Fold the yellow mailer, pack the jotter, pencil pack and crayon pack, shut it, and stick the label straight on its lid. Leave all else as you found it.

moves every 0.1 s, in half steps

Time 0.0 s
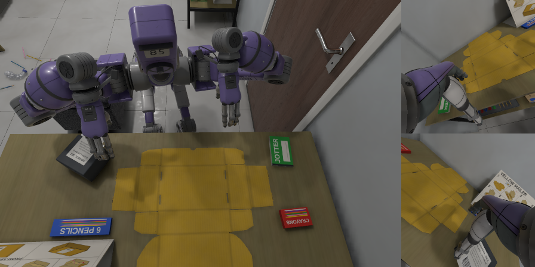C561 R440657329500600500519500402096t515488623i521606624m504606625r487607622e377655355 L530658359500600500481500598096t515512623i521394624m504394625r487393622e584653401

hold
R500498500 L500498500
R500492500e501492502 L500492500e499492503
R501482502e500484504 L499482503e499482503
R499474503e500474504 L499474503e498474505
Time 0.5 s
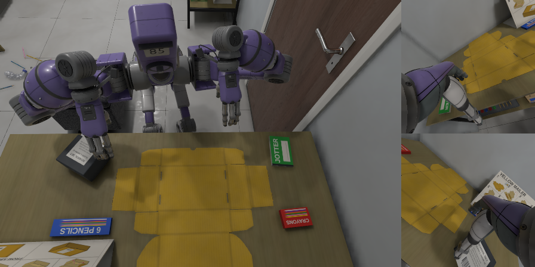C561 R441655330500600500519500402096t515488623i521606624m504606625r487607622e377653356 L530656359500600500481500598096t515512623i521394624m504394625r487393622e584651401

R499466503e501468506 L499466503e498468505
R499458503e502462508 L500458500e496462506
R501450502e505458506 L500450500e493458503
R500450500e508460503 L501450502e494460501
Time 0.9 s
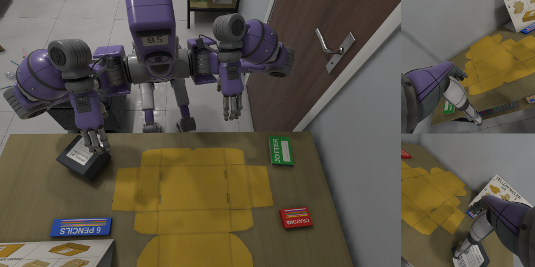C561 R440646330500600500519500402096t515488623i521606624m504606625r487607622e378646357 L530647359500600500481500598096t515512623i521394624m504394625r487393622e583644402

R500450500e504458505 L499450503497500499500e495458503
R500454500498500501500e502458508 L499454503e496458506
R501454502e502458508 L500456500e496458506
R501458502e502460508 L502458499e496460506
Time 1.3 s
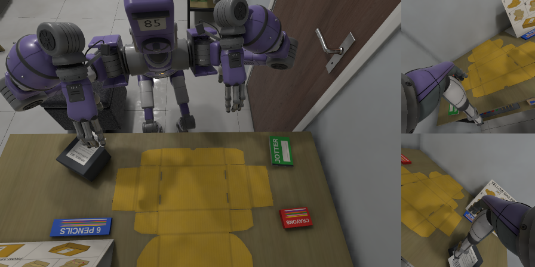C561 R440636330500600499519499402096t515488623i521606624m504606625r487607622e379636358 L530637360500600499481501598096t515512623i521394624m504394625r487393622e582635403

R500460500e500462509 L500460500e495462504
R500466500e499466507 L498466501e497468504
R500464500e499466507 L500464500e498466505
R500462500e499464507 L500462500e498464505
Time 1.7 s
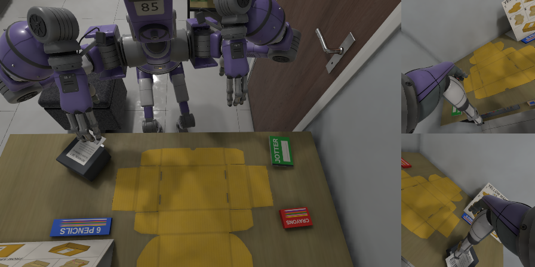C561 R440628330500600499519499402096t515488623i521606624m504606625r487607622e379628360 L530629360500600499481501598096t515512623i521394624m504394625r487393622e581627404

R500458500e500460509 L500458500e496460506
R500462500e500462509 L500462500e498464505
R500464500e499464507 L500464500e497466504
R499460498e499460507 L500460500e497462504
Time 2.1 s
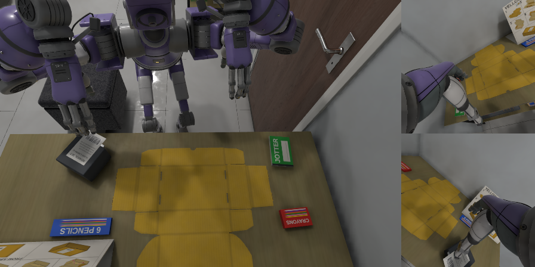C561 R440620330500600499519499402096t515488623i521606624m504606625r487607622e379620361 L530621360500600499481501598096t515512623i521394624m504394625r487393622e580619405

R499454498e500456509 L499454498e495456504
R500454500e502456508 L499454498e495458504
R502460499e501460506 L502460499e498462505
R502460499e501460506 L502460499e497462504
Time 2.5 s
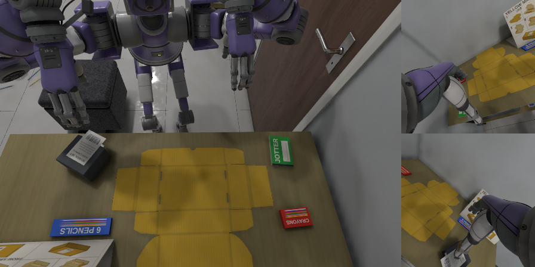C561 R440610330500600499519499402096t515488623i521606624m504606625r487607622e380611363 L530612360500600499481501598096t515512623i521394624m504394625r487393622e580611406

R500454500e501456506 L502456499e495458504
R500454500e501458506 L500456500e495456504
R499454498e501456506 L500454500e495456504
R501454497e501456506 L499452498e495454504
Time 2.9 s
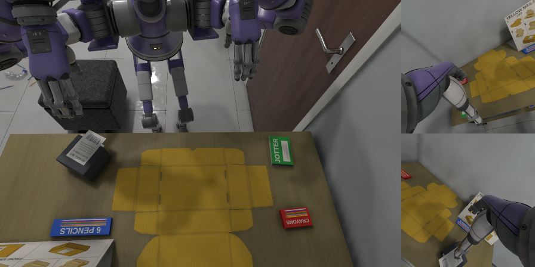C561 R440600330500600499519499402096t515488623i521606624m504606625r487607622e380602364 L530602360500600499481501598096t515512623i521394624m504394625r487393622e579601407

R500456500e501458506 L499454498e495456504
R500458500e503460505 L499458498e497460504
R500460500e502462504 L500462500e497462504
R501456497e502458504 L500458500e497460504
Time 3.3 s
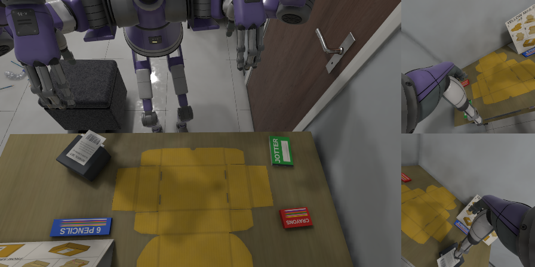C561 R440592330500600499519499402096t515488623i521606624m504606625r487607622e381593365 L530593359500600499481501598096t515512623i521394624m504394625r487393622e578593407

R501456497e503458505 L500456500e496458502
R500458500e502460504 L499456498e496458502
R500466500e498464505 L501466497e500462504
R500472500e498470505 L502472499503500501500e501468506
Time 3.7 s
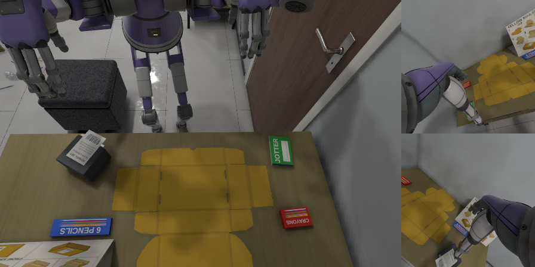C561 R440583330500600499519499402096t515488623i521606624m504606625r487607622e381585366 L530585359500600499481501598096t515512623i521394624m504394625r487393622e577584408

R499484498502500499500e499482503 L502482499e500480504
R499492498
hold
hold
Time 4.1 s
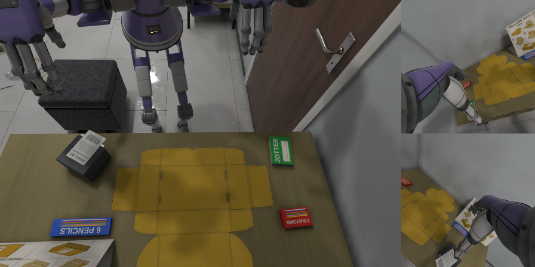C561 R440581329500600500519500402096t515488623i521606624m504606625r487607622e381582367 L530583359500600500481500598096t515512623i521394624m504394625r487393622e577582409

hold
hold
B504505495
B511512485
B519520475
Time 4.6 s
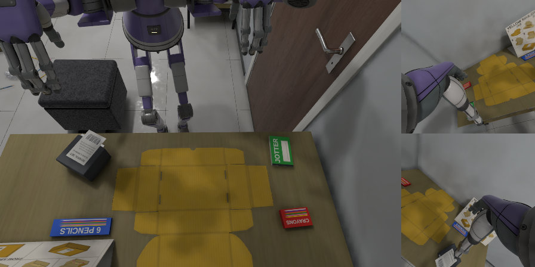C561 R440581329500600500517500401096t515488623i521606624m504606625r487607622e382582367 L530582357500600500483500599096t515512623i521394624m504394625r487393622e579582405

B525526468
B527530465
B528531463
B525527467
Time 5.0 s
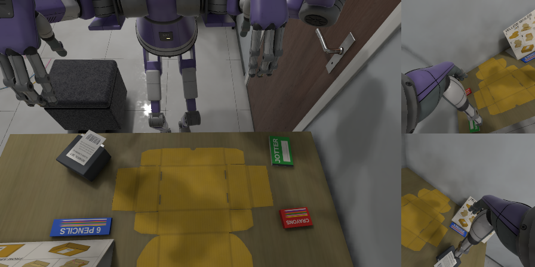C561 R441581323500600500507500400096t515488623i521606624m504606625r487607622e386582366 L534582342500600500493500600096t515512623i521394624m504394625r487393622e586582386

B520522473
B513514483
hold
hold
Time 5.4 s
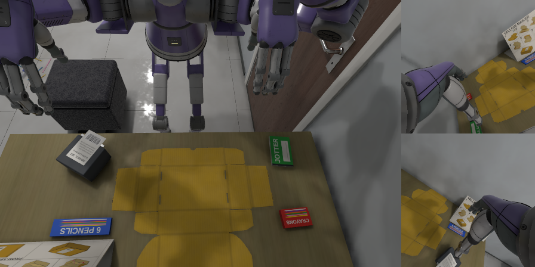C561 R442581319500600500502500400096t515488623i521606624m504606625r487607622e389582366 L535583332500600501498499600096t515512623i521394624m504394625r487393622e590582374

hold
hold
hold
hold
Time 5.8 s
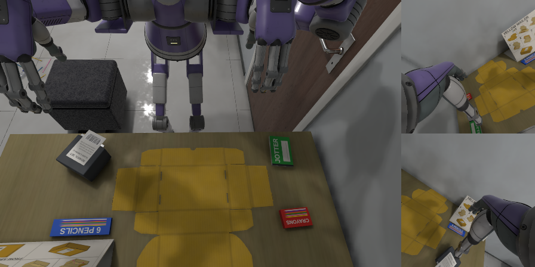C561 R441581319500600500502500400096t515488623i521606624m504606625r487607622e389582366 L534582333500600500498500600096t515512623i521394624m504394625r487393622e589582374

hold
hold
L499500498
L498502490498502501500
L494502478496506502500e491512486
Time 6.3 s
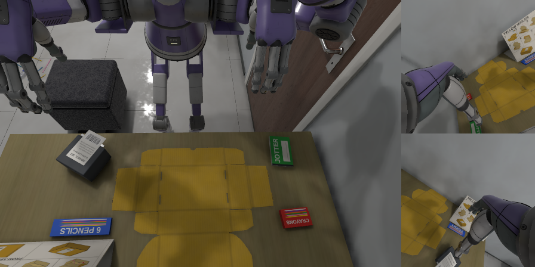C561 R441581320500600500502500400096t515488623i521606624m504606625r487607622e389582366 L534582333500600500498500600096t515512623i521394624m504394625r487393622e589582374

L489504463494508501500e486524475
L485506450490510502500e480534467
L483512435488512503500e477540465
L485518425488512503500e476554463
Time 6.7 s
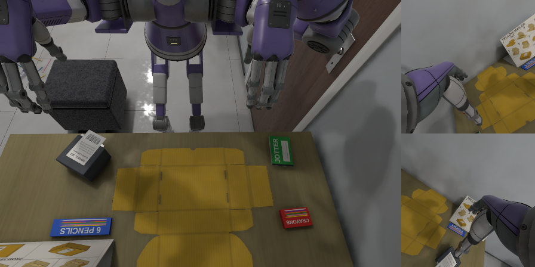C561 R441581320500600500502500400096t515488623i521606624m504606625r487607622e389582366 L531584322498600494506506600096t515512623i521394624m504394625r487393622e586588368

Re498500501 L489528415486512504500e467568458
L495540405486510504500e463584460
L504556401487506506500e459594464
L515574400490502502500e456602472
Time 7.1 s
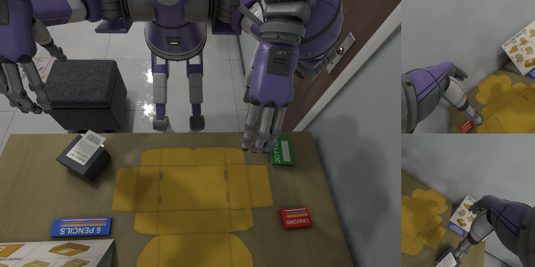C561 R441581319500600500502500400096t515488623i521606624m504606625r487607622e389582366 L530592303493599486512515598096t515512623i521394624m504394625r487393622e578605360

L528594403494498501500e454608482
L539618409497494499500e453614493
L548638424502492495500e454614506
L556658441507490490500e452614516
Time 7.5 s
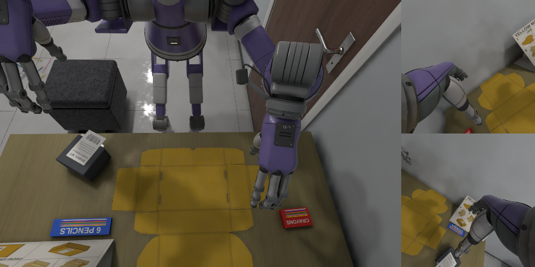C561 R441581319500600500502500400096t515488623i521606624m504606625r487607622e389582366 L538615284494599484510516598096t515512623i521394624m504394625r487393622e568628358

L561670460512488488500e453608527
L563680479517486485500e454602535
L560674501519488484500e459588539
L554666517522492485500e462578542
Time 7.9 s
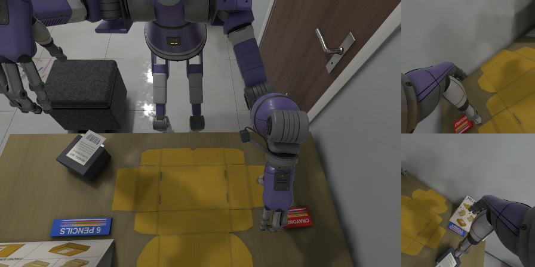C561 R441581319500600500502500400096t515488623i521606624m504606625r487607622e389582366 L550651279504600496502504600096t515512623i521394624m504394625r487393622e559648364

L546648527522494485500e468564539
L537622531520496486500e474550534
L526586528515496491500e481534526
L516558521510498493500e487522519
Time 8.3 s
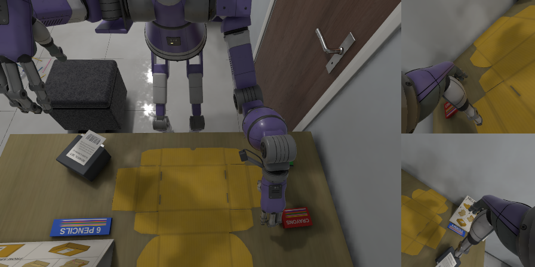C561 R441581319500600500502500400096t515488623i521606624m504606625r487607622e389582366 L559678286512599511499490599096t515512623i521394624m504394625r487393622e553659371

L507526510
hold
hold
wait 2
R502500499
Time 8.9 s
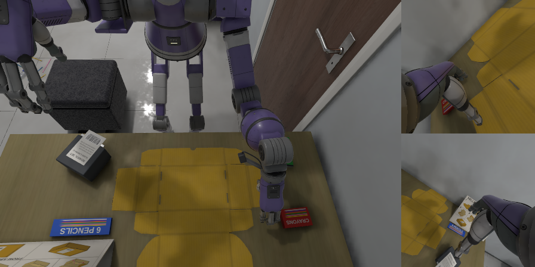C561 R441581320500600500502500400096t515488623i521606624m504606625r487607622e389582366 L560681287514598512498488599096t515512623i521394624m504394625r487393622e552661373

R506502499502500495500 L500500500
R517506499503498488500
R530508499506496480500
R545510501510494469500
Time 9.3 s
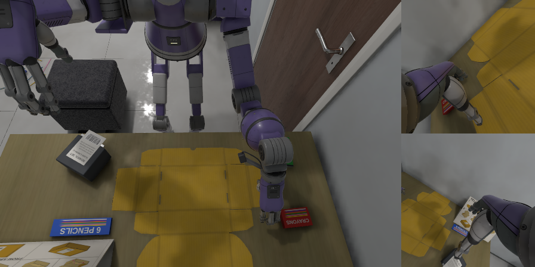C561 R445582319508600502503502400096t515488623i521606624m504606625r487607622e389584365 L560681287514598512498488599096t515512623i521394624m504394625r487393622e552661373

R554508503514496458500e499520494
R562504506519496451500e499522494
R571498511526496442500e500530491
R577488515532498432500e503538488
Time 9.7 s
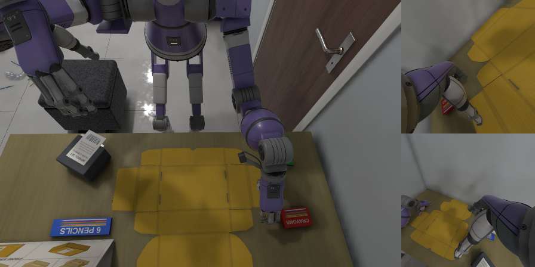C561 R459582321541590516509513401096t515488623i521606624m504606625r487607622e389589363 L560681287514598512498488599096t515512623i521394624m504394625r487393622e552661373

R579474518541500423500e503544488
R572456522551500416500e500550491
R560436520564502410500e504552489
R541418512576502407500e505556491
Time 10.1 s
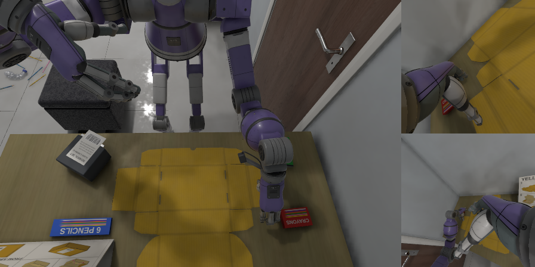C561 R476572326582541540524538411096t515488623i521606624m504606625r487607622e390599361 L560681287514598512498488599096t515512623i521394624m504394625r487393622e552661372

R518408500586500405500e501562497
R497408484590498405500e502564499
R487430468585496414500e503564501
R493460457577496424500e501564506
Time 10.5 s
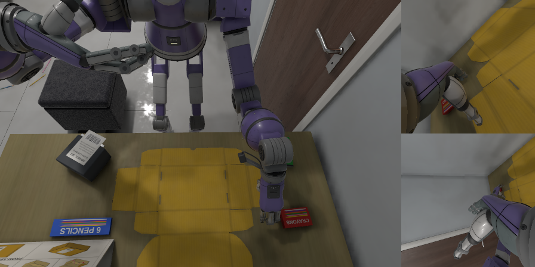C561 R477551324581458540558558443096t515488623i521606624m504606625r487607622e391611360 L560681287514598512498488599096t515512623i521394624m504394625r487393622e552661373

R511498453566498438500e502556508
R529536453554504450500e501554511
R540564457550510461500e500552513
R541588456551514467500e499552516
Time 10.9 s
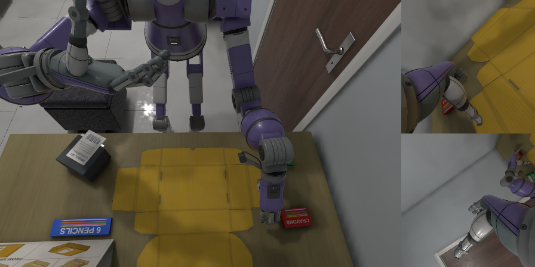C561 R481554313557419512579550464096t515488623i521606624m504606625r487607622e391622362 L560681287514598512498488599096t515512623i521394624m504394625r487393622e552660373

R540604457556518474500e499548516
R534622455561522478500e500546518
R522632452569524479500
R504626438578526474500
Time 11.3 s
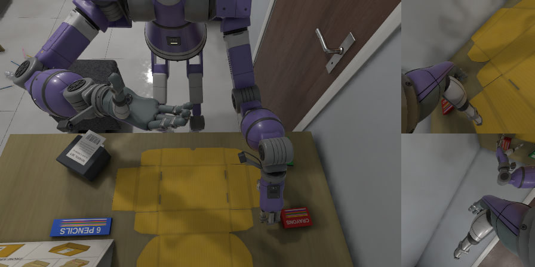C561 R487578302540414468583549474096t515488623i521606624m504606625r487607622e391632366 L560681287514598512498488599096t515512623i521394624m504394625r487393622e552660373

R482616420592530461500
R461600403603530447500e535538495
R447600397610532433500e546536490
R441614402615534420500e553536486
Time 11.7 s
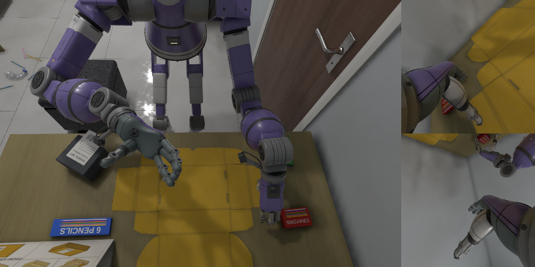C561 R479602281501453412594530486096t515488623i521606624m504606625r487607622e398641366 L560681287514598512498488599096t515512623i521394624m504394625r487393622e552660373

R442626423612540414500e556534487
R443636445606546415500e555532490
R445632468594552423500e550526494
R449626484581556429500e545524497
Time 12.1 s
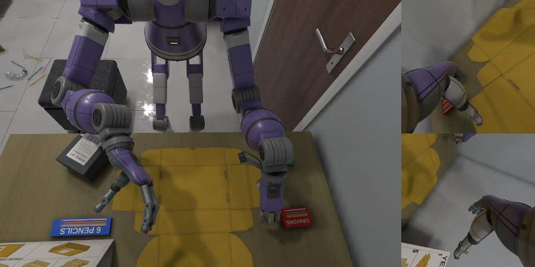C561 R466633269467536412592489462096t515488623i521606624m504606625r487607622e409648364 L560681287514598512498488599096t515512623i521394624m504394625r487393622e552660373

R453612498568558437500e539522497
R458604509559560446500e535520499
R466594516551558454500e533516500
R471586523547558458500e531514501
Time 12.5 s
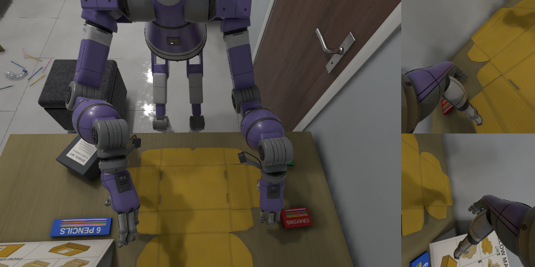C561 R457658272464581455560483422096t515488623i521606624m504606625r487607622e417652364 L560681287514598512498488599096t515512623i521394624m504394625r487393622e552661373

R478576528543554464500e528512502
R483568530538550469500e525512502
R489558529532544474500e521510501
R491550528526540481500e517510503
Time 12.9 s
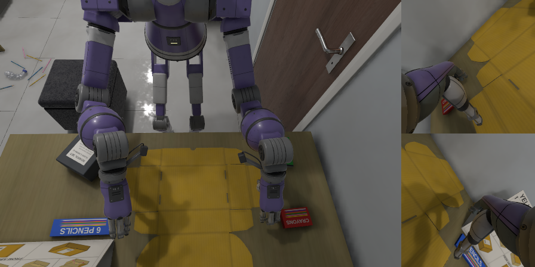C561 R453673279475597492525498403096t515488623i521606624m504606625r487607622e422655365 L560681287514598512498488599096t515512623i521394624m504394625r487393622e552661373

R494540525522534485500e516506501
R496532520519526489500
R499522516514520491500
R501514511509514496500
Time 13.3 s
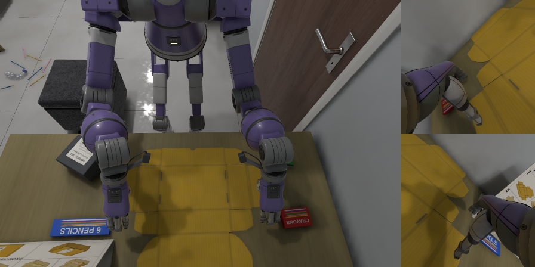C561 R453680284485598509505510401096t515488623i521606624m504606625r487607622e424656365 L560681287514598512498488599096t515512623i521394624m504394625r487393622e552661373

R498508505
R498502501502502499500
hold
hold
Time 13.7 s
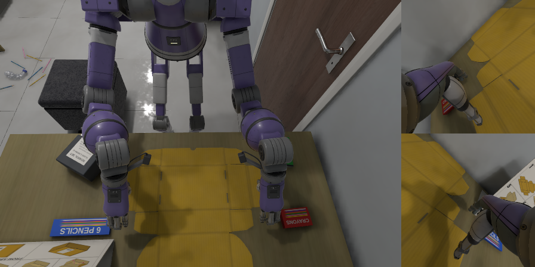C561 R453681285486598512502513401096t515488623i521606624m504606625r487607622e425656365 L560681287514598512498488599096t515512623i521394624m504394625r487393622e552661373

hold
R500506500t500504501i500496501m500496500r500496500 L500506500t500496501i500504501m500504500r500505500
R500512500t500510501i500490501m500490500r500490500 L500512500t500490501i500510501m500510500r500510500
R500516500t500511501i500488501m500488500r500488500 L500516500t500489501i500512501m500512500r500512500
R500516500t500512500i500488500m500488500r500488500 L500518500t500488500i500512500m500512500r500512500
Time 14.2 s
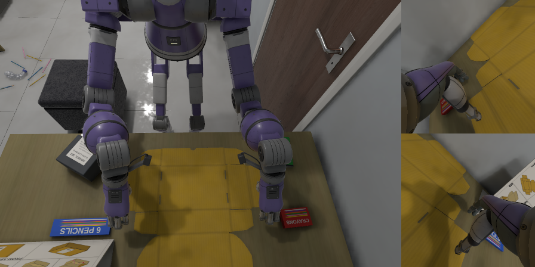C561 R453683285486598512502513401085t515497624i521596626m504598625r488598622e425657366 L560683287514598512498488599085t515503624i521404626m504402625r488402622e552661373

R500518500t500512500i500489500m500488500r500488500 L500518500t500488500i500511500m500512500r500512500
R500516500t500512500i500489500m500488500r500488500 L500516500t500488500i500511500m500512500r500512500
R500516500t500506500i500497500m500498500r500494500 L502514499t500494500i500503500m500502500r500506500
R500516500498500501500t501517499i500491500m500496500r500496500 L500514500t501483499i500509500m500504500r500504500
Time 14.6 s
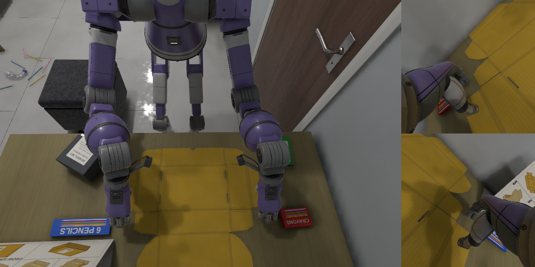C561 R453686285486598512502512401060t515509624i521584626m504585625r488584622e425658367 L560687287514598512498488599060t515490624i521416626m504415625r488416622e552662374

R500516500t500502500i500498500m500497500r500498500 L500516500t500498500i500502500m500503500
R500516500t500509499i500494499m500495499 L500516500t500491499i500506499m500505499
R500516500t499495500i500502500m500498500 L501516502t499506500i500498500m500502500r500501500
R500516500 L501516502
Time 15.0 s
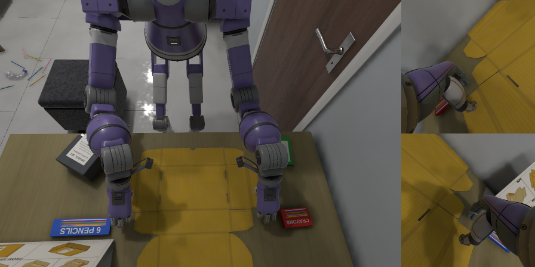C561 R453690285486598512502512401048t515517624i521579625m504582625r488582622e425659368 L560690287514598512498488599048t515483624i521421625m504418625r488417622e552663375

R500516500 L500516500500498500500
R501516502 L500516500t500502500
R501516502 L498516501
R498516501t500499500 L501516502
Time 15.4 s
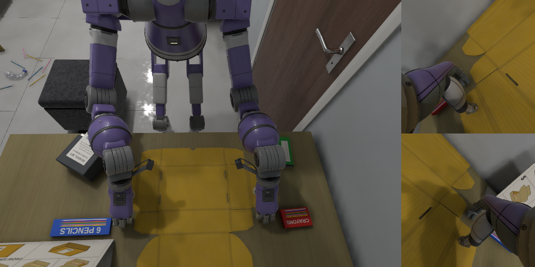C561 R453693285486598511502512401055t515513624i521582626m504582625r488582622e425660369 L560693287514598512497488599055t515488624i521418626m504418625r488417622e552664376

R498512501 L501512502
R498510501 L501512502
L501512502503500501500
R498510501
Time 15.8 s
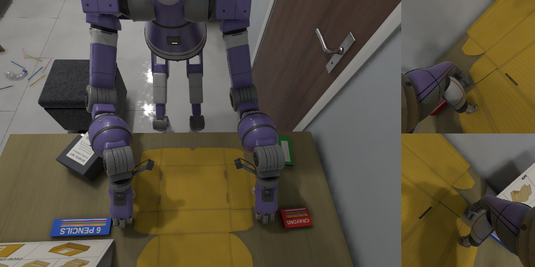C561 R453694285486598510502511401055t515512624i521581625m504582625r488582622e425661369 L560694287513598511498489599055t515488624i521419625m504418625r488417622e551664377

hold
hold
R502508508 L497508508
R505506515 L494506516
R509504520 L490504520i501500500
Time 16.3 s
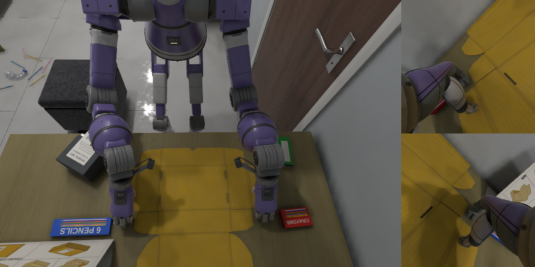C561 R453694286486598510502510401056t515512624i520584625m504582625r488582622e425661370 L559694288513598511497489599056t515488624i520416625m504418625r488418622e551665378

R509504520i501498500 L490504520i501502500
R507504514 Li501503500
Ri501497500 Li501503500
hold
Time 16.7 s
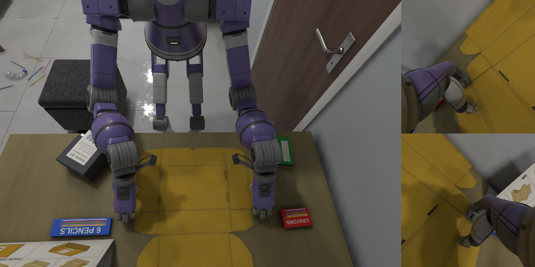C561 R454694289486598510502511401056t515512624i521584625m504582625r488582622e425663371 L558694291513598512497489599056t515488624i521417625m504418625r488418622e551667379

Ri501497500 Li501503500
Ri501497500 B499500500
Ri501497500 Li500503500 B491500500
Ri501497500 L499504503i500503500 B476500500
Ri501496500 Li500504500 B459501501
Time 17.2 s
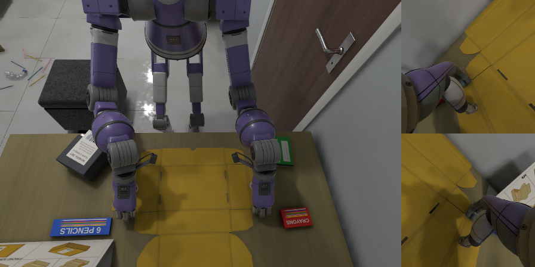C561 R454694292486598510502511401056t515512624i521584625m504582625r488582622e425662375 L558694294513598512498489599056t515488624i521416625m504418625r488417622e551666383

Ri500495500 B448501501
Ri500495500 B446502500
Li500503500 B452501500
R499502498 B465501500
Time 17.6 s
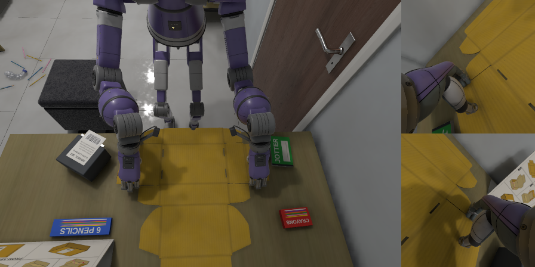C561 R455694315486598511502511401054t515512624i522580625m504582625r488582622e425663397 L558694317513598512497488599054t515488624i521420625m504418625r488418622e551667405

Li500501500 B481500500
hold
Ri499501500 Li500499500
Ri499502500 Li500498501
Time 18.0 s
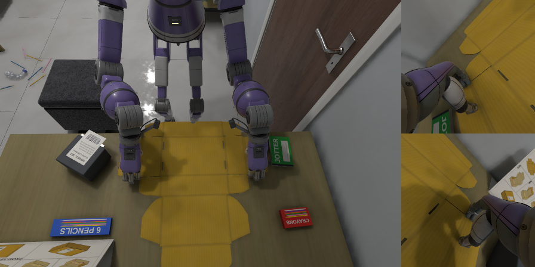C561 R455694319486598511502512401053t515512624i521578625m504582625r488582622e425662401 L558694321513598512498488599052t515488624i521423625m504418625r488418622e551666410

Ri499504500 Li500495501
Ri500505500 Li500494501
Li500494500
Ri500503501 Li500493500
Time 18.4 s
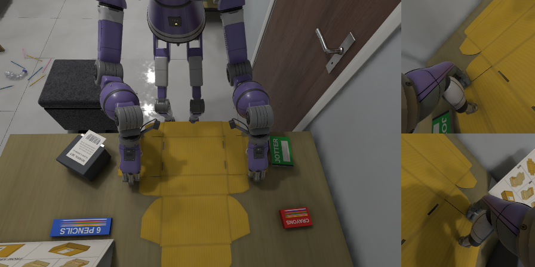C561 R455694319486598511502512401055t515512624i521581625m504582625r488582622e425662401 L558694321513598512498488599053t515488624i521421625m504418625r488418622e551666409

Li500493500
Li500493500
Ri501503500
R500502504 L500502504500500500500
R499504527 L498504528
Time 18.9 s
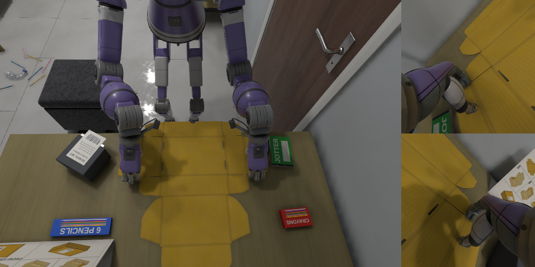C561 R455694320486598511502511401056t515512624i521582626m504582625r488582622e425663401 L558694322513598512498488599056t515488624i521417625m504418625r488418622e551667410

R500504551502500499500 L496506553i501497500
R497504563 L497506563
R497506559i500498500 L497506559i501503501
R497506546i500497500 L499504545i500505501
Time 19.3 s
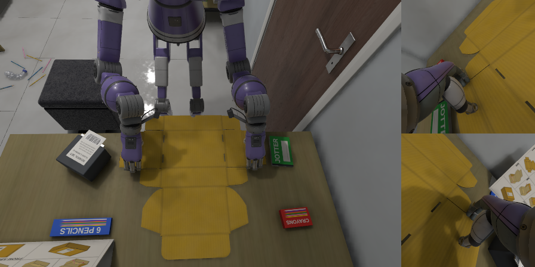C561 R454694330486598511502511401057t515512624i521586625m504582625r488582622e421667409 L557694332513599511498489599058t515488624i521412625m504418625r488418622e552672419

R498500529504502498500t500497500i500499500m500503500r500503500 L496498533504502498500t500505500i500501500m500496500r500496500
R501484513506510493500 L486468526500506496500t500510500i500495500m500490500r500490500
R506466499507518486500m500502500 L474442525495512494500t500515500i500486499m500485500r500485500
R507458492506524480500 L465446530489520490500t500516500i500485499m500483499r500486500
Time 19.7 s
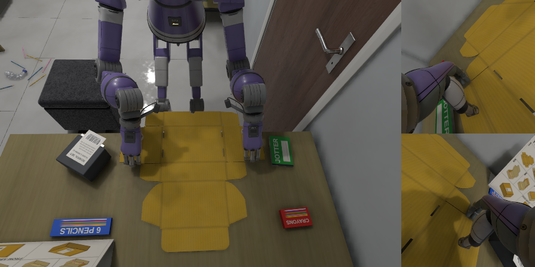C561 R455691334492599514496513401060t515509624i521585625m504585625r488585622e422668410 L555688338516598509502491600074t515497624i521407626m504409626r488408622e553674422

R507462490507526477500 L461470534484528485500t500516499m500485500r500488500
R506468489506528475500 L458488537481532483500i500495500r500492500
R505470487504528476500e507488481 L456498538481532483500i500496499r500493500
R506470484505528478500e494482478 L455502536482530484500
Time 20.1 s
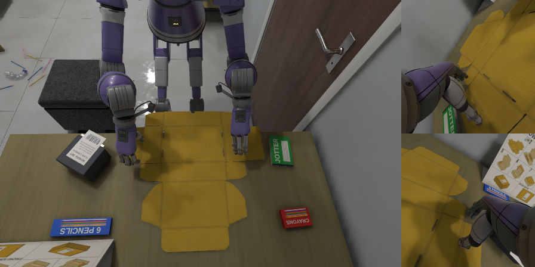C561 R457683332513598517480520404061t515509624i521585625m504585625r488585622e426667406 L547683345528596491523503597096t515512623i521396625m504394626r487395622e554677433

R504472480505526478500e491478476 L456502534482530484500
R507476477506526475500e492480477 L456502534482530484500
R505480473506528475500e492480479 L454502535479532483500
R504484471505528478500e496482482 L458500533479530483500
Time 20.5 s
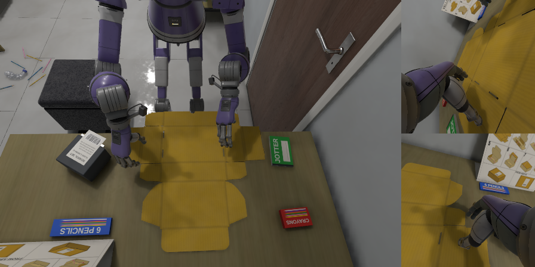C561 R459678327533593517466528411061t515509624i521585625m504585625r488585622e424662401 L538683352535589471544512589096t515512623i521394624m504394626r487393622e557679446

R505488469505528478500e503484483 L457500531482530484500
R505494469505526478500e502488486 L458500528482530484500
R504494467504528476500e500488487 L456500529482532484500
R503498468506528475500e504490489 L456502534481532483500
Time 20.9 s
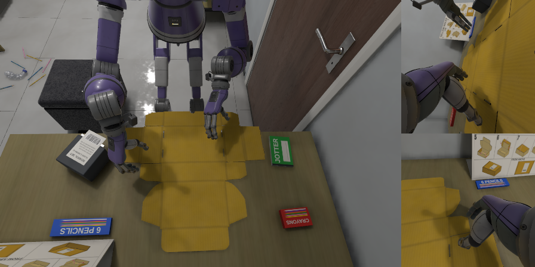C561 R461676320551585512454539420061t515509624i521585625m504585625r488585622e424659398 L529683357536579451564517575096t515512623i521394624m504394626r487393622e562678456

R504498467504528476500e502488490 L458502533479532483500
R504502467505526478500e499488489 L460504532480530485500
R502502466505528478500e502490490 L462506536482530484500
R503502468504528476500e503492492 L464506537481530483500
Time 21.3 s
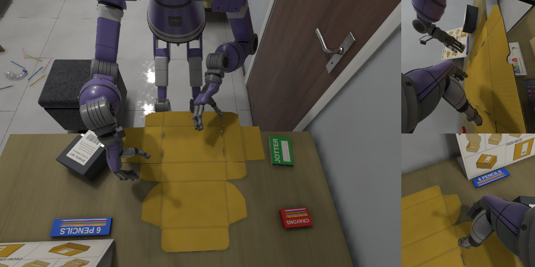C561 R462675313566575504447550432061t515509624i521585625m504585625r488585622e424657396 L520683364532567433581518556096t515512623i521394624m504394626r487393622e567675465

R504502471505526478500e498492492 L465508538479532483500
R503502483503516488500e496494495 L466512540479532483500
R501500493500506496500 L469514539482530484500
L471518538482530484500
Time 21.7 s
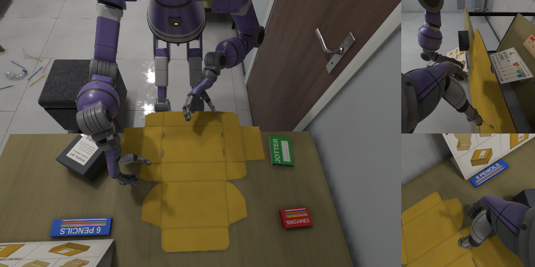C561 R463675309574568497445557440061t515509624i521585625m504585625r488585622e424655394 L512684372522552417593514533096t515512623i521394624m504394626r487393622e574670473

L473524537482530484500
L474536539482528484500
L479546534485524487500
L486548522492514493500
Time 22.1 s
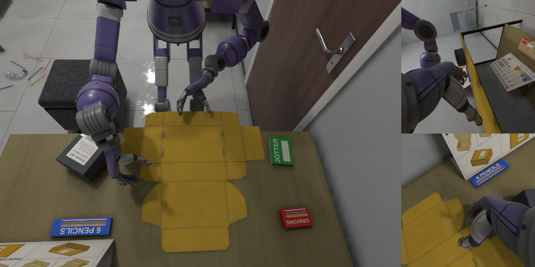C561 R463675309574567496445557440061t515509624i521585625m504585625r488585622e424655395 L506691379509539408599506513096t515512623i521394624m504394626r487393622e578666478

L495544509
L500538500
L501534497500500500500
L502534495t501500500
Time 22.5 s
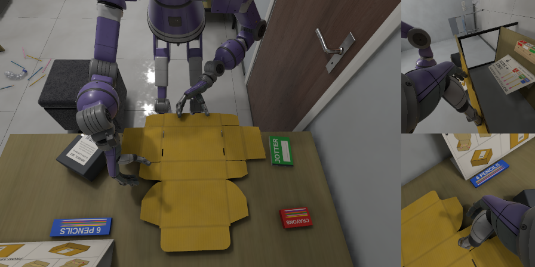C561 R463675309574568497445557439061t515509624i521585625m504585625r488585622e424655395 L506699380508537407599505511096t514513623i521394624m504394626r487393622e575667480

L499530494
L500520496
hold
hold
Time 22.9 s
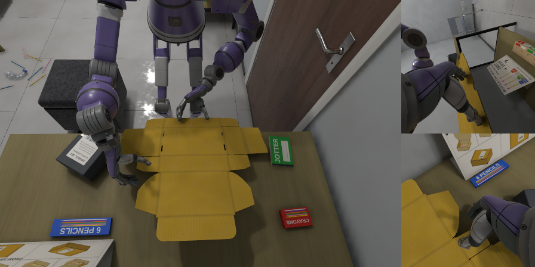C561 R463675309574568497445557439061t515509624i521585625m504585625r488585622e424655395 L506703379508537407599506510096t515512623i520394624m504394626r487393622e573668480

hold
Li501502500
Li502504501
Li502506502
Li501506502
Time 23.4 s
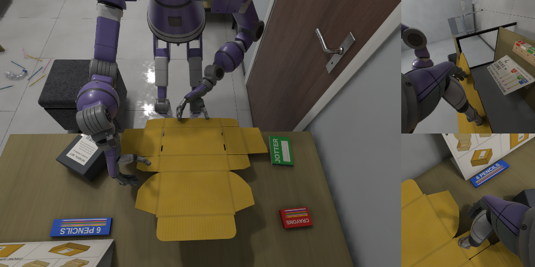C561 R463675309574568497445557439061t515509624i521585625m504585625r488585622e424655395 L506703379508537408599506510096t515512623i521395624m504394626r487393622e573668480

Li501507502
Li500507502
Li500507502
Li500507502
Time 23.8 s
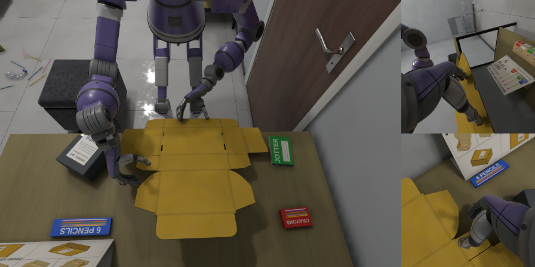C561 R463675309574568497445557439061t515509624i521585625m504585625r488585622e424655395 L506703379508537408599506510096t515512623i521401626m504394626r487393622e573668480

hold
Li500505501
Li500503500
Li501502500
hold
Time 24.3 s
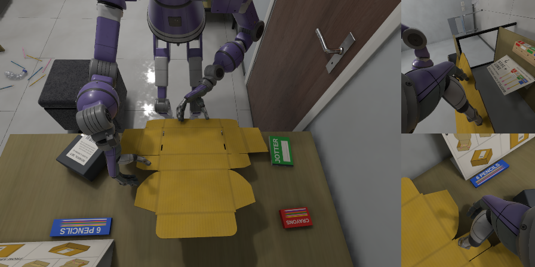C561 R463675309574568497445557439061t515509624i521585625m504585625r488585622e424655395 L506703379508537407599505510096t515512623i521406627m504394626r487393622e573668480

Li501502501
hold
hold
Li500498499
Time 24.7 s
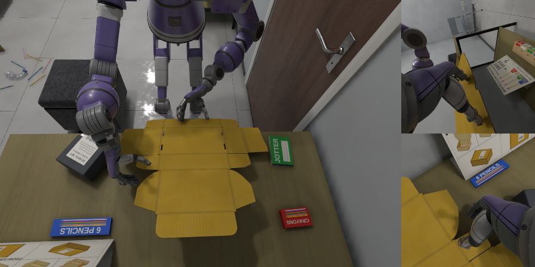C561 R463675309574568497445557439061t515509624i521585625m504585625r488585622e424655395 L506703379508537407599505510096t515512623i521406627m504394626r487393622e573668480

hold
Li500496499
Li501496499
hold
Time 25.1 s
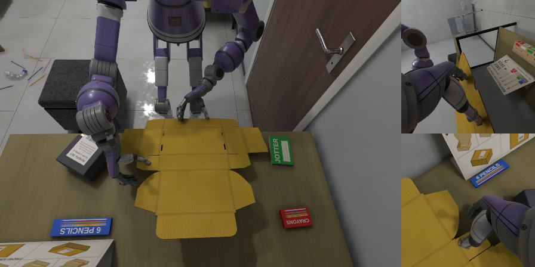C561 R463675309574568497445557439061t515509624i521585625m504585625r488585622e424655395 L506703379508537408599505510096t515512623i520403626m504394626r487393622e573668480

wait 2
Li501500500
Li501501500
Li501501501
Li501502501
Li501502501
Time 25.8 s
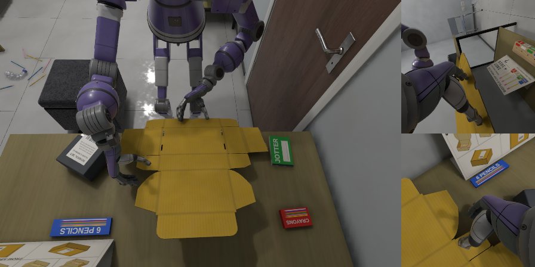C561 R463675309574568497445557439061t515509624i521585625m504585625r488585622e424655395 L506703379508537408599505510096t515512623i521403626m504394626r487393622e573668480

hold
hold
hold
hold
Li500501500
Li501500500
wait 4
Li500499500
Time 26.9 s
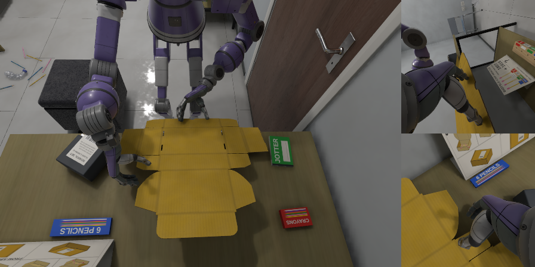C561 R463675309574568497445557439061t515509624i521585625m504585625r488585622e424655395 L506703379508537407599505510096t515512623i521403626m504394626r487393622e573668480

hold
hold
hold
Li501499499
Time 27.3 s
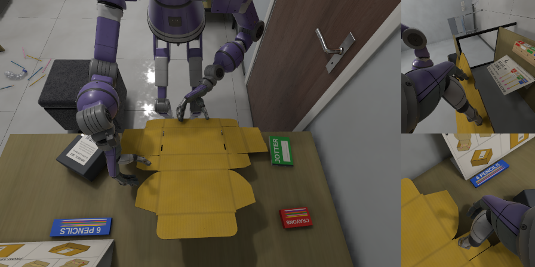C561 R463675309574568497445557439061t515509624i521585625m504585625r488585622e424655395 L506703379508537408599505510096t515512623i520402626m504394626r487393622e573668480

Li501498499
Li501497499
hold
Li501499500
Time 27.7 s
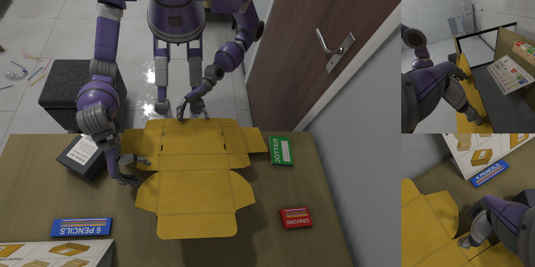C561 R463675309574568497445557439061t515509624i521585625m504585625r488585622e424655395 L506703379508537407599505510096t515512623i521400626m504394626r487393622e573668480

hold
Li501502501
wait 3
Li501501500
Li501500500
R502502499499498498500
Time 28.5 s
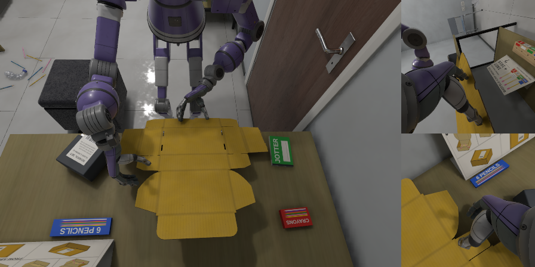C561 R463675309574568497445557439061t515509624i521585625m504585625r488585622e424655395 L506703379508537407599506510096t515512623i521401626m504394626r487393622e573668480

R510506498499494485500 Li501500500
R517510494497490470500
R523512493496488464500e494506505
R525512493496488464500e491502504 Li501500500
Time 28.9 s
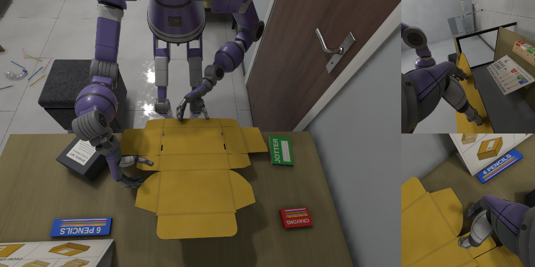C561 R467676308584554501459564435061t515509624i521585625m504585625r488585622e424657396 L506703379508537408599506510096t515512623i521400626m504394626r487393622e573668480

R523512493496488462500
R526512494496486462500e504500500
R529512495497486461500e502496495
R526506494496488462500e509492491
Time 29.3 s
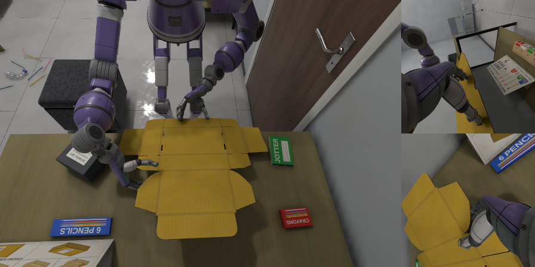C561 R473678307595530509484570431061t515509624i521585625m504585625r488585622e424656395 L506703379508537408599506510096t515512623i521400626m504394626r487393622e573668480

R527508496496488462500e521492488
R528506498497488466500 L499494498
R520506500499492478500 L498468492
R506500499498498492500 L496436482
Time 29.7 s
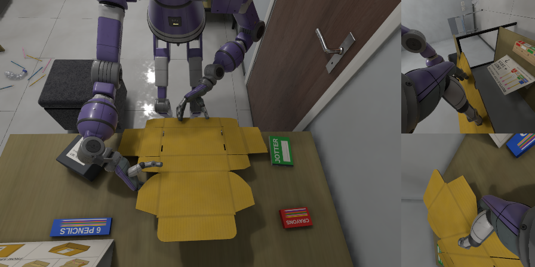C561 R478678307598507516506570429061t515509624i521585625m504585625r488585622e429654392 L506700379508537408599505510096t515512623i521400626m504394626r487393622e574668479

L496426469i500499500
L494432454i499495499
L493460437i499494498
L492480422
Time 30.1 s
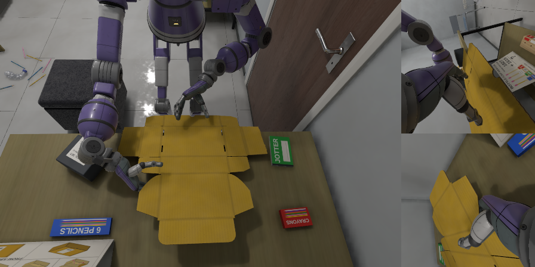C561 R478678307599507516507570429061t515509624i521585625m504585625r488585622e429654392 L504688369508537408599505511096t515512623i521396625m504394626r487393622e580668465

L492494417
L492502417500500500500
L494528435
Ri499500500 L496550458
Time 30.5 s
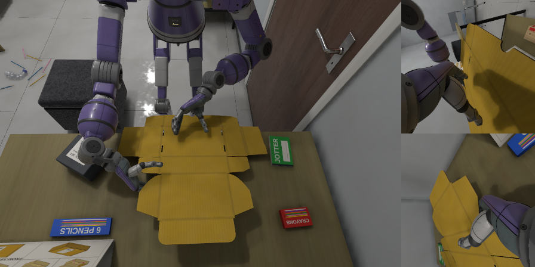C561 R478678307599507516507570429061t515509624i521585625m504585625r488585622e429654392 L503689353508537408599505511096t515512623i521398625m504394626r487393622e577670450

L499554478
L499540494
L502528499i503495499
Lt505499501i503495499
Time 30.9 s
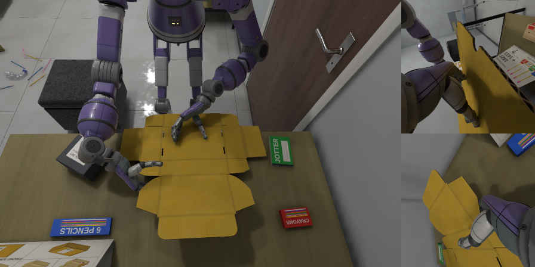C561 R478678307599507516507570429062t515509624i520587625m504585625r488585622e429654392 L502695351507536407599506510096t509513622i516398625m504394626r487393622e574672450

Ri501498500 Lt508499501i505494498
Ri501497500 Lt509499501i506494498
R500498500498498501500t500499500i502498500m500501500r500501500 Lt510499501i507494498
R498488510487492500500 L502518499t512499501i508493498
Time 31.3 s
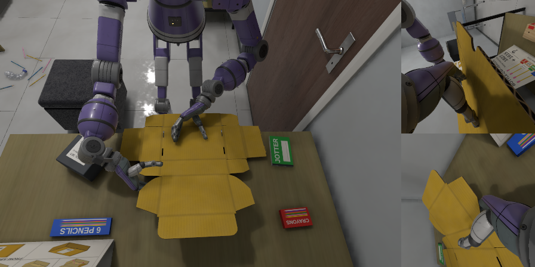C561 R478678307598507516507570429062t515509624i520587625m504585625r488585622e429654392 L502695351508536407599506511096t509513622i516397625m504393625r487393622e574672450

R499478521473484499500t500498500i501499500m500502500r500502500 L502520499t513498501i509493498
R498474529467480500500r500502500 Li510492498
R497478532467478500500t501497500i501498500m500502500r500502500 Lt514498501i510493498
R497484532468478502500m500502500r500502500 Lt515498501i511493498
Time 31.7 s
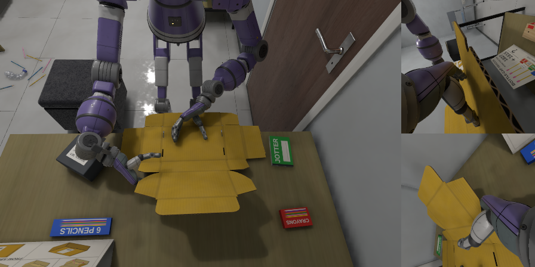C561 R477674313596511526516554417066t515507624i521589625m504587625r488588622e427658396 L503696350508536407599506511096t511512622i518395624m504393626r487393622e574672450

R497486532468478502500t500498500i501498500m500502500r500502500 Lt515498501i511493498
R496490533468478502500t500498500i501499501m500502500r500502500 Lt515498501i511494498
R496492533468478502500t500498500m500502500r500502500 Lt515498501i511495498
R496496533469478504500t500497500i500499501m500502500r500503500 Li510495498
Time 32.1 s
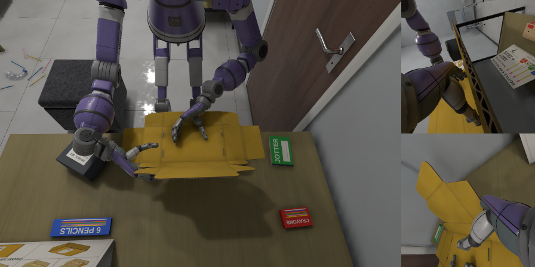C561 R476672320591521536528534410071t515505624i522592625m504590625r487590622e425660399 L503696350508536407599506511096t513512623i521394624m504393626r487393622e574672450

R496500533469476505500m500502500 Lt515497501
R495502531469476505500t500497500i499499500m500502500r500503500 Lt514496501
R495504531470476507500t500497500i499499500m500502500 Lt513496500
R495506531469476510500t500497500i499499500m500503500r500503500 Lt512497500
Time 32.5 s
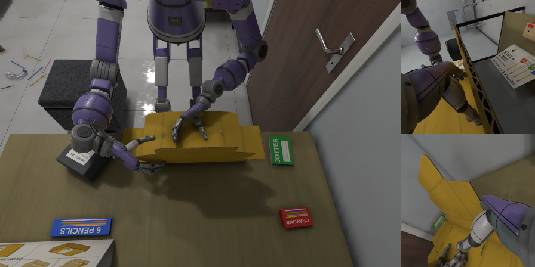C561 R475672327583534544542515410077t515502624i522595625m504593625r487593622e423661401 L503695350509536407599505511096t514512623i522394624m504393626r487393622e574672450

R497508532470476512500i499498501
R495508531470478512500t500497500i499499501m500503500r500503500 Lt513497501
R494508529473478513500 Lt511497501
R494510529474476515500t500497500i500499501m500503500r500503500 Lt510497501
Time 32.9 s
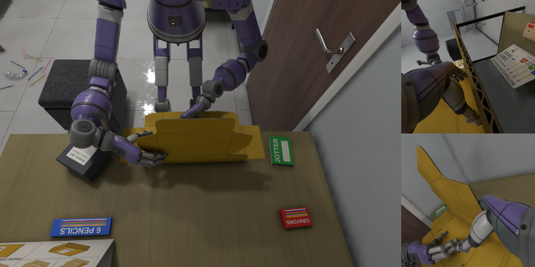C561 R473674334572551547555500416084t515498624i521598625m504596625r487596622e420663403 L503695350508536407599506511096t514512622i522394624m504393626r487393622e574672450

R495510531474476515500t500497500 Lt509497501i508496499
R492512530475478516500t500497500i500499501m500503500r500503500 Lt508497501
R494514529474478519500i500499501r500503500 Lt507497501
R496516529474480521500t500497500i499500501m500503500r500503500 Lt506497501
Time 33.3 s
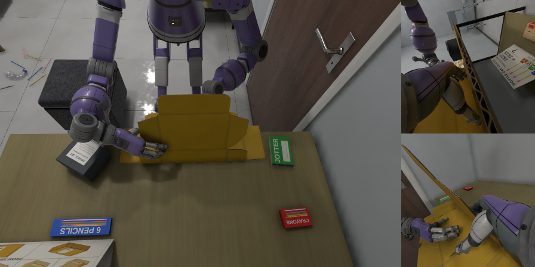C561 R471676340557568546568492427090t515495624i521601625m504599625r487599622e417663405 L503696350508536407599506511096t513512622i521393624m504393626r487393622e574672450

R496518529474482521500r500503500 Lt507496500i508497499
R496522529472484520500t500498500i499499500m500502500 Lt507497500
R496526529474486519500 Lt507497500
R496518520484490512500 Lt506497501i508498500
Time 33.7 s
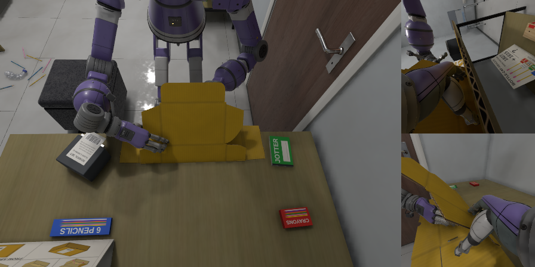C561 R470681346541583536577489438094t515492624i521600626m504601625r487602622e414666410 L503696350508536407599506511096t512511622i521392623m504393626r487393622e574672450

hold
Lt507497502i507499500
R500500496504502498500t500501500m500499500r500499500 Lt507497501
R502492486512506492500t500504501i500502499 Li507499499
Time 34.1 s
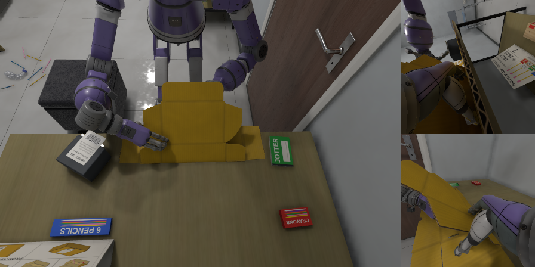C561 R470682347540585535579489439093t515492624i521599626m504601625r487602622e413666410 L503696350508536407599507511096t512511622i521393624m504393626r487393622e574672450

R502484472524512484500t500509502i501500500m500498500r500496500
R504480465530516479500i500501500
R504482465530518479500t500506501m500498500r500497500 Lt507497501i508501500
R504484467528520480500i500501500r500498500 Li507503502
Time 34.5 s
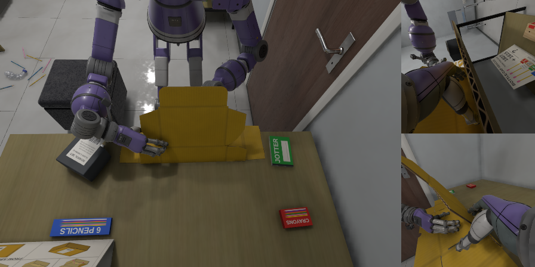C561 R471677341554571545571491430084t515500626i521599626m504600625r487598622e416664406 L503696350508536407599506511096t512510622i521392623m504393626r487393622e574672450

R506486466529522482500 Li507506502
R507490468529522482500t500501500 Li507507502
R507492468529522482500t500501500i500499500m500499500r500499500
R507492468528522485500 Lt508497501i507508502
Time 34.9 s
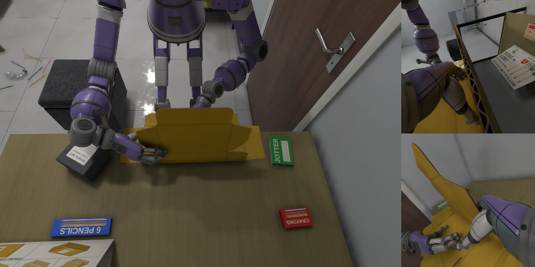C561 R473674335570553549558499419082t515502626i521600626m504599625r487597622e420662403 L502696350507536407599507510096t512510622i521394623m504393626r487393622e574672450

R506494466530522488500t500501500i500498500r500499500 Li506509503
R507496468531522490500t500502500i500498501m500498500r500499500 Li506511503
R506496466531524490500t500504500i500497501r500499500 Li506512504
R504498467529524491500t500505500i500497501m500498500r500499500 Li506514504
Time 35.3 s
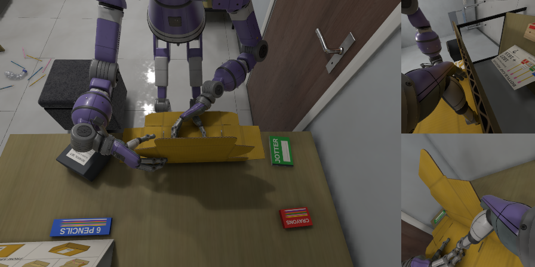C561 R475672328581536546544513411078t515504626i520598627m504597625r487596622e422661400 L502696350507536407599507510096t512510622i521396624m504393626r487393622e574672450

R505502469530524493500t500505500i500496501m500498500r500499500
R507502468532524494500t500492498i501503498m500498500r500498500
R501502469529522495500t500497498i501499498m500493500r500493500e490490493
R465496481517514499500t500503499i500495498m500488500r500488500e466488498
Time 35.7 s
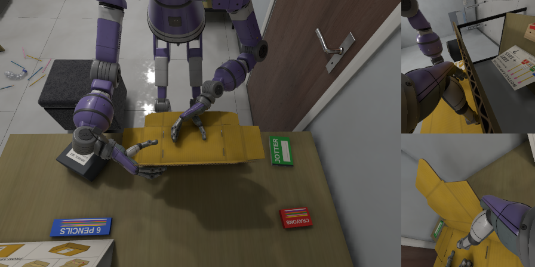C561 R476672321590522538531531410077t515503625i521596626m504594625r487593622e423660399 L502696350507536407599507510096t512510622i521397625m504393626r487393622e574672450

R427492495504506503500t500509499i500491499m500488500r500488500
R417490501493504512500t500511500i500488500m500496500r500489500 L505512506
R427488503483504521500t500503500i500487500m500504500r500495500 L505508511505500496500t508497501
R435488506477506526500t500503500i500499500r500497500 L506510513
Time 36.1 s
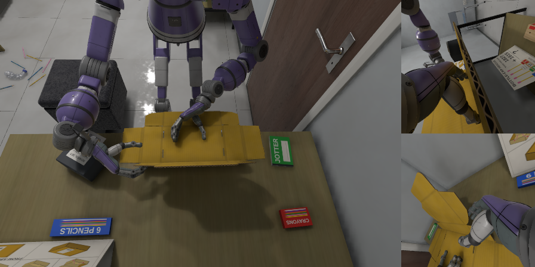C561 R461670321589530533524530408057t515513624i521584625m504586625r487579622e413659401 L502695351507536407599507510096t514509622i522399626m504393626r487393622e574672450

R435486506475506527500t500501500i500499500m500499500 L505506511
R432488505477506526500t500511499i500497500m500493499 L504484509503500496500
R438490505481504525500t500501500i500497500m500498500 L503460507i504506501
R461494503487502515500t500501500i500495500m500496500 L502462504t501500501i503502500
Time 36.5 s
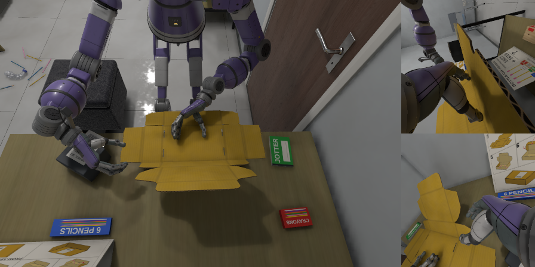C561 R447668322583552523515518403048t515519624i521580625m504584625r488579622e404658406 L503691352507537407599505510092t519508623i526408628m504393626r487393622e577670449

Rm500495500 Lt497503501i496490498
Rt500499500m500495500 L500498500t496503500i495487497
Rm500499500 Lt496504499
Rt501512498i500493499m500498499 Li497495498
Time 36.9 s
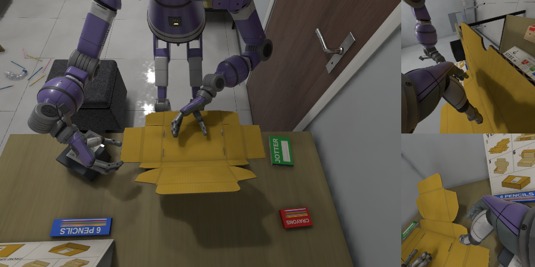C561 R445668322581554521515516402048t515516624i521578625m504580625r488579622e403658407 L503689352507537408599505510096t516511623i522396625m504393626r487393622e578670448

Rt500499500i500499500m500498500
Rt500498500i500501500
hold
hold
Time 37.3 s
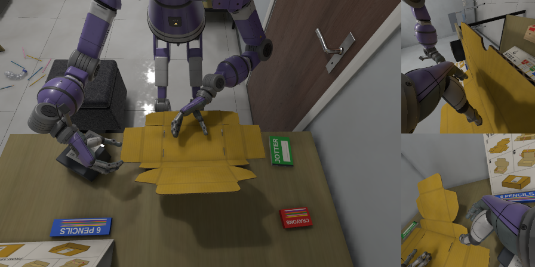C561 R445668322582554522515516402046t515517624i521577625m504578625r488579622e403658407 L503689352507537407599505510096t515512623i521398625m504393626r487393622e578670448

hold
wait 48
B499500500
B491499500
B475498500
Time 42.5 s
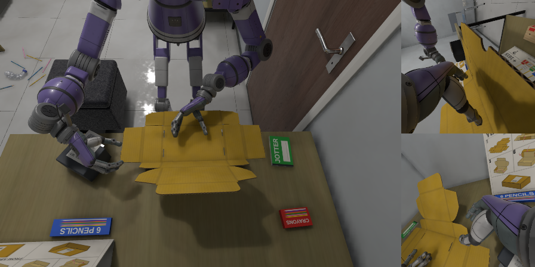C561 R445668322581554522515517403047t515516624i521577625m504578625r488579622e403658408 L503690353507538408599505510096t515512623i521397625m504393626r487393622e578670450

B460498499
B450497499
B450497499
R499502498501502502500 B457497499
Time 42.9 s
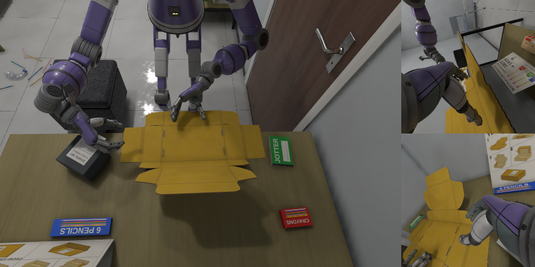C561 R443668342582554521515516402047t515516624i521577625m504578625r488579622e401658427 L501689372507537407599505509096t515512623i521396625m504393626r487393622e576670468

B473498499
R501502497500500500500
hold
hold
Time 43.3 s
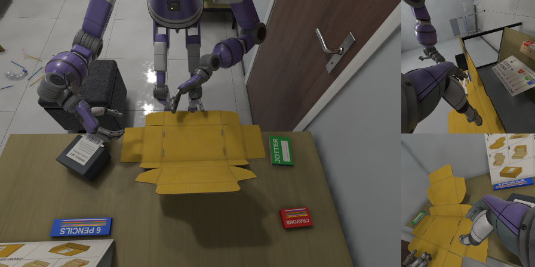C561 R442668348582554521514517402047t515516624i521578625m504578625r488579622e401658434 L500689379507537407599505509096t515512623i521396625m504393626r487393622e575670475

hold
hold
hold
hold
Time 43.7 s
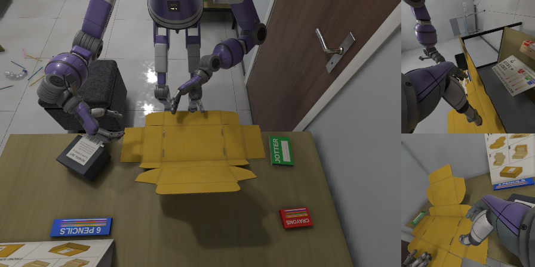C561 R442668348582554521514517402047t515516624i521578625m504578625r488579622e401658434 L500689378507537407599505509096t515512623i521396625m504393626r487393622e575670474

hold
hold
hold
hold
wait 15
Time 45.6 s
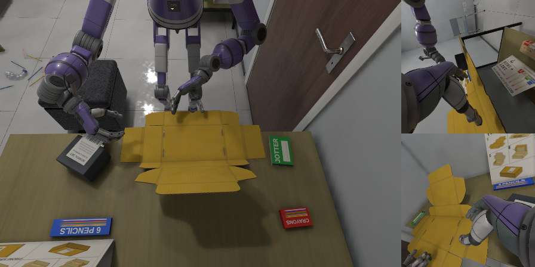C561 R442668348582554521514517402047t515516624i521578625m504578625r488579622e401658434 L500689378507537407599505509096t515512623i521396625m504393626r487393622e575670474

R526500499493490508500t500496500i500504500m500503500r500503500 L506492513504492514500t500491502i500503501m500503500r500503500
R551502496484480518500t500490500i500509500m500509500r500509500 L514484525507484525500t500485502i500509501m500509500r500509500
R565502496482476522500t500489500i500511500m500511500r500510500 L520480533508480532500t500483502i500511501m500512500r500511500
R565502496482476522500m500508500 L521480530508480532500t500488500i500508499m500511500r500511500
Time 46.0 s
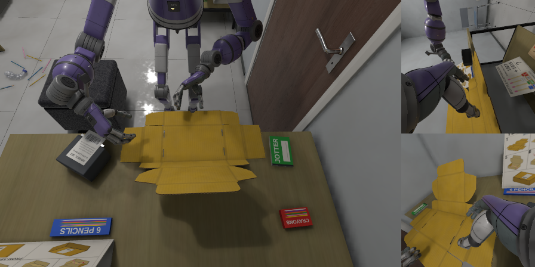C561 R452669348571565525525509404065t515507624i521587625m504587625r487587622e404657430 L503686384510544411595521521077t515497625i521407627m504403626r488403622e573672483

R562502495481478520500 L520480528507480530500t500490500m500511500r500511500
R562502495481478520500 L520480528507482530500t500490500i500505499m500512500r500511500
R563502497480476523500r500501500 L523482529508480532500t500494500i500510500m500512500r500511500
R564502499482476522500 L526484528508480532500t500496500i500512500m500511500r500511500
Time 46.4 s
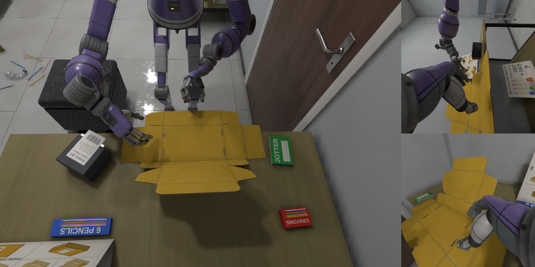C561 R464670347555579526541501409069t515505624i521589625m504589625r487589622e409655425 L508683390511551415585540535056t515487625i521415626m504417626r488416622e567673497

R564504499481476520500 L532486525508480532500t500497500i500510500m500505500r500505500
R563504497481478520500 L533490520507480530500i500505500m500503500r500504500
R563504497482478522500 L535494514508480532500
R563504497482476522500 L538496511508480532500t500497499i500503499m500503499
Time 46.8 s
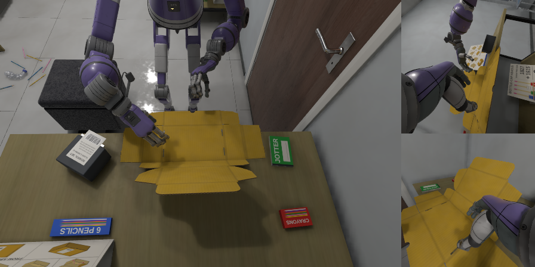C561 R477671346538590522556497417069t515505624i521589625m504589625r487590622e416653420 L515681394510559420568555549048t515485625i521422626m504422626r488421622e561672509

R564504499481476520500 L541500507510480531500t500499500i501500500m500501500
R563504497481476520500 L539506504509482529500
R563504497482476522500 L537514498507482530500
R562506500482478522500 L532522494508480532500
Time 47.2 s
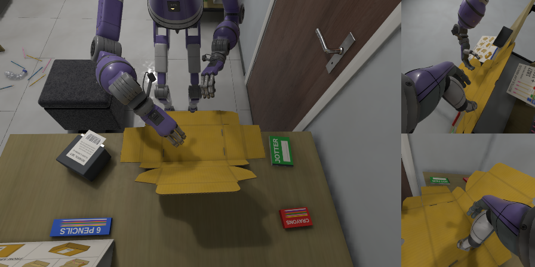C561 R490672346520597515570496429069t515505624i521589625m504589625r487590622e425649415 L523683394506566425547564560047t515484625i521422625m504422626r488422622e557671515

R560512501481478520500 L522530490508480532500
R557520500481476520500 L512536488508480532500
R547534500481476520500 L504536485510480531500
R531550501483478519500 L500534482510480531500
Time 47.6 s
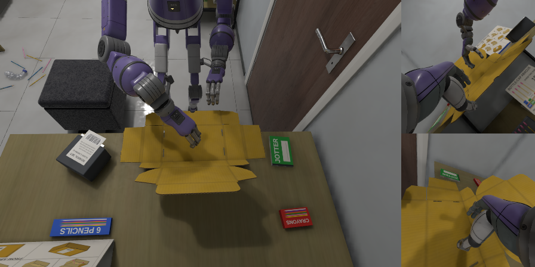C561 R500678345504600504581499442069t515505624i521589625m504589625r487590622e433646413 L525691392501572430522568570047t515484625i521422626m504422626r488422622e546674515

R514576502488486512500 L499532474509480529500
R506590499 L497528461506482528500
R500574500 L494522436504490518500
R500544500 L495514418
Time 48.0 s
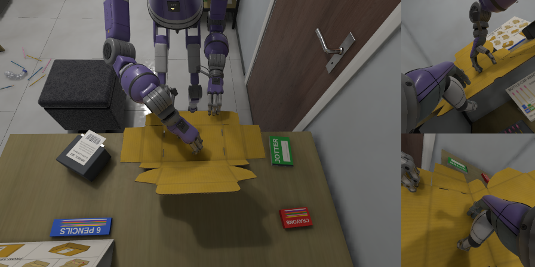C561 R501693345500600500584500446069t515505624i521589625m504589625r487590622e436650415 L524696382496574433504567574047t515484625i521422626m504422626r488422622e534678508

R500528500 L496506440
R500526500 L498498477
R497522504 L500474500
R497524504t500501501 L500448500
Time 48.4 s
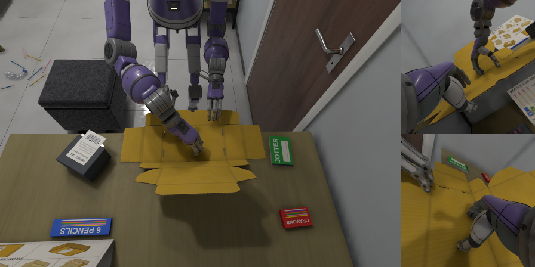C561 R501695345500600499584499446070t515504624i521589625m504588625r487590622e437651416 L524693377496574433504567574049t515486625i521422626m504422626r488422622e534681500

Rm500502501 L501434488
L502434475t500496499e515508462
L501442460e533510443
Rt500502500m500503501 L501452446t501493499e545508430
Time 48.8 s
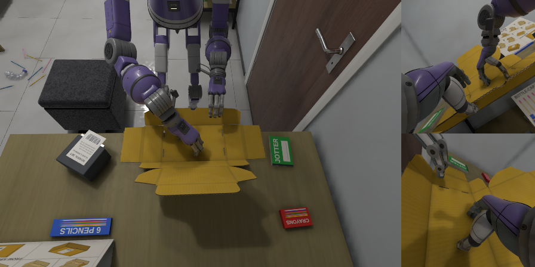C561 R501694345500600499584500446069t515504624i521589625m504587625r487590622e437651416 L524681371496574433504567574055t515492624i522422626m504422626r488422622e537682494

L503468437t501490499e548502422
Rm501504501 L504486432t501487499e548496422
L502504428t501486499e545494426
Rt500502501 L503518435t501486499e527494439
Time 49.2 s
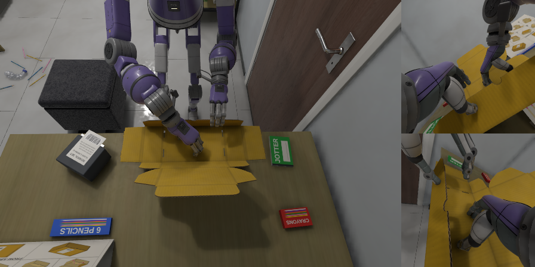C561 R501695345500600499584499445069t515504624i521589625m503588625r487590622e437651416 L524679358496574433504567574051t514489624i522422626m504422626r488422622e546682478

L501518455t501486499e511496462
Rm501504502 Lt501487499e502498486
hold
L502506499502500499500t501494500
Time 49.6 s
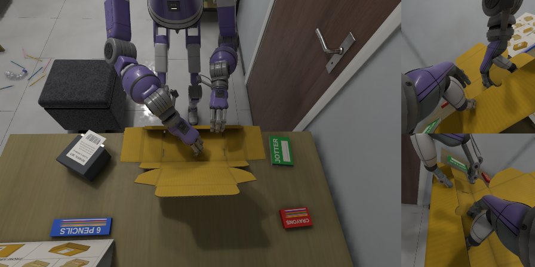C561 R501694345500600499584499445069t515505625i521589625m504589625r487590622e437651416 L524680354496574433504567574041t515478623i522422626m504422626r488422622e548681473

L506498513513500499500t501497501
R497524504503500501500 L511492528526500499500t501499501
Rm501504501 L515496537530500499500t500502501
L516496534530500499500t499502500i499502500m500502500r500502500
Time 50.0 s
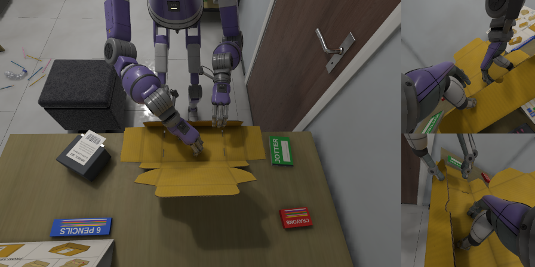C561 R501694345500600499584499445069t515505625i521589625m504589626r487590622e437651416 L526678361497584446504554584040t517477624i521422626m504422626r488422622e553680472

Rt500500499i500499500m501502500 L523468520530498503500t498502500
Rt500504500i500496500m500499500 L532438503528496507500t498502500
Rt500506500i500495500m500498500 L546448470525494510500t498502500i500501500
Ri500497500 L559480442523494511500
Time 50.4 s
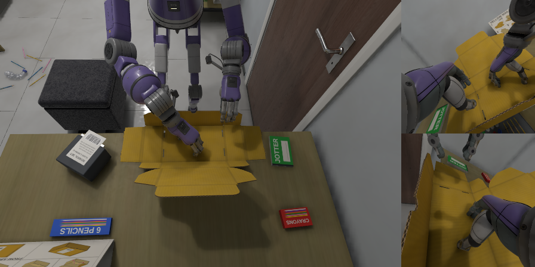C561 R501694345500600499584499445068t515504624i521587625m504589625r487590622e437651416 L534669360493592462499538593041t515480624i521424625m504424626r488423622e558676461

Rt500505500i500499500 L566504425524494513500t500503500
Rt501504500m500499500 L565516423524494513500
Rt500503500i500501500 L563520422523494511500
L562520420522494510500
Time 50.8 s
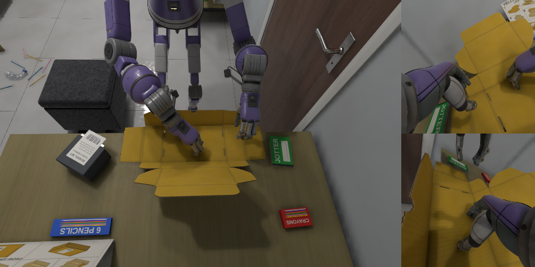C561 R501695345500600499584499445068t515504624i521587625m504589625r487590622e437651416 L547672344486597478492521597043t515482624i521424625m504424626r488423622e562668445

Rt500502501m500500501 L566520418523494511500
L566524418521494512500
L559532424518494509500
Ri500501500 L550546432513494505500
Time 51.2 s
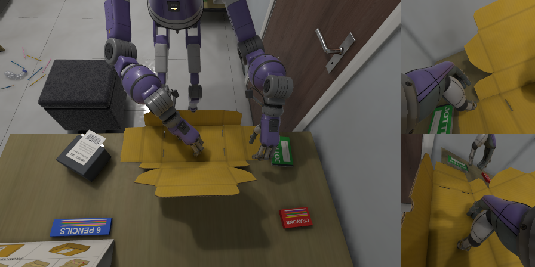C561 R501694345500600499584500445069t514504625i521587625m503588625r487590622e437651416 L559677329478597492487505599043t515482624i521424626m504424626r488423622e562655429

L529570453
Rt501501500 L509584476502498499500
L484566490
L467530496
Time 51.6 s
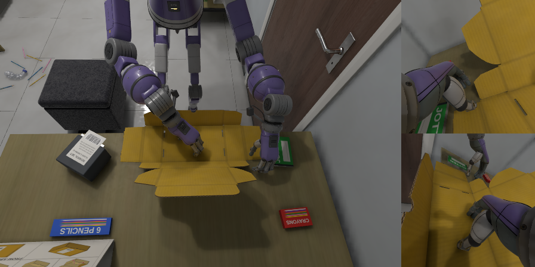C561 R501694345500600499584500446069t514504624i521587625m503588625r487590622e437651416 L560690324478597494486503599043t515482624i521424625m504424626r488423622e559652424

Ri500501500 L460510499
L460504505
L473488523496504497500
L484476545497508493500
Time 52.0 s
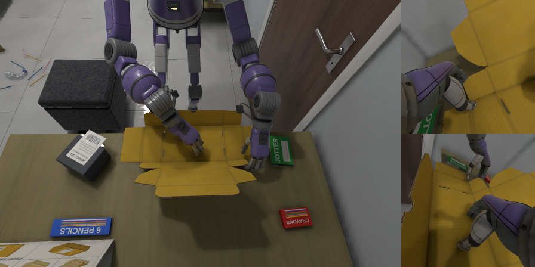C561 R501694345500600499584500446069t515504624i521587625m503588625r487590622e437651416 L553688328480598492488505599043t515482624i521424626m504424626r488423622e557656427

L484470556495510489500
L472474553494512487500
L457478545493512490500
L447482534494510492500
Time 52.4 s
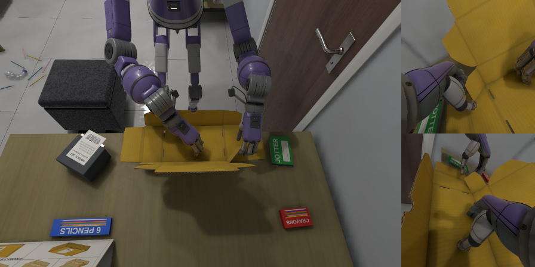C561 R501694345500600499584500446069t515504624i521588625m503588625r487590622e437651416 L547683338487599489496511599043t515482624i521424626m504424626r488423622e560663436

L437488521494510496500i501501500
L435496506495510498500
L437508492495510498500
L437518479495508498500
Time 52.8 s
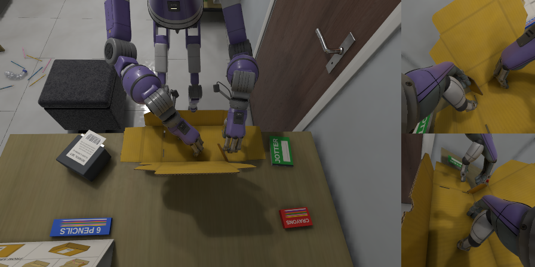C561 R501694345500600499584500446069t515504624i521588625m503588625r487590622e437651416 L533682339489598485503515599043t515482624i521425626m504424626r488423622e556666438

L446528466496506500500
L459532460497504499500
L478522473
L492504488t500502500i500497500m500498500r500498500
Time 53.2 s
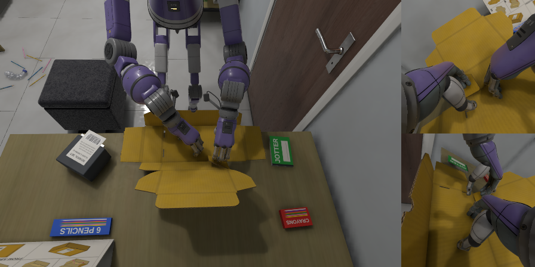C561 R501694345500600499584500446069t515504624i521588625m503588625r487590622e437651416 L526687333489598484505517598042t515482624i521425625m504424626r488423622e550665434

L500476500499506498500
L503452501499514498500i500496500
L503454501499524494500
L502472499499530494500i500498500
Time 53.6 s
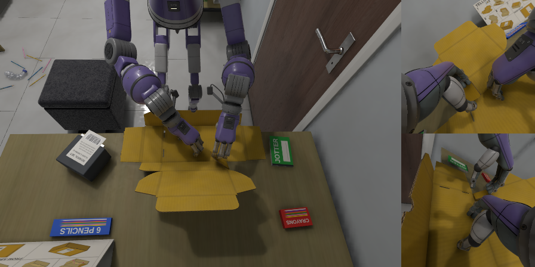C561 R501694345500600499584500446069t515504624i521588625m503588625r487590622e437651416 L526679334490598484518517597047t515484624i521422625m504422626r488422622e552663432

L501488497500520496500
L501496497
hold
L501502497500500500500
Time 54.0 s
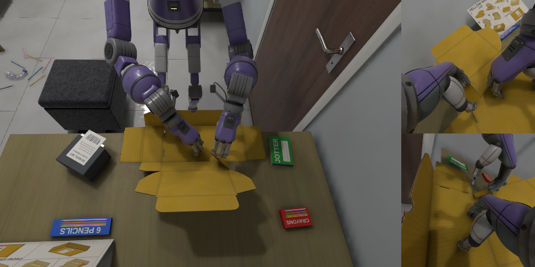C561 R501694345500600499584500446069t515504624i521588625m503588625r487590622e437651416 L526678334490598485524517596047t515484624i521421625m504422626r488422622e554661431

L501502497500504500500i499501500
L502494499500516496500
L502486499501528493500
L502482499500534491500
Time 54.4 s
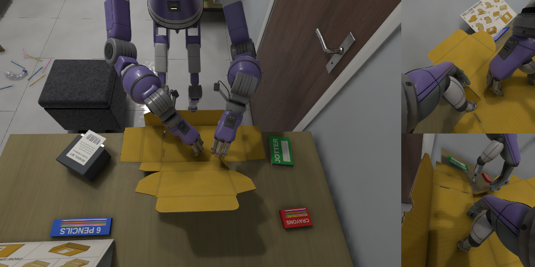C561 R501694345500600499584500446069t515504624i521588625m503588625r487590622e437651416 L527676334492599486538516591047t515484624i520422625m504422626r488422622e556659430

L503484501500536491500i501500500
L505484502498536492500
L510486502498536492500
L512490503500536491500
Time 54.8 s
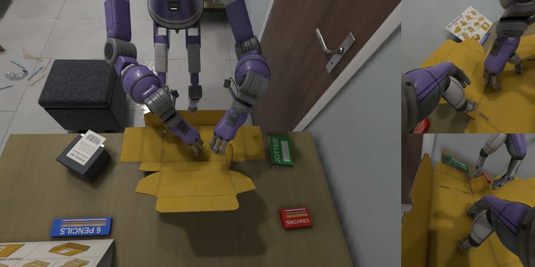C561 R501694345500600499584500446069t515504624i521588625m503588625r487590622e437651416 L528672335495599487561514578047t515484624i521422625m504422626r488422622e560654426

L513492505500536491500
L516496506500536491500
L517500508500536491500
L516500506500536491500
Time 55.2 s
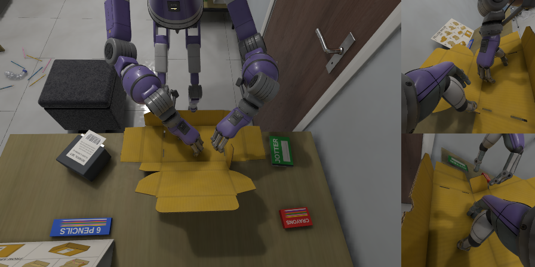C561 R501694345500600499584500446069t515504624i521588625m503588625r487590622e437651416 L531671336498599487580509559047t515484624i521422625m504422626r488422622e562649423

L518502505500536491500
L518502505499536489500
L518504505499536489500
L516504506500536491500
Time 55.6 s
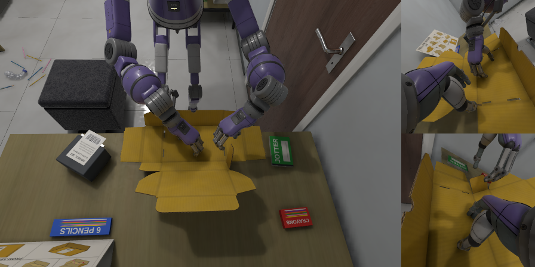C561 R501694345500600499584500446069t515504624i521588625m503588625r487590622e437651416 L535671338502599487593503536047t515484624i521422625m504422626r488422622e563644420

L516504506500534491500
L511502504499522494500
hold
hold
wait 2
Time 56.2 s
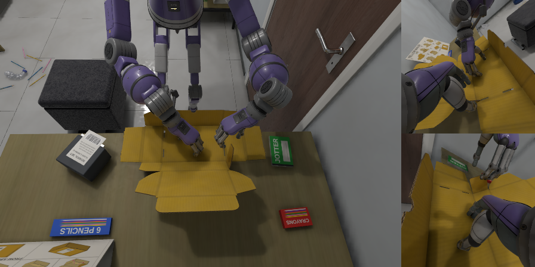C561 R501694345500600499584500446069t515504624i521588625m503588625r487590622e437651416 L537672339503599486597500524047t515484624i521422625m504422626r488422622e563640418

hold
L500504496
L499504494
hold
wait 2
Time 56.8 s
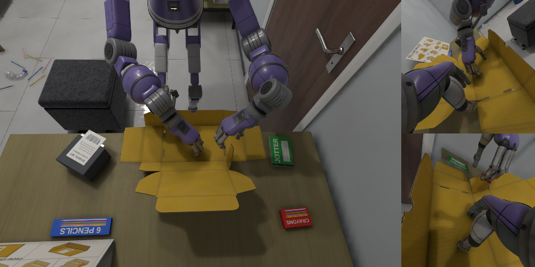C561 R501694345500600499584500446069t515504624i521588625m503588625r487590622e437651416 L537672338503599486597500524047t515484624i521422625m504422626r488422622e563640418

L500528491
L499552483503502501500
L498564477
L499556478500502500500t500497500i500503500m500503500r500503500
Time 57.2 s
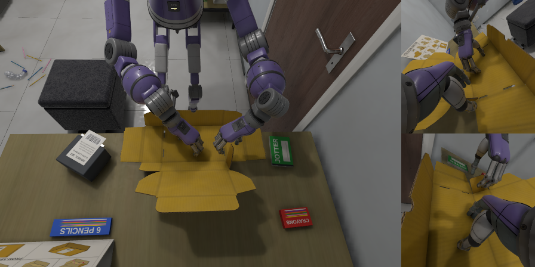C561 R501694345500600499584500446069t515504624i521588625m503588625r487590622e437651416 L537680336503599487597500523047t515484624i521422625m504422626r488422622e559639416

L498538486t500491500i500508500m500509500r500509500
L497514493i500509500
L494502496t501491498i499505499m500502499
L495502498t500499500i500502500m500502500
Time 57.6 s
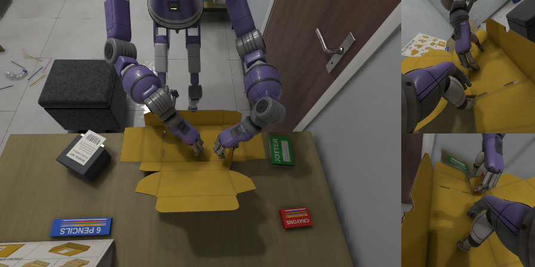C561 R501694345500600499584500446069t515504624i521588625m503588625r487590622e437651416 L536685334503599487597500523030t515476624i521430625m504430625r488430622e557639415

L495502498t500497500i500504500m500504500r500504500
Lt500499501i500503500m500504500
L495502498t500497500i500504500m500504500
L495502498t501490498i500505499m500503499r500505500
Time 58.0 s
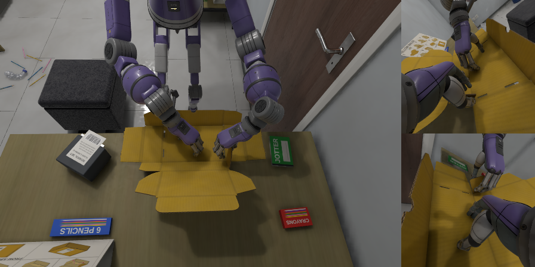C561 R501694345500600499584500446069t515504624i521588625m503588625r487590622e437651416 L535685334503599487597500523025t515474624i521434625m504433625r488434622e556639415

Lt502480494i500511497m500506498r500505500
Lt503471489i499516495m500509497r500505500
Lt503474489i499515495m500509497r500503500
Lt502483492i499511496m500507498r500503500
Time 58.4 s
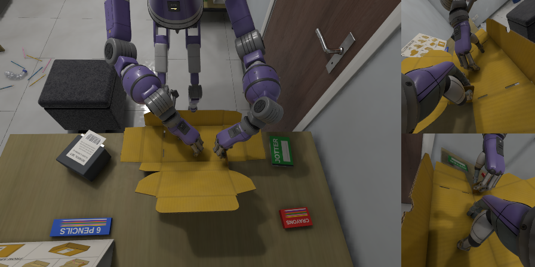C561 R501694345500600499584500446069t515504624i521588625m503588625r487590622e437651416 L534685334503599487597500523000t517455619i521443623m504441623r488439622e556639415

Li500513495m500506498r500506498
L500502500t502484493i500514495m500507498r500506497
L497510508497498499500t502483492i499515495m501508498r501506498
L493518519496494500500t502481491
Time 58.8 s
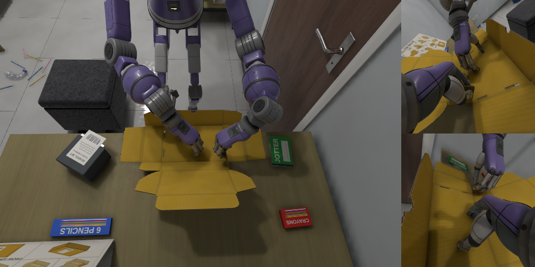C561 R501694345500600499584500446069t515504624i521588625m503588625r487590622e437651416 L534685335503599486597500523000t517456620i521444624m504442624r487441621e557641416

L490526522494488501500t502480491i499515494r501503499
L490532522492482502500t503479490i500516493m500507497
L491536518493478503500
L492538515495478503500t503479489i499518492m500508497
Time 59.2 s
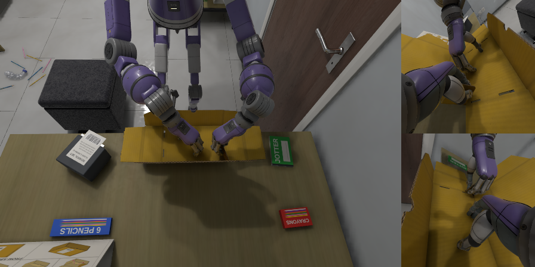C561 R501694345500600499584500446069t515504624i521588625m503588625r487590622e437651416 L532690339504598480594503533000t516455621i520444624m504443624r488443621e561651425

L494534507496486502500
L499530503
L500528500r499500500
L502528499m500506498r500502499
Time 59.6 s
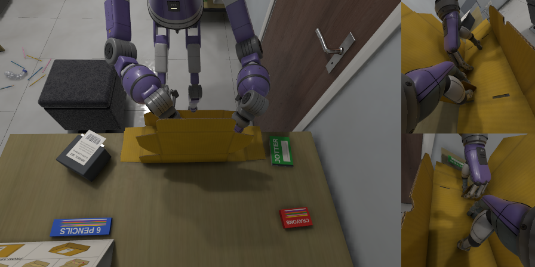C561 R501694345500600499584500446069t514504624i521588625m503589625r487590622e437651416 L531694340504597478592505539000t518456621i522444625m504444623r488443620e561655429

hold
hold
L502508499
L504494498
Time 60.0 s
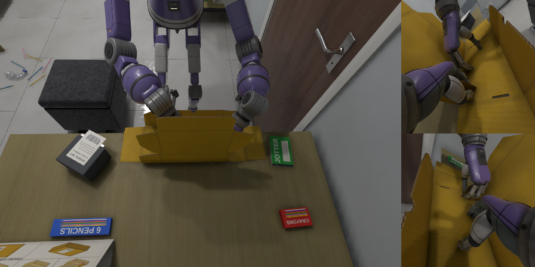C561 R501694345500600499584499446069t514504624i521588625m503589625r487590622e437651416 L531694340504597478592505539000t518456621i522444625m504444624r488444620e561655429

R495524503 L507484497505512497500
L511478495507522497500
L515476489509524496500
L518474483509520496500
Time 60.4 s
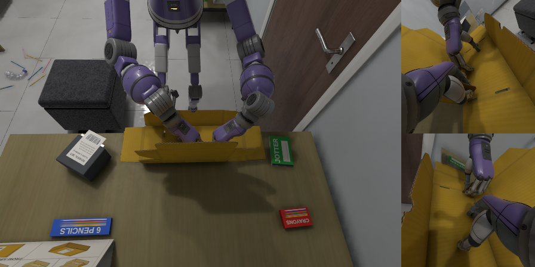C561 R501695345500600499584500446069t515504624i521588625m503588625r487590622e437651416 L533690339503598482596502528000t517456621i522444625m504443625r488443621e561650423

L522472476508512498500
L521478475506504499500t501484493i498514494m500506497r500502499
L515486480t500494498i499504499m500503499r500502499
L508494489500498500500t500500499i500499500m500501499r500502499
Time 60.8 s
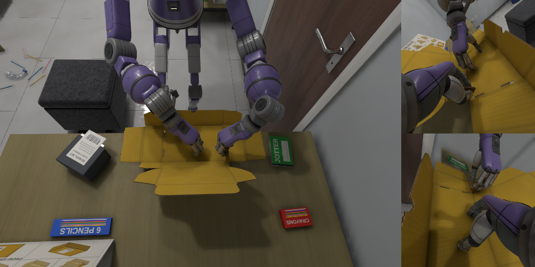C561 R501694345500600499584500446069t515504624i521588625m504589625r487590622e437651416 L536685336503599487598500522000t516457622i522445624m504442626r488439622e558641416

Lt501500499i501497500m500500499r500502499
Lt501500499i501497500m500499499r500501499
Lt501500499i500496500m500498499r500500499
L501502497t501505501i500493501m500494500r501496499
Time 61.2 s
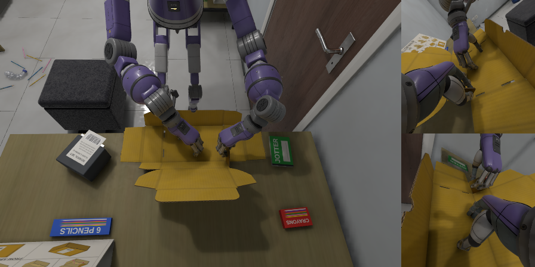C561 R501694345500600499584500446069t515504624i521588625m504588625r487590622e437651416 L537685335503599486597500523004t516460621i522442624m504440625r487438622e558640416

Lt500511502i499493501m500493500r500494499
Lt499513503i499494501r500493500
Lt498509502r500497501
Lr500500501
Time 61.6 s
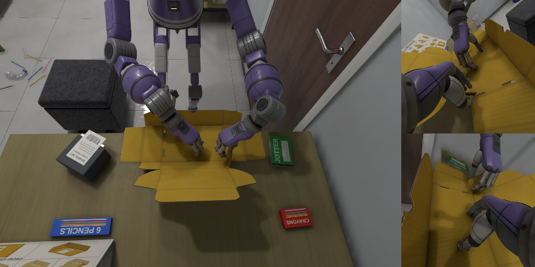C561 R501694345500600499584500446069t515504624i521588625m504589625r487590622e437651416 L537685335503599486597500523023t516472624i521435625m504433625r488431621e558640416

Li500499500
hold
hold
hold
L492506502
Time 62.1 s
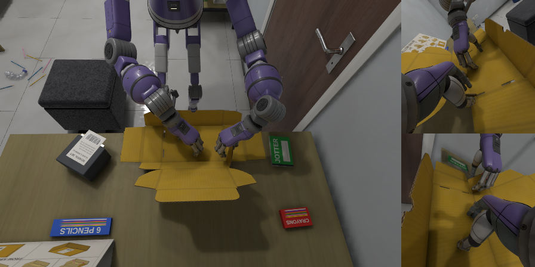C561 R501694345500600499584500446069t515504624i521588625m504588625r487590622e437651416 L537685335503599486597500523024t515473624i521434625m504433625r488433622e558640416

L486510507t500498500i500503500m500502500r500503500
Lt500495500i500505500m500504500r500505500
Lm500504500r500505500
L499502498t500496500i500505500m500504500r500506500
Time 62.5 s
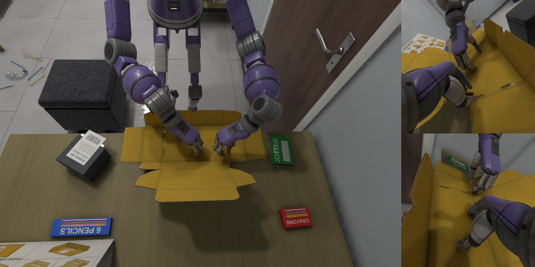C561 R501694345500600499584500446069t515504624i521588625m504588625r487590622e437651416 L535686336503599486597500523017t515470624i521438625m504436625r488437622e558642417

Lt500496500i500505500m500504500r500505500
Lt500496500i500505500m500504500r500506500
Lt500496500i500505500m500505500r500506500
Lt500496500i500505500m500505500r500506500
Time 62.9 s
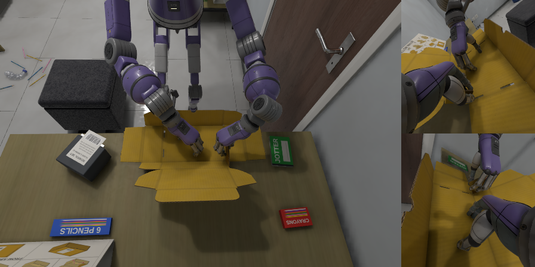C561 R501694345500600499584500446069t515504624i521588625m504588625r487590622e437651416 L535686336503599486597500523008t515466624i521443626m504441625r488444622e558643417

Li500506500m500505500r500506500
Lt500501500m500505500r500500499
Lm500505500
Lt501491497i499504498m500501499r500504498
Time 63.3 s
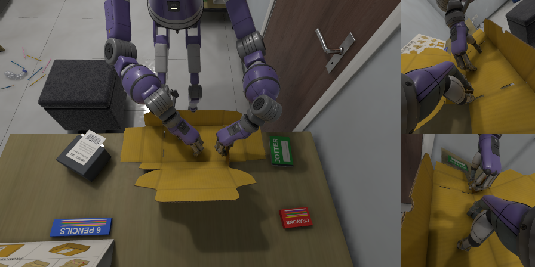C561 R501694345500600499584500446069t515504624i521588625m504589625r487590622e437651416 L535686336503599486597500523003t515466625i521449626m504447625r487444622e558643417

Lt502478492i499510495m500503497r500503499
Lt504467486i498516492m501506496r501504498
L499502498t504467484i498517491m501508495r501507497
L495510504497498499500t504469485
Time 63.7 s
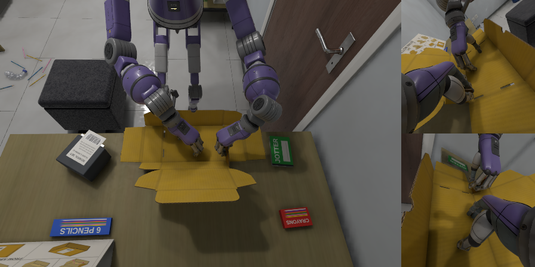C561 R501694345500600499584500446069t515504624i521588625m504589625r487590622e437651416 L535686336503599486597500523000t515461624i522450625m504447624r487444622e558643417

L491518513496496500500i497518491m500509495r501507497
L490526516494490501500
L489530514495484503500m500508496
L490532511495478503500
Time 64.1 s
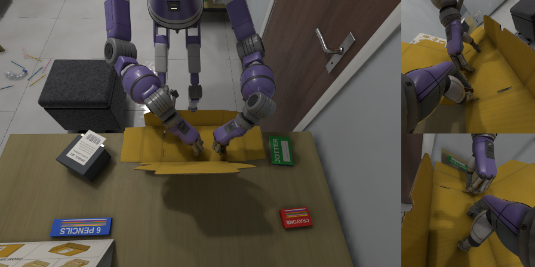C561 R501694345500600499584500446069t515504624i521588625m504589625r487590622e437651416 L532690339504598481596502529000t514461624i521450625m503448623r488446621e560650423

L491536509495476504500i498520490m501507497r500503499
L494536505497484504500
L498534501
L500526500
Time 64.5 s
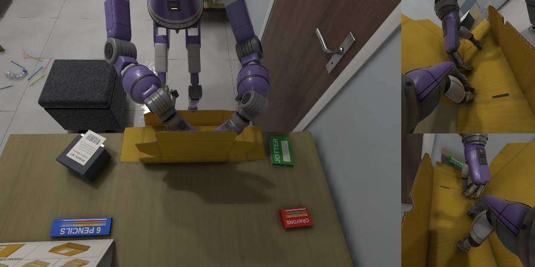C561 R501694345500600499584500446069t514505624i521588625m503589625r487590622e437651416 L531694340504597478592505539000t514461623i521450625m503448623r488447621e561655428

Lt505471486i498519491r501503499
Lt505469485i498518491
hold
R496518502502504499500 L502524499504498500500
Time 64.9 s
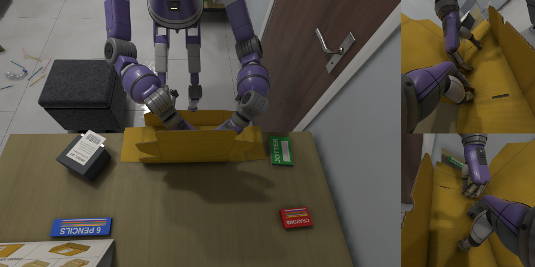C561 R501694345500600499584499446069t514505624i521588625m503589625r487590622e437651416 L531694340504597478592505539000t514461624i520450625m503448623r488447621e561655429

R493490503502516495500t501499500i500502500m501501500r500501500 L504524498508500503500
R491456504500530491500t501496500i500504500m501503500r500503500 L504524498510500507500
R492426502499536489500t500495500i500506500m500504500r500505500 L504526498511500508500
R487420501498538490500t500503500i500495500m500497500r500497500 L504524498511500508500
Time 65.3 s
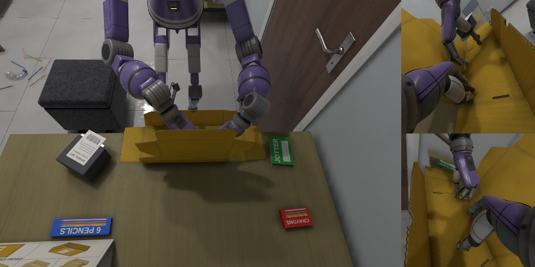C561 R500686346505600498573496432075t515502624i521592625m504592625r487592622e433653418 L531694340499598481592508539000t515461624i520450625m503448623r488447621e560654427

R467436496498538490500t500511500i500488500m500490500r500490500 L504524498512500507500
R444456489499538489500i500487500m500488500r500489500e451502508 L504524498512500507500
R429476485499538489500t500511500i500489500m500488500r500489500e444504513
R420490485499538489500t500503500i500495500m500495500r500495500
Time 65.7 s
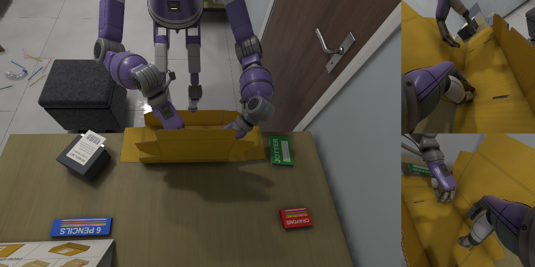C561 R490675344511599494551489414052t515513624i521579625m504580625r487582622e424654420 L531694340495599487591510539000t514460623i521449625m503448623r488447621e559652425

R420500485499538489500t500503500i500497500m500495500r500495500
R419500483498538490500t500503500i500499500m500498500
R419498483498536490500t500499500m500499500
R421498482499536489500t500506500i500496500m500498500
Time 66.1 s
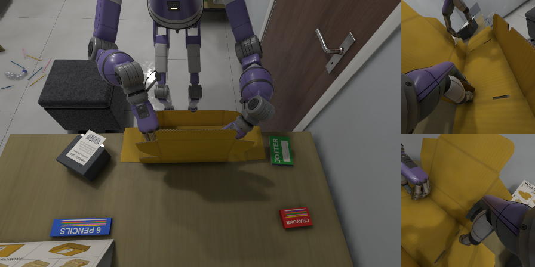C561 R473674342517598489524485404045t515516625i521576625m504576625r487577622e416658426 L531694340495599487592510539000t514460623i521449625m503448623r488447621e559652425

R421500482499538489500t500502500i500499500m500499500
R418502481498538492500t500505499i500498500
R425514471498532492500t500499500i500502500m500501500
R437532459499524494500t500499500
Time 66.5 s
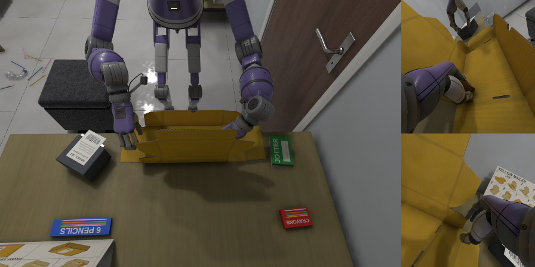C561 R456674338521596483498483402040t515520624i521574625m504575625r487577622e411660430 L531694340495599487592510539000t514460623i521449625m503448623r488447621e559652425

R462558443501514497500
R493572437500506500500
R520554458
R537524485
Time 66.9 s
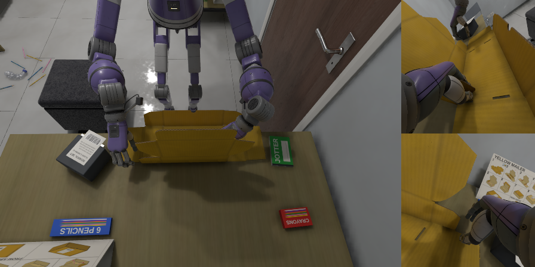C561 R453686327521596482491483402043t515518624i521576625m504576625r487577622e415660427 L531694340495599487592510539000t514460623i521449625m503448623r488447621e559652425

R543508498
R540506505
R529504533500496504500e494514516
R515502559500492509500
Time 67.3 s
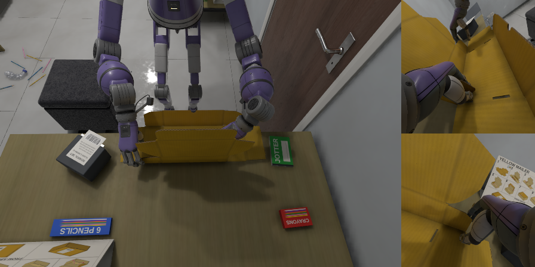C561 R460687330520596481493482402043t515518624i521576625m504576625r487577622e418662428 L531694340495599487592510539000t514460623i521449626m503448624r488447621e559652425

R519502568501490513500
R536502567502488514500
R556504553502488510500i500498500
R566504537501488506500
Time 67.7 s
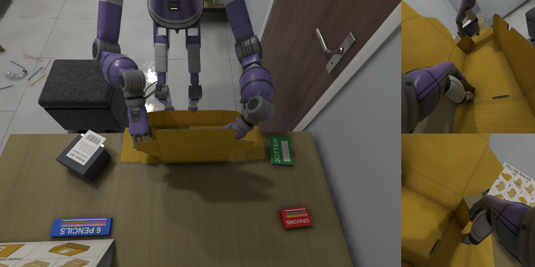C561 R467687344513598482501482402044t515518624i521577625m504576625r487577622e417666434 L531694340495599487592510539000t514460623i521449626m503448624r488447621e559652425

R573504514502488504500i501497500
R577504495502490504500e537488471
R571506471501492502500e539476462
R560506459500494500500
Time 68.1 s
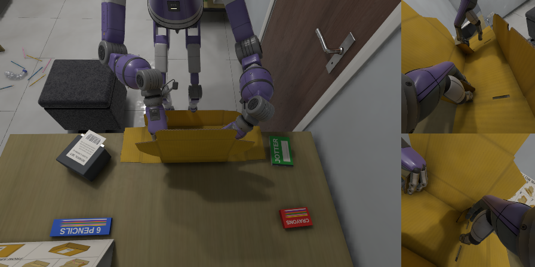C561 R481687344512598484509483402042t515518624i521574625m504576625r487577622e424664430 L531694340495599487592510539000t514460623i521449626m503448624r488447621e559652425

R539504466500496500500
R514496487
R501456502i500501500e485484483
R495420513e472470473
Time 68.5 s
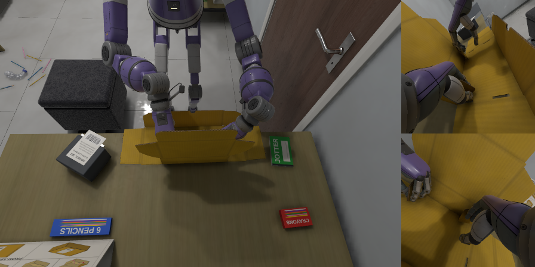C561 R486684341512598484510482402042t515518624i522574625m504576625r487577622e428661425 L531694339495599487591510539000t514460623i521448626m503448624r488447621e559652425

R479428541e463490497
R460456570t500497500i499504500m500502500r500502500e454518528
R446492587t500492500i499509500m500508500r500508500
R441512592t500492500
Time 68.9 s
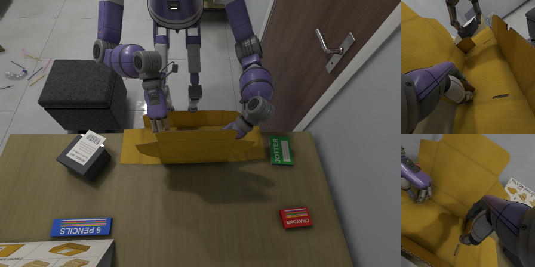C561 R479673354512598483510482402048t515516624i521578625m504578625r487579622e418663429 L531694339495599487591510539000t514460623i521448626m503448624r488447621e559652425

R440522594
R441524596498498501500
R440524594493498499500
R439526595488496499500e406504610
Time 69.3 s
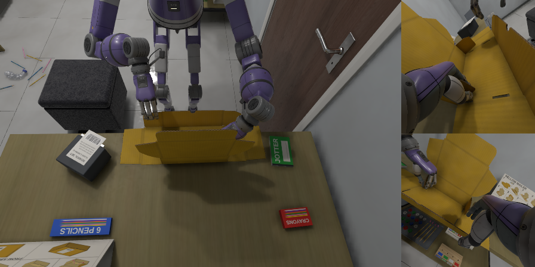C561 R467677373513597480511479403059t515510624i521584625m504584625r487585622e403668446 L531694339495599487591510539000t514460623i521448626m503448624r488447621e559652425

R439536592484496499500e405490622
R451550578483496497500
R476576538483496497500
R498588492486494498500
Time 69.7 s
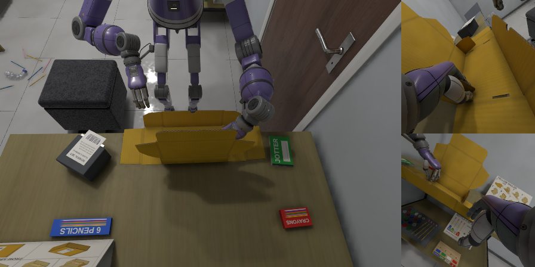C561 R458687388515594469513467407059t515510624i521584625m504584625r487585622e388666471 L531694339495599487591510539000t514460623i521448626m503448624r488447621e559652425

R504550456495496498500
R500496438505498497500
R504468429514498496500
R516464431518498496500e514484407
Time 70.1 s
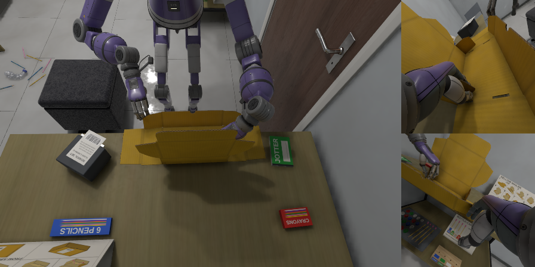C561 R458691378518594470515468407059t515510624i521584625m504583625r487585622e390667464 L531694339495599487591510539000t514460623i521448626m503448624r488447621e559652425

R536466439517500499500
R552470451515502499500
R567480469511504504500i501501500
R573488481509506509500
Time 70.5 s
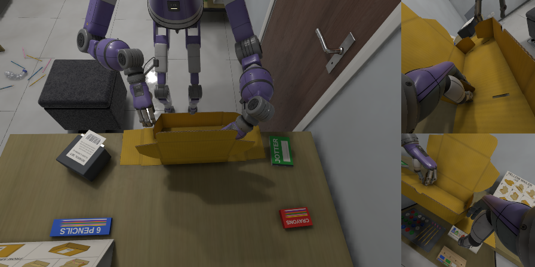C561 R468685368518596481514478403059t515510624i520583625m504584625r487585622e400667447 L531694339495599487591510539000t514460623i521448626m503448624r488447621e559652425

R574496498510508511500
R576504515510508511500
R564516534507506510500i501501500
R553522542505504506500e541514503
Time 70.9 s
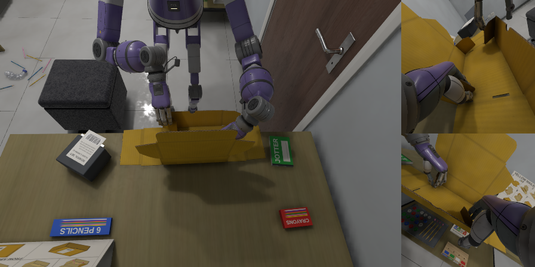C561 R482685371510598486510485402060t515510624i521584625m504584625r487585622e416670440 L531694339495599487591510539000t514460623i521448626m503448624r488447621e559652425

R530516530
R511508508501500502500
R495500480498500501500
R490496460
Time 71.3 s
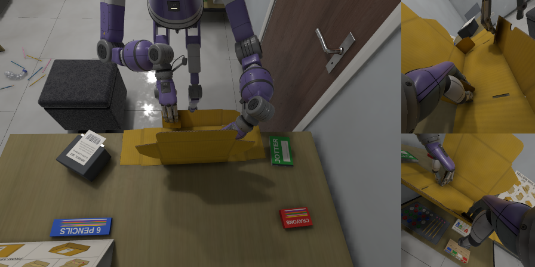C561 R486687374508599486509485402060t515510624i522585625m504584625r487585622e419671440 L531694339495599487591510539000t514460623i521448626m503447624r488447621e559652425

R487494449496500500500i500499500
R489490457496500500500t500498500i500501500m500502500r500502500
R487474500493500499500
R483458543488500499500t500497500i500502500m500503500r500502500
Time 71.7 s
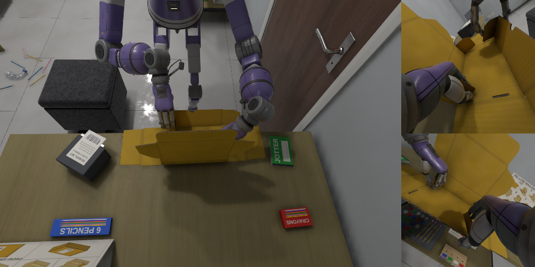C561 R483683368508598482509482402062t515509624i522586625m504585625r487586622e417669438 L531694339495599487591510539000t514460623i521448626m503448624r488447621e559652425

R473462559479496497500t500497500i500502500m500503500r500502500
R464478555471492496500i499502500r500502500e425506557
R452502538471484496500t500497500i499503500m500503500r500503500e402492568
R443518520473478495500e391476573
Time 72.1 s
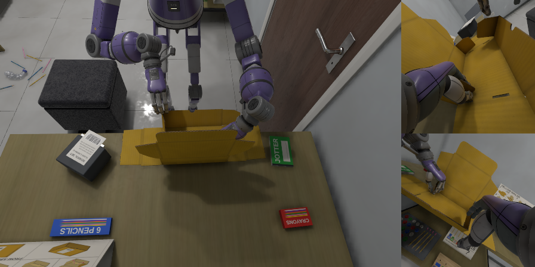C561 R476678378513593466514464408067t515506624i521588625m504588625r487588622e403670449 L531694339495599487591510539000t514460623i521448626m503447624r488447621e559652425

R436530510473476495500t500496500i500503500m500503500r500504500e389460579
R435536504474474492500
R437538498475474490500t500496500i500503500m500504500r500504500
R438540496475474490500
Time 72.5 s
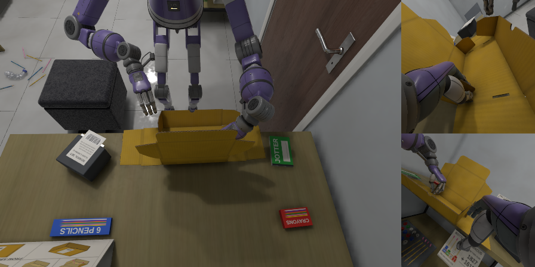C561 R463684379525584452527446420074t515502624i521591625m504591625r487592622e382661465 L531694339495599487591510539000t514460623i521448626m503447624r488447621e559652425

R441540497474474488500t500497500i500504500m500504500r500503500
R443540496474476486500
R441544497471484485500t500496500i500505500m500504500r500504500
R443546500471492485500i500503500
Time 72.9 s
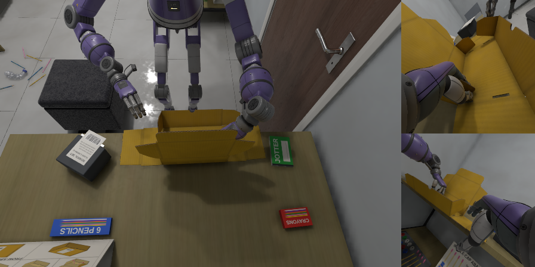C561 R451692378540570442533429438082t515499624i521596625m504596625r487596622e382662481 L531694339495599487591510539000t514460623i521448626m503447624r488447621e559652425

R461534503482498491500
R487514500
hold
hold
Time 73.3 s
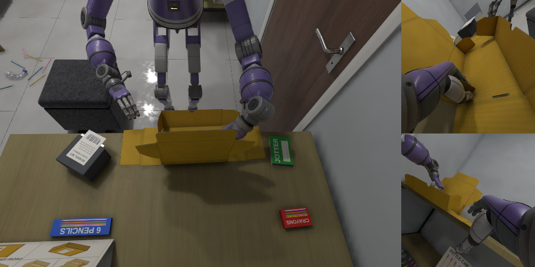C561 R446696379544564437531423444086t515496624i521597625m504597625r487598622e390668489 L531694339495599487591510539000t514460623i521448626m503447624r488447621e559652425

R501500497
hold
R488514497494500496500t500497500i500502500m500503500r500503500
R467538496481502489500
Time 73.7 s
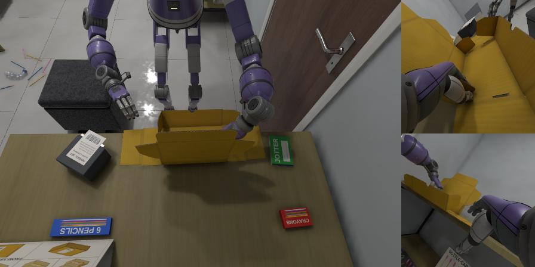C561 R444697379545561435529421447089t515495624i521599625m504599625r487599622e392669489 L531694339495599487591510539000t514460623i521448626m503447624r488447621e559652425

R460556499473508484500t500496500i500504500m500504500r500504500
R474560501474518486500
R495560498477526489500t500498500i500503500m500503500r500503499
R510560493479528492500
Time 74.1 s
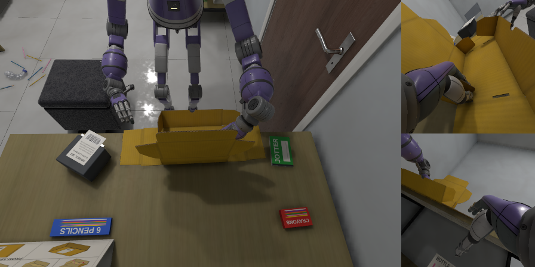C561 R439709378540543419515410460096t515491624i521603625m504602625r487603622e414679491 L531694339495599487591510539000t514460623i521448626m503447624r488447621e559652425

R516556482477530493500t500498499i500502499m500503500r500503500
R520546467477530493500
R522530452478530495500t501497499i500503499m500503500r500503500
R523516445479528497500
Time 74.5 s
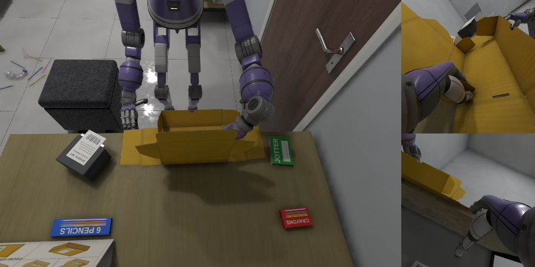C561 R442716371523526406503403474096t515489623i521606624m504605625r487606622e434683480 L531694339495599487591510539000t514460623i521448626m503447624r488447621e559652425

R518508454483522497500e533498429
R508504474493512499500e510498464
hold
hold
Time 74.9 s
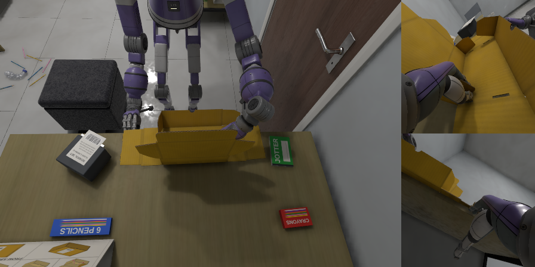C561 R443716366516520403501402480096t516488623i521606624m504606625r487607621e438683470 L531694339495599487591510539000t514460623i521448626m503447624r488447621e559652425

hold
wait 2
R501504497
R500504496
hold
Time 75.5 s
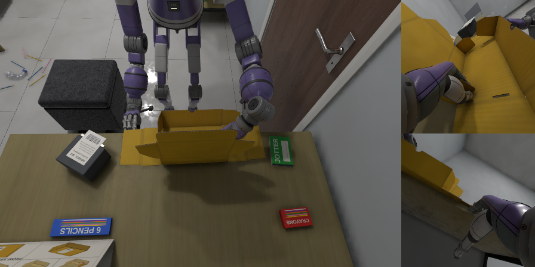C561 R444717366516520403501402480096t516488623i521606624m504606625r487607621e438683470 L531694339495599487591510539000t514460623i521448626m503447624r488447621e559652425

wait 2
R500502500 L504520503
L502516504
Re490500502 L502514508504502500500
R500502500 L501514513503504501500
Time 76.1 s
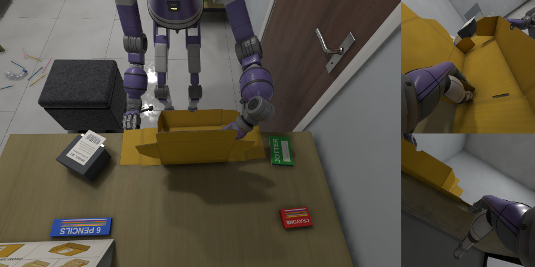C561 R443717366516520403501402479096t516488623i521606624m504606625r487607621e437683470 L531694340495599487592510539000t514459623i521448626m503447624r488447621e560652425

L501514513503504501500
R501502502 L501516511503504501500
L500520509
R498502501 L499524507
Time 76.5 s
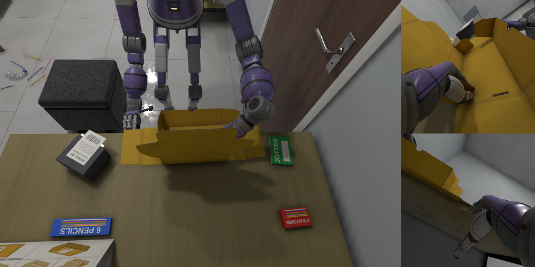C561 R443717366516520403501402479096t516488623i521606624m504606625r487607621e437683470 L531694341494599486592511537000t514459623i520448626m503447624r488447621e560653425

R498502501
hold
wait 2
L499520507
L500516509
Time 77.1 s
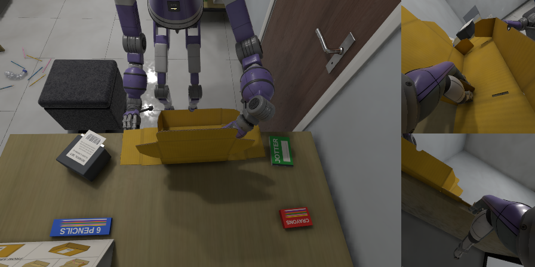C561 R443717366516520403501402479096t516488623i521606624m504606625r487607621e436683470 L531694341494599486592511537000t514459623i520448626m503447624r488447621e560653425

L501514511504504498500
L500514513504506498500
L500514513504506500500
L500514513504506500500
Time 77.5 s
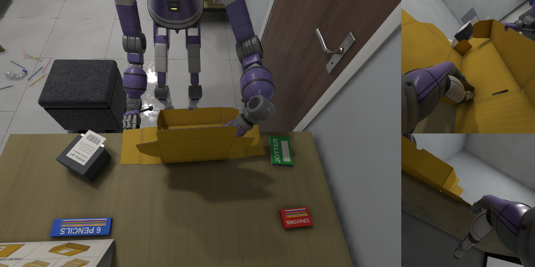C561 R443717366516520403501402479096t516488623i521606624m504606625r487607621e436683470 L531694342493599487594511534000t515459623i520447626m503448624r488448621e560653426

L501514515504508498500
L501516515502508499500
L501520511
L499524507
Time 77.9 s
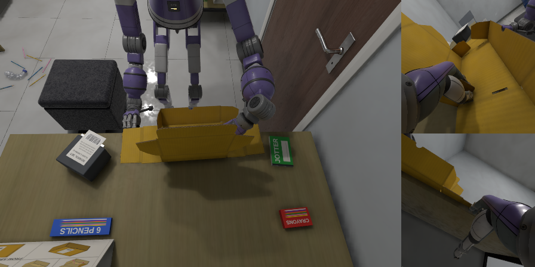C561 R443717366516520403501402479096t516488623i521606624m504606625r487607621e436683470 L531694344493599487595511530000t515459623i520447626m503448624r488448620e561653427

hold
hold
R493478494509494500500t499500500i500499500
R489456494521490501500t500501501m500499500r500499500
R494442501529492502500i500499500 L501524506
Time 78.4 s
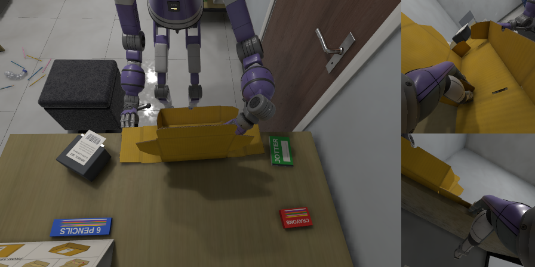C561 R442713366519527406502404473096t515488623i521605624m504605625r487607621e434683477 L531694344493599487595511530000t515459623i520447626m503448624r488448620e561653426

R503438505534496502500t500502501i500499501m500498500r500498500
R511432506534500502500
R519430507535502504500t500502501i500497501m500498500r500497500
R529424504536504501500t500504501i500495501r500497500
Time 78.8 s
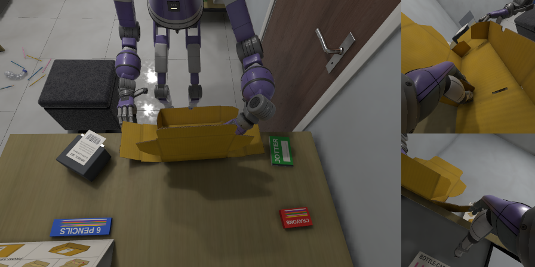C561 R444701368519550415504414450096t515490624i521603625m504602625r487604621e427682491 L531694344493599487595511530000t515459623i520447626m503448624r488448620e561653426

R537422503535504499500t500509502i500492501m500498500r500495500
R548428504531506496500t500517503i500489501m500495500
R557438504527508496500t500520503i500490501m500493500r500496500
R565446503522508496500t501524501i500488500m500491500
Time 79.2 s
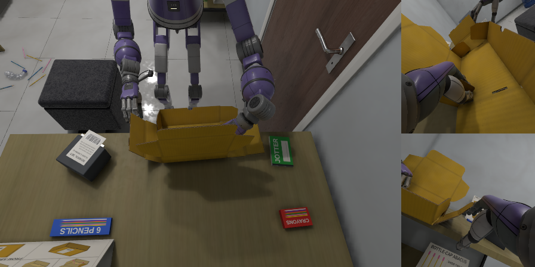C561 R453686370517567428499427431074t515505627i520590627m504598625r487599621e422681491 L531694344493599487595511530000t515459623i520447626m503448624r488448620e561653426

R570454503521506497500t500513500i501493500m500494500r500497500e535510466
R574464503515504495500t500503499i501499500m500497500e529508462
R572478502510506493500t499479498i501514499m500504500e531506468
R558490501506516493500t499479498i501517498m500504500e558504486
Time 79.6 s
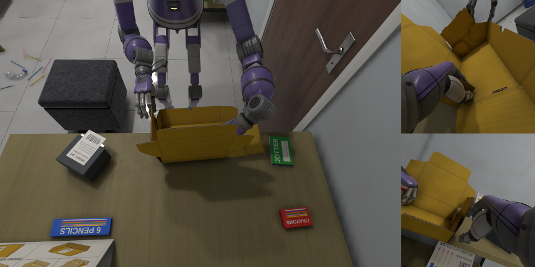C561 R468679371517574435493435424061t515514627i520586627m504593625r487597621e429683484 L531694344493599487595511530000t515459623i520447626m503448624r488448620e561653426

R539498499502526495500t500484498i501516497e578500506
R522500499499520498500i502510498e559498508
R508500498e521500503
Re503500501
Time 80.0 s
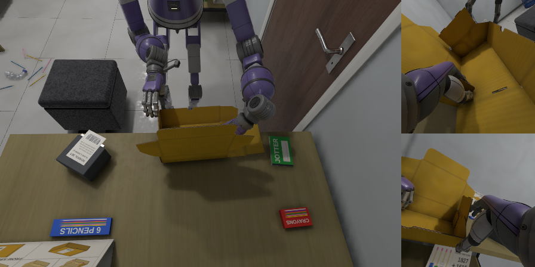C561 R473678371511574434482436425087t515498625i521603624m504596625r487597621e440683485 L531694344493599487595511530000t515459623i520447626m503448624r488448620e561653426

R499502498500500500500i501499500
Ri500497500
Rt500502500i500495501m500498500r500498500
R502500495498500501500t500501500i499495501m500499500e493502494
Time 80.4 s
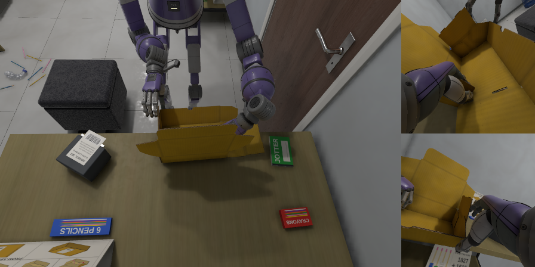C561 R472678371511574434482436426086t515498625i521601624m504596625r487596621e440683485 L531694344493599487595511530000t515459623i520447626m503448624r488448620e561653426

R501500493496502500500t500506501i499492502m500498500r500496500e489502492
R500500491496502500500t500511501i500490502m500497500e489502492
R499500489496502500500t500510501r500496500e491500491
R501500488494502501500t500510500i500493501m500496500e491500491
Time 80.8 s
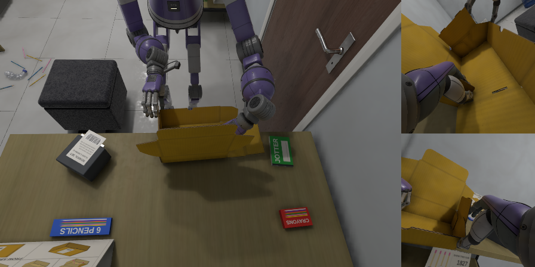C561 R472678370510572431480434428071t516506626i521592626m504593625r487592621e439683484 L531694344493599487595511530000t515459623i520447626m503448624r488448620e561653426

R501500488494504501500t500508500i500495501e491502491
R500500491493504499500t500508499i500495500m500496500r500498500e497502493
R500500491491506500500t500508499i500495499m500496499r500496500e503500496
R500502491490508502500t500507499i500495499m500495500r500495500e506500499
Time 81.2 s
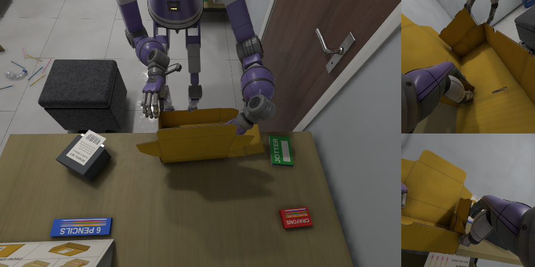C561 R472677368508568427478430432058t516514625i520586626m504588625r487589621e438683482 L531694344493599487595511530000t515459623i520447626m503448624r488448620e561653426

R503502492490510502500t500506499i501494499m500494500r500492500e510500498
R503500492487510501500t499502499m500494500r500491500e504500494
R505502491486512502500t499503500i501495500m500494500r500492500e499500487
R505504491481518507500t500504500i500495500m500495500r500493500e500500480
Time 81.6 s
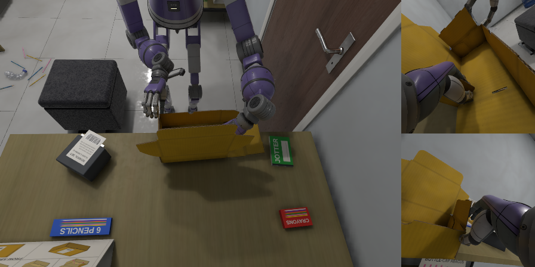C561 R472677366501561421474424441050t515516624i521581625m504581625r487579621e439683481 L531694344493599487595511530000t515459623i520447626m503448624r488448620e561653426

R505504491479522508500i500496500m500496500e503500474
R504502494486514504500t500505499i500495499m500496499r500496500e502500481
R503502496495506503500t500505499m500496500r500496500
Rt500503499m500499500r500504500
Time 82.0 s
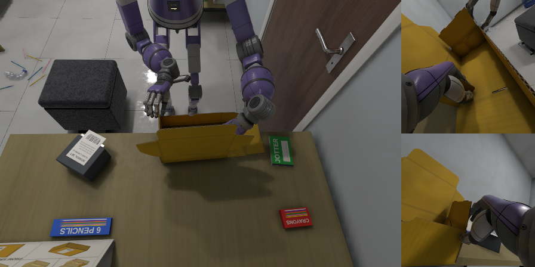C561 R473677365490553416471417452042t515520624i521576625m504576625r487574621e439683478 L531694344493599487595511530000t515459623i520447626m503448624r488448620e561653426

Rt500501500i500500501m500501501
Rt500499500m500502500
Rt500498500i500501500m500502500
R501502497501498502500t500497500i500501500
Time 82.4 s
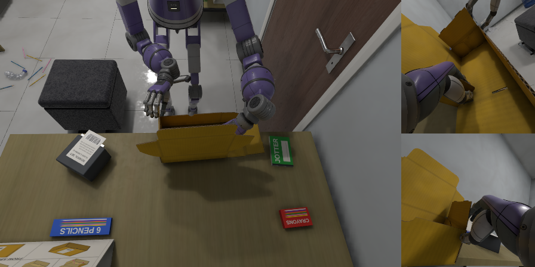C561 R473677365490553416472417452043t515519624i521577626m504577625r487579621e439683478 L531694344493599487595511530000t515459623i520447626m503448624r488448620e561653426

R504500498499486507500e463500491
R506498499498476514500e428498478
R506498499498470519500e414494472
R509500500499468521500t500502500i501498500m500497500r500494500
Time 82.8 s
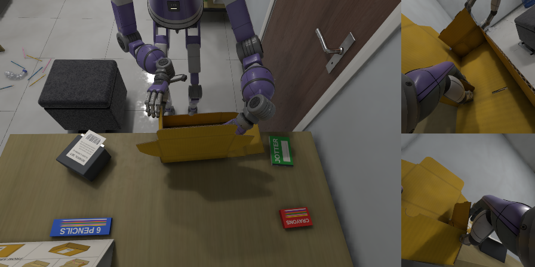C561 R474676365498551414486415450046t515517624i520578626m504578625r487579621e428683474 L531694344493599487595511530000t515459623i520447626m503448624r488448620e561653426

R511502499499464521500t500499500i501501500m500501500r500501500
R513502499500462518500t500502500i501499500m500497500r500492500
R514504498502464519500e432478472
R516506497505466520500e435474464
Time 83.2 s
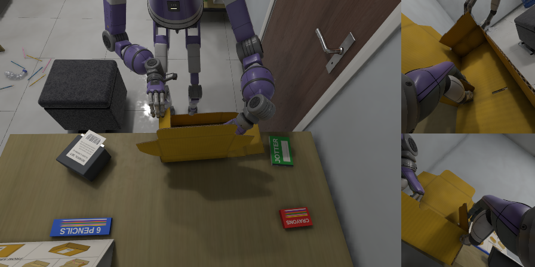C561 R476677366512552415510414449045t514517624i520577626m504576625r487573621e413679470 L531694344493599487595511530000t515459623i520447626m503448624r488448620e561653426

R516508497507466523500
R516512497510468526500
R515512495512470525500
R513514494515470526500
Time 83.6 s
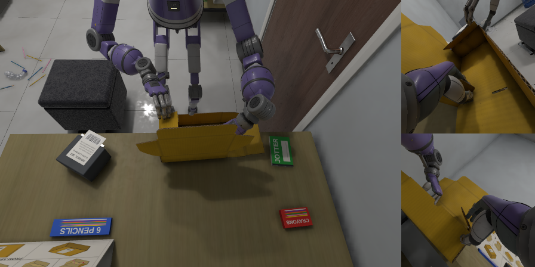C561 R479678366520560422536422449044t514517624i520578626m504575625r487570621e401672461 L531694344493599487595511530000t515459623i520447626m503448624r488448620e561653426

R510516493515472526500
R506520493517474527500
R504520494520478528500t499500500i500499500
R501516493520478528500t499499500i500501500
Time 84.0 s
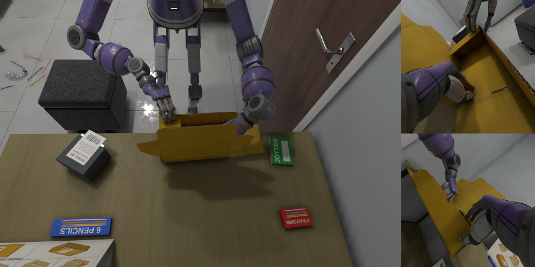C561 R481682365521572434559437450043t515518624i520578626m504575625r487570621e391660446 L531694344493599487595511530000t515459623i520447626m503448624r488448620e561653426

R499510494523478529500t499498500i500502500m500502500r500502500
R497506493523480527500t499499500i500501500m501500500r500501500
R495504494525480526500t499499500m500501500r500501500
R495506494523480525500t499497500i500502500m500502500r500502500
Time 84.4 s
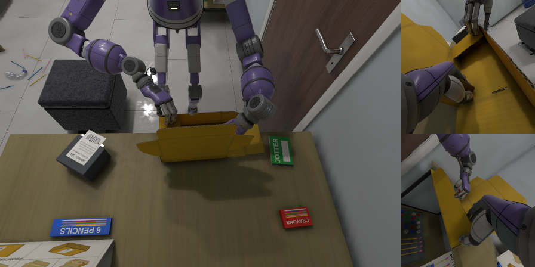C561 R480683365515584448577457452047t515516624i520579626m504577625r487571621e386644432 L531694344493599487595511530000t515459623i520447626m503448624r488448620e561653426

R494504492521480521500t499490500i500508500m500510500r500511500
R494504492518482516500t499495500i500503500m500505500r500509500
R494502492517482512500t499492500i500506500m500509500r500512500
R497502493516480510500t500498500i501503500
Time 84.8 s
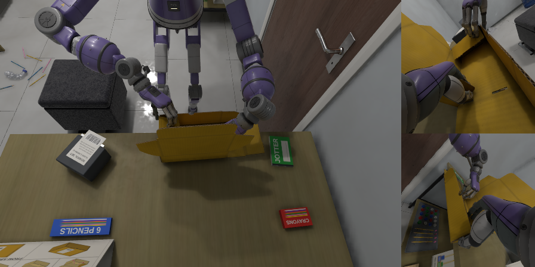C561 R478684365510592461587473459061t514509624i520585626m504585625r487581621e386630424 L531694344493599487595511530000t515459623i520447626m503448624r488448620e561653426

R498502492516474510500t501494500i501509499m501510500r500510500e517416457
R499504489516470510500t501499500i501505499m500503500r500504500e528396452
R498502486513472509500t501497500i501505499r500503500
R499502485511478506500t500502500i501499500m500499500r500498500
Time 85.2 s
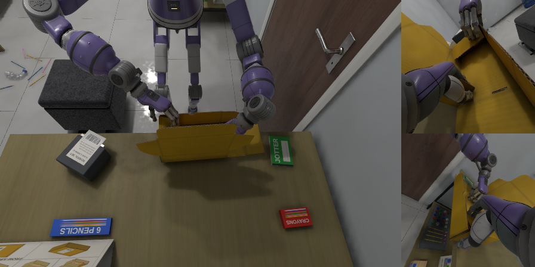C561 R478684363510595472595483475072t515505624i521592625m504592625r487589622e391611415 L531694344493599487595511530000t515459623i520447626m503448624r488448620e561653426

R501504488509484505500t500507500i500495501m500498500
R503504492507486501500t500514499i499490501m500496500r500496500
R505506496507488501500t501524498i499484501m500493500
R505506496505490502500t502526496i499481500m500491500r500496500
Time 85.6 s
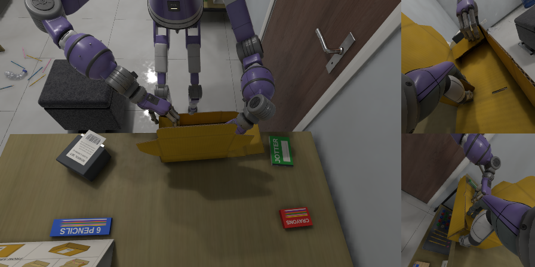C561 R478684362511597478598485484056t515517624i521587625m504588625r487586622e394612413 L531694344493599487595511530000t515459623i520447626m503448624r488448620e561653426

R506506493505492502500t501514498i500487499m500494500r500496500
R508506494506492504500t501516497i500489499m500493500r500493500
R508508494507494510500t500518497i500490499m500493500r500492500
R506510495508496516500t499521496
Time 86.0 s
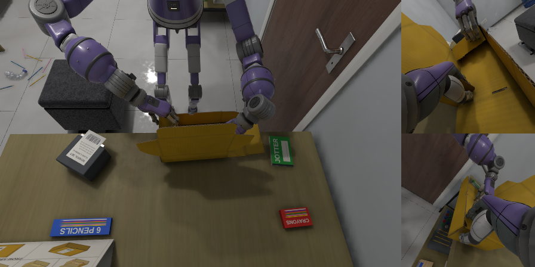C561 R478684361509598483599489489043t517520624i521577625m504579625r487579622e396614412 L531694344493599487595511530000t515459623i520447626m503448624r488448620e561653426

R506512493507496519500t499522495i500491499m500496499
R506512493507496519500i500494499
R506512493508498516500t499518496
R506512493506498513500t499519495i500495499
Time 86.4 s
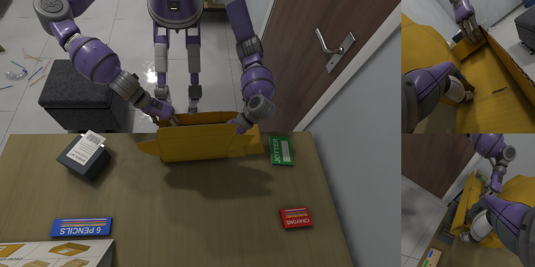C561 R477686360496599488600503491035t517525623i521573625m504576624r487576622e402611409 L531694344493599487595511530000t515459623i520447626m503448624r488448620e561653426

R504510494506498508500t499521494i500493499m500499500
R502510495505500506500t500526492i500488498m500493500r500498500e518494492
R502510495505500506500i500487497m500493499r500495500
R502508495505500506500t500525491i500487497m500493499r500494500
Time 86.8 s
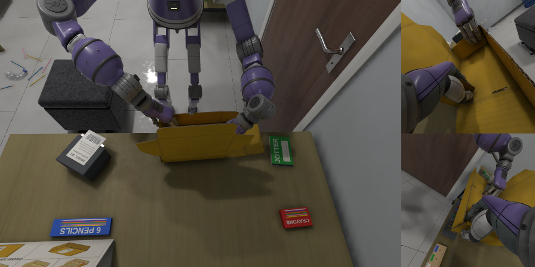C561 R476687360490599492599509491024t517531622i521567624m504571624r487574622e405610407 L531694344493599487595511530000t515459623i520447626m503448624r488448620e561653426

R505508496505496506500t500526491i499489497m500494499r500494500
R505508496504492505500t500526490i499490497m500495499r500495500
R503510496503490505500t500526489i499489497m500495499r500496500
R501512497503488505500t500527489i500488497m500494499r500495499
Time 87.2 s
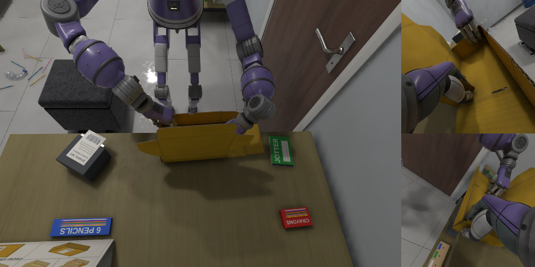C561 R475687360486599495599514496018t517534622i520565624m504568623r487569622e407610406 L531694344493599487595511530000t515459623i520447626m503448624r488448620e561653426

R498512496503488507500t500528489i500487497
R496514497505490506500t499527488r501495499
R496516497503494505500i500486496m501494498
Rt497526488m501493498
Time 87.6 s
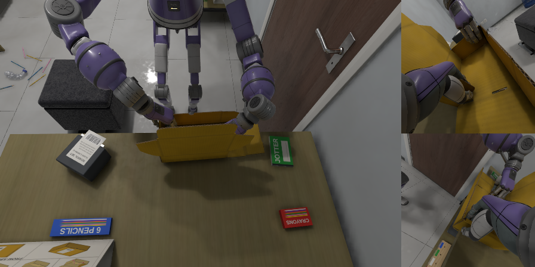C561 R475687360484599495599516504017t518535622i521566624m504568624r488567622e410611406 L531694344493599487595511530000t515459623i520447626m503448624r488448620e561653426

hold
R497516499501500502500
R495514498501500493500
R493512499503498483500
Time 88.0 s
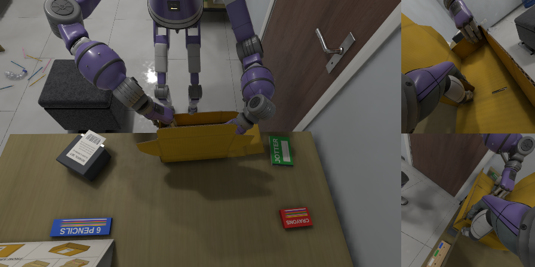C561 R475687360486599495599514504016t518535622i521565624m504567624r488566622e408612406 L531694344493599487595511530000t515459623i520447626m503448624r488448620e561653426

R492510497504498476500
R495508498503498474500t496524489r500496499
R495506498502498475500
R495504498502500475500t495521491i499486495r500495498
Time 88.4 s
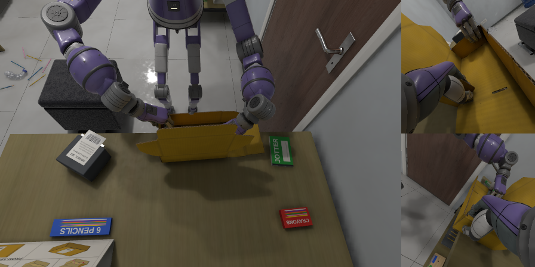C561 R474688360504600497600496505011t517539621i521564624m504566624r488566622e403619409 L531694344493599487595511530000t515459623i520447626m503448624r488448620e561653426

R499504498500500482500t496522491i499484495m500492498r500495498
Rm500492497
Ri500484495
Rm500494497r501497499
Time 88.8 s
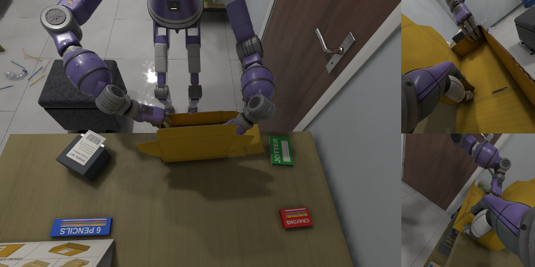C561 R473688360512599497599488506004t516542621i521560624m504562623r488563620e400622411 L531694344493599487595511530000t515459623i520447626m503448624r488448620e561653426

Rm500494498
Rt496520491
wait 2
R508508498501500515500e516480488
R513514499498500529500e533462476
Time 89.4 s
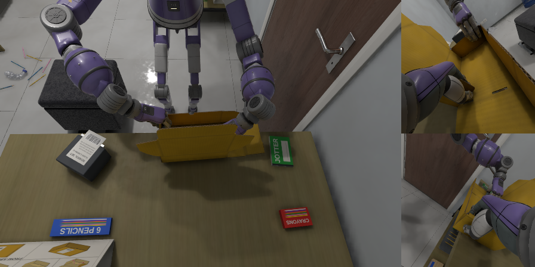C561 R473688360505600497600495506004t516542621i521560624m504561623r488562620e401620410 L531694344493599487595511530000t515459623i520447626m503448624r488448620e561653426

R513520499498500538500
R513524499498502538500
R508524498499502527500t503524488i499486495m500497500r500499500
R504520498500500509500
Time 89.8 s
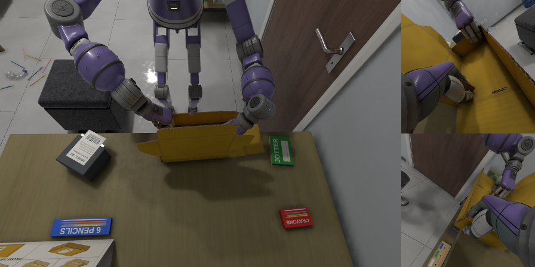C561 R474688360485599496599515504004t515539622i521558623m504559622r488561620e409612406 L531694344493599486595511530000t515459623i520447626m503448624r488448620e561653426

R502510499501500493500
R502504499501500484500t502520491i499491496
R502504499t500507498i500497499m500499500
R504504500t500499500i500500499m500500499
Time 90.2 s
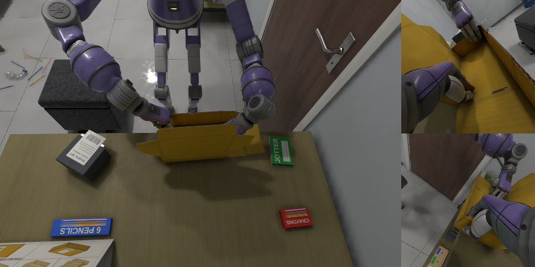C561 R474688360493600496600508505006t516539623i521558623m504560623r488561620e406614407 L531694344493599487595511530000t515459623i520447626m503448624r488448620e561653426

Rt500498500i500501500m500501499r500501500
R504504498500500500500t500498500i500502500m500502499r500503500
Ri500502500m500503500r500504500
Rt500498499i500503500m500503500
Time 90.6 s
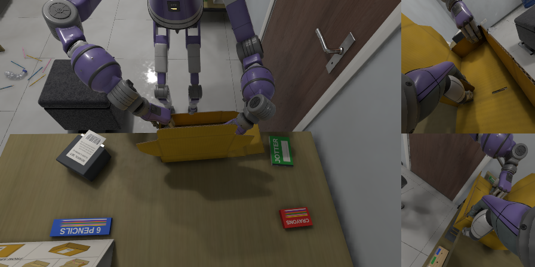C561 R474688360493600496600508505011t515535623i521560623m504562622r488564620e406614407 L531694344493599487595511530000t515459623i520447626m503448624r488448620e561653426

R502502499i500501500m500501500r500501500
hold
Rm500499500
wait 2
R505468496t500491502i500508502m500507502r500507501 Lt502485494i500511496m501503499r500501500
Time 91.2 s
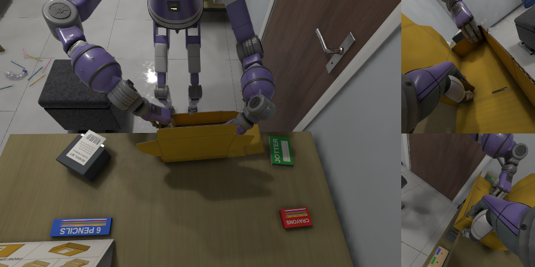C561 R474688360493600496600508505013t515533622i521561623m504562622r488564620e406614407 L531694344493599487595511530000t515459623i520447626m503448624r488448620e561653426

R511436490t500483502i500515502m500514502r500513501 L500524504t500499500i500501500m500501500r500501500
R526428481500502500500t500478502i500520501m500520502r499517502e517460490 L499524503t500501500i500499500m500499500r500499500
R540446477502506499500t500479501i500520500m500518501r499518501e532470487 L499526503t500502500i499498500m499498500r500498500
R549468473501516497500t500486500i500514500m500514501r499513500e536478488 Lt500502500i500497500m500498500r500497500
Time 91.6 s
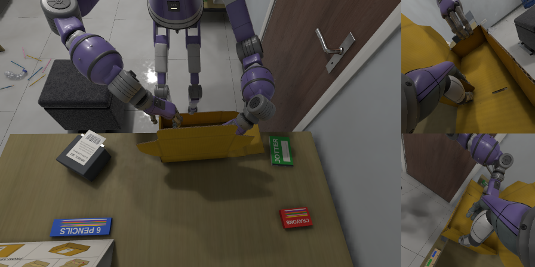C561 R481674356493600496600507502059t515510624i521584625m504583625r487584622e409608405 L531694344493599487595511530000t515460623i520446626m503446624r488447621e561653426

R546490472500524496500t500492500r500508500 L500524500t500503500i500497500m500497500r500496500
R546500472500528496500 L502524499504500498500t500511501i500488500m500491501r500491500
R548502471500530496500i500501500 L502518499t500514502i500484500r500490501
R546502472500530496500 L501480502t501516502i500484499m501493501r499492501
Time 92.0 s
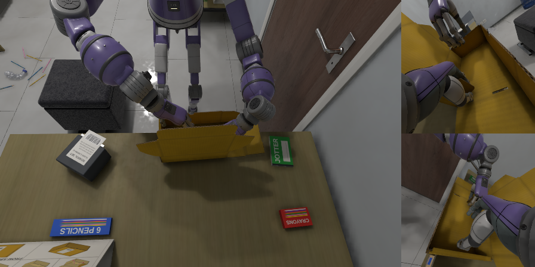C561 R490674351496600498598504481069t515505624i521589625m504589625r488589622e417606403 L531694343493599489595510530011t515463622i520436625m503438625r488438621e560652425

R545506473501530497500 L500436504t500518503i501488499
R542516476500530496500 L500400509t500509501i501500499
R534528482500530496500 L503400521i500500501m500495500r500495500
R522544490500530496500e523502498 L515426546t500505500i500496501m500490500r500490500
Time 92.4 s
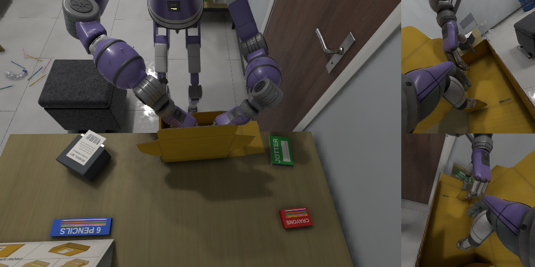C561 R498678346498600500592502460069t515505624i521589625m504589625r488590622e424607402 L531676347494599488595510530030t515477624i521430625m504434625r487433621e564650426

R512552492500528496500e519506498 L528460573t500510500i500489501m500485500r500485500
R505564497501518497500e517526499 L539492592t500513500i500487500m500484500r500484500
R500574500499508498500e517542499 L540506594501498502500t500509500
R498564501e512538501 L533512580500490504500
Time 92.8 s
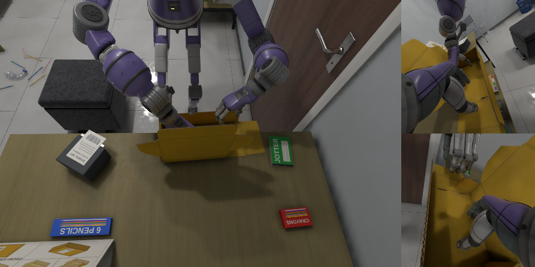C561 R499692346500600500587500450069t515505624i521589625m504589625r488590622e428612402 L539674365493599488594510532057t515489624i521417625m504417625r487416622e575655439

R499538498e508526503 L525510559499478507500
R500528500500500500500e506520504 L520508548498470510500
R499526503e505520502 L520506542499466512500
R497528504 L518508538499464512500e517520578
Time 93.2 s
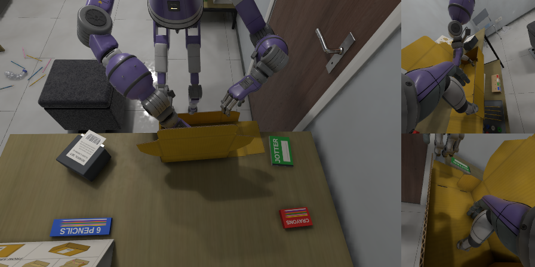C561 R500695345500600499586499450069t515503624i521589625m504587625r488590622e429615402 L543675375489598484584517551059t515490624i521417625m504416625r487416621e581661456

Rm500503500 L516508534496464511500
Rm500503501 L517508536496466511500
Rm500504501 L515508537497466512500
Rt500502500m500504501 L517508536498464510500
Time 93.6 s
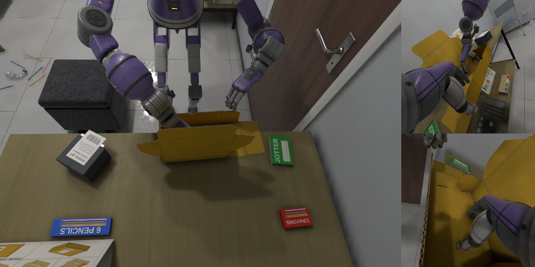C561 R500695345501600499586499450070t515503624i521588625m504587625r488590622e430616402 L546676383486597478566525570059t515490624i521417625m504416625r487416621e582665472

Rt500503501m500505502 L517510536498464510500
L515516533498464510500
Ri500501500m500506501 L513524527496464511500
L509532515496464511500
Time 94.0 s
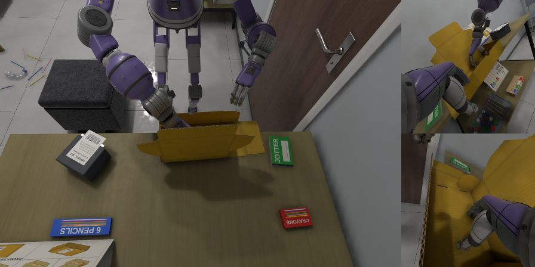C561 R500694345500600499586499450070t515503624i521589625m504587625r488590622e430615402 L549679390486595472543532584059t515490624i521417625m504416625r487416621e576669488

Rt500504500m499507501 L504538505498466510500
L499542494498466510500e429534527
Rm499507502 L494542487496464511500
L492542484496464511500
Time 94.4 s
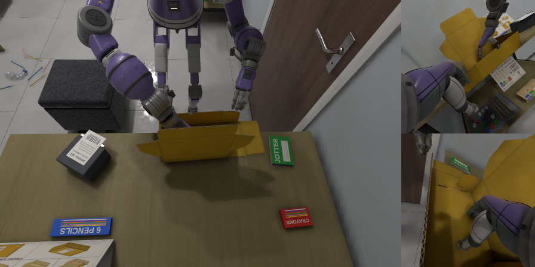C561 R500695345500600499586499450070t515504624i521589625m504588625r488590622e430615402 L549687388486593466518536591059t515490624i521417625m504416625r487416621e561676495

Rt500504501m499508502 L497538479498468510500
R497528504i500500501 L503522459503480507500
L504502438511494506500
Ri500499500 L497492427516500506500
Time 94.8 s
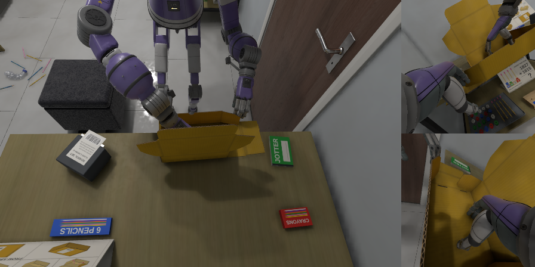C561 R500694345500600499586499450069t515504625i521589626m504587625r488590622e430615402 L549690380485594468505533594059t515490624i521417625m504417625r487416621e553680489

Rm499509501 L484490428518502505500
Ri500501500m500503501 L466490436517500503500
Rt500508500i500498500m500500501 L452492445515498499500
Rm500499500 L440494462511494495500i500498500
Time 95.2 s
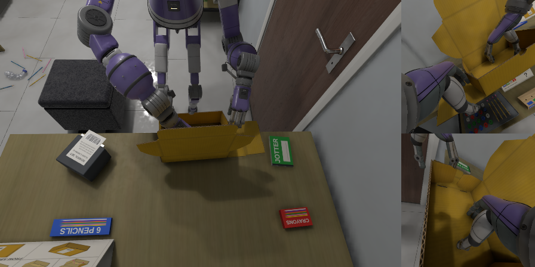C561 R500694345500600499586499450069t515503625i521589626m504587625r488590622e430615402 L541688368484596479504522597058t515490624i521417625m504416625r487416621e552680470

Rt500508500 L433496479509492491500e476500463
Rt500507500m500501500 L430498497509492491500e485500478
Rt500506500i500499500 L433500514509494491500e497498488
Rt500505500 L439502531508494494500e492502506
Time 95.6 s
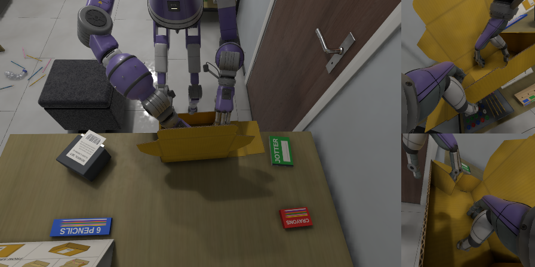C561 R500695345500600499586499450070t515503624i521589625m504587625r488590622e430616402 L527688369491598484500516599059t515490624i521416625m504416625r487416621e548680464

L450502539505496496500i501499500e497504517
Rt500504501m500502501 L471504527e501504515
Ri500500501 L492502506
Rt500503501 L506494480
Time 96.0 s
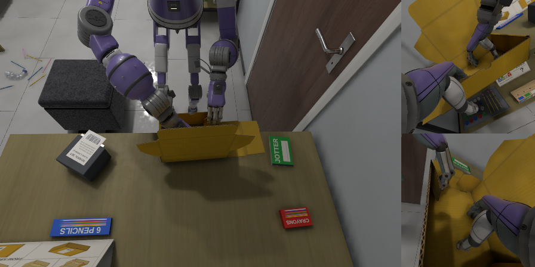C561 R500694345500600499586499450069t515503624i521588626m504587625r488590622e430616402 L522688374493599485498515599060t515490624i521415625m504416625r487416621e548680467

Rt500503500 L513484463497500499500i500501501
L517480452496500500500i500502501
Rt500506500i500499499m500501500 L518478458496500500500t500502500i500500501m500498500r500498500
Rt500505500 L515464499494500501500i500499500
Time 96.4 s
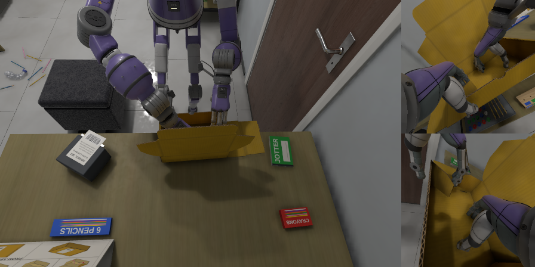C561 R500695345501600499586499450070t515503624i521588625m504587625r488590622e429616402 L525683366493598483498517598061t515491624i521415626m504415625r487415621e549678459

L514454544488500499500t500504500i500497499m500497500r500497500
Rt500504501m500502501 L517464565479498499500m500497500r500497500
R495528504501500502500 L522484561471496500500t500504500i500497499m500497500r500497500
Ri500500501 L535510550467494500500t500503500i500497500m500497500r500497500
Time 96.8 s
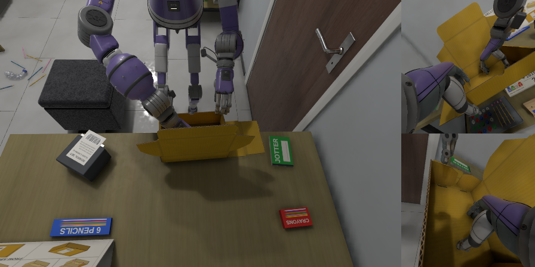C561 R500695345500600500586500449070t515503624i521588625m504586624r488590622e430616402 L529676378494594466496534594068t515495625i521412625m504412625r487411621e552680473

Rt500503500 L545530541464490499500
L549546530465488496500t500504500i500496500m500496500r500496500
L550556523465488496500t500503500i500498500m500497500r500497500
R495528504 L553560519465488496500t500505500i500496500m500495500r500495500
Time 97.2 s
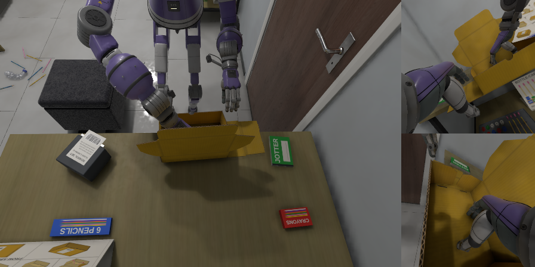C561 R500695345501600499586499449070t515503624i521588625m504587625r488590622e430616402 L540685384499582443490557582075t515498625i521408625m504408625r487407622e551679500

L554558517465490496500t500502500m500498500r500498500
L556558516465492496500t500505500i500495500m500495500r500495500
L558560515464496495500t500503500m500497500r500497500
L557564513464498495500t500505500i500495500m500495500r500495500
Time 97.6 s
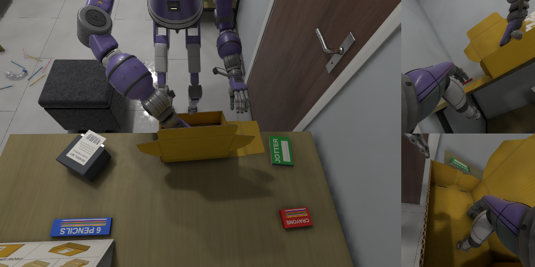C561 R500695345501600499586499449070t515503624i521588626m504587625r488590622e429616402 L552697387504565424489576565085t515503625i522403625m504403625r487403622e544676512

L551568509464500495500
L538576502464504495500t500504500i499496500m500495500r500495500
L525580493464508495500m500497500r500497500
L513574472465512496500t500504499i500496499m500495500r500496500
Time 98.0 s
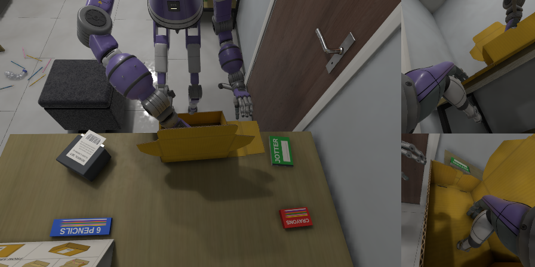C561 R500695345501600499586499449070t515503624i521588626m504587625r488590622e429616402 L559711386503543410494590543094t515508624i521398625m504399625r487398622e542679505

L506564451468512497500m500497500
L503542435471512498500t501504499i500496499m500496500r500496500
L503522430473512499500m500497500
L503508446480508500500
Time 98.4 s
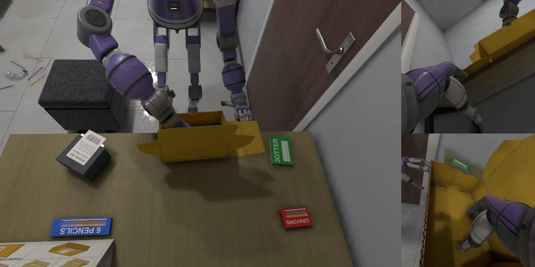C561 R500695345501600499586499449070t515503624i521588626m504587625r488590622e429616402 L560717373495522402498598522096t515512623i521394624m504394625r487394622e546682478

L501504473491504500500t500501500
hold
hold
hold
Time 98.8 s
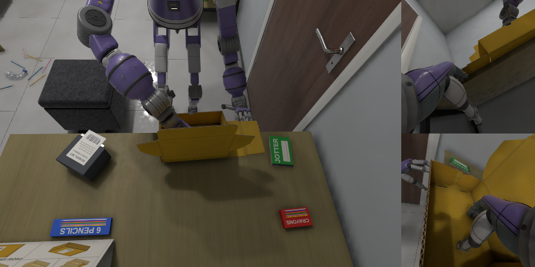C561 R500695345501600499586499449070t515503624i521588626m504587625r488590622e429616402 L559717372494520402498598520096t515513623i521394624m504394625r487393622e547681471

hold
L501504497
hold
L501504497
hold
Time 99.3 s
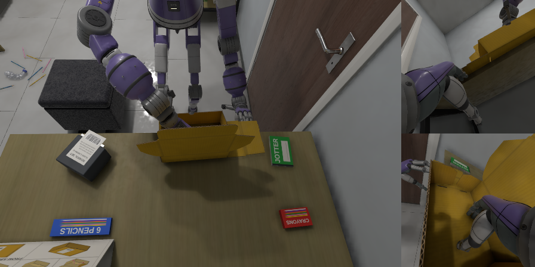C561 R500695345501600499586499449070t515503624i521588626m504587625r488590622e429616402 L560718372494520402498598520096t515513623i521394624m504394625r487393622e547681470

hold
L501498497503500501500t500498501i500501500m500501500
L503482501511500499500t500495501r500502500
L503462507518500500500t500491502i500504501m500503500
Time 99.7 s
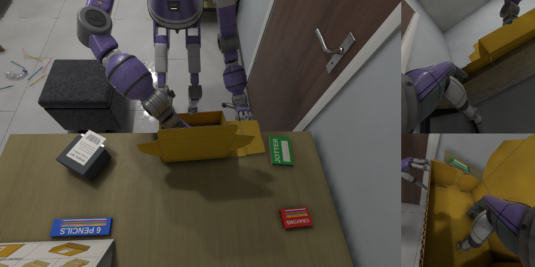C561 R500695345501600499586499449070t515503624i521588626m504587625r488590622e429616402 L560715372494525403498597525096t515509624i521395624m504395625r487395622e547682475

L505448511525500502500t500498501m500503500r500503500
L505438511530500503500m500503500r500502500
L502434510532502503500t499500500i500503501m500503500r500503500
L498440505527504501500t500496501i500503501m500499500r500504500
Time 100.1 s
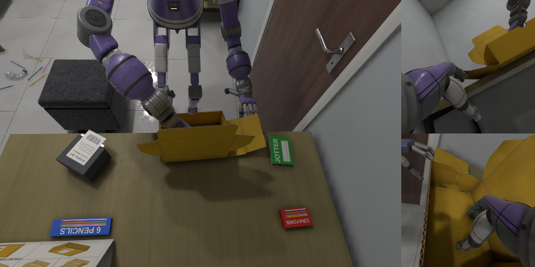C561 R500695345501600499586499449070t515503624i521588626m504587625r488590622e429616402 L561703375493545411497589545092t515507624i521399626m504400626r487398622e552679494

L493450499521504501500t500489502i500506501m500501500r500506500
L492454497517506503500t501478502i500512502m500504500
L492454497517506503500t500479501r500503500
L492456497517506503500t501472498i500515501m500508500r500502500
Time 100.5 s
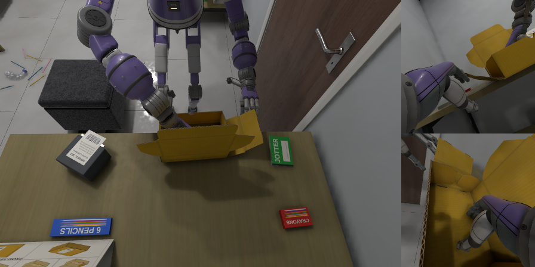C561 R500695345501600499586499449070t515503624i521588626m504587625r488590622e429616402 L559694375489556418497582557063t516486627i521411628m504404626r487403622e562675500

L489456496517506503500t500483498i500510500r500504500
L482460495516506501500t501484496i500511498m500508499r500505500
L477464493513506500500t501490496i500507498m500510499
L476464491512506501500t500502499i500501498m500507499r500503500
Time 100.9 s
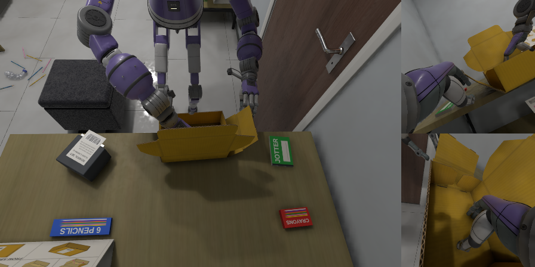C561 R500695345501600499586499449070t515503624i521588626m504587625r488590622e429616402 L555686375485565425499576565031t517466622i520426626m504415625r487408622e572669500

L475464490512506501500t499512501m500508500r500510500
L473464490512506501500t498524502i501490500m500499500r500507500
L473466490512506501500t499514501i501496500m500504500r500510500
L472472491511506499500t500512500i501492500m500498500r500501500
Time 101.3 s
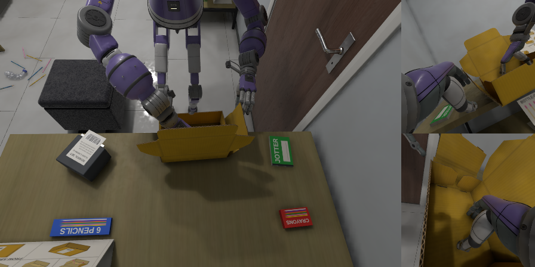C561 R500695345501600499586499449070t515503624i521588626m504587625r488590622e429616402 L549678374481570431501570571051t515486624i521420625m504419625r487417622e580665496

L469476490509506500500t500502500i501498500m500502500r500503500
L466480489507508501500
L466482489506508499500t500496500i500503500m500504500r500504500
L466482489506508499500t500494500m500501500
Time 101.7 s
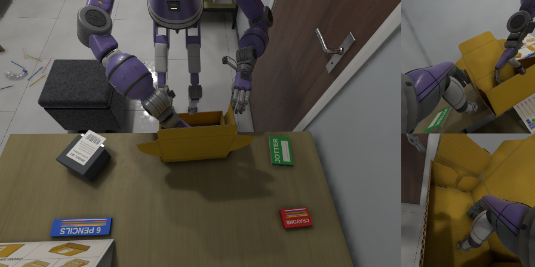C561 R500695345501600499586499449070t515503624i521588626m504587625r488590622e429616402 L542674373478574436505566575051t515486624i521420625m504421625r487420622e584663490

L469482490506506499500t501486499i500507500m500503500
L483492492t501479497i500510499m500505500
L494498496t500503500i500501500m500501500
Li500497500
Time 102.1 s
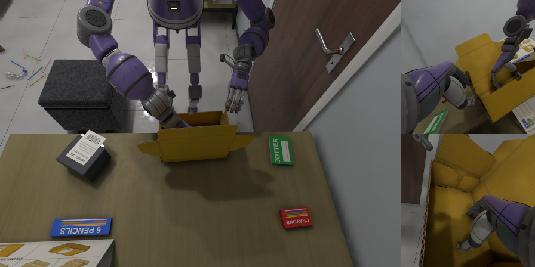C561 R500695345501600499586499449070t515503624i521588626m504587625r488590622e429616402 L539672372477575438506565576035t516475623i521426625m504424625r487421622e585662486

Li500494500
Li500495500
Li501496500
L500502496
hold
L500500496
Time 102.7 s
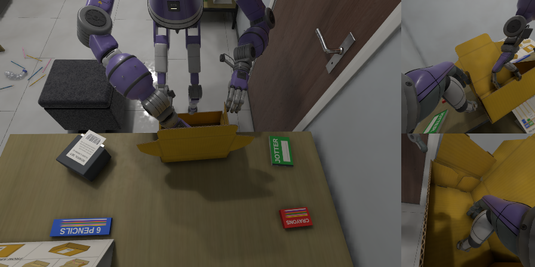C561 R500695345501600499586499449070t515503624i521588626m504587625r488590622e429616402 L539672372477575438506565576048t515485624i521421625m504422625r487421622e585662486

hold
hold
L485504496496488495500i500500501e456536505
L471508496490472489500e400574514
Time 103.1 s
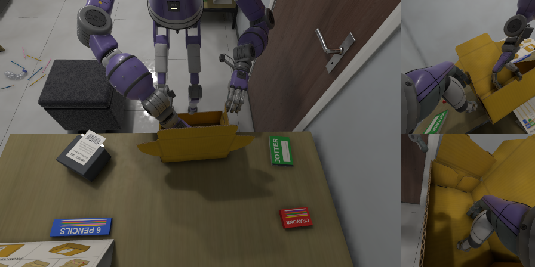C561 R500695345501600499586499449070t515503624i521588626m504587625r488590622e429616402 L538672372480575436505566575048t515485624i521420625m504422625r487421622e583664486

L463508497487464486500e361588519
L465508496487468486500i500501500e359572520
L471508496491488486500
L477512493492508484500
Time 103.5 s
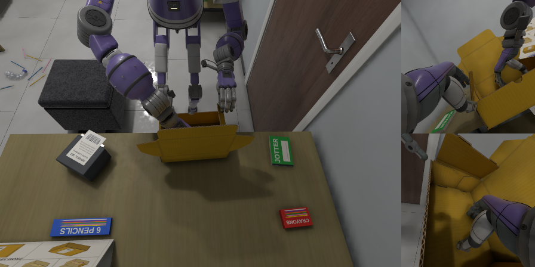C561 R500695345501600499586499449070t515503624i521588626m504587625r488590622e430616402 L532673371500570428497572570048t515485624i520421626m504422625r487421622e559678490

L481516491492524482500i501501499
L483520492490530483500
L487522491486530484500
L489524492484528485500
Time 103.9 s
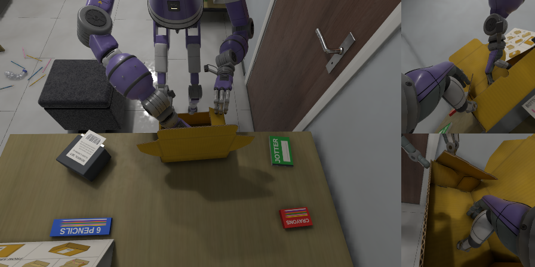C561 R500695345501600499586499449070t515503624i521588626m504587625r488590622e429616402 L528676370495564423519576562048t515485624i520422625m504422625r487421622e567675489

L489524492496526482500i502501500
L489522492509526476500t500499500
L493518490519524474500t500496500i501502500r500505500
L498520490523522474500t500494500i500503500m500501500
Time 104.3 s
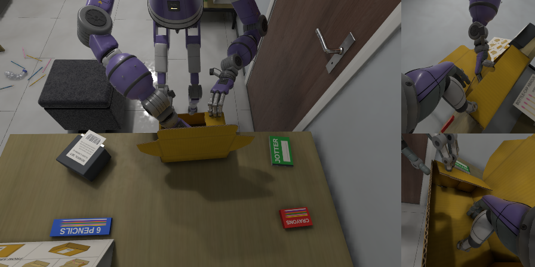C561 R500695345501600499586499449070t515503624i521589626m504587625r488590622e429616402 L526679369491567426541570558049t516486624i522421625m504422625r487422622e581666481

L500518491524522476500t500495500i500502500r500503500
L503516492525520477500t499501500i500499500m500498500r500496500
L505514491527520478500t499505500i500497500m500496500r500493500
L507510492527520478500t498505500i500498500m500497500
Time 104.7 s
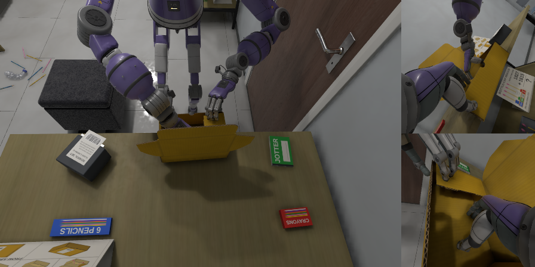C561 R500695345501600499586499449070t515503624i521589626m504587625r488590622e429616402 L526682369493580440560551561049t516484624i521420625m504421625r487422622e595649466

L511508495526520481500t498508500i500495500m500495500r500493500
L509506496525520482500t499503500i500497500m500498500r500497500
L508504494522518485500t499507500i500493500m500494500r500494500
L508502494521518488500t500502500i500497501m500497501r500498500
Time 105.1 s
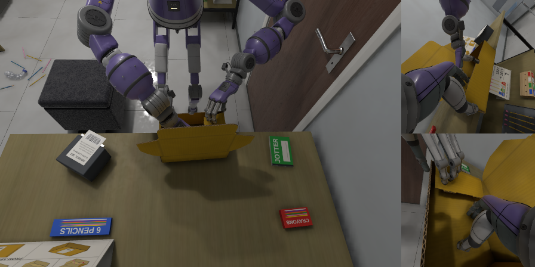C561 R500695345501600499586499449070t515503624i521589626m504587625r488590622e429616402 L528683369497589454574533559060t515491624i521415625m504416625r487416622e600634456

L508502494520518491500t500506500i500492500m501492500r500494500
L506502493518520492500t500502500i500496500m501495500r500497500
L504504489516526492500t500504500i500494500m501493500r500495500
L504504485517532494500t500501500i500498500m500498500r500499500
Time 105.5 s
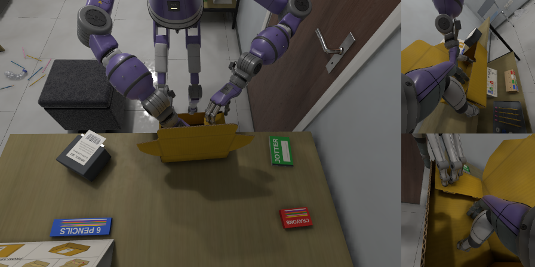C561 R500695345501600499586499449070t515503624i521589626m504587625r488590622e429616402 L529683369497594466584521550072t515495624i521408625m504408625r487411622e600627449

L502504486514530496500i500500501
L499502487510524498500t500497500i500502500m500502500r500502500
L498504490508518498500i500505500m500505500r500503500
L498506490506512499500t500495500i501506500m500505500r500505500
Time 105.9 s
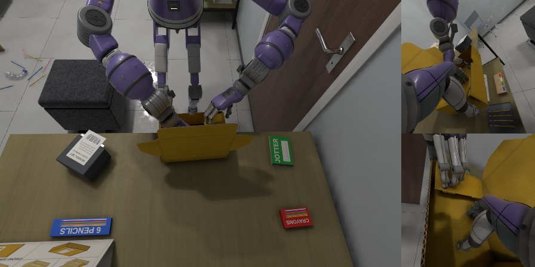C561 R500695345501600499586499449070t515503624i521588626m504587625r488590622e429615402 L529683367493596474592516535071t515494624i520408625m504408625r487411622e598626444

L498506490506510499500t500496500m500505500
L496506491506510499500t500495500i501505500m500505500r500505500
L497506493506508499500t500496500i500505500m500505500r500504500
L498506492506508495500t500496500i500499500m500500501r500505500
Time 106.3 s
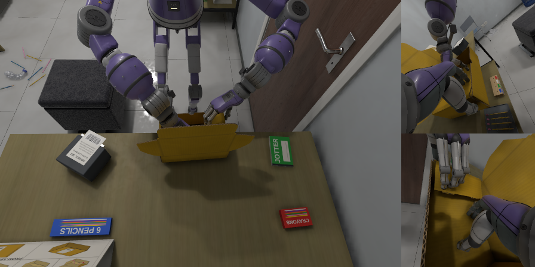C561 R500695345501600499586499449070t515503624i521588626m504587625r488590622e429615402 L528684366492597478594515530061t515489624i521413625m504414625r487417622e595627441

L501508493508506489500t500496500i500498500r500504500
L501512493510504484500t500494500i500504500m500502500r500501500
L501512493511502481500i500506500
L503512492513502481500
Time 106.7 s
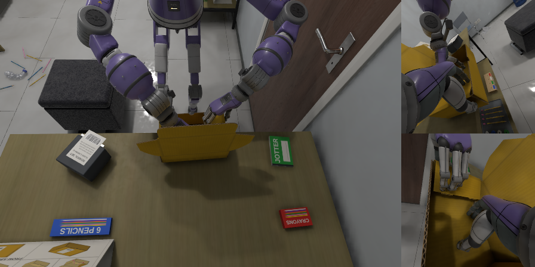C561 R500695345501600499586499449070t515503624i521589626m504587625r488590622e429616402 L529685365500599485596504527056t515486624i521415625m504414625r487420622e592626436

L504510494511502486500t500495499i500505500m500504500r500501500
L506510493508500489500t500495499m500504500r500502500
L506510495507500492500t500495499i500504500m500504500r500503500
L506508495507500492500t500496500i500504500m500505500r500503500
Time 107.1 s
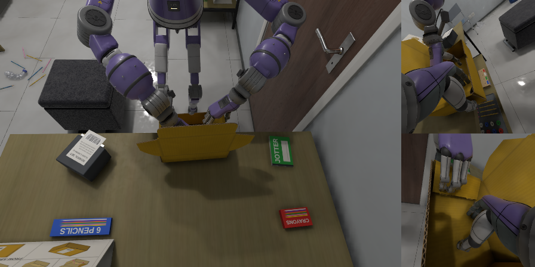C561 R500695345501600499586499449070t515503624i521589626m504587625r488590622e430616402 L530687365509599491596494526049t515482624i521419625m504417625r487421622e590626432

L506508495508500494500t500496500i500504500r500502500
L508508494506500495500i500504500m500504500
L509508496506504495500t500496500i500504500m500504500
L507506497506508495500i500504500m500504500
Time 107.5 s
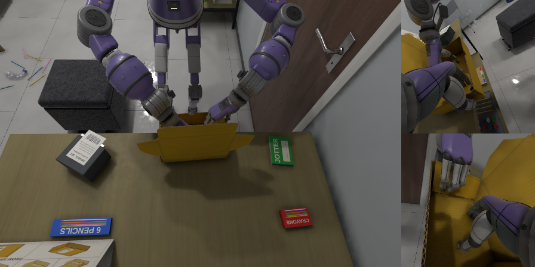C561 R500695345501600499586499449070t515503624i521589626m504587625r488590622e430616402 L531688364513599496596489524042t515478624i521422626m504420625r487422622e588625430

L506506499506510495500t500497500i500504500m500504500r500501500
L506506499504510494500t500497499i500504499m500505499r500501500e493492490
L508508498504510494500t500497499i500505499r500501500
L507506497505510496500t500497499m500504499r500501500
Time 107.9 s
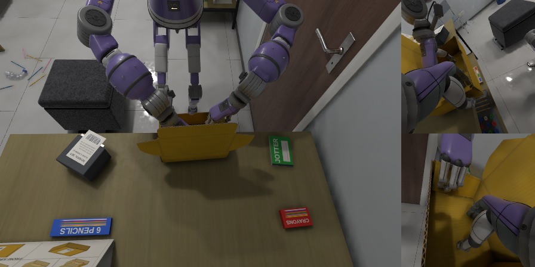C561 R500695345501600499586499449070t515503624i521589626m504587625r488590622e430615402 L533689365516599498597484517035t516474623i521425625m504423625r487423622e586624428

Lt500498500m500503500r500502500
L502504499502502499500m500503500
hold
L502502499t500499500i500504500r500502500
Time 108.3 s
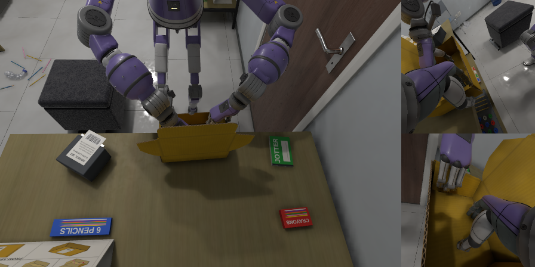C561 R500695345501600499586499449070t515503624i521589626m504587625r488590622e430615402 L533689365517598499598483514032t516472623i521426625m504425625r487425622e585625427

Lt500499500m500503500
Li500504500
Lt500498500r500502500
Li500504499m500503499
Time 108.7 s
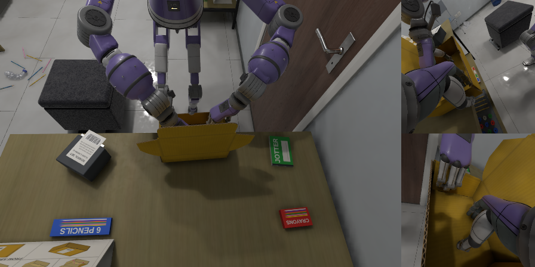C561 R500695345501600499586499449070t515503624i521589626m504587625r488590622e430615402 L533689365517598499598483514029t516471623i521427625m504426625r487426622e585625427

hold
Lt500499500i500504500m501503500r500502500
hold
Li500504500m500503500
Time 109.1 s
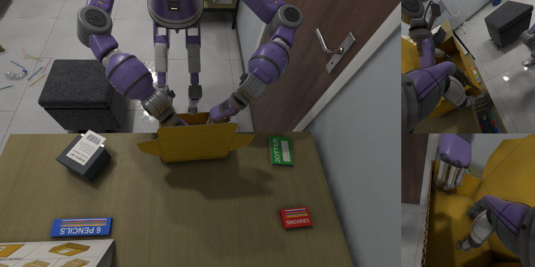C561 R500695345501600499586499449070t515503624i521589626m504587625r488590622e430615402 L533689365517598499598483514026t516470623i521429625m504428625r487428622e585625427

Lt500498500i500504499m500503499r500502499
Li500504499m500503499
hold
Lm500503500
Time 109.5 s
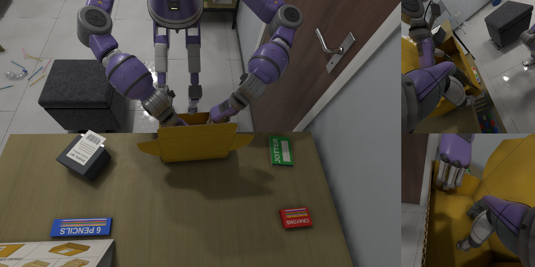C561 R500695345501600499586499449070t515503624i521589626m504587625r488590622e430615402 L533689365517598499598483514024t516469623i521430625m504429625r487430621e585625427

Lt500497499i500504499
Lt500496499i500505499
Lt500494499i500506499m500504499
L503502496500500504500t500494499
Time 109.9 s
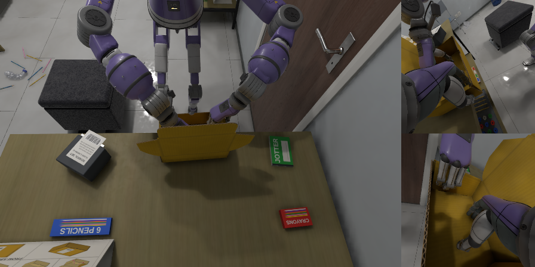C561 R500695345501600499586499449070t515503624i521589626m504587625r488590622e430615402 L533689365517598499598483514022t516468623i521431625m504430625r487430621e585625427

L505500497499502516500t500492498i500506499m500505499
L507498497496502524500t500491498i500507499r500501500
L507498497495502527500t501490497i499508499m500505499
L507498497496500529500t501489497i499509498m500506498
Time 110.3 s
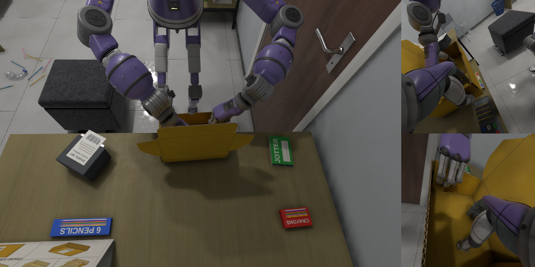C561 R500695345501600499586499449070t515503624i521589626m504587625r488590622e430615402 L534688365503600496599497513019t516466623i521433625m504431625r487431621e588627431

L507496497498500528500t501488496i499510497m500506498r500501500
L505498497499502521500t501487495i500510497m500507498
L503498496498502510500t501486495i500511497r500501500
Lt501485495r500501500
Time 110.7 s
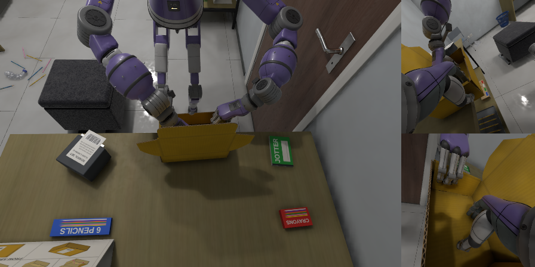C561 R500695345501600499586499449070t515503624i521588626m504587625r488590622e429615402 L534688365489599495599512512016t516465623i521434625m504433625r488432621e589630434

Lt501484494i499512497m501507498r500502500
Lt501483494
Lt501481493i499513496m500508497r500502500
Lt501480492i500514496r500502500
Lt501479491i500515495m500509497
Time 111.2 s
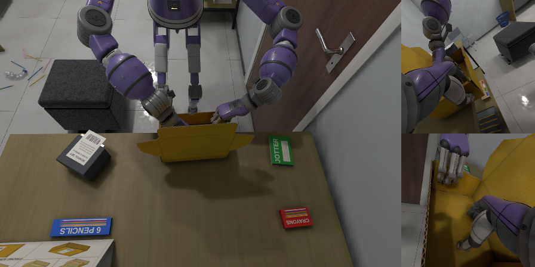C561 R500695345501600499586499449070t515503624i521588626m504587625r488590622e430615402 L534688365489599495599512512016t516465623i521434625m504433625r487433621e589630434

Lt501478491i500516495r500503499
L499502498503500492500t501477490m501510497
L496508497505500478500t501475489i499517494
L494514496506500466500
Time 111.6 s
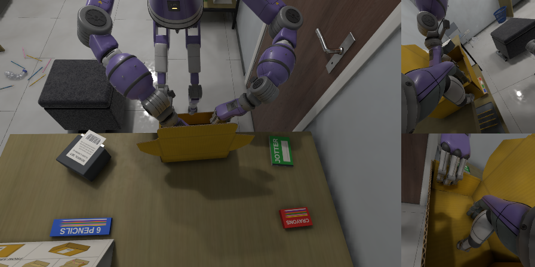C561 R500695345501600499586499449070t515503624i521589626m504587625r488590622e430615402 L534688365498600496599502512015t516465623i521435625m504435625r487434621e588629432

L495518498505500463500t502472487i499517494m500510496e484476470
L496522497504500467500
Lt502468485
L508518498503500501500t503466483m500508498r500502500
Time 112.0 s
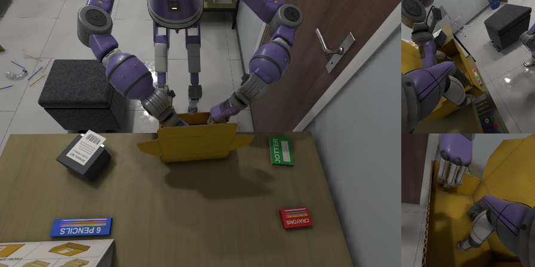C561 R500695345501600499586499449070t515503624i521589626m504587625r488590622e430616402 L533688365514599497598487511016t516468624i521438624m504436624r487436620e586625427

L511514499501498515500
L513512499499498527500
L511508499498500529500
L511504499497500532500t502468485i500516495r501504499
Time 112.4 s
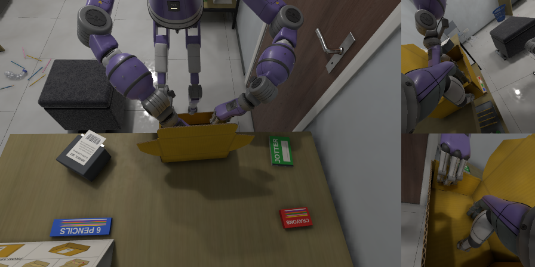C561 R500695345501600499586499449070t515503624i521589626m504587625r488590622e430616402 L534688365495600496599506511014t516464623i521436625m504435625r487435621e588628431

L508502498496500533500
L505498497498498528500
Lt502473487i499517494m501509497r500506498
L496498497500500504500
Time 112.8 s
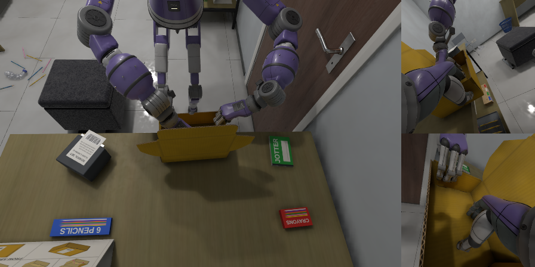C561 R500695345501600499586499449070t515503624i521588626m504586625r488590622e429615402 L535688365480598494597520512004t516459622i521441624m504439624r488438620e589632435

Lt502475488i499514495m500507498r500505499
Lt502474487
hold
Lr500505499
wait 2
L492500497501500488500r501506498
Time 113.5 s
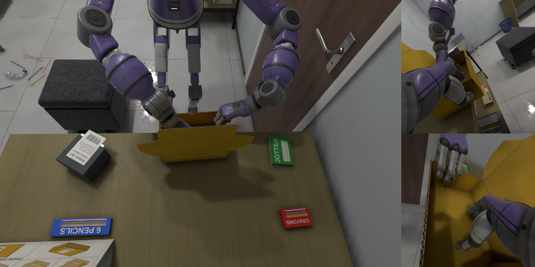C561 R500695345501600499586499449070t515503624i521588626m504587625r488590622e429616402 L535688365480598494597521512004t516460622i521442624m504440624r487439621e589632435

L489504496503500474500
L488508497504500467500
L488512497506500466500i499512495m501505498e487474473
L488514497505500464500
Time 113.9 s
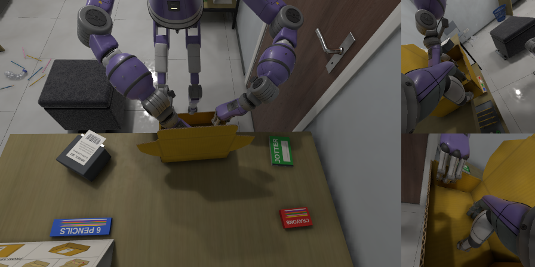C561 R500695345501600499586499449070t515503624i521588626m504587625r488590622e429616402 L534689365500600496599500512004t516461622i521442624m504441624r488441620e588627431

L488518497504500467500t503472486r500504499
L492518497503500479500m500504499
L495514498504500494500
L496508497502500508500
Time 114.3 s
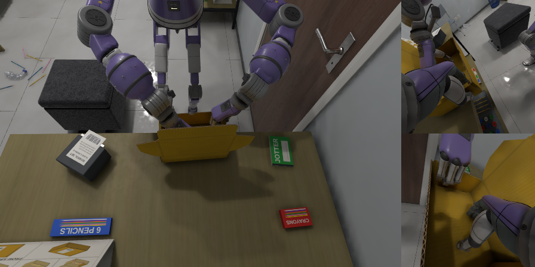C561 R500695345501600499586499449070t515503624i521589626m504587625r488590622e430616402 L534689365515599498598485511004t516462623i521443623m504442623r488442620e586624428

L496500497499498516500t502477490i500507498m500502500r500502499
L495498498500498513500t500492497i500503499m500501499r500501500
L494500496501500506500t500501500i500500499m500500499r500500499
Lt500501500i500499500m500499500r500499500
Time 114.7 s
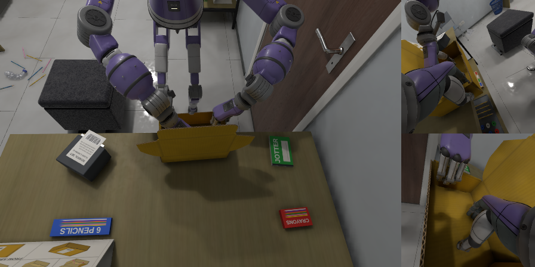C561 R500695345501600499586499449070t515503624i521588626m504587625r488590622e429616402 L534688365507600497599493512007t516464623i521443624m504442623r488442620e587626429

Lt500501499i500498500m500498500r500498500
Lt500500499i500497500m500497500r500497500
Lt500505499i500493500m500493500r500494500
Lt499507500i500493501m500494501r500493501
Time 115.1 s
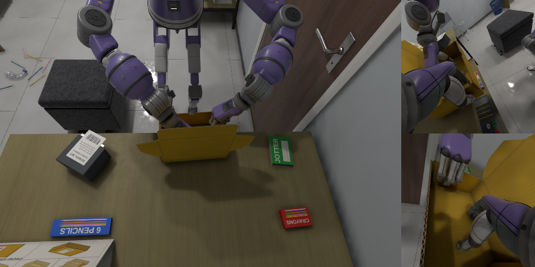C561 R500695345501600499586499449070t515503624i521589626m504587625r488590622e429616402 L533688365507600497599493512014t516468623i521440623m504438623r488439620e587626429

L499502498t499508501i500494502m500495502
Lt499504501
Li500498501m500498501r500498501
hold
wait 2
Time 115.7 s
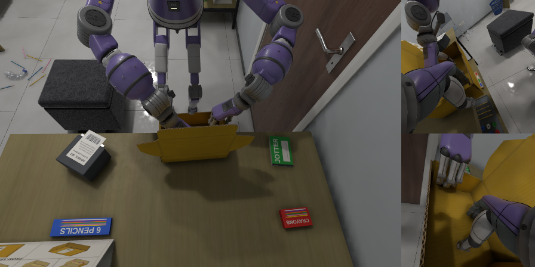C561 R500695345501600499586499449070t515503624i521588626m504587625r488590622e429616402 L533688365507600497599493512027t515474624i521433625m504432625r487432622e587626429

hold
L502504499
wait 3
R496520502
R496512497 L497502495
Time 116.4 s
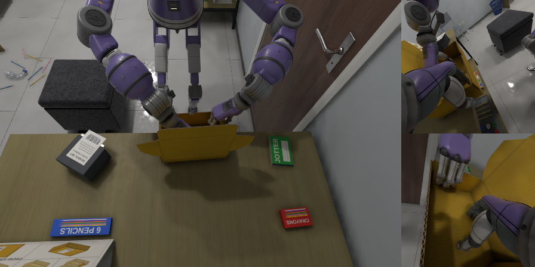C561 R500695345501600499586499449070t515503624i521589626m504587625r488590622e429616402 L533688365507600497599493512027t515474624i521433625m504432625r487432622e587626429

R489512485 L491502485500502500500
R477512475501502502500 L482500471
R470512470501504502500 L477500465500504500500
R467512467501504502500 L474502464500504500500
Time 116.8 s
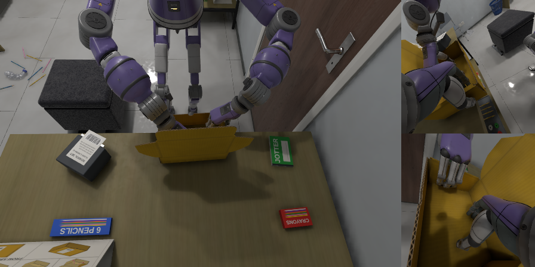C561 R497694341501600499586499448069t517505624i521589626m505588625r488589622e429618402 L530688360507600497599493510027t515475624i521433625m504432625r487432622e583626425

R469512471501504502500 L474502464500504500500
R469512471501504502500 L477502465500504500500t500499500
R470512470501504502500 L477500465500504500500t500498500
R470512470501504502500 L477500465500504500500
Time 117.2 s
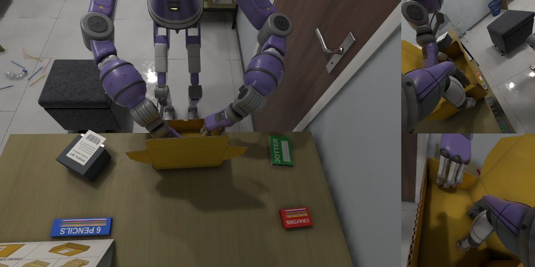C561 R492694335501600500584499446069t516505624i521589626m505588625r488589622e431621403 L525688353507600497600493507028t515475624i521433625m504432625r487432622e574627419

R474510477501504502500 L481502474
R482510484 L487502482t500498500
R489512492 L493502490499502498500
R495506498 L498496496t499498500
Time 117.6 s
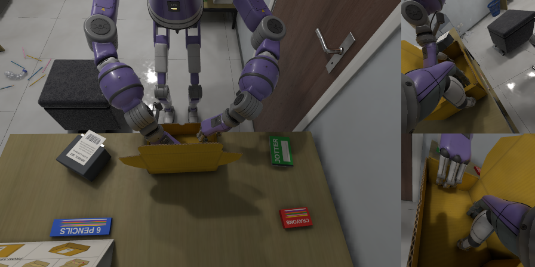C561 R489694331501600499583499445069t516505624i521589626m505588625r488589622e432623403 L522688349507600497600493506027t515475625i521433625m504432625r487432622e569627415

R496480500 L499470498e509480500
R496450500 L502440499t499497500e518466500
R500426500t500499500 L502424508t500499500e524462504
R499422503t500497500i500502500m500502500r500502500e480442494 L505428515t500503500i500498500m500498500r500498500e527468510
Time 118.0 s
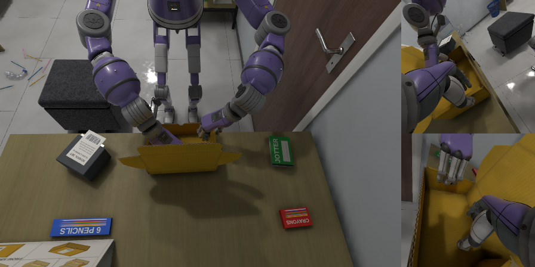C561 R488686331500600500583500445068t515506624i521589626m504589625r488589622e428616402 L523678349508600497600493506025t515472625i521433625m504432625r487432622e572622416

R499424507t500496500i500503500m500503500r500503500 L503456512t500509500i500492500m500492500r500492500e517480508
R495430513 L502484504t500514500i500487500m500487500r500489500
R497460512 Lt501517500i500483500m500483500r500484500
Rm500501500 Lt501519500i500482500m500482500r500482500
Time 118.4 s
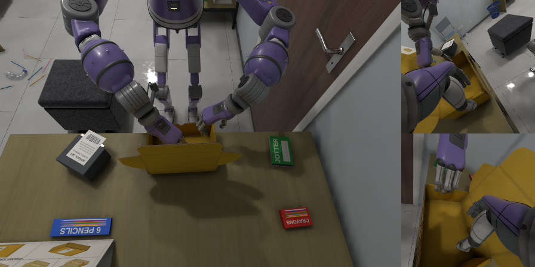C561 R487672333500600500583500445075t515502624i521592626m504591625r488592622e423606402 L523672351508600497600493506050t515485625i521420626m504420625r487421622e574619416

R500500500 Lt500519500i500482500m500482500r500483500
Lt500519499i500484500m500482500r500483499
Lt500514499m500486500r500485499
Li500494499
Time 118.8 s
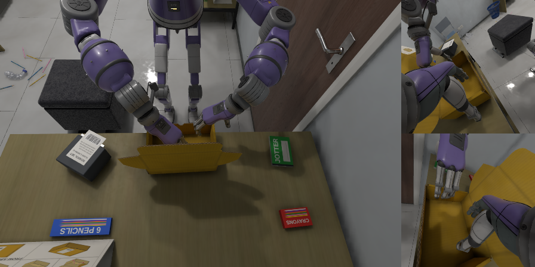C561 R487672333500600500583500445075t515502624i521592626m504592625r488592622e423606402 L523672351508600497600493506095t515508624i521399626m504398626r487399622e574619416

L498498501t500503499i500496499r500495500
R501498502
hold
hold
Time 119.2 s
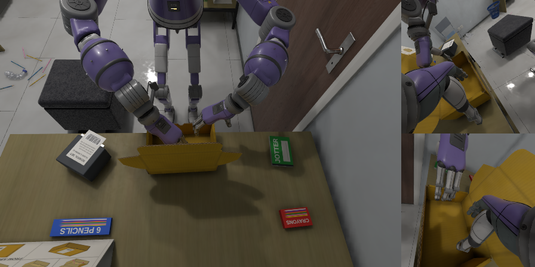C561 R487672333500600500583500445075t515502624i521592626m504592625r488592622e423606402 L523672351508600497600493505096t515511623i521395624m504395626r487394621e574619416

hold
L500498500
R500490500e496510502 L500490500e500508504
R500474500e494518505 L500474500498500501500e492512506
R499458498e496512511 L500460500e486502509
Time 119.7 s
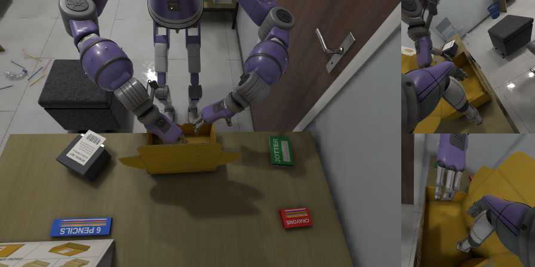C561 R488670333500600500583500445075t515502624i521592626m504592625r488592622e422607402 L523669351507600497600493506096t515511623i521395624m504395626r487394621e573620417

R499444498498500501500e501502513 L499446498e483488506
R500444500498500501500e505494511 L500446500e482480504
R502450499e510488511 L500450500500500500500e484476503
R502456499e513482509 L499454498e485472505
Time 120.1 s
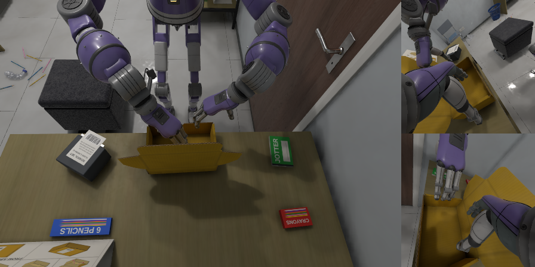C561 R487658333500600499583499445075t515502624i521592626m504592625r488592622e423606405 L523658351507600496600493506096t515511623i521395624m504395626r487394621e570616418

R500460500500500500500e514480511 L500460500e485472505
R500460500e514476511 L500462500e485470505
R500460500e519474511 L500460500e483466506
R501464502e522474514 L500462500e481466507
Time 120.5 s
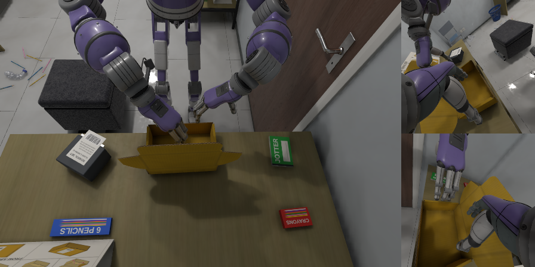C561 R487649333500600499583499445075t515502624i521592626m504592625r488592622e426601407 L523649351507600496600493506096t515511623i521395624m504395626r487394621e567610419

R500464500e527472516 L500464500e479464508
R500468500e533472518 L500468500e475466507
R501480502e541472521 L500478500e469468510
R502500504503500501500e536488516 L499498503502500499500e472486506
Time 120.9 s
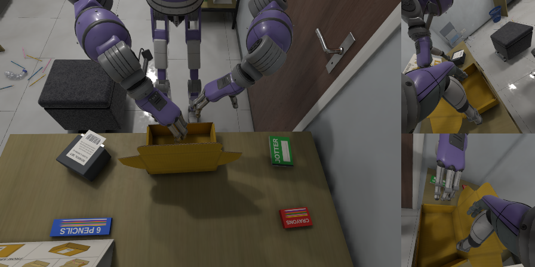C561 R487642333500600499583499445075t515502624i521592626m504592625r488592622e433595410 L523642351507600496600494506096t515511623i521395624m504395626r487394621e561603420

R501510502e521502508 L499508503e484500503
hold
hold
hold
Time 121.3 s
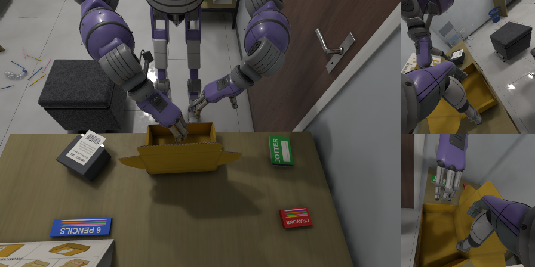C561 R487644333500600500583500445075t515502624i521592626m504592625r488592622e436596411 L523644351507600497600493506096t515511623i521395624m504395626r487394621e559603421

hold
R500498500
R502506504501500497500
R503516512504502494500
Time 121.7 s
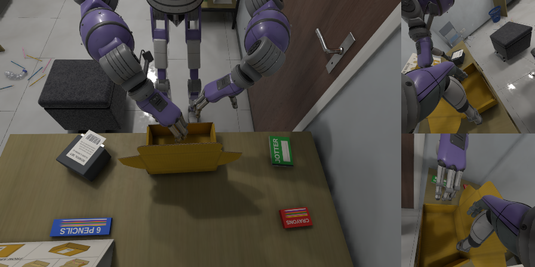C561 R488645334501600500583500444075t515502624i521592626m504592625r488592622e435596411 L523643351507600497600493506096t515511623i521395624m504395626r487394621e559603421

R505526520505504491500e486538513
R506534526504506489500e483552519
R501540530506508489500e479562525
R495546536507510486500e473570532
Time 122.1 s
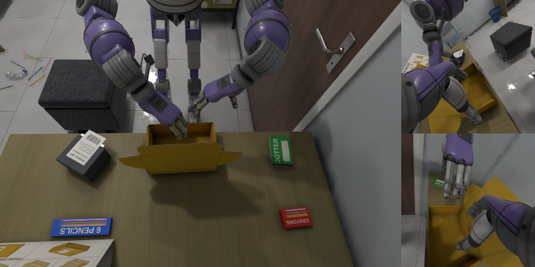C561 R489652340509600504580495440075t515502624i521592626m504592625r488592622e432606415 L523643351507600497600493506096t515511623i521395624m504395626r487394621e559602421

R485548538506516484500e468580544
R468542535503520483500e464582555
R453540535502526486500e462584564
R433538536500530487500e460582574
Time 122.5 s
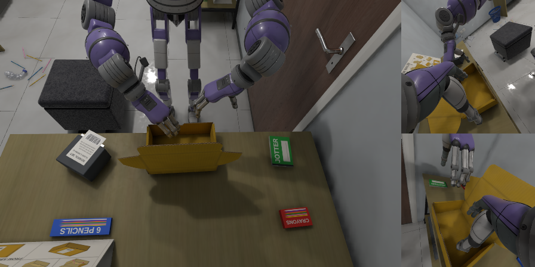C561 R482661347520598504568488428075t515502624i521592626m504592625r488592622e425623426 L523643351507600497600493506096t515511623i521395624m504395626r487394621e559603421

R414534538499536489500e457578587
R395530540497540493500e456570596
R382524544496542497500e456562600
R368518549495544503500e456552604
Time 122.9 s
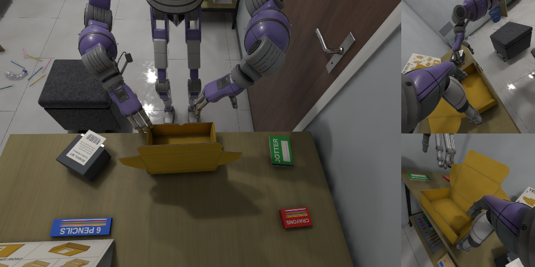C561 R459667356525597494544483412075t515502624i521592626m504592625r488592622e415638445 L523643351507600497600493506096t515511623i521395624m504395626r487394621e559603421

R363512556494542505500e459540605
R367498556491540509500e463528599
R371492558493538512500e464518594
R383486557491534513500
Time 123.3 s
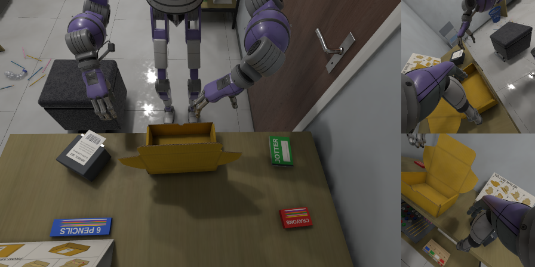C561 R431666367515597482518480404075t515502624i521592626m504592625r488592622e407645467 L523643351507600497600493506096t515511623i521395624m504395626r487394621e559603421

R399480554491530513500
R415478549493524514500
R436478539494518511500
R454482528495514509500
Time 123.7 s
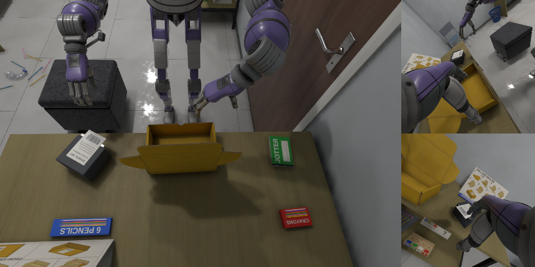C561 R413662377503597475504475403075t515502624i521592626m504592625r488592622e402645481 L523643351507600497600493506096t515511623i521395624m504395626r487394621e559602421

R474488519498508505500
R488494508499504503500
hold
hold
hold
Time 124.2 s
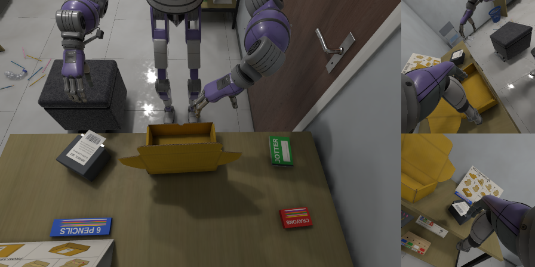C561 R411660378501597474501474403075t515502624i521592626m504592625r488592622e401645484 L523643351507600497600493506096t515511623i521395624m504395626r487394621e559602421

L501502502
L499508507504496498500
L495520513507492497500e498520510
L493530523508486494500e498536514
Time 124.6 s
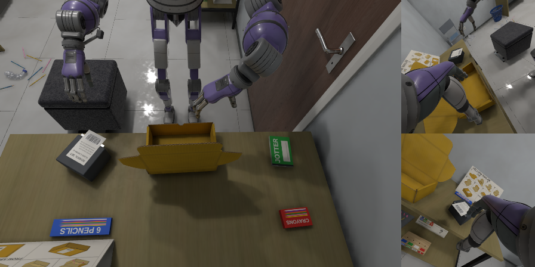C561 R411661378501597474501474403075t515502624i521592626m504592625r488592622e401645484 L522646353509600500599491509096t515511623i521395624m504395626r487394621e559604421

L493540532512478492500e500548524
L495546540513470490500e500558533
L499550545513462490500e499566540
L503552549512454488500e500570551
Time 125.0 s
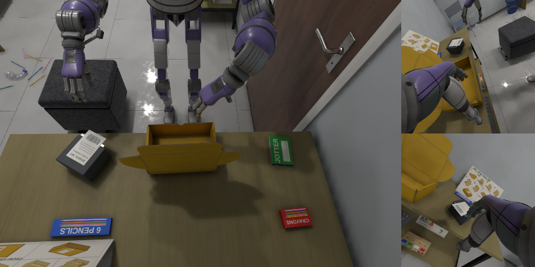C561 R411660378501597474501474403075t515502624i521592626m504592625r488592622e401645484 L522656362515598512593482531096t515511623i521395624m504395626r487394621e559616428

L512552554511444486500e499576560
L522546556509434487500e500576571
L534542559506424489500e501574581
L549534563502414490500e501570592
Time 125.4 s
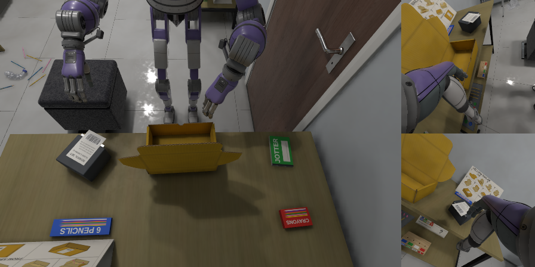C561 R411660378501597474501474403075t515502624i521592626m504592625r488592622e401645484 L527665375514596524565473571096t515511623i521395624m504395626r487394621e559632443

L560526562498410490500e498562596
L572518568496404491500e498554600
L581506570491402491500e499544602
L589498573487404491500e501534601
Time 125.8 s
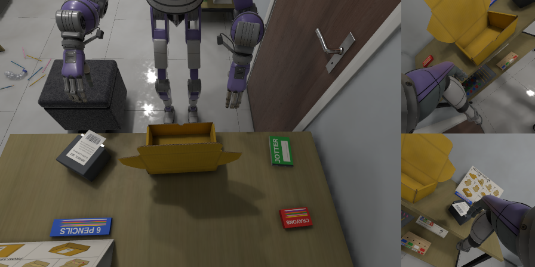C561 R411660378501597474501474403075t515502624i521592626m504592625r488592622e401645484 L543668389501597525502475597096t515511623i521395624m504395626r487394621e559643464

L592488574484408490500
L589480573482416491500
L583474569481424491500e501510581
L569472563481436491500e501504568
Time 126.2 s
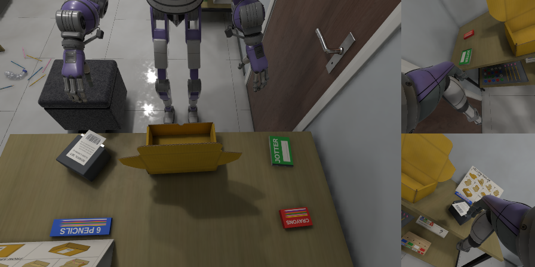C561 R411660378501597474501474403075t515502624i521592626m504592625r488592622e401645484 L561664403496599509446490584096t515511623i521395624m504395626r487394621e559648483

L559474554484448490500e501500555
L545478543488460493500e502500541
L528484527491476495500
L512492512496490497500
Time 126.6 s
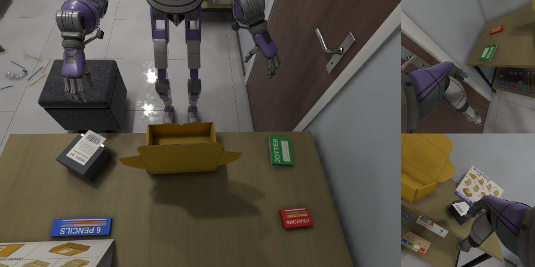C561 R411661378501597474501474403075t515502624i521592626m504592625r488592622e401645484 L569659411500600500426500568096t515511623i521395624m504395626r487394621e560648493

hold
hold
L499502498500500500500
hold
B503500500
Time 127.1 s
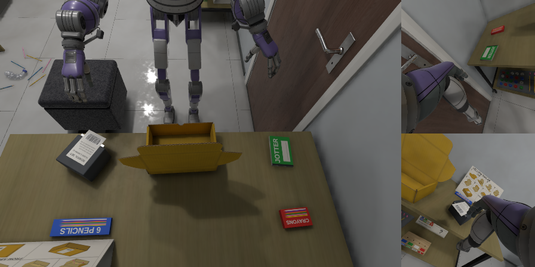C561 R411660378501597474501474403075t515502624i521592626m504592625r488592622e401645484 L570659411500600500426500567096t515511623i521395624m504395626r487394621e559648493

B512501500
L499500498 B524503500
B536505500
B548506500
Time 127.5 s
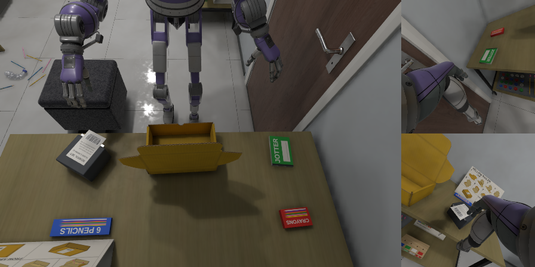C561 R412660370501596474501474404075t515502624i521592626m504592625r488592622e403645475 L570659403500600499426500567096t515511623i521395624m504395626r487394621e560648485

B556507501
B561508501
B565508501
B567508500
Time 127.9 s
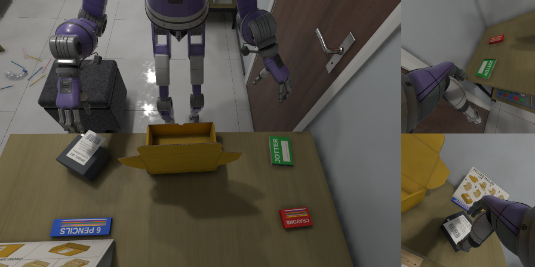C561 R416660345501597474502474403075t515502624i521592626m504592625r488592622e406645450 L574659378500600500426500567096t515511623i521395624m504395626r487394621e564648460

B565508500
B562508500
B554507500
B545506500
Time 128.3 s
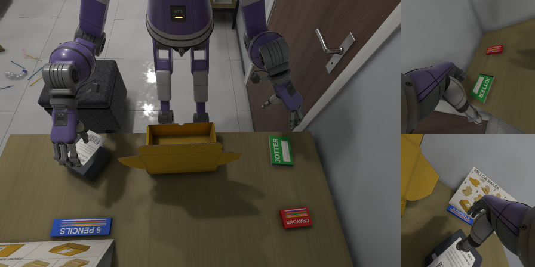C561 R420661318501597474502474403075t515502624i521592626m504592625r488592622e410645424 L578659351500600500426500567096t515511623i521395624m504395626r487394621e568648434

B534504501
B522503501
hold
hold
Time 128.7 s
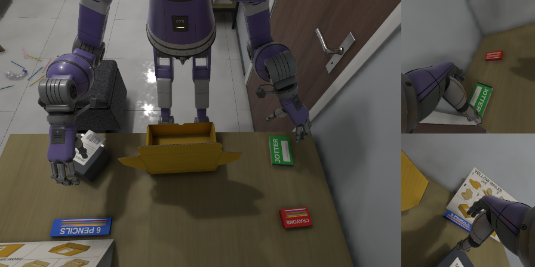C561 R422661307501597474502474403075t515502624i521592626m504592625r488592622e412645413 L580659341500600500426500567096t515511623i521395624m504395626r487394621e570648423

hold
hold
hold
hold
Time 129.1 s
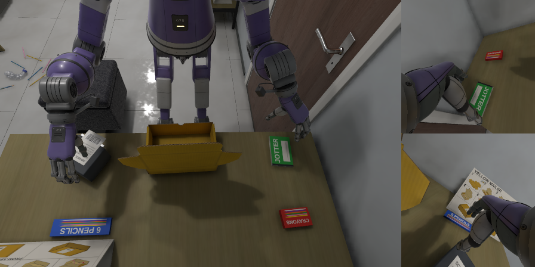C561 R421660308501597474502474403075t515502624i521592626m504592625r488592622e411645414 L580659342500600500426500567096t515511623i521395624m504395626r487394621e569648424

hold
hold
L510516498500486500500
L521532492500472500500
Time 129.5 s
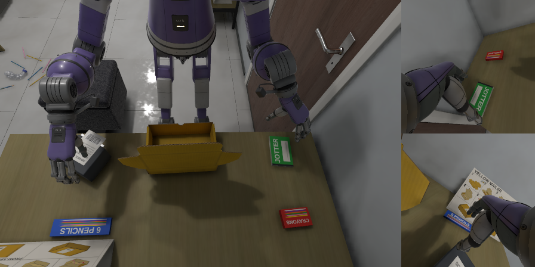C561 R421660308501597474502474403075t515502624i521592626m504592625r488592622e411645414 L581660342500600500423500564096t515511623i521395624m504395626r487394621e569648424

L524540491500464500500
L524538491500464500500
L523540492500464500500
L522540494500464500500
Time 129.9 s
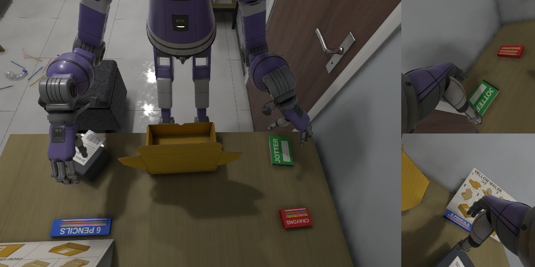C561 R421660308501597474502474403075t515502624i521592626m504592625r488592622e411645414 L586669340499600500409499542096t515511623i521395624m504395626r487394621e563650420

L521542492499464498500
L519544493499464498500e481504478
L514544493500464500500e493500477
L512544497502466499500e504498480
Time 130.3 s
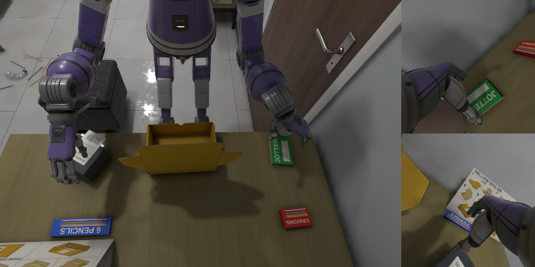C561 R421660308501597474502474403075t515502624i521592626m504592625r488592622e412645414 L589678338499600500401499517096t515511623i521395624m504395626r487394621e559651415

L510542498500480500500e505498491
L506538499500492500500
L503524501
hold
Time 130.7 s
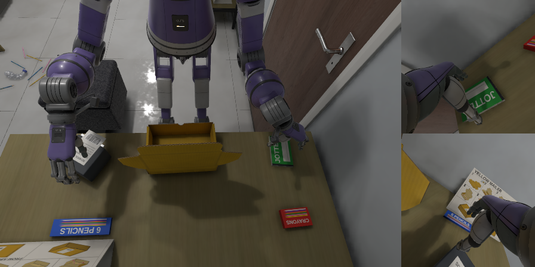C561 R421660308501597474502474403075t515502624i521592626m504592625r488592622e412645414 L591685338500600500400500507096t515511623i521395624m504395626r487394621e559651414

hold
hold
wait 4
L501514502
L502532504
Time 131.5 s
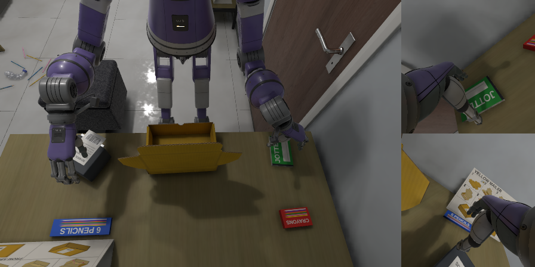C561 R421660308501597474502474403075t515502624i521592626m504592625r488592622e412645414 L591686338500600500400500508096t515511623i521395624m504395626r487394621e559651415

L500542504
L501538502
L500530500
L500520500
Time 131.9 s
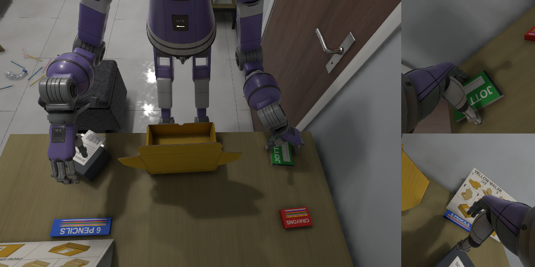C561 R421660308501597474502474403075t515502624i521592626m504592625r488592622e412645414 L591694339500600500400500508096t515511623i521395624m504395626r487394621e558651416

L498510501
hold
hold
L500502500t500493501i500503501m500503500r500503500
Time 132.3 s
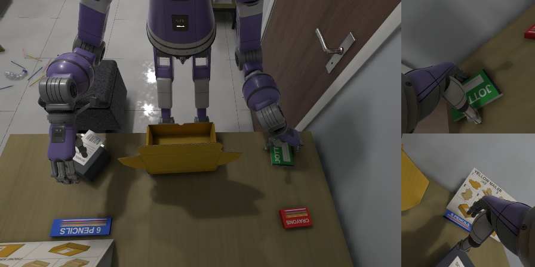C561 R421660308501597474502474403075t515502624i521592626m504592625r488592622e412645414 L591695339500600500400500508096t515511623i521395624m504394625r487394621e558651416

Lt500487501i500508501m500508500r500509500
Lt500485501i500512501m500512500r500512500
L500502500t500487500i500512500m500513500r500512500
Lt499500500i500510499m500513500r500512500
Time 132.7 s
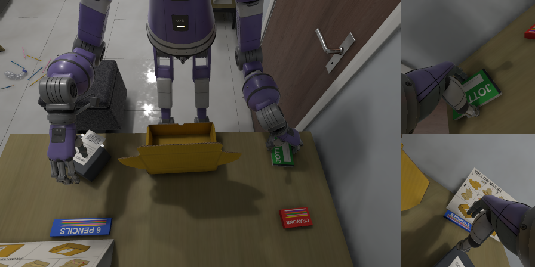C561 R421660308501597474502474403075t515502624i521592626m504592625r488592622e412645414 L591695339500600500400500508078t515498624i521406625m504404625r487406621e558651416

Lt500502500i500497500m500513500r500501500
Lt500492500i500501500m500499500r500501500
Lt500482501i500503501m500497501r500501500
Lt500476500i500509501
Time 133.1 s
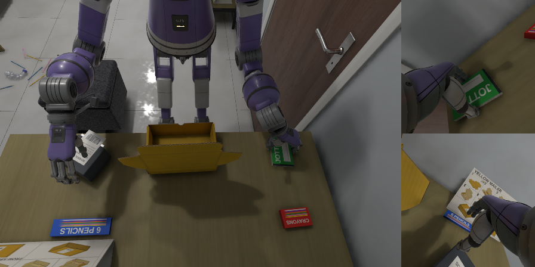C561 R421660308501597474502474403075t515502624i521592626m504592625r488592622e412645414 L591695339500600500400500508076t516497624i521407625m504406625r487407621e558651416

Lm500501501
Lt500481499i500509500m500503500
Lt499482499
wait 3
R496516462507500501500 L486468502500516500500
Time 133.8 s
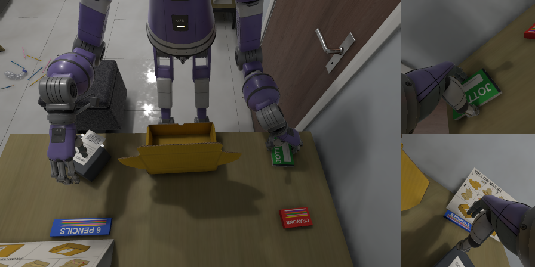C561 R421660308501597474502474403075t515502624i521592626m504592625r488592622e412645414 L591695339500600500400500508075t516496624i521406625m504406625r487406621e558651416

R491532425516500501500 L469436504500532500500
R487540407520500500500 L449428504500538500500e519496531
R486542405520500500500 L431438508500538500500e514496529
R488540408518500500500 L421452511501538502500
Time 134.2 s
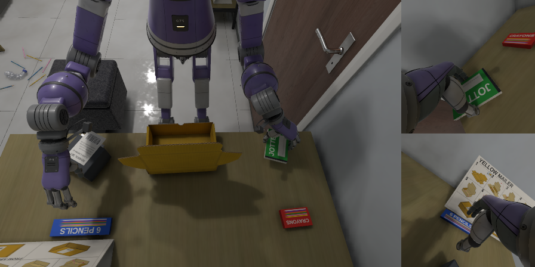C561 R419668291501599487502487401075t515502624i521592626m504592625r488592622e412642394 L581682340501600500405501532075t516496624i521406625m504405625r487406621e560651422

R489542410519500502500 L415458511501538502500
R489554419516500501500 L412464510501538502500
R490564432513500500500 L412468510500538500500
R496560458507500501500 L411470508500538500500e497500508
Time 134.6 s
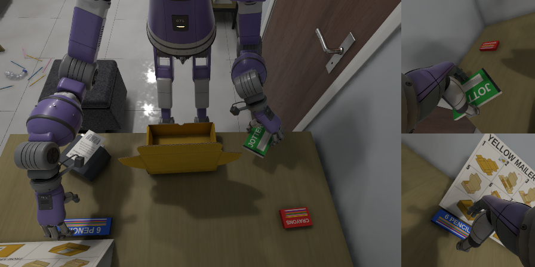C561 R417679275501600499502499400075t515502624i521592626m504592625r488592622e417634374 L563674342500600500418500557075t516496624i521406625m504405625r487406621e559651426

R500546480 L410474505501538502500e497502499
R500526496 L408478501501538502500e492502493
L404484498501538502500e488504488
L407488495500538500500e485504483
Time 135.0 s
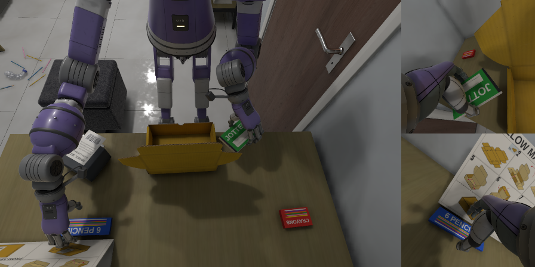C561 R417685273500600500502500400075t515502624i521592626m504592625r488592622e419632371 L544670343500600500436500577075t516496624i521406625m504405625r487406621e558651425

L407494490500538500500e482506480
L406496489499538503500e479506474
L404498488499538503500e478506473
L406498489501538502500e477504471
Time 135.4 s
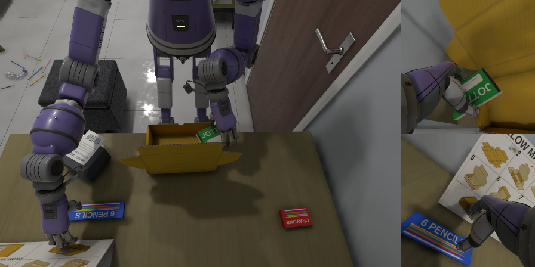C561 R417685273500600500502500400075t515502624i521592626m504592625r488592622e419632371 L524669341500600500459500591075t516496624i521406625m504405625r487406621e553652420

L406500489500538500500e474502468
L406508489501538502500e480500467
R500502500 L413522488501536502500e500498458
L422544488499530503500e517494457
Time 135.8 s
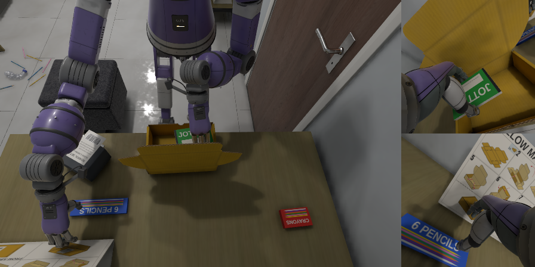C561 R417685273500600500502500400075t515502624i521592626m504592625r488592622e419632371 L504670338500600500486500599075t516496624i521406625m504405625r487406621e550652412

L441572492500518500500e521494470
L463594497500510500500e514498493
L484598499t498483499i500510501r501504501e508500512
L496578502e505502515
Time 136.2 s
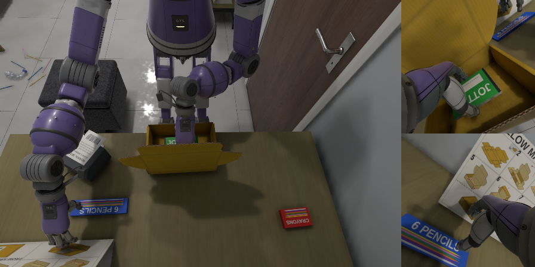C561 R417686273500600500502500400075t515502624i521592626m504592625r488592622e419632371 L495688337501600500495500600075t515496624i521406625m504405625r487406621e552652409

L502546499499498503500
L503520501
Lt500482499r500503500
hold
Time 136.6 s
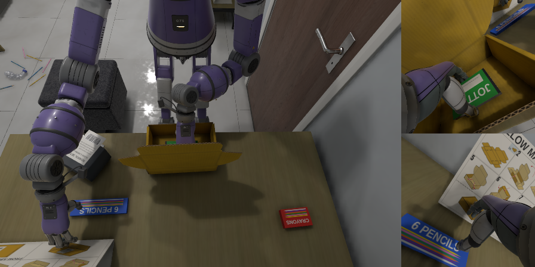C561 R417685273500600500502500400075t515502624i521592626m504592625r488592622e419632371 L496694337500600500495500600075t514496624i521406625m504405625r487405622e553652411

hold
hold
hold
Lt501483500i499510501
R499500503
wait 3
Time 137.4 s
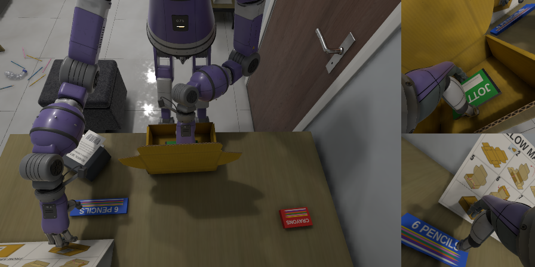C561 R416685273500600500502500400075t515502624i521592626m504592625r488592622e419632371 L496694337500600500495500600075t515496624i521406625m504405625r487406622e553652411

R515502517 Lt501487500i500508501m501503500r500503500
R528502536500498500500 Lt500496500i500503500m500501500r500501500
R534502544 L500500500t500501500i500499500m500499500r500499500
R533500542 Lt499501500m500498500r500498500
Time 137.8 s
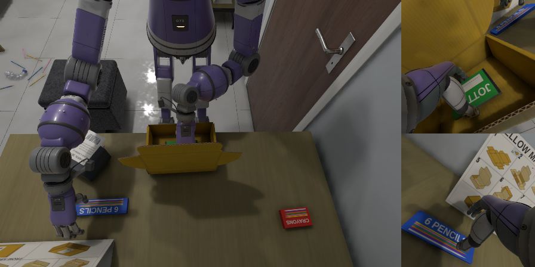C561 R421686279500600500503500400075t515502624i521592626m504592625r488592622e419637377 L496694337500600500495500600077t515497624i521406625m504405625r487405621e553652411

R535502541 Lt500501500i500498500m500497500r500497500
R532506540502498499500 Lt500502500i500497500m500497500r500497500
R519518526 Lt500507500i500494500m500495500r500494500
R507530510 L500496500t500507500i500496500r500496500
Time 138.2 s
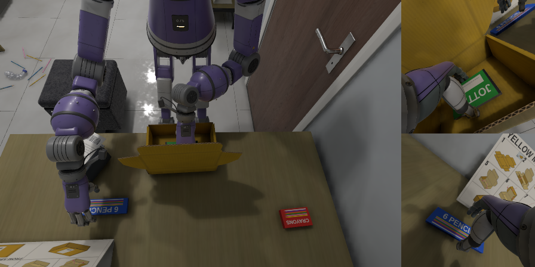C561 R427687287500600500504500400075t515502624i521592626m504592625r488592622e420641385 L496694337500600500495500600084t515501624i521401625m504401625r487401622e553652411

R500538500500500500500 L500474500i500499500m500499500r500499500
R499538498 L500446500t500498500i500504500m500504500r500503500
R500530500 L502416499t500496501i500502501m500501501r500505500
R502518499t500504500i500499500m500497500r500498500 L511402499500498500500t500491501i500504501m500502500e497498475
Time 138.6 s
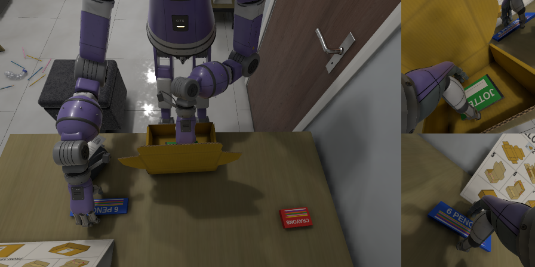C561 R427694287500600500504500400075t515502624i521592626m504592625r488592622e421642385 L496683337500600500495500600086t515503624i521402625m504402625r487402622e552652409

R500508500t500510500i500493500m500492500r500493500 L540416501502492499500t500499500i500501500
R500504500t500513500i500490500m500488500r500489500 L574436503502484499500t500495500i500504500m500503500
Rt500513500i500490499m500488500r500489500 L600466506500476500500t500491500i500506500m500504500
Rt500512500i500489500m500488500r500488500 L607490507500470500500t500502500i500499500m500501500
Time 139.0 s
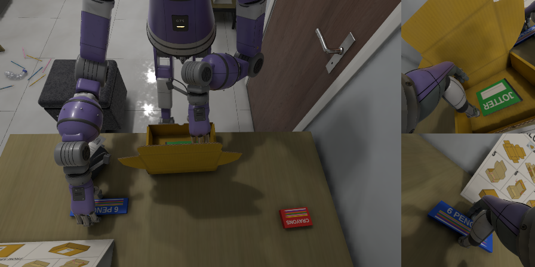C561 R427695286500600499504499400055t515513624i521583626m504582625r488582622e422642385 L509670338499600500484500599077t515497625i521406626m504404625r487404622e558651409

Rt500510500i500488500m500488500r500489500 L609502506501464497500i500499500m500501500e549490534
Rt500502500i500498500m500499500r500496500 L610504504501466497500e550488532
Rt500508499i500498499 L611504501500474500500e558482535
Rt500515498i499497499m500501499 L611504497500484500500e564478532
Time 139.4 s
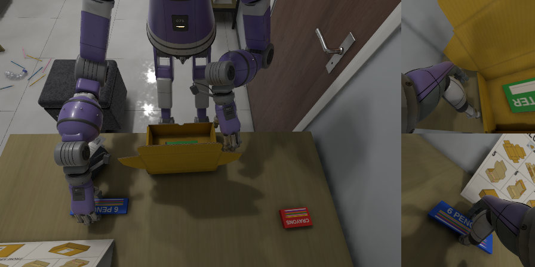C561 R427695286500600500504500400047t515515624i521577625m504577625r488576622e422642385 L533670339499600500462500593081t515501625i521405626m504405625r487404622e569648417

Rr500498499 L601504475499492498500e559474512
Rt500515497i500492499m500495499 L589508449e548476489
Ri500491499m500494499 L573510424e531484461
L561510408
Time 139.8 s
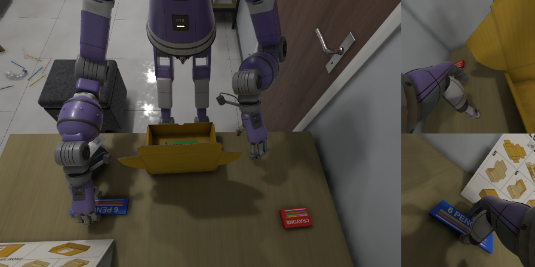C561 R427695286500600500504500400045t515517624i521577625m504577625r487577622e422642385 L552672330500600500459500591081t515501625i521405626m504405625r487404622e579643415

L554510404500508500500
Rt500515498r500498500 L554510402500516500500
L559510408498520501500
L564510410497522499500
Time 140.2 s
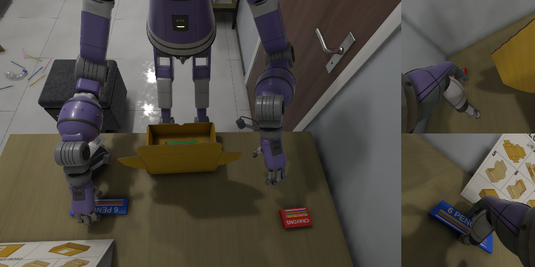C561 R427695286500600500504500400045t515517624i521577625m504577625r487576622e422642385 L563674310499600501467499595081t515501625i521405626m504405625r487404622e582640402

L572510418497524499500
L575510421500524500500
L580510421500524500500
L576512422497522499500
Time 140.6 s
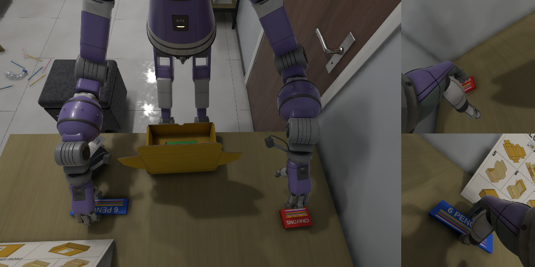C561 R427695286500600500504500400045t515517624i521577625m504577625r487577622e422642385 L579676293499600501484499599081t515501625i521405626m504405625r487404622e587632390

L574524421497516499500
L565536426
L541542446
L519540469
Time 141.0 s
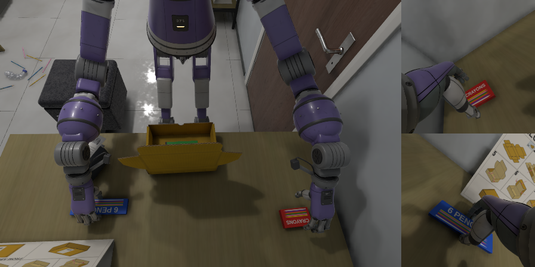C561 R427695286500600500504500400045t515517624i521577625m504577625r487576622e422642385 L592682278499600500490500600081t515501625i521405626m504405625r487404622e583625376

L505526487
hold
hold
hold
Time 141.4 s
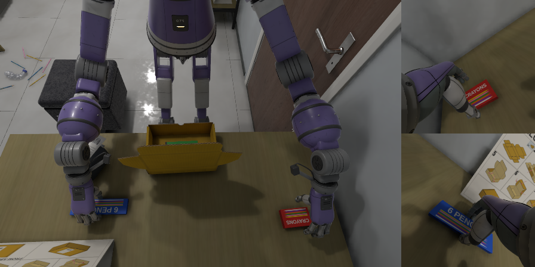C561 R427695286500600500504500400045t515517624i521577625m504577625r487576622e422642384 L593685276500600500491500600081t515501625i521405626m504405625r487404622e581624373

hold
hold
Rt499515498 L500502500
hold
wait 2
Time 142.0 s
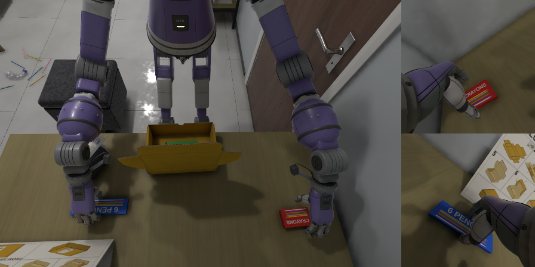C561 R427695286500600500504500400045t515517624i521577625m504577625r487577622e422642384 L593685276500600500491500600081t515501625i521405626m504405625r487404622e581625373

R494458505
R490414511
R485390520
R485398534
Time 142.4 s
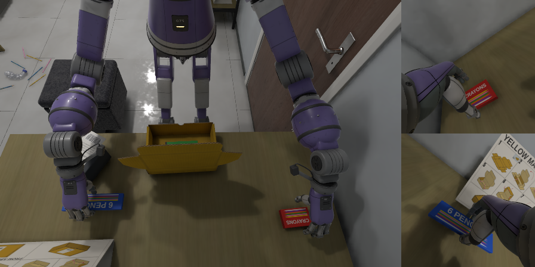C561 R425681289500600500504500400045t515517624i521577625m504577625r487577622e417641387 L593685276500600500491500600081t515501625i521405626m504405625r487404622e581625373

R486418560
R487442586
R490472602
R493486612502498499500e478512599
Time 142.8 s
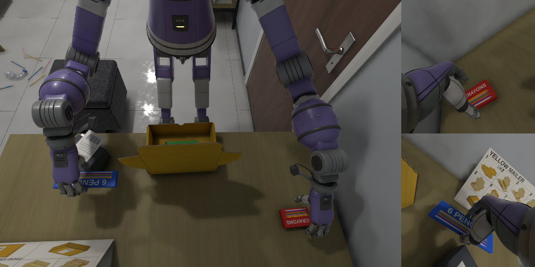C561 R423669305500600499503499400045t515517624i521577625m504577625r487577622e410642399 L593685276500600500491500600081t515501625i521405626m504405625r487404622e581625373

R494494611
R501494610
R524496604
R551496586
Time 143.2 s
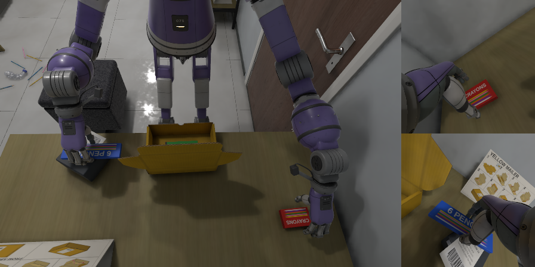C561 R424668327500600500504500400045t515517624i521577625m504577625r487577622e408643420 L593685276500600500491500600081t515501625i521405626m504405625r487404622e581624373

R581498555
R601500528500498500500
R608500509
R612500507
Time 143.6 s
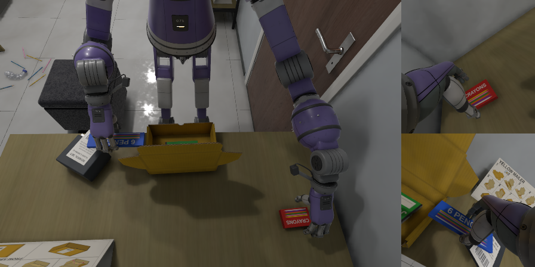C561 R444667335500600499505499400045t515517624i521577625m504577625r487577622e418647424 L593685276500600500491500600081t515501625i521405626m504405625r487404622e581624373

R609498506
R611498506502498499500
R612498503e548512462
R613500505e522504448
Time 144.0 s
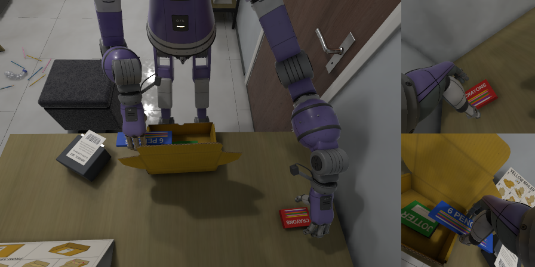C561 R467667336500600500506500400045t515517624i521577625m504577625r487577622e431652418 L593685276500600500491500600081t515501625i521405626m504405625r487404622e581624373

R611504506e511500438
R606512505e515498438
R595538504e513498452
R572566504e509498476
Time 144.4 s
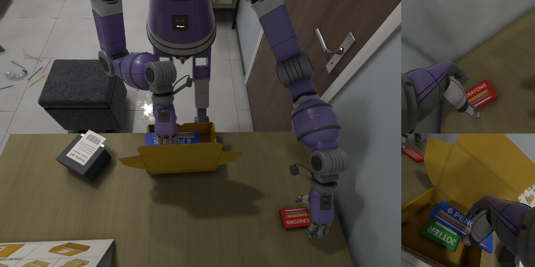C561 R489671337500600500505500400045t515517624i521577625m504577625r487577622e434651406 L593685276500600500491500600081t515501625i521405626m504405625r487404622e581624373

R541592503e499500503
R516600501e492502517
R501582502e491502519
R498546501e494500511
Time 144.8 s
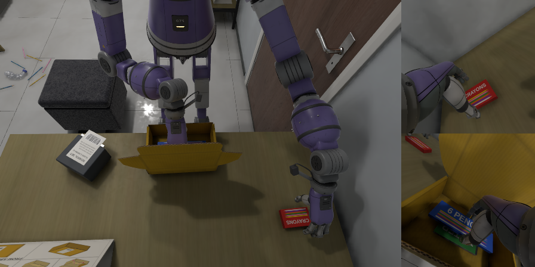C561 R494689337500600500506500400045t515517624i521577625m504577625r487577622e434652408 L593685276500600500491500600081t515501625i521405626m504405625r487404622e581625373

R498520501 L500500500
hold
hold
hold
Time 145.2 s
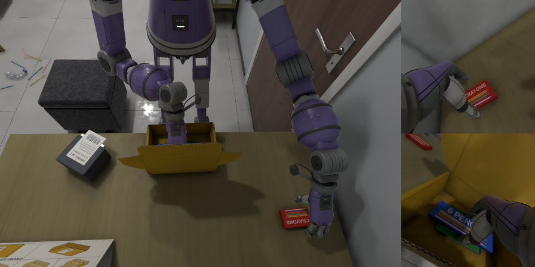C561 R494691337500600500506500400045t515517624i521577625m504577625r487577622e433651408 L593685276500600500491500600081t515501625i521405626m504405625r487404622e581624373

Rt500512498i500494499m500497500 L497516499
Rt500504500i500498500m500499500r500499500 L494532501500502500500
Rt500499500i500501500m500501500r500501500 L494538501
Rt500499500i500501500m500501500r500502500 L498538501
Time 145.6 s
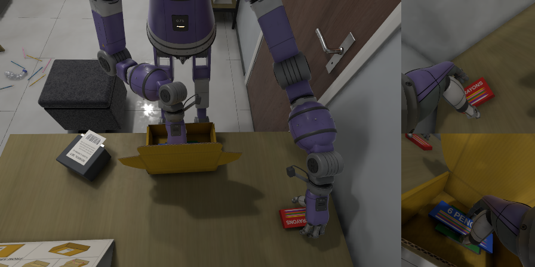C561 R494691337501600500506500400047t515516625i521577625m504577625r487577622e433651408 L592691277500600500491500600081t515501625i521405626m504405625r487404622e579625372

Rt500499500i500502500m500502500r500502500 L500530500
Rt500498500i500502500m500503500r500503500 L500522500
Rt500494500i500506500m500506500r500506500
Rt500490500i500509500m500510500r500510500
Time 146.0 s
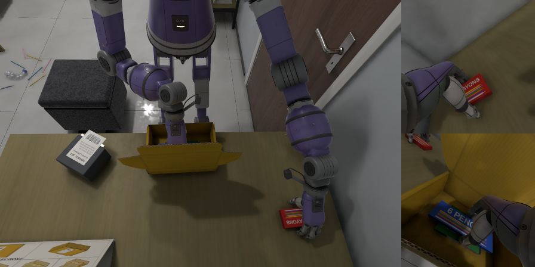C561 R494691337501600500506500400053t515513625i521580625m504581625r487581622e433651408 L592695276500600500491500600081t515501625i521405626m504405625r487404622e577625370

Rt500492500m500507500
Lt500497499i500503499m500506500r500506500
Lt500491499i500509499m500511500r500511500
Lt500490500i500510500m500512500r500512500
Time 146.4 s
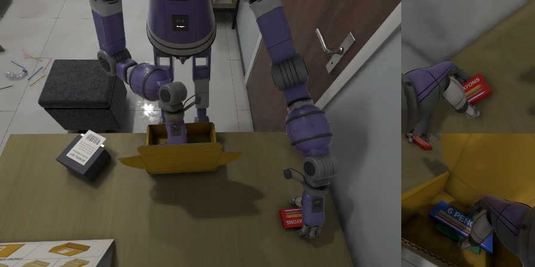C561 R494691337501600500506500400068t515505625i521588625m504588625r487589622e433651408 L592695276500600500492500600074t515498624i521409625m504409625r487409622e577625370

Lt500488500i500512500m500512500r500512500
Rt500501500 Lt500488500i500513500m500512500r500511500
Lt500490500m500505500r500505500
Lt500501500i501500500m500499500r501500500
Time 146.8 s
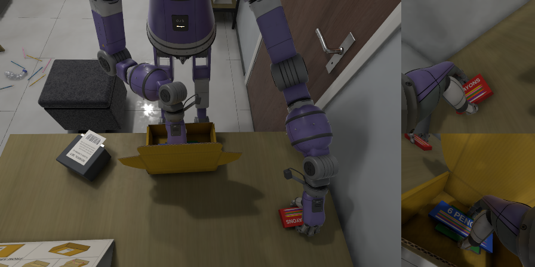C561 R494691337501600500506500400067t515505625i521588625m504588625r487589622e433651408 L592695276500600500491500600054t515490625i521420625m504420625r487421622e577625370

Lt500494500i500501500m500499500r500501500
Lt500488499i500504500m500501500
Lt501484498i500507499m500503499
R500486500 L500502500m500504499
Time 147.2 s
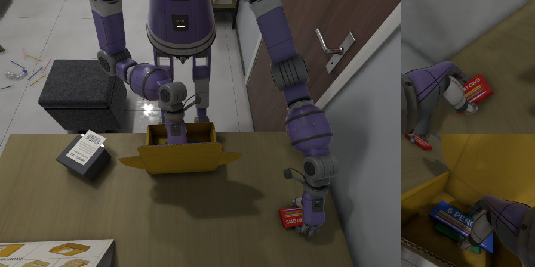C561 R494691337501600500506500400067t515506625i521588625m504588625r487589622e433651408 L592695276500600500491500600054t515488624i521420626m504419625r487420622e577625370

R500460500 Lt500485498i500509499m500506499
R497430499t500504500i500494500m500494500r500495500
R490410498t500510500i500489500m500489500r500490500
R470414497501502502500t500511500i500489500m500489500r500489500
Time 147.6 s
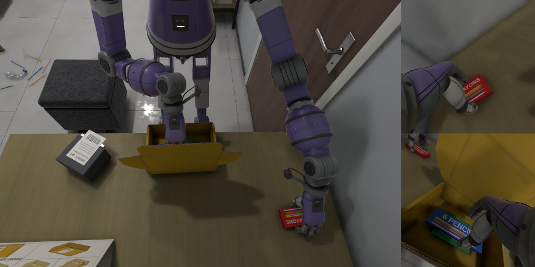C561 R493678337501600500506500400059t515509625i521583625m504583625r487584622e434651406 L592695276500600500491500600053t516488624i521420625m504420625r487420622e577625370

R437434497t500509500i500495500m500495500r500495500e461492487
R409464494500506500500t500503500i500497500m500497500r500496500e435486502
R395486492500512500500t500498500i500499500m500499500e425484520
R394498495500516500500t501503500i500496500m500497500e431482528
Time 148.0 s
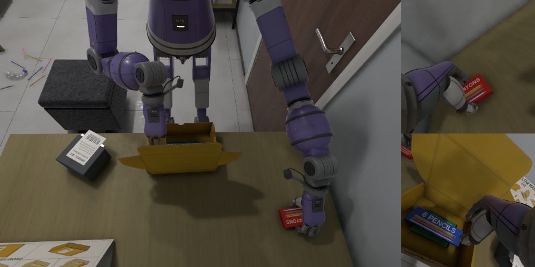C561 R476669336501600500501500400045t515516625i521576625m504576625r487577622e423649407 L592695276500600500491500600053t515488624i521420625m504420625r487420622e577625370

R394502495500518500500t500501500i500499500m500499500e433478531
R391504494501518502500t500505500i500498500m500499500
R393504493501518502500t500500499i500501500m500501500
R395502494500516500500
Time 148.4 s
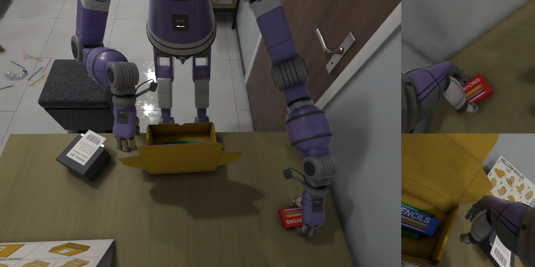C561 R454670335500600500488500401041t515519625i521574625m504575625r487576622e409644414 L592695276500600500491500600053t515488624i521420625m504420625r487420622e577625370

R394502495500516500500t500499500
R416502495498514501500
R459500497
R490500498
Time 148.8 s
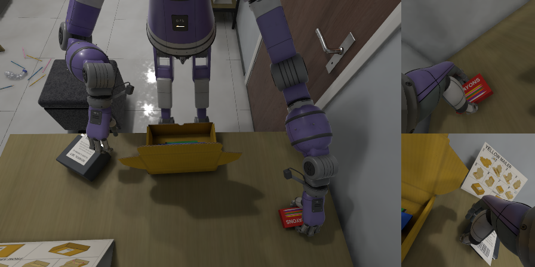C561 R437670334501600499480500402043t515518625i521575625m504576625r487576622e401639419 L592695277500600500491500600053t515488624i521420625m504420625r487420622e577625370

hold
hold
L498458510
L492416521
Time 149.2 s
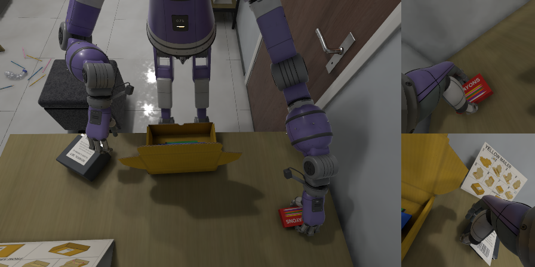C561 R437670334500600500480500402042t515518625i521575625m504576625r487576622e401639419 L591693277500600500492500600053t515488624i521420625m504420625r487420622e579626372

L476404542500502500500
L453424560500500500500t499485498r501503499
L436452572500492500500
L425472579501484502500
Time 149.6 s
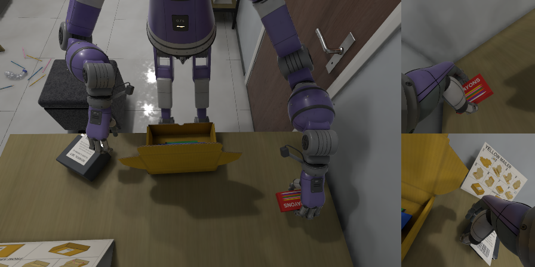C561 R437670334500600499480499402042t515518625i521575625m504576625r487576622e401639419 L583677288501600499490501599053t515489624i521420625m504420625r488421621e587630387

L424484582501480502500
L423484585501478502500
L425486586501478502500e489528556
L432486590501478502500
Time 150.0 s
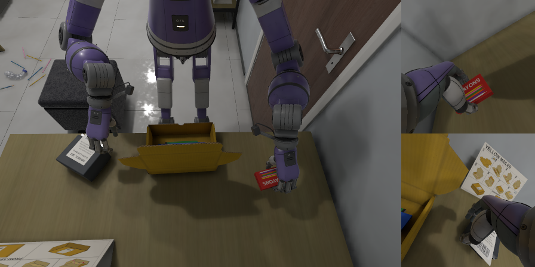C561 R437670334500600499480500402042t515518625i521575625m504576625r487576622e401639419 L567673306500600500475500597053t515489624i521420625m504420625r488421621e586637401

L440486594500478500500
L446488598502480499500
L448488602502484499500
L446488598
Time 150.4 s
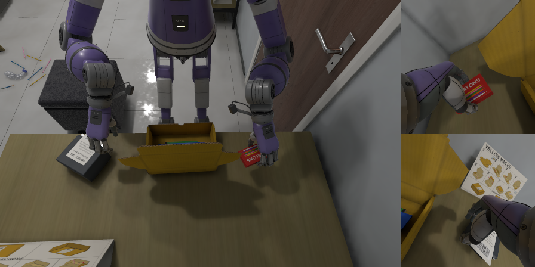C561 R437670334500600499480500402042t515518625i521575625m504576625r487576622e401639419 L556671326500600499462501592053t515489624i521420625m504420625r488421621e582641413

L429490584
L412492561501500502500
L396494529e438530485
L388496506503502501500e427530461
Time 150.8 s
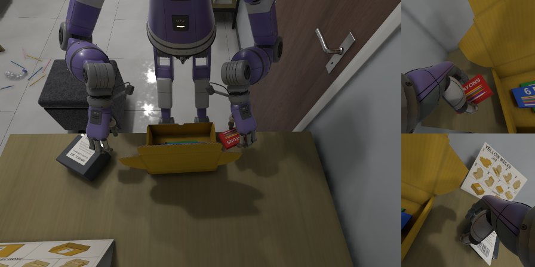C561 R437670334500600499480499402042t515518625i521575625m504576625r487576622e401639419 L539669339500600499461500592053t515489624i521421625m504420625r488421621e574646418

L387496495502514499500e430524455
L385496494500526500500e438518458
L387498494501532502500e446512461
L391500494501532502500e447508463
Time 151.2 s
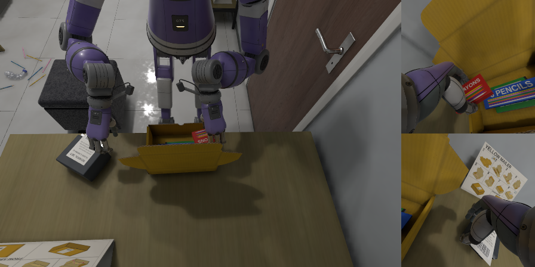C561 R437670334500600500480500402042t515518625i521575625m504576625r487576622e401639419 L515669338500600500475500597053t515489624i521421625m504420625r488421621e560650409

L391516494501532502500e451506470
L404538494500530500500e463504482
L437570497500520500500e484502503
L471590500e500502520
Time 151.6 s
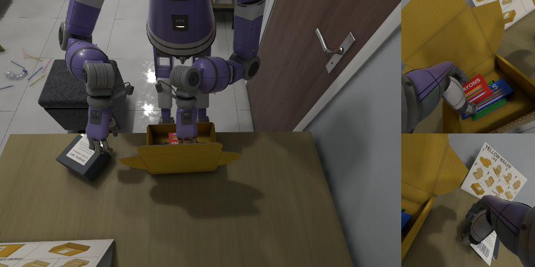C561 R437670334500600499480499402042t515518625i521575625m504576625r487576622e401639419 L496676337501600500495500600053t515489624i521421625m504420625r488421621e552651405

L492580502t501484498i499508499r500502500e506504522
L500548500499498503500e507502514
L503520501
L503506501
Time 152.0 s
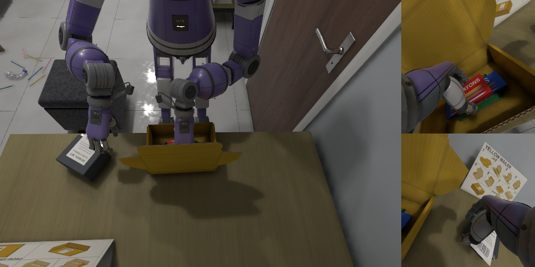C561 R437670334500600499480499402042t515518625i521575625m504576625r487576622e401639419 L495688337500600500495500600053t515489624i520420625m504420625r488421621e553651408

hold
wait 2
Lt500488499i500506499m501504499r500501500
Lt500496500i500502500m500501500
Lt500501500i500499500m500499500r500499500
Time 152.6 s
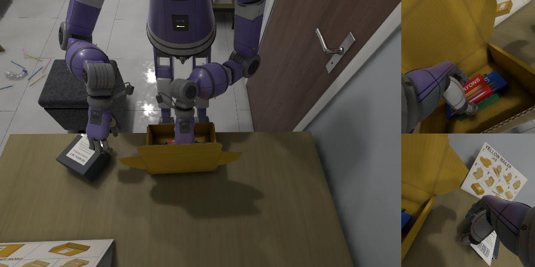C561 R437670334500600499480500402042t515518625i521575625m504576625r487576622e401639419 L495688337500600500495500600054t515489624i521420625m504420625r487421621e553651408

Lt500501500i500499500m500499500
Lt500502500i500498500m500498500r500498500
Lt500502500i500498500m500497500r500497500
Lt500505500i500494500m500494500r500493500
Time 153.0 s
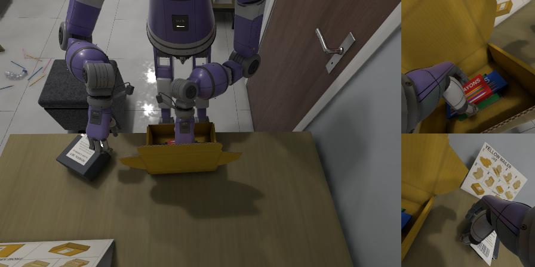C561 R437670334500600499480499402042t515518625i521575625m504576625r487576622e401639419 L495688337500600500495500600058t515491624i521418625m504418625r487419621e553651408

Lt500506500i500492500m500492500r500491500
hold
Lt500502500
hold
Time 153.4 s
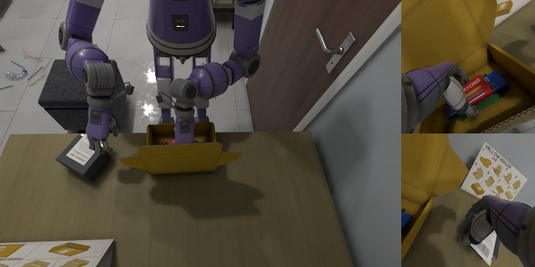C561 R437670334500600499480499402042t515518625i521575625m504576625r487576622e401639419 L495688337500600500495500600072t515497624i521410625m504410625r487410621e553651408

hold
L500496500
L500474500
L500448500498502501500t500496500i500503500m500503500r500503500
L500440500494508501500t500494500i500505500m500505500r500505500
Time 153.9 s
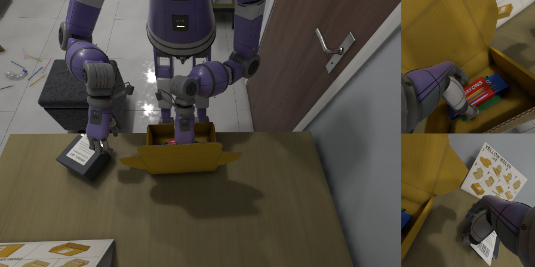C561 R437670334500600499480499402042t515518625i521575625m504576625r487576622e401639419 L495682337499600500495500600071t515496624i521410625m504411625r487410621e552651408

L501442502489514501500t500494500i500505500m500505500r500505500
L501450506485518501500t500495500i500505500m500505500r500505500
L501456511482522500500i500502500m500501500
L503462521484520499500t500492500i500505500m500502500e540492505
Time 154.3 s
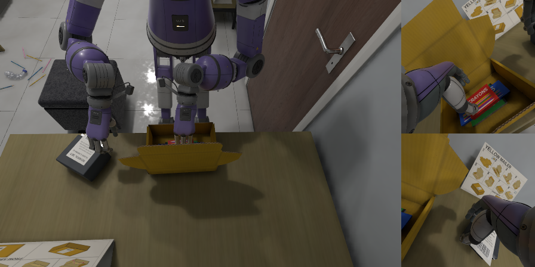C561 R437670334500600499480500402042t515518625i521575625m504576625r487576622e401639419 L495672338499599489507511599058t515490624i521416625m504416625r487416621e557650408

L502464528485518501500t500499500i500501500r500501500
L502478519492510502500t500494500i500504500m500503500
Lt500502500i501500500m500501500
R500500500
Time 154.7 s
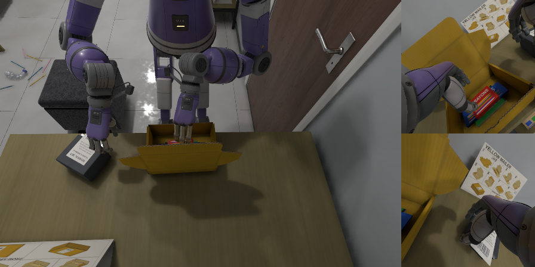C561 R437670334500600499480499402042t515518625i521575625m504576625r487576622e401639419 L495666341497598483515517597051t515485624i521420625m504418625r487417621e563649409

L499500498500500500500
Li500499500
hold
B496499500
B485496500
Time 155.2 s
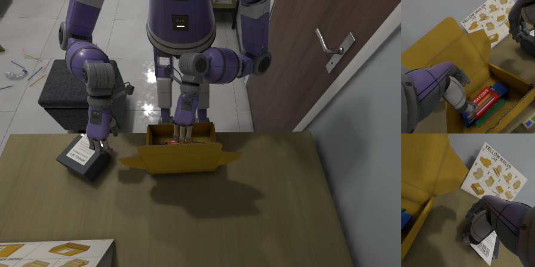C561 R437670334500600500480500402042t515518625i521575625m504576625r487576622e401639420 L495667341497598483515517597054t515488624i521418625m504418625r487417621e562649409

B470491501
R499498507500500500500 B456487502
B447485502
B444485502
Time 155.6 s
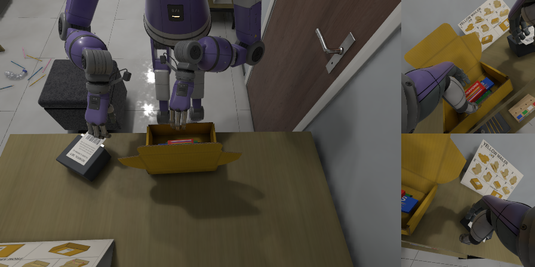C561 R433670350500600500480500402042t515518625i521575625m504576625r487576622e396639435 L490666358497598483515517597055t515488624i521418625m504418625r487417621e557649426

B448485501
B456487501
B469491501
B485496501
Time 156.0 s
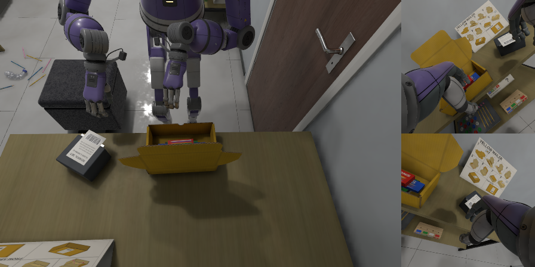C561 R427670369500600499480499402042t515518625i521575625m504576625r487576622e390639454 L485666377497598482515518597055t515488624i521418625m504418625r487417621e552649445

hold
hold
hold
hold
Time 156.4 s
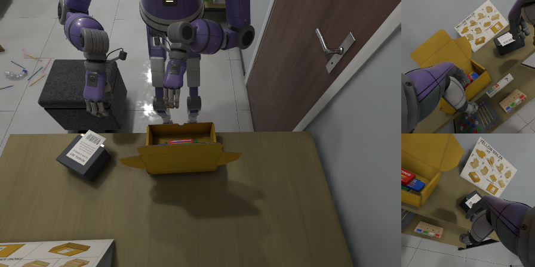C561 R427670369500600500480500402042t515518625i521575625m504576625r487576622e390639454 L485667377497598483515517597055t515488624i521418625m504418625r487417621e552649445

hold
hold
hold
R528474480501496497500t500505500i500495500m500495500r500495500 L534486473505494511500t500495500i500505500m500504500r500504500
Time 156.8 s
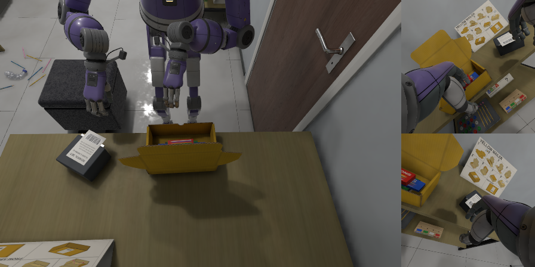C561 R427670369500600500480500402042t515518625i521575625m504576625r487576622e390639454 L485666377497598483515517597055t515488624i521418625m504418625r487417621e552649445

R559448461499490494500r500494500 L568472446509486520500t500490500i500510500m500510500r500510500
R576436449499488494500t500505500i500495500m500495500r500494500 L585466431510484526500t500488500i500512500m500512500r500512500
R576436449501488493500t500502500i500498500m500498500r500495500 L586466429510484526500t500497500i500504500m500505500r500506500
R572436451501488493500t500505499i500497500m500499500 L585464431510482526500t500496500i500502500r500506500
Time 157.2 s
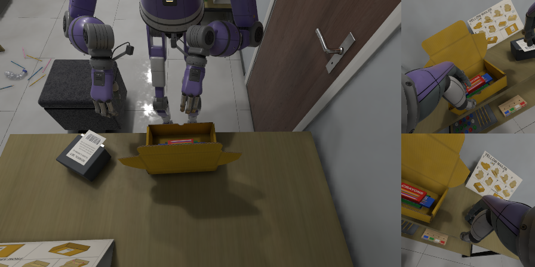C561 R441658360504600500488501401032t515523625i521570625m504570625r487570622e398642437 L500660365482598489502512599034t515478624i521429625m504429625r488428622e561645442

R570434452498488492500t500502500m500498500 L583464432510482526500t499500500i500502500m500502500r500502500e545472473
R570436452498488492500t500503500 L584466434509484524500t500497500i500504500m500505500r500504500
R573436453501488493500t501508498i500495499m500497499 L584466434509484524500t500499500i500501500m500501500r500502500
R572438451501490493500t500501500i500499500m500499500 L582468435511484524500t501493498i500504499m500501499
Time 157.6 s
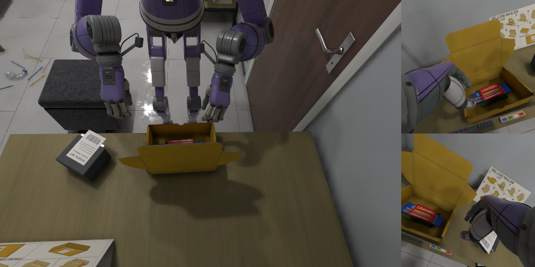C561 R456645350510600501496501400026t515527624i521567625m504568625r487568622e410640418 L517653351466594493488503599031t515477624i521431625m504431625r488432622e569640436

R572436451498490492500t500499500m500499500 L582468435512484525500t500498500i500501500m500501500
R572436451498488492500i500502500 L585466431510482526500t500497500i500502500
R573438453499488494500e542452425 L581468433508484523500t500495499i500503499m500503499
R574434450498488492500i500501500e522434419 L576470427505490515500t500500501i500500501m500501500
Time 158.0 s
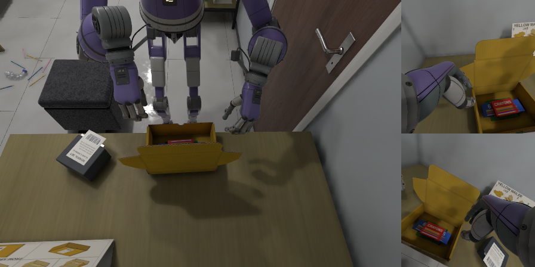C561 R471631340514599502505501400026t515527624i521567625m504568625r487568622e422633402 L533646337450587495477492597025t515473624i521433625m504432625r488432622e573634428

R571434449498488492500e507420421 L561476418503496505500i500499500
R568440446500490491500e512420431 L532488408
R562446440500490491500e514418440 L505500407t500501500
R549462422e510416447 L494506436
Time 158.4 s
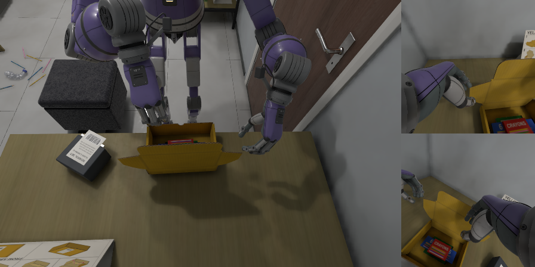C561 R486619328519598503513501401026t515527624i521568625m504567625r487568622e424616387 L541643319447585496476490597026t515474625i521432625m504432625r488432622e571627414

R529484407e517430461 L493506475
R518522412 L483526497
R516550431 L473544499
R512566459 L464558499
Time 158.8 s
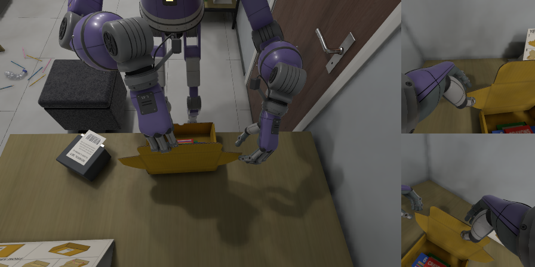C561 R492621311520598504514501401026t515527624i521568625m504567625r487568622e430606381 L538648315448585496476490597026t515474624i521432625m504432625r488432622e568628412

R508560485 L468552497
R504542498 L478536499
hold
R500502500
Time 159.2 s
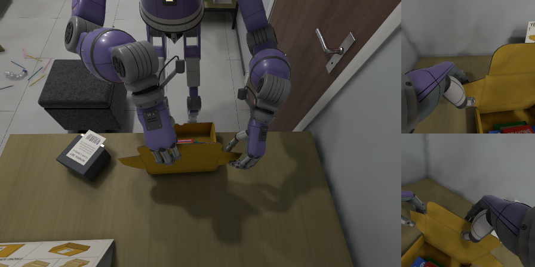C561 R493629309520598503514500401026t515526624i521568625m504567625r487568622e431609383 L534655315448585495476491597026t515474624i521432625m504432625r488432622e564631413

L500500500
hold
hold
L500498500
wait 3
Rt500504500i500496500m500495500r500494500 Lt500495500i500504500m500505500r500505500
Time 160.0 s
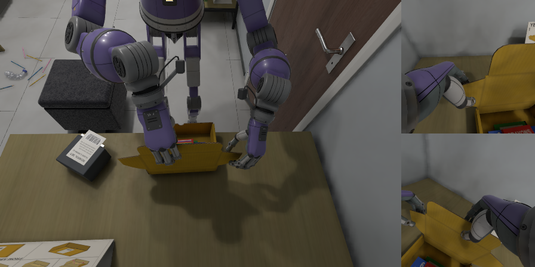C561 R493629309520598503514500401026t515527624i521568625m504567625r487568622e431610383 L534655315448585495476491597026t515474624i521432625m504432625r488432622e564631413

hold
Rt500504500i500495500m500495500r500494499 Lt500495500m500505500r500505500
Rt500504500i500495500m500495500r500494499 Lt500496500i500504500m500505500r500505500
Ri500495500m500495500r500494500 Lt500496500i500504500m500505500r500505500
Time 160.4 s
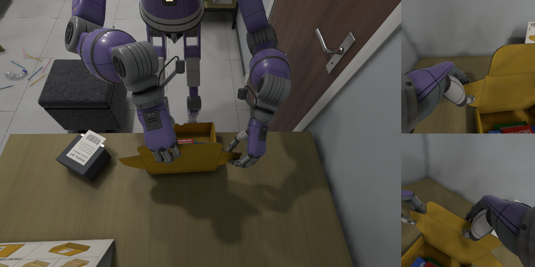C561 R493629309520598503514500401015t515532624i521562625m504561625r487560621e431610383 L534655315448585495476491597014t515468624i521437625m504439625r487439622e564631413

Rt500503500i500495500m500495500 Lt500496500m500505500r500505500
Rt500504500i500495500m500495500r500495500 Lt500495500i500504500m500505500r500505500
Ri500495500m500495500r500494500 Lt500495500i500504500m500505500r500506500
Rt499504500i500495500m500495500 Lt500495500i500504500m500505500r500500499
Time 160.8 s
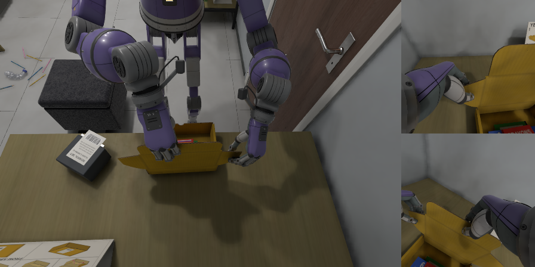C561 R493629309520598503514500401005t516535624i521556626m504555625r487553622e431610383 L534655315448585495476491597004t515463625i521442625m504445625r487444622e564631413

Rt499504500i500495500m500495500 Lt500499500i500504500m500505500
Rt500504500i500495500 L499500498t500500499i500504500m500500499r500498499
Rt500501500i500499500m500499500r500498500 Li500504500m500500499
Rt501513495i499492496m500497498r500496500 Li500505500
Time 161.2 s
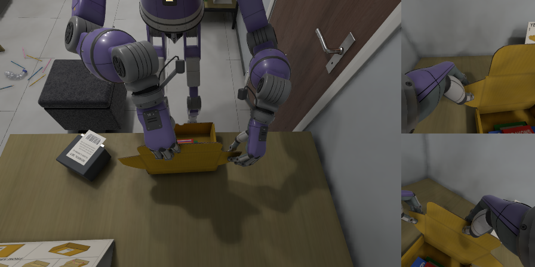C561 R493629309520598503514500401001t515537625i521553626m504552626r487550622e431610383 L534655315448585495476491597002t515463624i521447625m504445625r487442621e564631413

Rt503526488i499486492m501493495 Lt501487496i499505498m500505498
Rt504534482i498481490m501491494r501494497 Lt503474490i499511494m500509496r501502499
Rt504532483r502494497 Lt504465483i498516490m501512494r501504499
R500500500491500500500r502493496 Lt504468484i499517491m501512494
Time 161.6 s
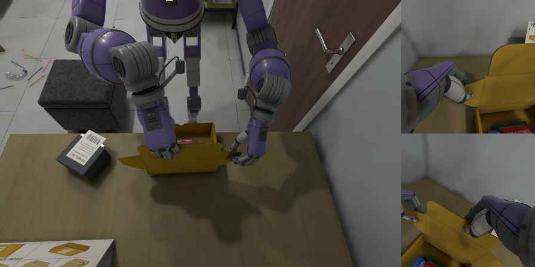C561 R493629309520598503514500401000t516540623i523552625m505551624r487549622e431610383 L534655315448585495476491597000t515459624i523448624m504446625r488443621e564631413

R500500504475500498500t503531484m500491496 Lm501513494r500503499
R501500511463500497500r501494497 Lr500503499
R501500513461500496500i496480490 Lt505470484r500503499
R501502511462498498500
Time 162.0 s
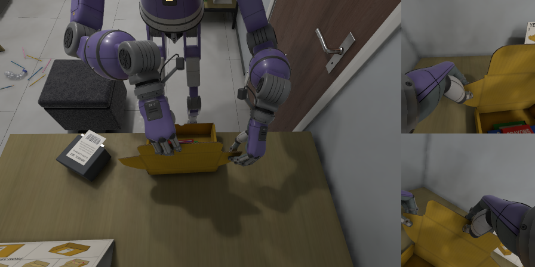C561 R493629310522595478514475404000t516540623i523553625m504551625r487549622e425617387 L533655315448585495476491597000t514459624i518448624m504446625r488444621e564631413

R501504513460498499500
R501504517459500497500
R499506522461500496500
R500508524461500496500e477544544
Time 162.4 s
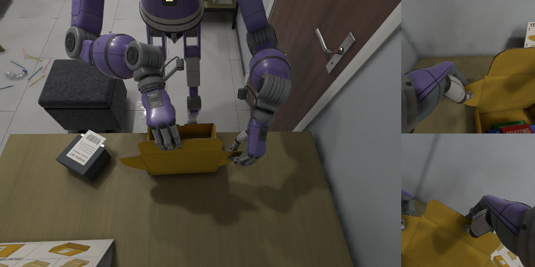C561 R493629313524585453514449415000t516540623i522553626m504551625r487549622e420626396 L534655315448585495476491597000t514459624i518448624m504446625r488444621e564631413

R500510524460500499500t502530485i497478489m501491495r502493497e480542547
R498514525459500497500e488546554
R499518527459500497500e494550562
R498524528459502497500e501552568
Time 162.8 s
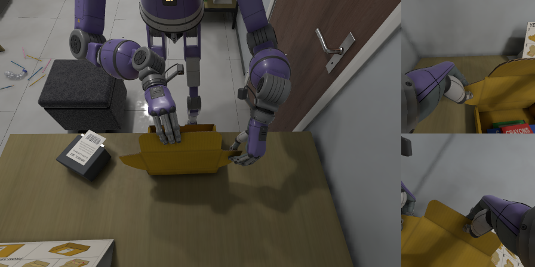C561 R493630318525567430513426433000t516541623i521554626m505551625r488549622e417635406 L534655315448585495476491597000t514460624i518448624m504446625r488444621e564631413

R498530529459502497500
R498534525468500497500t501515494i499488495m500495497r501496498
R498538519479500499500t500499500i500499500m500499500r500499500
R499540512491502500500t500498500i500501500m500500499r500500499
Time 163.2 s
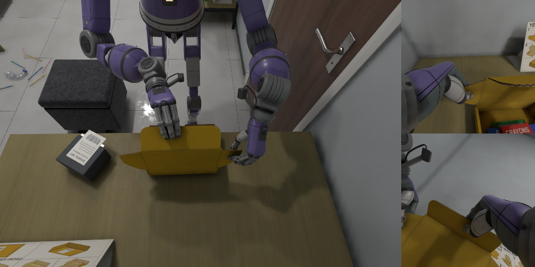C561 R493634322526551418512414451000t516540623i521555626m504553626r487551623e418643419 L533655315448585495476491597000t514460624i518449624m504446625r488443621e564631413

R498542510496502500500t500497500i500501499m500500499r500501499
R497538508496500500500t500499500i500499499m500499499r501499499
R497538508495500498500t500499500i500500499m500499499r501499499
R498536505t500494501i500506500m500507500r501507500
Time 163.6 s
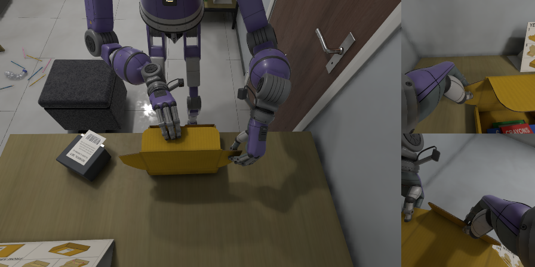C561 R492640325526547415512412455003t516538623i521557626m504556626r487554623e420646425 L533655315448585495476491597000t514460624i518449624m504446625r488444621e564631413

R497536504t500489501i500511500m500510500r500513499
R498536501t500492501i500508500m500508499r501509499
R498536501t499491500i500509498m500509498r501510498
R499536498t499496500i500504499m500504498r501507497
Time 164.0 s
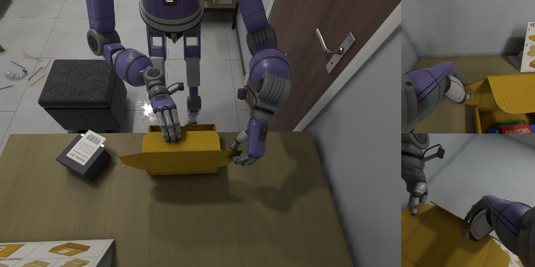C561 R492645326526546415512411455028t515528624i521570625m504571625r488569622e421648428 L533655315448585495476491597000t514460624i518448624m504447625r488444621e564631413

R499536498t500494500i500506499m500505498r500509497
R500536496t500494500i501505499m500503499r500507498
R500534491504502500500i501505499m500501499
R499534487507502501500t500494500i500505499m500500499r499502502
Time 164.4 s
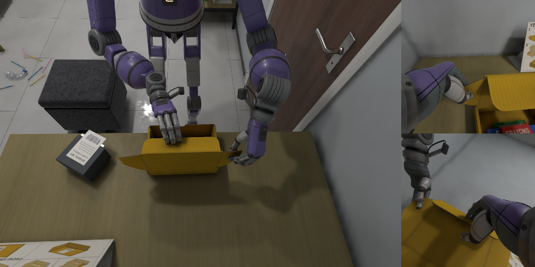C561 R492651325525547415511412455043t515521624i522576624m504582624r488578619e422648428 L533655315448585495476491597000t514459623i518448624m504447625r488445621e564631413

R499534487509500500500i500502501m500497500r499499501
R498518492515500499500t500499500i500501501m500501500r499502502
R497484504524502500500t500508499i500496501m500499501e493498499
R496456511531502501500t501512498i499494500m500498500r500499501e477488480
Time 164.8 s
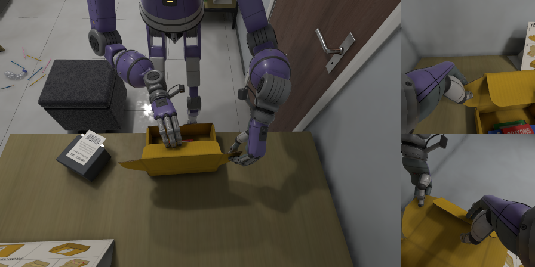C561 R492650326525556421511417445042t515522624i521577625m504583625r487581622e422648428 L534655315448585495476491597000t515459623i518447624m504447625r488445620e564631413

R498446505534500502500t501512498m500497500r500498500
R500444500537498503500t500504500i500498500m500498500r500499500 L500500500
R501446493537500505500t500501500i500499500m500499500r500499500
R489444494533498504500i500498500m500499500r500499500
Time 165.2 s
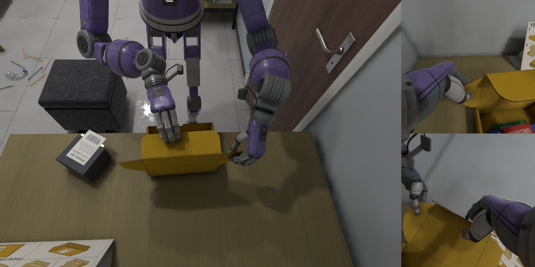C561 R491639326524575438513434426032t516530623i521574625m504580625r487579622e417642417 L534655315448585495476491597000t515459623i518448624m504447625r488445620e564631413

R452446507521498501500t500502500m500498500
R421458515510500498500t500503500i500497500m500498500r500499500e424472498
R410476511510502493500t499494502i500501501m500500501r500499500e419472511
R417492501517504490500t499495502i500497501m500495501r500495500e432472510
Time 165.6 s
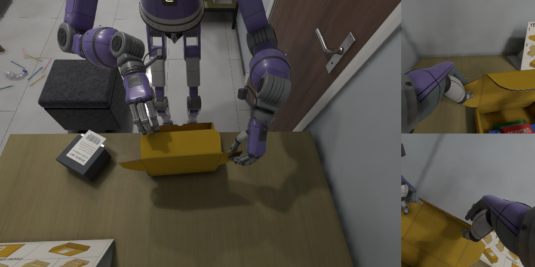C561 R476632328526580445511441420032t515529624i521572625m504579625r487577622e404636414 L534655315448585495476491597000t515459623i518448624m504447625r488445620e564631413

R428500496526506485500i500496500m500490500r500495500e447472505
R434500496533508485500t501509498i500494499m500497499r500493500e455470499
R437498497534508482500t500500499i500498500m500499500r500499500e459468497
R437500497535508481500t500499500m500496500r500495500
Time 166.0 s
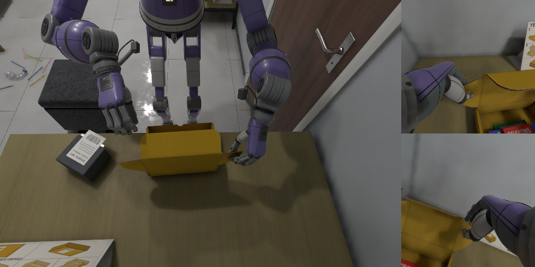C561 R463632328533587463500460408025t515530623i521567625m504574625r487572622e394629414 L534655315448585495476491597000t515459623i518448624m504447625r488445620e564631413

R438504494535508481500t500504499i500497499m500496500r500497500
R441506488534508482500t501515496i500492498m500494499
R448512478534508484500t500498500i500501500m500498500
R458518467534508484500
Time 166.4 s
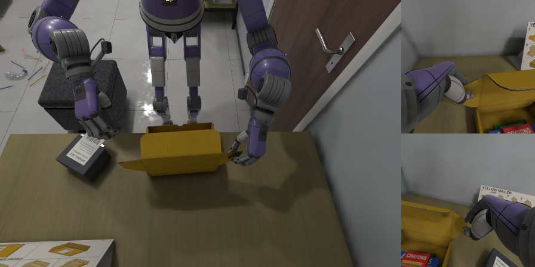C561 R451634326543589483492485401016t515535622i521564625m504568625r487568622e388624413 L534655315448585495476491597000t515459623i518448624m504447625r488445620e564631413

R477526456534508482500
R496534444530508484500
R511542433522506490500t500498501
R514540436513504494500
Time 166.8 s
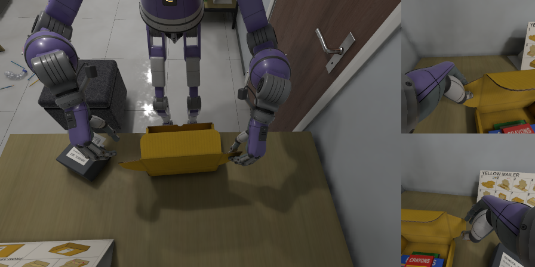C561 R451641314552586498486505401027t515526624i521568625m504568625r487568622e394622405 L534655315448585495476491597000t515459623i518448624m504447625r488445620e564631413

R509524463
Lt505470485i501518491
hold
hold
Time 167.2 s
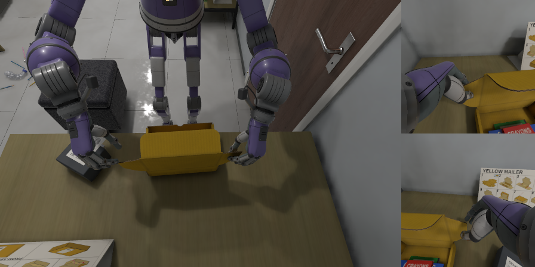C561 R452643311552585498486506401027t515526625i521568625m504568625r487568622e398622402 L534655315448585495476491597000t516459624i522448624m504447625r488445620e564631413

R500500500500500500500 Li499514493r499502499
R503504492504500500500
R508508474512498501500 Lt503470485i498512494
R518518467514498502500 Li496511495r500501500
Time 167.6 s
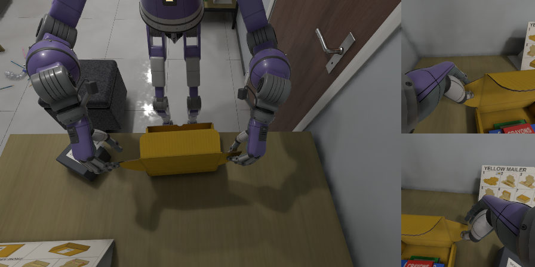C561 R453644308552585503487511402027t515526625i521568625m504568625r487568622e400620399 L534655315448585495476491597000t516459624i524448624m504447625r487446620e564631413

R524532480
R527544496 Lt503471485i497513494
R526548503 Li498516492m501512493
R524540504
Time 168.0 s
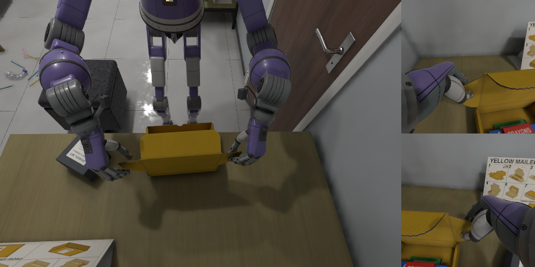C561 R458653307551586505487514402027t515526625i521568625m504568625r487568622e406622397 L534655315448585495476491597000t515459623i518447624m503447625r487445621e564631413

R514524502 Li499517492r501502499
Li502520490
Li500518491
Rt500505500i500496500m500496500r500495500 Li495509496
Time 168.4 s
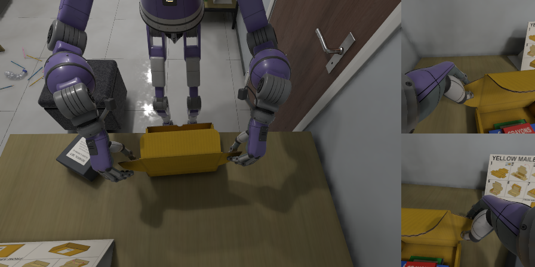C561 R459655307551586505487513402027t515526625i521568625m504568625r487568622e407623397 L534655315448585495476491597000t516460624i524448624m503447625r487445620e564631413

Rt500506500i500495500m500495500 Li497510495
Rt500506500r500495500 Li497512495
Rt500505500i500495500m500495500r500495500 Lt503471486i498515493
Rt500505500i500495500m500495500r500495500
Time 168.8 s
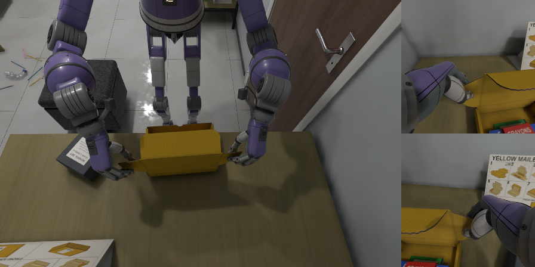C561 R459655307551586505487513402014t515533625i521562625m504562625r487562622e407623397 L534655315448585495476491597000t515459623i523447625m503447625r487445620e564631413

Rt500505500i500495500m500495500r500495500
Rt500505500i500495500m500495500r500494500 Li497514494
Rt500505500i500495500m500495500r500494500
Rt500505500i500495500m500495500r500500499
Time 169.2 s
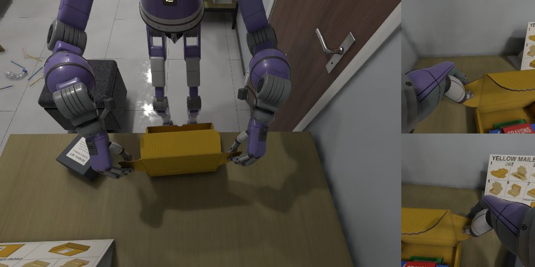C561 R459655307551586505487513402004t515537625i521556626m504555625r487557622e407623397 L534655315448585495476491597000t515459624i522447625m503447625r487445620e564631413

Rt500501499i500494500m500495500r500501499 Li498515493
Rt500507498i500498499m500499499r500497499
Rt502520492i499492496m500495497r501498499
Rt504532485i499486492m500492495r501496499
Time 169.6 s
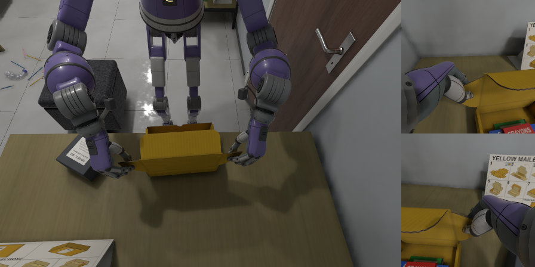C561 R459655307551586505487513402000t515539624i520552625m504554625r487557622e407623397 L534655315448585495476491597000t515459624i522447625m503447625r487445620e564631413

Rt505536481i499483491m501490494r501495498
Rt505534482 L498500496
R495500503500504500500 L498500490500504500500
R493498503500508500500m500490495 L496498486500506500500
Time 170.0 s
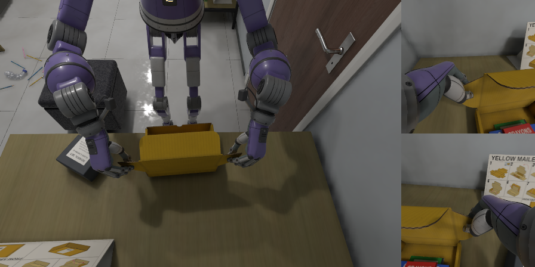C561 R459655308551586504485513402000t515541624i520552624m505554625r488556621e407623398 L533655313448585496478491597000t515459624i522447625m503447625r487445620e564631412

R495500503t504533483 L495498489500506500500
R496500502502504499500 L497500493500498500500
L499500498501482497500
R499500503500508500500 L501500502505468496500
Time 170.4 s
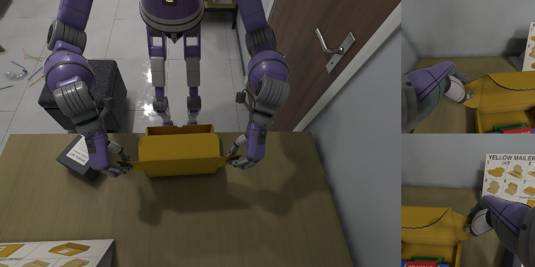C561 R458655308552586503483514402000t515541624i520553625m504554625r488556621e406624398 L533655312449586493472490595000t515459624i522447625m503447625r487445620e563630411

R501498506499522503500 L502498504505462496500
R500498509500534504500 L503500505505462496500
R500498509501540506500 L503500505505462496500
R500498509501540506500e513512505 L503500505505462496500
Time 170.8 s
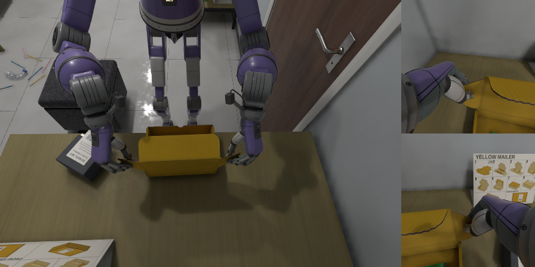C561 R459655309548587491460512409000t515541624i520552624m504554625r488557622e408627400 L533654313454587483447489584000t514460624i522449624m503446625r487443621e559633412

R500500509501542506500 L502500508504462494500
R500500509501542506500 L501500511502462495500
R502498514501542506500i500484493r501493497 L500500513502462495500t505470485i498512494r500506497
R504498518501542506500 L497500517502460495500
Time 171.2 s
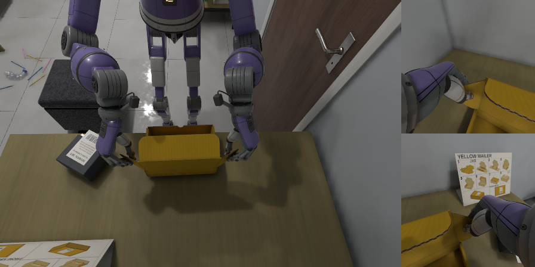C561 R459654311540589477435510425000t514540624i517552624m504554625r488558622e413629401 L532654315463589473427490568000t514461624i521449624m503446625r487442621e553636412

R507498519501542506500 L493500519502460495500
R511498524499542507500 L484500523501460493500
R522498527498540505500 L473500528497462495500t506469485i500513494r501505498e465510501
R529502533491536504500 L466502531491468495500e476512511
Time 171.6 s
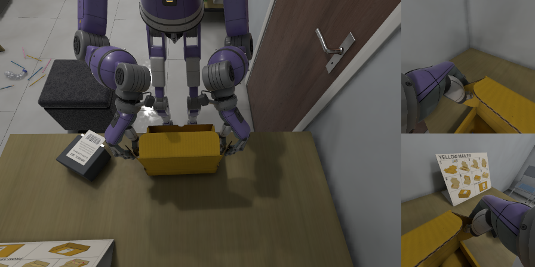C561 R462654316528590466416506446000t513541624i517552625m504554625r488556621e421632401 L528654319475589463411495545000t515459624i521448625m503446625r487444620e546639413

R533506538480524500500t507533483i503483492r500494497 L467508533479480497500e490524536
R535512541469512499500 L468512535469492499500e499532558
R534518544464504499500i502480490r500499500 L467516538464500499500t502472485i498517491r501501500e504536571
R528518536468498497500t503530484 L471516531469502499500e506528564
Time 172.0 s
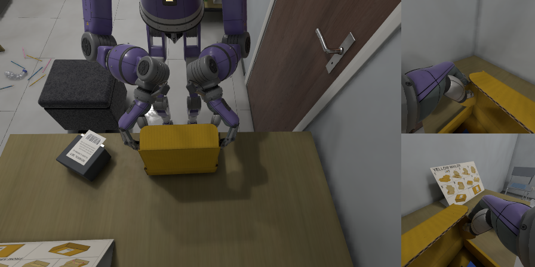C561 R467656323524580444411495455000t519543624i521556626m504551624r488552619e424638408 L524655326480579442408506539000t517458624i518444625m503449624r488447619e545644423

R520512519481496498500 L480512518483504501500i499521490m501509496
Rt498530484i498481491m500494497r500499500 Lt500473486i503524489
R513502500
hold
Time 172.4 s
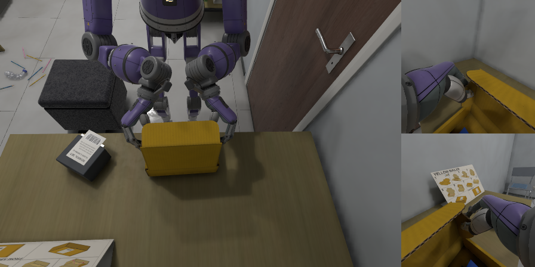C561 R467656324523576440411492456000t524542624i528556626m504549623r488551620e423640412 L523656327481576438408508538000t518458623i519443626m503449624r488447619e546646428

Rt493530483i492482492m500497498r500499500 Lt498473486i501522490m502508496
hold
R515500499t491525487i492484493m501498499 L488504499501504502500t496478489i501519491m501507496r500500501
R521500497500488500500t490519491i495485494m501499499r500500501 L489502505501500502500t494484493i500516494m500506497r500499501
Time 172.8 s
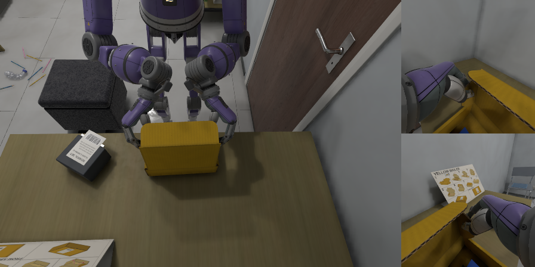C561 R468656324524576440411492455000t520544623i522558626m504552624r488551620e423641412 L523656327481576438407508537000t519458623i522443626m504449624r488447620e546646428

R522500496500486500500t490514494i497486495m501499500r500501501 L489502510501496502500t493487495i500513496m500505498
Rt491511495i499486495 Lt492490495i498511496m500503498
R513506505496494497500t491510496i499487496m500498500e492500502 L490506507494502501500t493491496m500503499
R512514516483494497500t491509496i499488496m500499500 L490514516482504500500t493492497i499511496m500502499
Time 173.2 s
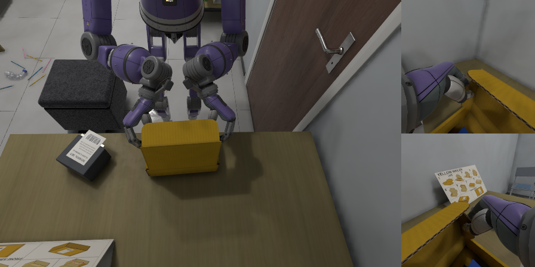C561 R469656324526574438412491453000t518543624i520559626m504553625r488552621e422640412 L523656329484574435406509534000t518459624i521442626m504449625r488446620e544647429

R508522527471494496500t492509496i500488496 L490522525471506498500
R508528532465494496500 L488528530466506498500t494493497r500499501
R507532530465496496500t493508496m500499499 L489532527465504496500i500510497
R507538530465496496500i500488496 L489538527465504496500m500501500e512506554
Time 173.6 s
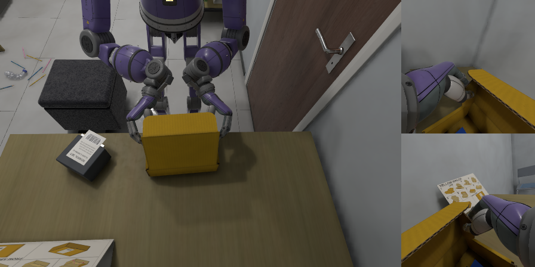C561 R469660330527556422412481456000t517543624i521559626m504553625r488552621e418644421 L522660335485556419407519531000t518459624i521442626m504448625r488445621e547650441

R506544528466496498500 L490542527466504498500r500501500e512504545
R506548528466494498500 L490548527466504498500
R507544525472494498500t494508497 L490544522472504498500t494494497m500501499
R507528514 L491528513484504499500
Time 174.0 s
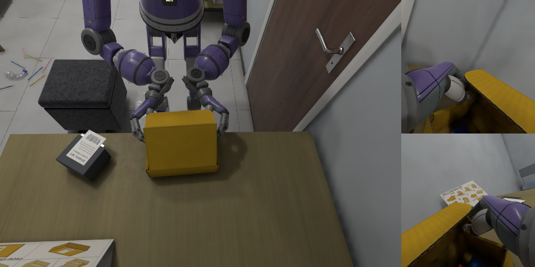C561 R468667335529537411412473460000t516542624i521560626m504553624r488552621e416647429 L522666340485537408407527526000t517459624i521441626m504448625r488446621e549651450

R509514505496496500500
L492506497
R509506500
R506506499 L495506498
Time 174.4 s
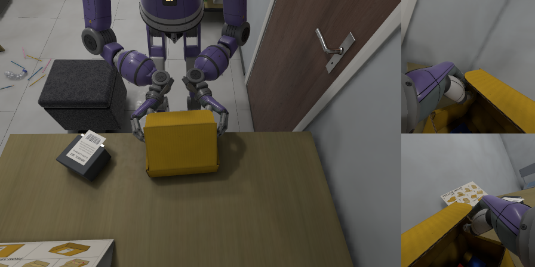C561 R468667336529535411412473461000t516542624i521560626m504553624r488552621e417647429 L522667340485536408407527526000t516460624i521441626m504448625r488446621e549651450

R496504497505494502500 L503504501504502498500
R492504497t497505498i500493498m500499500 L505504502
R495504498t500501500i500499500m500499500 L503504501504502500500
Rt501499500i500502500m500501500r500501500
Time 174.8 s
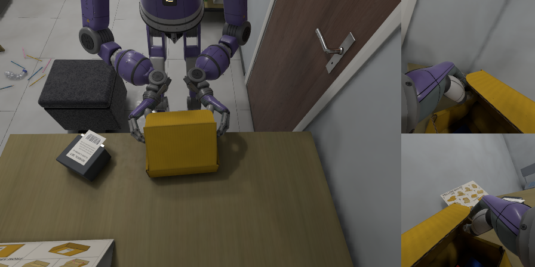C561 R467667335530536412413473459000t516541624i521559626m504554625r488552621e414647430 L523667340485537408407527526000t516460623i521442626m504448625r488446621e550650451

Rt500498500i500503500m500502500r500502500
Rt500498500i500503500m500502500r500503500
Rt500497500i500503500m500503500r500503500
Rt500491500i500506500m500508500r500509500
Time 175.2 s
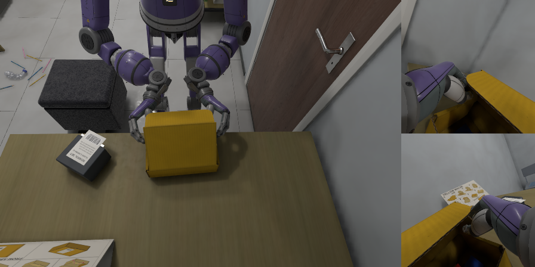C561 R467667335531537412413473458007t516539624i521564626m504557625r488555621e414647430 L523667340485537408407526526000t515460624i521443626m504448625r488446621e550650451

Rt499489500i500508499m500511500r500512501
Ri500505499m500510500 Lt497493498i499510496m500501500
Rt499494500i500500499m500504500
Ri500497500
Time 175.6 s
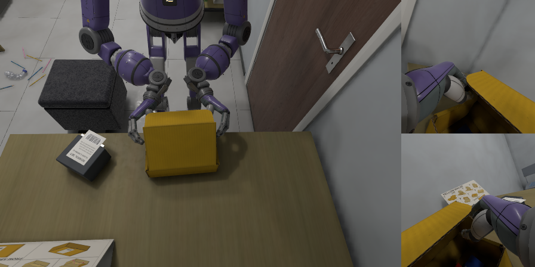C561 R467668335531537413414473458025t515528624i521569625m504567625r488566622e414647429 L523667340485537408407526526000t515460624i521443626m504448625r488446621e550650451

Ri500497500
R496500511e491498500
R489500538e478498519
R480500560e464500537
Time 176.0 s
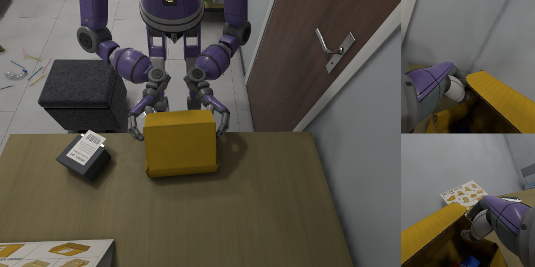C561 R466667340531538413414473458024t515528624i521566625m504567625r488566622e412646431 L523667340485537408407526526000t515460624i521443626m504448625r488446621e550650451

R464500565e452496544
R451498556
R440496546500500500500
R444488531504496503500t500495500i500505500m500505500r500506500
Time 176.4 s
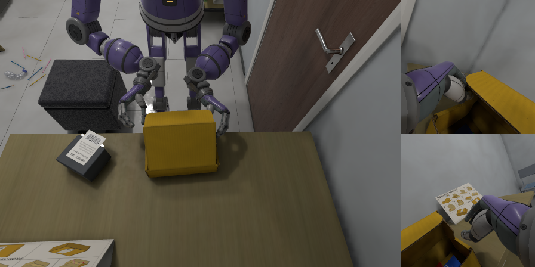C561 R455667352531538413414473457024t515528624i521566625m504567625r488566622e401644440 L523667340485537408407526526000t515460624i521443626m504448625r488446621e550650451

R460470510508486512500t500494500
R480456494511476519500e431454486
R488448488516472524500
R492446488516470524500 Li499511496
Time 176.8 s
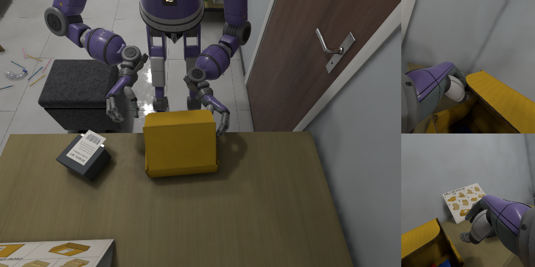C561 R451658351539551423426467441034t515522624i521571625m504571625r488572622e387636439 L523667340485537408407527526000t515460624i521443626m504448625r488446621e550650451

R499448487516470524500
R507450486516470524500
R517454483516470524500
R526458481516470524500e481458449
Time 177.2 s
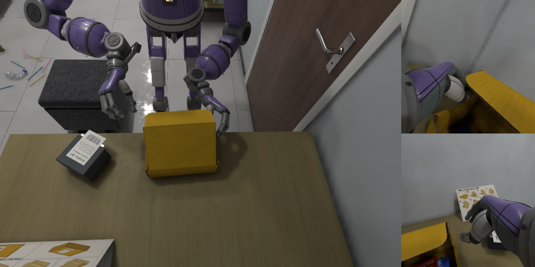C561 R454649349544565438447463423035t515522624i521571625m504572625r488572622e379626432 L523667340485537408407527526000t515460624i521443626m504448625r488446621e550650451

R535466479516472524500
R539472480516472524500
R543476480516470521500
R543478480517470523500
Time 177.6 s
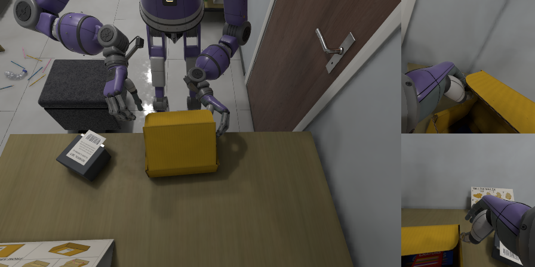C561 R462643345543579456471466411035t515522624i521571625m504572625r488572622e379620421 L523667340485537408407527526000t515460624i521444626m504448625r488446621e550650451

R544480481516470524500
R546480481516470524500t500495500i500505500m500505500r500505500
R546482481516472524500t500490500i500510500m500510500r500510500e529468434
R549486482517472523500t500485500i500515500m500515500r500513500e533466434
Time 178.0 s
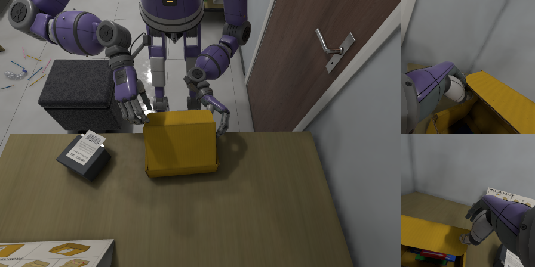C561 R471640342535590474496473404047t515516624i521578626m504578625r488579622e384614407 L523667340485537408407527526000t515460624i521444626m504448625r488446621e550650451

R549488482516472521500t500483500i500517500m500517500r500516500
R551492483515470522500t500486500i500514500m500514500r500514500
R550500485516470524500
R551506487516470524500
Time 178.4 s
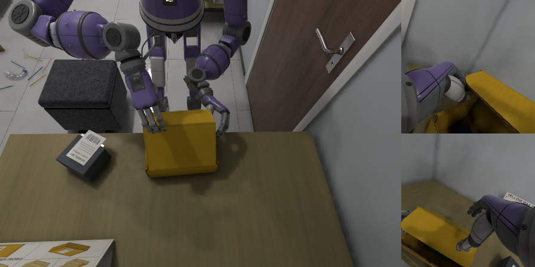C561 R482639339524597491520486403079t515500624i521594626m504594625r488594622e393608395 L523667340485537408407527526000t515460624i521444626m504448625r488446621e550650451

R550510490516472524500 Lm500500501
R554518492514474520500
R562532495511480515500
R558536497507488510500e559502475
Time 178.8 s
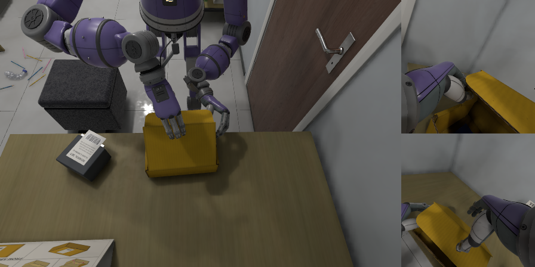C561 R493644338511599504537499407080t515499624i521594626m504594625r488595622e406606386 L523667340485537408407527526000t515460624i521444626m504447626r488446621e550650451

R535522499503494505500
hold
hold
hold
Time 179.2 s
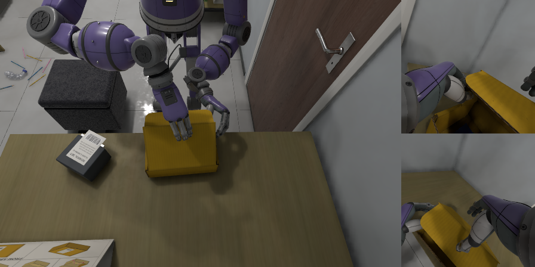C561 R496646338509599504539500408080t515499624i521594626m504594625r488595622e411605384 L523667340485537408407527526000t515460624i521444626m504447626r488446621e550651451

hold
R498512501t500502500i500499500m500498500r500499500
R497524504500498500500t500503500m500499500r500495500
R495532504t500508500i500497500m500497500
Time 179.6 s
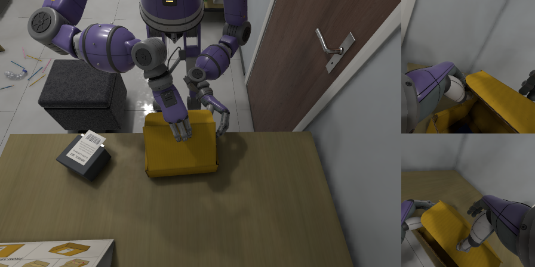C561 R496649339509599504539500408077t515501624i521594626m504593625r488592622e410607385 L523667340485537408407527526000t515460624i521444626m504447626r488446621e550651451

R495530504t500504500i500496500m500496500r500497500 Lt498494498i500508497m500501499
R497518504t500504500i500498500m500498500 Lt499498499i500503499m500500499
Rt500508500i500496500m500496500 Lt500501500i500499500m500499500r500499500
R500502500t500499500i500499500m500499500 Lt500501500i500499500m500498501r500498500
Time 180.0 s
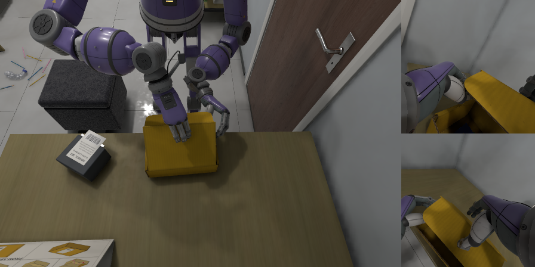C561 R495652339509599504539500408068t515507624i521589626m504590625r488590622e410609386 L523667340484538409407527527002t516461624i521442626m504447626r488446621e550651451

Lt500502500i500498500m500498501r500497500
Rt500496500 Lt500503500i500498500m500497500r500497500
Lt500506500i500495500m500493500r500494500
Rt500498500 Lt500510500i500490499m500488499r500491500
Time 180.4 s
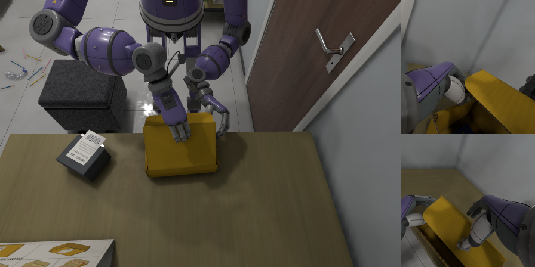C561 R495652339509599504539500408071t515504624i521589626m504589625r488590622e410609386 L523667340484538409407527527010t515465624i521438626m504442626r488441621e550651451

Li500493499r500491500
Li500497500m500494499
hold
hold
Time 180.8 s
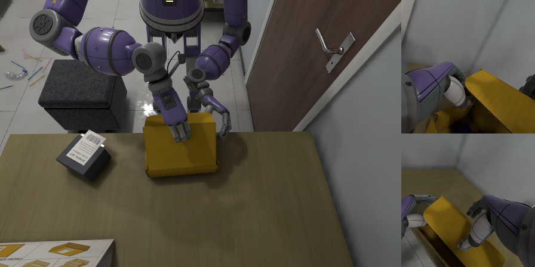C561 R495652339509599504539500408071t515503624i521589626m504589625r488590622e410609386 L523667340484538409407527527024t515472624i521433626m504434625r488434621e550651451

L501500506i500501500
Rt501500500 L502500532
L506500559
L517500569
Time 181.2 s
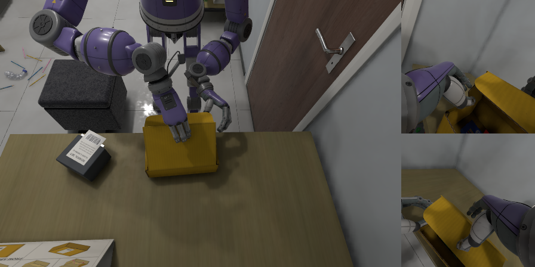C561 R495652339509599504539500408071t515503624i521589626m504589625r488590622e410609386 L524667348484538409407527527024t515473624i521434626m504434625r488434621e551650456

Rt500501501 L532498564e542482551
L547496558e552476549
L553496546500502500500e555472543
Rt500502500 L537504518506512499500e558472519
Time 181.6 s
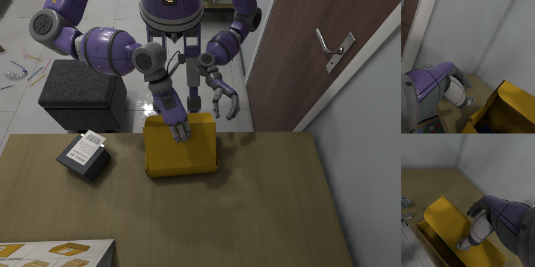C561 R495652339509599504539500408071t515503625i521589626m504589625r488590622e410608386 L533667359483538409408526528024t515473624i521434626m504434625r488434621e561646467

L516512488513524500500
L505518473518532500500
Rt500501499 L499518474516534501500
L492516477516534501500
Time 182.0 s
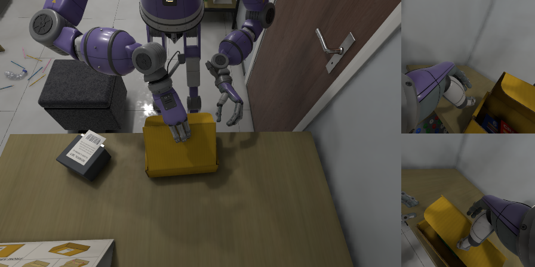C561 R495652339509599504539500408070t515504624i521589626m504589625r488590622e410608386 L533671355463548420417522551024t515473624i521434626m504434625r488434621e573640464

L486516480517534499500
L483514482517536499500
R500504500t500503500i500498500m500498500r500498500 L481516487516532501500
R501514502495496498500t500505500i500499500m500499500r500497500 L487522495512520501500e521484475
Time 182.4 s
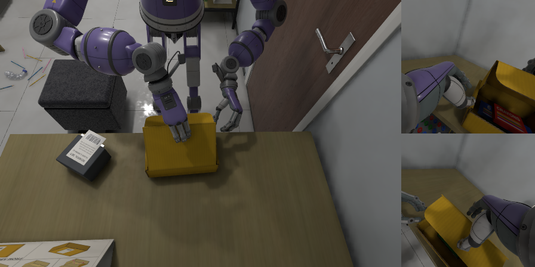C561 R495653339509599504540500408069t515505624i521589626m504589625r488589622e410609386 L528674352447556437431514571024t515473624i521434626m504434625r488434621e581634457

R500526504491494495500t500510500i500497500m500498500r500495500 L493528499e501498488
R498532505488494493500t501513500i500495500m500497500r500494500 L500520500e495504498
R497530504485494492500t500507500i500497500m500498500 L500512500t497501500
R496534506477490489500t501506500i500495500m500496500r500496500
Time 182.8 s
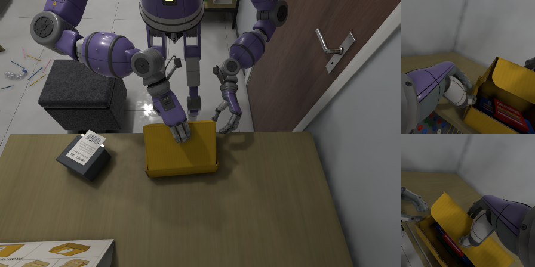C561 R495658340515599494544488411059t515512624i521587625m504586625r488583622e407613390 L528677353445557438432513572021t520470624i521434626m504434625r488434621e582634456

R496530506471488485500i500495500r500497500 Lt493503501
R496530506469486481500t500505500i500494500m500497500r500497500
R495526504470486483500t500506500m500497500r500497500 Lt491503501
R497518504480492490500t500507500i500496500m500497500r500497500 Lt491504501
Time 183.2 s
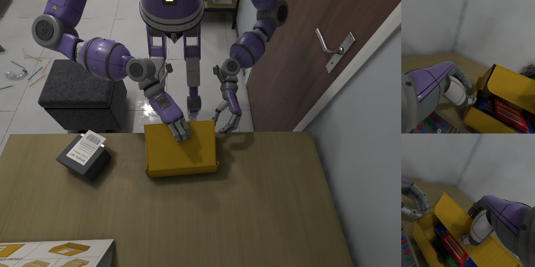C561 R495663341527593476549465420052t516515624i521583625m504582625r488580622e400620399 L528677353445557438432513573021t519470624i521434626m504434625r488434621e582633456

R500508500491498495500i500496500m500497500r500497500 L499508498t490504501
Rt499506500i500495500 Lt489505501
R500504496m500498500r500498500 Lt489505500
Ri500495500m500498500r500498500 Lt488505500
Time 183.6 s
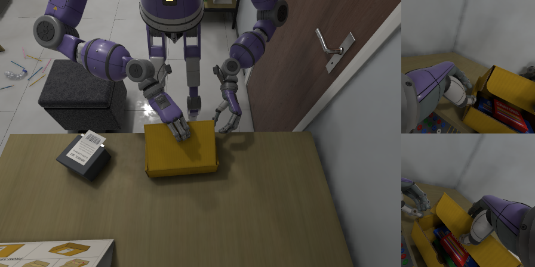C561 R495663341528592474549463421049t515517624i521582625m504580625r488577622e399622401 L528676352445556438432513573022t518471624i521434626m504434625r488434621e582633456

Rt500506499i500494500m500498500r500498500 Lt488506500
Ri500495500m500498500r500498500 Lt487506500
R500506500i500494500 Lt487506500
R498516505500496500500 Lt486506500
R497530512500494500500 Lt486507500
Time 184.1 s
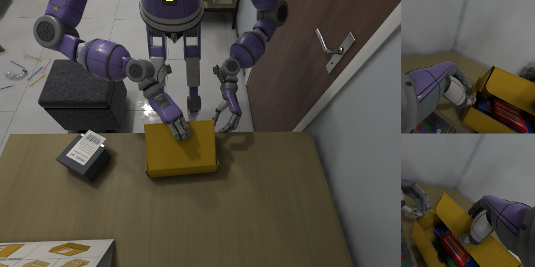C561 R495663342529592474550462422047t515517624i521581626m504578625r488575622e399622402 L528676352445556438432513572022t517471624i521434626m504434625r488434621e582633456

R497538517503496501500 Lt486507500
R497536517507502506500t499504500i500496500e502504504 Lt485507499
R494526516516506510500t499501500i500499500 Lt485508499
R494514516522508514500t499500500i500501500m500499500 Lt485508499
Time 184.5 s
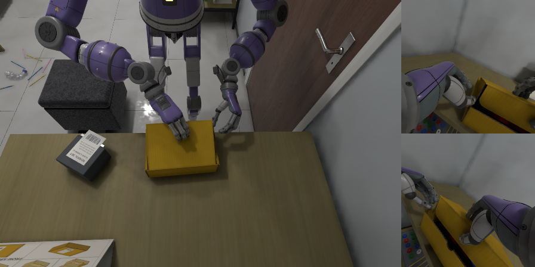C561 R494669346527594478550467420049t516517624i521580626m504580625r488575622e399623403 L528676352445556438432513572022t517471624i521434626m504434625r488434621e582633456

R492508515525506515500t499500500i500502500m500499500r500501500 Lt485508499
R492508515526506517500t499499500i500502500m500499500r500503500 L503508501502500495500t484507500
R496514511528504518500i500503500m500499500r500504500 L512492501507508488500
R501520506531502519500t500498500r500503500 L526472503514518478500t484507500
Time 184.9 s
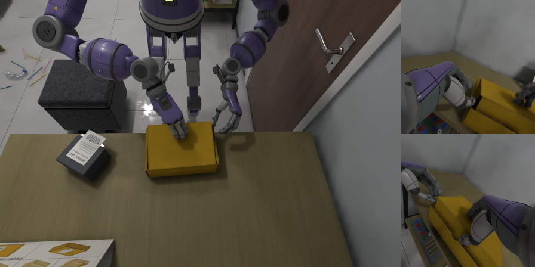C561 R492671349515599494549487414053t515515624i521583626m504584626r488577622e402619398 L529675352446559441434514574025t511474624i521434626m504434625r488434621e584631455

R504524503527500516500i499500500m500497499 L536460505516524473500t491505499
R502528504521498512500i500498500 L541454507518526472500t508497500
R499522503512500507500m500496499 L541458512519526474500t513495501
L541462512517524474500t511495501
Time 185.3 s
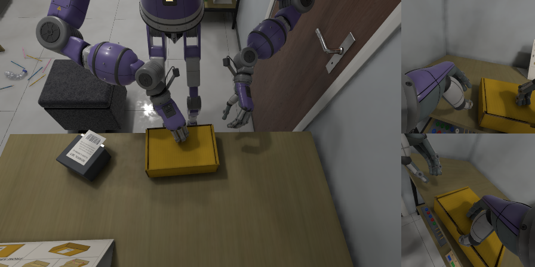C561 R492676350507599509550505414053t515514624i521583626m504582625r488579622e406617393 L537668355450576458451515586027t509476624i521434626m504434625r488434621e598613448

Ri500499500 L526478508510514484500t506497500
Rm500498501
R500502500m500499501 L500500500
hold
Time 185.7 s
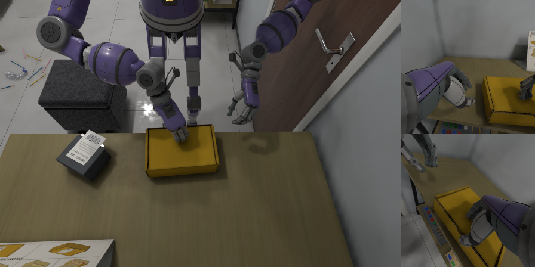C561 R492676350506599509550505413052t515514624i521582626m504581625r488579622e407617393 L540665356453581465458514590024t515473624i521434626m504434625r488434621e602606447

hold
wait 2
Rm500500501 Le492522515
Le483540530
L498502501502500499500e478550537
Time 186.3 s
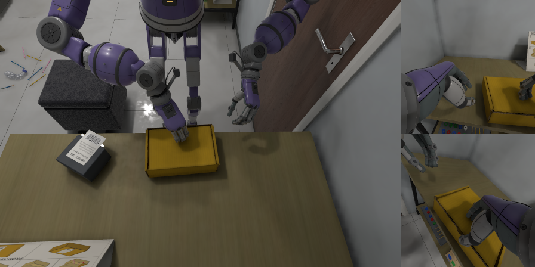C561 R492676350506599509550505413052t515514624i521582626m504581625r488579622e407618393 L540665356453581465458514590024t515473624i521434626m504434625r488434621e600610450

Le471552538
Rm500501500 Le466554540
Le461556540
Le454558539
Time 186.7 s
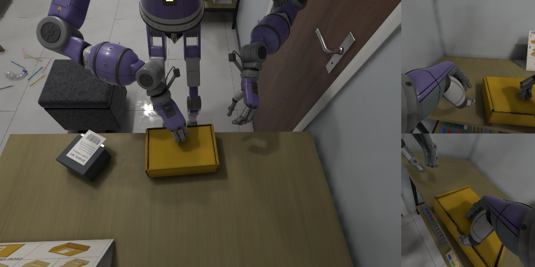C561 R492676350506599509550505413052t515514624i521582626m504581625r488579622e407617393 L540665356453581466458514590024t515473624i521434626m504434625r488434621e594621457

Le445562539
L502500499e439560535
Le430560530
R500502500m500502501 Le424558527
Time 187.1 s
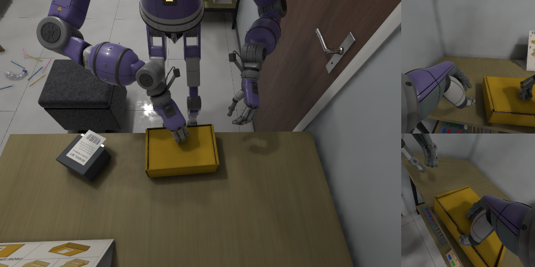C561 R492676350506599509550505413052t515514624i521582626m504581625r488579622e407618393 L540665356453581466458513590024t515473624i521434626m504434625r488434621e581634464

Le417558521
Le409554514
Le402550508
Le396544500
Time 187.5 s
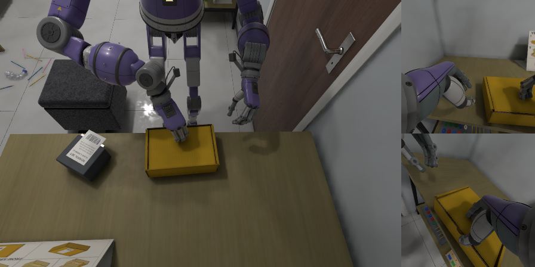C561 R492676350506599509550505413053t515514624i521582626m504581625r488579622e407618393 L540665356453581465458514590024t515473624i521434626m504434625r488434621e562645468

Le404536494
Le439520493
hold
hold
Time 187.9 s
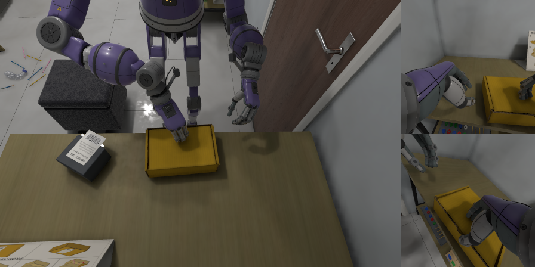C561 R492676350506599509550505413052t515514624i521582626m504581625r488579622e407618393 L540665356453581466458514590024t515473624i521434626m504434625r488434621e549650467

hold
Rm501503500 L500500500
R487486501t500505500i500494500m500495500r500495500 L495500494498506496500t500506500i500494500m500494500r500494500
R466454503t500511500i500489500m500489500e463470497 L486500484499518487500t500509500i500490500m500490500r500490500
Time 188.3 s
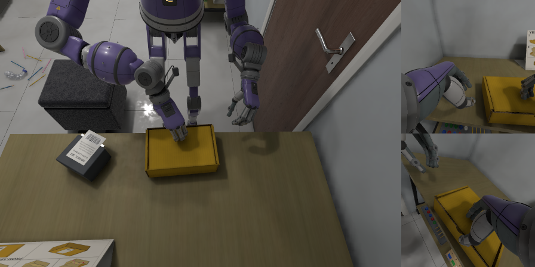C561 R491674351506599509549505413048t515516624i521579626m504580625r488577622e406617393 L539665355453582466461515591029t515475624i521431626m504431625r488431621e550649466

R452442501494506501500i500488500r500495500 L479498474498528481500i500491500
R451462503483516501500t500504500i500497500m500499500r500496500 L476498472499532478500t500505500m500495500
R455488508475524503500t501514497i500492498m500497499r500495500 L477498473497532479500
R455498508472526502500t500501500i500498500m500497500 L477498475497530479500
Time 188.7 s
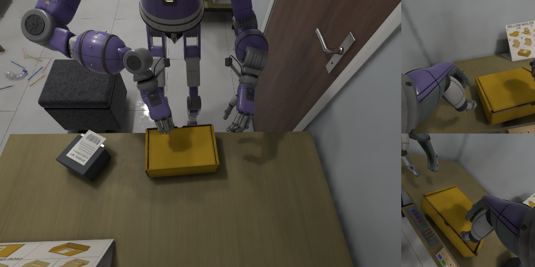C561 R480667351505600495539494408027t516528623i521569625m504572625r488571622e396615397 L535665350460588475485521597043t515482624i521424626m504424625r488424621e559648458

R455500508470526503500t500508498i500492498m500495499 L477500473497530479500
R454500506472526502500t499495501i500501500m500499500 L477500473499532478500
R455502508472526502500m500499501 L477500473499532478500
R454504506472526502500i500503501m500500501 L477498473498530481500
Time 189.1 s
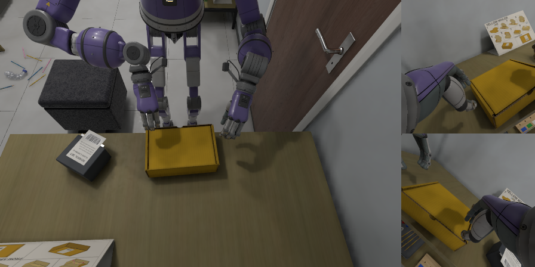C561 R471667352501597475521475405027t515526624i521568625m504569625r488569622e391620405 L530665344469593482510522597043t515482624i521424626m504424625r488424621e565644448

R457504507472526502500e489520529 L477498475498530481500
R454502506470528503500e493518528 L477498473497530479500
R456504505471526505500 L477500473497530479500
R457504507471526505500 L477500473497530479500
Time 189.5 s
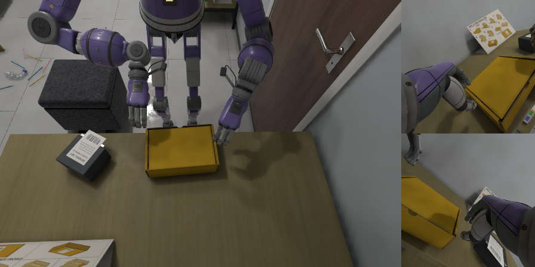C561 R461667352493589456504456410028t515525624i521568625m504569626r488569622e390624412 L526665339480597485535521591043t515482624i521424626m504424625r488424621e568641437

R457504507472526502500 L477500475499530478500
R456504505472526502500 L476498476499532478500
R456504505472526502500 L475500474498532481500
R456504505471526505500 L475500474498530481500
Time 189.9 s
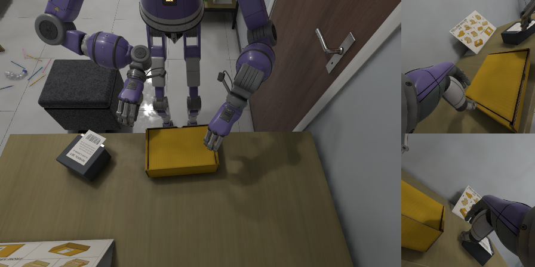C561 R451668353482579441488439422028t515525624i521568625m504569626r488569622e390629418 L521665334492599487557515581043t515482624i521424626m504424625r488424621e568637426

R456504505470528503500e511518515 L475500474497530479500
R456504505470528503500e513516509 L476500476497530479500
R458506504472526502500e516522519 L470500468498528481500
R458506504473526504500e519532535 L459500455499520487500
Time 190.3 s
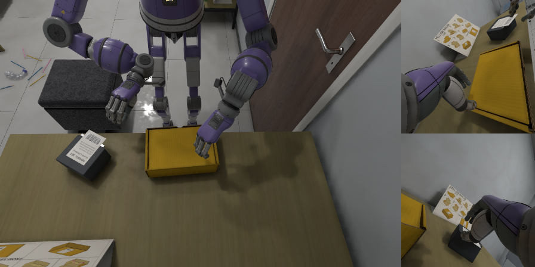C561 R442668354468565431476424440028t515525624i521568625m504569626r488569622e393633421 L516665327503599486574507567043t515482624i521424626m504424625r488424621e565633416

R442504503479522503500e500524547 L463498460498512492500
R418504505487512501500e465494543 L479500479
R422502503
R460500503
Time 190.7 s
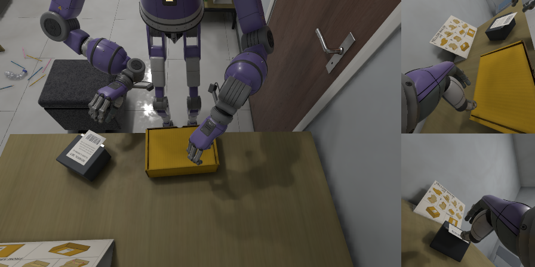C561 R427668354462559428473419448028t515525624i521568625m504569626r488569622e388633429 L512665323505599486576505564043t515482624i521424626m504424625r488424621e560631409

hold
hold
hold
hold
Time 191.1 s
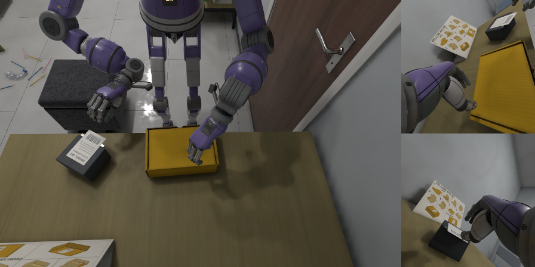C561 R427668355462559429473419448028t515525624i521568625m504569626r488569622e387633430 L512665323505599486576506564043t515482624i521424626m504424625r488424621e560631410

R497520493493500503500
R493540486486500507500
R490548478485500509500
R487540473485500509500
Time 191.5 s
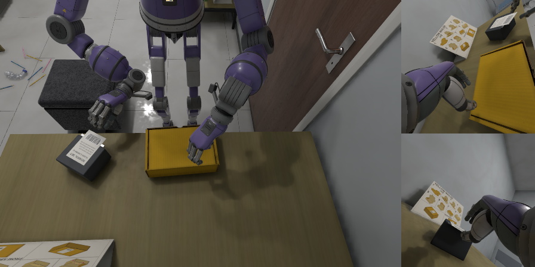C561 R425675351459550424477413456028t515525624i521568625m504569626r488569622e392636429 L512665323505599486576506564043t515482624i521424626m504424625r488424621e560631410

R483530464
R480520461496500502500
R482510466
R487504477
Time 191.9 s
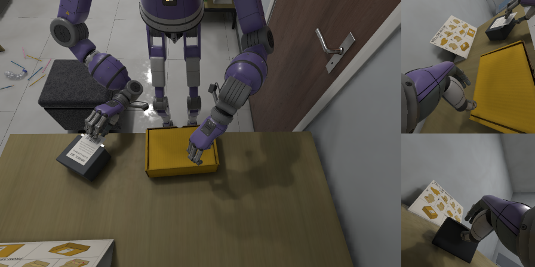C561 R422679344458547422478412459028t515525624i521568625m504569626r488569622e395637427 L512665323505599485576506564043t515482624i521424626m504424625r488424621e560631410

hold
R498500496
hold
Rt500502500i500498500m500497500r500497500
Rt500505500i500496500m500494500r500494500
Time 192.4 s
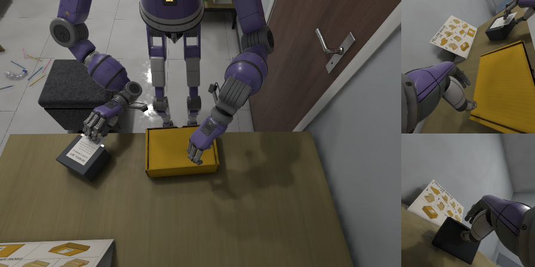C561 R421679343458547422478412458027t515526624i521567625m504568626r488568622e395637426 L512665323505599486576506564043t515482624i521424626m504424625r488424621e560631410

Ri500495500
Rt500504500i500495500m500494500r500494500
Rt500503500i500495500m500494500r500494500
Rt500503500i500495500m500494500r500494500
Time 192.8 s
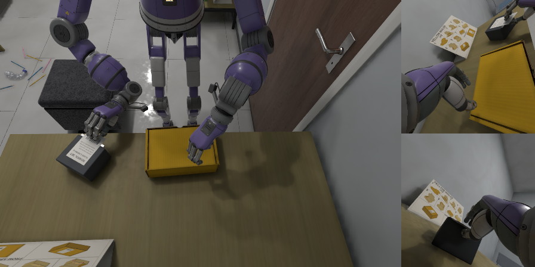C561 R421679343458547422478412458015t515531624i521561625m504560626r488560622e395637426 L512665323505599486576506564043t515482624i521424626m504424625r488424621e560631410

Rt500503500i500495500m500494499r500494500
Rt500504500i500495500m500494499r500494500
Rt500504500i500495500m500495500r500494500
Rt500504500i500495500m500496500
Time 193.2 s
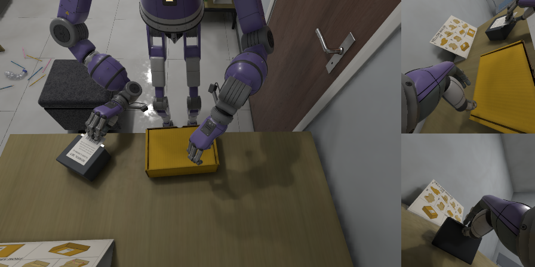C561 R421679343458547422478412458004t515535624i521555626m504554626r488553622e395637426 L512665323505599486576506564043t515482624i521424626m504424625r488424621e560631410

Rt500504500i500495500m500501500
Rt500504500i500496500
Rt500503499i500498499m500498499r500496499
Rt501509497i500494497m500495499r500495499
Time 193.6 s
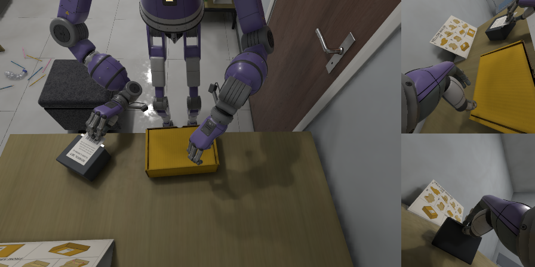C561 R421679343458547422478412459002t515537625i521554626m504554625r488551622e395637426 L512665323505599485576506564043t515482624i521424626m504424625r488424621e560631410

Rt502515494i499491496m500494498r500497498
Rt502517494i499490496m500494498r500497498
Rr501496498
Rr501497499
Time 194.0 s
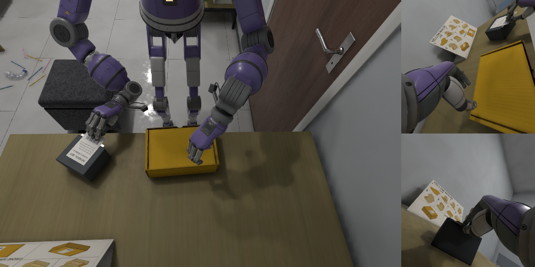C561 R421679343458546422479411459000t515539624i521552625m504553626r487551622e395637426 L512665323505599485576506564043t515482624i521424626m504424625r488424621e560631410

Rt502514495i499490496m501494497
hold
Rm501493497
R500496500
R501462497e480484494
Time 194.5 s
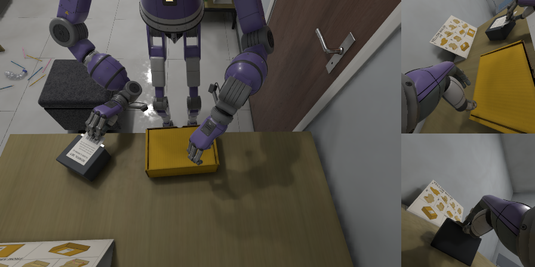C561 R421678343458547422479412458000t515540624i520552625m505552625r488551622e395637426 L512665323505599486576506564043t515482624i521424626m504424625r488424621e560631410

R503424496e464472490
R516402497e466470489
R530404497e481478487
R552420493500496500500
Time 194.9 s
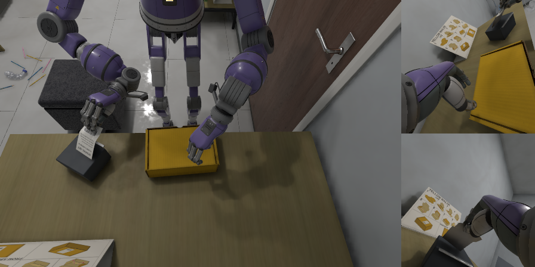C561 R425659342459547422478412458000t515541623i520551625m505550625r488548621e389631424 L512665323505599485576506564043t515482624i521424626m504424625r488424621e560631410

R572442493500488500500t501511496i500492497m500496498
R588464494497482499500t501510496i500493497m500497498
R596484497498476501500t501508497i500494497e532512478
R600496497500472500500e534512478
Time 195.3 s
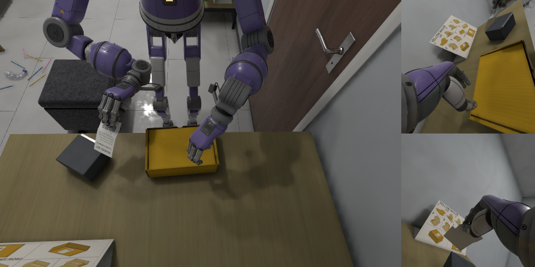C561 R444652341470547417484412456000t515541623i521551625m505550625r488548621e394633420 L512665323505599486576506564043t515482624i521424626m504424625r488424621e560631410

R598500496500472500500t502508497e535510479
R598502496500472500500i499494498e537512480
R598502496500472500500e539510480
R598504498500472500500t501507498e539508480
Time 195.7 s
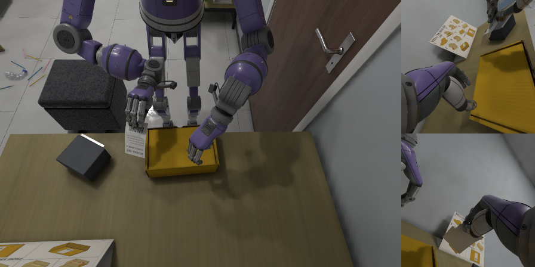C561 R466652340487547413493412453000t515541623i521552625m505550624r488548621e402635415 L512665323505599486576505564043t515482624i521424626m504424625r488424621e560631410

R598502496500472500500e541506479
R598504496500472500500e541504479
R593504496500472500500e541504479
R572500497499478498500t502510497i499492497e532500483
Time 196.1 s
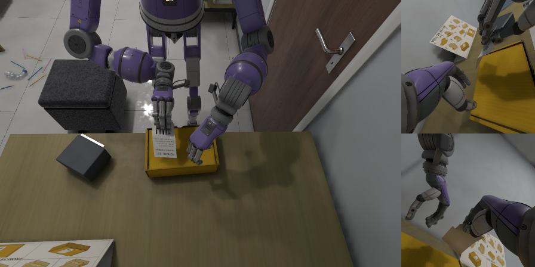C561 R486653339503547412503412453000t515541623i521551625m505550624r488548621e411636411 L512665323505599486576506564043t515482624i521424626m504424625r488424621e560631410

R548502499502486499500t502508497i499493497e521500488
R524500500
R508502498500498500500
hold
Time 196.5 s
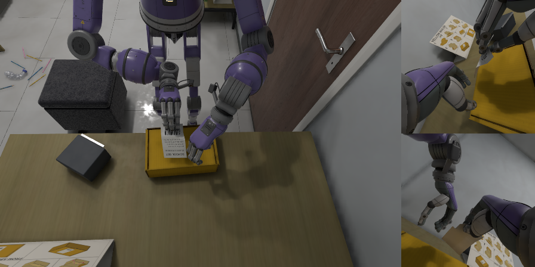C561 R491653339507547412504412453000t515541623i520551625m505550624r488548621e414636409 L512665323505599486576506564043t515482624i521424626m504424625r488424621e560631410

hold
R501510497
R504520494
R506528493
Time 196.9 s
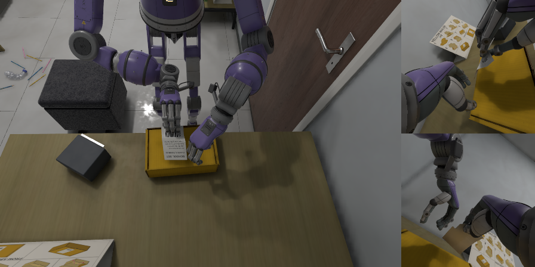C561 R491656338507547412504412454000t515541623i520551625m505550624r488548621e415637409 L512665323505599486576506564043t515482624i521424626m504424625r488424621e560631410

R504528494
R503530501
R501530511500498500500
R499532516
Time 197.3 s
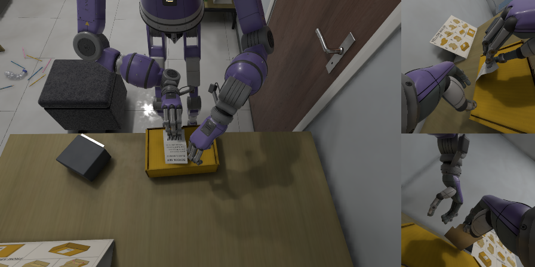C561 R492662339508547412505412454000t515541623i520551625m505550624r488548621e417638411 L512665323505599486576506564043t515482624i521424626m504424625r488424621e560631410

R498532519
R498532519
R497532517e506506508
R498532514e509506505
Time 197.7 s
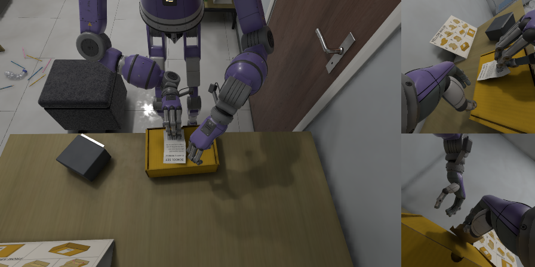C561 R491669342508547412505411454000t515541623i520551625m505550624r488548621e418640413 L512665323505599485576506564043t515482624i521424626m504424625r488424621e560631410

R499530512
R500522509
hold
hold
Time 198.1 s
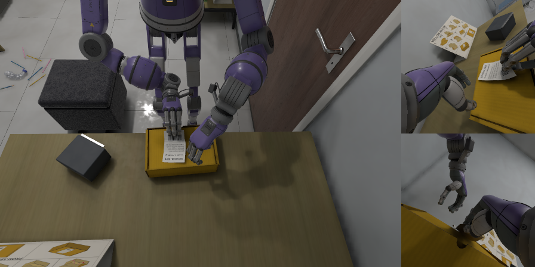C561 R491672344508547412505412454000t515541623i520551625m505550624r488548621e419641414 L512665323505599485576506564043t515482624i521424626m504424625r488424621e560631410

hold
R496500502500494500500
R493500503500488500500
R492500506500484500500
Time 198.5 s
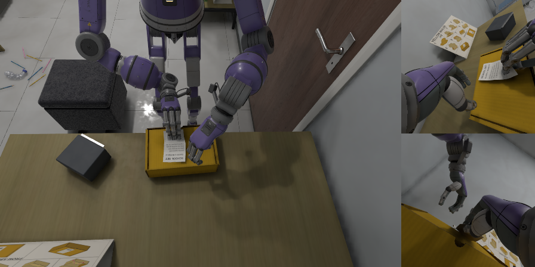C561 R491672344513547413507412454000t515541623i520551625m505550624r488548621e417641414 L512665323505599485576506564043t515482624i521424626m504424625r488424621e560631410

R494500505500484500500
R495500504500488500500
R496500502500492500500
hold
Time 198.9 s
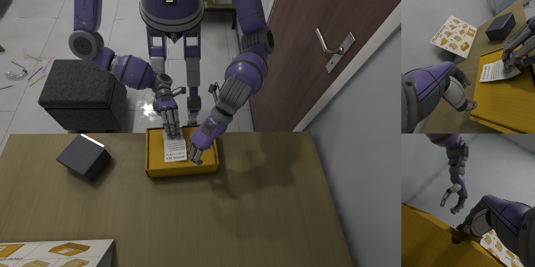C561 R490672345520547414511412455000t515541623i520551625m505550624r488548621e412639413 L512665323505599486576506564043t515482624i521424626m504424625r488424621e560631410

R498500501
hold
hold
L469502504
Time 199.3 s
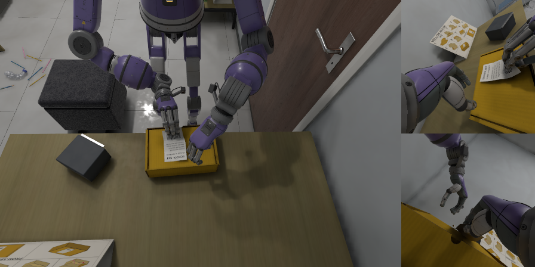C561 R490672345520547414511412455000t515541623i520551625m505550624r488548621e412639413 L512665323505599486576506564043t515482624i521424626m504424625r488424621e560631410

L437502507
L418502510
Rt503508498 L423506510
L433522512
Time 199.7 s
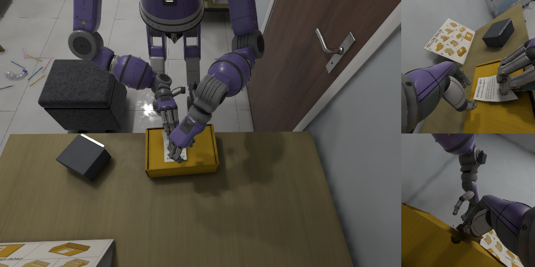C561 R490672345520547414511412455000t515541623i520551625m505550624r488548621e412639413 L496666325505599486576506564043t515482624i521424626m504424625r488424621e552633408

L451538509
R500502500 L470538507
R500504500 L488528503
R500504500 L500518500
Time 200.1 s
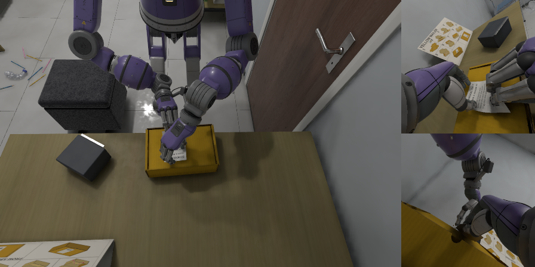C561 R490673345520547414511412455000t515541624i520551625m505550624r488548621e412639413 L490673327505599486576505564043t515482624i521424626m504424625r488424621e548635409

R502504499 L502518499
hold
R500502500
hold
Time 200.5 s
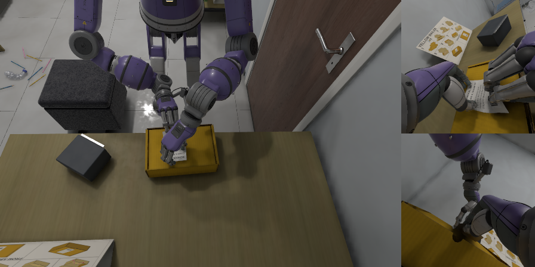C561 R490673345520547414511412455000t515541624i520551625m505550624r488548621e412639414 L490675326505599486576506564043t515482624i521424626m504424625r488424621e547636409

hold
L501508502
L501516502
hold
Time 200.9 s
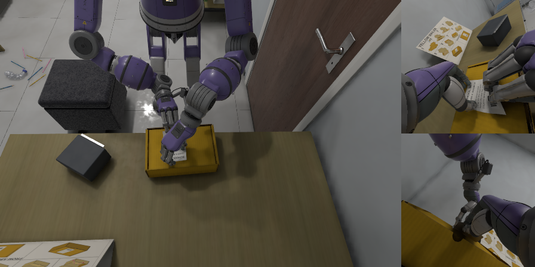C561 R490673345520547414511412455000t515540624i520551625m505550624r488548621e412639414 L490676327505599485576506564043t514482624i521424626m504424625r488424621e547636409

Rt503511496
Rt503513495i500492497
Rt503514494m500496498 Lt501500501
Rt502511496i500493498m500497499
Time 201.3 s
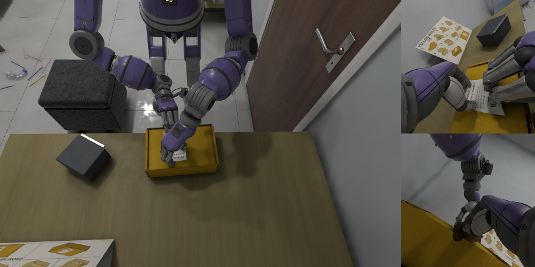C561 R490673345520547414511412455000t516540624i521551625m504551625r488549621e413639414 L490676327505599486576505564043t514482624i521424626m504424625r488424621e547636409

Rt501503499i499498499m500499500
Rt500499500i499501500m500501500r500501500 Lt502500500
Rt500498500i500502499r500502500
Rt500498500i500502500m500502500r500503500
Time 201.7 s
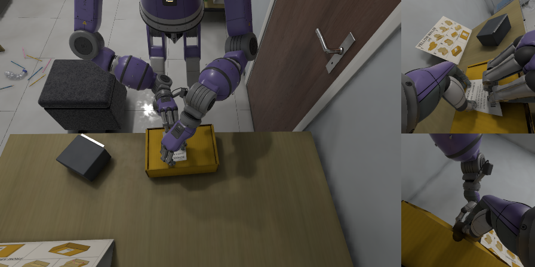C561 R490673345520547414511412455000t516537624i521552625m504551625r488550621e412639414 L490676327505599486576505564043t515482624i521424626m504424625r488424621e547636409

Rt500498500i500503500m500503500r500503500
Rt499497499i500507500m500508500r500507500
Rt499492499i500511500m500511500r500508500
Rt498492499m500510501r500509500
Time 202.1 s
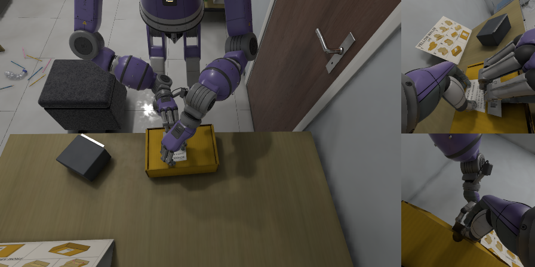C561 R490673345520547414511412455016t516529624i521560625m504560625r488557621e412639413 L490676327505599486576505564043t515482624i521424626m504424625r488424621e547636409

Rt498493499i500506501r499509501
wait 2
Rt498499500
hold
Rt498500501 Lt502501501
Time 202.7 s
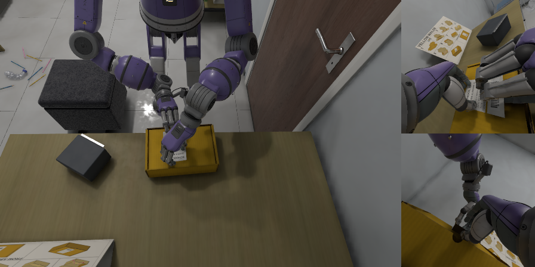C561 R490673345520546414511411455024t516526624i521564626m504564625r487565622e412639413 L490676327505599486576505564043t515482624i521424626m504424625r488424621e547636409

R499502503t498501501
R498500514
R496496529t498501500 Lt502501500
R495496537
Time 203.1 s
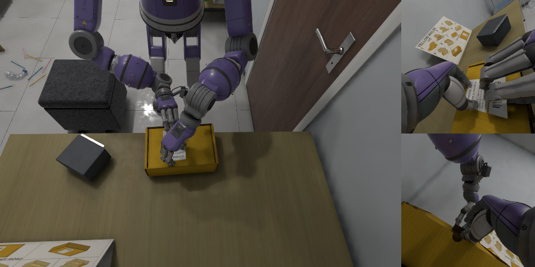C561 R490673347520547414511412455023t515526625i521564626m504564625r487565622e411639415 L490676327505599486576505564045t519484625i521424626m504424625r488424621e547636409

R495492542502500499500t498499499i500503500m500503500r500503500 L504512498500500500500t497499500
R481478553509502500500t500493500i500508500m500509500r500509500e462494518 Lt494497500
R462466560517508503500t501487500i500514500m500514500r500511500e445488524 Lt493497500
R441462552520510504500t502486500i500515500m500515500r500512500e432480525 L504512498t492496500
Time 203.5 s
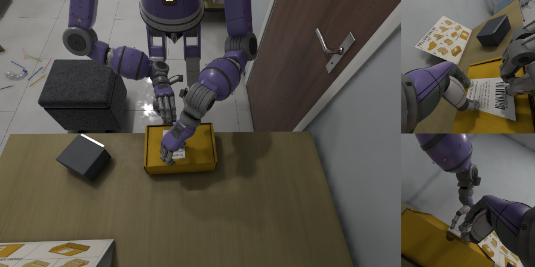C561 R485669359517552416510415449036t514521624i521571626m504572626r487572622e404638419 L490676327505599486576505565045t520484625i521424626m504424625r488424621e547636409

R426462539520510504500t501491500r500510500e426472526 Lt491496499
R420464527520510504500e424462522
R417464526520510504500e427456523 Lt492497499
R415462526519510502500e427452523
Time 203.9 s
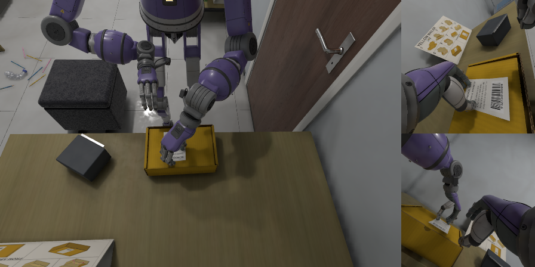C561 R469662366510564424508423436055t515512624i521582626m504582626r487582622e389631424 L490676327505599486576505565042t514481624i521424626m504424625r488424621e547636409

R421466524519510502500e434450524
R453480513512506501500e461468516 Lt497499500
R482492504
Lt498500500
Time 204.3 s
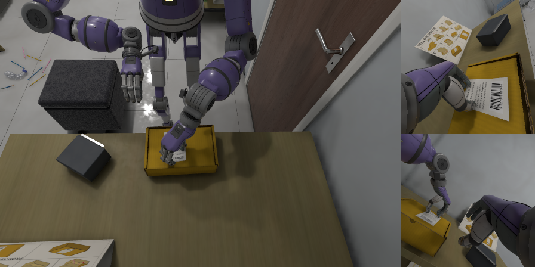C561 R458657370506571430506429430055t515512624i521582626m504582626r487582622e379624428 L490676327505599486576505565042t513481624i521424626m504424625r488424621e547636409

R501500497 Lt499500501
L504506498
L504492498t500500501
L504478498t500501500
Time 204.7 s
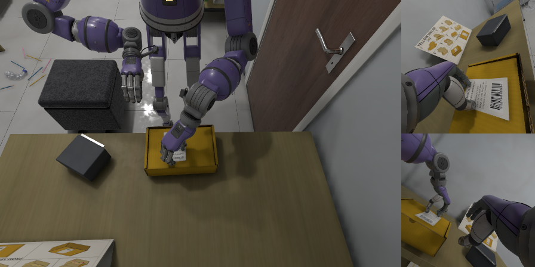C561 R458657370506571429506429430055t515512624i521582626m504582626r487582622e379624427 L491675327505599486576505565042t513481625i521424626m504424625r488424621e547636409

L502476499t501501500
L498488505
L496498533t502501500
L492500559
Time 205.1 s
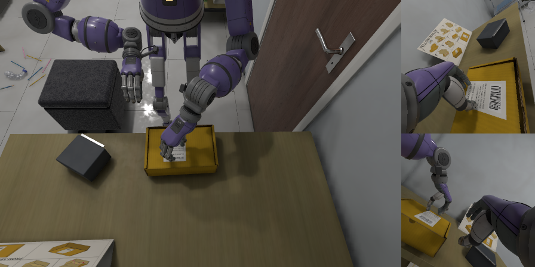C561 R458657370506571429506429430055t515512624i521582626m504582626r487582622e379624427 L490672331505599486576505564043t514482625i521424626m504424625r488424621e548636410

L494506549
L497512521
L499518503
L499518498
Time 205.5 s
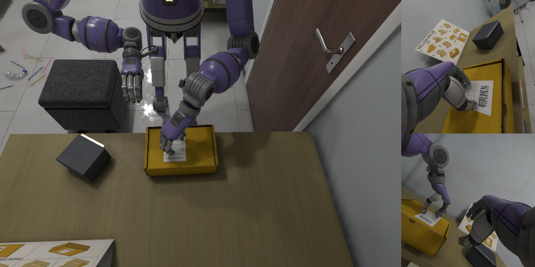C561 R458657370506571429506429430055t515512624i521582626m504582626r487582622e379624427 L489675335505599486576505564043t515482625i521424626m504424625r488424621e550639415

L500518500
L500516500
hold
L500508500
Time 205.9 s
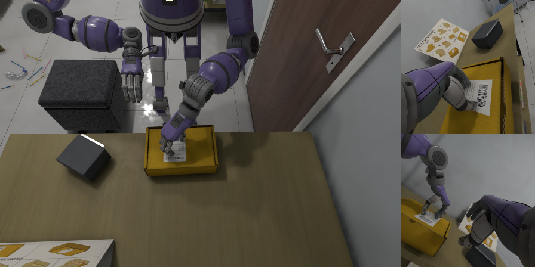C561 R458657370506570429506429430055t515512624i521582626m504582626r487582622e379624427 L489676335505599486576505564044t514483624i521424626m504424625r488424621e550639415

L500494500t501499500
L501478502
L502476499
L500488504
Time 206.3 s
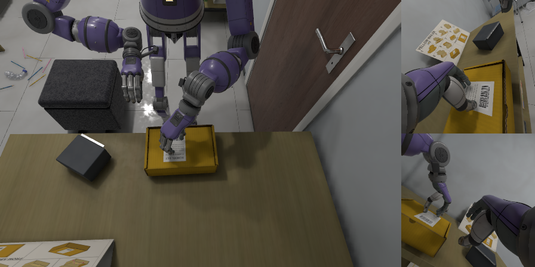C561 R458657370506571429506429430055t515512624i521582626m504582626r487582622e379624427 L489673335505599486576505564043t515482624i521424626m504424625r488424621e550638415

L499496531
L498498556
L499504545
L499512521
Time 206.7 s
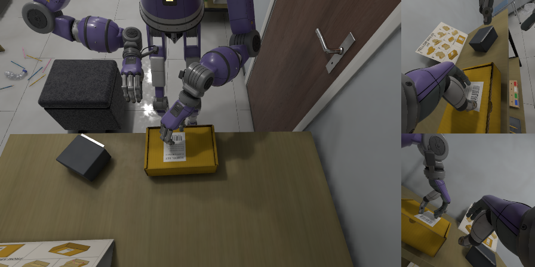C561 R458657370506570429506429430055t515512624i521582626m504582626r487582622e379624427 L489673344505599485576506564043t515482624i521424626m504424625r488424621e553641420

L498518501
L499520498
L500518500
L501514502
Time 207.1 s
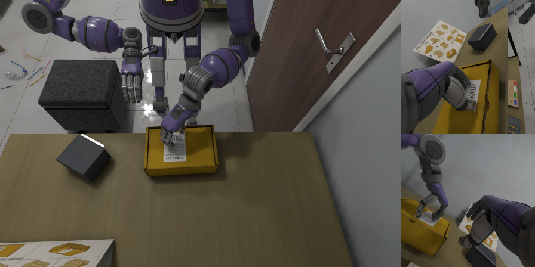C561 R458657370506571429506429430055t515512624i521582626m504582626r487582622e379624427 L489676343505599486576505564043t515482624i521424626m504424625r488424621e552641421

L498510501
hold
Lt501500500
hold
hold
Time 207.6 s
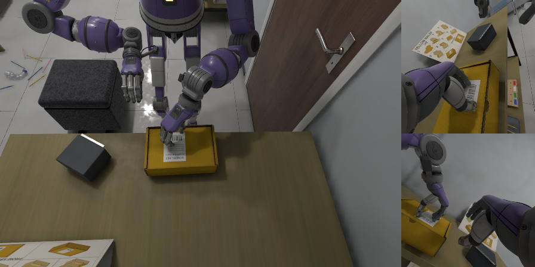C561 R458657370506571429506429430055t515512624i521582626m504582626r487582622e379624427 L489677344505599486576505564043t514483624i521424626m504424625r488424621e552641421

Rt500495500i500505500m500505500r500505500 L503480501
Rt500490500i500510500m500510500r500511500 L507452501t501503500i500497500m500497500r500497500
Rt500488500i500511500m500511500r500512500 L527436505t500509500i500491500m500491500r500491500
Ri500508500 L551444516t500514500i500486500m500486500r500486500
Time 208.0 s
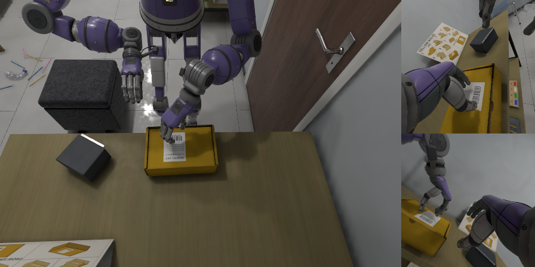C561 R458657370506571429506429430072t515504625i521590626m504591626r487591622e379624427 L491669344505599486576505564049t515485624i521421626m504421625r488421621e555640420

L570458522t500516500i500485500m500485500r500485500
L577468528t500511500
L579476532e562486537
L578478530e559484541
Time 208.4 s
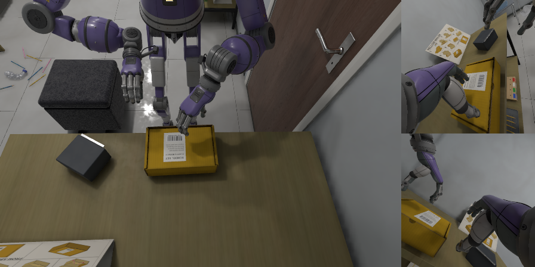C561 R458657370506571429506429430080t515499624i521594626m504594626r487594622e379624427 L506661350505599485576506564079t515500624i521406626m504406625r488406621e567637426

L581480531
L575482529
L547490520
hold
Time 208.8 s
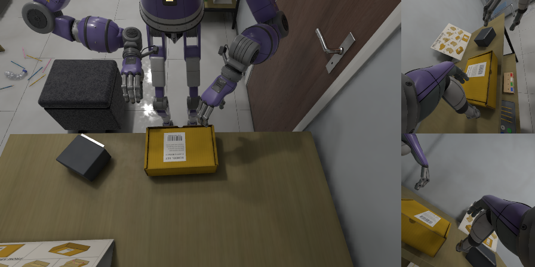C561 R458657370506570429506429430080t515499624i521594626m504594626r487595622e379624427 L521658355505599485576506564079t515501624i521406626m504406625r488406621e579632434

hold
hold
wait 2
L502500499
L502502499
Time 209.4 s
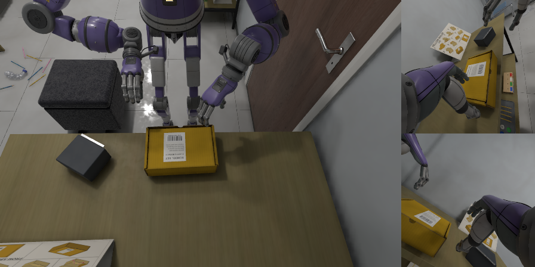C561 R458657370506571429506429430080t515499624i521594626m504594626r487595622e379624427 L521658355505599486576505564079t515501624i521406626m504406625r488406621e579632434

hold
hold
hold
hold
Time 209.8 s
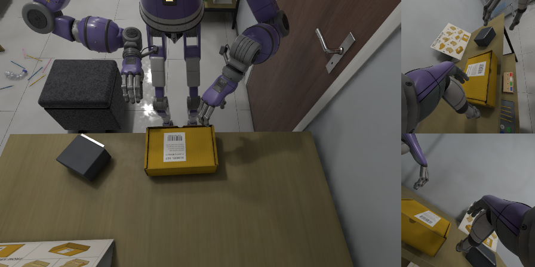C561 R458657370506571429506429430080t515499624i521594626m504594626r487595622e379624427 L521658355505599486576505564079t515501624i521406626m504406625r488406621e579632434

hold
hold
hold
hold
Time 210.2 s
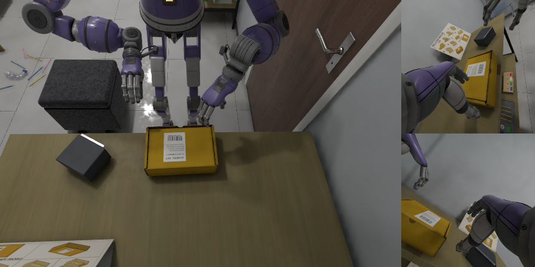C561 R458657370506571429506429430080t515499624i521594626m504594626r487595622e379624427 L521658355505599486576505564079t515501624i521406626m504406625r488406621e579632434

done
